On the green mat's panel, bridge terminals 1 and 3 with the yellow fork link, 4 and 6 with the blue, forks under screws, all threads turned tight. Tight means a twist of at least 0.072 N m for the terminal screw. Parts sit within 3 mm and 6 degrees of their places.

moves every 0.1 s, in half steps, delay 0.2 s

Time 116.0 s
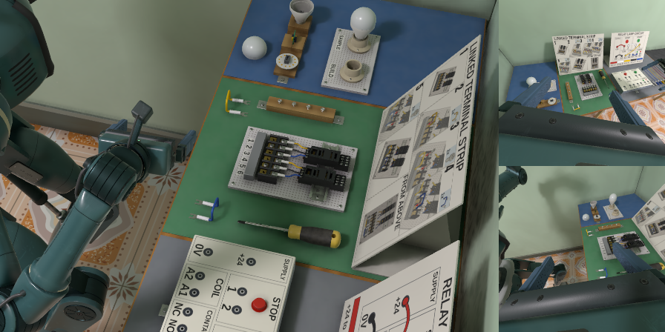C551 R465760475524548585597495475110e410792407 L472722570573548451439513422110e425749648

hold
R500496500 L500496500
R500484500e500484500 L500484500e500484500
R500468500e498468500 L500468500e498468501
R500456500e500458500 L500456500e500458500
R500448500e504452499 L500450500e505454495
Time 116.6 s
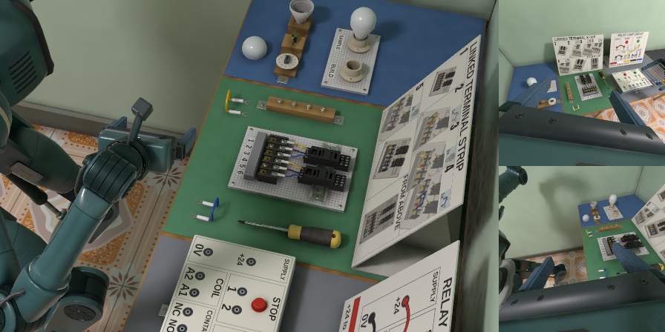C551 R465756475524548585597495475110e410788406 L472718570573548451439513422110e425745648

R500450500e504452499 L500450500e505452497
R500454500e502456499 L500454500e502454499
R500460500e500460500 L500460500e500460500
R500460500e498460500 L500460500e500460500
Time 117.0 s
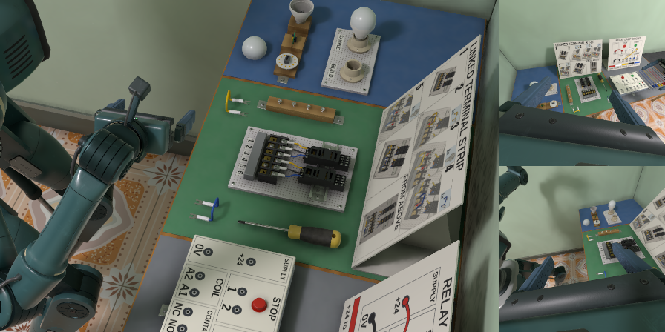C551 R465745475524548585597495475110e411778406 L472707570573549452439513421110e426735647

R500462500e498462500 L500460500e500460502
R500462500e500462500 L500462500e500462500
R500464500e500464500 L500464500e500462500
R500470500e496468501 L500470500e495468503
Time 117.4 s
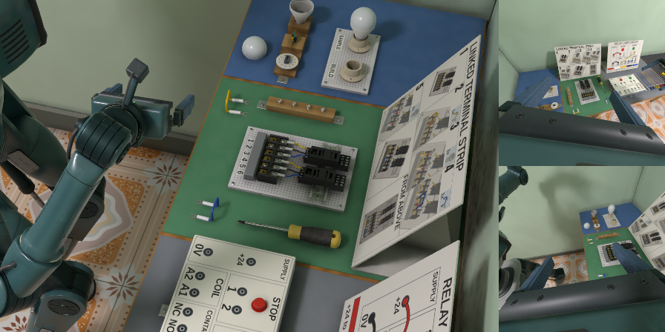C551 R465736475524548585597495475110e411769406 L472698570573548452439513421110e426726647

R500484500e491480502 L500484500e492478506
hold
hold
hold
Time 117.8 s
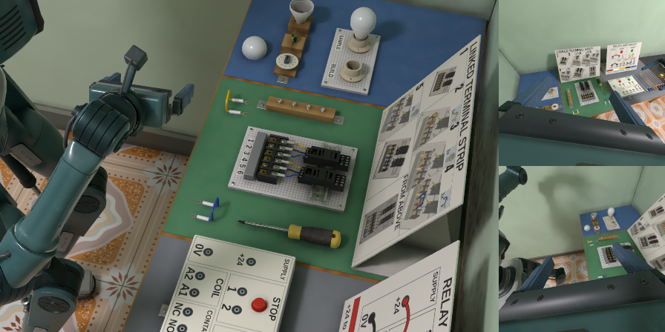C551 R465732475524548585597495475110e409764406 L472694570573548451439513422110e425721648

hold
hold
B505501496
R500500500 B517504486
B533508474
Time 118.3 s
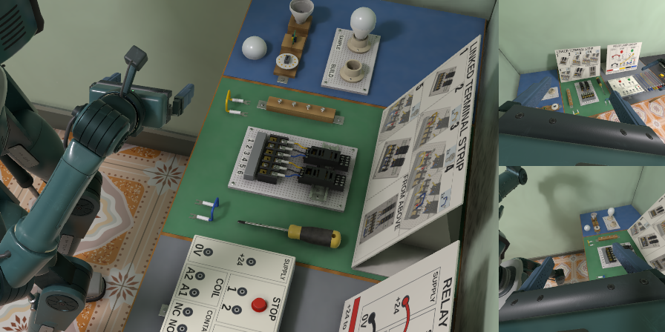C551 R465732475524548585597495475110e410764406 L472694570573548451439513422110e426722648

B545511465
B553513460
B554513459
B550511461
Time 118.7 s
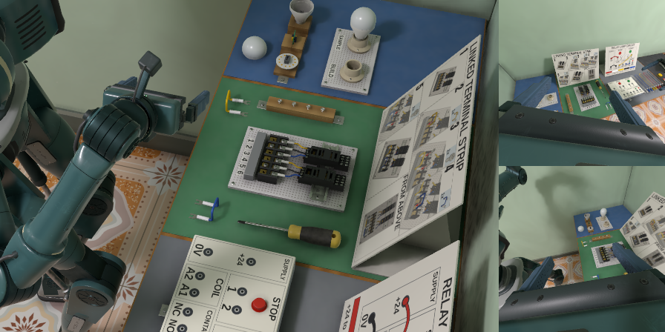C551 R477732470531548582594495467110e416764407 L491694564568548445433513427110e456722646

B541509467
B528507478
B513503489
hold
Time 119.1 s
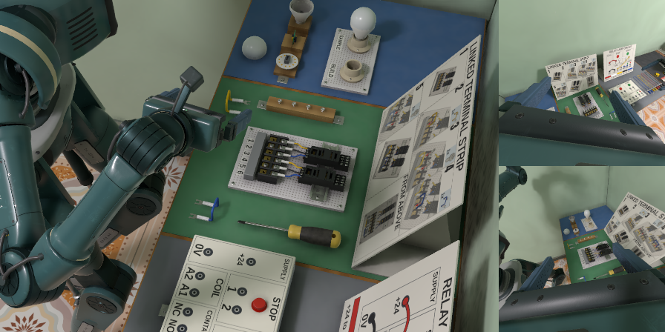C551 R491733463540548578590495457110e423764407 L516694554562549438425512435110e486722640

hold
hold
hold
hold
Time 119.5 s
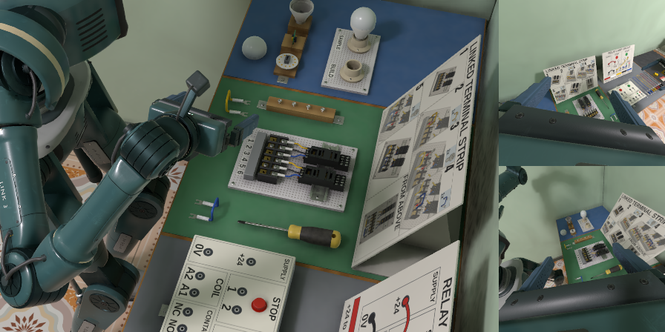C551 R491732462541547578590495456110e423764406 L517694553561548438425513436110e487722640

hold
L504532499502498509460
L512568501506494520460
L518598500510490529460
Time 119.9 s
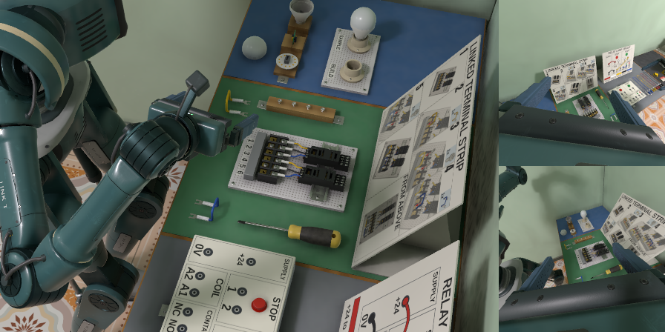C551 R491732462541548578590495456110e423764406 L517695553561549438425512435110e486722640

L518616500513488534460
L518624500513486534460
L520624503513486534460
L520622503515484534460
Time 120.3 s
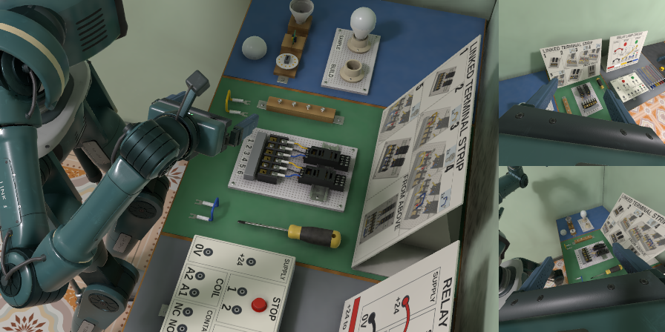C551 R491732462541548578590495456110e423764406 L521717553553566447428501430077e485728641

L518622502515484532460
L518624502517482533464
L518622502517482533500
L518622502517482531500
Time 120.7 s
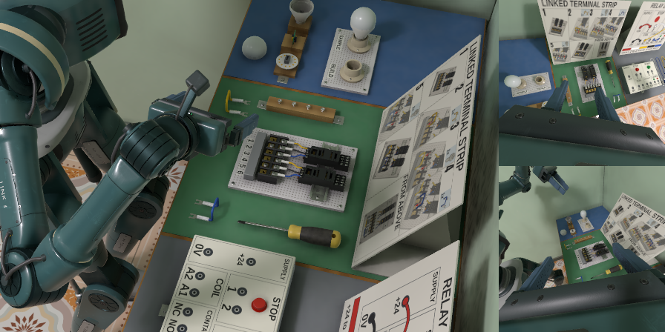C551 R491732462541548578590495456110e423764406 L526744554539583460438491422041e487736639

L518620502518480529500
L518620504520478527500
L518620504521480525500e521530462
L518620504521480525500
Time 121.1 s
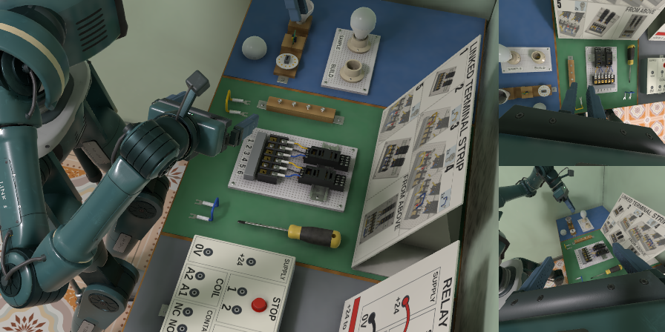C551 R491732462541548578590495456110e423764406 L530771554523595476453489412018e491744632

L518614504521480524500
L514606503518482521500
L510594502515486516500
L506580501508492508500
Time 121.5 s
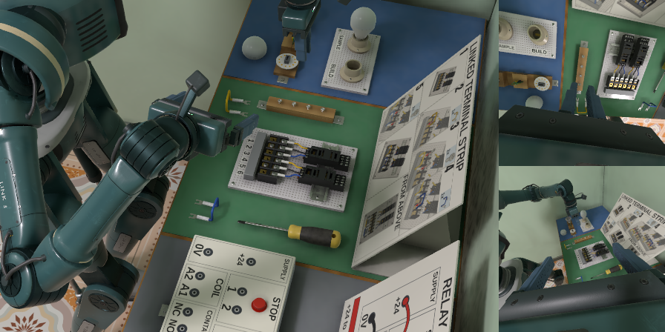C551 R491732462541548578590495456110e423764406 L534797555506600494469496405018e495752623

L504566501503496503500
L500552500
L500536500
L500518500
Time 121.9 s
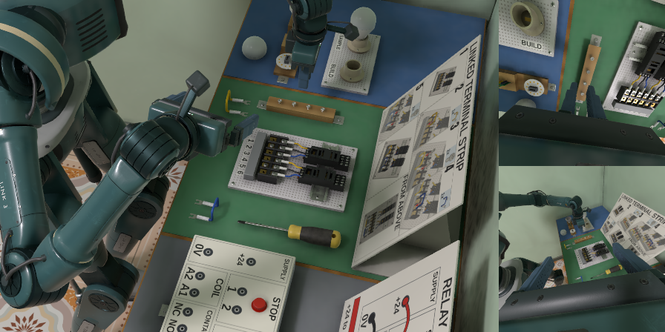C551 R491732462541548578590495456110e423764406 L535814555499600500475500403018e495757619

hold
L500500500
hold
hold
hold
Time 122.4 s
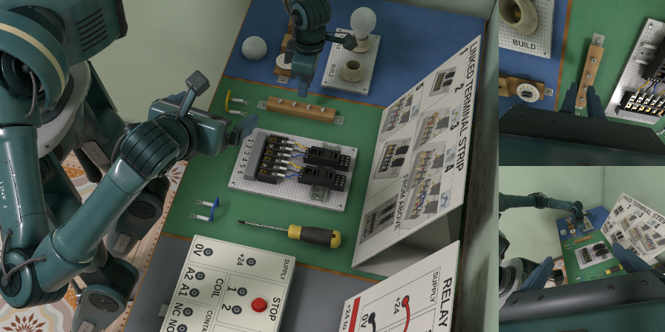C551 R491732462541548578590495456110e423764406 L535817555500600500475500403018e495758618

hold
L491512496
L481524492
L478526491
L481522492500502500500
L489514495
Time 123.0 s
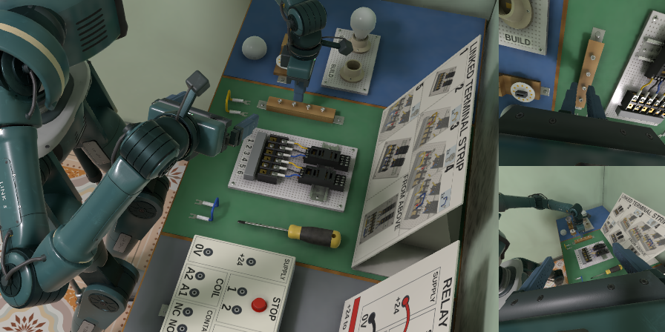C551 R491732462541548578590495456110e423764406 L532821554500600500475500403018e494759618

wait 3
L500500500
hold
hold
L500506500
L500512500498498501500
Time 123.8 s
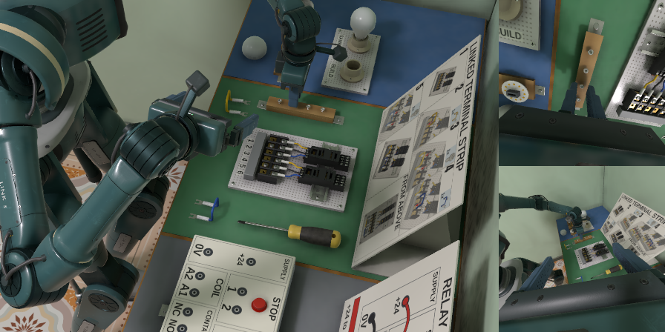C551 R491732462541548578590495456110e423764406 L530823553500600500474500403018e493761618

L500514500
L500512500
hold
hold
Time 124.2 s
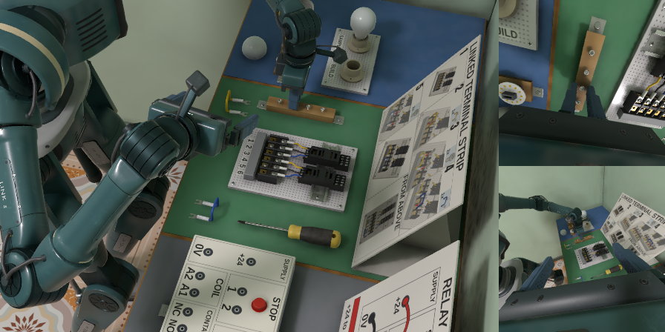C551 R491732462541548578590495456110e423764406 L530825553499600499475499403018e493762618

L500500500500500500481
hold
hold
hold
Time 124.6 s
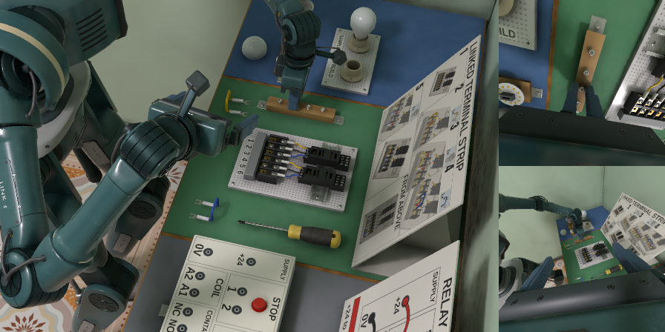C551 R491732462541548578590495456110e423764406 L530826553499600499475499403011e493762618

hold
hold
L500480500
L497462495
L485456466
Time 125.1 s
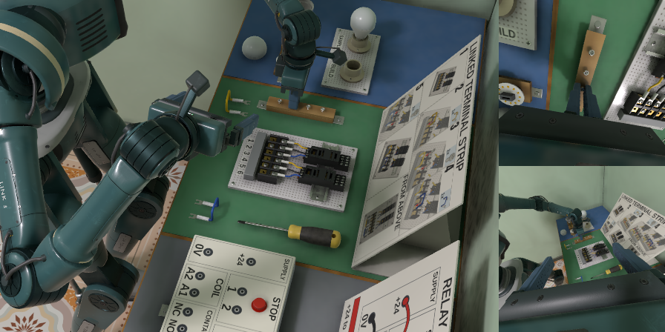C551 R491732462541548578590495456110e423764406 L530824553499600499475499403008e493761618

L469464431
L459478406
L456492399
L463506415
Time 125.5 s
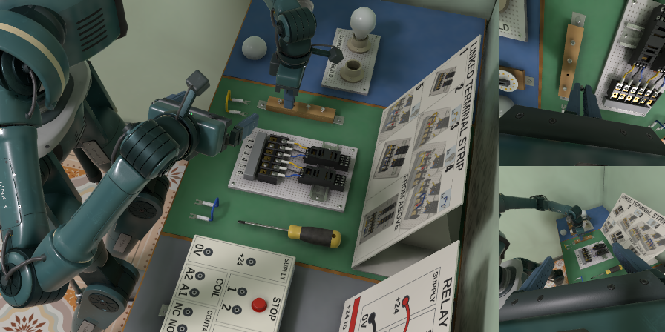C551 R491732462541548578590495456110e423764406 L524817540499600499475499403008e497762610

L473516440
L485522470
L494522490
L500514500
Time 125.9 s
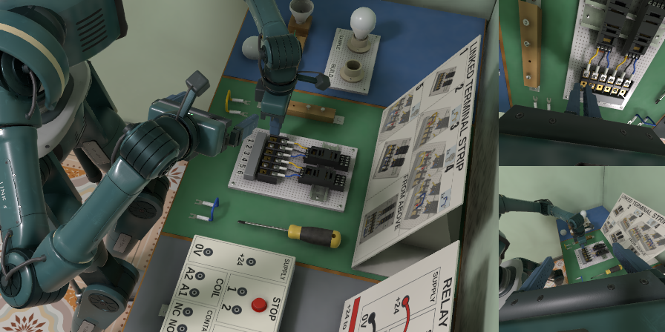C551 R491732462541548578590495456110e423764406 L518819527499600499475499403008e498765600

hold
hold
hold
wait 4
L500502502
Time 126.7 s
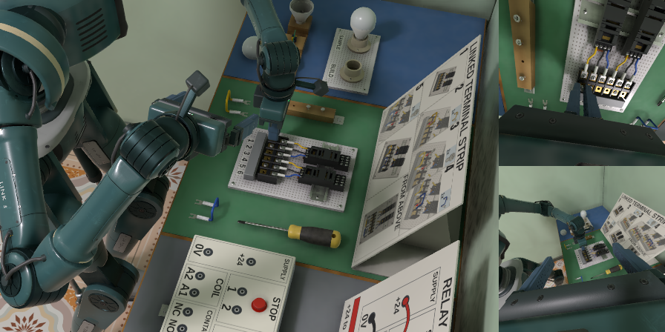C551 R491732462541548578590495456110e423764406 L518821527499600499475499403008e498766599

L500506502
L500510500
L500510500
L498506500
hold
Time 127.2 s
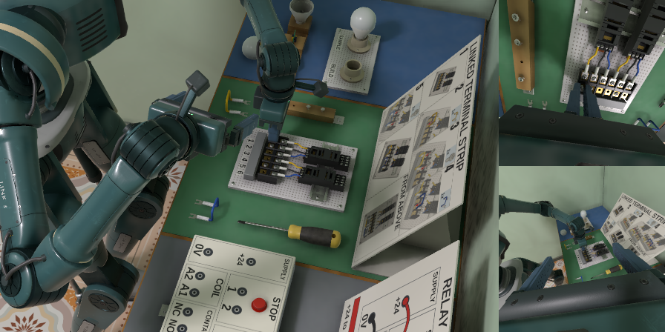C551 R491732462541548578590495456110e423764406 L518823527499600499475499403008e497767599

L500502500
hold
hold
hold
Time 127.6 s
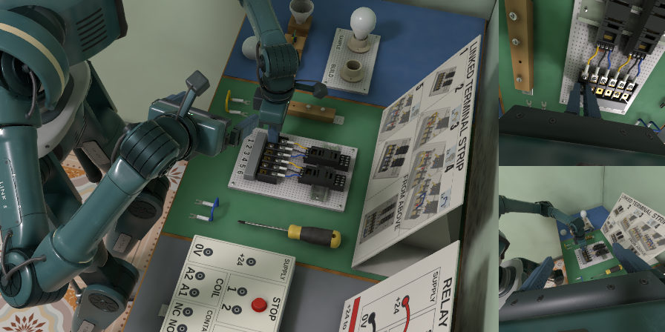C551 R491732462541548578590495456110e423764406 L518823527499600499475499403008e497767599

L500500500500502500510
L500500500500502500507
hold
hold
hold
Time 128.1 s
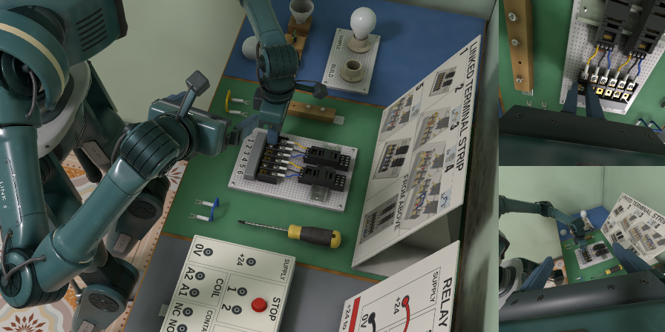C551 R491732462541548578590495456110e423764406 L518823527499600499474499403015e497767599

hold
L502482509500500500504
L505466524
L509468558
L513482592500498500500
L515492602
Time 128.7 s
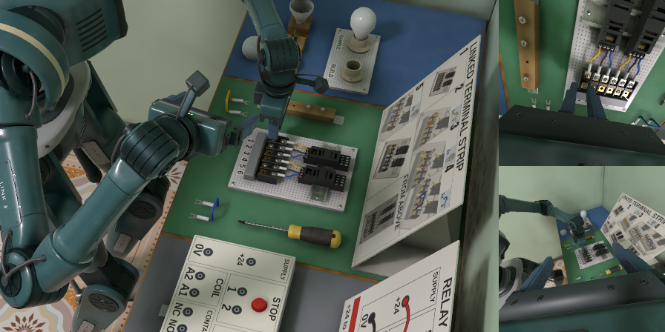C551 R491732462541548578590495456110e423764406 L519819531499600499474499403019e497764605

L515496594
L510510570
L506526543
L504530519
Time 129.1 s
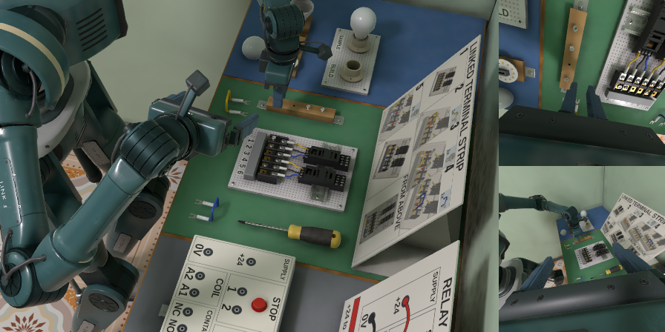C551 R491732462541548578590495456110e423764406 L522817552499600499475499403019e492760622

L501526506
L500516500
hold
hold
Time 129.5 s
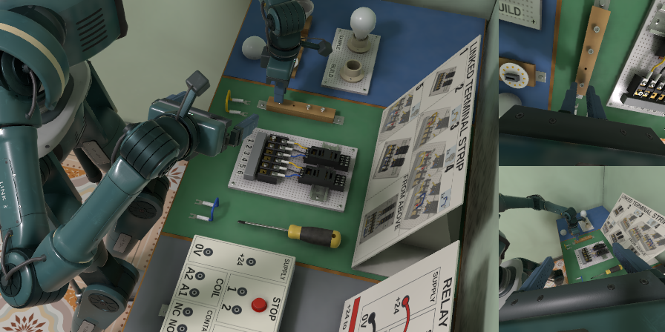C551 R491732462541548578590495456110e423764406 L522823556499600499475499403019e490761623

hold
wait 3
L500506500
L500510500
L500512500
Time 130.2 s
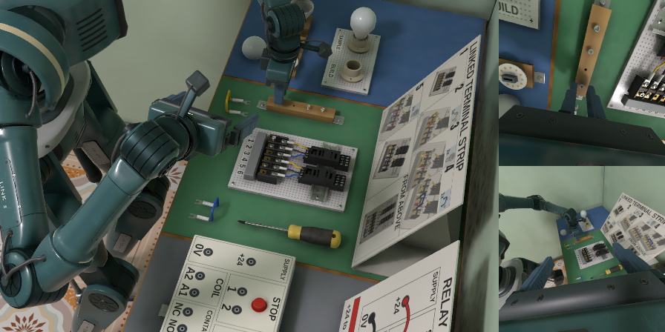C551 R491732462541548578590495456110e423764406 L523824555499600499475499403019e490761623

L500512500
hold
hold
L502500500500502500481
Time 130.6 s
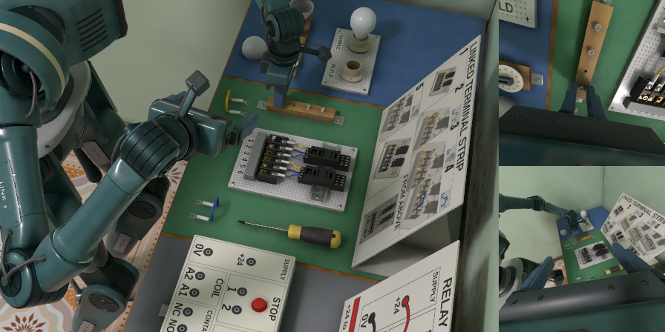C551 R491732462541548578590495456110e423764406 L522826555499600499475499403019e490762622

hold
L500500500
hold
hold
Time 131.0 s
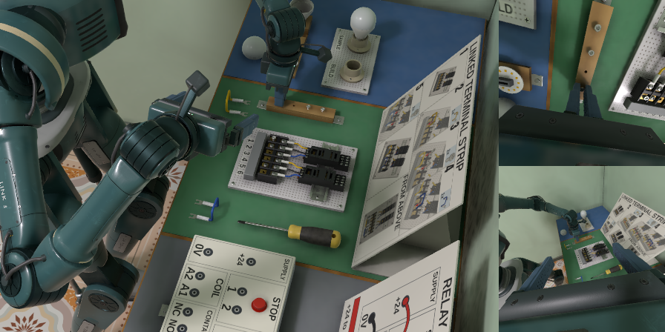C551 R491732462541548578590495456110e423764406 L523826555499600499474499403008e490762622

hold
L500482500
L499464496
L495458468
L489462436
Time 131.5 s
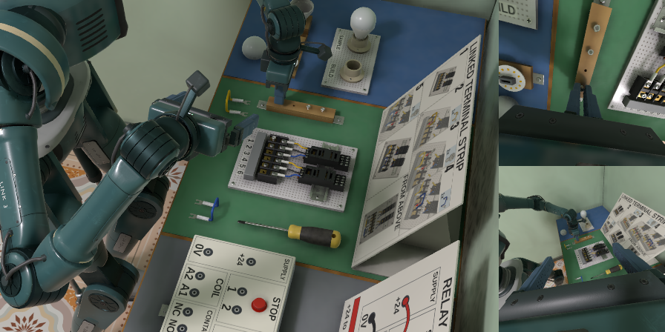C551 R491732462541548578590495456110e423764406 L523823555499600499474499403008e490761623

L485476408
L482490393
L479498390
L481500397
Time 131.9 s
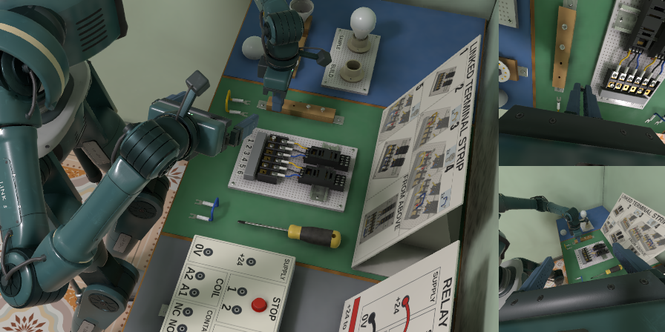C551 R491732462541548578590495456110e423764406 L520817540499600499474499403008e495762614

L486508419
L490516448
L496520474
L497520493
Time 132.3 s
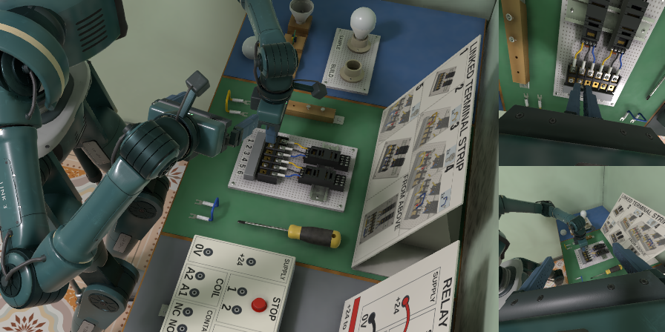C551 R491732462541548578590495456110e423764406 L516818519499600499474499403008e499766592

L500514500
hold
hold
hold
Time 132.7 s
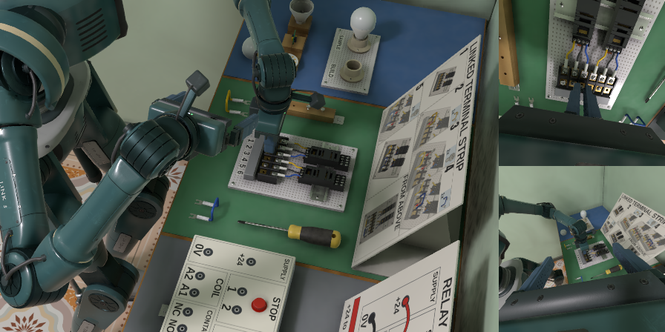C551 R491732462541548578590495456110e423764406 L516821518499600499474499403008e499767591

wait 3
L500502502500498498500
L500504502
L500506500
L500508500
L500510500
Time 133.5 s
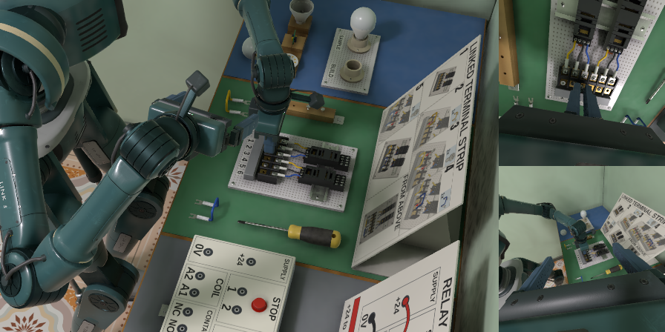C551 R491732462541548578590495456110e423764406 L516822518500600499475499403008e498767592

L500508500
hold
hold
hold
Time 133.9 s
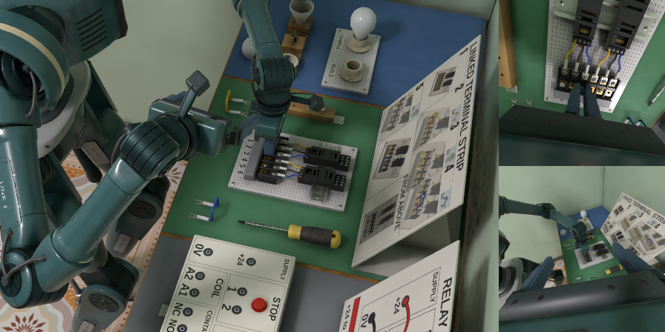C551 R491732462541548578590495456110e423764406 L516823518500600499475499403008e498768591

hold
hold
L500500500500500500510
L500500500500500500507
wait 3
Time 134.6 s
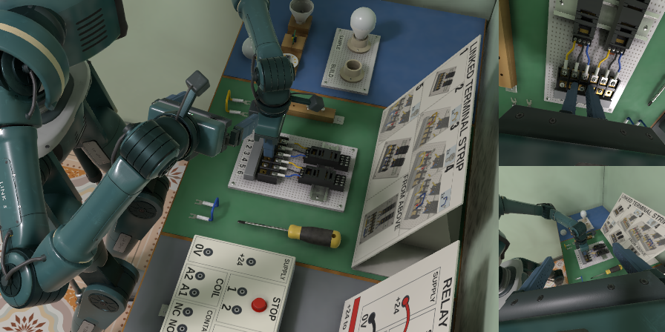C551 R491732462541548578590495456110e423764406 L516823518500600499475499403015e498768591

hold
L504482507500500500504
L514468520
L534472549
L550484576
L559490588
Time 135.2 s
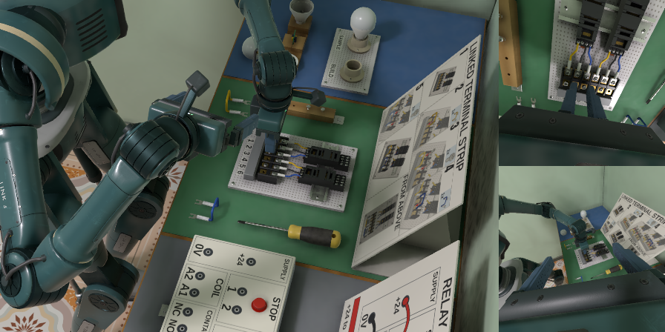C551 R491732462541548578590495456110e423764406 L518819521500600499475499403019e499765596

L559492590
L558494586502500500500
L552498576
L538514556
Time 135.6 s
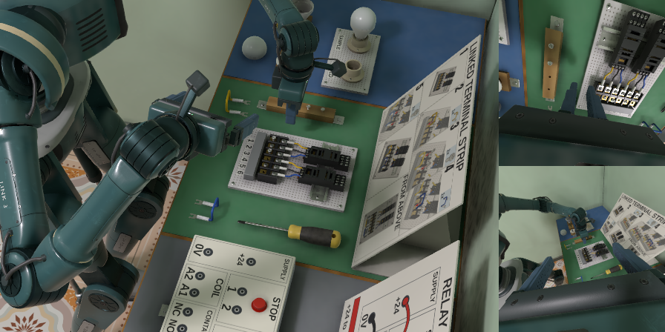C551 R491732462541548578590495456110e423764406 L531817541500600499475499403019e498760609

L521528534500502500500
L508532516
L503524505
L500514498
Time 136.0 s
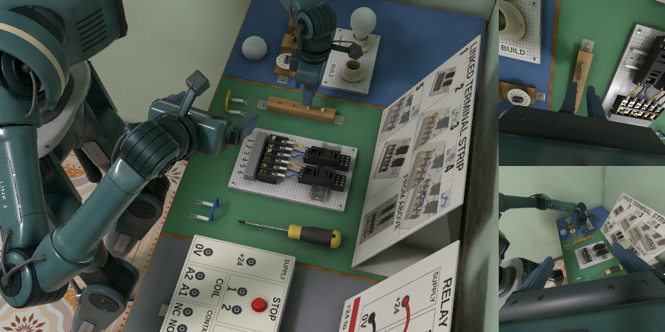C551 R491732462541548578590495456110e423764406 L538820551499600499474499403019e496760613

hold
hold
hold
hold
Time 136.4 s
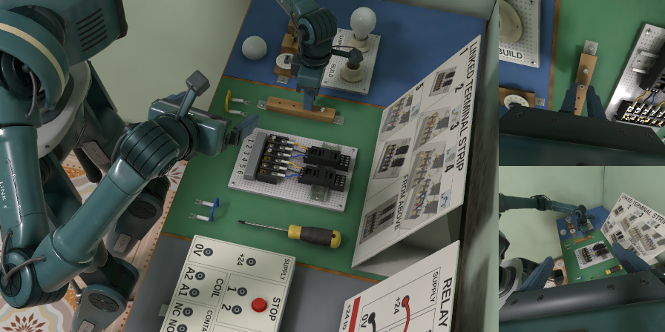C551 R491732462541548578590495456110e423764406 L538823551499600499474499403019e496761613

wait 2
L500506500
L500512500500498500500
L500514500
L500512502
hold
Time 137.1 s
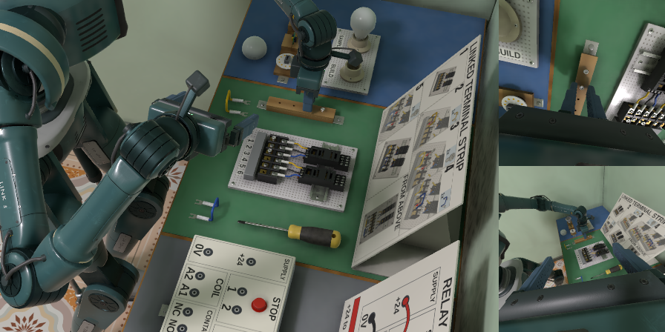C551 R491732462541548578590495456110e423764406 L538825551499600499475499403019e496761613

hold
L500500500500500500481
hold
hold
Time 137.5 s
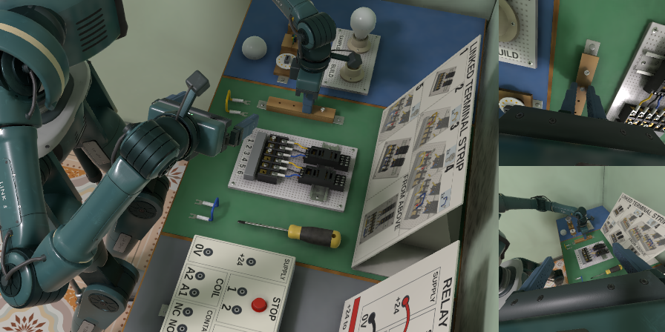C551 R491732462541548578590495456110e423764406 L538826551499600499475499403014e496762613

hold
hold
hold
L500484500
L499466496
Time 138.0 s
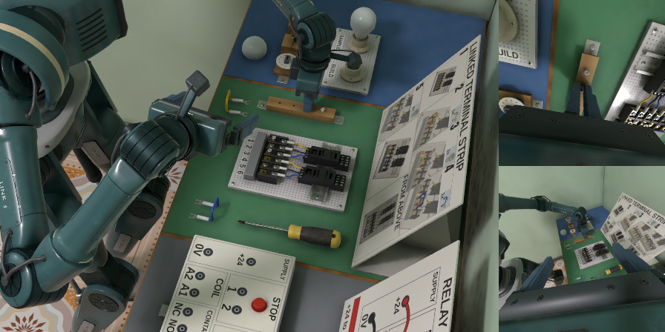C551 R491732462541548578590495456110e423764406 L538826551499600499475499403008e496762613

L489456479
L472460454502500499500
L457474430504500499500
L448492416506500499500
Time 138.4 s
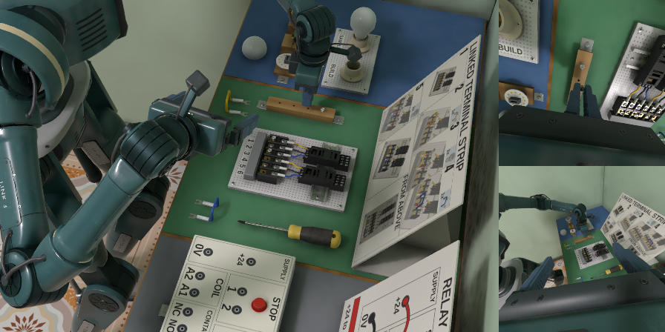C551 R491732462541548578590495456110e423764406 L535818547500600500475500403008e497760611

L445500411507500497500
L443498410507500497500
L446498415506500499500
L452502423504500499500
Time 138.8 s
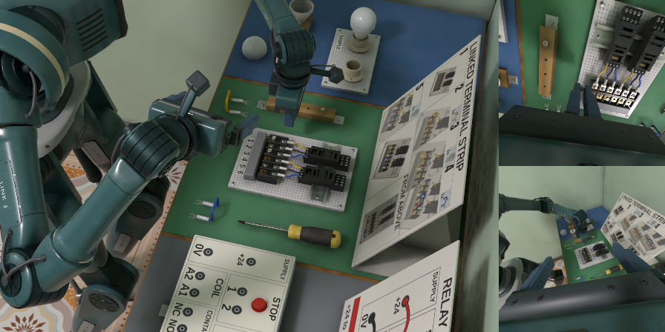C551 R491732462541548578590495456110e423764406 L523817528501600505475505403008e500763596

L462510442502500499500
L476518463502500499500
L488522483
L495520495
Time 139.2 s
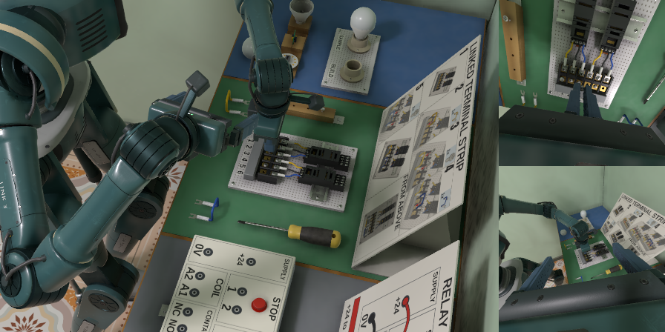C551 R491732462541548578590495456110e423764406 L515818515502600509475509404008e500765584

L500512500
hold
hold
hold
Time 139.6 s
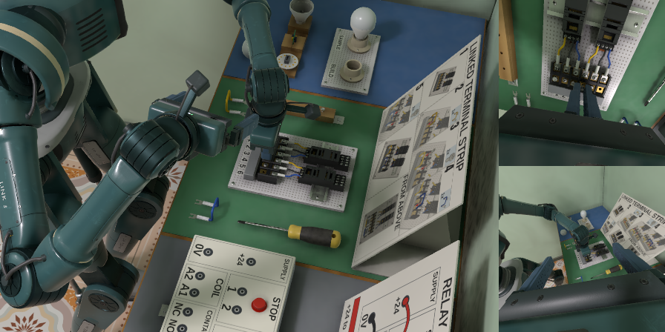C551 R491732462541548578590495456110e423764406 L514821514502600508475509404008e500766583

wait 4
L500502500
L500506500
L500508500
L500506500500500502500
L500506500
hold
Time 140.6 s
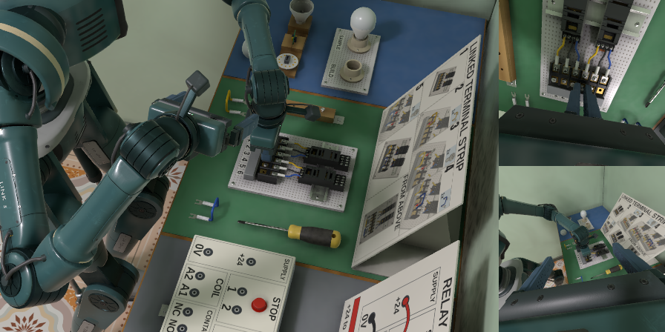C551 R491732462541548578590495456110e423764406 L514823514502600508475508404008e499767583

hold
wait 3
L500500500500500500510
L500500500500500500507
hold
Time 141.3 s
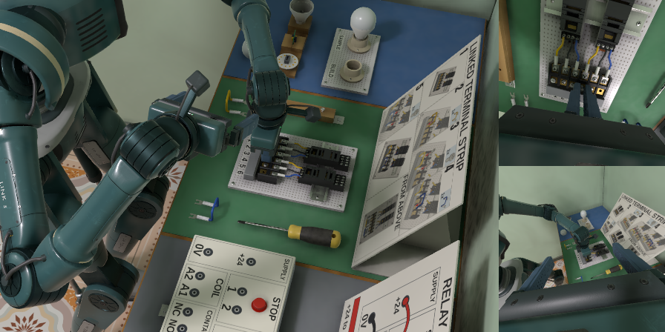C551 R491732462541548578590495456110e423764406 L514823514501600508475508404008e499767583

hold
hold
hold
L510482511500500500504
L523468524
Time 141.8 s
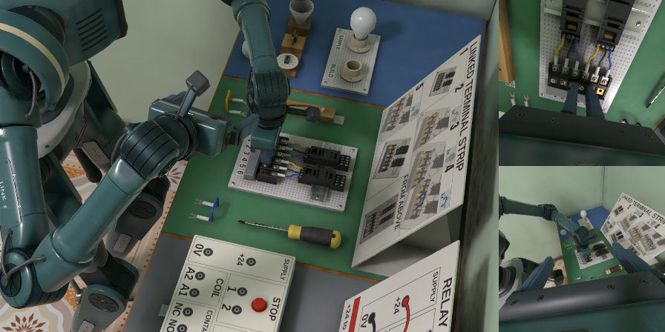C551 R491732462541548578590495456110e423764406 L514823514501600508475508404015e499767583

L547474552496500501500
L568488578493500503500
L580492589494500501500
L580492589494500501500
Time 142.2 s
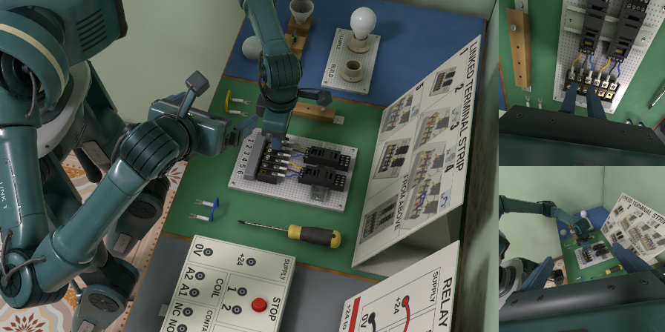C551 R491732462541548578590495456110e423764406 L524818525501600506475506403019e501763593

L576494588493500503500
L573498583495500503500
L555512564496500501500
L535526541
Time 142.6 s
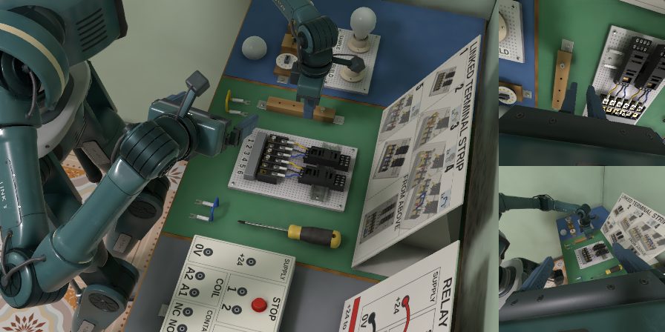C551 R491732462541548578590495456110e423764406 L541817544499600501475500403019e500758606

L516530520
L505526505
L500516500
L500506500
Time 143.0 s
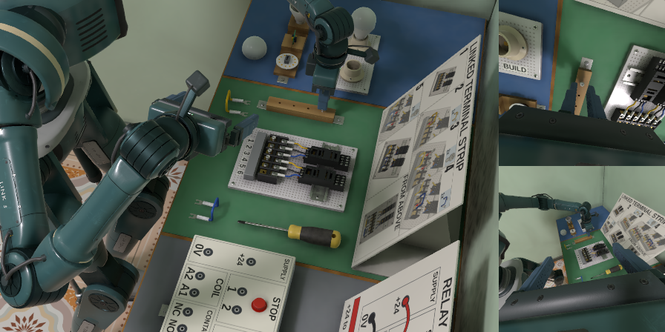C551 R491732462541548578590495456110e423764406 L546822549499600499475499403019e499759607

hold
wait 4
L500506498
L501510496
L500512498500500502500
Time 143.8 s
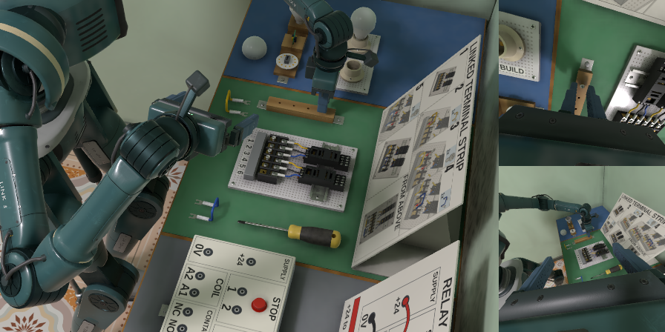C551 R491732462541548578590495456110e423764406 L546823549499600499475499403019e499760607

L500512500
hold
hold
L500500500500500500481
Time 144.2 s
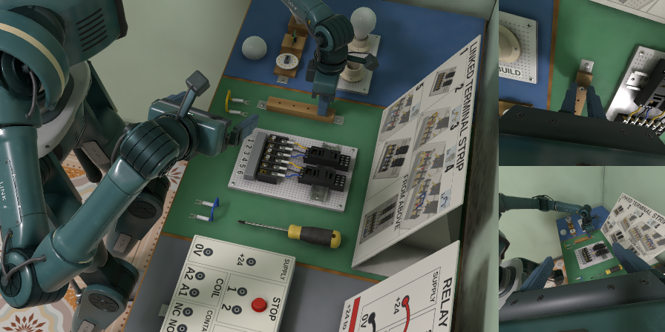C551 R491732462541548578590495456110e423764406 L546826549499600499475499403019e499761606

hold
hold
hold
hold
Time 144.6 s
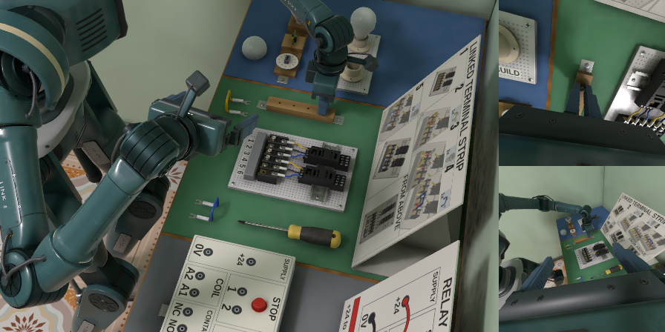C551 R491732462541548578590495456110e423764406 L546826549499600499475499403008e499761606

hold
L500482500
L497464495
L478456470
L456462442
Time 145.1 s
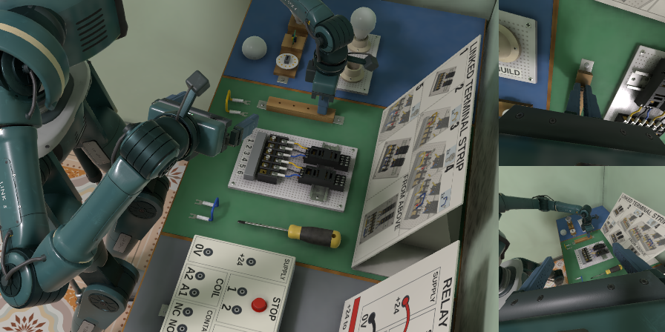C551 R491732462541548578590495456110e423764406 L546823549499600499475499403008e499759607

L439478420500500500500
L431494408
L426500402
L426498402
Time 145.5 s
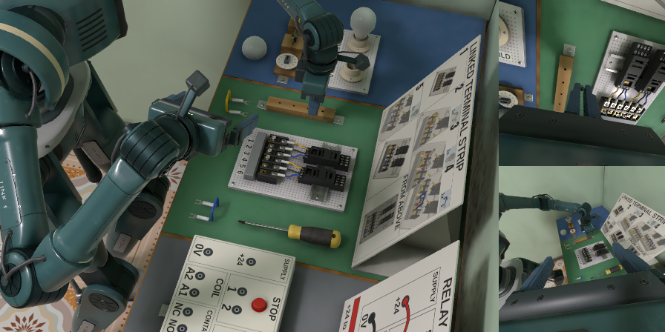C551 R491732462541548578590495456110e423764406 L535817535499600499475499403008e501761600

L426498404
L430500412
L445508429498500500500
L462516452
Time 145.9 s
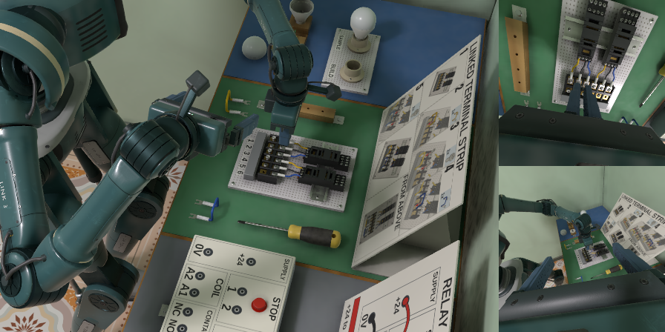C551 R491732462541548578590495456110e423764406 L521816517499600500475499403008e501763589

L481522475
L494522492500500500500
L500512500
hold
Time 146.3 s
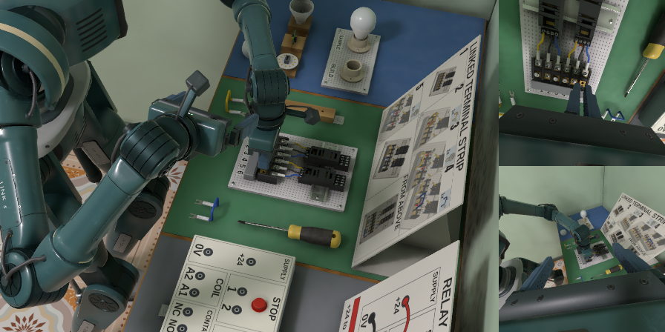C551 R491732462541548578590495456110e423764406 L512820505499600499475499403008e499767579

hold
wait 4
L500502500
L500504500
L500506500
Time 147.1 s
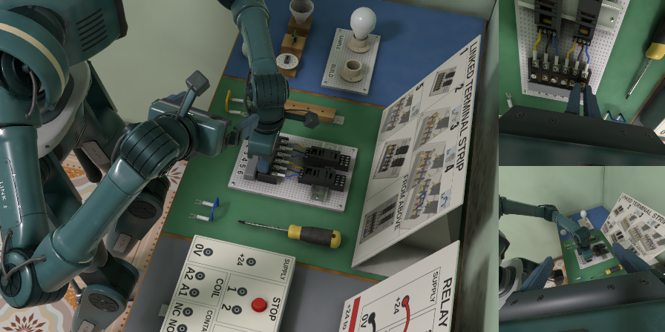C551 R491732462541548578590495456110e423764406 L512821505499600499475499403008e499767579

L500506500
L500506500
L500508500
hold
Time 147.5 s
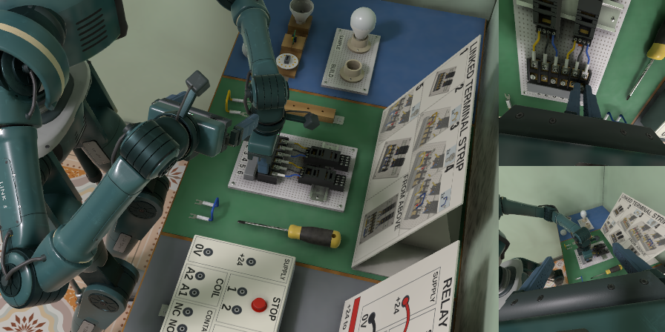C551 R491732462541548578590495456110e423764406 L512822505499600499475499403008e499767579

L500504500
hold
L500502500
hold
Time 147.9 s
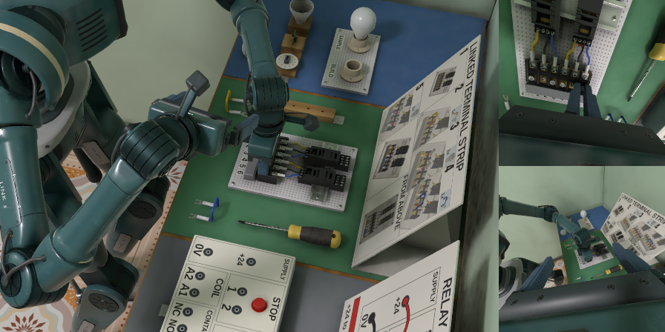C551 R491732462541548578590495456110e423764406 L512823505499600499475499403008e499768579

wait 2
L500500500500500498510
L500500500500500498507
L500500500500500500500
hold
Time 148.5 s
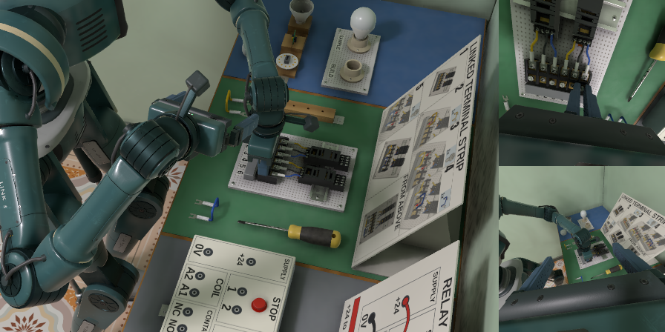C551 R491732462541548578590495456110e423764406 L512824505500600499475499403014e499768579

hold
hold
L496480507500508498513
L491462522499518496500
L480464549497538493500
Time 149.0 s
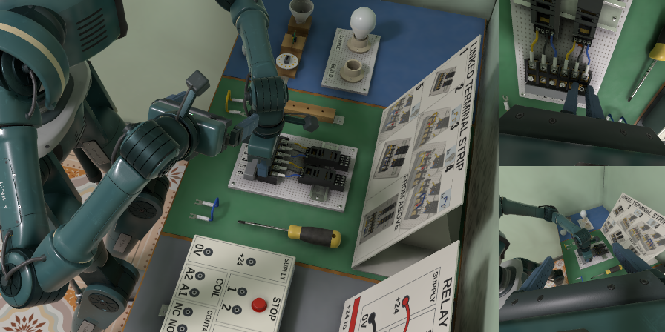C551 R491732462541548578590495456110e423764406 L512823506499600499474499403015e499767580

L468478573496558489500
L464482584497568487500
L464482584499570485500
L466484584502568484500
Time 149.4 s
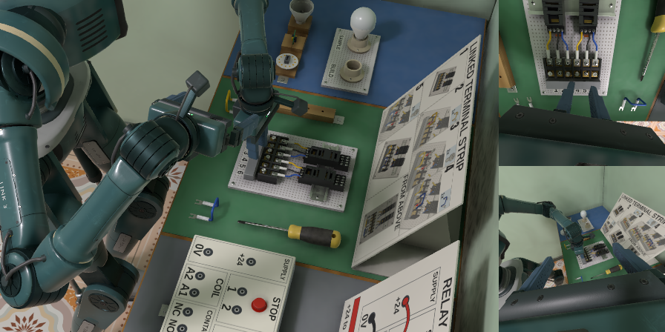C551 R491732462541548578590495456110e423764406 L507816518506600496443500418028e500763598

L465484586504568482500
L464482584504568482500
L464482584506568483500
L466484584508568481500
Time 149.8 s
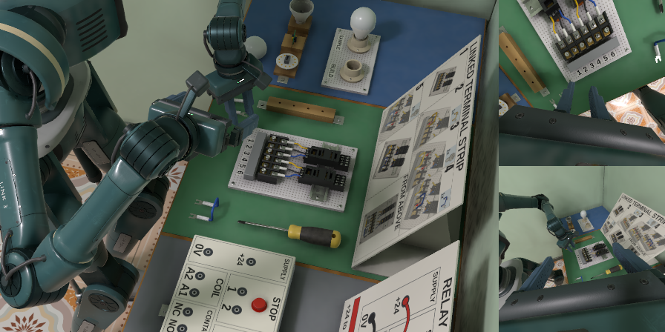C551 R491732462541547578590495456110e423764406 L499812536516598491410511457028e496756619

L469492581509564480500
L479512563508552483500
L490532541507536489500
L502538519505520495500
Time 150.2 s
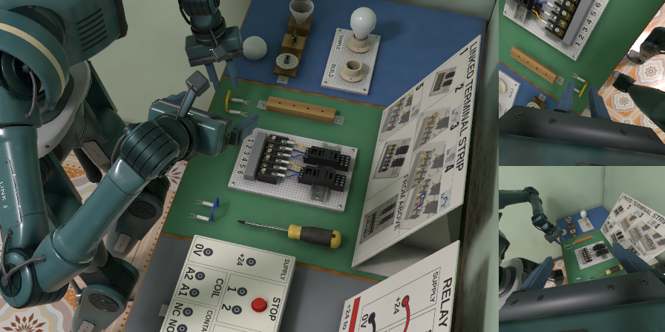C551 R491732462541547578590495456110e423764406 L493810553524596487403525500028e488749634

L507534504
L505520497
L500506498
hold
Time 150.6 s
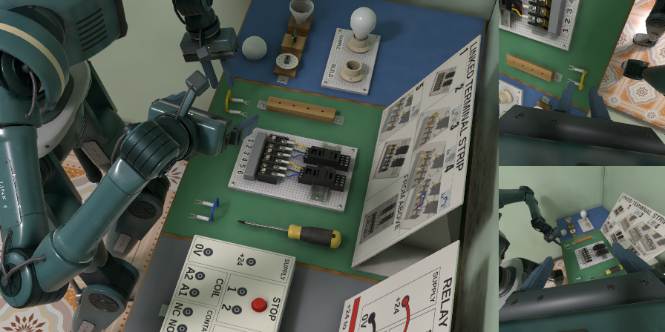C551 R491732462541548578590495456110e423764406 L492817558527595485406529518028e483749639

hold
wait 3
L502506499
L504514499
L506520499500498498500
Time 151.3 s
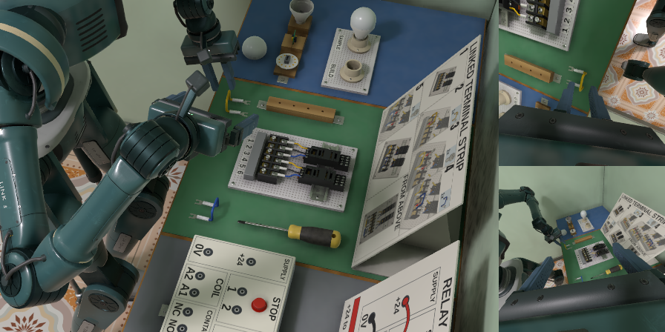C551 R491732462541548578590495456110e423764406 L492818557527595485406529518028e483749638

L509522498
L507524497500498500500
L507524497500498500500
L506520499500498500500
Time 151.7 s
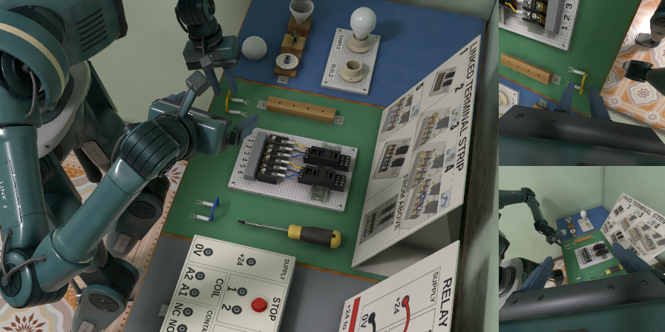C551 R491732462541548578590495456110e423764406 L494822557528595486406530516028e483751637

L504514499
L502506499
hold
L500500500500500500472
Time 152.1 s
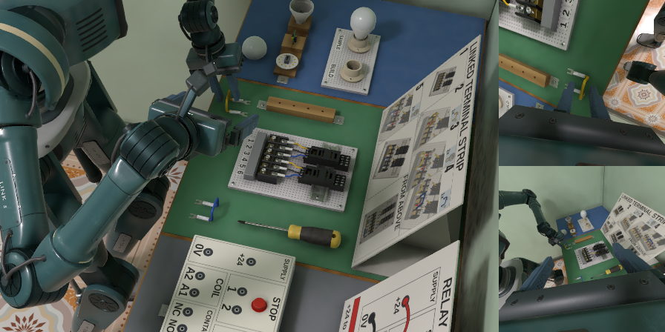C551 R491732462541548578590495456110e423764406 L495826557528595486406530515028e483753636

hold
hold
hold
hold
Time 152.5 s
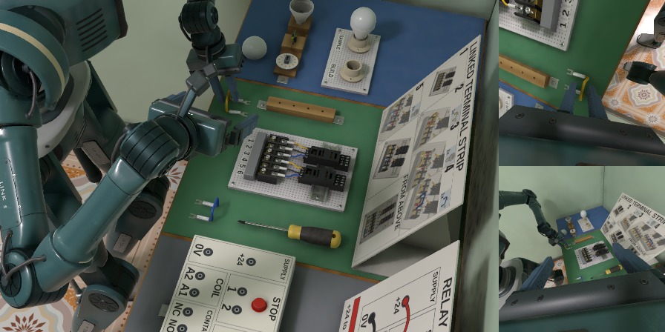C551 R491732462541548578590495456110e423764406 L495826557528595486406530515013e483753636

hold
hold
hold
L500478500
L503454495
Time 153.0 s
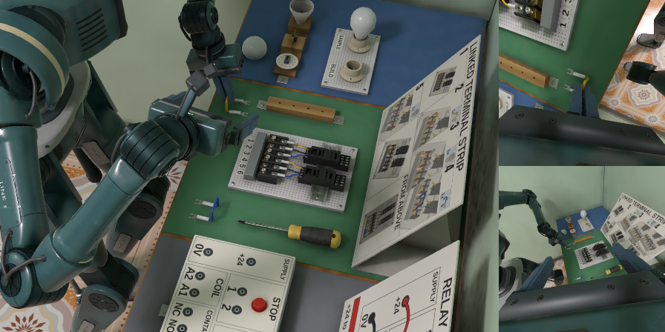C551 R491732462541548578590495456110e423764406 L495826557528595486406530515003e483753636

L508440473
L515440446500504500500
L524462415500506500500e562508422
L531484394500508502500
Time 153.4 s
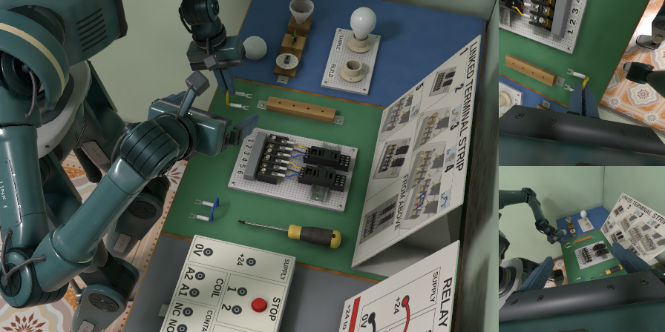C551 R491732462541548578590495456110e423764406 L496816553528595486406530516003e488751632

L529498394500508502500
L526504407500508500500
L518512443
L511520478498502500500
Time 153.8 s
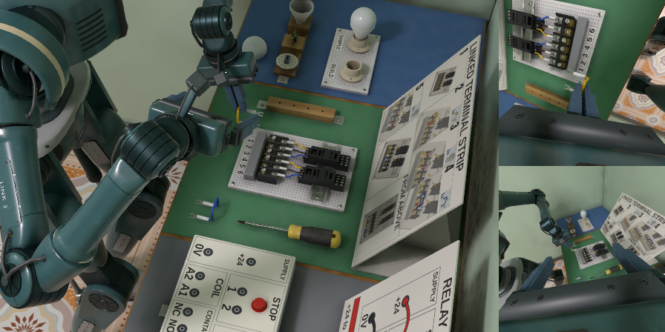C551 R491732462541548578590495456110e423764406 L502813531526595485407528522003e500755611

L505516495
L502506500
hold
hold
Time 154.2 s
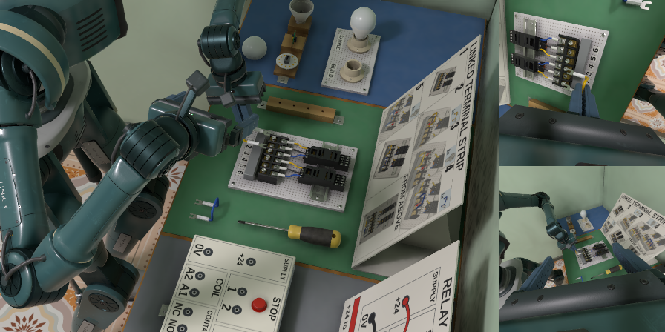C551 R491732462541548578590495456110e423764406 L505816526526595484407529523003e500756609

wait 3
L500504500501500502500
L500510500503498505500
L500512498
L502512499
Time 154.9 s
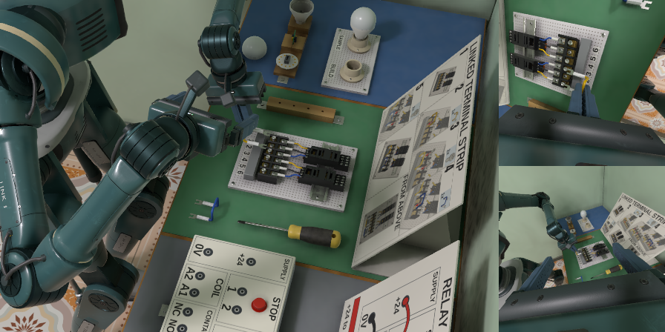C551 R491732462541548578590495456110e423764406 L505816526524596485407527523003e500756608

L504510499
L506508499
L506504499
L507502497
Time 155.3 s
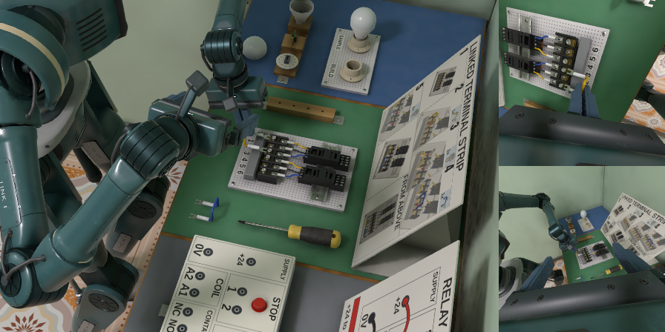C551 R491732462541548578590495456110e423764406 L505819526524596485406526522003e500757608

L509500498
L509500498
L509502498
hold
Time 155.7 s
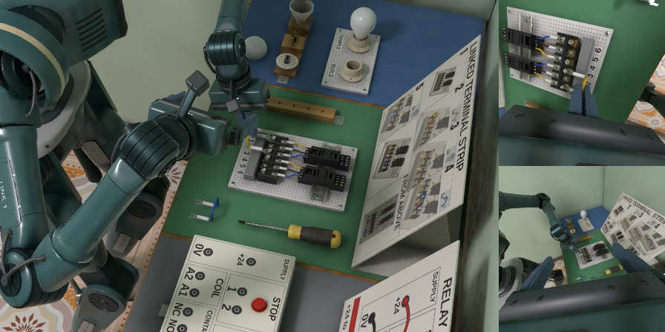C551 R491732462541548578590495456110e423764406 L507819526524596485406526522003e500757608

L502502499
L502502500
hold
hold
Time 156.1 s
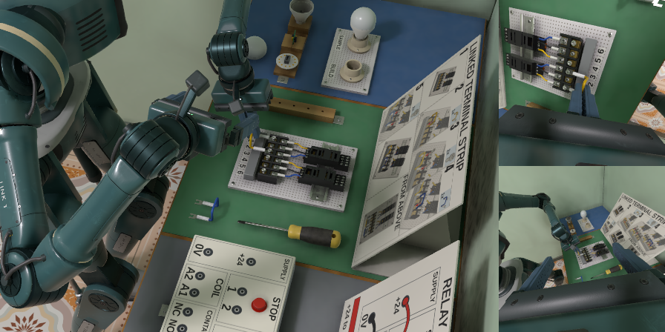C551 R491732462541548578590495456110e423764406 L508820525524596485406527522003e500757607

L500502500500500500516
hold
hold
hold
hold
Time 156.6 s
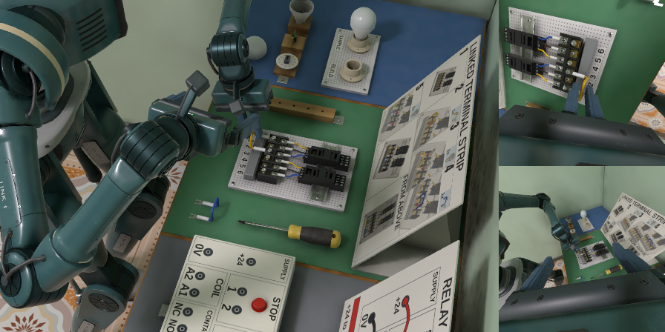C551 R491732462541548578590495456110e423764406 L508820525524596485406527522019e500757607

hold
R502522492495510513500
R504548482490522526500
R504568474485534538500
R505580470484544543500 L500496502
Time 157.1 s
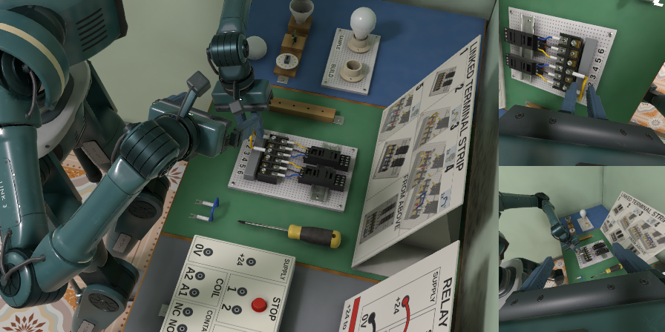C551 R492736461542552574587499451110e420763405 L508820525524596485406527522019e500757607

R506586466482550543500 L495476505
R506584465483550539500e482482490 L489452504500496500509
R504584466481554537500 L485426494495476505500
R504584464482556535500 L486406482491454512500
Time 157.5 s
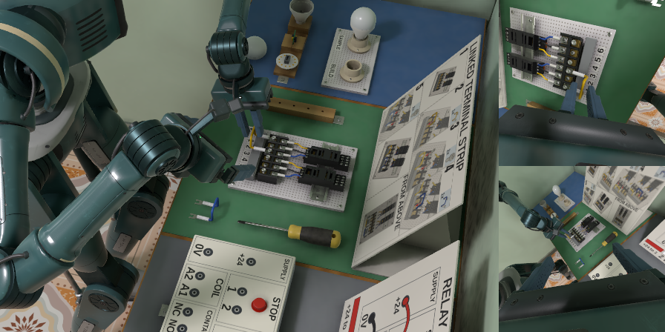C551 R493753454543574552564515425110e414757401 L507816526524596485406527522019e501755608

R504582464481558528500 L486406474488440518500e519480463
R504582464480560524500 L489418469488434518500
R504582464478562522500 L489438467488430518500
R504576466480560516500 L489460467488428518500
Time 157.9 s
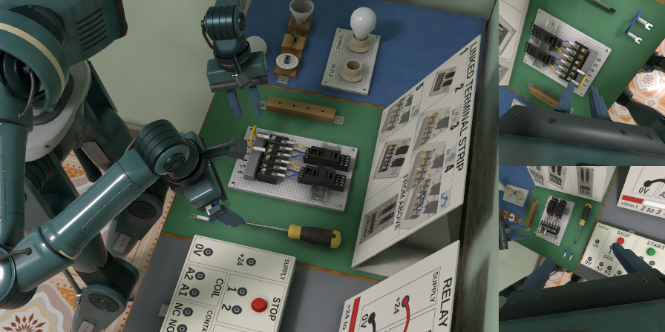C551 R494772446540589522522514403110e414757401 L504797522520597486403518486028e505751602

R503564472481552510500 L487486466490428518500
R501546478486538507500 L487506466490430516500
R501524488493522504500 L487516466492428517500
L487520466492428517500e500508465
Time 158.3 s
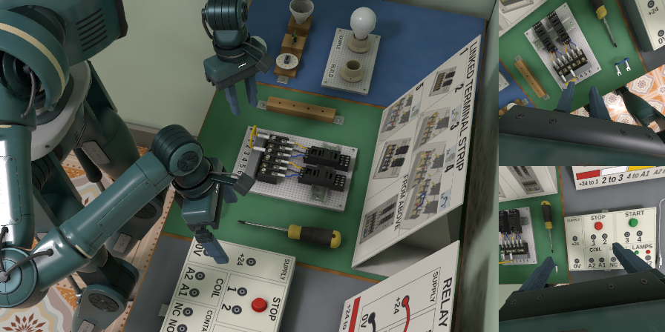C551 R495786440534594496483502401110e418761404 L502790515515598487419505442028e505754594

L487520466492428517500e501502469
L487520466494428515500e491520467
L485522468496428516500
L487520466496428516500
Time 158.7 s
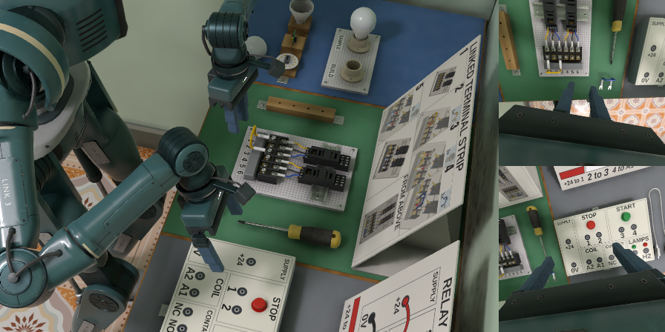C551 R495789439531594490474498404110e419763405 L499794507508599488467491406028e504759584

L487520466496428516500e495510470
L485520466496428516500e494506472
L485520468499428514500
L485520468501428515500
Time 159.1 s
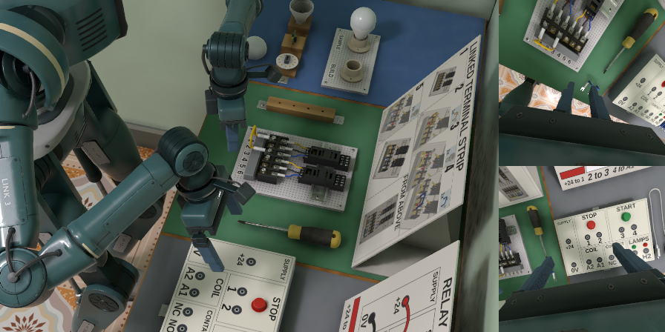C551 R495789439531594490474498403110e419763405 L496799499503599489523489403028e501763577

L485520468501428515500
L485520466501428515500
L483522467503428515500
L483528467505430515500
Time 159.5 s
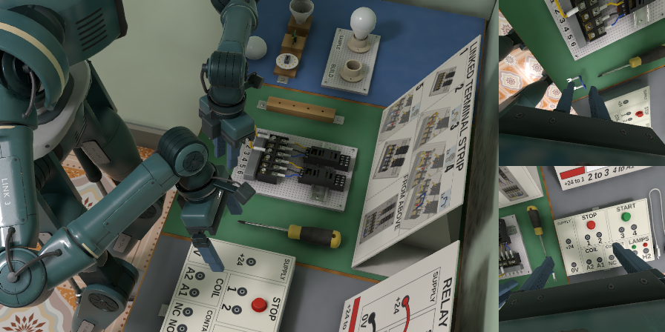C551 R495789439531594490474498403110e419763405 L492803492497599489571495429028e496769569

L486542472504444511500
L487552476503460507500
L491548486501478504500e473528492
L495538495e480522497
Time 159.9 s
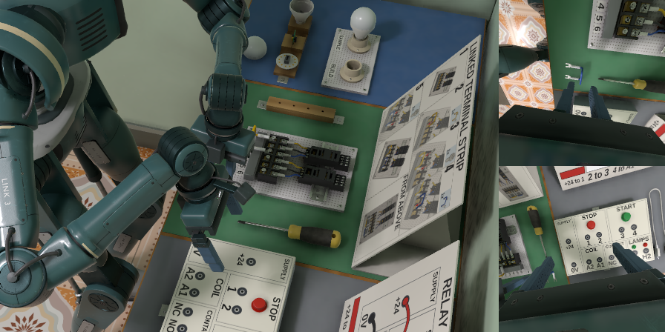C551 R495789439531594490474498403110e419763405 L489811485492599490595505469028e490775563

L498520500e489510502
hold
hold
hold
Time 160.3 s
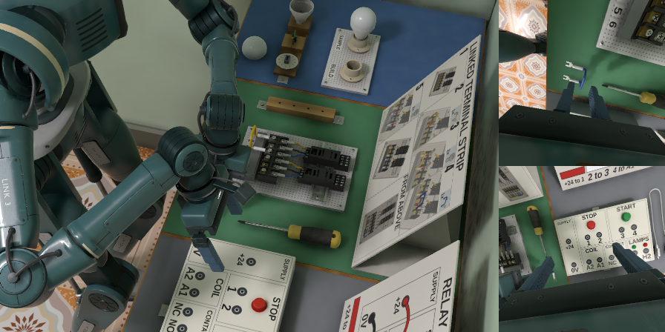C551 R495789439531594490474498403110e419763405 L488818484491599490597506475028e487778563

hold
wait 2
L500510500500502498500
L499520498
L499528498500504500500
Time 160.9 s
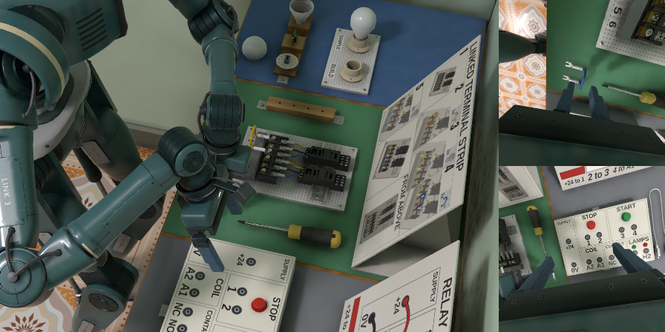C551 R495789439531594490474498403110e419763405 L488818484492599490597505474028e487778563

L499532498500506500500
L499530498500506498500
L499522498
hold
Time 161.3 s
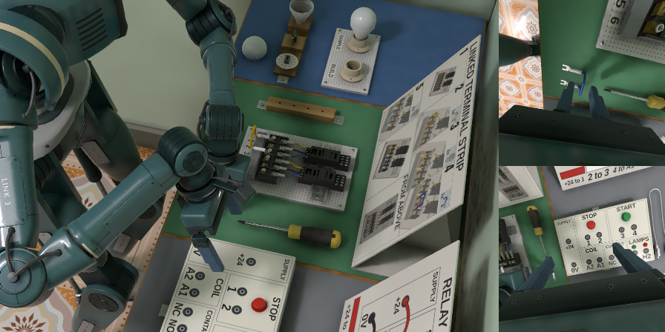C551 R495789439531594490474498403110e419763405 L488825483492599490596505471028e486779563

hold
L500500500500500500472
hold
hold
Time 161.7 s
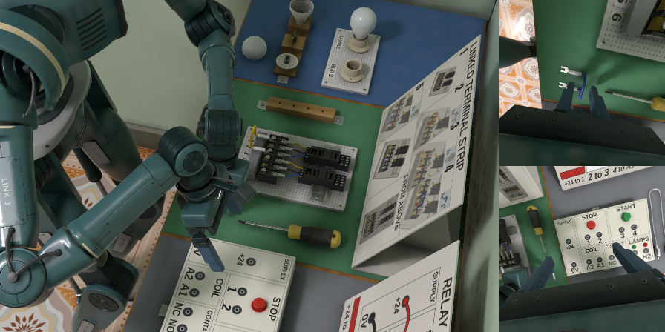C551 R495789439531594490474498403110e419763405 L488826483492599490595505471028e485779563

hold
hold
hold
hold
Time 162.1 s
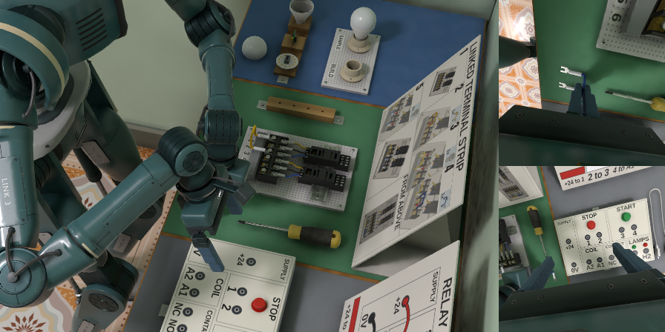C551 R495789439531594490474498403110e419763405 L488826483492599490595505471003e485779563

hold
L500476500
L500454502500506500500
L504446509500528498500
L508450518501552496500
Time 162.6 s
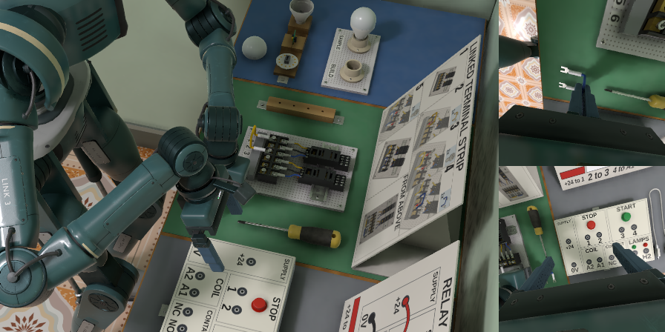C551 R495789439531594490474498403110e419763405 L488821483492599490595505469003e487778563

L509466523501566494500
L509482525500570492500
L509492525500572492500
L509496525501574494500
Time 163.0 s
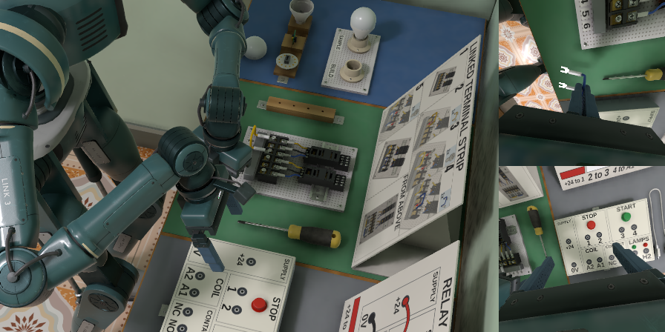C551 R495789439531594490474498403110e419763405 L489814487493600494576501435003e492773564

L511498525501572494500
L511498523501572494500
L511500525503574497500
L509500525503574497500
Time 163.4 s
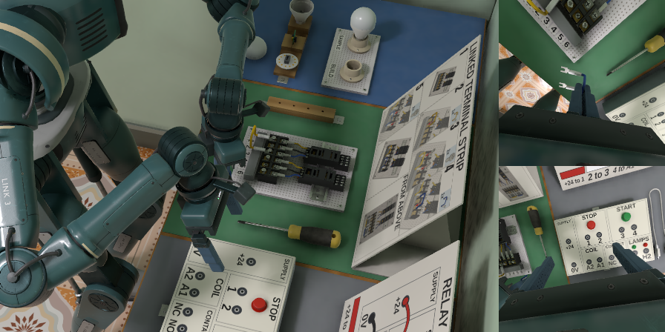C551 R495789439531594490474498403110e419763405 L491813493496600497531498405003e497768568

L509498525503572497500
L511498525504574499500
L511498525504574499500
L509498525504574499500
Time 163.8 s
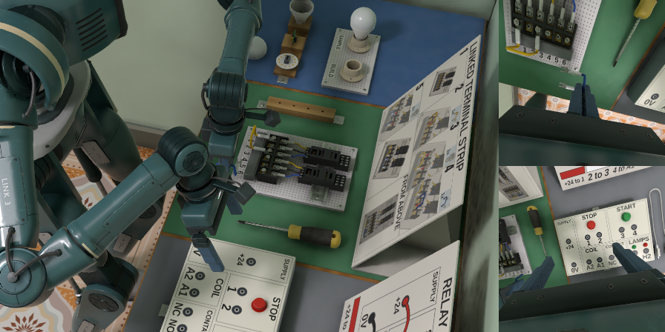C551 R495789439531594490474498403110e419763405 L493812498498600501475500403003e501763572

L509500525504574499500
L511500523504572501500e510484517
L511498525506572501500e508486516
L510498527506574501500
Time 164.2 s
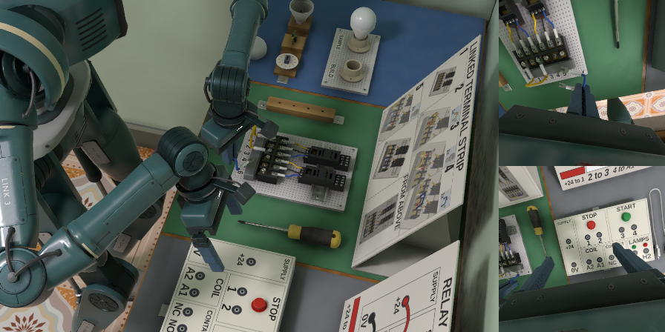C551 R495789439531594490474498403110e419763405 L495812504500600504428503431003e504757575

L509500525505574503500
L509500525507574504500
L511502525507574504500
L511504523507568504500
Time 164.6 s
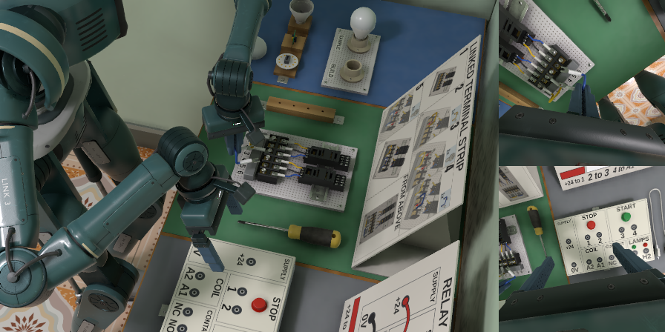C551 R495789439531594490474498403110e419763405 L497812510502600509401503487003e507752579

L511514515505548503500
L509520506504526501500
L506516501500510500500
hold
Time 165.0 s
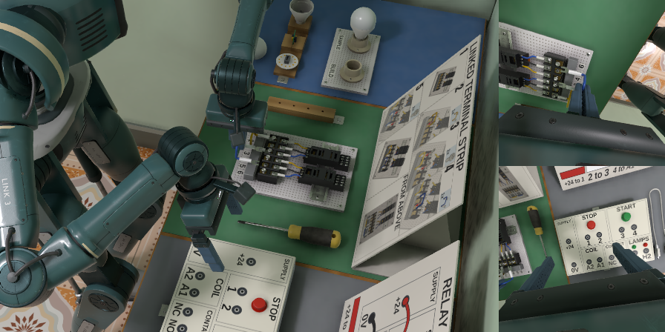C551 R495789439531594490474498403110e419763405 L500815514504599511403501524003e507750581

hold
hold
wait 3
L500504500
L500510500500502502500
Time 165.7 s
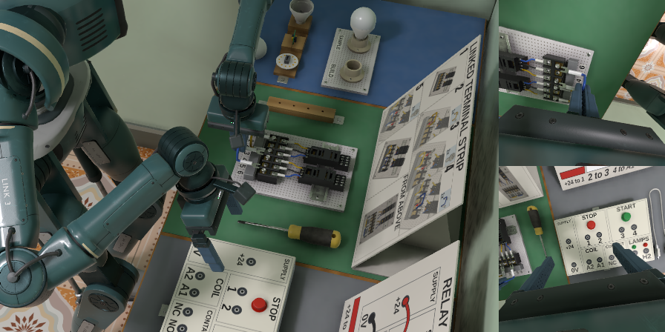C551 R495789439531594490474498403110e419763405 L500816514504599511403501525003e507751581

L502512500
L504512499
L504510499
L504508499
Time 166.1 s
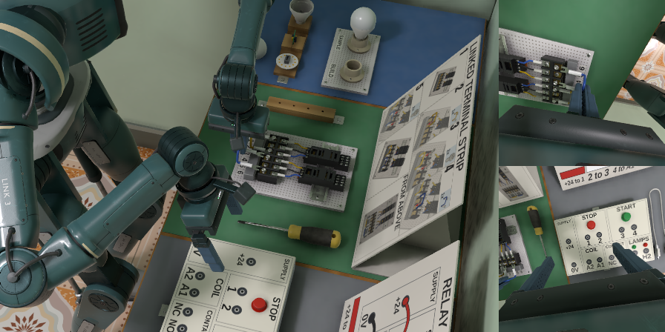C551 R495789439531594490474498403110e419763405 L500818514503599511403500526003e507751581

L507504497
L507502497
L507500497
L509500498
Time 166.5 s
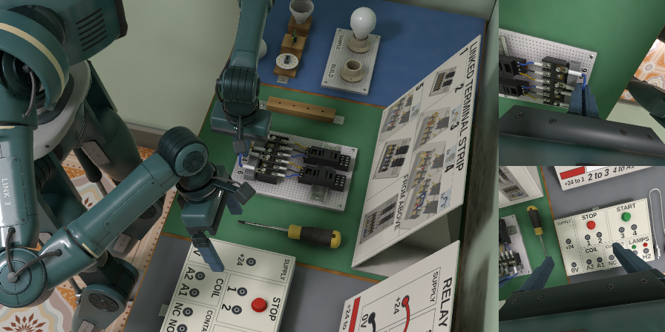C551 R495789439531594490474498403110e419763405 L502819513503599511403500526003e507752581

L507500497
L504502499
hold
L502500500
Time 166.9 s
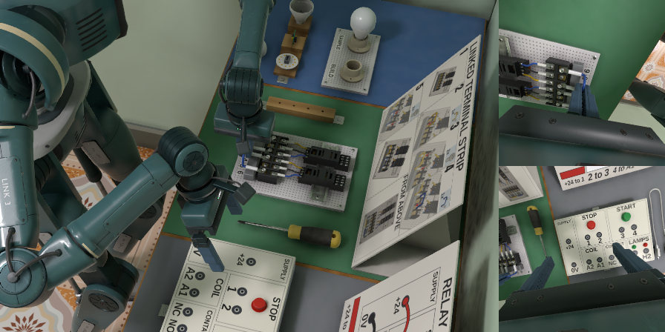C551 R495789439531594490474498403110e419763405 L503819513503599511403500526003e507752580

hold
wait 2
L500500500500500500516
hold
hold
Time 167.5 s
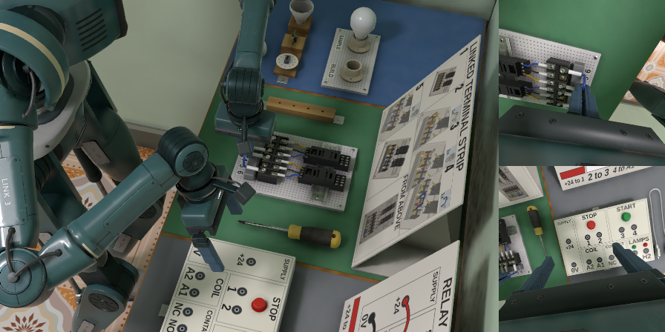C551 R495789439531594490474498403110e419763405 L503819513503599511403500526004e507752581

hold
hold
hold
R515514524500500500460 L499480498
R533528551500500500460 L499456496498496501529
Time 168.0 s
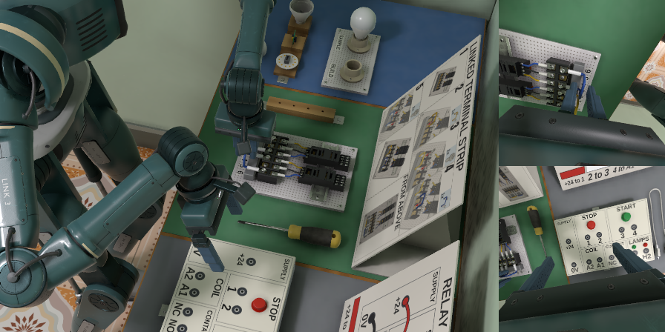C551 R495789439531594490474498403110e419763405 L503819513503599511403500526019e507752581

R550538574500500498460e568536541 L506444501485476503500
R559544588500500498460e578528545 L512444511474456504500
R562548595500500498461e579518548 L515454516470446507500
R559548590e571520556 L515468516467444511500
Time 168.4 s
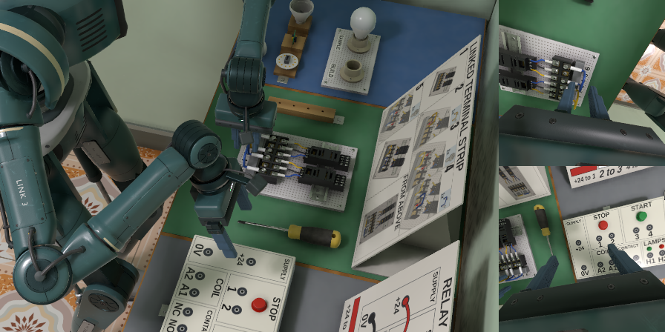C551 R503796451532594490474499403084e433770413 L504810513501600503401501514035e508749588

R556552577502500499500e556526558 L515474516466442515500
R549554561 L514474518467444517500
R539556536 L514474518470444522500
R528558513 L516472518469446526500
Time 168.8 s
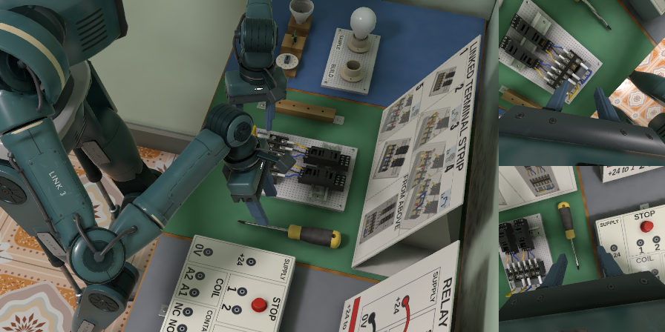C551 R516807469532594491474499403050e446775426 L507802516496597478405490472048e504751605

R519550498 L516472518471448528500
R513538497 L514472518470448532500
R507520497500500498500 L514472518471450536500
L516472518472454539500
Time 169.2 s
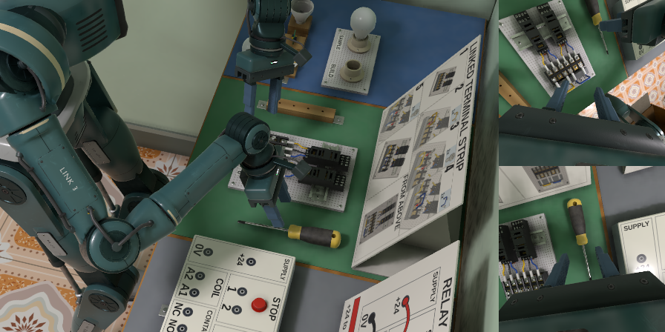C551 R522818472532594491474500403050e447777429 L511796520492588454428463442048e496753620

L516470518472454541500
L516470520473458543500
L512476517479468536500
L509482512485476529500
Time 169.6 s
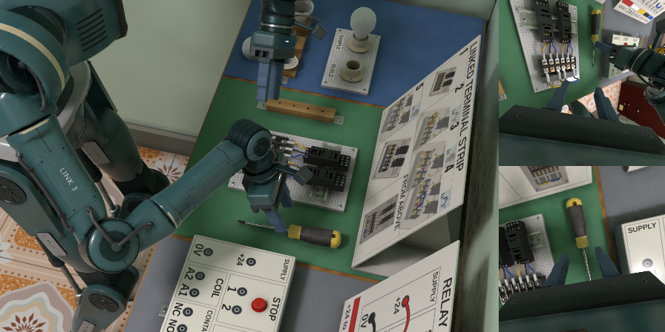C551 R522820472533594491474500403050e447777429 L514789524488573432467433434048e488754630

L505490505492488517500
hold
hold
hold
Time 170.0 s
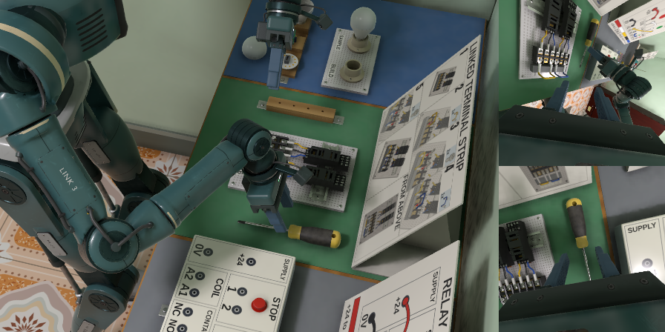C551 R522819472533594491474500403050e447777429 L516786527486564424490423437048e486754633

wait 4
L498500500
hold
hold
hold
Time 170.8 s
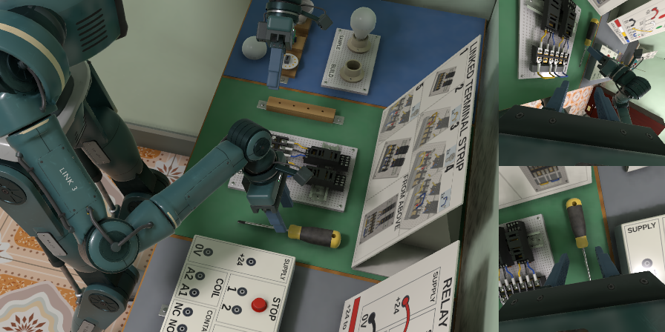C551 R522819472533594491474500403050e447777429 L516786527486564424490423437048e486754633

R505510497
R510518494
R514526495
R515530495
R514532495
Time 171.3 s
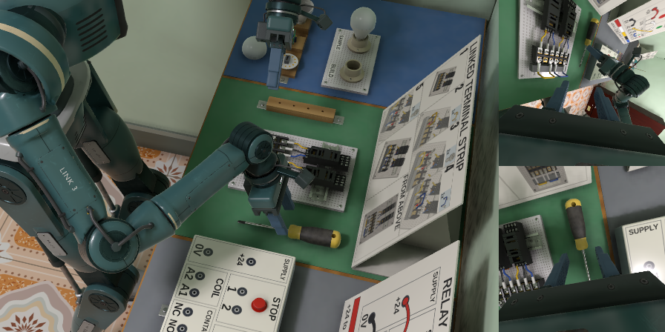C551 R524822471533594491474500403050e447778430 L516786527486564424490423437048e486754633

R511530496
R509524498
R507518497
hold
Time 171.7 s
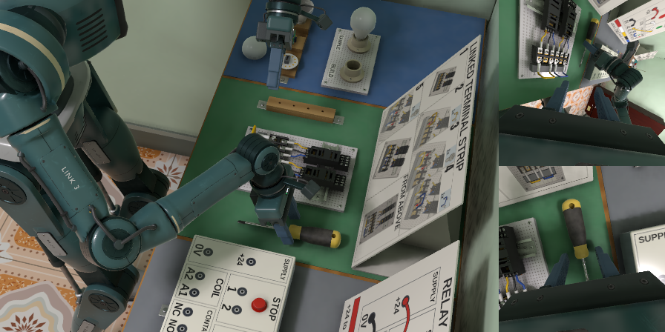C551 R527829470533594491474500403050e447779432 L516786527486564424490423437048e486754633

R500502500
hold
R500500500500500502460
R500500500500500502460
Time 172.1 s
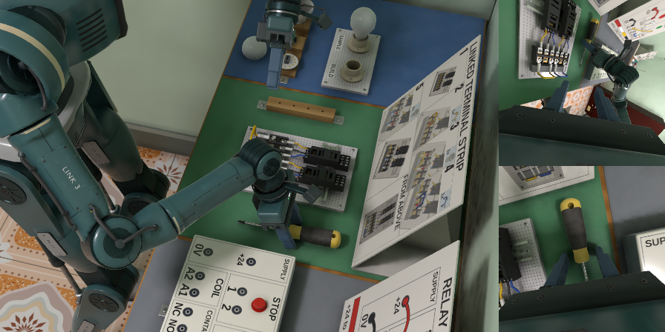C551 R527830470533594491474500403050e447779432 L516786527486564424490423437048e486754633

R500500500500500500460
R500500500500500500461
hold
hold
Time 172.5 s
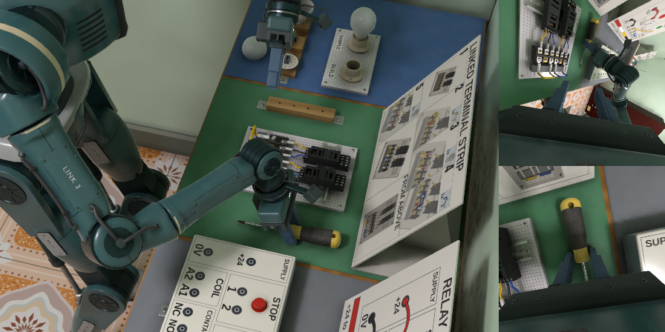C551 R527831470532594491474500403027e448779432 L516786527486564424490423437048e486754633

hold
hold
R500476500
R499454504502496499500
R496442518508476500500
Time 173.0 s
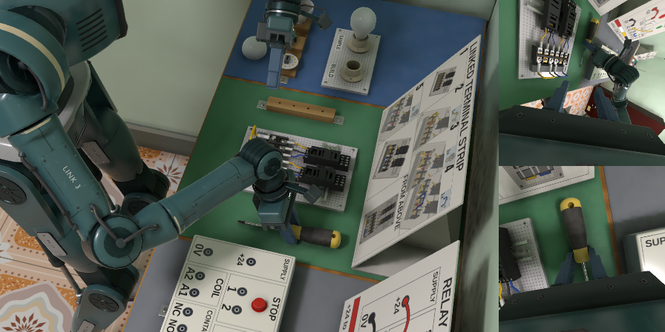C551 R527829470532594491474499403026e448779432 L516786527486564424490423437048e486754633

R488444532512454501500
R484458539516442500500
R482476541519440498500
R484484543520440494500
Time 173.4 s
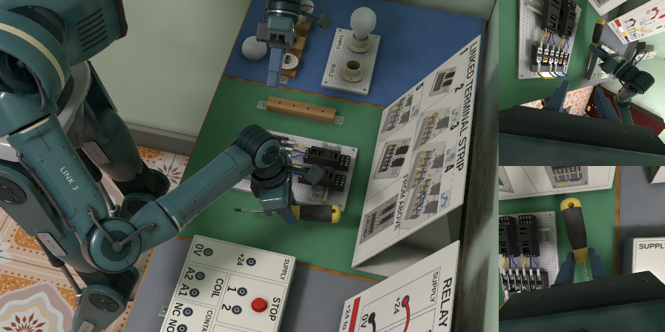C551 R526818475533594505497506400026e448775428 L516786527486564424490423437048e486754633

R484486543519442490500
R482488541520442486500
R482488541521444482500
R482486541521444480500
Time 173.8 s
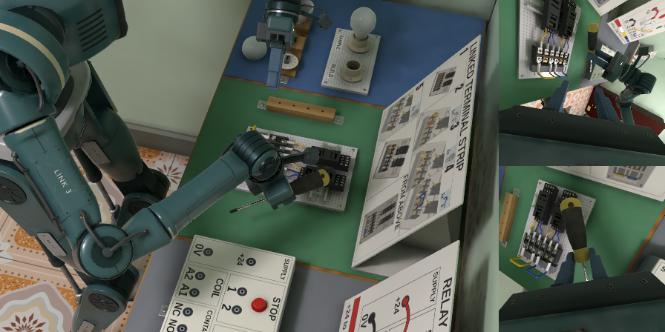C551 R521814486529589536547520414026e444773423 L516786527486564424490423437048e486754633

R484484541522446476500
R484484539523448473500
R483484539523450471500
R481482539524452467500
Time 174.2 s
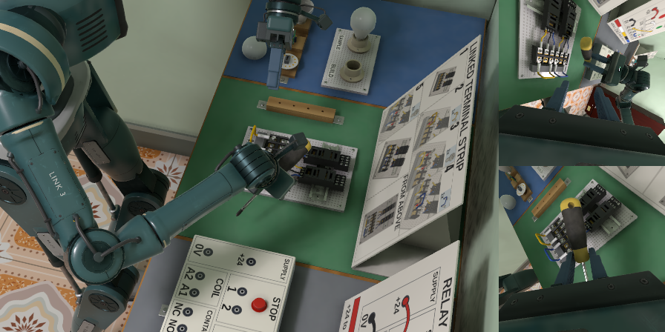C551 R518811495523576561580520444026e441774421 L516786527486564424490423437048e486754633

R481484539522454466500
R486486532520464470500
R490490524516474475500
R495494513510486486500
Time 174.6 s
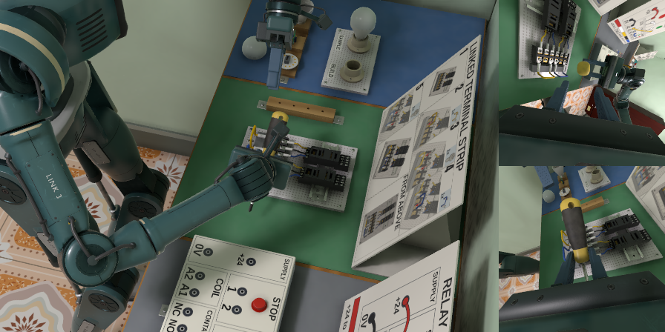C551 R514808503516560579597506476026e439777423 L516786527486564424490423437048e486754633

hold
R498500500
hold
hold
hold
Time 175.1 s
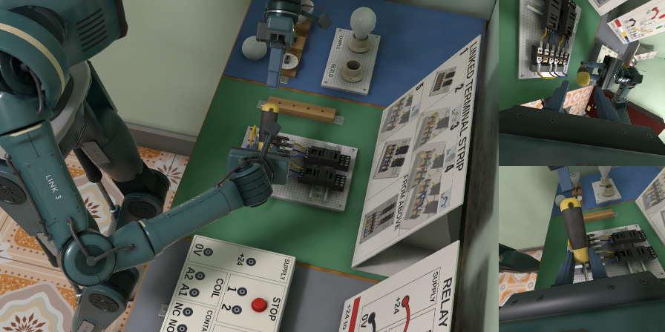C551 R513807504515555582598500482026e438778424 L516786527486564424490423437048e486754633

L499508487
L498516475
L496526464
L493532459
L491534459
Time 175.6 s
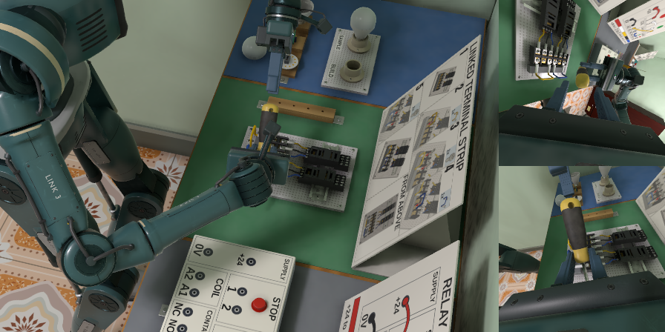C551 R513807504515556582598501482026e438778424 L515788523486564424489423437048e487757630

L493534461500502498500
L493534461
L493532461
L493526470
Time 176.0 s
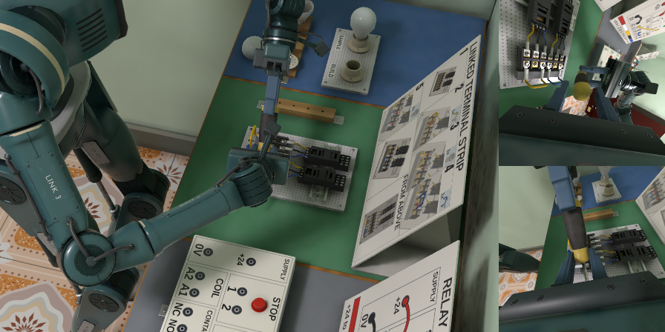C551 R513807504515556582598500482026e438778424 L514796514486564424488423437048e490762622

L495520478
L497510487
hold
L502500500
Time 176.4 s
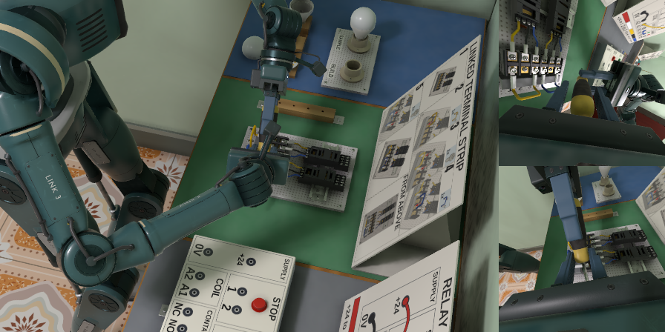C551 R513807504515556582598500482026e438778424 L513801508486564424489423437048e491765618

L501500502500500500460
L501500502500500500460
L500500500500500500460
L500500500500500500465
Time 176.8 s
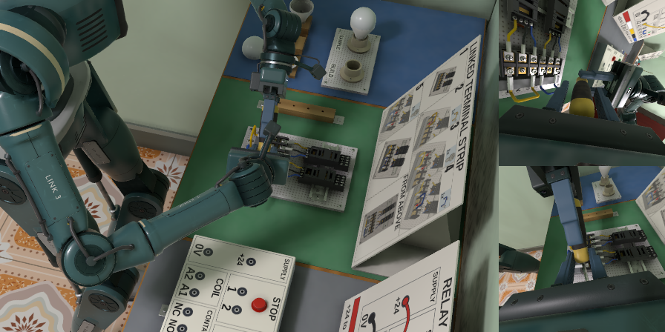C551 R513807504515556582598500482026e438778424 L513801508486564424489423437044e491765618

hold
hold
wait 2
R500500500500500500540
R500500500500500500540
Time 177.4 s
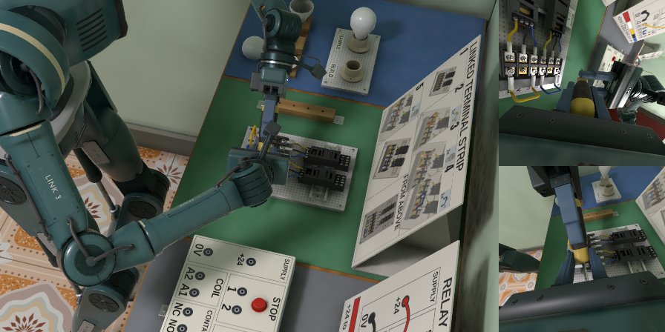C551 R513807504515556582598500482026e438778424 L513801508486564424489423437029e491765618

R500500500500500500540
R500500500500500500533
hold
hold
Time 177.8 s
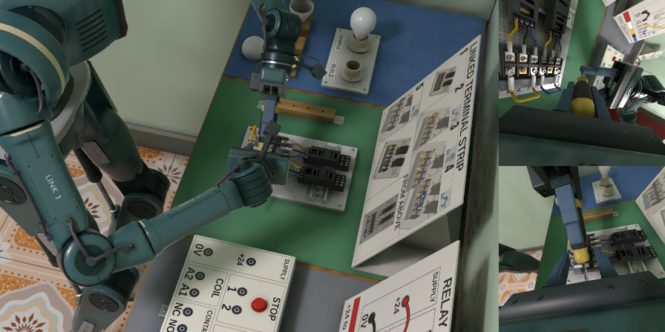C551 R513807504515556582598500482050e438778424 L513801508486564424489423437029e491765618

hold
hold
R498494491
R495484476
R493474453496502499500
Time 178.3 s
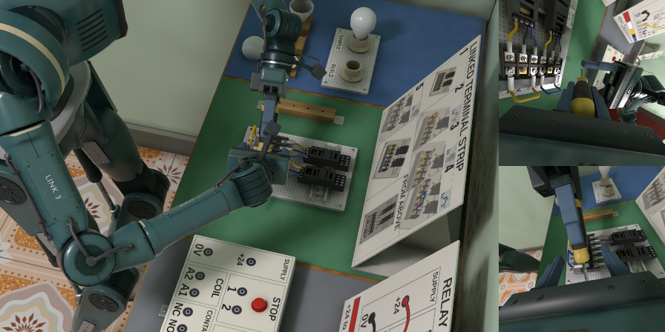C551 R513807504515556582598500482070e438778424 L513801508486564424489423437029e491765618

R490470430492506500500
R486472412485514501500e458466451
R483480399478520499500
R485486406476520498500
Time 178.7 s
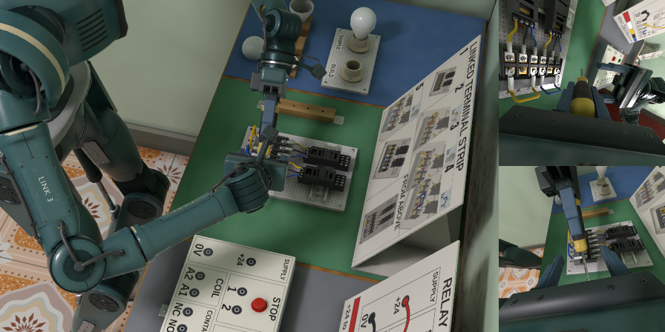C551 R511801492518559579598499478070e432772415 L513801508486564424489423437029e491765618

R489490423480518499500
R493494451487512501500
R495498478
R499500496498500500500
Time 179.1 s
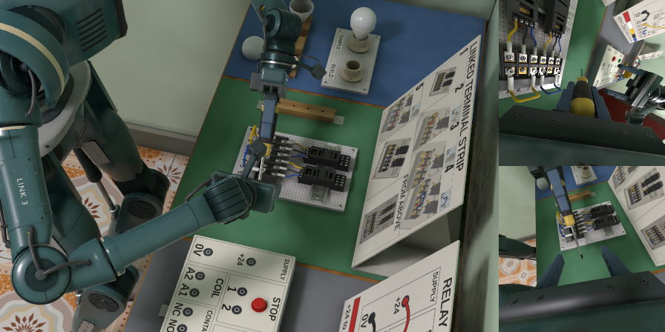C551 R508798473529571565593494465070e423764406 L513801508486564424489423437029e491765618

hold
hold
hold
L496470499505494503500
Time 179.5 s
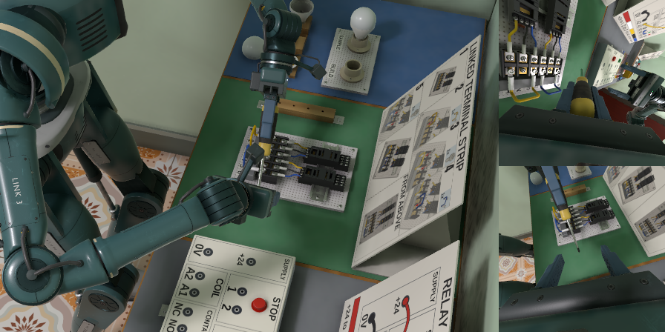C551 R508798472529571564593493464070e423764406 L513801508486564424489423437029e491765618

L492442498513488507500
L484440498527476517500
L475452500541462528500
L471460501550452530500e548450452
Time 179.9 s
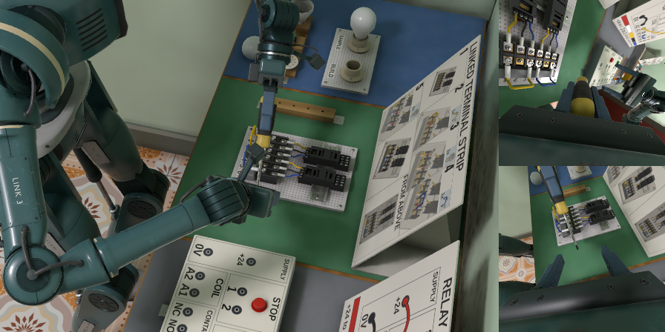C551 R508798472529571564593493464070e423764406 L511792508488571431500430428029e495759617

L469462503555442529500e551448432
L467460502557434528500e550444419
L462458503558426522500e544444401
L462456505560422514500e536442393
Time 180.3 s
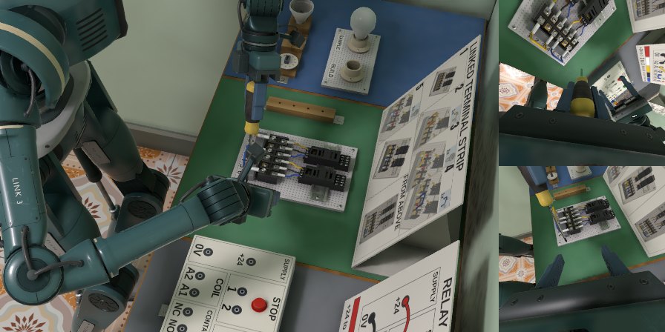C551 R508798472529571564593493464070e423764406 L504784508494592461545468417029e505748603

L466462504552430504500
L474470504537446499500e513450427
L487484503519470498500e506466465
hold
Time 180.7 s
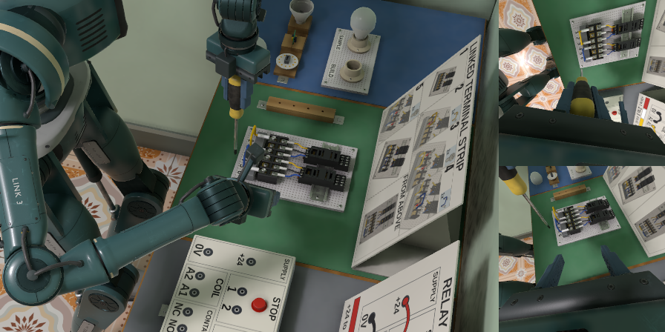C551 R508798472529571564593493464070e423764406 L497776509500600497583498444029e511736583

hold
L500500500500500502500
hold
hold
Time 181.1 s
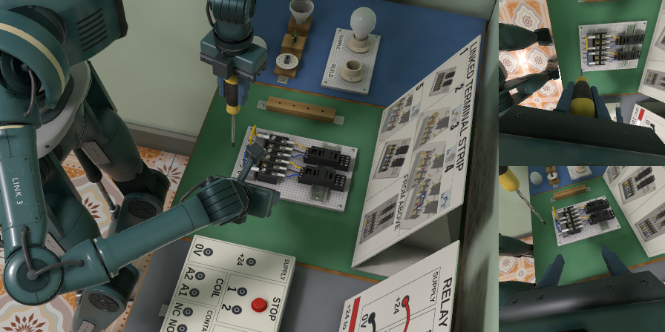C551 R508798472529571564593493464070e423764406 L496775510500600499585499447029e511735582

hold
L517500514500494500500
L534500529500486500500
L552502541500478500500
R500500500 L562502550500474500500
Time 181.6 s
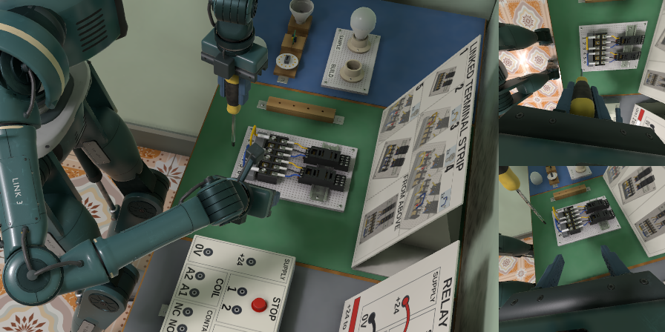C551 R508798472529571564593493464070e423764406 L499775512500600499586500450029e511735586

L564502552500474500500
L560506549502474500500
L550518541502480500500
L533530526500488498500
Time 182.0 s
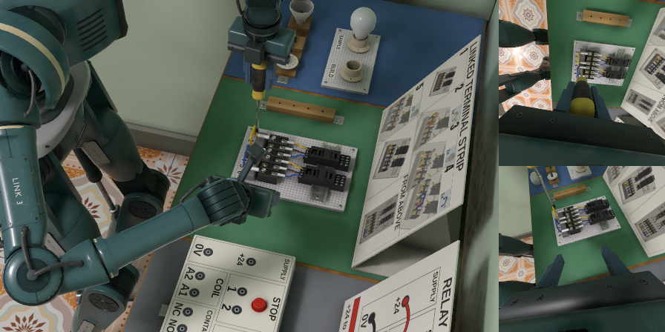C551 R508798472529571564593493464070e423764406 L512776522500600499594500467029e510735597

L516536512500494498500
L503536503500498500500
L502530500
L500524500
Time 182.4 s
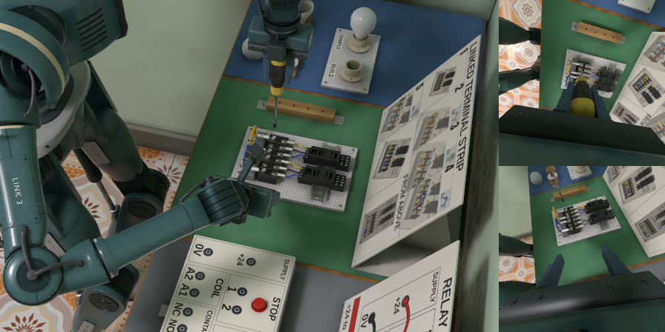C551 R508798472529571564593493464070e423764406 L518781527500600499597500475029e509737601

hold
hold
hold
L500500500
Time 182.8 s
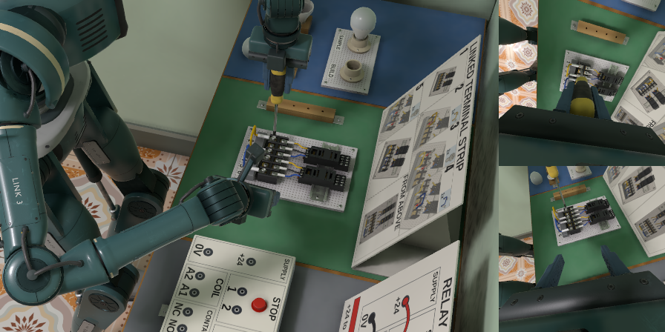C551 R508798472529571564593493464070e423764406 L518786527500600499597500475029e508740601

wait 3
L499504504
L499508506
L499506504
hold
hold
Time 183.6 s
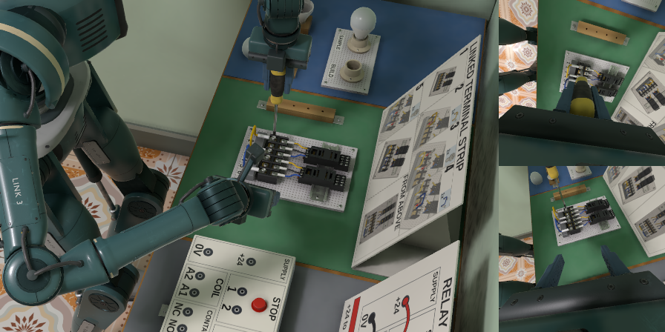C551 R508798472529571564593493464070e423764406 L518788528500600499597500476029e508740602

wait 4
L500500500502500500500
L500502500
L500506500
L500508500500504500500
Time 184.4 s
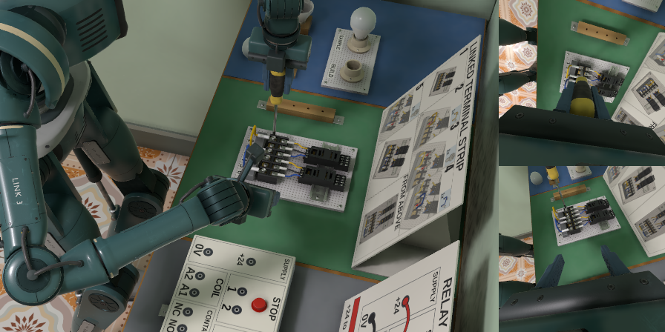C551 R508798472529571564593493464070e423764406 L518788528500600500597500475029e508740602

L502508500500532500500
L502506500500562500500
L502504500500586500500
L502502500500602500500
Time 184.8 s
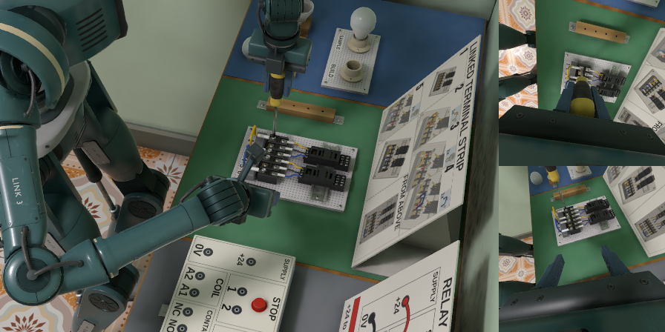C551 R508798472529571564593493464070e423764406 L518789527500600500591500460029e508740602

L500502500502608500500
L500502498502610500500
L500502498502610500500
L500502500500610500500
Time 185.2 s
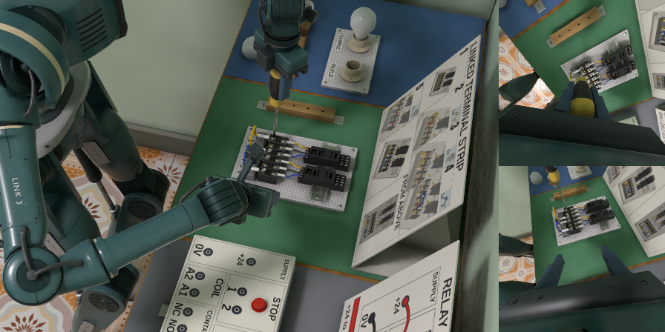C551 R508798472529571564593493464070e423764406 L518789527499600499547500412029e508739602

L500502500500608500500
L500502500500610500500
L500502500502610500500
L500502500500610500500
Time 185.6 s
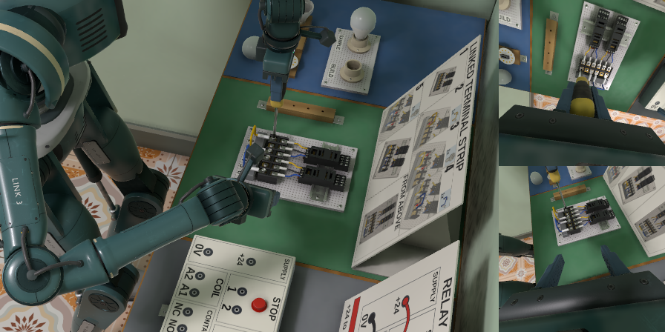C551 R508798472529571564593493464070e423764406 L518789527499600499458499409029e509737601

L498502500500610500500
L498502500500612498500
L498502500500612498500
L500502500502610500500
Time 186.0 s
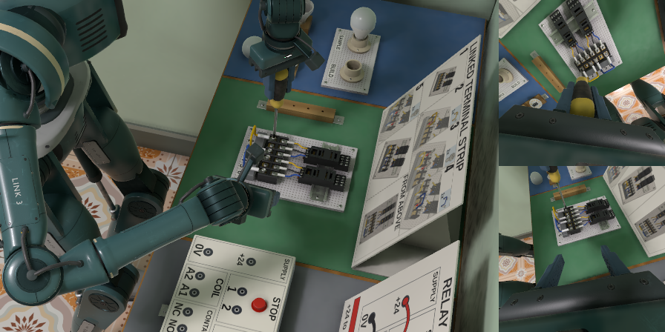C551 R508798472529571564593493464070e423764406 L518789527499600499405499470029e509735601

L500502500500610500500
L500502502500610500500
L500502502500610500500
L500502502500610500500
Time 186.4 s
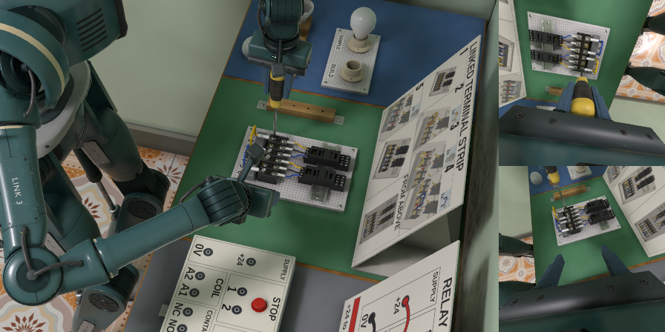C551 R508798472529571564593493464070e423764406 L518789527499600500409499541029e509734601

L500502502500610500500
L500502502500610500500
L500502502500610498500
L500502502500610498500
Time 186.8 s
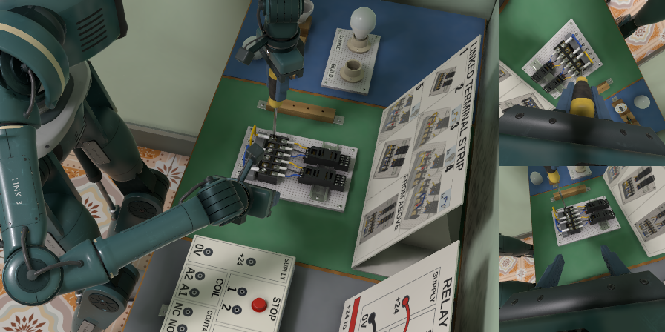C551 R508798472529571564593493464070e423764406 L518790527499600499479500598029e509733602

L502502500502610500500
L502502500502610500500e502486500
L501502502500610500500
L501502502500602500500
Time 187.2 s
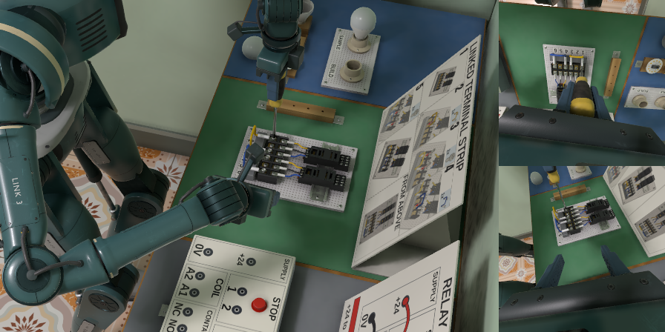C551 R508798472529571564593493464070e423764406 L518790527499600500558501581029e509731602

L500502500500564500500
L500502500502524500500
hold
hold
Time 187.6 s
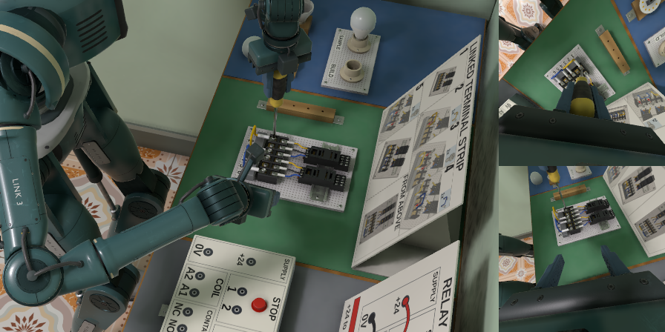C551 R508798472529571564593493464070e423764406 L518790528499600499594501535029e509730602

L500496500500498500500
L500490500500490500500
L499490498500450500500
L499496498500408500500
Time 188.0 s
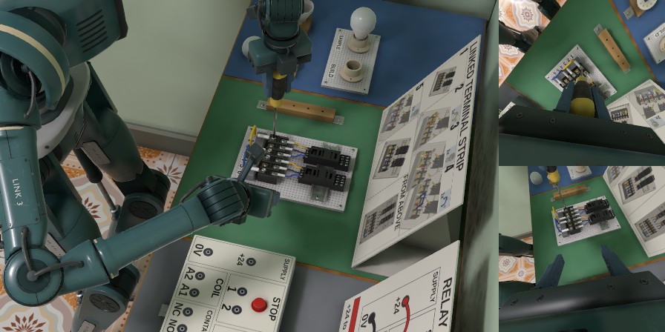C551 R508798472529571564593493464070e423764406 L518789528499600500593501537029e509730602

L499500498500388500500
L499500498500386500500
L499498498500386500500
L500498500500386500500
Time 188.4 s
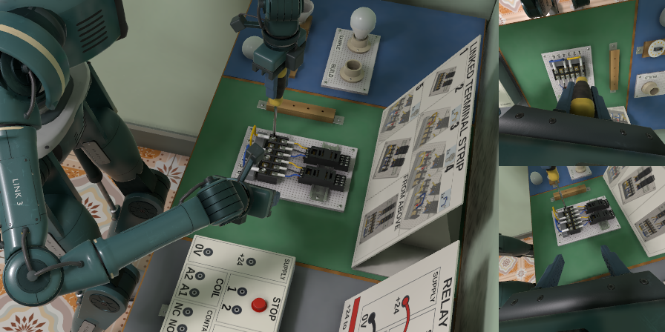C551 R508798472529571564593493464070e423764406 L518788527499600500541501591029e509731602

L500500500500386500500
L500500498500386500500e500498498
L500500498500386500500
L500500498500384500500
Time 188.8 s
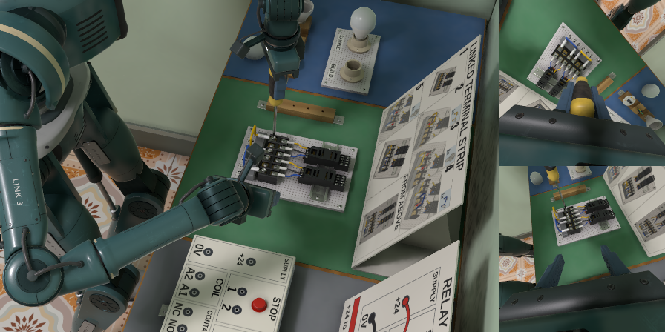C551 R508798472529571564593493464070e423764406 L517788527499600500458500591029e509732601

L500500498500382500500
L502498499500382498500
L502500500500384498500
L502500500500386500500
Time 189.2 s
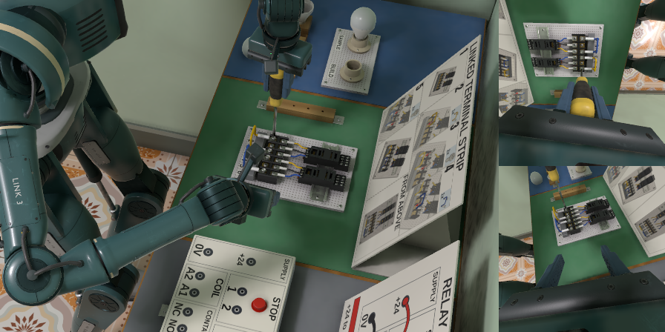C551 R508798472529571564593493464070e423764406 L518788527499600500403499525029e509733601

L502500500500386500500
L502500500500384500500
L500500500500384500500e500500502
L500500502500384500500
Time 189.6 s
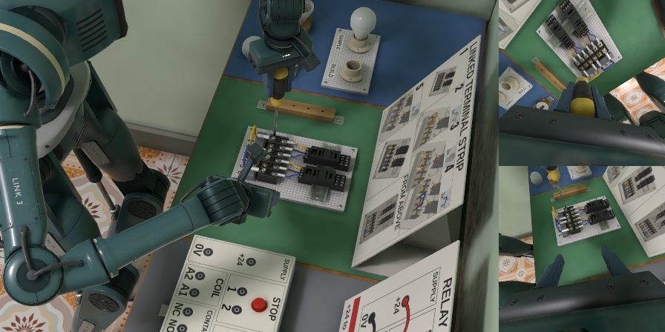C551 R508798472529571564593493464070e423764406 L518788527499600500418499442029e509735601

L501502502500384500500
L500506502500384500500
L500506502500384498500
L500506502500400500500
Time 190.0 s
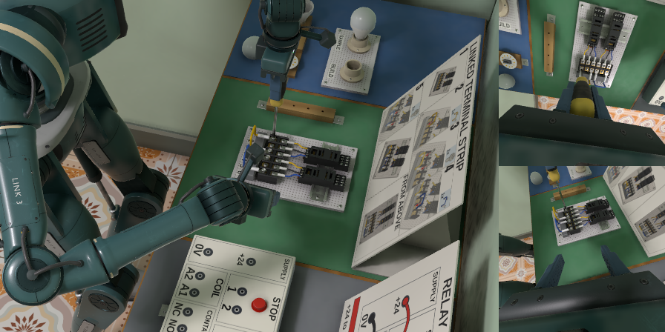C551 R508798472529571564593493464070e423764406 L518789527499600500492500400029e509736601

L500504500500482500500
L500504498502568500500
L500502498502606500500
L500502500500616500500
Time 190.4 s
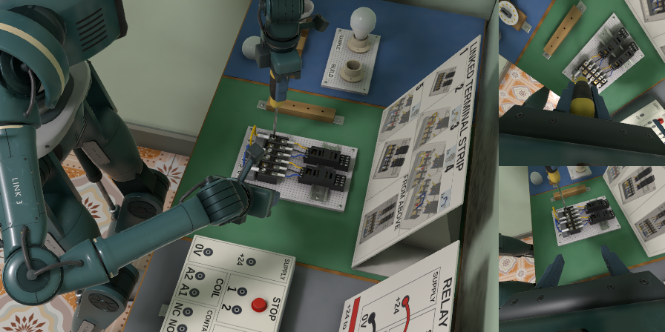C551 R508798472529571564593493464070e423764406 L518790527499600500508500400029e509737601

L500502500500618500500
L500502500500616500500
L498502500500616500500
L498502500500614500500
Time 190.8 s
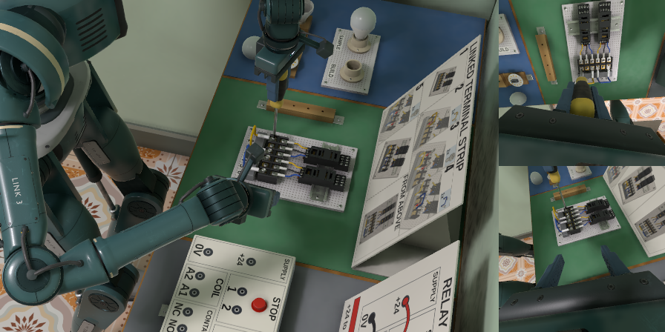C551 R508798472529571564593493464070e423764406 L518790527499600500428499430029e509736601

L498502500500616500500
L500502500500616500500
L500502500500614500500
L500502500500616500500
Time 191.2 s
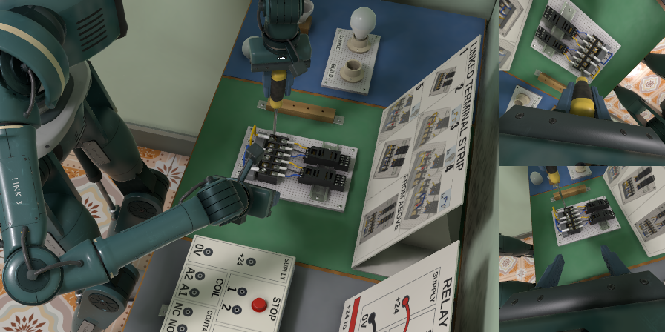C551 R508798472529571564593493464070e423764406 L518790527499600500400499509029e509734601

L500502500500616500500
L500502500500618500500e501486502
L500502502500616500500
L500502502500616500500
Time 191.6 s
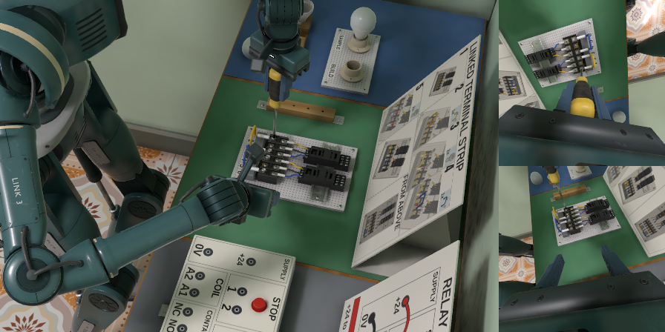C551 R508798472529571564593493464070e423764406 L518790527499600500444499583029e509732601

L500502502500614500500
L500502500500616500500
L500502500500616500500
L500502500500616500500
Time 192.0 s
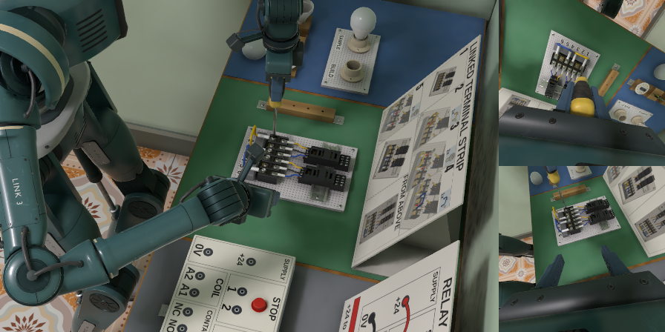C551 R508798472529571564593493464070e423764406 L517790527499600500527500596029e509731602

L502502500500616500500
L502502500500608500500
L502502500500568500500
L500502500500524500500
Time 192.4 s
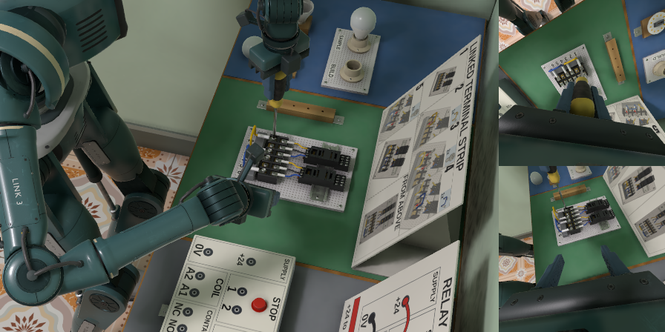C551 R508798472529571564593493464070e423764406 L518790527499600500586501551029e509730602

hold
hold
L500496500
L500492500500492500500
L500490500500450500500
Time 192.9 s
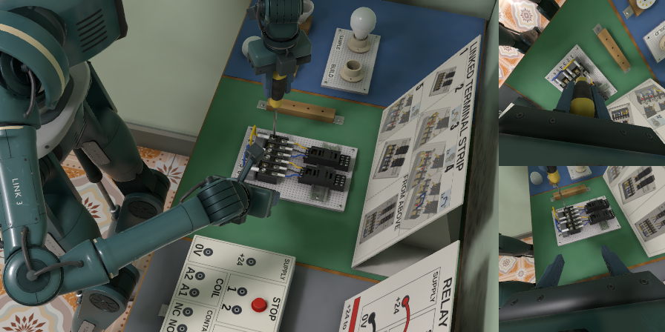C551 R508798472529571564593493464070e423764406 L518790527499600500594501533029e509730602

L500494498500406500500
L499500498500390500500e500498498
L499500498500386500500
L500498500498384500500
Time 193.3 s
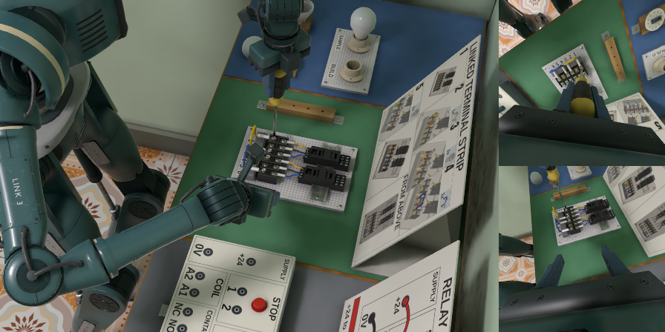C551 R508798472529571564593493464070e423764406 L518788527499600500569500572029e509730601

L500500500498384500500
L500500498500384500500
L499500498500384500500
L500500498500386500500
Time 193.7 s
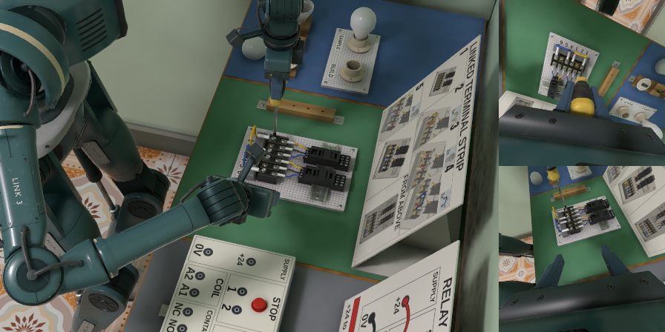C551 R508798472529571564593493464070e423764406 L518789527499600500489500599029e509731601

L500500500500384500500e500500498
L500500498500384500500
L502498499500386500500
L502500500500386500500
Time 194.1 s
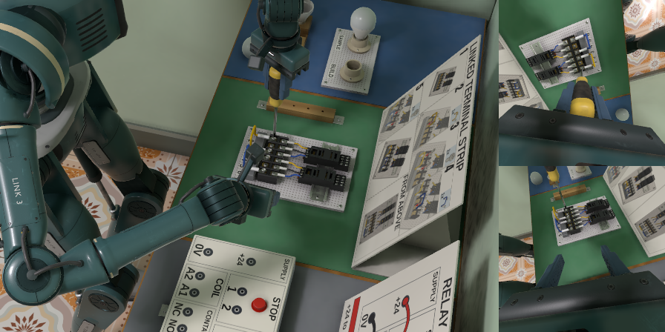C551 R508798472529571564593493464070e423764406 L518789527499600500417499556029e509732601

L502500500500384500500
L502500500500382500500
L502500500500386500500
L500500500500386498500e500500500
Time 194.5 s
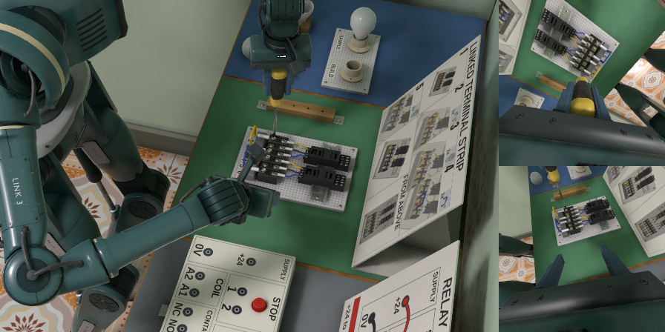C551 R508798472529571564593493464070e423764406 L518788527499600500404499472029e509734601

L500500500500386498500
L500502500500386500500
L501504502500384500500
L501506502500384500500
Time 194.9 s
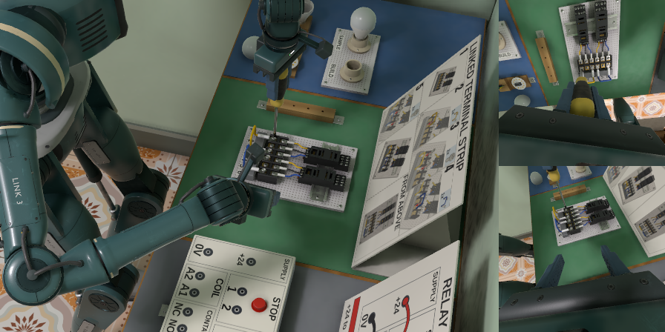C551 R508798472529571564593493464070e423764406 L518789527500600500459500409029e509735601

L500508502500400500500
L500506500500482500500
L500504500500568500500
L500504500500608500500
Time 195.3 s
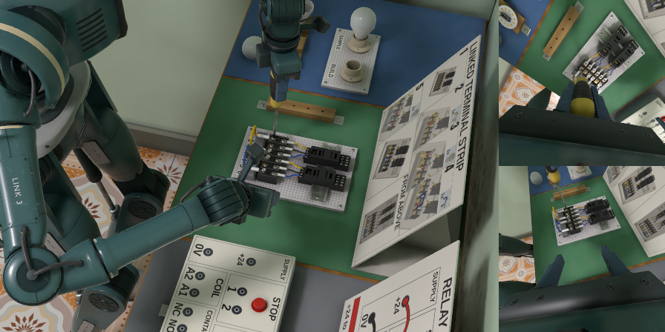C551 R508798472529571564593493464070e423764406 L518790527499600500531500405029e509737601

L498504500500618500500e502486500
L499504498500618500500
L499504498500618500500
L498504500500618500500
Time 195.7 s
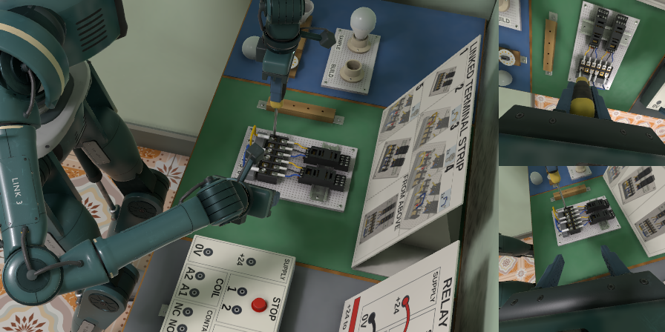C551 R508798472529571564593493464070e423764406 L518790527499600500465499406029e509735601

L498504500500618500500
L500504500500618500500
L500504500500618500500
L500504502500620500500
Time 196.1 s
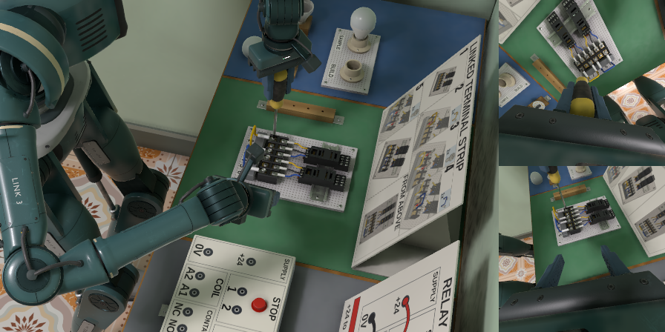C551 R508798472529571564593493464070e423764406 L518790527499600500406499466029e509733601

L500504502500618500500
L500504502500618500500
L500504502500620500500
L500504502500616500500
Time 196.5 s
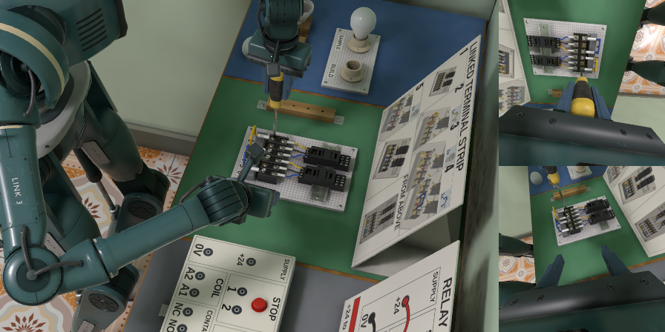C551 R508798472529571564593493464070e423764406 L518790527499600500420499560029e509732601

L500504502500616500500
L500504500500618500500
L502504500500620500500
L502504500500618500500
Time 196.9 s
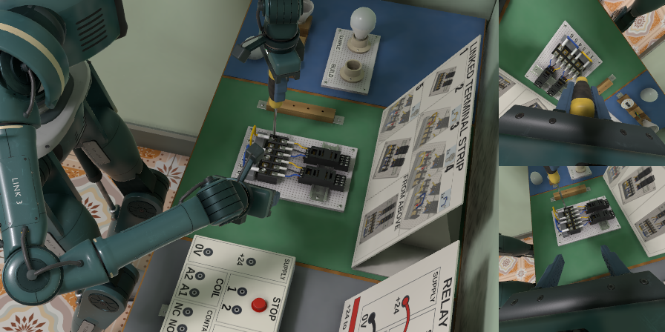C551 R508798472529571564593493464070e423764406 L517790527499600500483500598029e509731601

L501504502500620500500
L500504500500618500500
L500504500500610500500
L500504500500570500500
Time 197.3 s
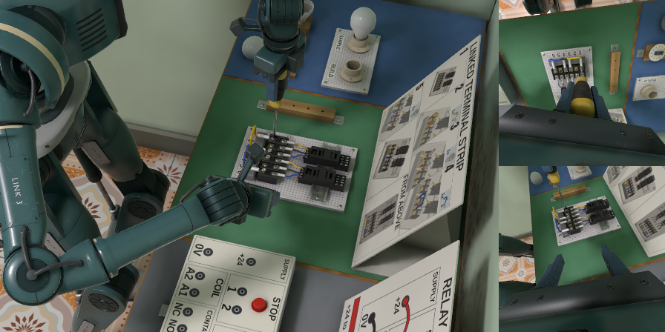C551 R508798472529571564593493464070e423764406 L518790527499600500565501576029e509730601

L500504500500526500500
hold
hold
L500496500
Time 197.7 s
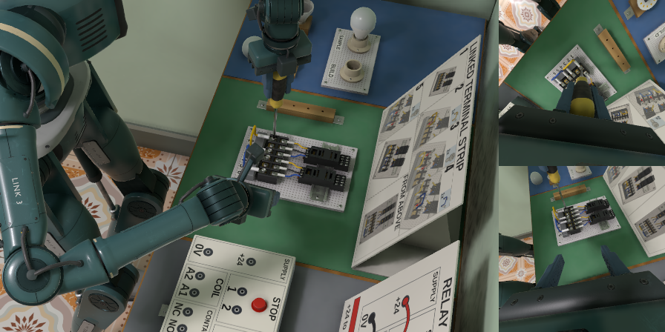C551 R508798472529571564593493464070e423764406 L518790527499600500594501534029e509730601

L500492500500494500500
L500492500500454500500e500492500
L498496500500410500500e500496500
L498498500498390500500
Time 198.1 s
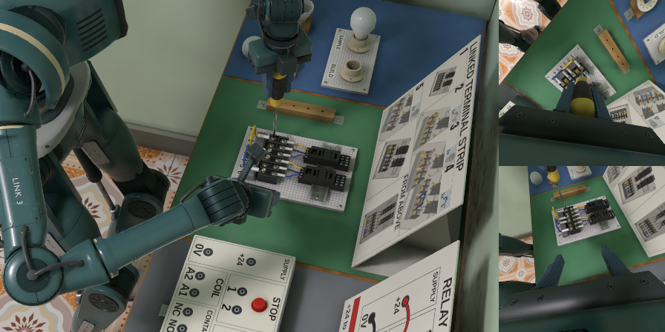C551 R508798472529571564593493464070e423763406 L518789527499600500588501547029e509729601

L498500500498386500500
L500500500500384500500
L499500498500384500500e501500494
L499500498500384500500
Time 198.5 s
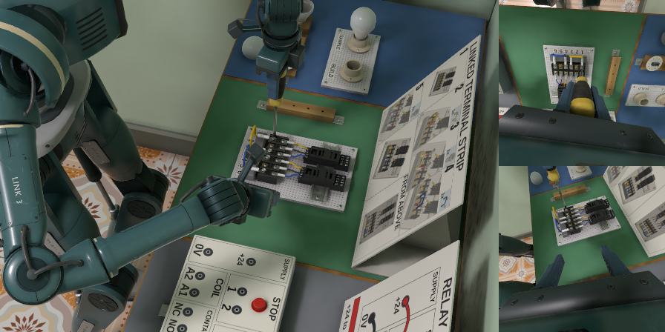C551 R508798472529571564593493464070e423763406 L518789527499600500523500597029e509730602

L500500498500384500500
L500500498500384500500
L500500498500384500500
L502498499500384500500e500502500
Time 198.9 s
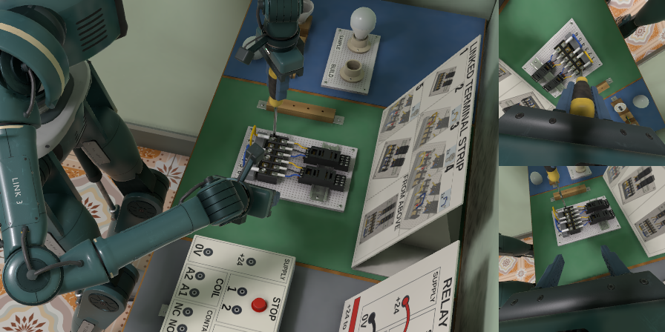C551 R508798472529571564593493464070e423764406 L517789527499600500440499580029e509731601

L502498500498386500500
L500500500500386500500
L500500500500384500500
L502500499500384498500e500502500
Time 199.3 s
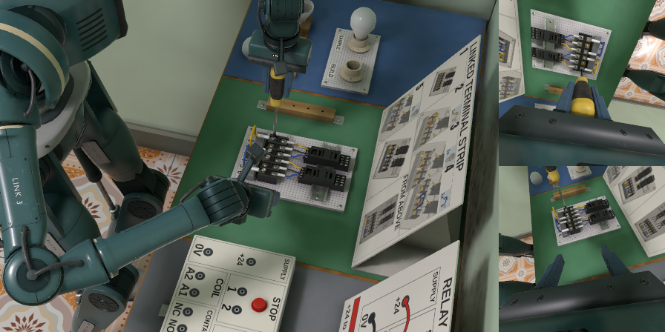C551 R508798472529571564593493464070e423764406 L518789527499600500400499506029e509732601

L502500500500384500500
L502500500500384500500
L501500502500384500500
L500502502500384500500e500502502
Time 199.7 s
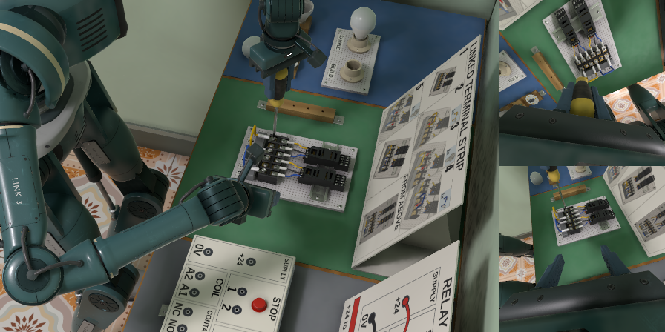C551 R508798472529571564593493464070e423764406 L518789527499600500432499427029e509733601

L500506502500386500500
L500506502500384500500
L500506502500400500500
L500506500500482500500
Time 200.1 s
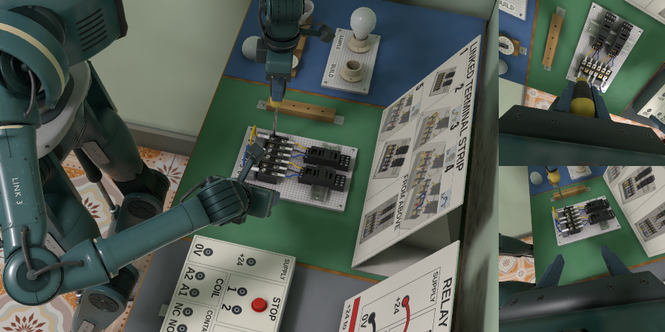C551 R508798472529571564593493464070e423764406 L518790527499600500513500401029e509735602

L500504498502568500500
L500504498502608500500
L500504500500616500500
L500504500500616500500
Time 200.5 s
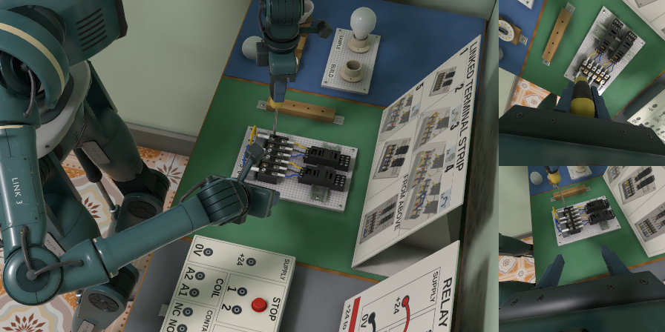C551 R508798472529571564593493464070e423764406 L518790527499600500485500401029e509734601

L498504500500618500500
L498504500500620500500
L498504500500618500500
L500504500500618500500
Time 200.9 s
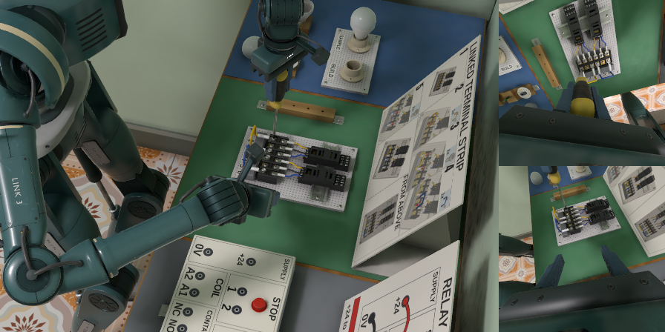C551 R508798472529571564593493464070e423764406 L518790527500600500415500448029e509733601

L500504500500618500500
L500504500500618500500e501486502
L500504502500616500500
L500504502500618500500
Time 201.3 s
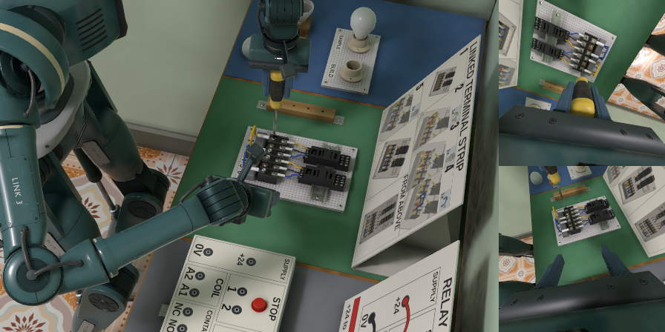C551 R508798472529571564593493464070e423764406 L518790527499600500402499522029e509733601

L500504502500618500500
L500504502500618500500
L500504502500616500500
L500504500500618500500
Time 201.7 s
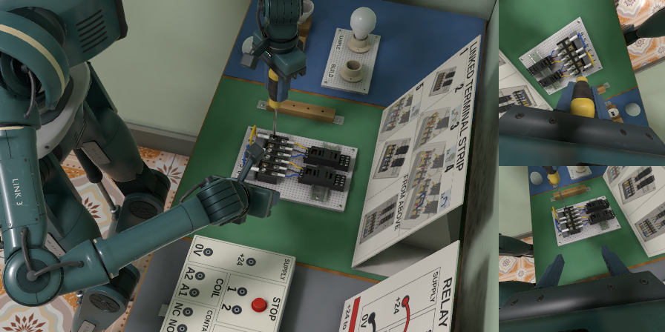C551 R508798472529571564593493464070e423764406 L517790527499600500464500593029e509730601

L500504500500618500500
L500504500500618500500
L502504500500616500500
L502504500500618500500
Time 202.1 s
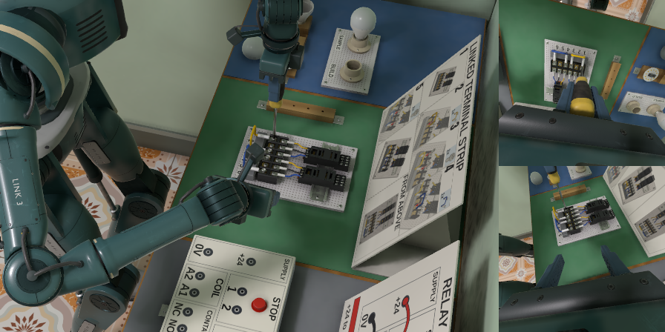C551 R508798472529571564593493464070e423764406 L517790527499600500549500587029e510730601

L502504500500610500500
L500504500500568500500
hold
hold
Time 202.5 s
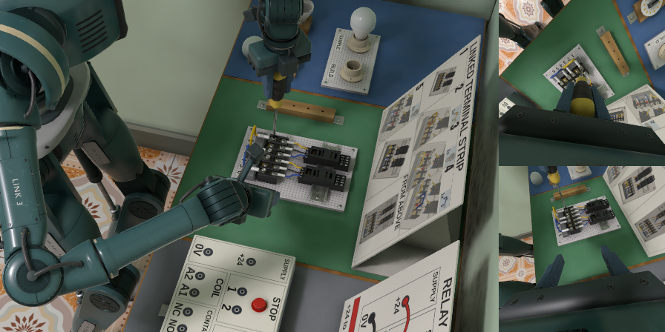C551 R508798472529571564593493464070e423764406 L518790527499600500594501533029e510729601

L500504500500502500500
hold
hold
L500496500
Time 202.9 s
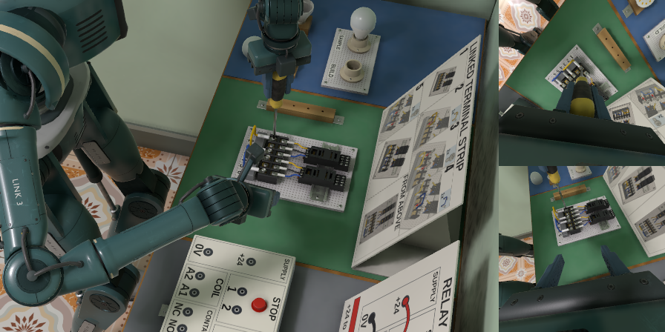C551 R508798472529571564593493464070e423764406 L518790527499600500595501531029e510729601

L500492500500492500500
L500492500500452500500e500492498
L498496500500408500500e500494500
L499498498500388500500
L499500498498384500500
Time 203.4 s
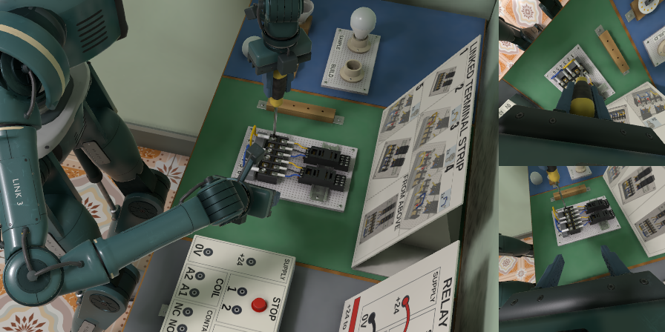C551 R508798472529571564593493464070e423764406 L518789527499600500584500554029e510728601

L500500498498386500500
L500500500500386500500
L500500500500384500500e500500498
L500500498500384500500
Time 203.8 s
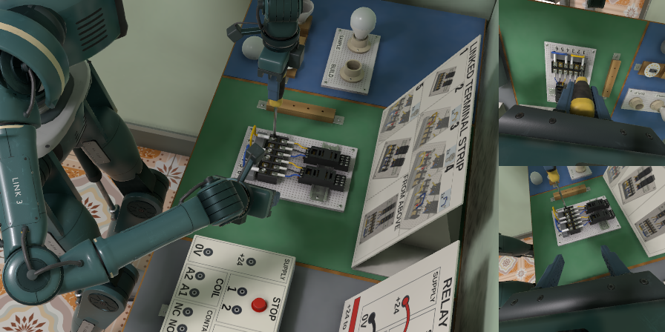C551 R508798472529571564593493464070e423764406 L518789527499600500513500599029e509730601

L500498498500384500500
L500498498500386500500
L500500498500386500500
L500500500500384500500e500498498
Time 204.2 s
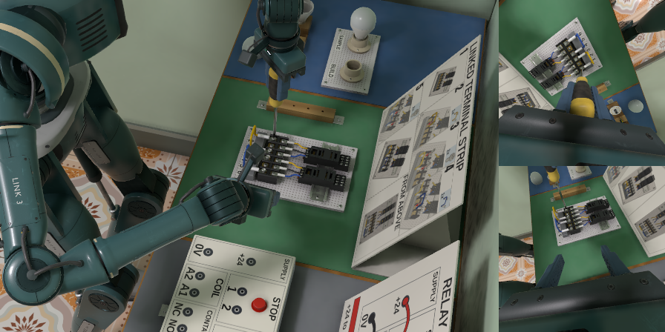C551 R508798472529571564593493464070e423764406 L518789527499600500433499574029e510730601

L500500500500382500500
L502500500498384500500
L502500500500384498500
L502500500500384500500
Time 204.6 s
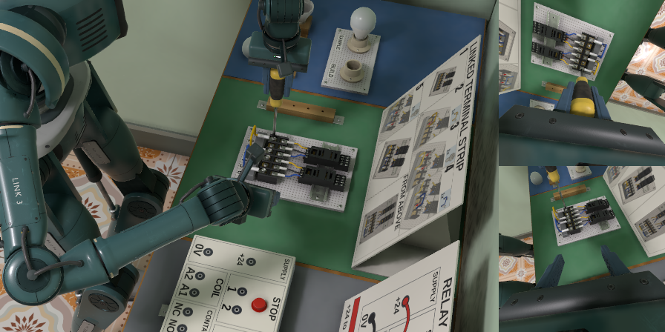C551 R508798472529571564593493464070e423764406 L518789527499600500400499507029e510730601

L502500500500384500500
L501500502500384500500
L500502500500386500500e500502500
L500506500500384500500
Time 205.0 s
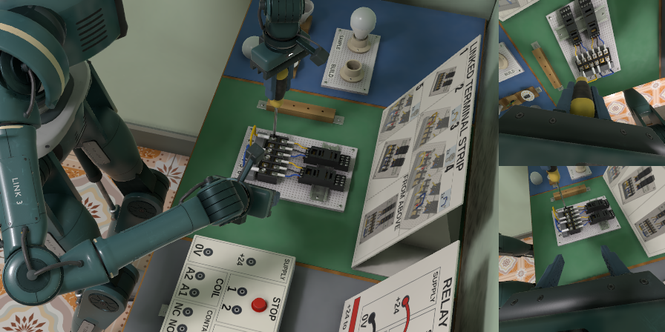C551 R508798472529571564593493464070e423764406 L518789527499600500439499421029e509733601

L500506500500384500500
L500506502500400500500
L500506500500482500500
L500506500500568500500
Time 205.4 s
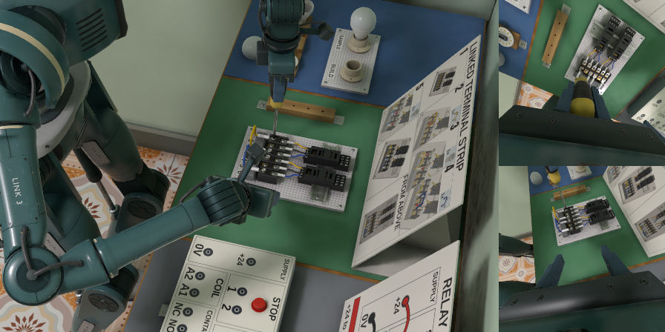C551 R508798472529571564593493464070e423764406 L518790527499600500520500402029e509734601

L500504498500608500500
L499504498500616500500
L498504500500616500500
L498504500500618500500
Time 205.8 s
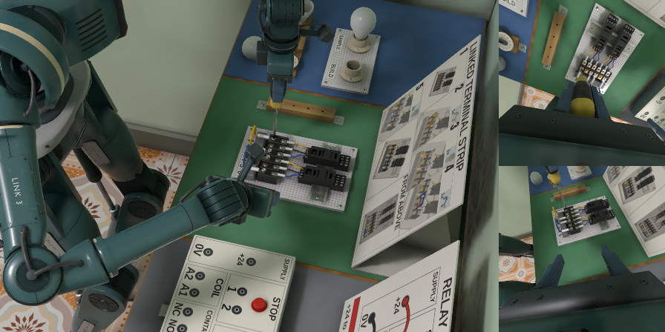C551 R508798472529571564593493464070e423764406 L518790527499600500474500403029e509733601

L500504500500618500500
L500504500500618500500e502488500
L498504500500616500500
L498504500500618500500
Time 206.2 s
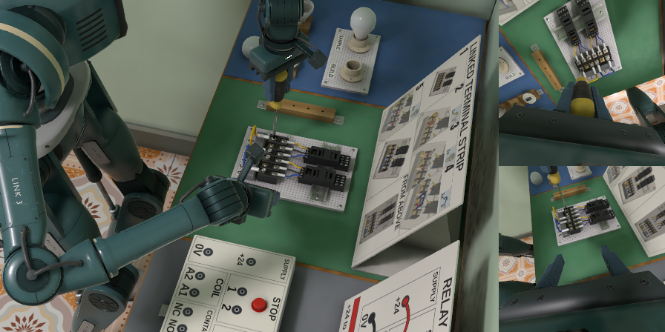C551 R508798472529571564593493464070e423764406 L518790527499600500409499458029e510731601

L500504500500618500500
L500504502500618500500
L500504502500618500500
L500504502500618500500
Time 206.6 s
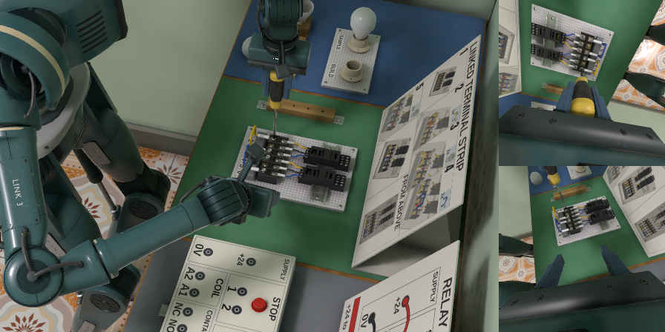C551 R508798472529571564593493464070e423764406 L518790527499600500409499542029e510730601

L500504502500618500500
L500504502500616500500
L502504500500616500500
L502504500500618500500e500490500
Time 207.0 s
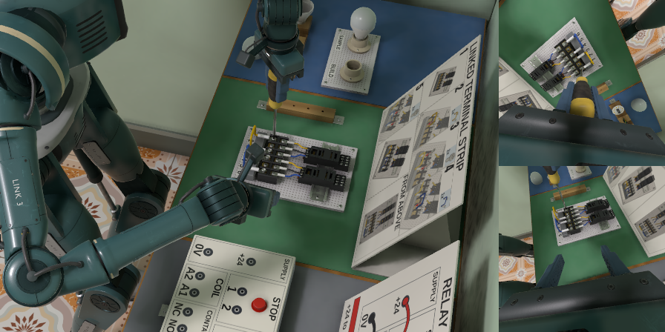C551 R508798472529571564593493464070e423764406 L517790527500600500474500596029e510730601

L502504500500618500500
L502504500500620500500
L502504500500618500500
L502504500500608500500
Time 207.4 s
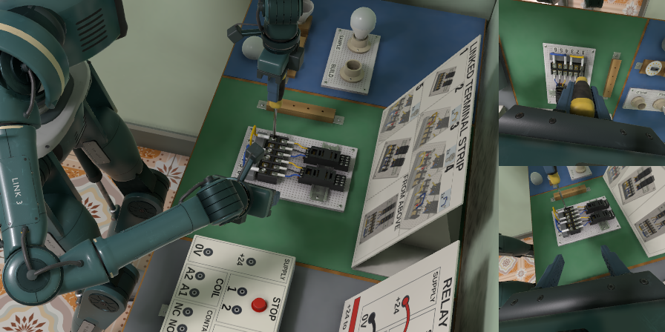C551 R508798472529571564593493464070e423764406 L518790527499600500557500582029e510728601

L500504500500568500500
hold
hold
L500504500500502500500
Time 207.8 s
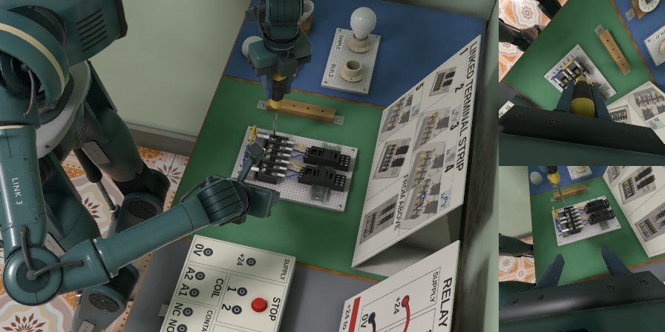C551 R508798472529571564593493464070e423764406 L518790527499600500594501534029e510728601

hold
hold
L500498500
L500492500498492500500
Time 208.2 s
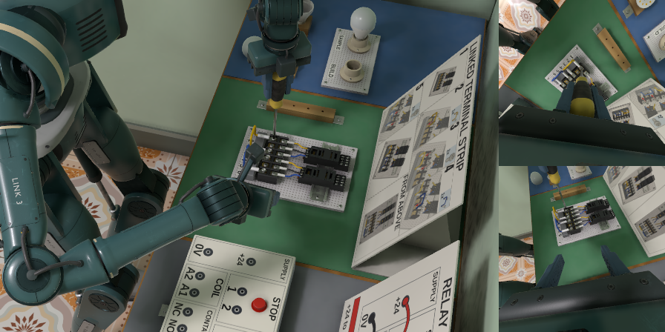C551 R508798472529571564593493464070e423764406 L518790527500600500595500532029e510728601

L500490500498452500500
L500494500500408500500
L498500500500388502500
L499500498500386500500e500500498
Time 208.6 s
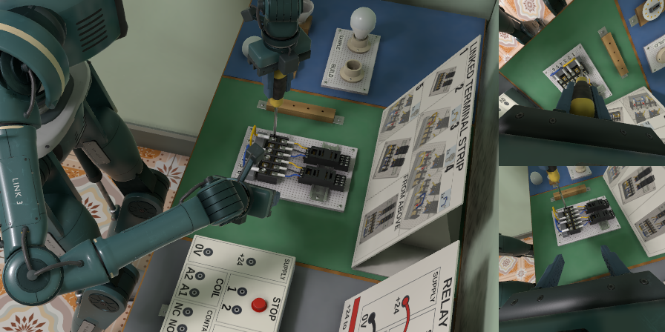C551 R508798472529571564593493464070e423764406 L518789527500600500577500563029e510728601

L500500500500384500500
L500500498500384500500
L500500498500386500500
L499500498500384500500e501498496
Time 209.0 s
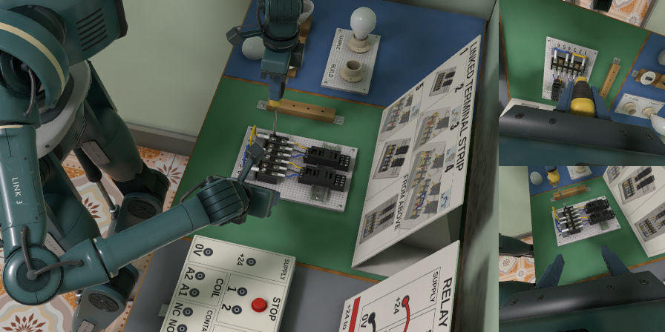C551 R508798472529571564593493464070e423764406 L518789527499600500501500600029e510729601

L500500500500384500500
L500498500498386500500
L500500500500386500500
L502500499500384500500
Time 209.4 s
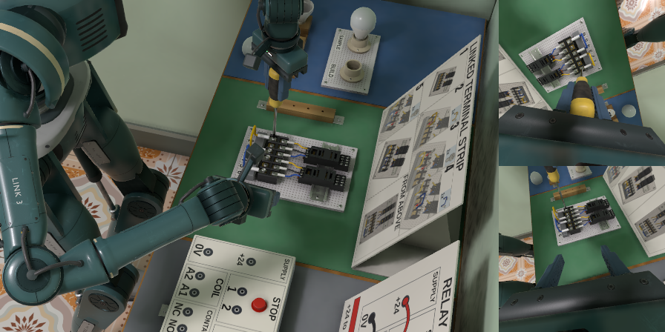C551 R508798472529571564593493464070e423764406 L517789527499600500425499566029e510729601

L502500499500384498500
L502500500500384498500e500500500
L500500500500384500500
L500498500500386500500
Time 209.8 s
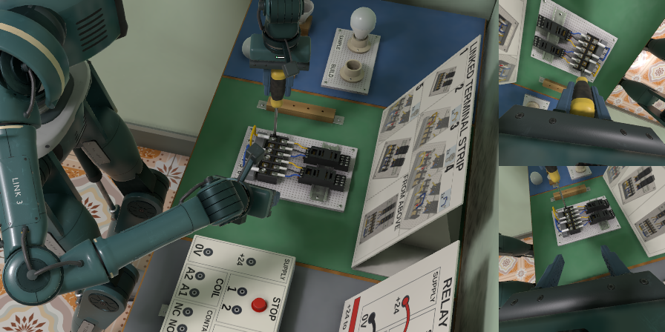C551 R508798472529571564593493464070e423764406 L518789527500600500401500484029e510730601

L500500500500386500500
L502500500500384500500
L502502500500384500500e500502502
L501506502500384500500
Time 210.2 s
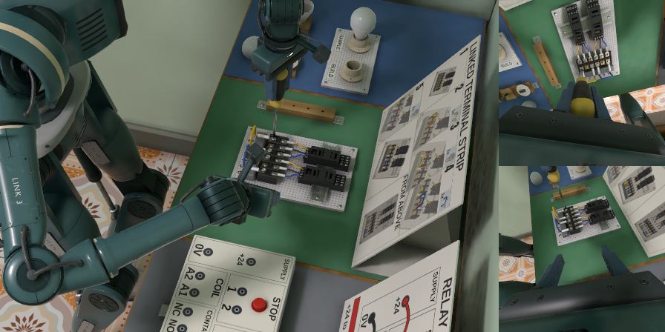C551 R508798472529571564593493464070e423764406 L518789527499600500448500414029e509732601

L500508502500384500500
L500506502500400500500
L500506500500478500500
L500506500500562500500
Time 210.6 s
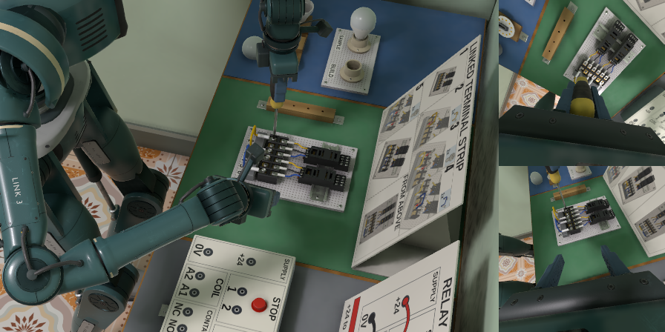C551 R508798472529571564593493464070e423764406 L518790527499600500528500404029e509733601

L499504498500600500500
L499504498500610500500
L499504498500612500500e502488500
L498504500500612500500
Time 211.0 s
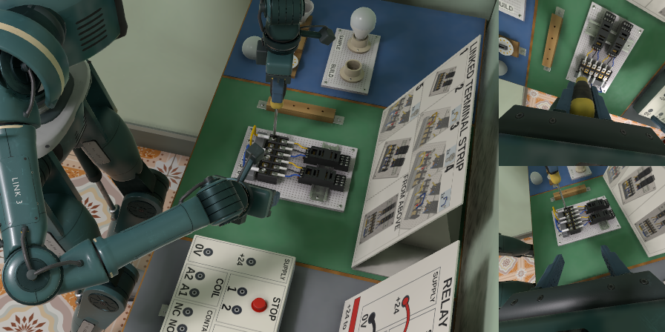C551 R508798472529571564593493464070e423764406 L518790527499600500469500405029e509732601

L498504500500612500500
L498504500500610500500
L500504500500592500500
L500504500500570500500
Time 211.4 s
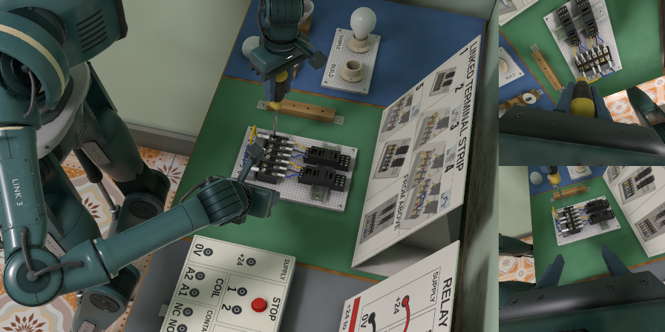C551 R508798472529571564593493464070e423764406 L518790527499600500410499456029e510731601

L500504500500548500500
L500504500500530500500
L500504500500518500500
hold
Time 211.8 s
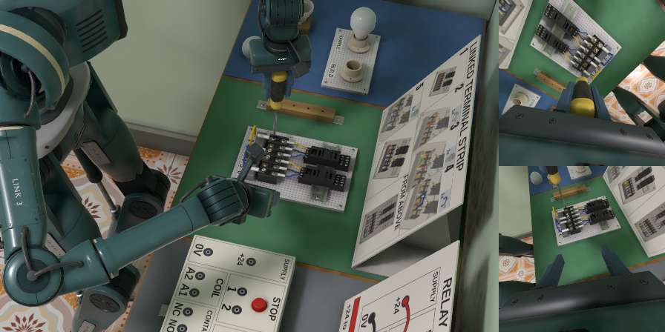C551 R508798472529571564593493464070e423764406 L518790527499600500401499489029e510730601

hold
L500496500
L500488500500500500500
L499482496500464500500
L499480494500420500500
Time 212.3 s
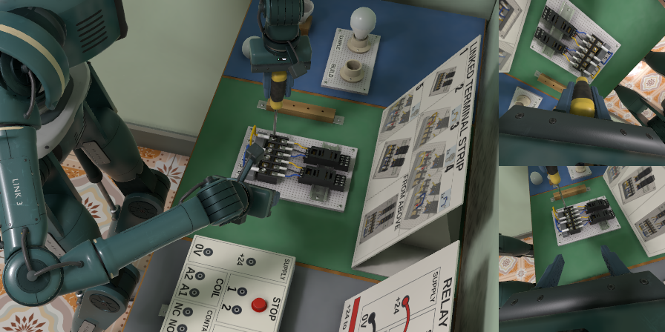C551 R508798472529571564593493464070e423764406 L518790527499600500400499490029e510730601

L498490489500398500500
L497498487500394500500
L497500487500394500500e503496488
L497500487500394500500
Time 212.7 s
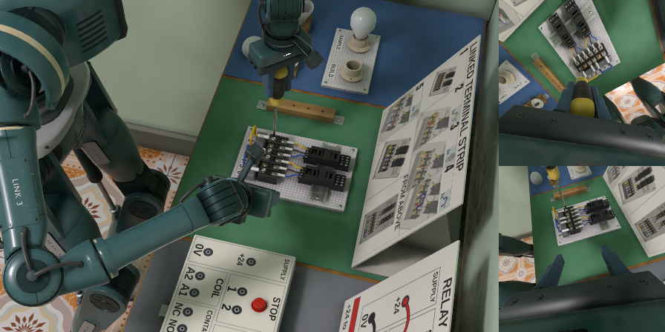C551 R508798472529571564593493464070e423764406 L518787525499600500423499437029e510730599

L497500487500394500500
L495500486500394500500
L495500486500394500500
L497500487500394500500
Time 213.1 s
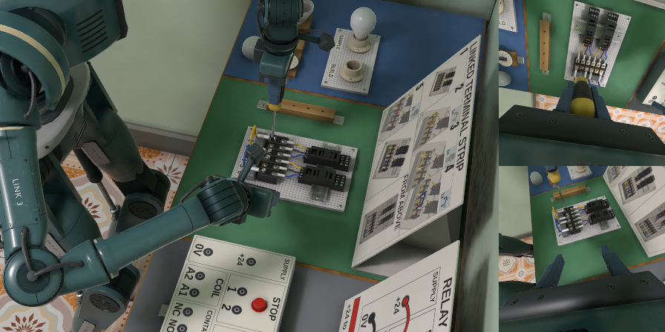C551 R508798472529571564593493464070e423764406 L517787522499600500482499402029e510730597

L497500487500394500500
L495500486500394500500
L496500493500394500500
L498498500500400500500
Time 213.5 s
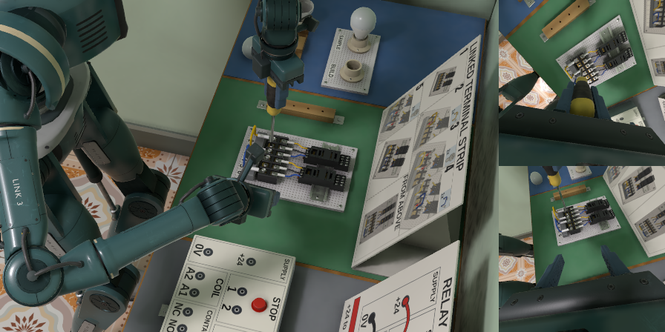C551 R508798472529571564593493464070e423764406 L516787519499600500566500425029e511732594

L500498502500438500500e500496502
L500500500
hold
hold
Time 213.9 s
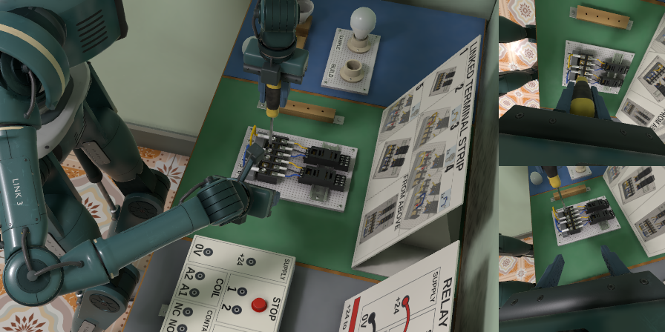C551 R508798472529571564593493464070e423764406 L516787519499600500596501473029e511732593

L500498500500500500500
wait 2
L500500500
hold
L500504500
L500508500
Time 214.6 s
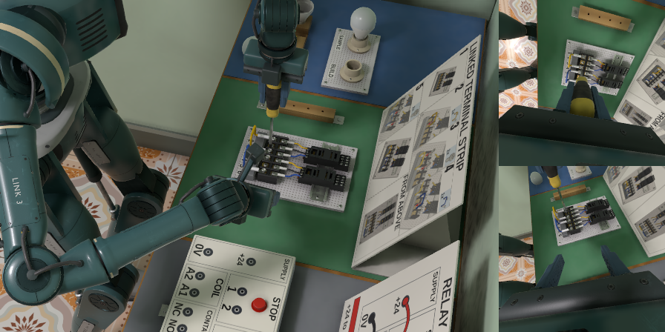C551 R508798472529571564593493464070e423764406 L516787519499600500596501473029e511732593

L500508500
L500508500500504500500
L500508500500532500500
L500508500500562500500
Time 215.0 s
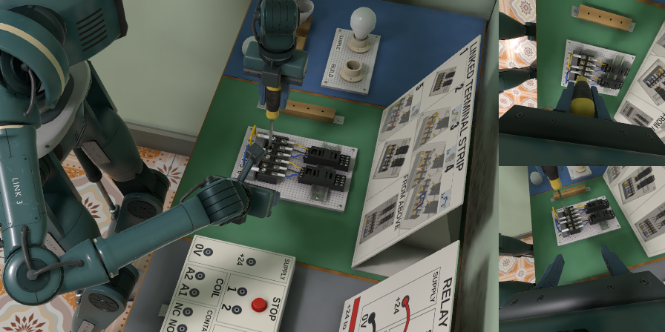C551 R508798472529571564593493464070e423764406 L516789519499600500596501472029e511733593

L500504500500588500500
L500504500500604500500
L500504498500610500500
L500504498500610500500
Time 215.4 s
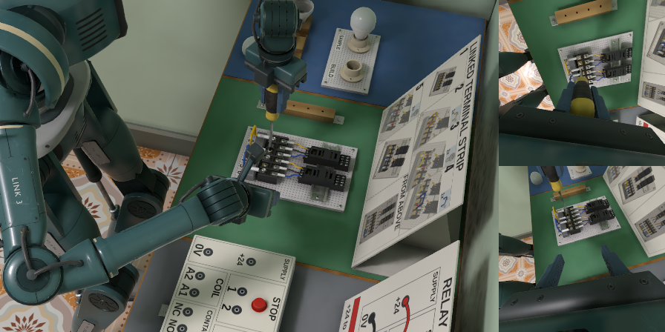C551 R508798472529571564593493464070e423764406 L516789519500600500570500428029e511732593

L500504498500612500500
L500504498500612500500
L500504498500610500500
L500504500500610500500
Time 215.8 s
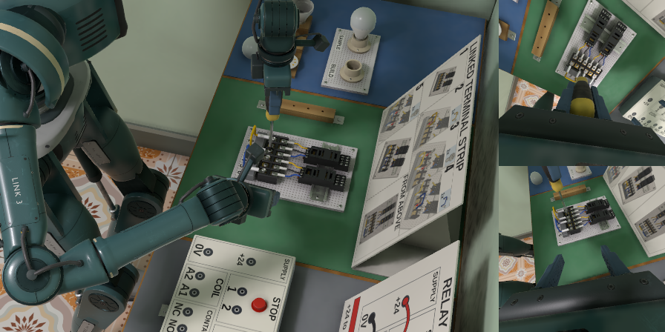C551 R508798472529571564593493464070e423764406 L516789518500600500483500401029e511731593

L500504500500612500500
L500504500500610500500
L498504500500612500500
L498504500500612500500
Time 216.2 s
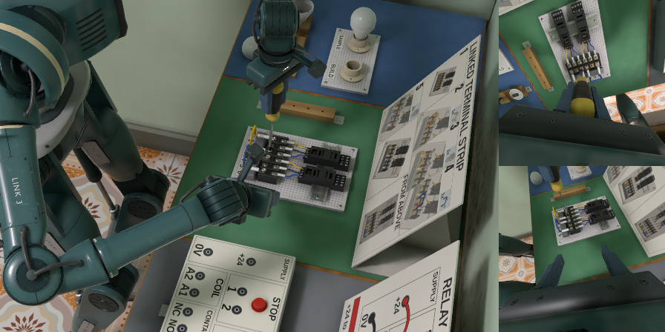C551 R508798472529571564593493464070e423764406 L516790518499600500416499446029e511730593

L498504500500610500500
L500504500500610500500
L500504500500612500500
L500504500500612500500
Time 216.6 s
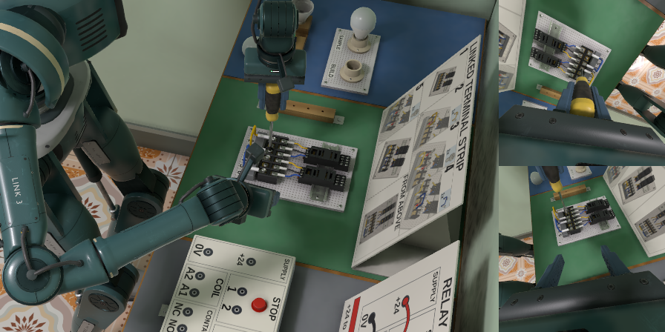C551 R508798472529571564593493464070e423764406 L515790518499600500403499526029e511730592

L500504502500612500500
L500504502500610500500
L500504502500610500500
L500504502500612500500
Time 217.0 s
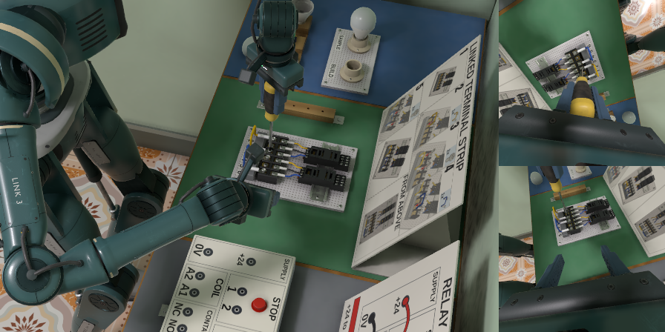C551 R508798472529571564593493464070e423764406 L515790518499600500455500589029e511729593

L500504502500612500500e500494500
L502504500500610500500
L502504500500610500500
L502504500500612500500
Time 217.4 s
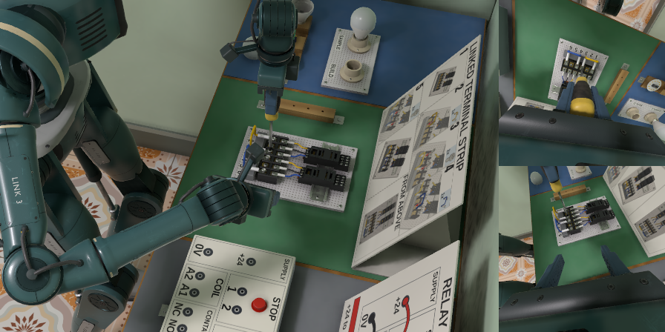C551 R508798472529571564593493464070e423763406 L515790519499600500536500593029e511728593

L502504500500612500500
L502504500500604500500
L500504500500564500500
hold
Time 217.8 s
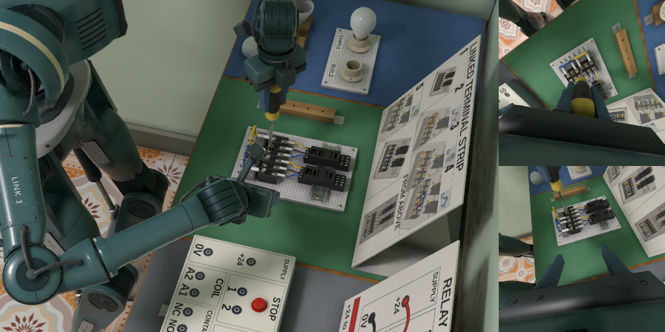C551 R508798472529571564593493464070e423763406 L515790519499600500593501538029e511727593

L500504500498504500500
hold
hold
L500498500
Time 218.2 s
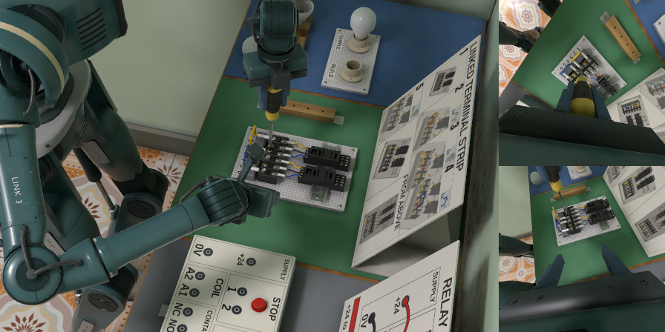C551 R508798472529571564593493464070e423763406 L515790519499600500596501527029e511727593

L500492500500490500500
L500490500500450500500
L498496500500408500500
L498500500500390500500e500498498
L498500500500384500500
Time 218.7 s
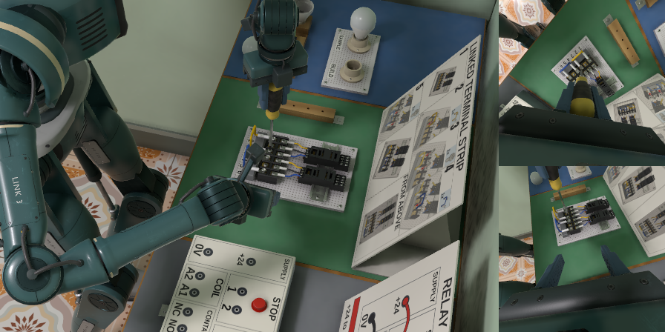C551 R508798472529571564593493464070e423763406 L515788519500600500586500551029e511727593

L500498498500386500500
L500500498498384500500
L500500498498384500500
L498500500500386500500e500498498
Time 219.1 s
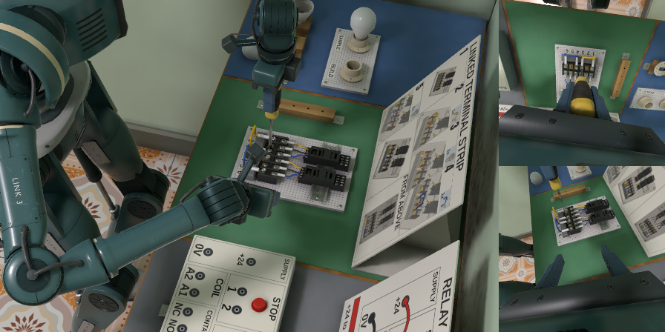C551 R508798472529571564593493464070e423764406 L515788518499600500517500599029e511727593

L500500500500386500500
L500498498498386500500
L500498498498384500500
L500500498500384500500
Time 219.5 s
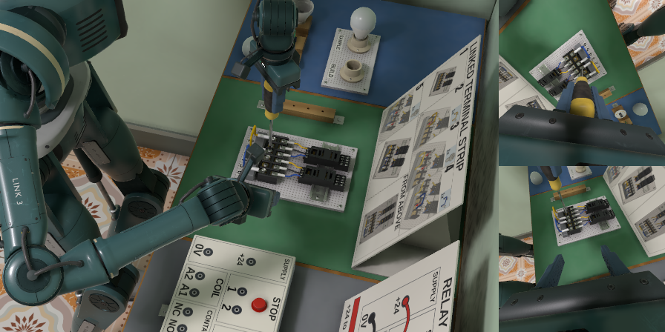C551 R508798472529571564593493464070e423764406 L515789518499600500444500583029e511727593

L502500499500384500500
L502500500500386500500e500498500
L501500502500384500500
L502500500500384500500
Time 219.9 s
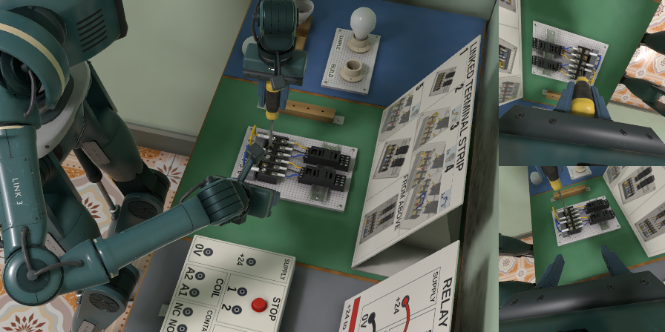C551 R508798472529571564593493464070e423764406 L515788518500600500401500511029e511728593

L500500500500386500500
L500500500500386500500
L501502502498384500500e500500502
L501506502498384500500
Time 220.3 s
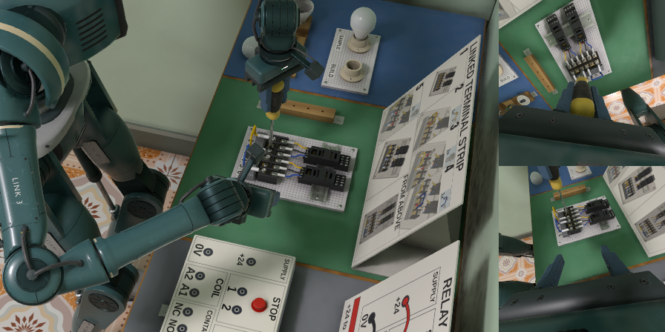C551 R508798472529571564593493464070e423764406 L516788518499600500436500423029e511729593

L500506502500384500500
L500506500500400500500
L500506500500480500500
L500504500500568500500
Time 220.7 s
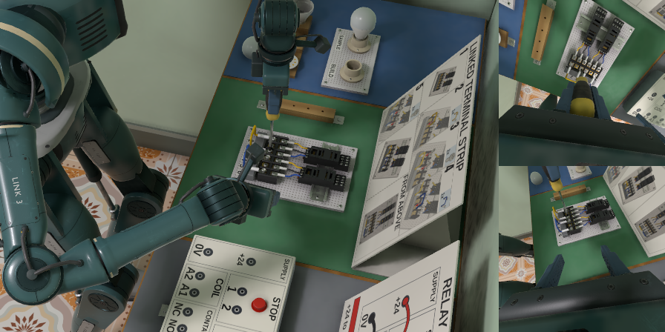C551 R508798472529571564593493464070e423764406 L516789518500600500516500401029e511730593

L500504498500608500500
L500504498502616500500
L498504500500618500500
L498504500500618500500
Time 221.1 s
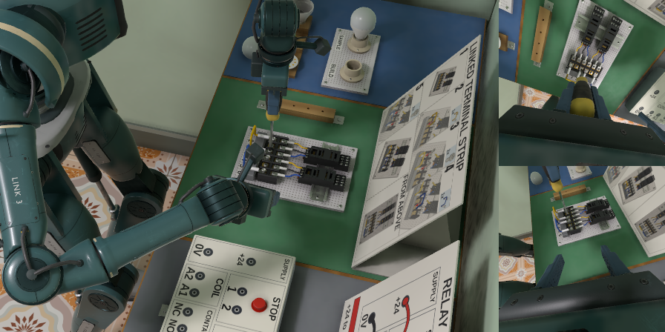C551 R508798472529571564593493464070e423764406 L516790518499600500481499402029e511730593

L498504500500618500500
L500504500500618500500
L500504500500618500500
L500504500500618500500
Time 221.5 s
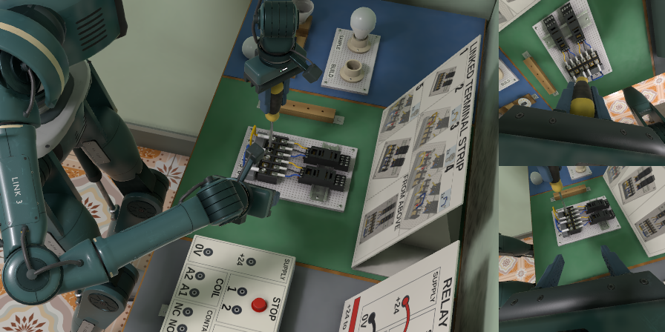C551 R508798472529571564593493464070e423764406 L515790518499600500408499462029e511729593

L498504500500618500500
L498504501500616500500
L500504502500620500500
L500504502500620500500e500492498
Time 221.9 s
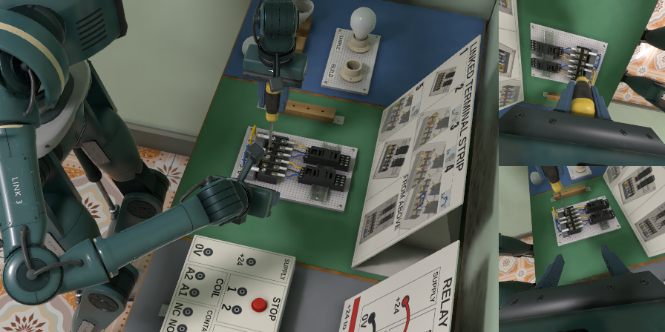C551 R508798472529571564593493464070e423764406 L515790518499600500407499536029e511729593

L500504502500618500500
L500504500500616500500
L500504500500618500500
L500504502500618500500
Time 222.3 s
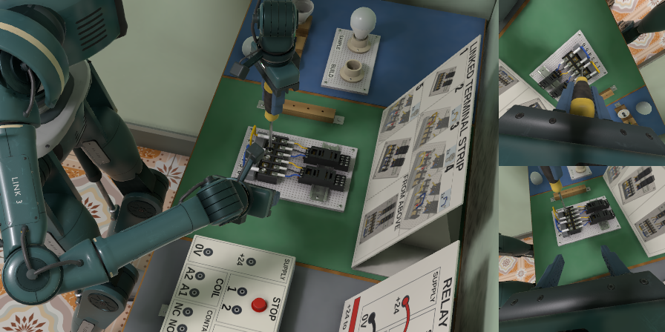C551 R508798472529571564593493464070e423763406 L515790518499600500478500598029e511727593

L501504502500618500500
L502504500500618500500
L502504500500618500500
L500504500500610500500
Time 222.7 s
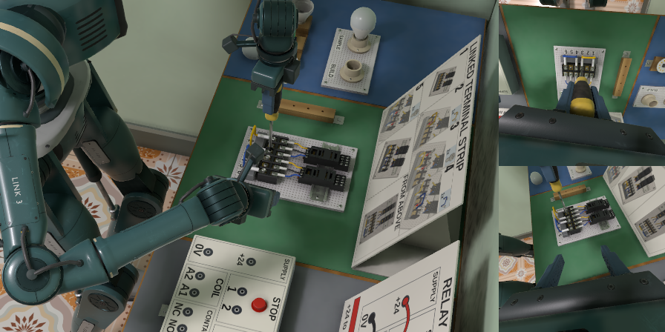C551 R508798472529571564593493464070e423763406 L515790519499600500561500579029e511727593

L500504500500570500500
hold
L500504500500506500500
hold
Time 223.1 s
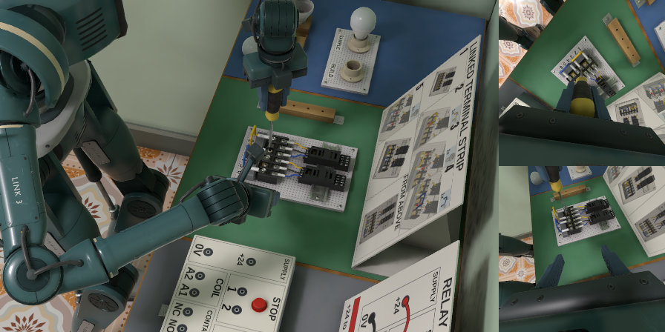C551 R508798472529571564593493464070e423763406 L515790519499600500596501529029e511727593

L500502500
L500498500
L500492500500494500500
L500492500500452500500
L498496500500408500500
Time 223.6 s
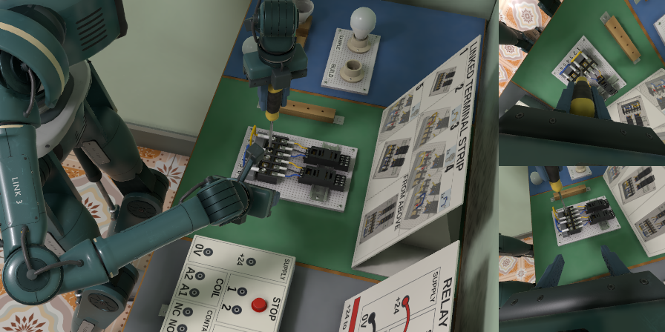C551 R508798472529571564593493464070e423763406 L515790519499600500596501528029e511726593

L498500500500388500500e500496498
L498500500498386500500
L499498498498386500500
L500498498500384500500
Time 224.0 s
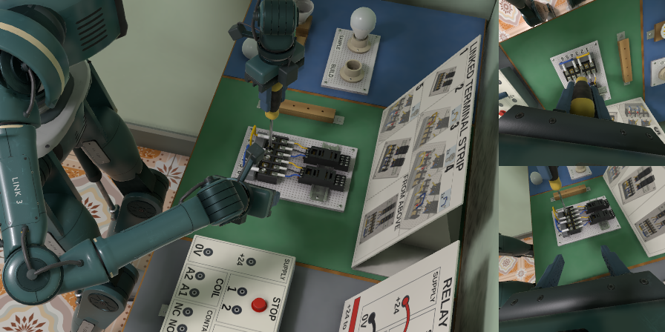C551 R508798472529571564593493464070e423764406 L515789519499600500557500582029e511726593

L500500498500386500500
L500500498500386500500
L500500500500384500500e500496498
L500500500498384500500
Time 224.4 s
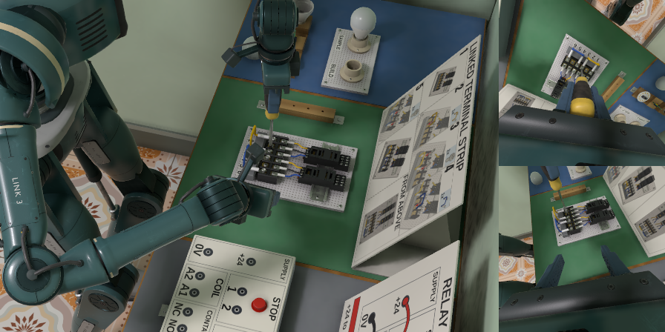C551 R508798472529571564593493464070e423764406 L515789518499600500475500597029e511727593

L500500498498384500500
L500500498500384500500
L502500499500384500500
L502500500500386500500
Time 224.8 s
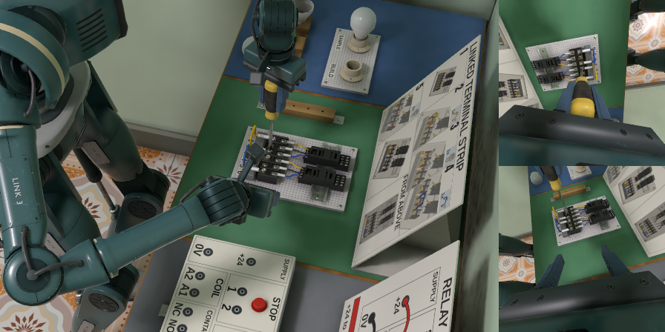C551 R508798472529571564593493464070e423764406 L515789518500600499415500552029e511727593

L502498500500386500500e500500500
L502498500500384500500
L500500500500384500500
L500500500500386500500e500500500
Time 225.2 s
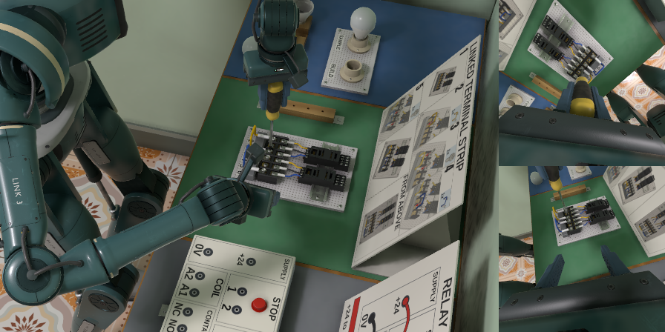C551 R508798472529571564593493464070e423764406 L516789518499600500409499458029e511728593

L502502500498386500500
L501506502500384500500
L500508502500384500500
L500506500500400500500e500502500
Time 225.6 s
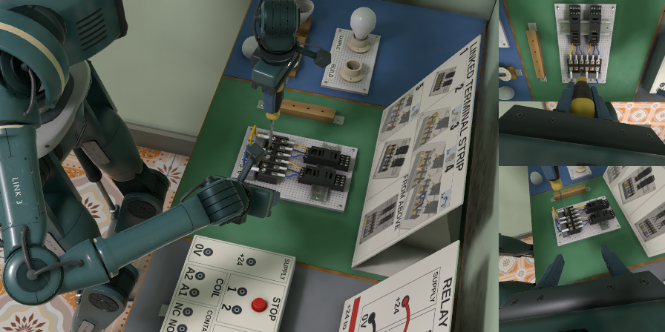C551 R508798472529571564593493464070e423764406 L516789518499600500474499403029e511729593

L500506500500480500500
L500504500500568500500
L500504500500608500500
L500504498500616500500
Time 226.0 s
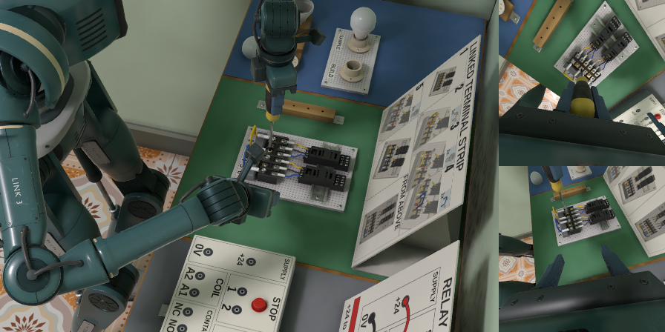C551 R508798472529571564593493464070e423764406 L516790518499600500511500401029e511729593

L499504498500618500500
L498504500500618500500
L498504500500620500500
L498504500500618500500
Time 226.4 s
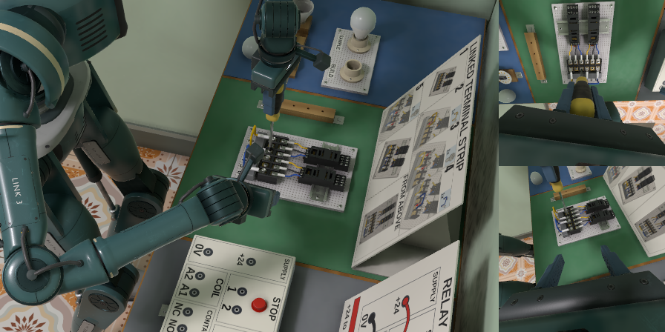C551 R508798472529571564593493464070e423764406 L516790518499600500441499419029e511728592

L498504500500618500500
L500504500500620500500
L500504500500620500500
L500504502500618500500
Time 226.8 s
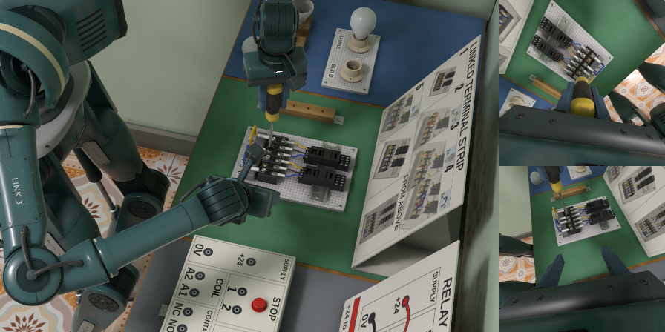C551 R508798472529571564593493464070e423764406 L515790518499600500400499504029e511728592

L500504502500618500500e500494500
L500504502500620500500
L500504502500618500500
L500504502500616500500
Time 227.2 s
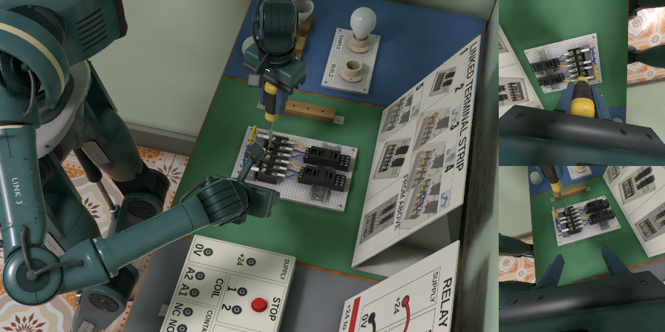C551 R508798472529571564593493464070e423763406 L515790518499600500440499580029e511727593

L500504502500618500500
L500504500500620500500
L502504500500618500500
L502504500500618500500
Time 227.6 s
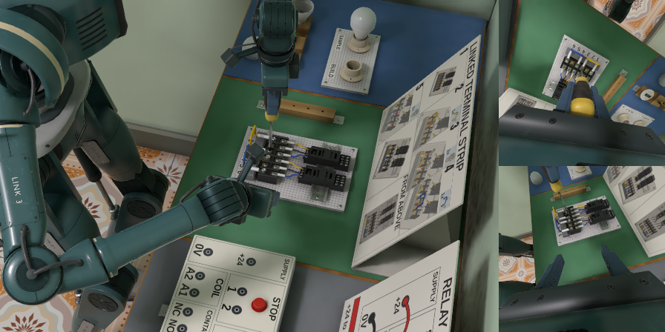C551 R508798472529571564593493464070e423763406 L515790519499600500523500597029e511727593

L502504500500620500500
L502504500500610500500
L500504500500570500500
hold
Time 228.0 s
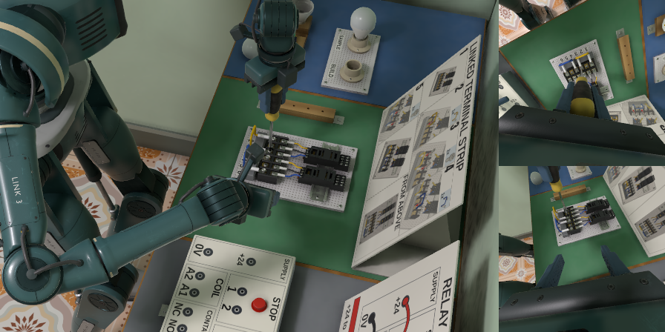C551 R508798472529571564593493464070e423763406 L515790519499600500589501546029e511726593

hold
hold
L500498500
L500492500500494500500
L500492500500454500500
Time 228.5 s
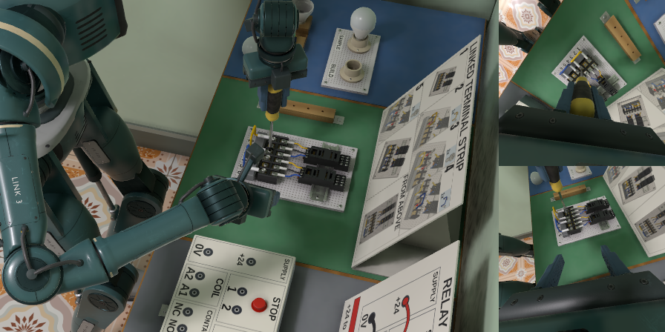C551 R508798472529571564593493464070e423763406 L515790519499600500596501527029e511726593

L498496500500410500500e502492500
L498498500498390500500
L498498500498384500500
L500500500500384500500
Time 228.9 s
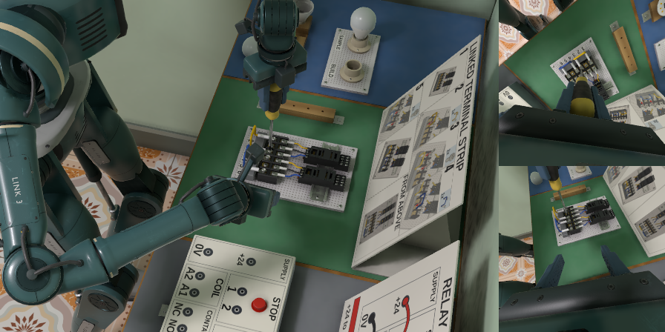C551 R508798472529571564593493464070e423764406 L515789519499600500575500567029e511725593

L500500500500386500500
L500500498500384500500
L499500498500384500500
L500500498498384500500e500498500
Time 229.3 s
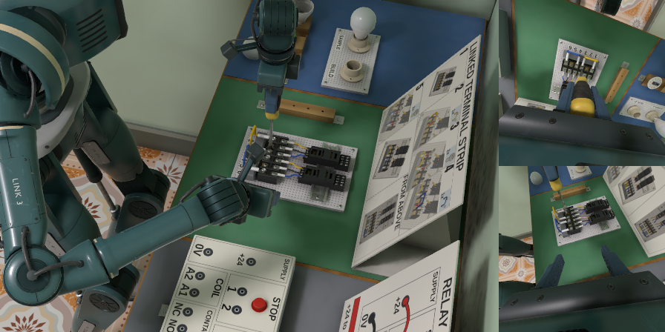C551 R508798472529571564593493464070e423764406 L515789519500600500497500600029e511726593

L500498498498386500500
L500498498500386500500
L500500498500384500500
L502500499500384500500
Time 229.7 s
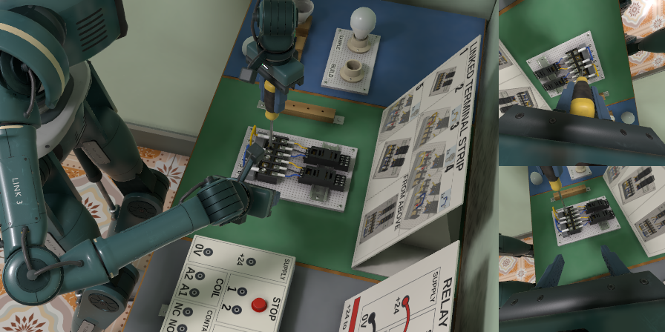C551 R508798472529571564593493464070e423764406 L515789518499600500421500562029e511726592

L502500500500384500500e500494498
L502500500500384500500
L502500500498384500500
L500500500498384500500
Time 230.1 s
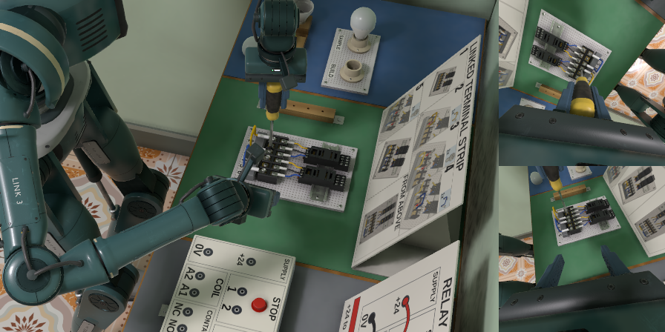C551 R508798472529571564593493464070e423764406 L515789518499600500400499490029e511726592

L500500500500384500500
L501502502500386500500
L501506502500386500500
L500508502500384500500e500504500
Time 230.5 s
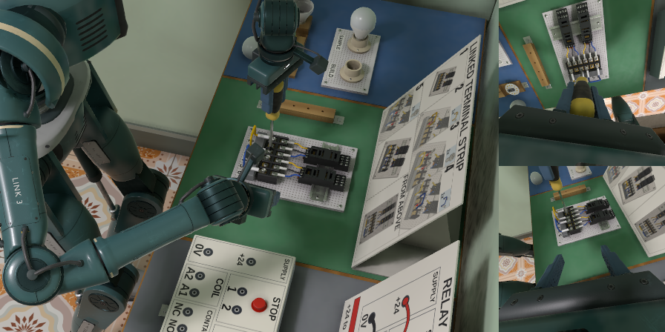C551 R508798472529571564593493464070e423764406 L516789518499600500453499412029e511727593

L500506502500400500500e500500500
L500506500500480500500
L500506498500566500500
L500504498500608500500
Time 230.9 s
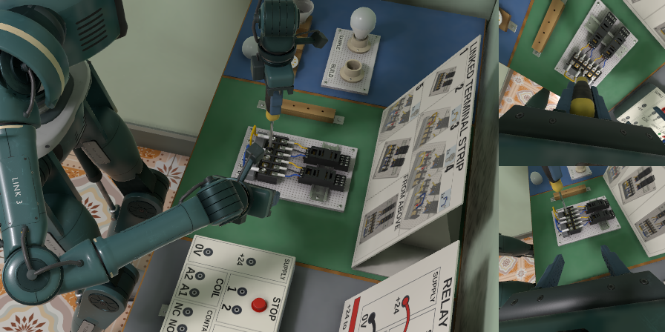C551 R508798472529571564593493464070e423764406 L516790518500600500522500402029e511728593

L500504498500618500500
L498504500500618500500
L498504500500618500500
L498504500500618500500
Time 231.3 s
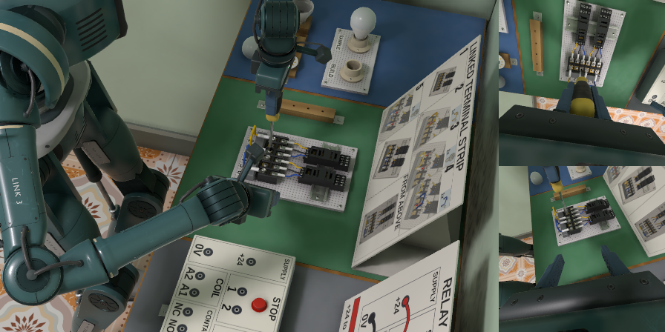C551 R508798472529571564593493464070e423764406 L516790518499600500449500414029e511727592

L500504500500620500500
L500504500500620500500
L500504500500618500500
L498504500500618500500e500492498
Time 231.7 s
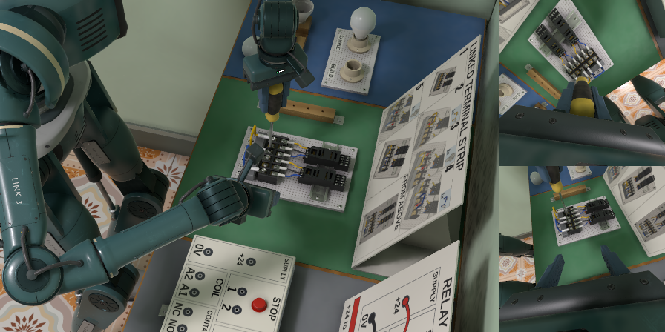C551 R508798472529571564593493464070e423764406 L515790518499600500404499473029e511727592

L498504500500620500500
L500504502500618500500
L500504502500618500500
L500504502500618500500
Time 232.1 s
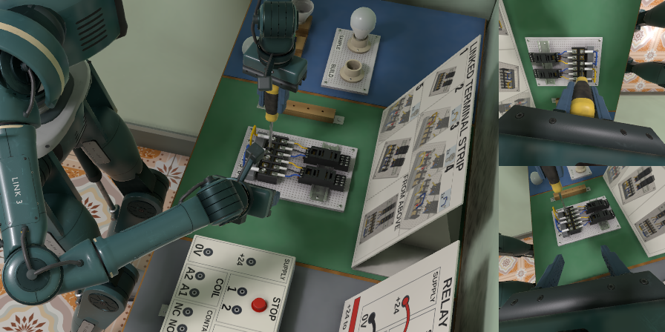C551 R508798472529571564593493464070e423764406 L515790518499600500424499565029e511726592

L500504500500618500500
L500504500500618500500
L500504502500620500500
L501504502500618500500
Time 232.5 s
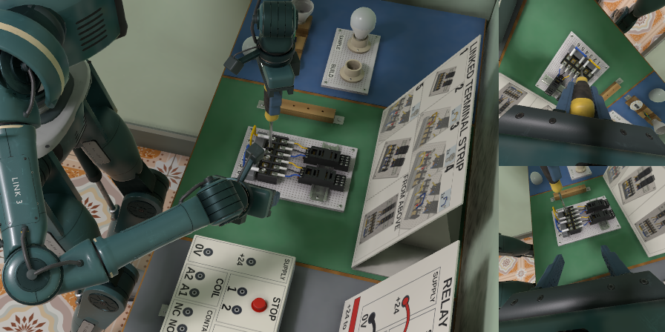C551 R508798472529571564593493464070e423764406 L515790518499600500501500600029e511726593

L502504500500618500500
L502504500500618500500
L502504500500612500500
L500504500500570500500
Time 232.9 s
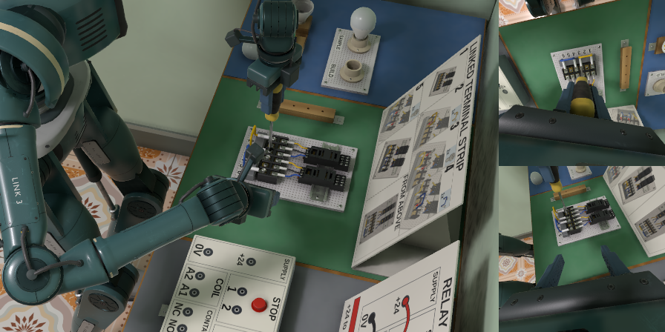C551 R508798472529571564593493464070e423764406 L515790519499600500577501564029e511726593

L500504500500526500500
hold
hold
L500498500
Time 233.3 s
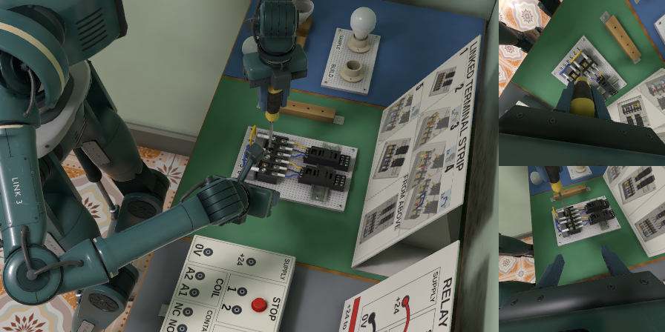C551 R508798472529571564593493464070e423764406 L515790519499600500596501527029e511726593

L500492500500494500500
L500492500500454500500e501490502
L498496500500410500500e500492500
L498498500500388500500
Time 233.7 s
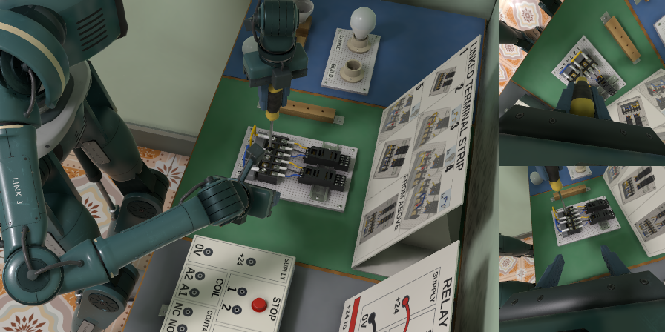C551 R508798472529571564593493464070e423764406 L516789519499600500591501541029e511725593

L498498500498384500500
L498500500498384500500
L499500498500386500500
L500500498500384500500e501496496
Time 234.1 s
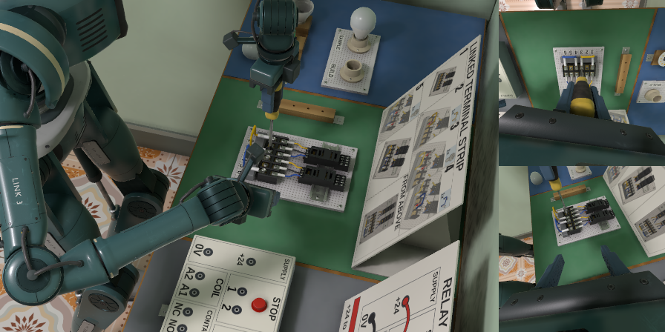C551 R508798472529571564593493464070e423764406 L515789519500600499529501596029e511725593

L500500498500386500500
L500500500500386500500
L500500500498384500500
L500500498498384500500
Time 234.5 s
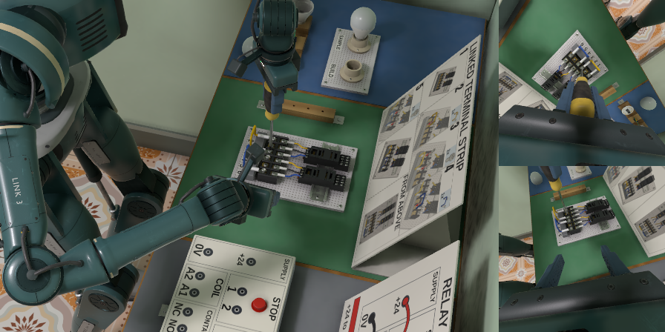C551 R508798472529571564593493464070e423764406 L515789518499600500455500590029e511725592

L500500498500384500500e501496496
L502498499500384500500
L502498499500386500500
L502500500500384500500
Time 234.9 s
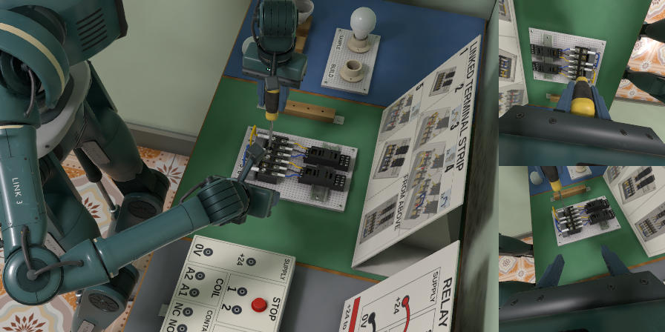C551 R508798472529571564593493464070e423764406 L515789518500600500401500512029e511725592

L500500500500384500500
L502500500498384500500
L501500502498386500500e500498500
L500502502500386500500
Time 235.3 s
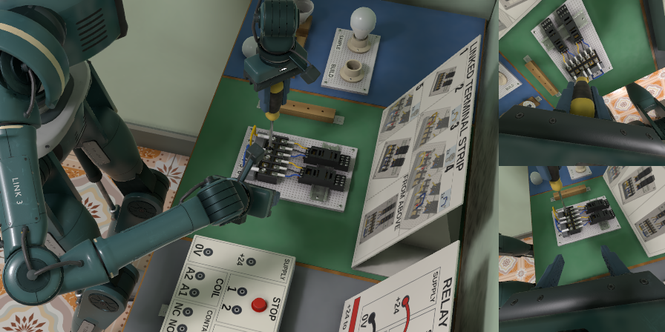C551 R508798472529571564593493464070e423764406 L516789518499600500427499432029e511726592

L500504500500384500500
L500508500500386500500
L501508502500400500500
L500506500500480500500
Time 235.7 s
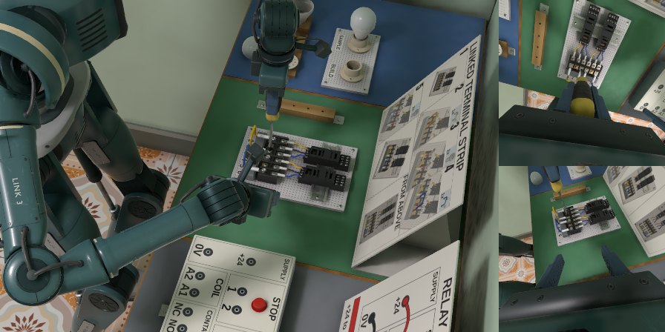C551 R508798472529571564593493464070e423764406 L516790518499600500494500400029e511726593

L500506500500568500500e500494498
L500504500500608500500
L500504500500616500500
L500504500500618500500
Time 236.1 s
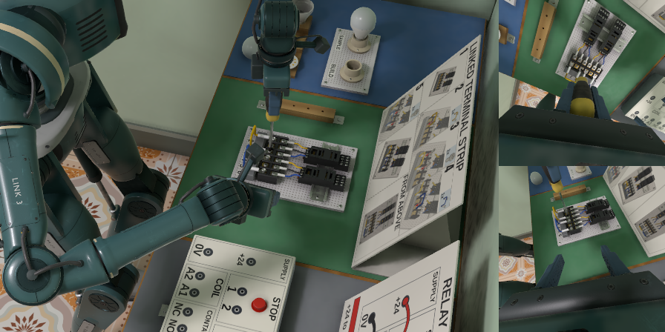C551 R508798472529571564593493464070e423764406 L516790518499600500479500402029e511726593

L498504500500618500500
L498504500500618500500
L498504500500618500500
L498504500500618500500
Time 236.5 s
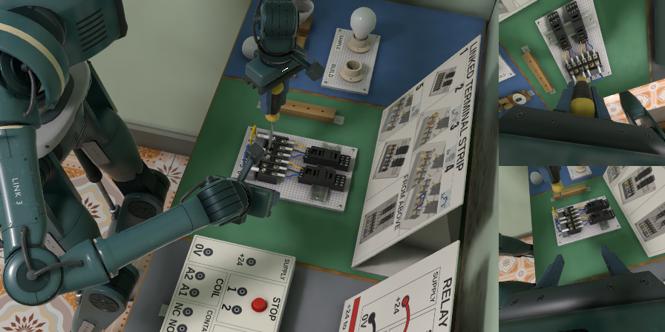C551 R508798472529571564593493464070e423764406 L515790518499600500412499453029e511726592

L498504500500618500500
L500504500500618500500
L500504500500620500500
L500504502500618500500
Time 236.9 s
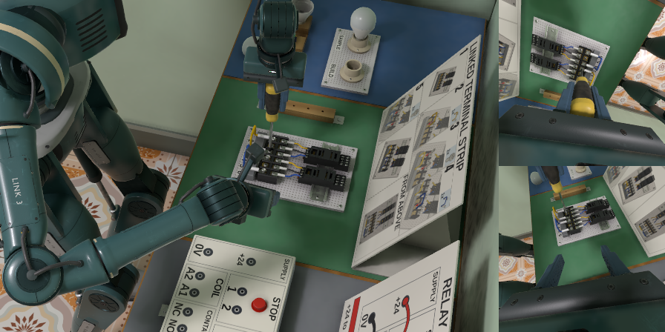C551 R508798472529571564593493464070e423764406 L515790518499600500407499537029e511726592

L500504502500616500500e500492498
L500504502500618500500
L500504502500618500500
L500504502500618500500
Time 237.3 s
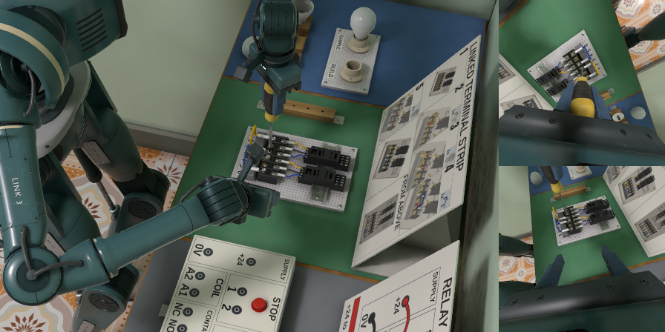C551 R508798472529571564593493464070e423764406 L515790518499600500469500595029e511725592

L500504500500618500500
L500504500500618500500
L500504500500616500500
L502504500500618500500
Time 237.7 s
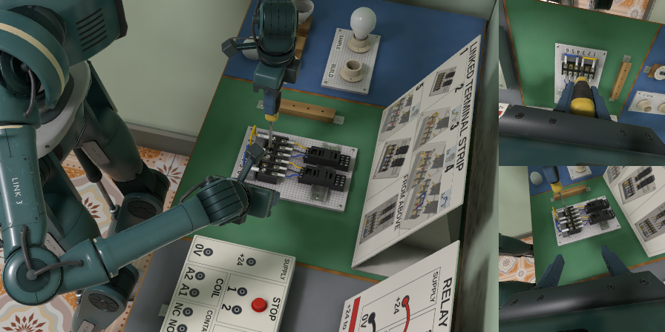C551 R508798472529571564593493464070e423764406 L515790519499600500553500585029e511725593

L502504500500610500500
L500504500500568500500
L500504500500526500500
hold
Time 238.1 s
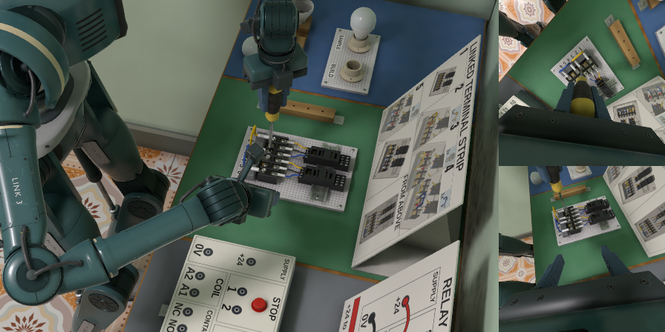C551 R508798472529571564593493464070e423764406 L515790519499600500596501529029e511725593

hold
L500498500
L500492500500494500500
L500492500500452500500
L498496500498408500500e500494500
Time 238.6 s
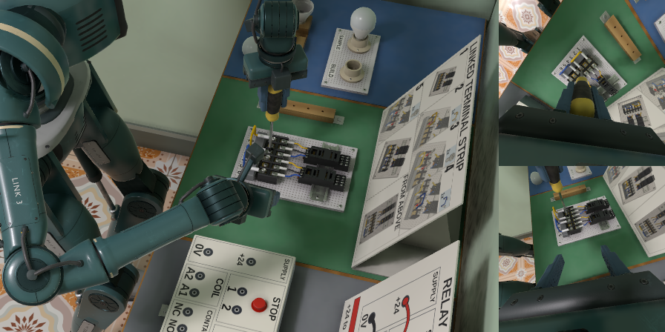C551 R508798472529571564593493464070e423764406 L515790519499600500596501527029e511725593

L498500500498390500500
L498500500500386500500
L498500500500384500500
L500498498500384500500e501496496
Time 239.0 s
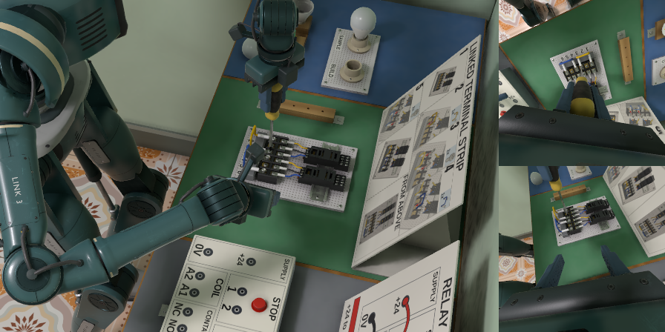C551 R508798472529571564593493464070e423763406 L515789519500600500558501581029e511724593

L500498498500384500500
L500500498498384500500
L499500498498384500500
L500500498500384500500e500498498
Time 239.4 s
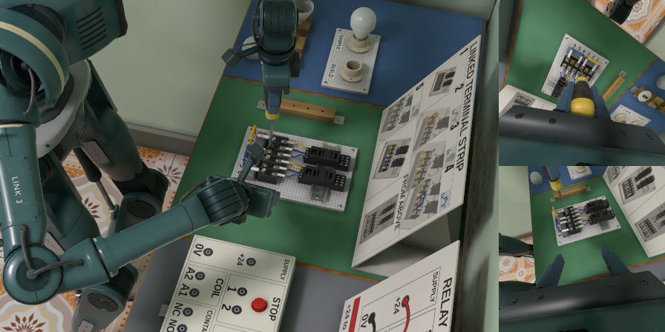C551 R508798472529571564593493464070e423763406 L515789518500600500475500597029e511724592

L500500498500386500500
L500500500498384500500
L502500500498384500500
L502498500500386500500e500496498
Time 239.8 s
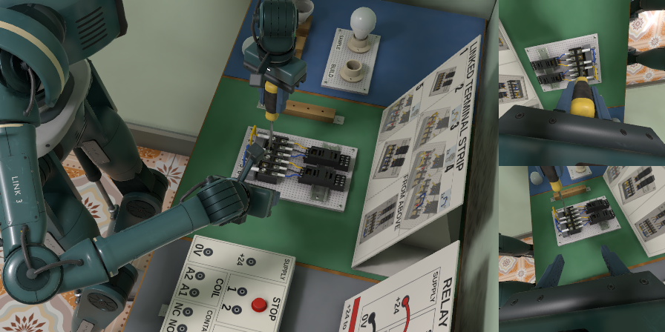C551 R508798472529571564593493464070e423763406 L515789518500600500410500543029e511725592

L502498500500384500500
L502500499500382500500
L502500500500384500500
L500500500500386500500e501496502
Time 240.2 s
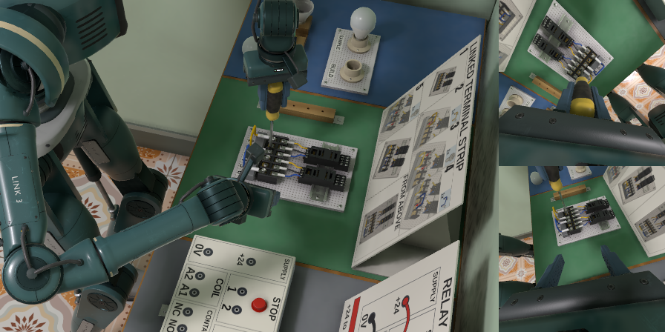C551 R508798472529571564593493464070e423763406 L516789518500600500409500459029e511725592

L500502502500384500500
L500504502500384500500
L500506502500384500500
L500508502500400500500
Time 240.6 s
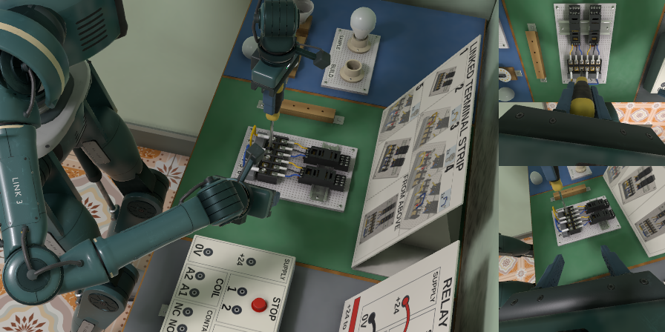C551 R508798472529571564593493464070e423764406 L516790518499600500473500404029e511725592

L500506500500478500500
L500506500500562500500e500496498
L500504498500600500500
L500504498500606500500
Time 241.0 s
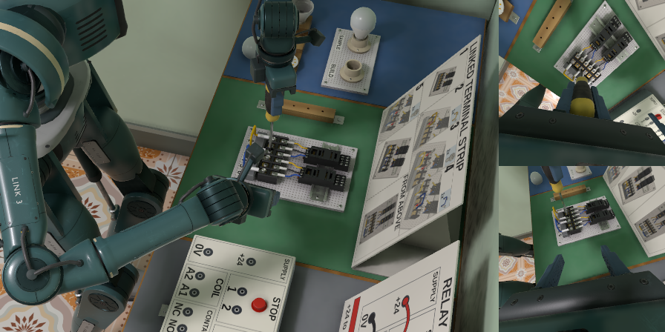C551 R508798472529571564593493464070e423764406 L516790518500600500512500401029e511725592

L500504498500610500500
L500504500500610500500
L498504500500608500500
L498504500500606500500
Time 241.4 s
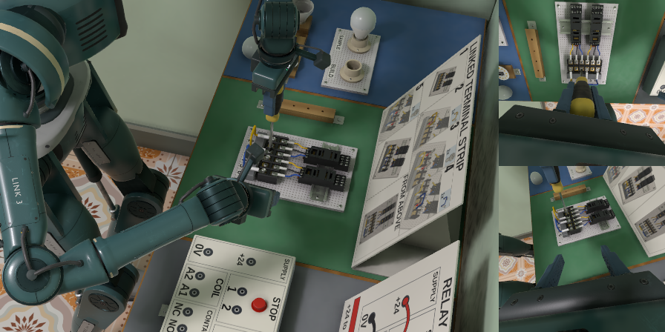C551 R508798472529571564593493464070e423764406 L516790518499600500438499421029e511725592

L498504500500590500500
L500504500500570500500
L500504500500548500500
L500504500500530500500
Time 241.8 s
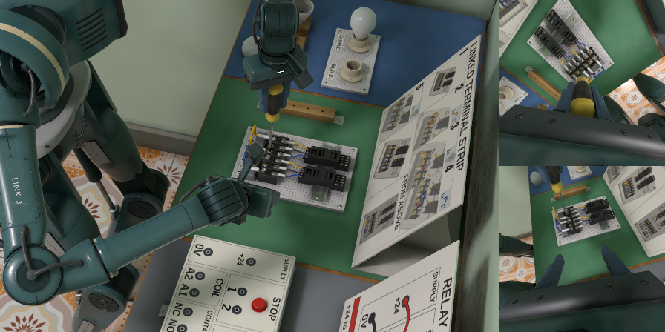C551 R508798472529571564593493464070e423764406 L515790518499600500403499477029e511725592

L500504500500518500500
hold
hold
L500496500
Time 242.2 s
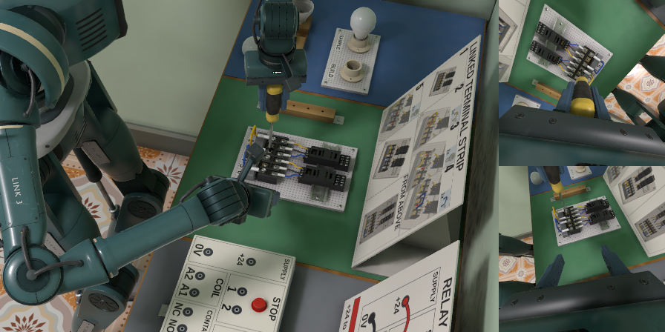C551 R508798472529571564593493464070e423764406 L515790518499600500400499494029e511725592

L500488500500498498500
L500482498500462498500
L499480496500420500500e500486498
Re500496500 L499492496500400502500e501488494
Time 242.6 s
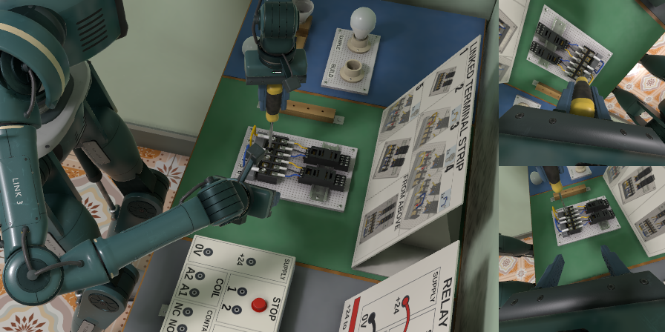C551 R508798472529571564593494464070e423764406 L516789518500600500401500489029e511724592

L501498494500394500500
L499500494500394500500
L499498494500394500500
L497500493500394500500
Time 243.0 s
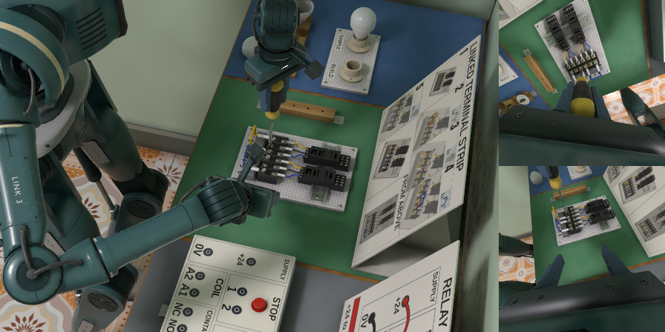C551 R508798472529571564593494464070e423763406 L515787517499600500427499431029e511723591

L497500493500396500500
Re500500498 L497500495500396500500e501494494
L497500495500394500500
L497498493500394500500
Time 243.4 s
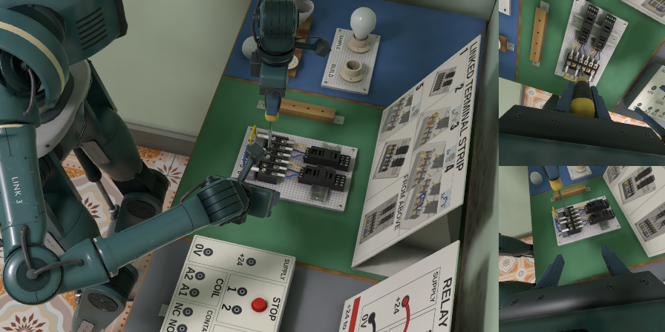C551 R508798472529571564593493464070e423763406 L515787516499600500498500400029e512723590

L497500493500394500500
L499500498500396500500
L500500500500402500500
L500500502500438500500
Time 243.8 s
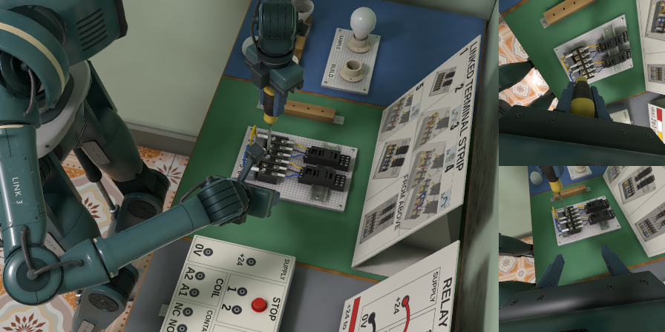C551 R508798472529571564593493464070e423763406 L514787514499600500577501436029e512723588

L500500500500478500500
L500498500500496500500
hold
hold
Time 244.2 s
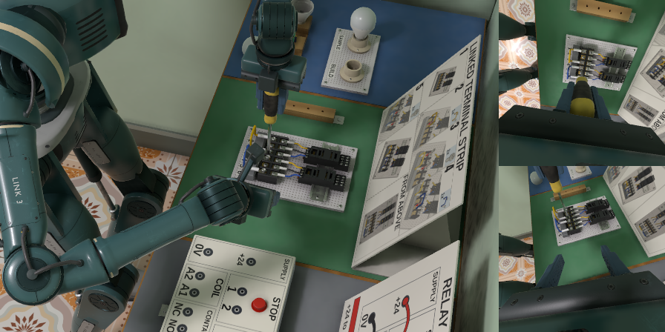C551 R508798472529571564593493464070e423763406 L514787514499600500595501469029e512723588

L500500500
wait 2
L500504500
L498508500
L498510500
L500510500499504498500
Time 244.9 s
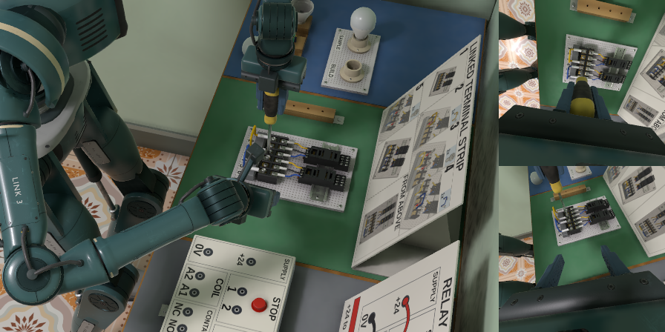C551 R508798472529571564593493464070e423763406 L514788514499600500595501469029e512724588

L500508500499530498500
L500506500500562500500
L502506499500588500500e499496496
L500506498500604500500
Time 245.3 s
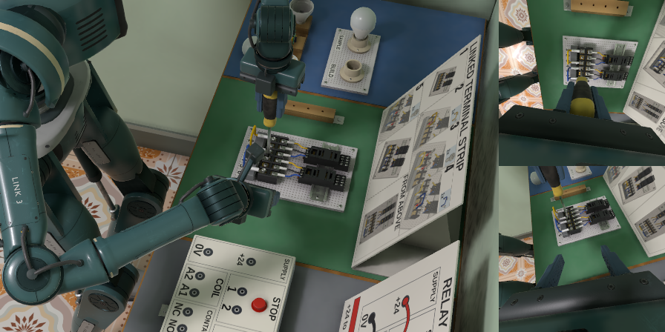C551 R508798472529571564593493464070e423763406 L514790514500600500585500447029e512724589

L500506498500610500500
L500506498500610500500
L500506498500610500500
L500506498500612500500
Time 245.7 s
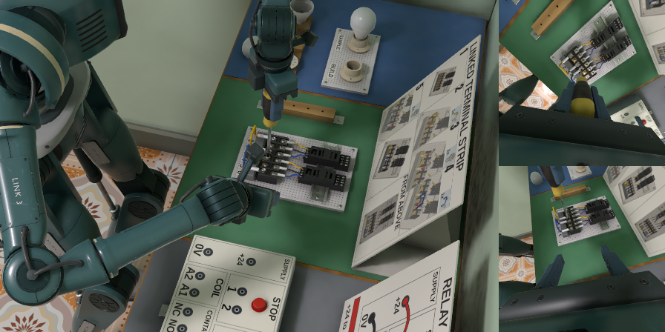C551 R508798472529571564593493464070e423763406 L514790514500600500522500402029e512724588

L500506500500612500500
L500506500500610500500
L498506500500610500500
L498506500500612500500
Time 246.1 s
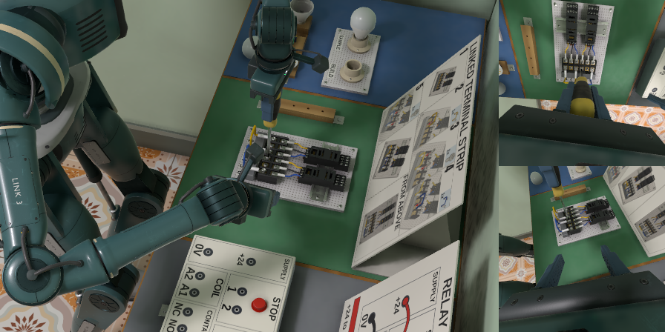C551 R508798472529571564593493464070e423763406 L514790514500600500442500419029e512724588

L498506500500610500500
L500506500500610500500e500498500
L500506500500612500500
L498506500500612500500
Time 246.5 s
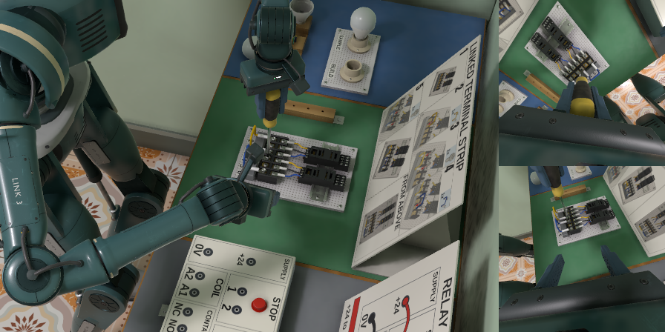C551 R508798472529571564593493464070e423763406 L514790514500600500401500488029e512724588

L498506500500612500500
L500506500500610500500
L500506500500610500500
L500506500500612500500
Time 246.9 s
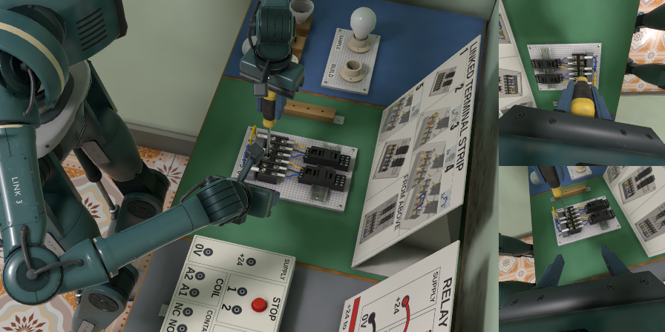C551 R508798472529571564593493464070e423763406 L514790514500600500424500565029e512724588

L500506502500610500500
L500506502500612500500
L500506502500610500500
L500506500500610500500
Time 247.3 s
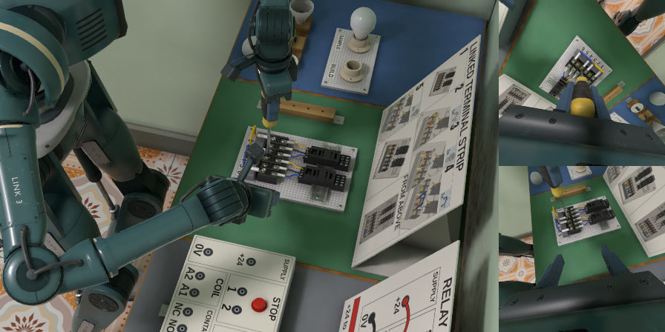C551 R508798472529571564593493464070e423763406 L514790514500600500498500600029e512724588

L502506500500610500500
L502506500500612500500
L502506500500612500500
L502506500500602500500
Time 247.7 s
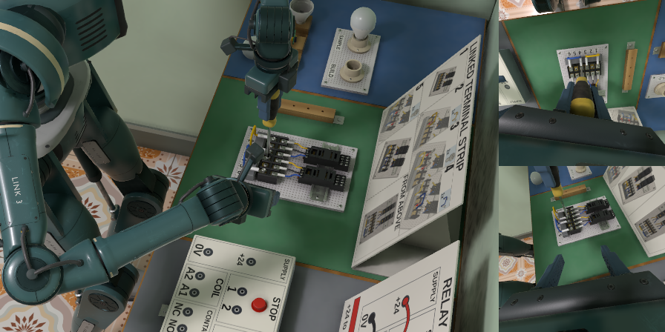C551 R508798472529571564593493464070e423763406 L514790514500600500573500568029e512724588

L500506500500564500500
hold
L500506500500504500500
Le502496500
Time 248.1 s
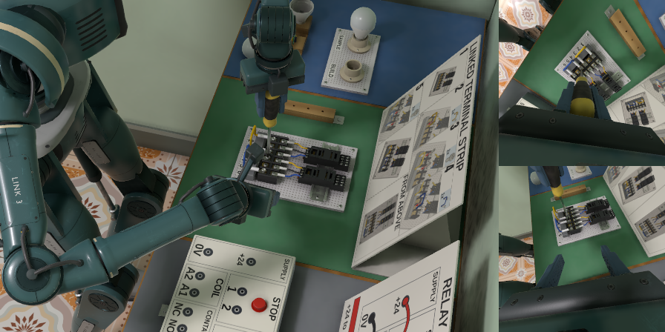C551 R508798472529571564593493464070e423763406 L514790514500600500597500526029e512724588

Re498506501
hold
hold
L500498500
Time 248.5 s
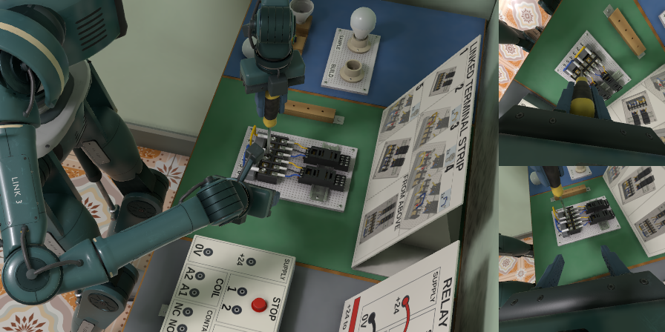C551 R508798472529571564593493464070e423763406 L514790514500600500597500525029e512724588

L500494500498492500500
L500492500498452500500
L500496500500408500500
L498498500500388500500e500496500
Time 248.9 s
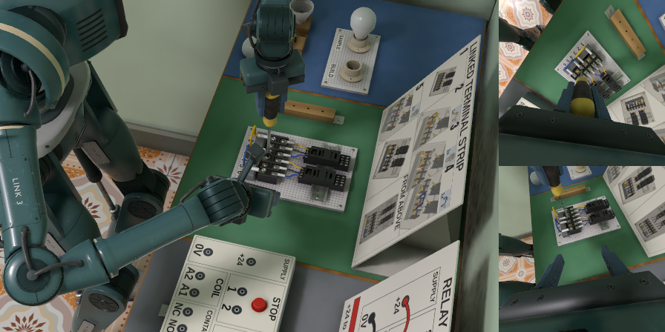C551 R508798472529571564593493464070e423764406 L514789514500600499592500540029e512724589

L499500498498384500500
L499500498498384500500
L500500500500386502500e500496500
L500500500500386502500
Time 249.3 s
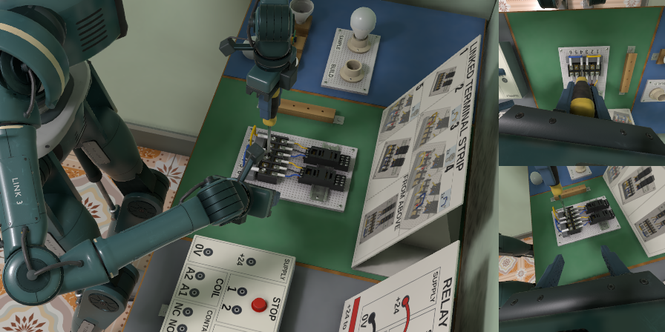C551 R508798472529571564593493464070e423764406 L514789514500600500529500596029e512723588

L500500498498384500500
L500500498498384500500
Re500500498 L500498498500386500500e500494498
L500500500500386500500
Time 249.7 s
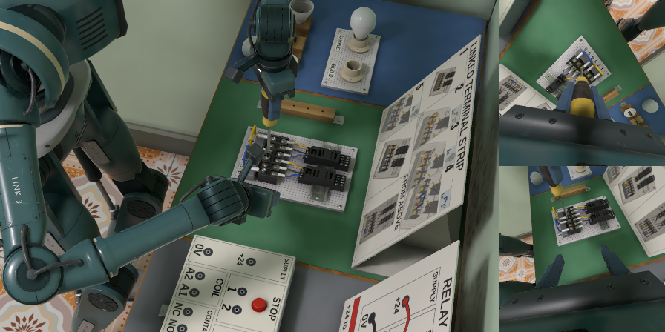C551 R508798472529571564593493464070e423763406 L514789514500600499446500584029e512723588

L500500500500384500500
L500500500498384500500
L502500499498384500500
L502500499498384500500e500496500
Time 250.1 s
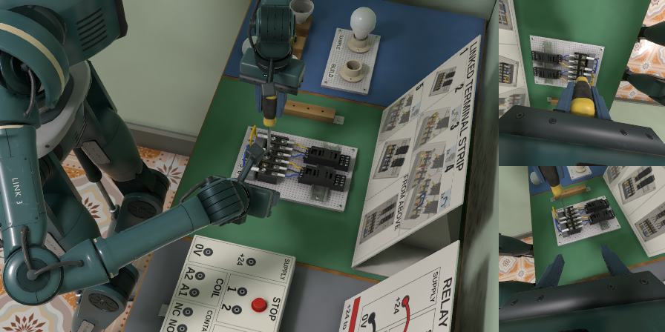C551 R508798472529571564593493464070e423763406 L514789514500600500403500524029e512723588

L502498500500386500500
L500498502500384500500
L500500500498384500500e500494502
L502504500498386500500
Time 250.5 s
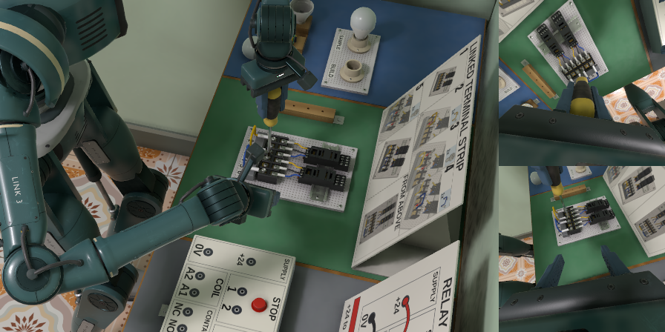C551 R508798472529571564593493464070e423763406 L514789514500600500426500432029e512722588

L502506500500386502500
L500506502500384502500
L500506502498400500500
L500506500500480500500
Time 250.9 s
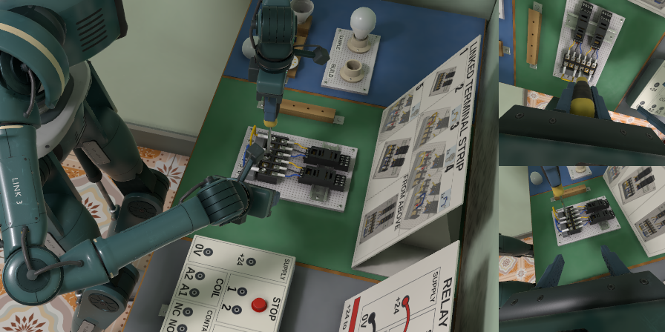C551 R508798472529571564593493464070e423764406 L515789514499600500493500400029e512722588

L500504498500568500500
L500506498500610500500
L500506500500618500500
L498506500500618498500e500498500
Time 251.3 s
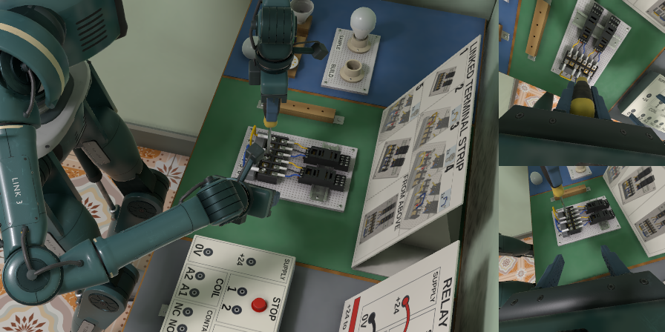C551 R508798472529571564593493464070e423764406 L514790514500600500489500401029e512723588

L498506500500618498500
L500506500502618500500
L500506500502618500500
L500506500500620500500
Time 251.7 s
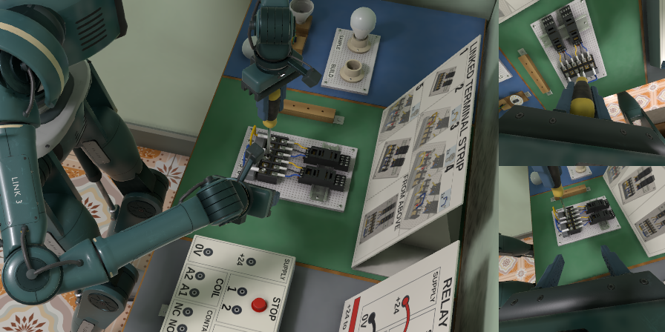C551 R508798472529571564593493464070e423763406 L514790514500600500411500454029e512723588

L500504500500620500500
L500504500500618500500
L500506500500618498500
L500506502500620498500
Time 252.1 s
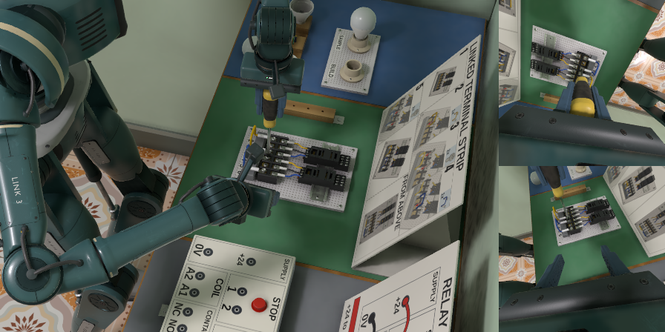C551 R508798472529571564593493464070e423763406 L514790514499600500408499538029e512723588

L500504502500618500500
L500504502500618500500
L500504500500620500500
L500504500500618500500e500498502
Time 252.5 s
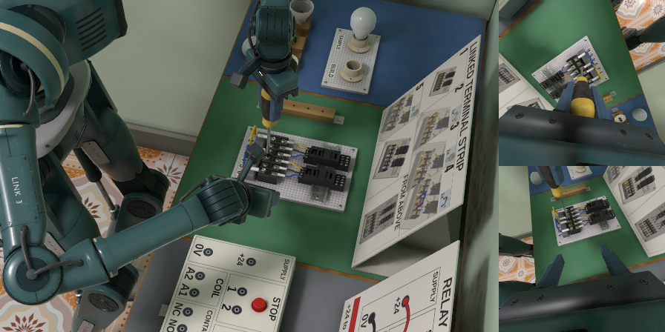C551 R508798472529571564593493464070e423763406 L514790514500600500470500595029e512723588

L502504500500618500500
L502504500500620500500
L502504500500620500500
L500504500500618500500
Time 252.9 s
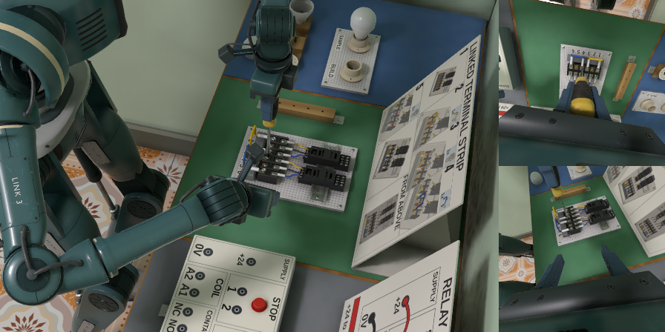C551 R508798472529571564593493464070e423763406 L514790514499600500554500584029e512723588

L500504500500610500500
L500504500500570500500
L500504500500526500500
hold
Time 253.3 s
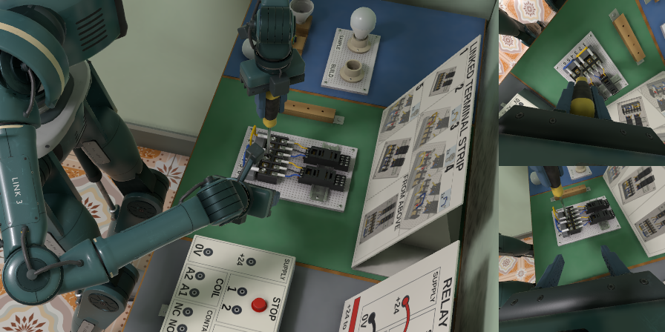C551 R508798472529571564593493464070e423763406 L514790514500600500596500527029e512723588

hold
L500498500
L500494500498494500500
L500492500498454500500
L500494500500408500500e500488502
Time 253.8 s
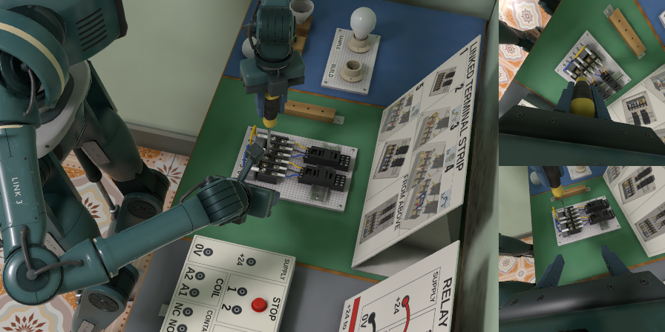C551 R508798472529571564593493464070e423763406 L514790514500600500597500526029e512723588

L498498500500388500500
L498500500498386501500
L498500500498384501500
L500500498500384500500
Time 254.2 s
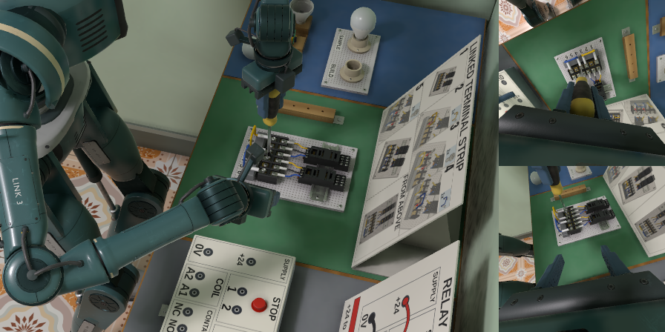C551 R508798472529571564593493464070e423764406 L514789514500600500560500580029e512722588

L500500498500384500500
L500500498498386500500e500496500
L500500500498384500500
L500500498500384500500
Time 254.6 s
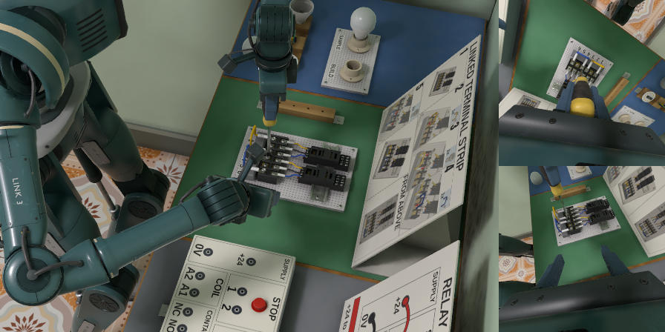C551 R508798472529571564593493464070e423764406 L514789514500600500477500597029e512722588

L500500498500384502500
L500498498498386500500e500492502
L500500500498384500500
L500500500500386500500
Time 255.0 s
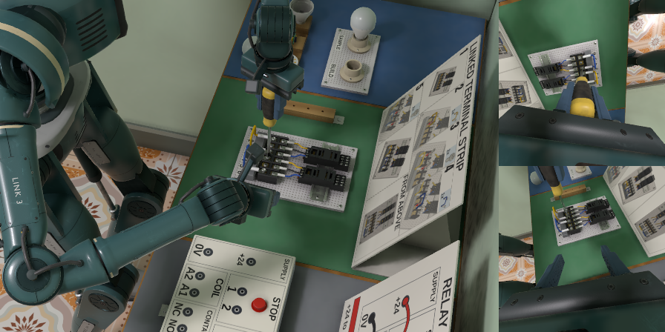C551 R508798472529571564593493464070e423764406 L514789514499600500411500545029e512722588

L502500500500384500500
L502498500498384500500
L502498500498384500500e500492502
L502500500500384500500
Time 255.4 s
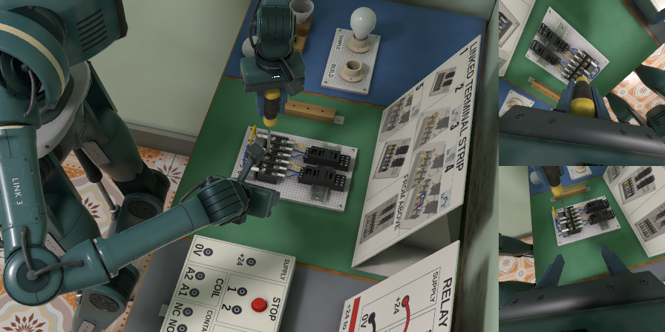C551 R508798472529571564593493464070e423764406 L514789514500600500408500461029e512722588

L502504500500384500500
L500506502500384500500
L500506502498384500500
L500506502498400500500
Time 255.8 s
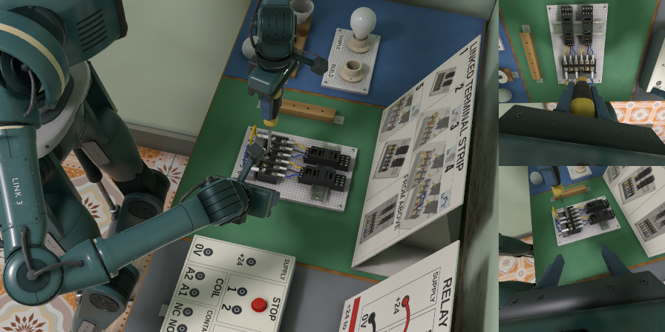C551 R508798472529571564593493464070e423764406 L514789514500600500471500404029e512721588

L500506500500482500500
L500506498502568500500
L500504498502608500500e500496500
L500504500500618500500
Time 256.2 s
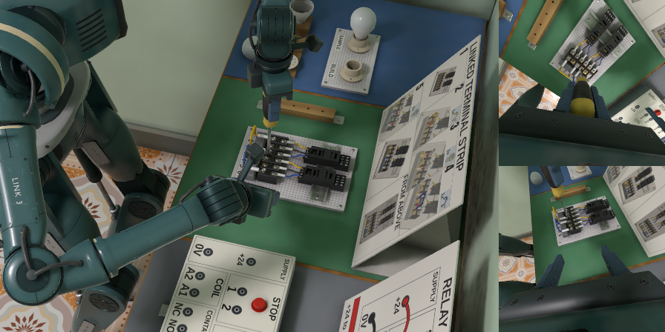C551 R508798472529571564593493464070e423764406 L514790514500600500509500400029e512722588

L500504500500618500500
L498504500500618500500
L498504500502618500500
L498504500502618500500
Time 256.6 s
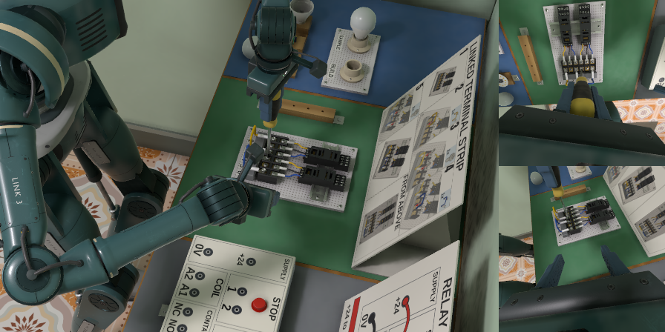C551 R508798472529571564593493464070e423764406 L514790514500600500438500421029e512721588

L498504500500618500500
L500504500500620500500
L500504500500620500500
L500504500500618500500
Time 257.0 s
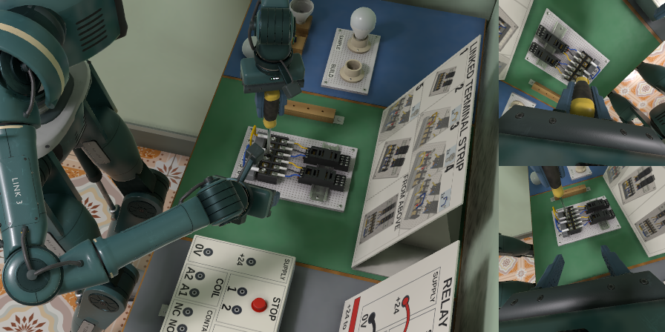C551 R508798472529571564593493464070e423764406 L514790514500600500400500508029e512722588

L500504502500616500500e500496502
L500504502500618500500
L500504502500618498500
L500504500500620498500
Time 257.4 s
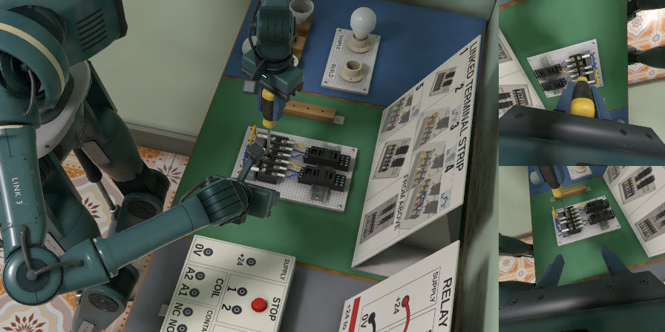C551 R508798472529571564593493464070e423764406 L514790514499600500441500581029e512722588

L500504500500618500500
L502504500500618500500
L502504500500620500500
L500504500500618500500
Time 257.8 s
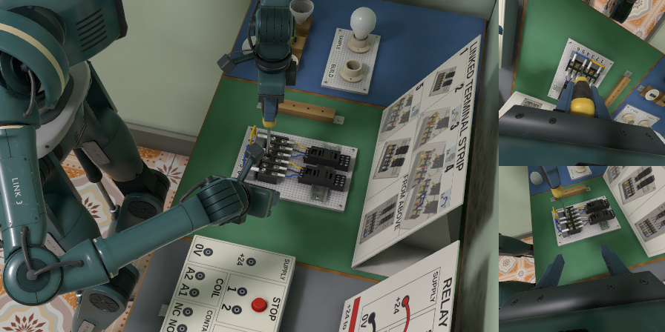C551 R508798472529571564593493464070e423764406 L514790514500600500514500599029e512722588

L500504500500618500500
L502504500500610500500
L500504500500570500500e500498500
L500504500500528500500
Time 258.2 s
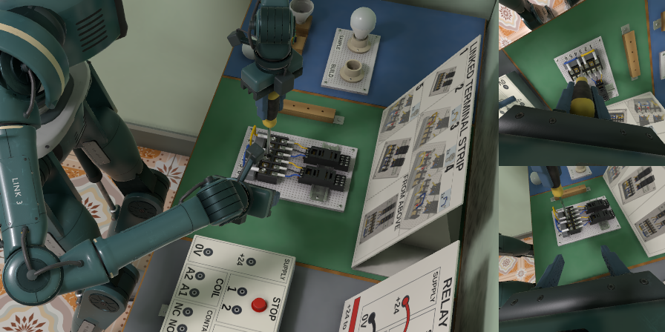C551 R508798472529571564593493464070e423764406 L514790514500600500585500552029e512723588

hold
hold
L500498500
L500492500500492500500
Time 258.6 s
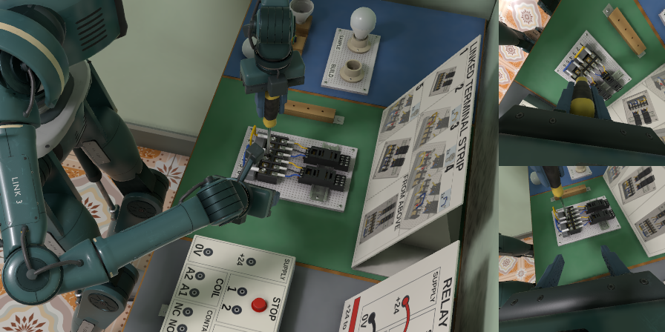C551 R508798472529571564593493464070e423763406 L514790514500600500597500524029e512723588

L500492500500452500500
L498496500498410500500
L498500500498388500500e500492502
L498500500498384500500
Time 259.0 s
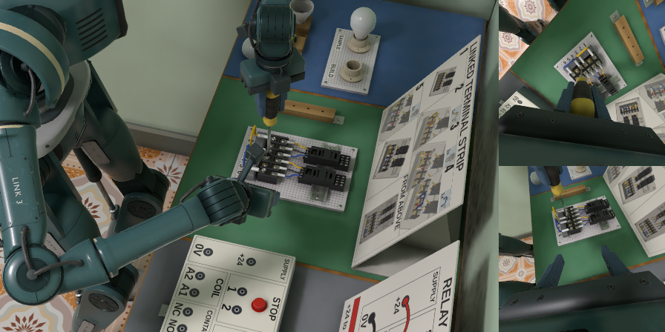C551 R508798472529571564593493464070e423763406 L514789514500600500583500556029e512722588

L499498498500384502500
L500498498500384502500
L500500498500386500500
L500500498498386500500
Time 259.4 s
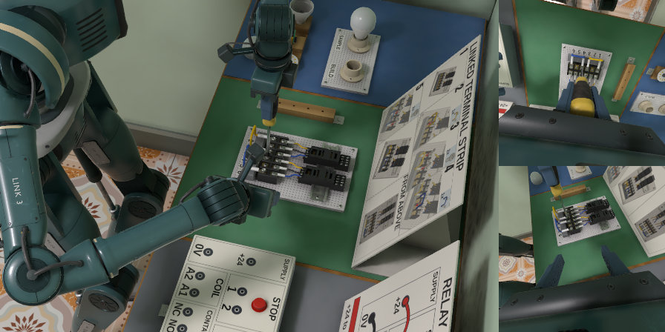C551 R508798472529571564593493464070e423764406 L514789514499600500510500600029e512721588

L500500498498384500500
L500500500498384500500e500494500
L500500500500384500500
L500500498500384500500
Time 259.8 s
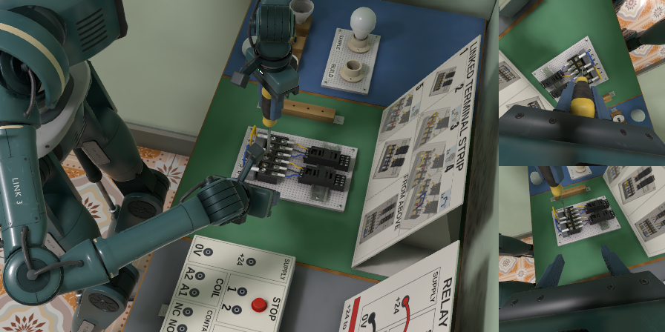C551 R508798472529571564593493464070e423763406 L514789514500600499431500572029e512721588

L500500498500384500500
L502498500498384500500e500494502
L502500500498386500500
L502500500500386500500
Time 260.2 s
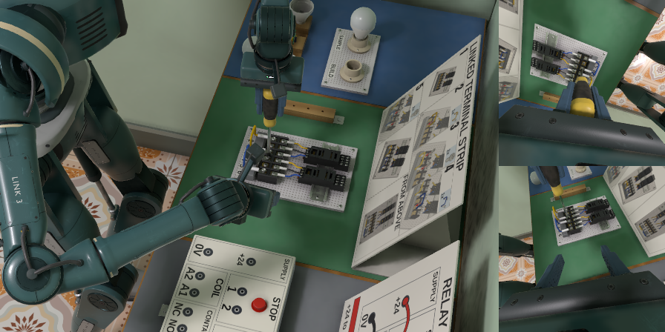C551 R508798472529571564593493464070e423763406 L514789514500600500400500493029e512721587

L502498500500386500500e500496500
L502500500498384500500
L500502502498382500500e500496502
L500506502500384502500
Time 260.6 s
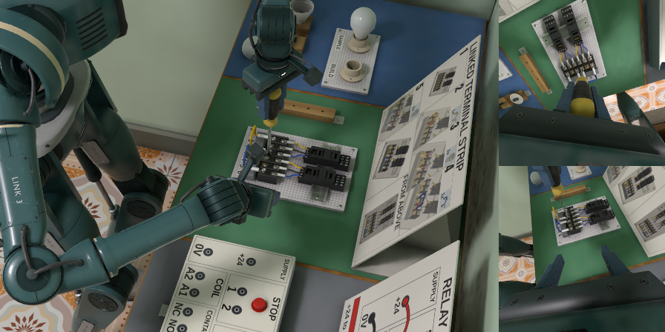C551 R508798472529571564593493464070e423763406 L515789514500600500441500419029e512720587

L502506500500386500500
L500508500500402500500e500498500
L500506500500480500500e500496502
L500506500500566500500
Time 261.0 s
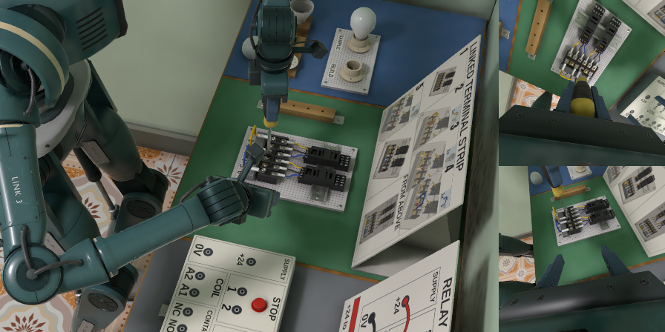C551 R508798472529571564593493464070e423763406 L514790514500600500519500402029e512720587

L500504500500608500500
L500504500500618500500
L498504500500618500500
L498504500500618498500
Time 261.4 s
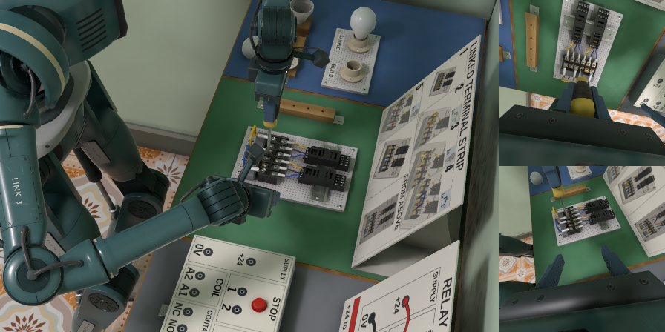C551 R508798472529571564593493464070e423763406 L514790514500600500456499410029e512721587

L498504500500618500500
L500504500502620500500
L500504500502618500500
L498504500500618500500e500500500
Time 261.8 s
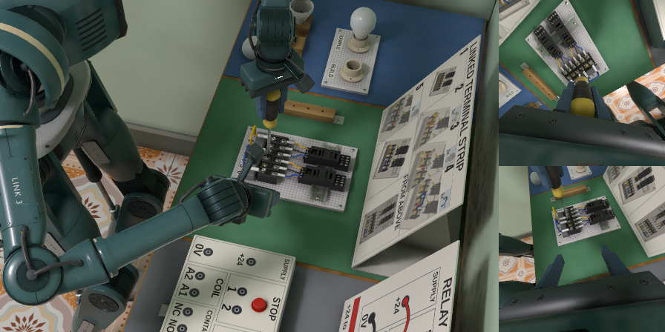C551 R508798472529571564593493464070e423763406 L514790514500600500403500476029e512721587

L498504501500618500500
L500504502500618500500
L500504500500618500500
L500504500500618500500
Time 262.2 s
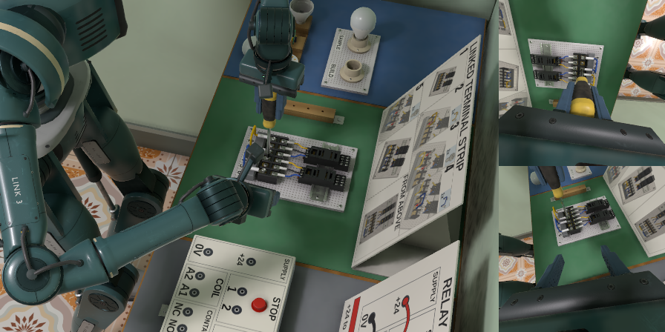C551 R508798472529571564593493464070e423763406 L514790514500600500419500558029e512721588

L500504502500618500500
L500504502500620500500
L500504502500618498500
L500504500500618498500e500494502
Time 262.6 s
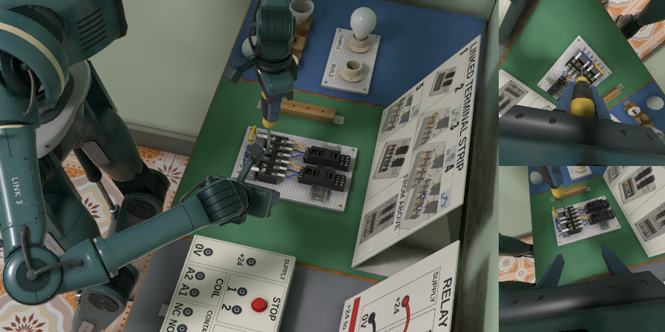C551 R508798472529571564593493464070e423763406 L514790514500600500493500600029e512722588

L502504500502618500500
L502504500502618500500
L502504500500618500500
L502504500500610500500
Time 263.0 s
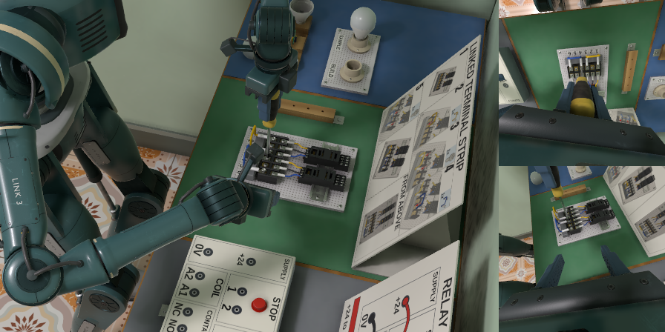C551 R508798472529571564593493464070e423764406 L514790514500600500572500570029e512722588

L500504500500570500500
L500504500500526500500
hold
hold
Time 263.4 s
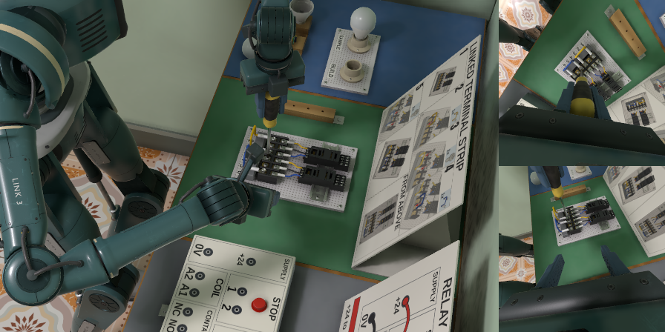C551 R508798472529571564593493464070e423764406 L514790514500600500597500525029e512722588

L500498500
L500492500500494500500
L500492500500454500500
L498496500498410500500
L498500500498390500500e500496500
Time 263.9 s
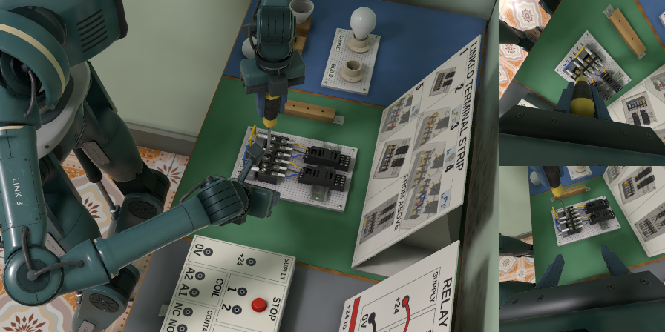C551 R508798472529571564593493464070e423764406 L514789514500600500595500531029e512722588

L498500500498384500500
L500500498500384500500
L500500500500384502500e500498500
L500498498498386501500
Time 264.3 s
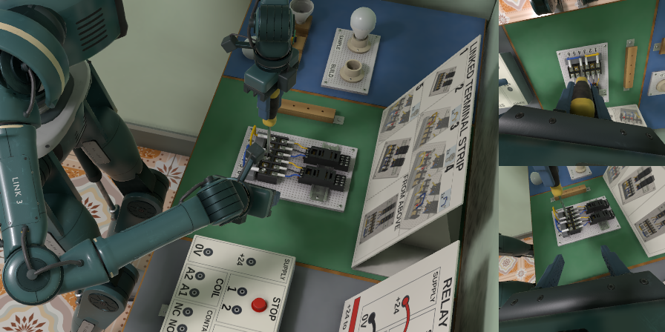C551 R508798472529571564593493464070e423763406 L514789514500600500541500591029e512721588

L500498498498386500500
L500500498500386500500e499492494
L500500500500384500500
L500498498498386500500
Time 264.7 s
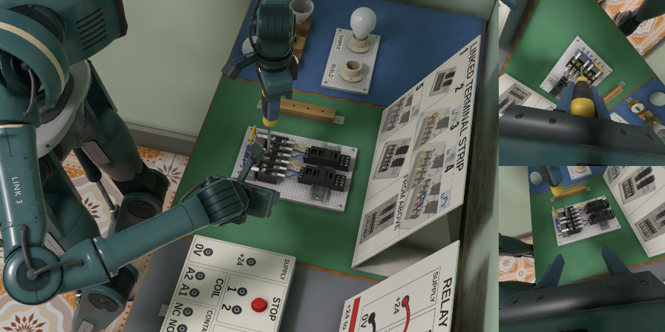C551 R508798472529571564593493464070e423763406 L514789514500600499467500594029e512721588

L500498500498384500500
L500500500500384500500
L500500500500384500500
L500500498498386500500
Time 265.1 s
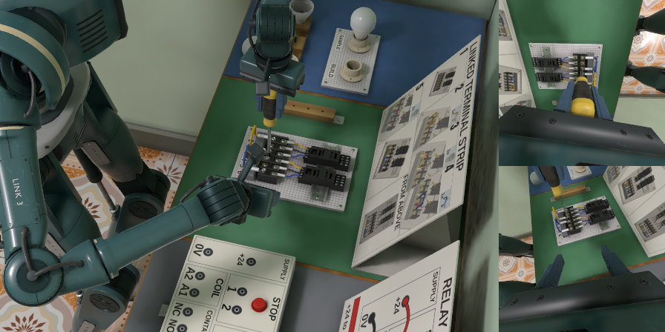C551 R508798472529571564593493464070e423764406 L514789514500600500403500525029e512720587

L502500500498386500500e500492500
L502500500500384502500
L502500500500384502500
L500504500500386500500
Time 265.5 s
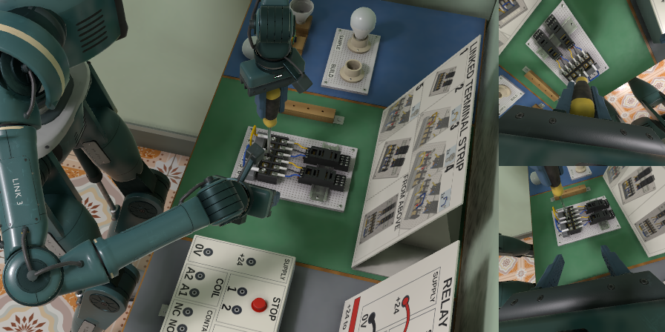C551 R508798472529571564593493464070e423763406 L514789514500600500419500442029e512719587

L501506502499386498500e500496502
L500506502498386500500
L500506502500400500500
L500506500500480500500
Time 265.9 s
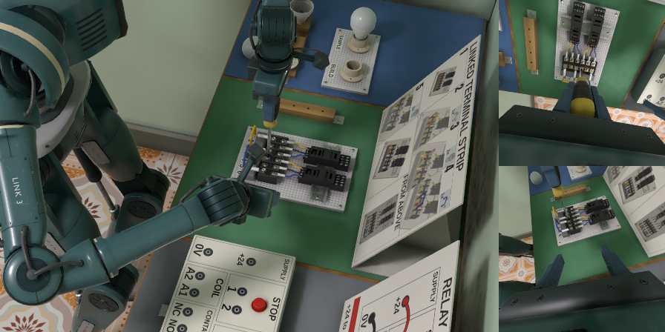C551 R508798472529571564593493464070e423764406 L514790514500600500492500400029e512719587

L500506500500568500500
L500504498502608500500
L500504498502618500500
L500504500500618500500e500500500
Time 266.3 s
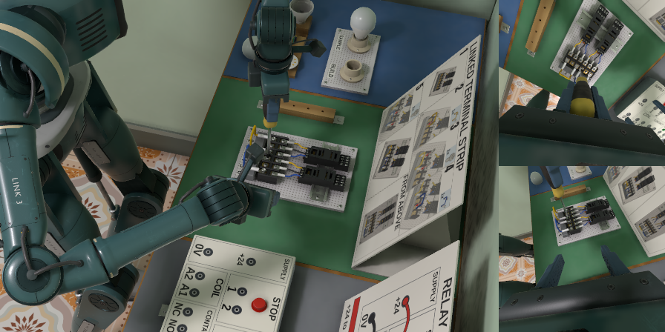C551 R508798472529571564593493464070e423764406 L514790514500600500488500401029e512720587

L498504500500618500500
L498504500500618500500
L498504500502618500500
L498504500500618500500
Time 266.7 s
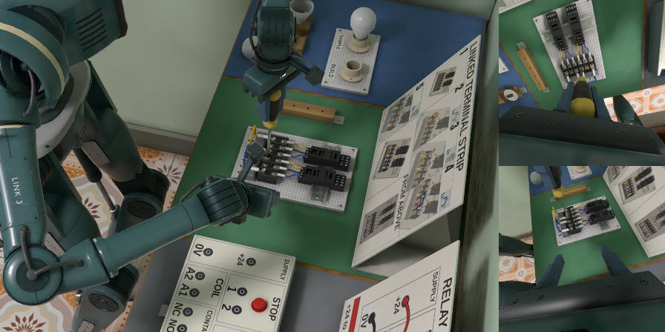C551 R508798472529571564593493464070e423763406 L514790514500600500416500445029e512720587

L500504502500618500500
L500504502500620500500
L500504500500618500500
L500504500502618499500
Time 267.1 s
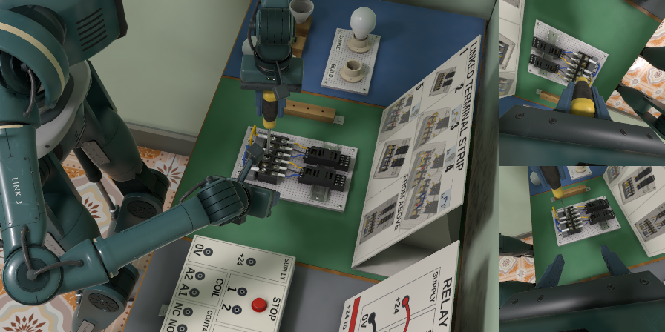C551 R508798472529571564593493464070e423763406 L514790514500600500402500519029e512721587

L500504500500618498500e500500500
L500504502500618500500
L500504502500618500500
L500504500500618500500
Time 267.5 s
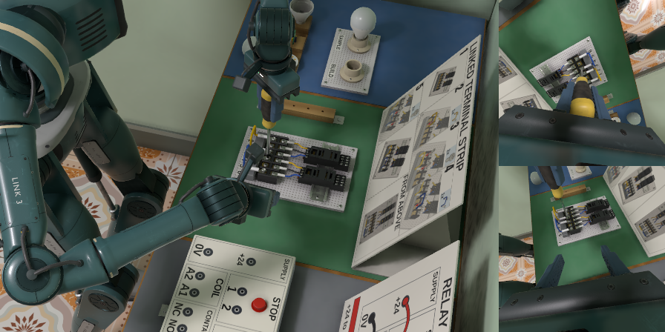C551 R508798472529571564593493464070e423763406 L514790514500600500462500592029e512721588

L502504500500618500500
L502504500500618500500
L502504500500618500500
L500504500500618500500e500500500
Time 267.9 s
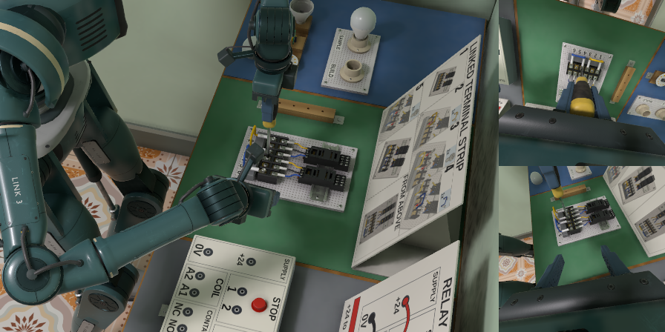C551 R508798472529571564593493464070e423763406 L514790514499600500546500589029e512722588

L500504500500610500500
L500504500500570500500
L500504500500526500500
hold
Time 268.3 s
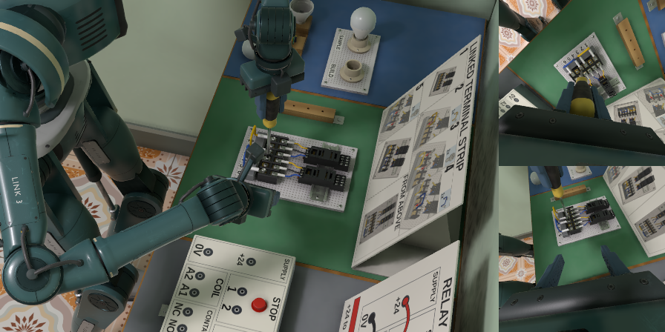C551 R508798472529571564593493464070e423763406 L514790514500600500596500529029e512722588

hold
L500498500
L500492500500494500500
L500492500500454500500
L498496500498410500500
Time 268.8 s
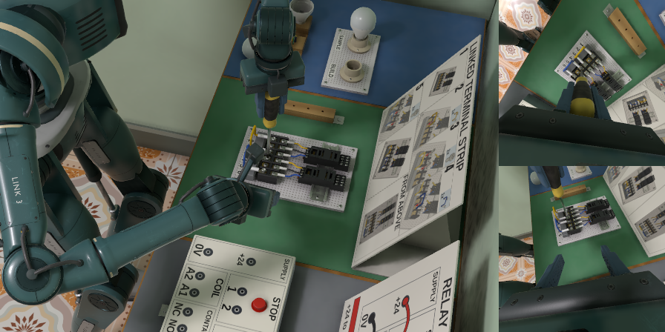C551 R508798472529571564593493464070e423763406 L514790514500600500597500525029e512721588

L498500500498390500500e500494502
L498500500500386500500
L499498498500384500500
L500498498498384500500
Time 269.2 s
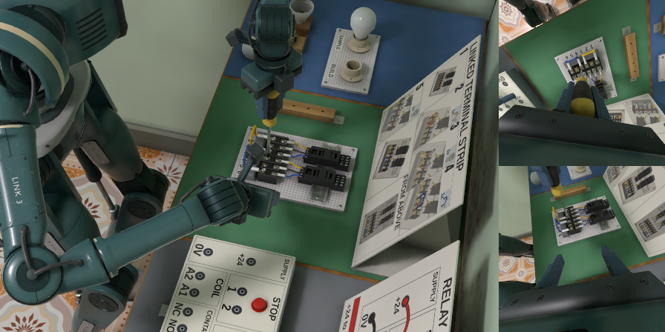C551 R508798472529571564593493464070e423764406 L514789514500600500561500579029e512721588

L500500500498384500500e500494502
L500500500498384501500
L500500498498386501500
L500500498500384500500
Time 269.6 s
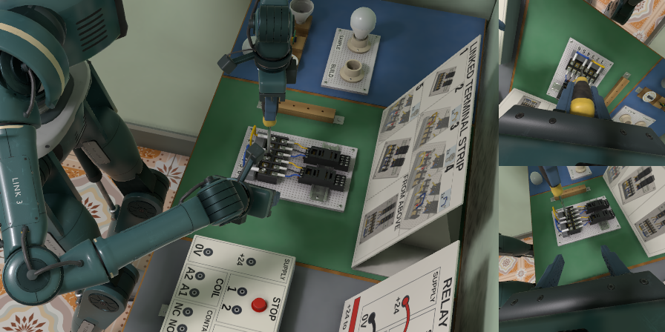C551 R508798472529571564593493464070e423764406 L514789514500600500488500599029e512720588

L500500498500384500500e500492492
L500500498498384500500
L500498498498384500500
L502498500500384500500
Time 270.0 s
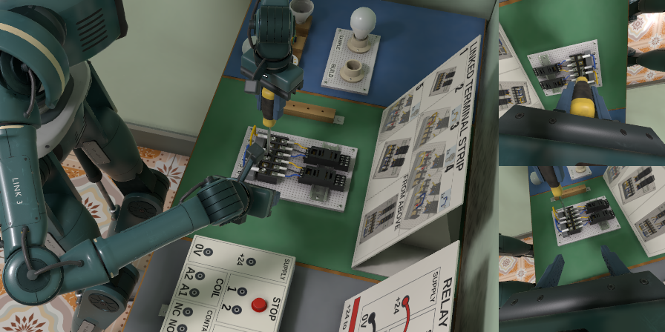C551 R508798472529571564593493464070e423764406 L514789514500600500411500546029e512719587

L502500500500386500500
L502500500498386500500e500494502
L502500500498384500500
L502500500500382500500
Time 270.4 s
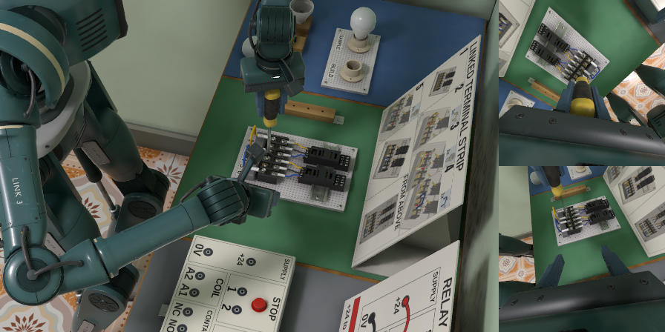C551 R508798472529571564593493464070e423764406 L514789514500600500407500462029e512719587

L500504502500384502500e499492496
L500506502498386500500
L500506502498384500500
L500506502500400500500
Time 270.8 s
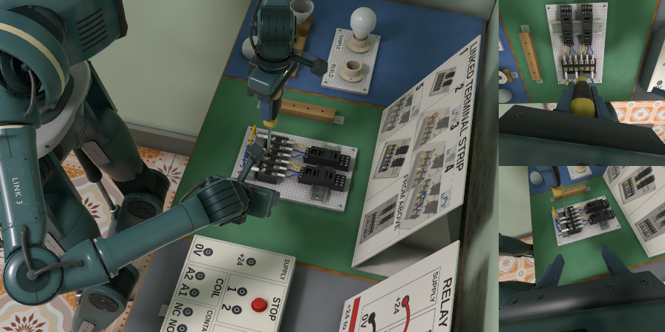C551 R508798472529571564593493464070e423764406 L514790514500600500470500405029e511717587

L500506500500480500500
L500506500502562500500
L500504500502600500500
L500504500500610500500
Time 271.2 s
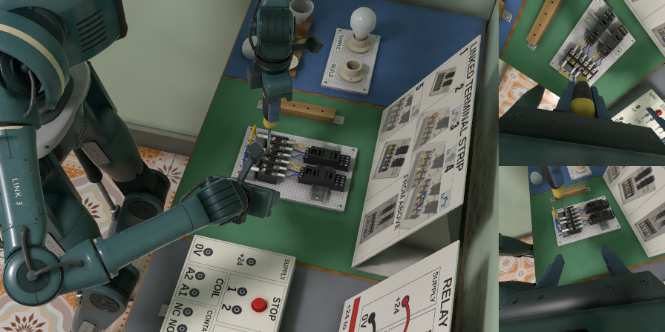C551 R508798472529571564593493464070e423764406 L514790514500600500509500400029e511718587

L500504500500610500500
L500504500502610500500
L498504500502610500500e500500498
L498504500502608500500
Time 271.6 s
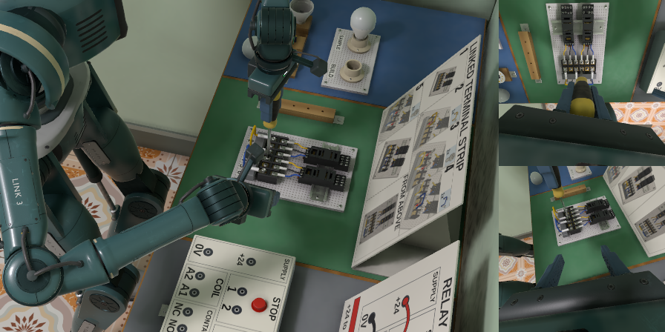C551 R508798472529571564593493464070e423764406 L514790514500600499436499423029e512719587

L498504500500590500500
L500504500500568500500
L500504500500546500500
L500504500500532500500
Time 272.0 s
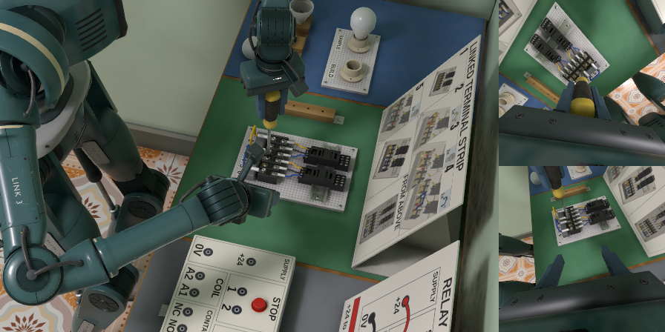C551 R508798472529571564593493464070e423764406 L514790514500600500402500482029e512719587

hold
hold
hold
L500496500
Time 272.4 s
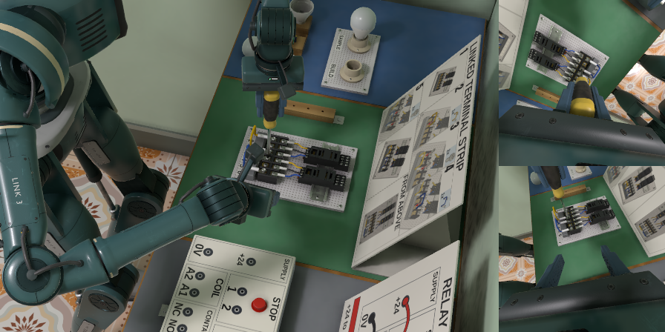C551 R508798472529571564593493464070e423764406 L514790514499600500400499498029e512719587

L500490500500500500500
L499482496500464500500
L497478493500420498500
L498490489500398500500e499486485
L499498487500394500500
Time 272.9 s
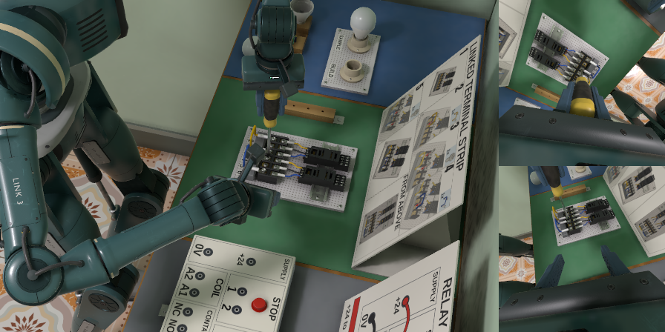C551 R508798472529571564593493464070e423764406 L514788513500600499402500479029e512718587

L499500487500394500500
L497500487498394500500
L497500487498394500500
L497500487500394500500e499490487
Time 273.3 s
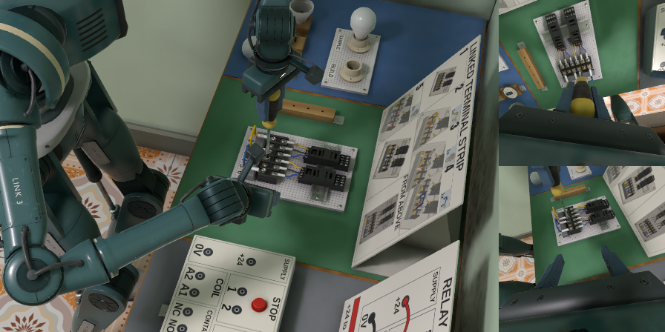C551 R508798472529571564593493464070e423764406 L513787511500600500447500415029e511717583

L495500486500394500500e498488481
L495500486498394500500e499494487
L495500486498394500500e499496487
L497498487498396501500e498490483
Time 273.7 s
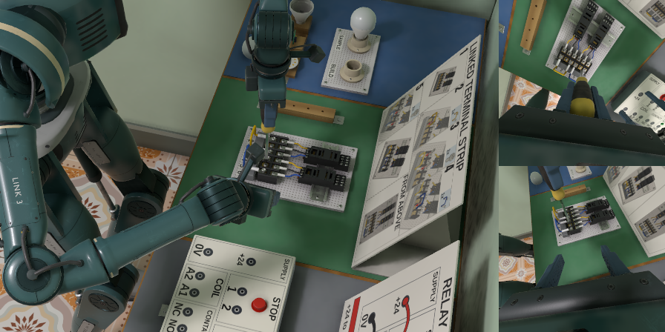C551 R508798472529571564593493464070e423764406 L513788508500600500524500403029e511715580

L497498493500396502500
L498500500500402500500
L498500500500436500500
L500500500
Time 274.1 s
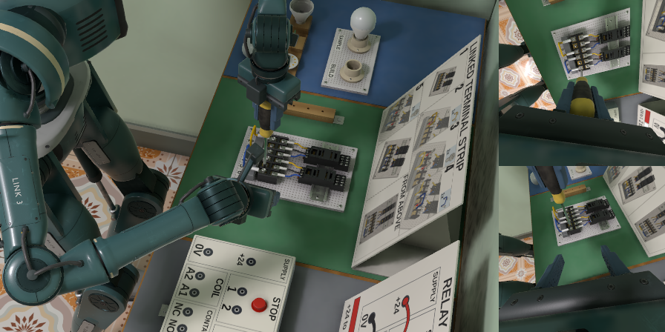C551 R508798472529571564593493464070e423764406 L512787506500600500580500441029e511713578

hold
hold
hold
L500502500
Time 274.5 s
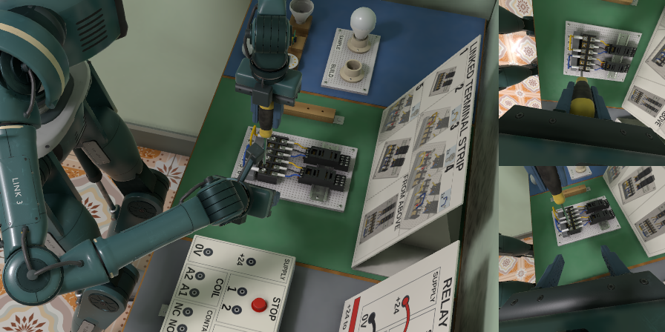C551 R508798472529571564593493464070e423764406 L512788506500600500594500465029e511713578

L502506500
L502508500
L500508500500504500500
L500508500500530500500
L500508500500562500500
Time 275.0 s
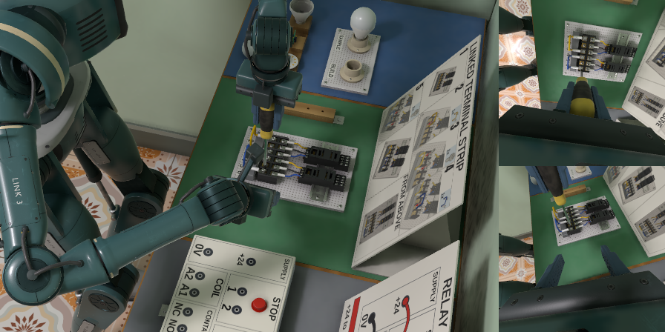C551 R508798472529571564593493464070e423764406 L512789506500600500594500465029e511714578

L502506499500588500500
L500504498500602500500
L500504498500610500500
L500504500500612500500
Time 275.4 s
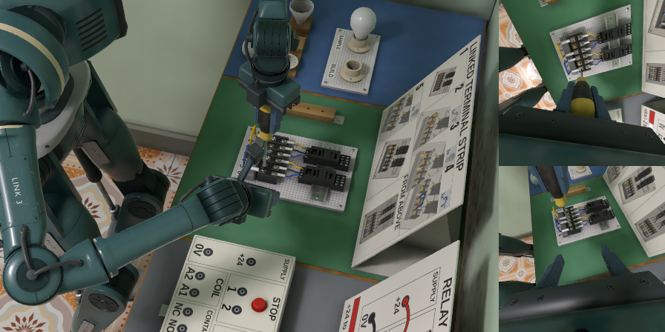C551 R508798472529571564593493464070e423764406 L512790506499600500565501424029e511715578

L500504500500612500500
L500504500500610500500
L498504500500610498500
L498504500500610498500
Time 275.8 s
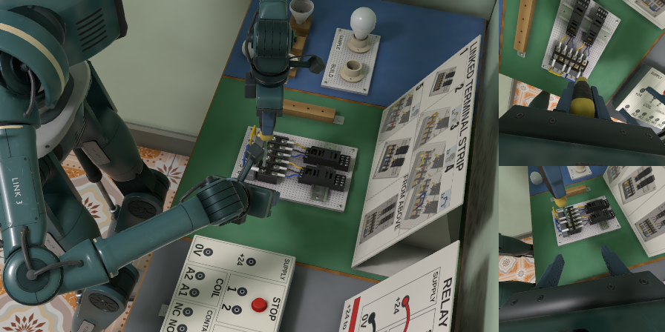C551 R508798472529571564593493464070e423764406 L512790505499600500477500403029e511718578

L500504500500610500500
L500504500500612500500
L500504500500612500500
L500504500500612500500e500498500
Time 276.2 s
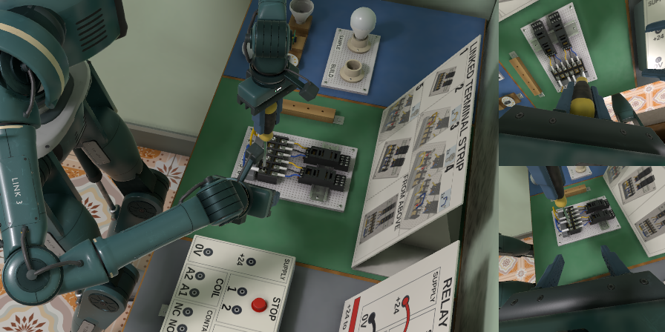C551 R508798472529571564593493464070e423764406 L512790505499600500412499452029e512719578

L500504500500612500500
L498504500500612498500
L498504500500610498500
L500504502500610500500
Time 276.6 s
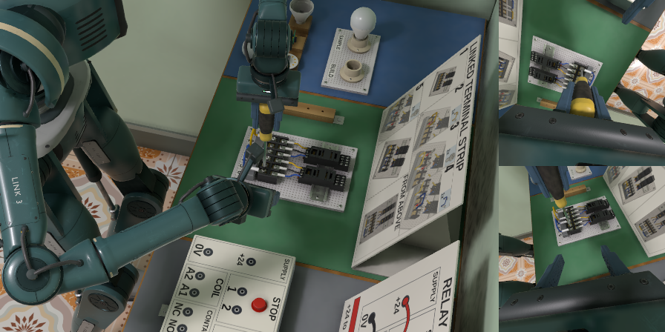C551 R508798472529571564593493464070e423763406 L512790505499600500405499533029e512719578

L500504502500610500500
L500504502500612500500
L500504502500610500500
L501504502500612500500
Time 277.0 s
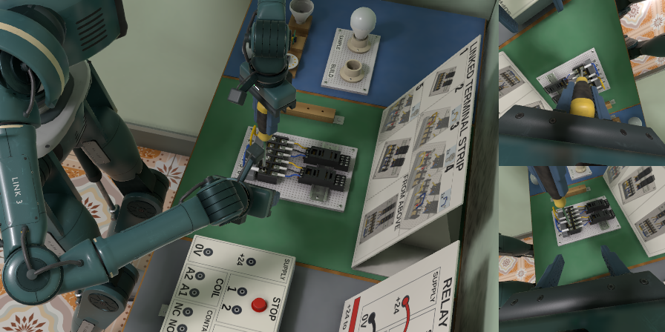C551 R508798472529571564593493464070e423763406 L511790505499600500460500592029e512720579

L502504500500610500500
L502504500500610500500
L502504500500612498500
L502504500500610498500
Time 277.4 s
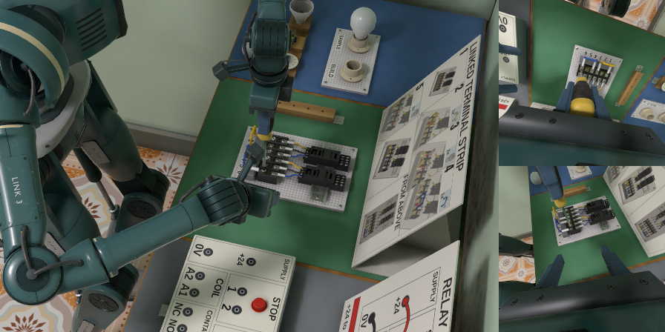C551 R508798472529571564593493464070e423763406 L512790506499600500542500591029e512722579

L502504500500610500500
L502504500500602500500
L502504500500564500500
hold
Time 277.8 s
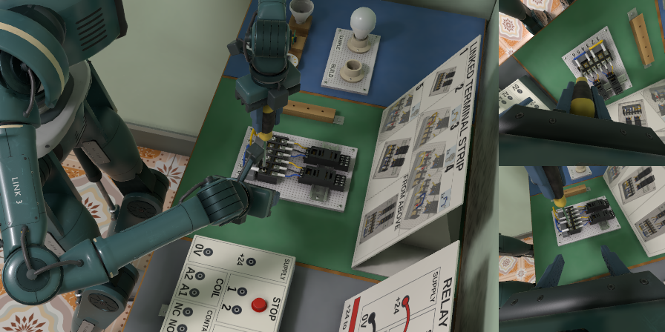C551 R508798472529571564593493464070e423763406 L512790506499600500591501541029e512722579

L500504500498504500500
hold
hold
L500498500
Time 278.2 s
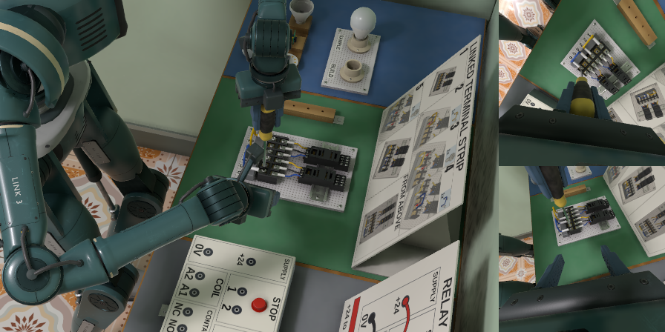C551 R508798472529571564593493464070e423763406 L512790506499600500597501523029e512722580

L500492500500492500500
L500492500500452500500e499486496
L499496498500408500500
L499498498500388500500
L500498500500386500500
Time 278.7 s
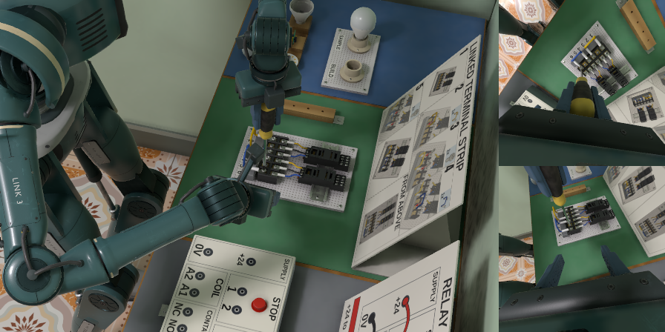C551 R508798472529571564593493464070e423764406 L512789506500600500589500546029e512721579

L500500500498386500500
L500500500498384500500
L500500498500384500500
L500500498500384500500e499490494
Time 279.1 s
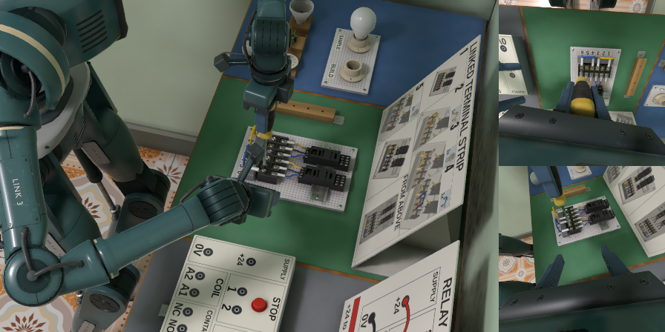C551 R508798472529571564593493464070e423764406 L512789506500600500523500597029e512720579

L500500498498384500500
L500498498498386500500
L500500500500386502500
L500500500500384500500
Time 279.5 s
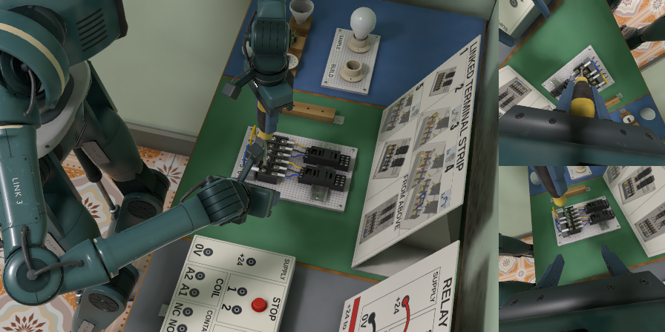C551 R508798472529571564593493464070e423763406 L512789505500600500440500580029e512719579

L500500500500384500500
L502498499498386500500e499488496
L502498499498384500500
L500500500500384500500
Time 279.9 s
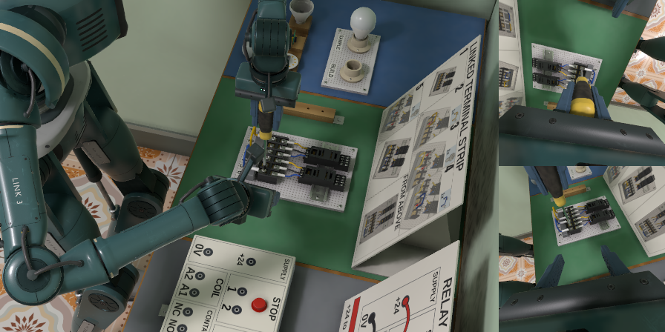C551 R508798472529571564593493464070e423763406 L512789505499600500400499505029e512718578

L500500502500384500500
L502500500500386500500
L502502500500386500500
L501506502500386500500e499490498
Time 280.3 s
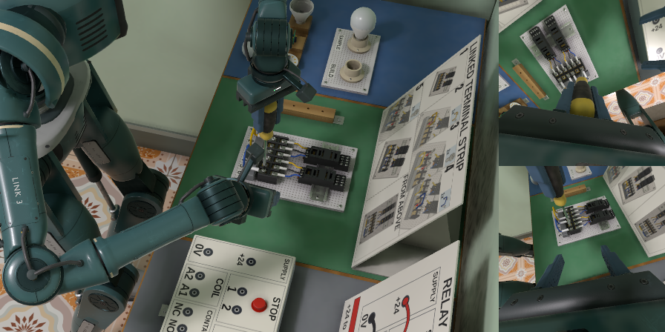C551 R508798472529571564593493464070e423763406 L512789505500600500432500426029e511717578

L500506502498384500500
L500506502500400500500
L500506500500482500500
L500504498500568500500
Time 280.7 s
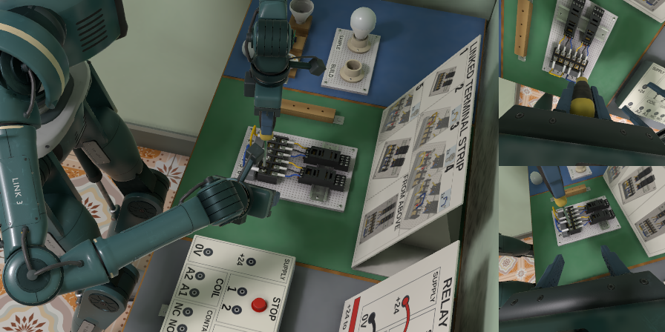C551 R508798472529571564593493464070e423764406 L512790505499600500511500401029e511715578

L500504498500610500500
L500504498500618500500
L498504500500618500500
L498504500500618500500
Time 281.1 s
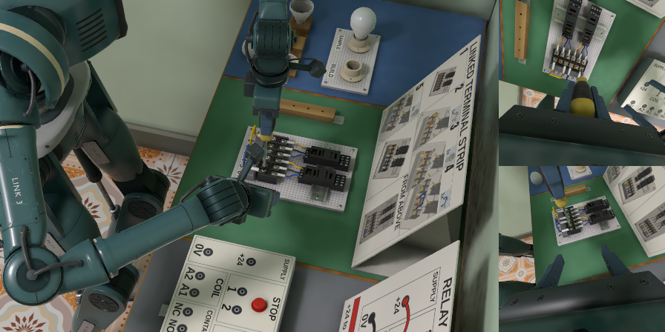C551 R508798472529571564593493464070e423764406 L512790505499600500465500406029e511717578

L498504500500618500500
L500504500500618500500e500500500
L500504500500618500500
L498504501500620498500
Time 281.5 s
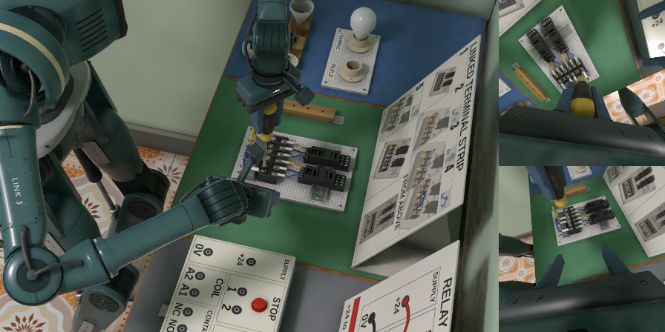C551 R508798472529571564593493464070e423764406 L512790505499600500406499467029e511718578

L498504501500620498500
L500504502500618500500
L502504500502618500500
L502504500502618500500
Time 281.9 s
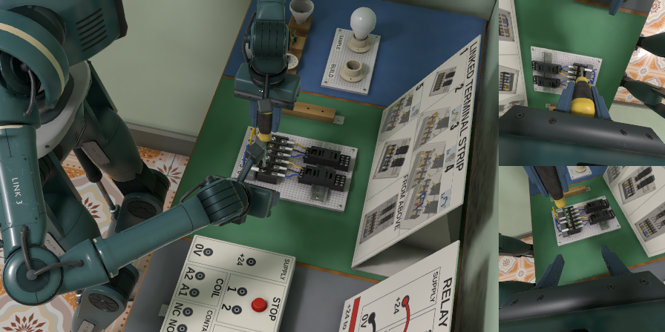C551 R508798472529571564593493464070e423764406 L511790505500600500414500551029e512719578

L500504502500618500500
L501504502500618500500
L501504502500620500500
L501504502500618500500
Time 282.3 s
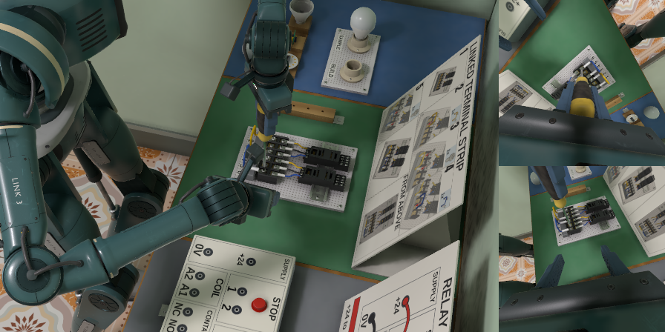C551 R508798472529571564593493464070e423764406 L511790505499600500473500596029e512720579

L501504502500616500500
L502504500500618500500
L502504500500618500500e500500500
L502504500500612500500
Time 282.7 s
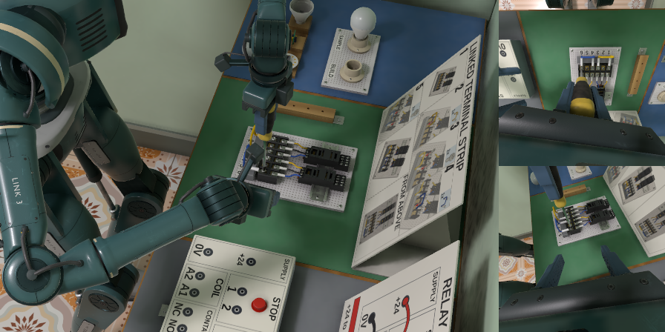C551 R508798472529571564593493464070e423764406 L512790506499600500565501576029e512722579

L500504500500570500500
L500504500500526500500
hold
hold
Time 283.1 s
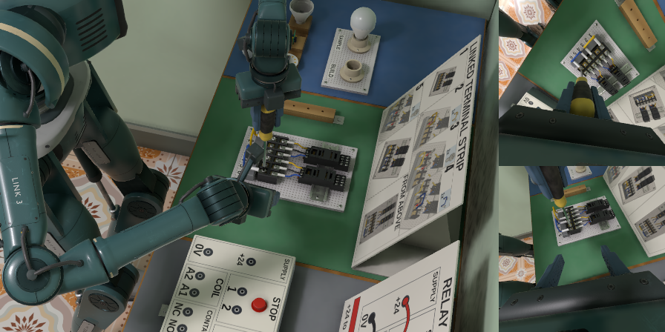C551 R508798472529571564593493464070e423764406 L512790506499600500597501524029e512721579

L500498500
L500492500500494500500
L500492500500452500500
L500496500498408500500
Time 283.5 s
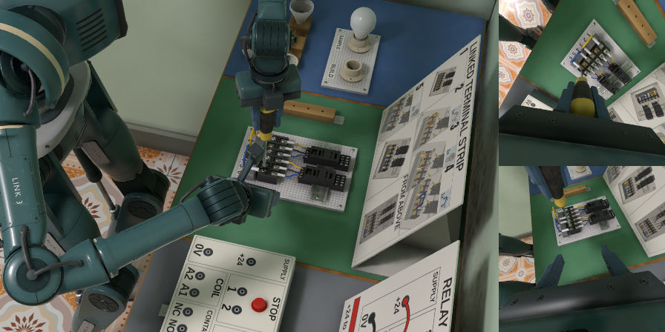C551 R508798472529571564593493464070e423764406 L512789506499600500597501524029e512721579

L498500500498388500500
L498500500500386500500e499490496
L498500500500386500500
L500498498500384500500
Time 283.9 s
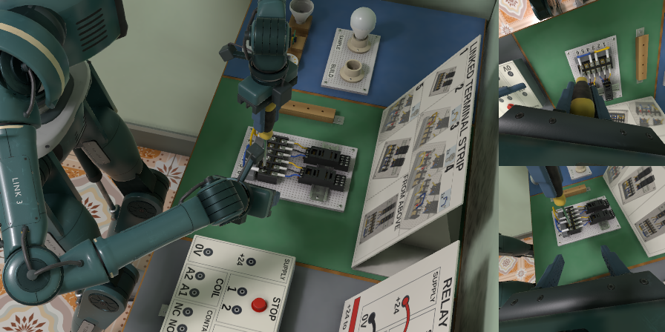C551 R508798472529571564593493464070e423764406 L512789506500600500553500585029e512720579

L500498498498384501500
L500500498498386500500
L500500500500386500500
L500500498500384500500e499492494
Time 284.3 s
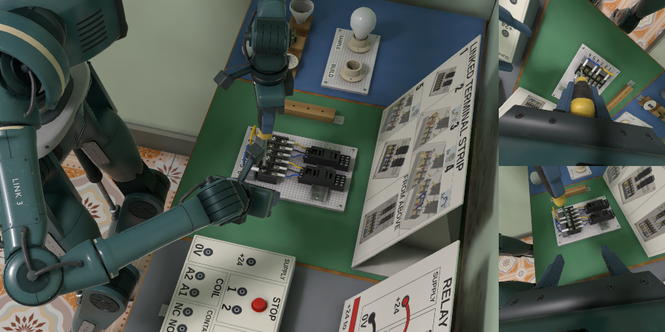C551 R508798472529571564593493464070e423764406 L512789505499600500470500595029e512719579

L500500498500384500500
L500500500498384500500
L502500500498384500500
L502498500500384500500e499488498
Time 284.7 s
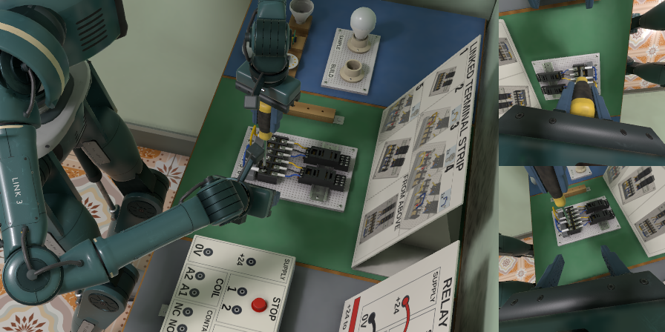C551 R508798472529571564593493464070e423763406 L512789505499600500408500538029e512718578

L502498500500384500500
L502500499500386500500
L500500500500386500500
L500500500500384500500
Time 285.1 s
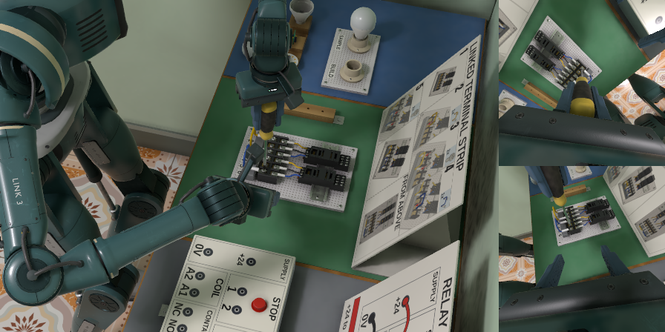C551 R508798472529571564593493464070e423764406 L512789505500600500407500463029e511717578

L500502500498384500500e499486498
L501506502498386500500
L501506502500384500500
L501506502500400500500
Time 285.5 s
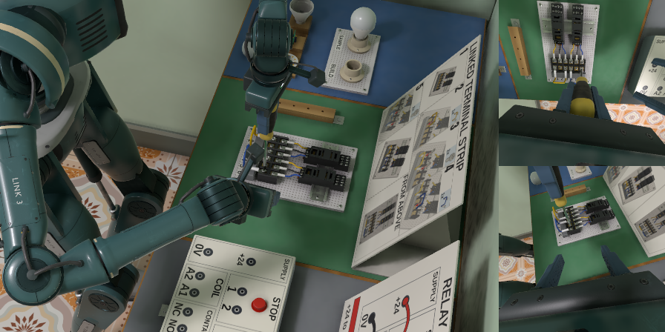C551 R508798472529571564593493464070e423763406 L512790505500600500478499402029e511715578

L500506500500480500500
L500506500500566500500
L500504500500608500500
L500504500500616500500
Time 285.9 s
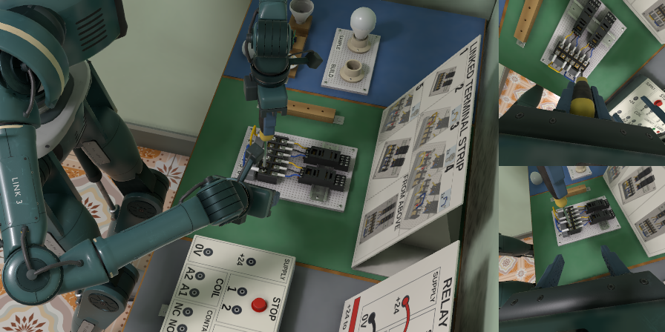C551 R508798472529571564593493464070e423763406 L512790505499600500496500400029e511715578

L498504500500620498500
L498504500500618498500
L498504500502618500500
L500504500502620500500
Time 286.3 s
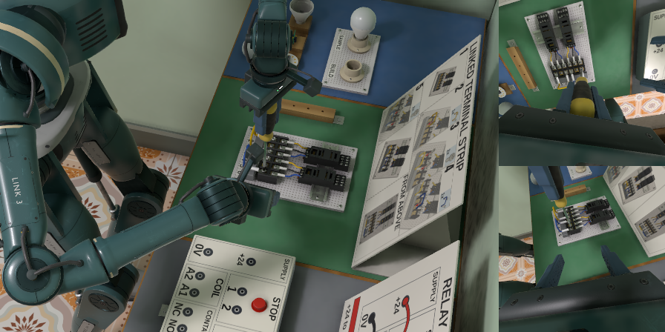C551 R508798472529571564593493464070e423763406 L512790505500600499428499430029e511717578

L500504500500618500500
L500504502500618500500e500500500
L498504501500618498500
L498504501500618498500
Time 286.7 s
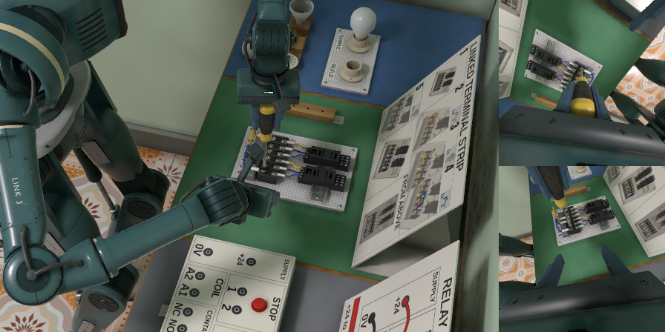C551 R508798472529571564593493464070e423764406 L512790505499600500402499522029e512718578

L500504502502618500500
L501504502502618500500
L501504502500618500500
L501504502500618500500
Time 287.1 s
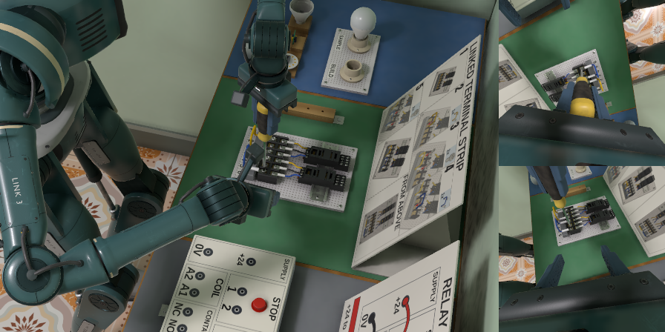C551 R508798472529571564593493464070e423764406 L511790505499600500454500589029e512719578

L501504502500618500500
L502504500500618500500
L500504500500620498500
L500504500500620498500
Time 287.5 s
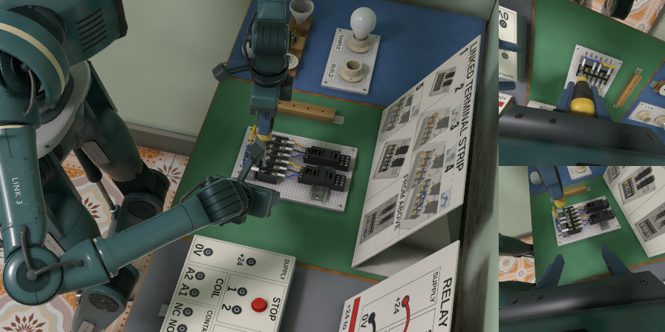C551 R508798472529571564593493464070e423764406 L512790506499600500537501593029e512721579

L502504500500618500500
L502504500500608500500
L502504500500570500500
L500504500500528500500
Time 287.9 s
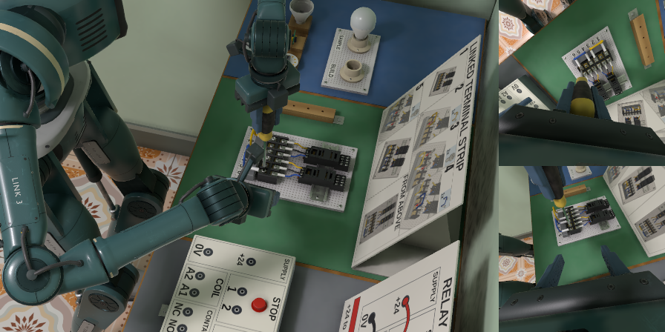C551 R508798472529571564593493464070e423764406 L512790506500600500594500533029e512721579

hold
hold
L500498500
L500492500500494500500
L500492500500452500500e500490502
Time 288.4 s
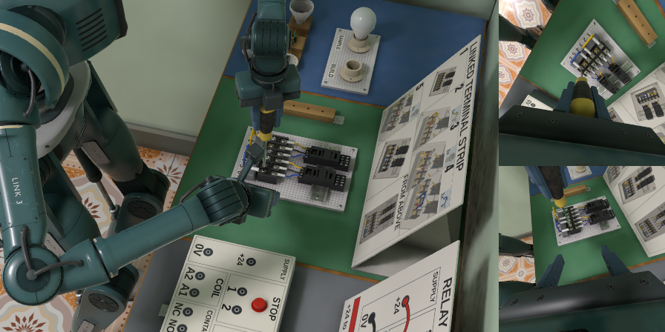C551 R508798472529571564593493464070e423764406 L512790506500600500598500522029e512722579

L500496500500408500500e499486496
L499498498500390500500
L499500498498386500500
L500500500498384500500
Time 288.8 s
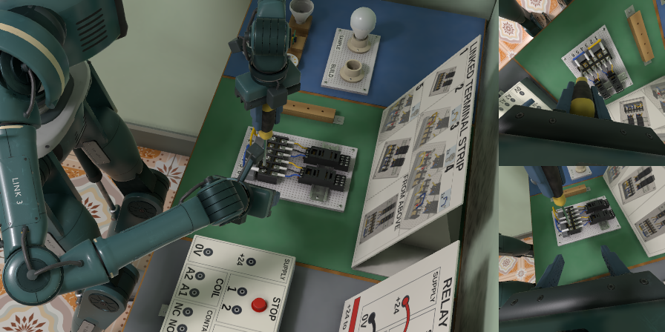C551 R508798472529571564593493464070e423764406 L512789506500600500578500563029e512719579

L500500500498384501500
L500500498500384502500
L500500498500386500500e499488496
L500500498500384500500
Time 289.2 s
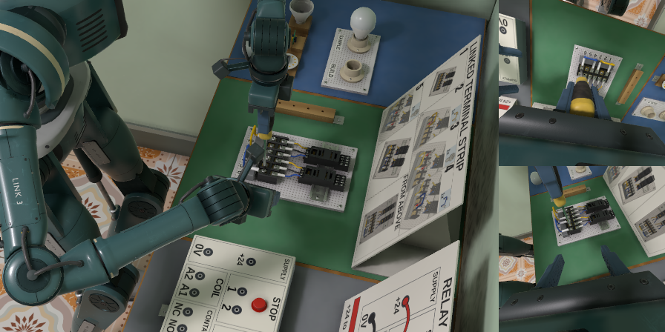C551 R508798472529571564593493464070e423764406 L512789506499600499502501600029e512720579

L500498498500384500500
L500500500500386500500
L500500500498384500500
L502500500498386500500
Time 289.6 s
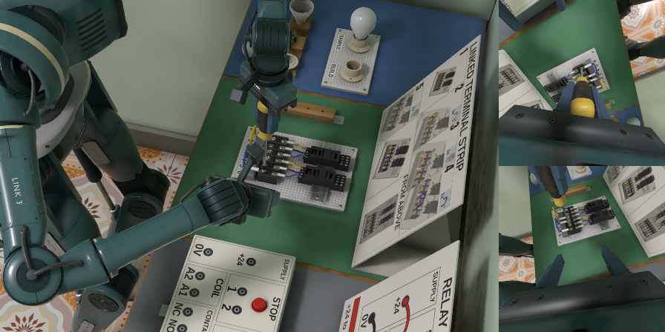C551 R508798472529571564593493464070e423764406 L512789505499600500424499565029e511718578

L502498499500384500500e499488498
L502498499500384500500
L500498500500384500500
L500500502500384500500
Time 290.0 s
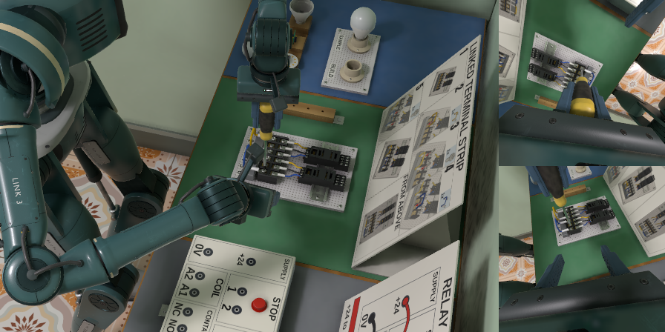C551 R508798472529571564593493464070e423764406 L512789505499600500400499496029e511717578

L502502500500386500500e499488498
L502504500500386500500
L500504500500384500500
L500506502500384500500
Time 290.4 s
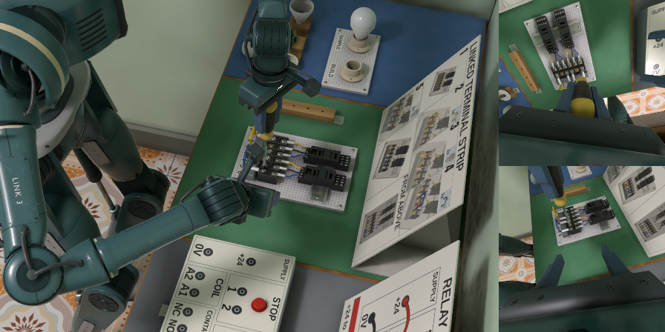C551 R508798472529571564593493464070e423763406 L512789505499600500448500414029e511714577

L501506502498402500500
L500506502500482500500
L500506500500568500500
L500504498500608500500e500506498
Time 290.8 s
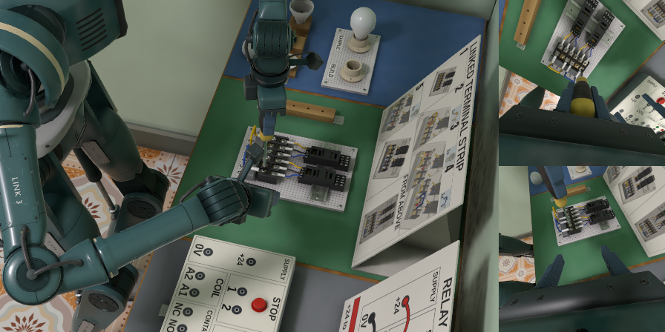C551 R508798472529571564593493464070e423763406 L512790505499600500519500402029e511714577

L500504498500618500500
L498504500500620498500
L498504500500618498500
L500504500500618500500
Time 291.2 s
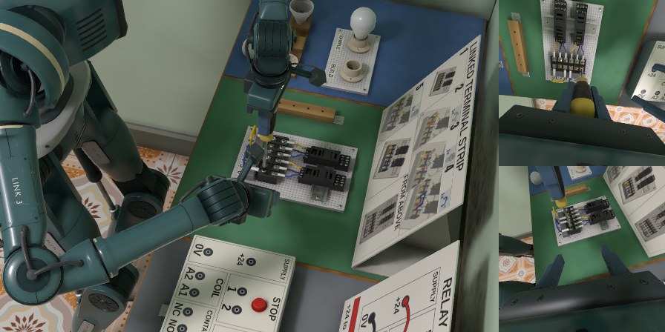C551 R508798472529571564593493464070e423764406 L512790505499600500444499417029e511715577

L500504500500616500500
L500504500500616500500
L500504500500618500500
L500504502500620500500
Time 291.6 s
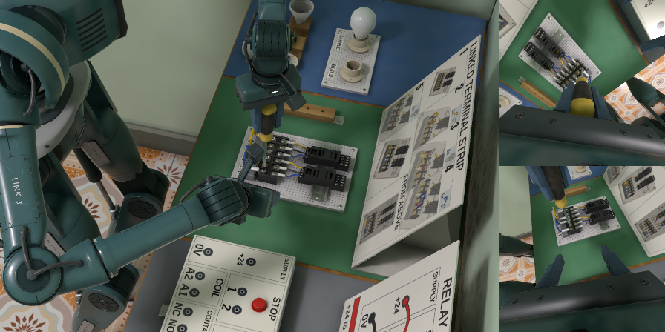C551 R508798472529571564593493464070e423764406 L512790505499600500402499478029e511717578

L500504502500618498500
L500504502500618498500e500500500
L500504502500618500500
L500504502500618500500
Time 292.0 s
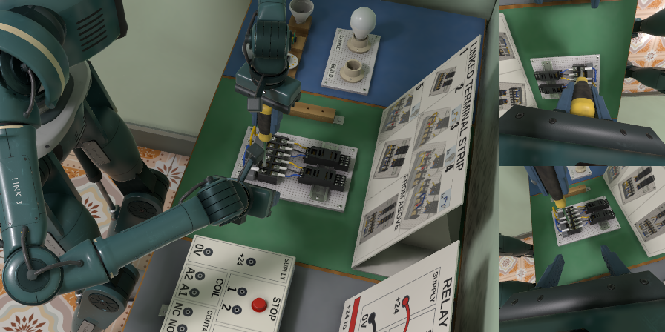C551 R508798472529571564593493464070e423764406 L511790505499600500421500561029e512719578

L500504500500618500500
L502504500500618500500
L502504500500618500500
L501504502500618500500
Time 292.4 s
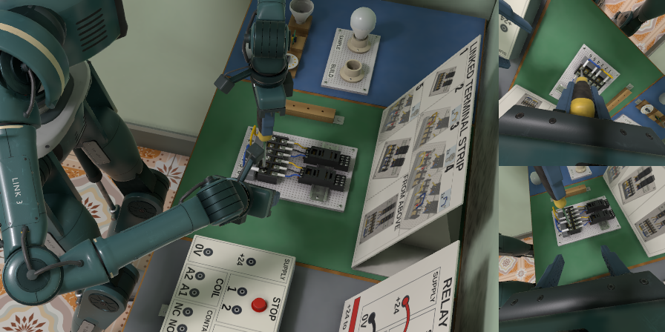C551 R508798472529571564593493464070e423764406 L511790505499600500496500600029e512719579

L502504500500618500500
L502504500500618500500
L502504500500610500500
L502504500500570500500
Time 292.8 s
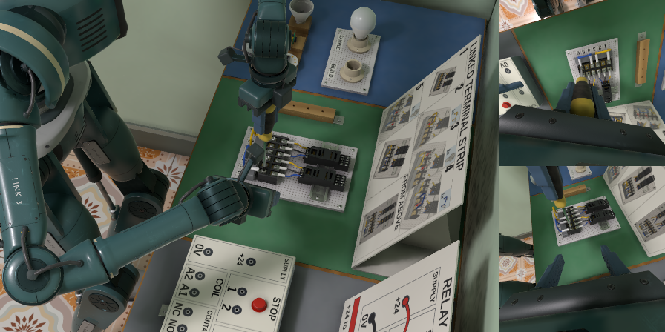C551 R508798472529571564593493464070e423764406 L512790506499600500581501559029e512721579

hold
L500504500
hold
hold
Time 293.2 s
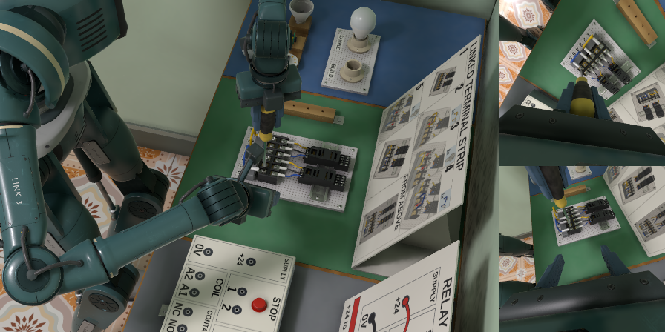C551 R508798472529571564593493464070e423764406 L512790506499600500598501522029e512721579

L500498500e500490502
L500492500500494500500
L500492500500454500500
L498496500500410500500
L498500500498390500500
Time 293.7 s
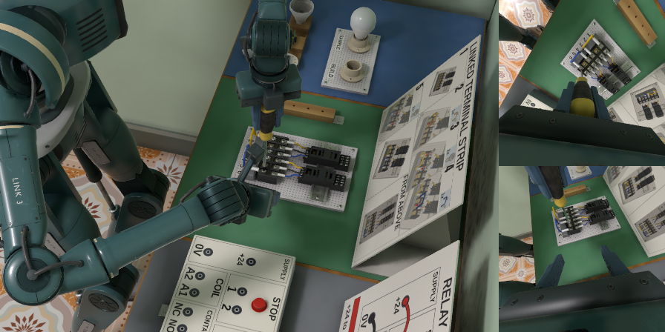C551 R508798472529571564593493464070e423764406 L512790506499600500597501524029e512720579

L498500500498386500500
L500500500500384500500e499490496
L500500498500384500500
L500498498500384500500
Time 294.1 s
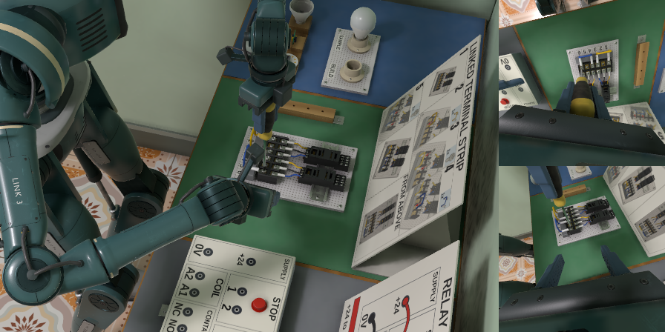C551 R508798472529571564593493464070e423764406 L511789506499600500545501590029e512719579

L500498500498386500500
L500500498498384500500
L500500498500386500500
L500500498500386502500e499490496
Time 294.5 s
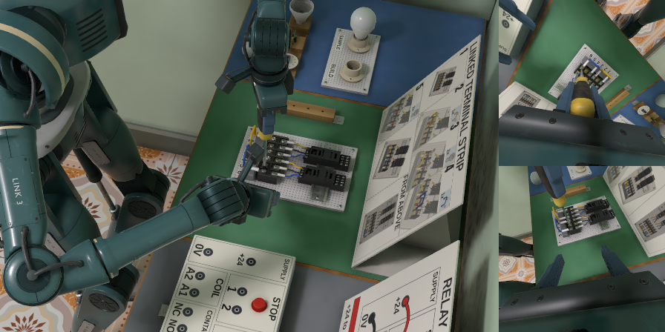C551 R508798472529571564593493464070e423764406 L512789505500600500470500595029e512718579

L502500499498384500500
L502500500498384500500
L500498500500386500500
L500498500500384500500e499490498
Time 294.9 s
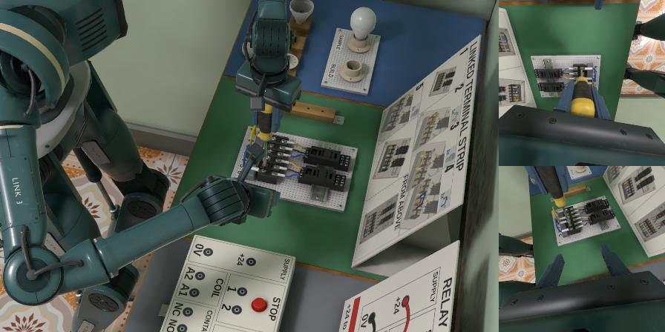C551 R508798472529571564593493464070e423763406 L512789505500600500404500528029e511716578

L502500500500384500500
L502500500500384500500
L502500500500384500500e498486500
L500502500498384500500
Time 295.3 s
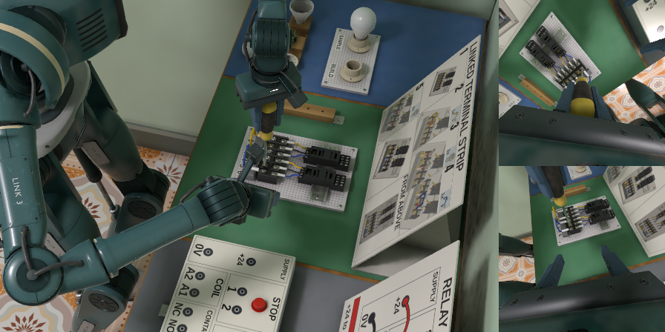C551 R508798472529571564593493464070e423764406 L512789505499600500417500445029e511715577

L500504502500386500500
L500508502500384500500
L502506500500400500500
L502506500500482500500e499496496
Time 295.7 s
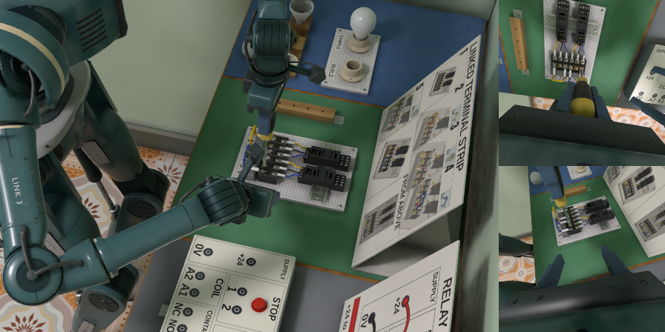C551 R508798472529571564593493464070e423763406 L512790505499600500489500401029e511713577

L500506500500568500500
L500504500500608500500
L500504500500618500500
L500504500500618500500
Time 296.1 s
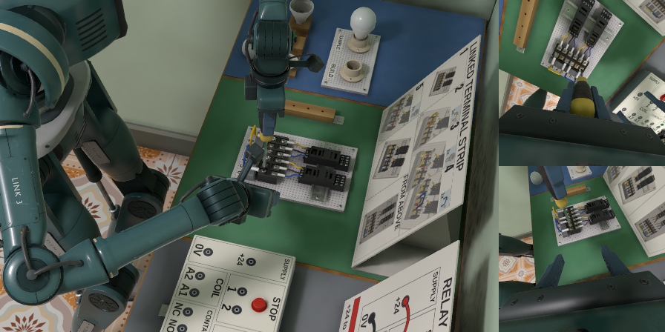C551 R508798472529571564593493464070e423764406 L512790505499600500485500401029e511713577

L498504500500616498500
L498504500500616498500
L500504500500618500500
L500504500500618500500
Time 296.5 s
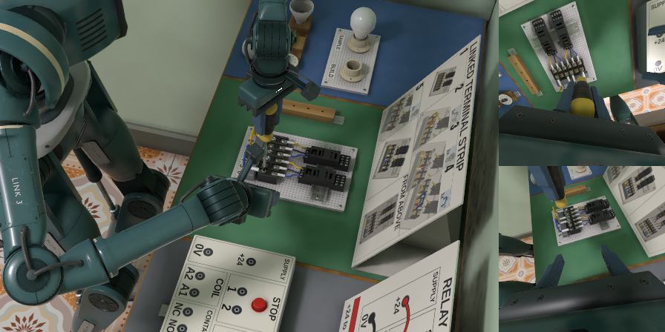C551 R508798472529571564593493464070e423764406 L512790505500600500414500448029e511716577

L500504500500618500500
L500504502500616500500
L500504502500618500500e500500500
L500504502500618498500
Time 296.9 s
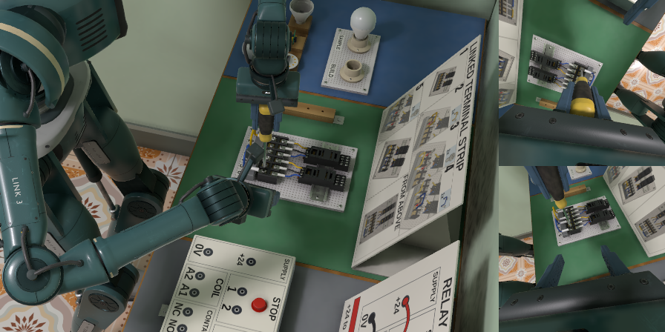C551 R508798472529571564593493464070e423764406 L512790505499600500405499532029e511718578

L500504502500620498500
L500504502500618500500
L501504502500616500500
L502504500500618500500
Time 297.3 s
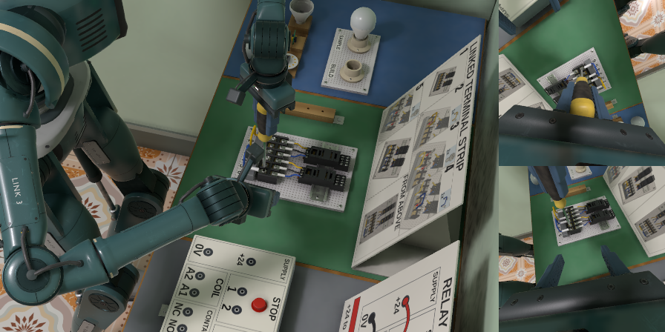C551 R508798472529571564593493464070e423764406 L511790505499600500464500593029e512718578

L502504500500618498500
L500504500500618498500
L502504500500618500500
L502504500500618500500
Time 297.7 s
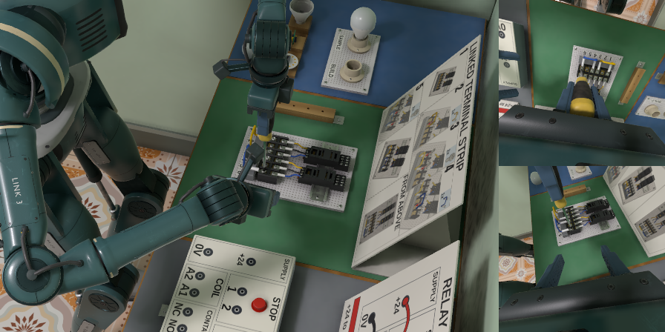C551 R508798472529571564593493464070e423764406 L511790506499600500548500588029e512720579

L502504500500610500500
L502504500500570500500
L502504500500526500500
hold
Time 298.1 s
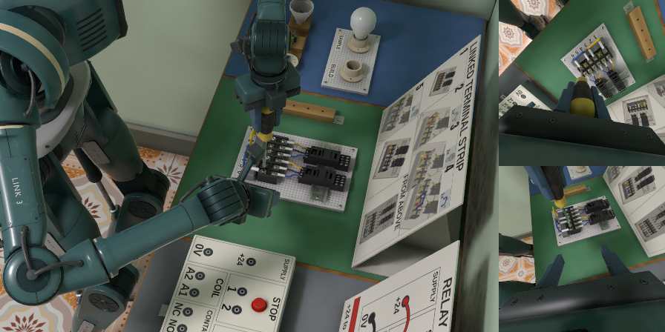C551 R508798472529571564593493464070e423764406 L512790506500600500597500526029e512721579

hold
L500498500
L500492500500494500500
L500492500500452500500e500490502
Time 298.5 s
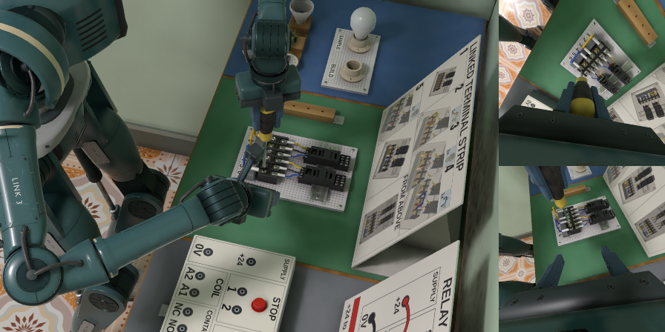C551 R508798472529571564593493464070e423764406 L512790506500600500598500522029e512721579

L500496500498408500500e500490502
L498500500498390500500
L500500500500384500500
L500498500500384502500e499490496
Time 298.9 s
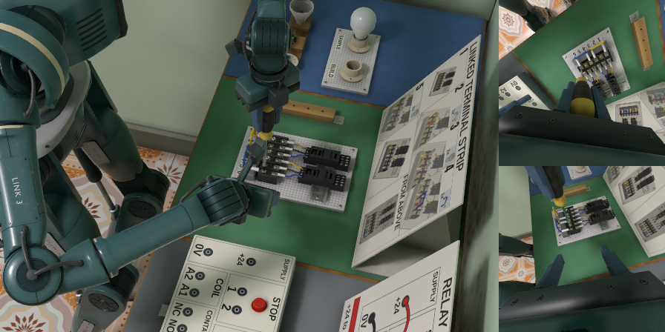C551 R508798472529571564593493464070e423764406 L512789506500600500571500571029e512719579

L499498498500384500500
L499498498500384500500
L500500498498384500500
L502500499498386500500
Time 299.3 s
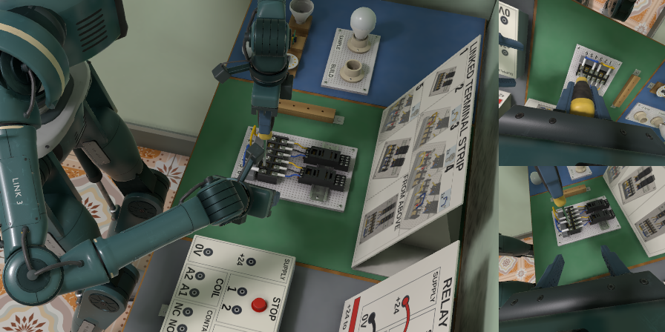C551 R508798472529571564593493464070e423764406 L511789505499600500491500600029e511718578

L500500500500386500500e499490496
L500500498500384500500
L500500498498384500500
L500500500498386500500
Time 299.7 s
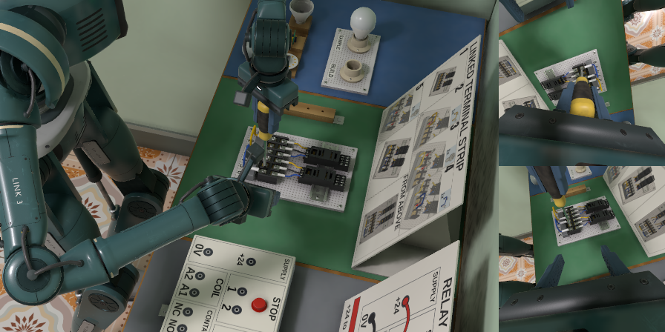C551 R508798472529571564593493464070e423764406 L512789505499600500425499566029e511717578

L502498500500384500500e499490498
L502500500500384500500
L502500499500386500500
L502498500498384500500e498486500
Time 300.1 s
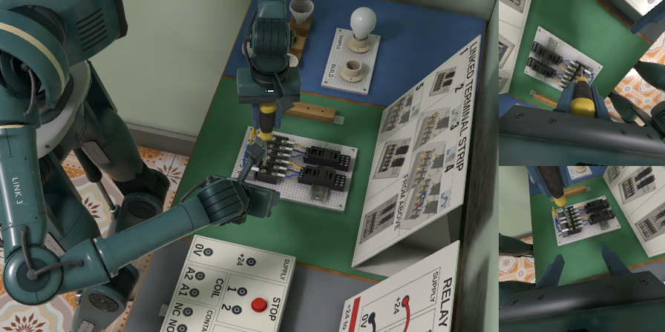C551 R508798472529571564593493464070e423764406 L512789505500600500403500474029e511715577

L501500502498386500500
L500502502500384500500
L500506500500384500500
L502506500500386500500e497486495
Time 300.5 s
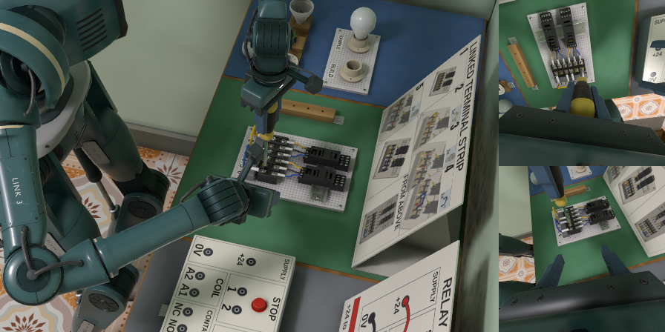C551 R508798472529571564593493464070e423764406 L512790505500600500458500409029e511713577

L501506502500402500500
L500506502500478500500
L500506500500562498500
L500504500500600500500
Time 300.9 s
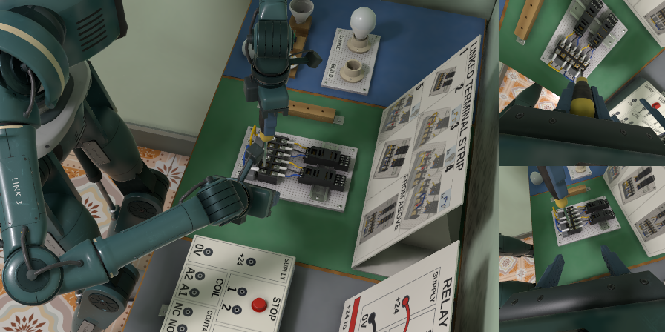C551 R508798472529571564593493464070e423764406 L512790505499600500514500401029e510711576

L500504500500610500500
L500504500500610498500
L500504500502610499500
L500504500502612500500
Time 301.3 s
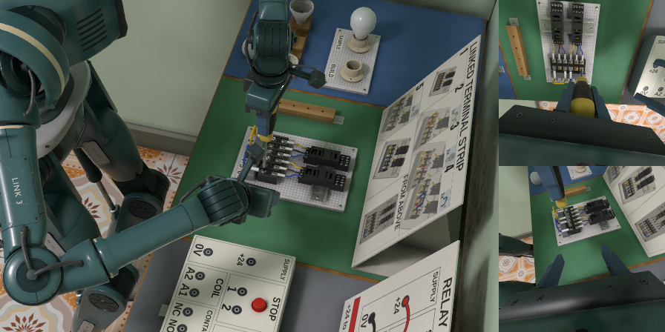C551 R508798472529571564593493464070e423764406 L512790505499600499450499414029e511713577

L500504500500608500500
L500504500500590498500
L500504500500570498500
L500504500500548498500
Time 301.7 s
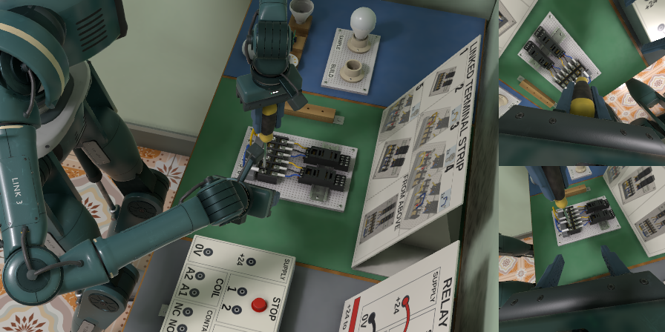C551 R508798472529571564593493464070e423764406 L512790505499600500402499479029e511716577

L500504500500532498500
hold
hold
hold
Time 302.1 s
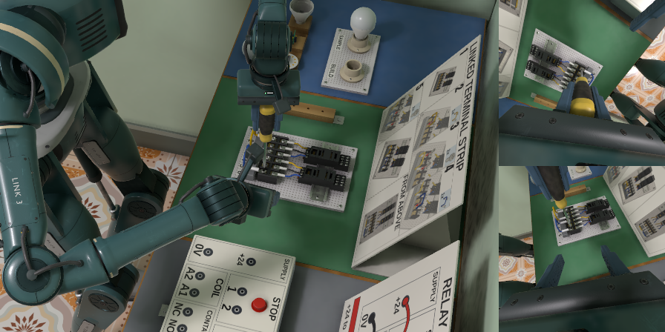C551 R508798472529571564593493464070e423764406 L512790505499600500400499501029e511716577

R506502543512488501478 L500488500
R513502585524476502500 L500474500498502500500e498480508
R514502598529474501500 L501466502486482505500e499482529
R509498584525476500500 L499468504473458508500
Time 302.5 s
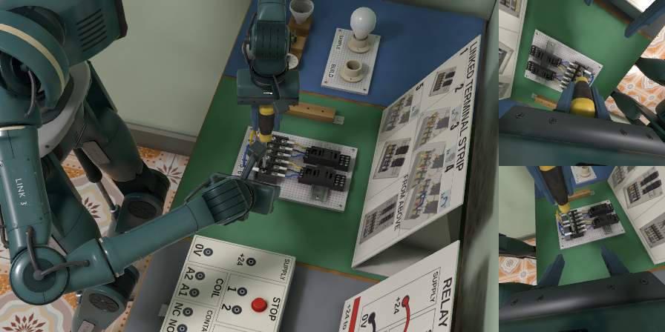C551 R509799481523566572596497472059e428768410 L512790505499600499400499501029e511715578

R505500550515486499500 L498504508466440515500
R504500517 L503526505462434520500
L501532504461434526500
R498500500500500500500 L499532506462434532500
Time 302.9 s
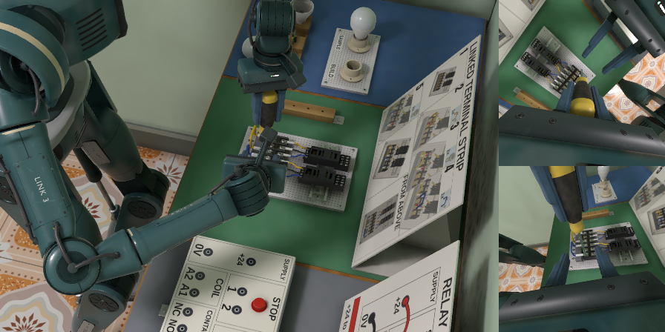C551 R511799493514556581599500483048e434773417 L512788506495596474408485463029e511718593

L500532508462436538500
L502530509464438541500e475554570
L500530508466442547500e474552560
L500528508468448550500
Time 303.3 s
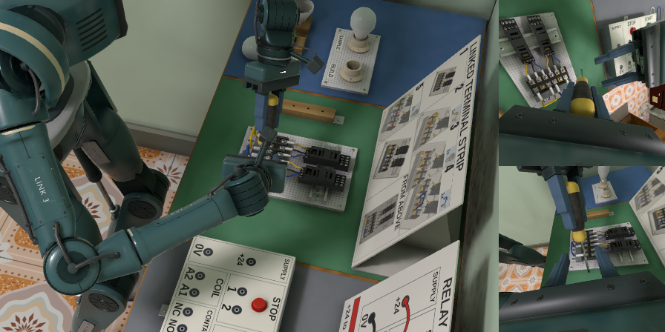C551 R511799493514556581599500483048e434773417 L512795507490582444444449435029e507731610

L503524507473458543500
L501516504480470532500
L500508502490484518500
hold
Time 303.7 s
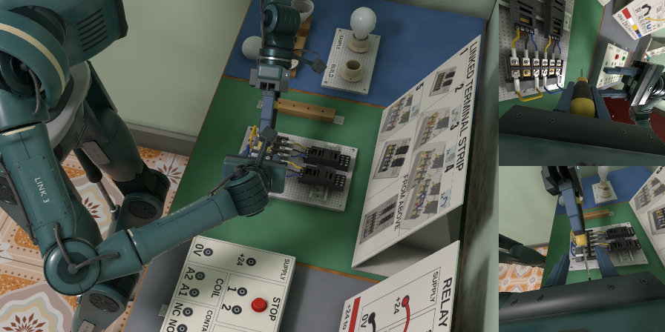C551 R510799493514556581599500483048e434773417 L513800509487565425486424436029e501742619

hold
hold
hold
R502508511
R505514522502500500500
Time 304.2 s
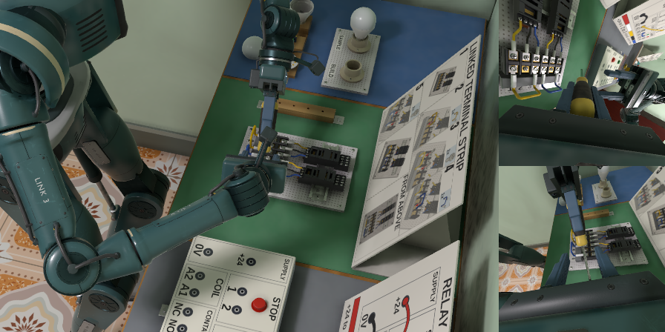C551 R510799493514556581599500483048e434773417 L513800509487564424490423437029e501742619

R505520530
R506522534
R506524534
R507522532
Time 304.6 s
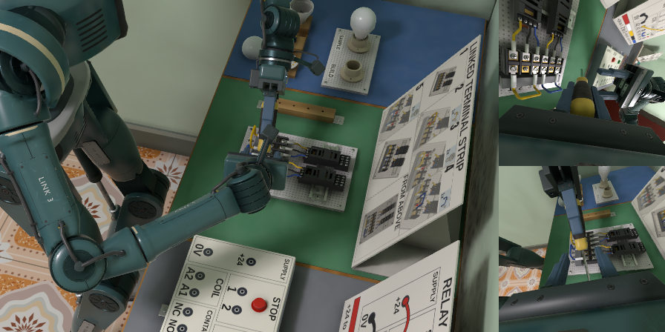C551 R511802498514556582599500483048e436775419 L513800509487564424490423437029e501742619

R504518526
R502512519
R502506511
hold
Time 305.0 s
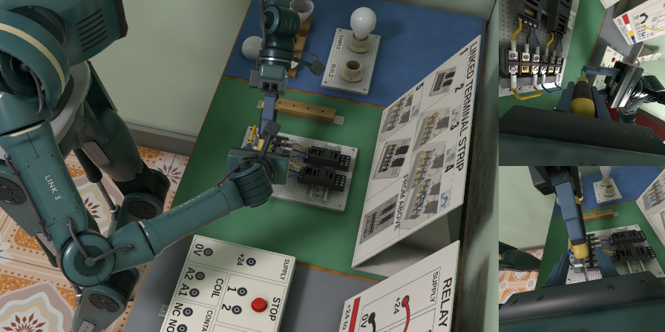C551 R513807504514556582599500483048e438778424 L513800509487564424490423437029e501742619

hold
R500500500500500500460
R500500500500500500460
R500500500500500500460
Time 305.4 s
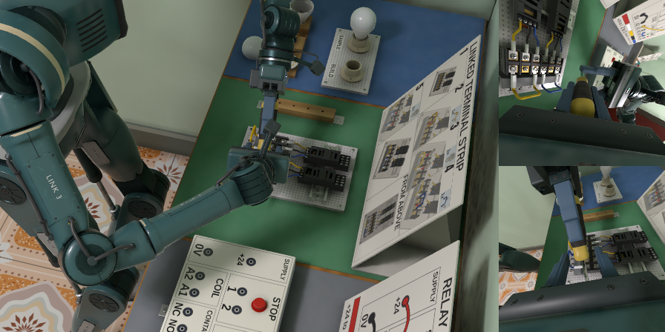C551 R513807505514556582599500483042e439779424 L513800509487564424490423437029e501742619

R500498500500500500467
hold
hold
R500500500
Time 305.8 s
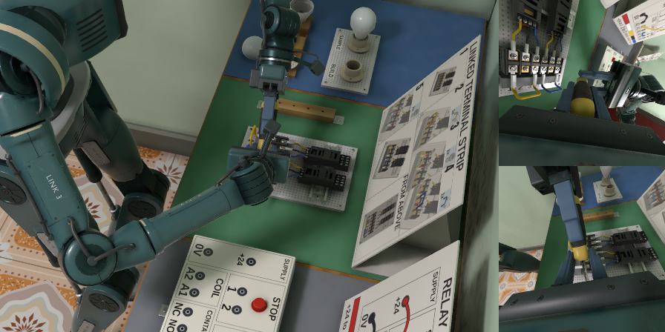C551 R513807505514556582599500483026e439779424 L513800509487564424490423437029e501742619

hold
hold
L500500500500500500519
hold
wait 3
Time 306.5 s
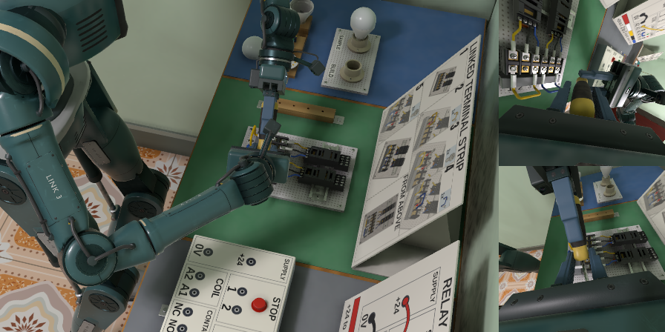C551 R513807505514556582599500483026e439779424 L513800509487564424490423437048e501742619

hold
L502492509
L504478526
L508464545
L509452558
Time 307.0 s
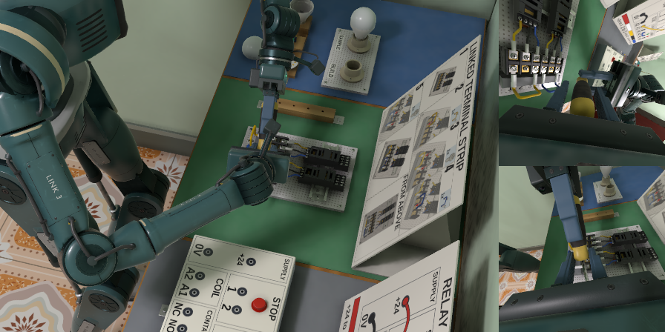C551 R513807505514556582599500483026e439779424 L513800509487564424490423437048e500742620

L513450569510498494500
L513456577525496481500
R501502494497506505500 L511466577542496471500
R506506485490516514500 L510478570552494463500
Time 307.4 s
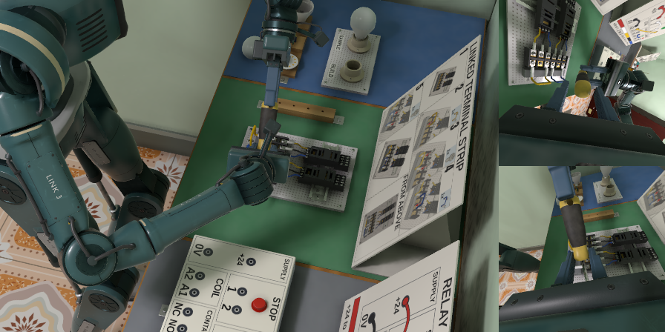C551 R513807505514556582599500483026e439779424 L515790522489566426488425435048e495736630

R512510476484526523500 L511486564559494460500
R516514469479536530500 L511486564562494463500
R517516463478542532500 L511484558557496468500
R516516461479544530500 L508486545545496474500e521464470
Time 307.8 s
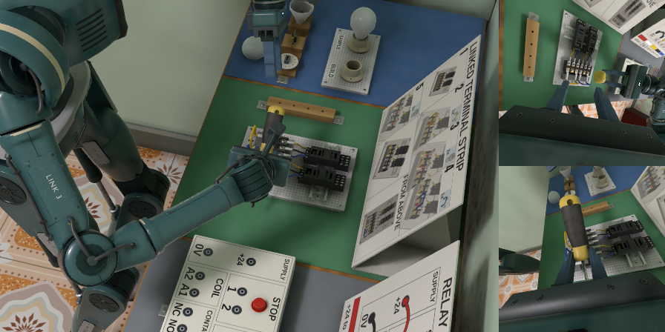C551 R515809501518565574594510468026e440776422 L517785539515590460475464410048e494721633

R517516461479548528500 L505490530531498483500
R517514461479550526500 L501496513514500493500
R517514461480552524500
R516514461481552520500
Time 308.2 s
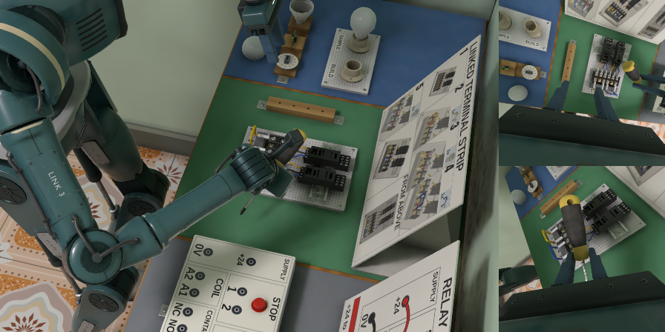C551 R518812492525580555573521436026e443772421 L519782548531594487474496404048e497716628

R516514461482554516500e511506513
R516514461480554514500
R516512461481554512500
R518512459484556508500
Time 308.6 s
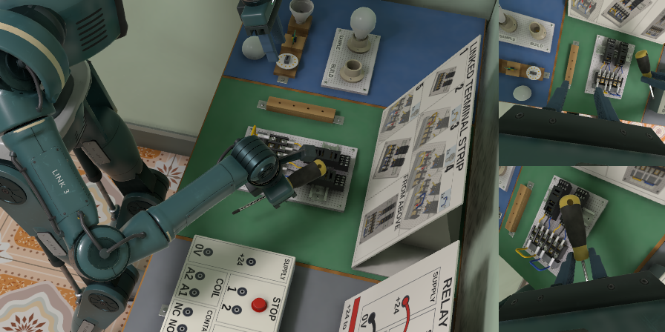C551 R522815484530590531539518410026e445773423 L518782548531594488474496404048e497716628

R516514461485558505500
R516518459482560500500
R512526466484550498500
R507536477490532500500
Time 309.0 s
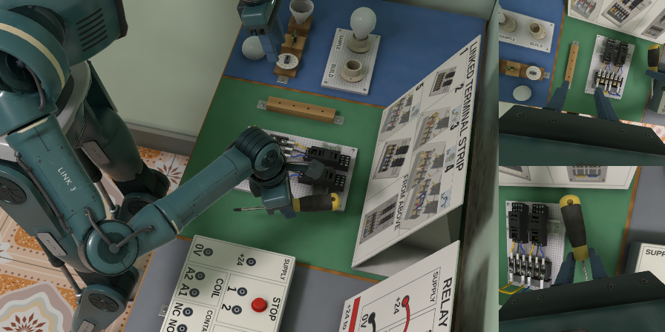C551 R526818475533594505496507400026e448775427 L518782548531594488474496404048e497716628

R503538488496516501500
R501530496498506500500
R500518500
hold
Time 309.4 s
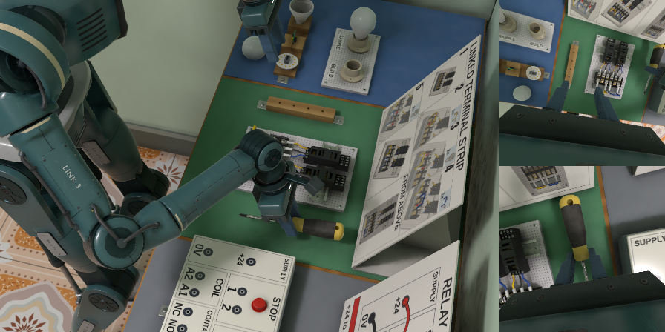C551 R527826470532594491474500403026e449777431 L518782548531594488474496404048e497716628

hold
hold
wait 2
R502506500
R502514500
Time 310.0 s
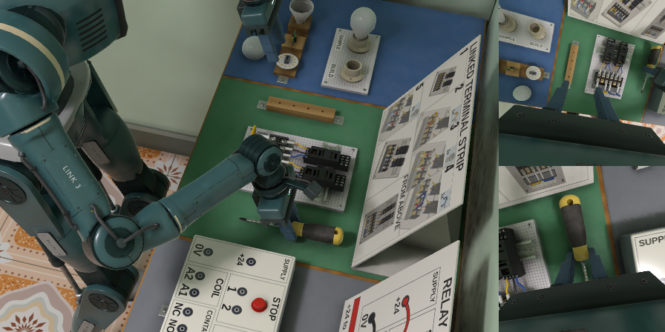C551 R527828470533594491474500403026e448777431 L518782548531594488474496404048e497716628

R500516502
R500514502
hold
R500502500
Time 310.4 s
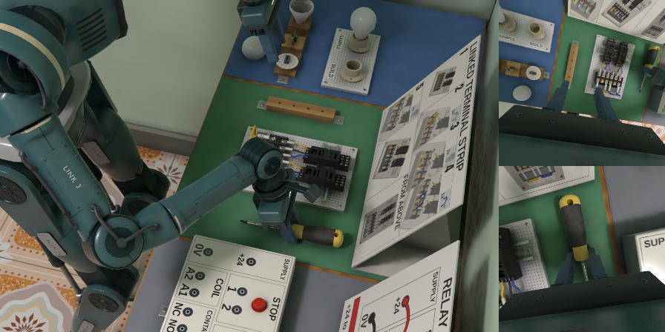C551 R527831470533594491474500403026e448778432 L518782548531594488474496404048e497716628

hold
hold
R500500500502500500524
hold
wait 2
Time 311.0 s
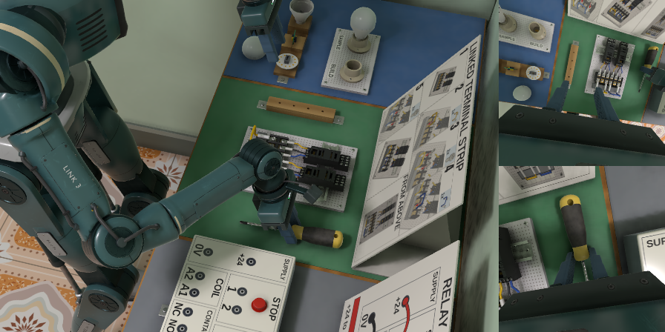C551 R527831470533594492474500403037e448778432 L518782548531594488474496404048e497716628

hold
hold
R496490501
R489468502
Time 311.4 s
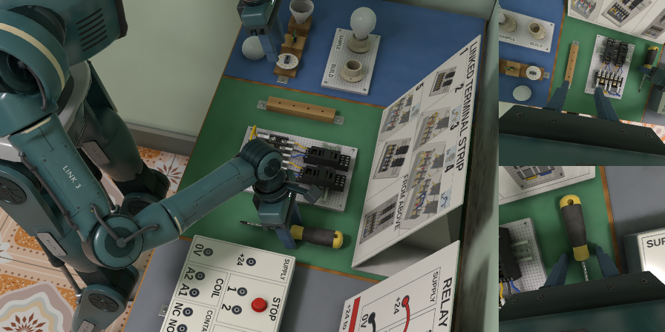C551 R527831470533594492474500403050e448778431 L518782548531594488474496404048e497716628

R478444505
R463424510502500500500
R447412514504500501500
R432408517508500502500
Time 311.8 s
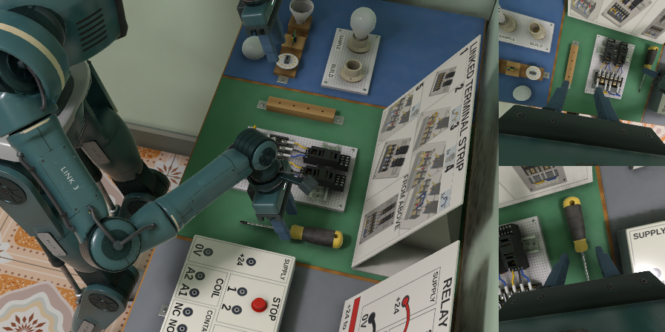C551 R522820472533594492474501403050e447776428 L518782548531594488474496404048e497716628

R424408519510498500500
R421410520510498500500e490470463
R428420518508500502500e502458464
R443436513506500501500e507458469
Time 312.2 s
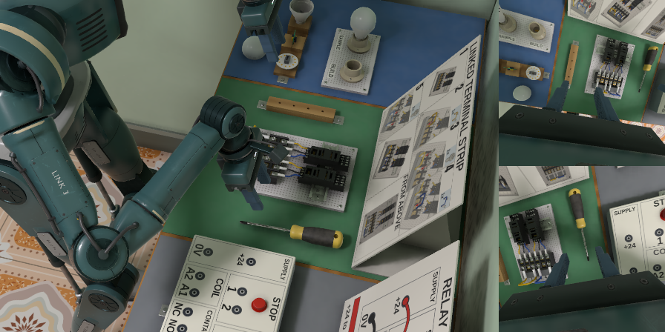C551 R507799476533594499475508403050e444772421 L518782548531594488474496404048e497716628

R463460510e504474482
R483482504
R496496501501500502500
hold
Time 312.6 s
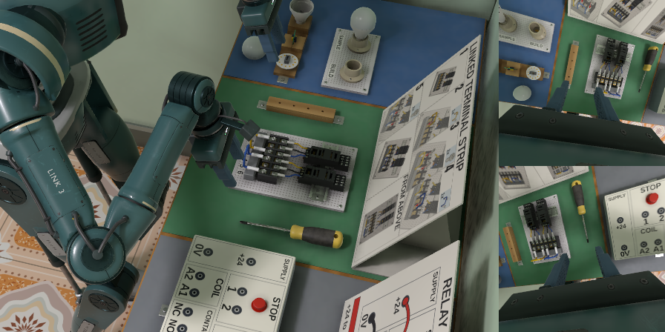C551 R498790478533594501475510404050e444766417 L518782548531594488474496404048e497716628

hold
R502500500
hold
hold
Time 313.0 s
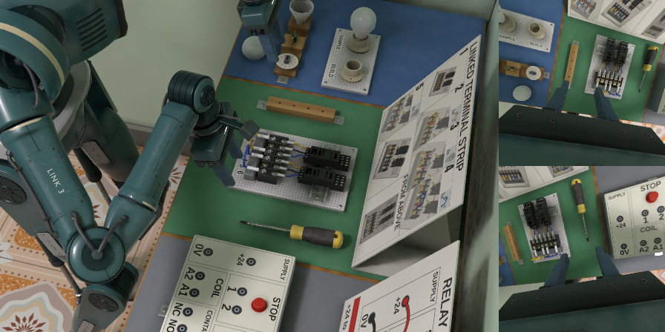C551 R498790478532595502475510404050e444766417 L518782548531594488474496404048e497716628

hold
hold
hold
hold
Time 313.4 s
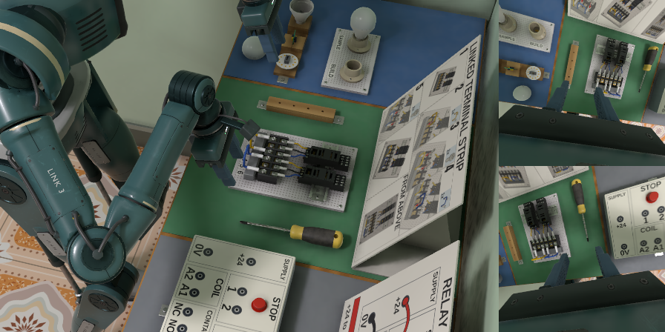C551 R498790478532595502475510404050e444766417 L518782548531594488474496404048e497716628

hold
hold
hold
hold
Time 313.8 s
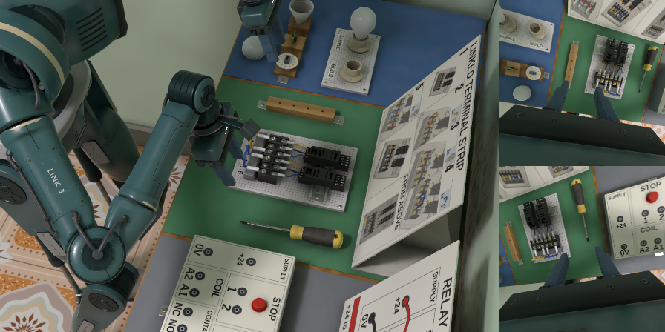C551 R498790478532595502475510404050e444766417 L518782548531594488474496404048e497716628

done
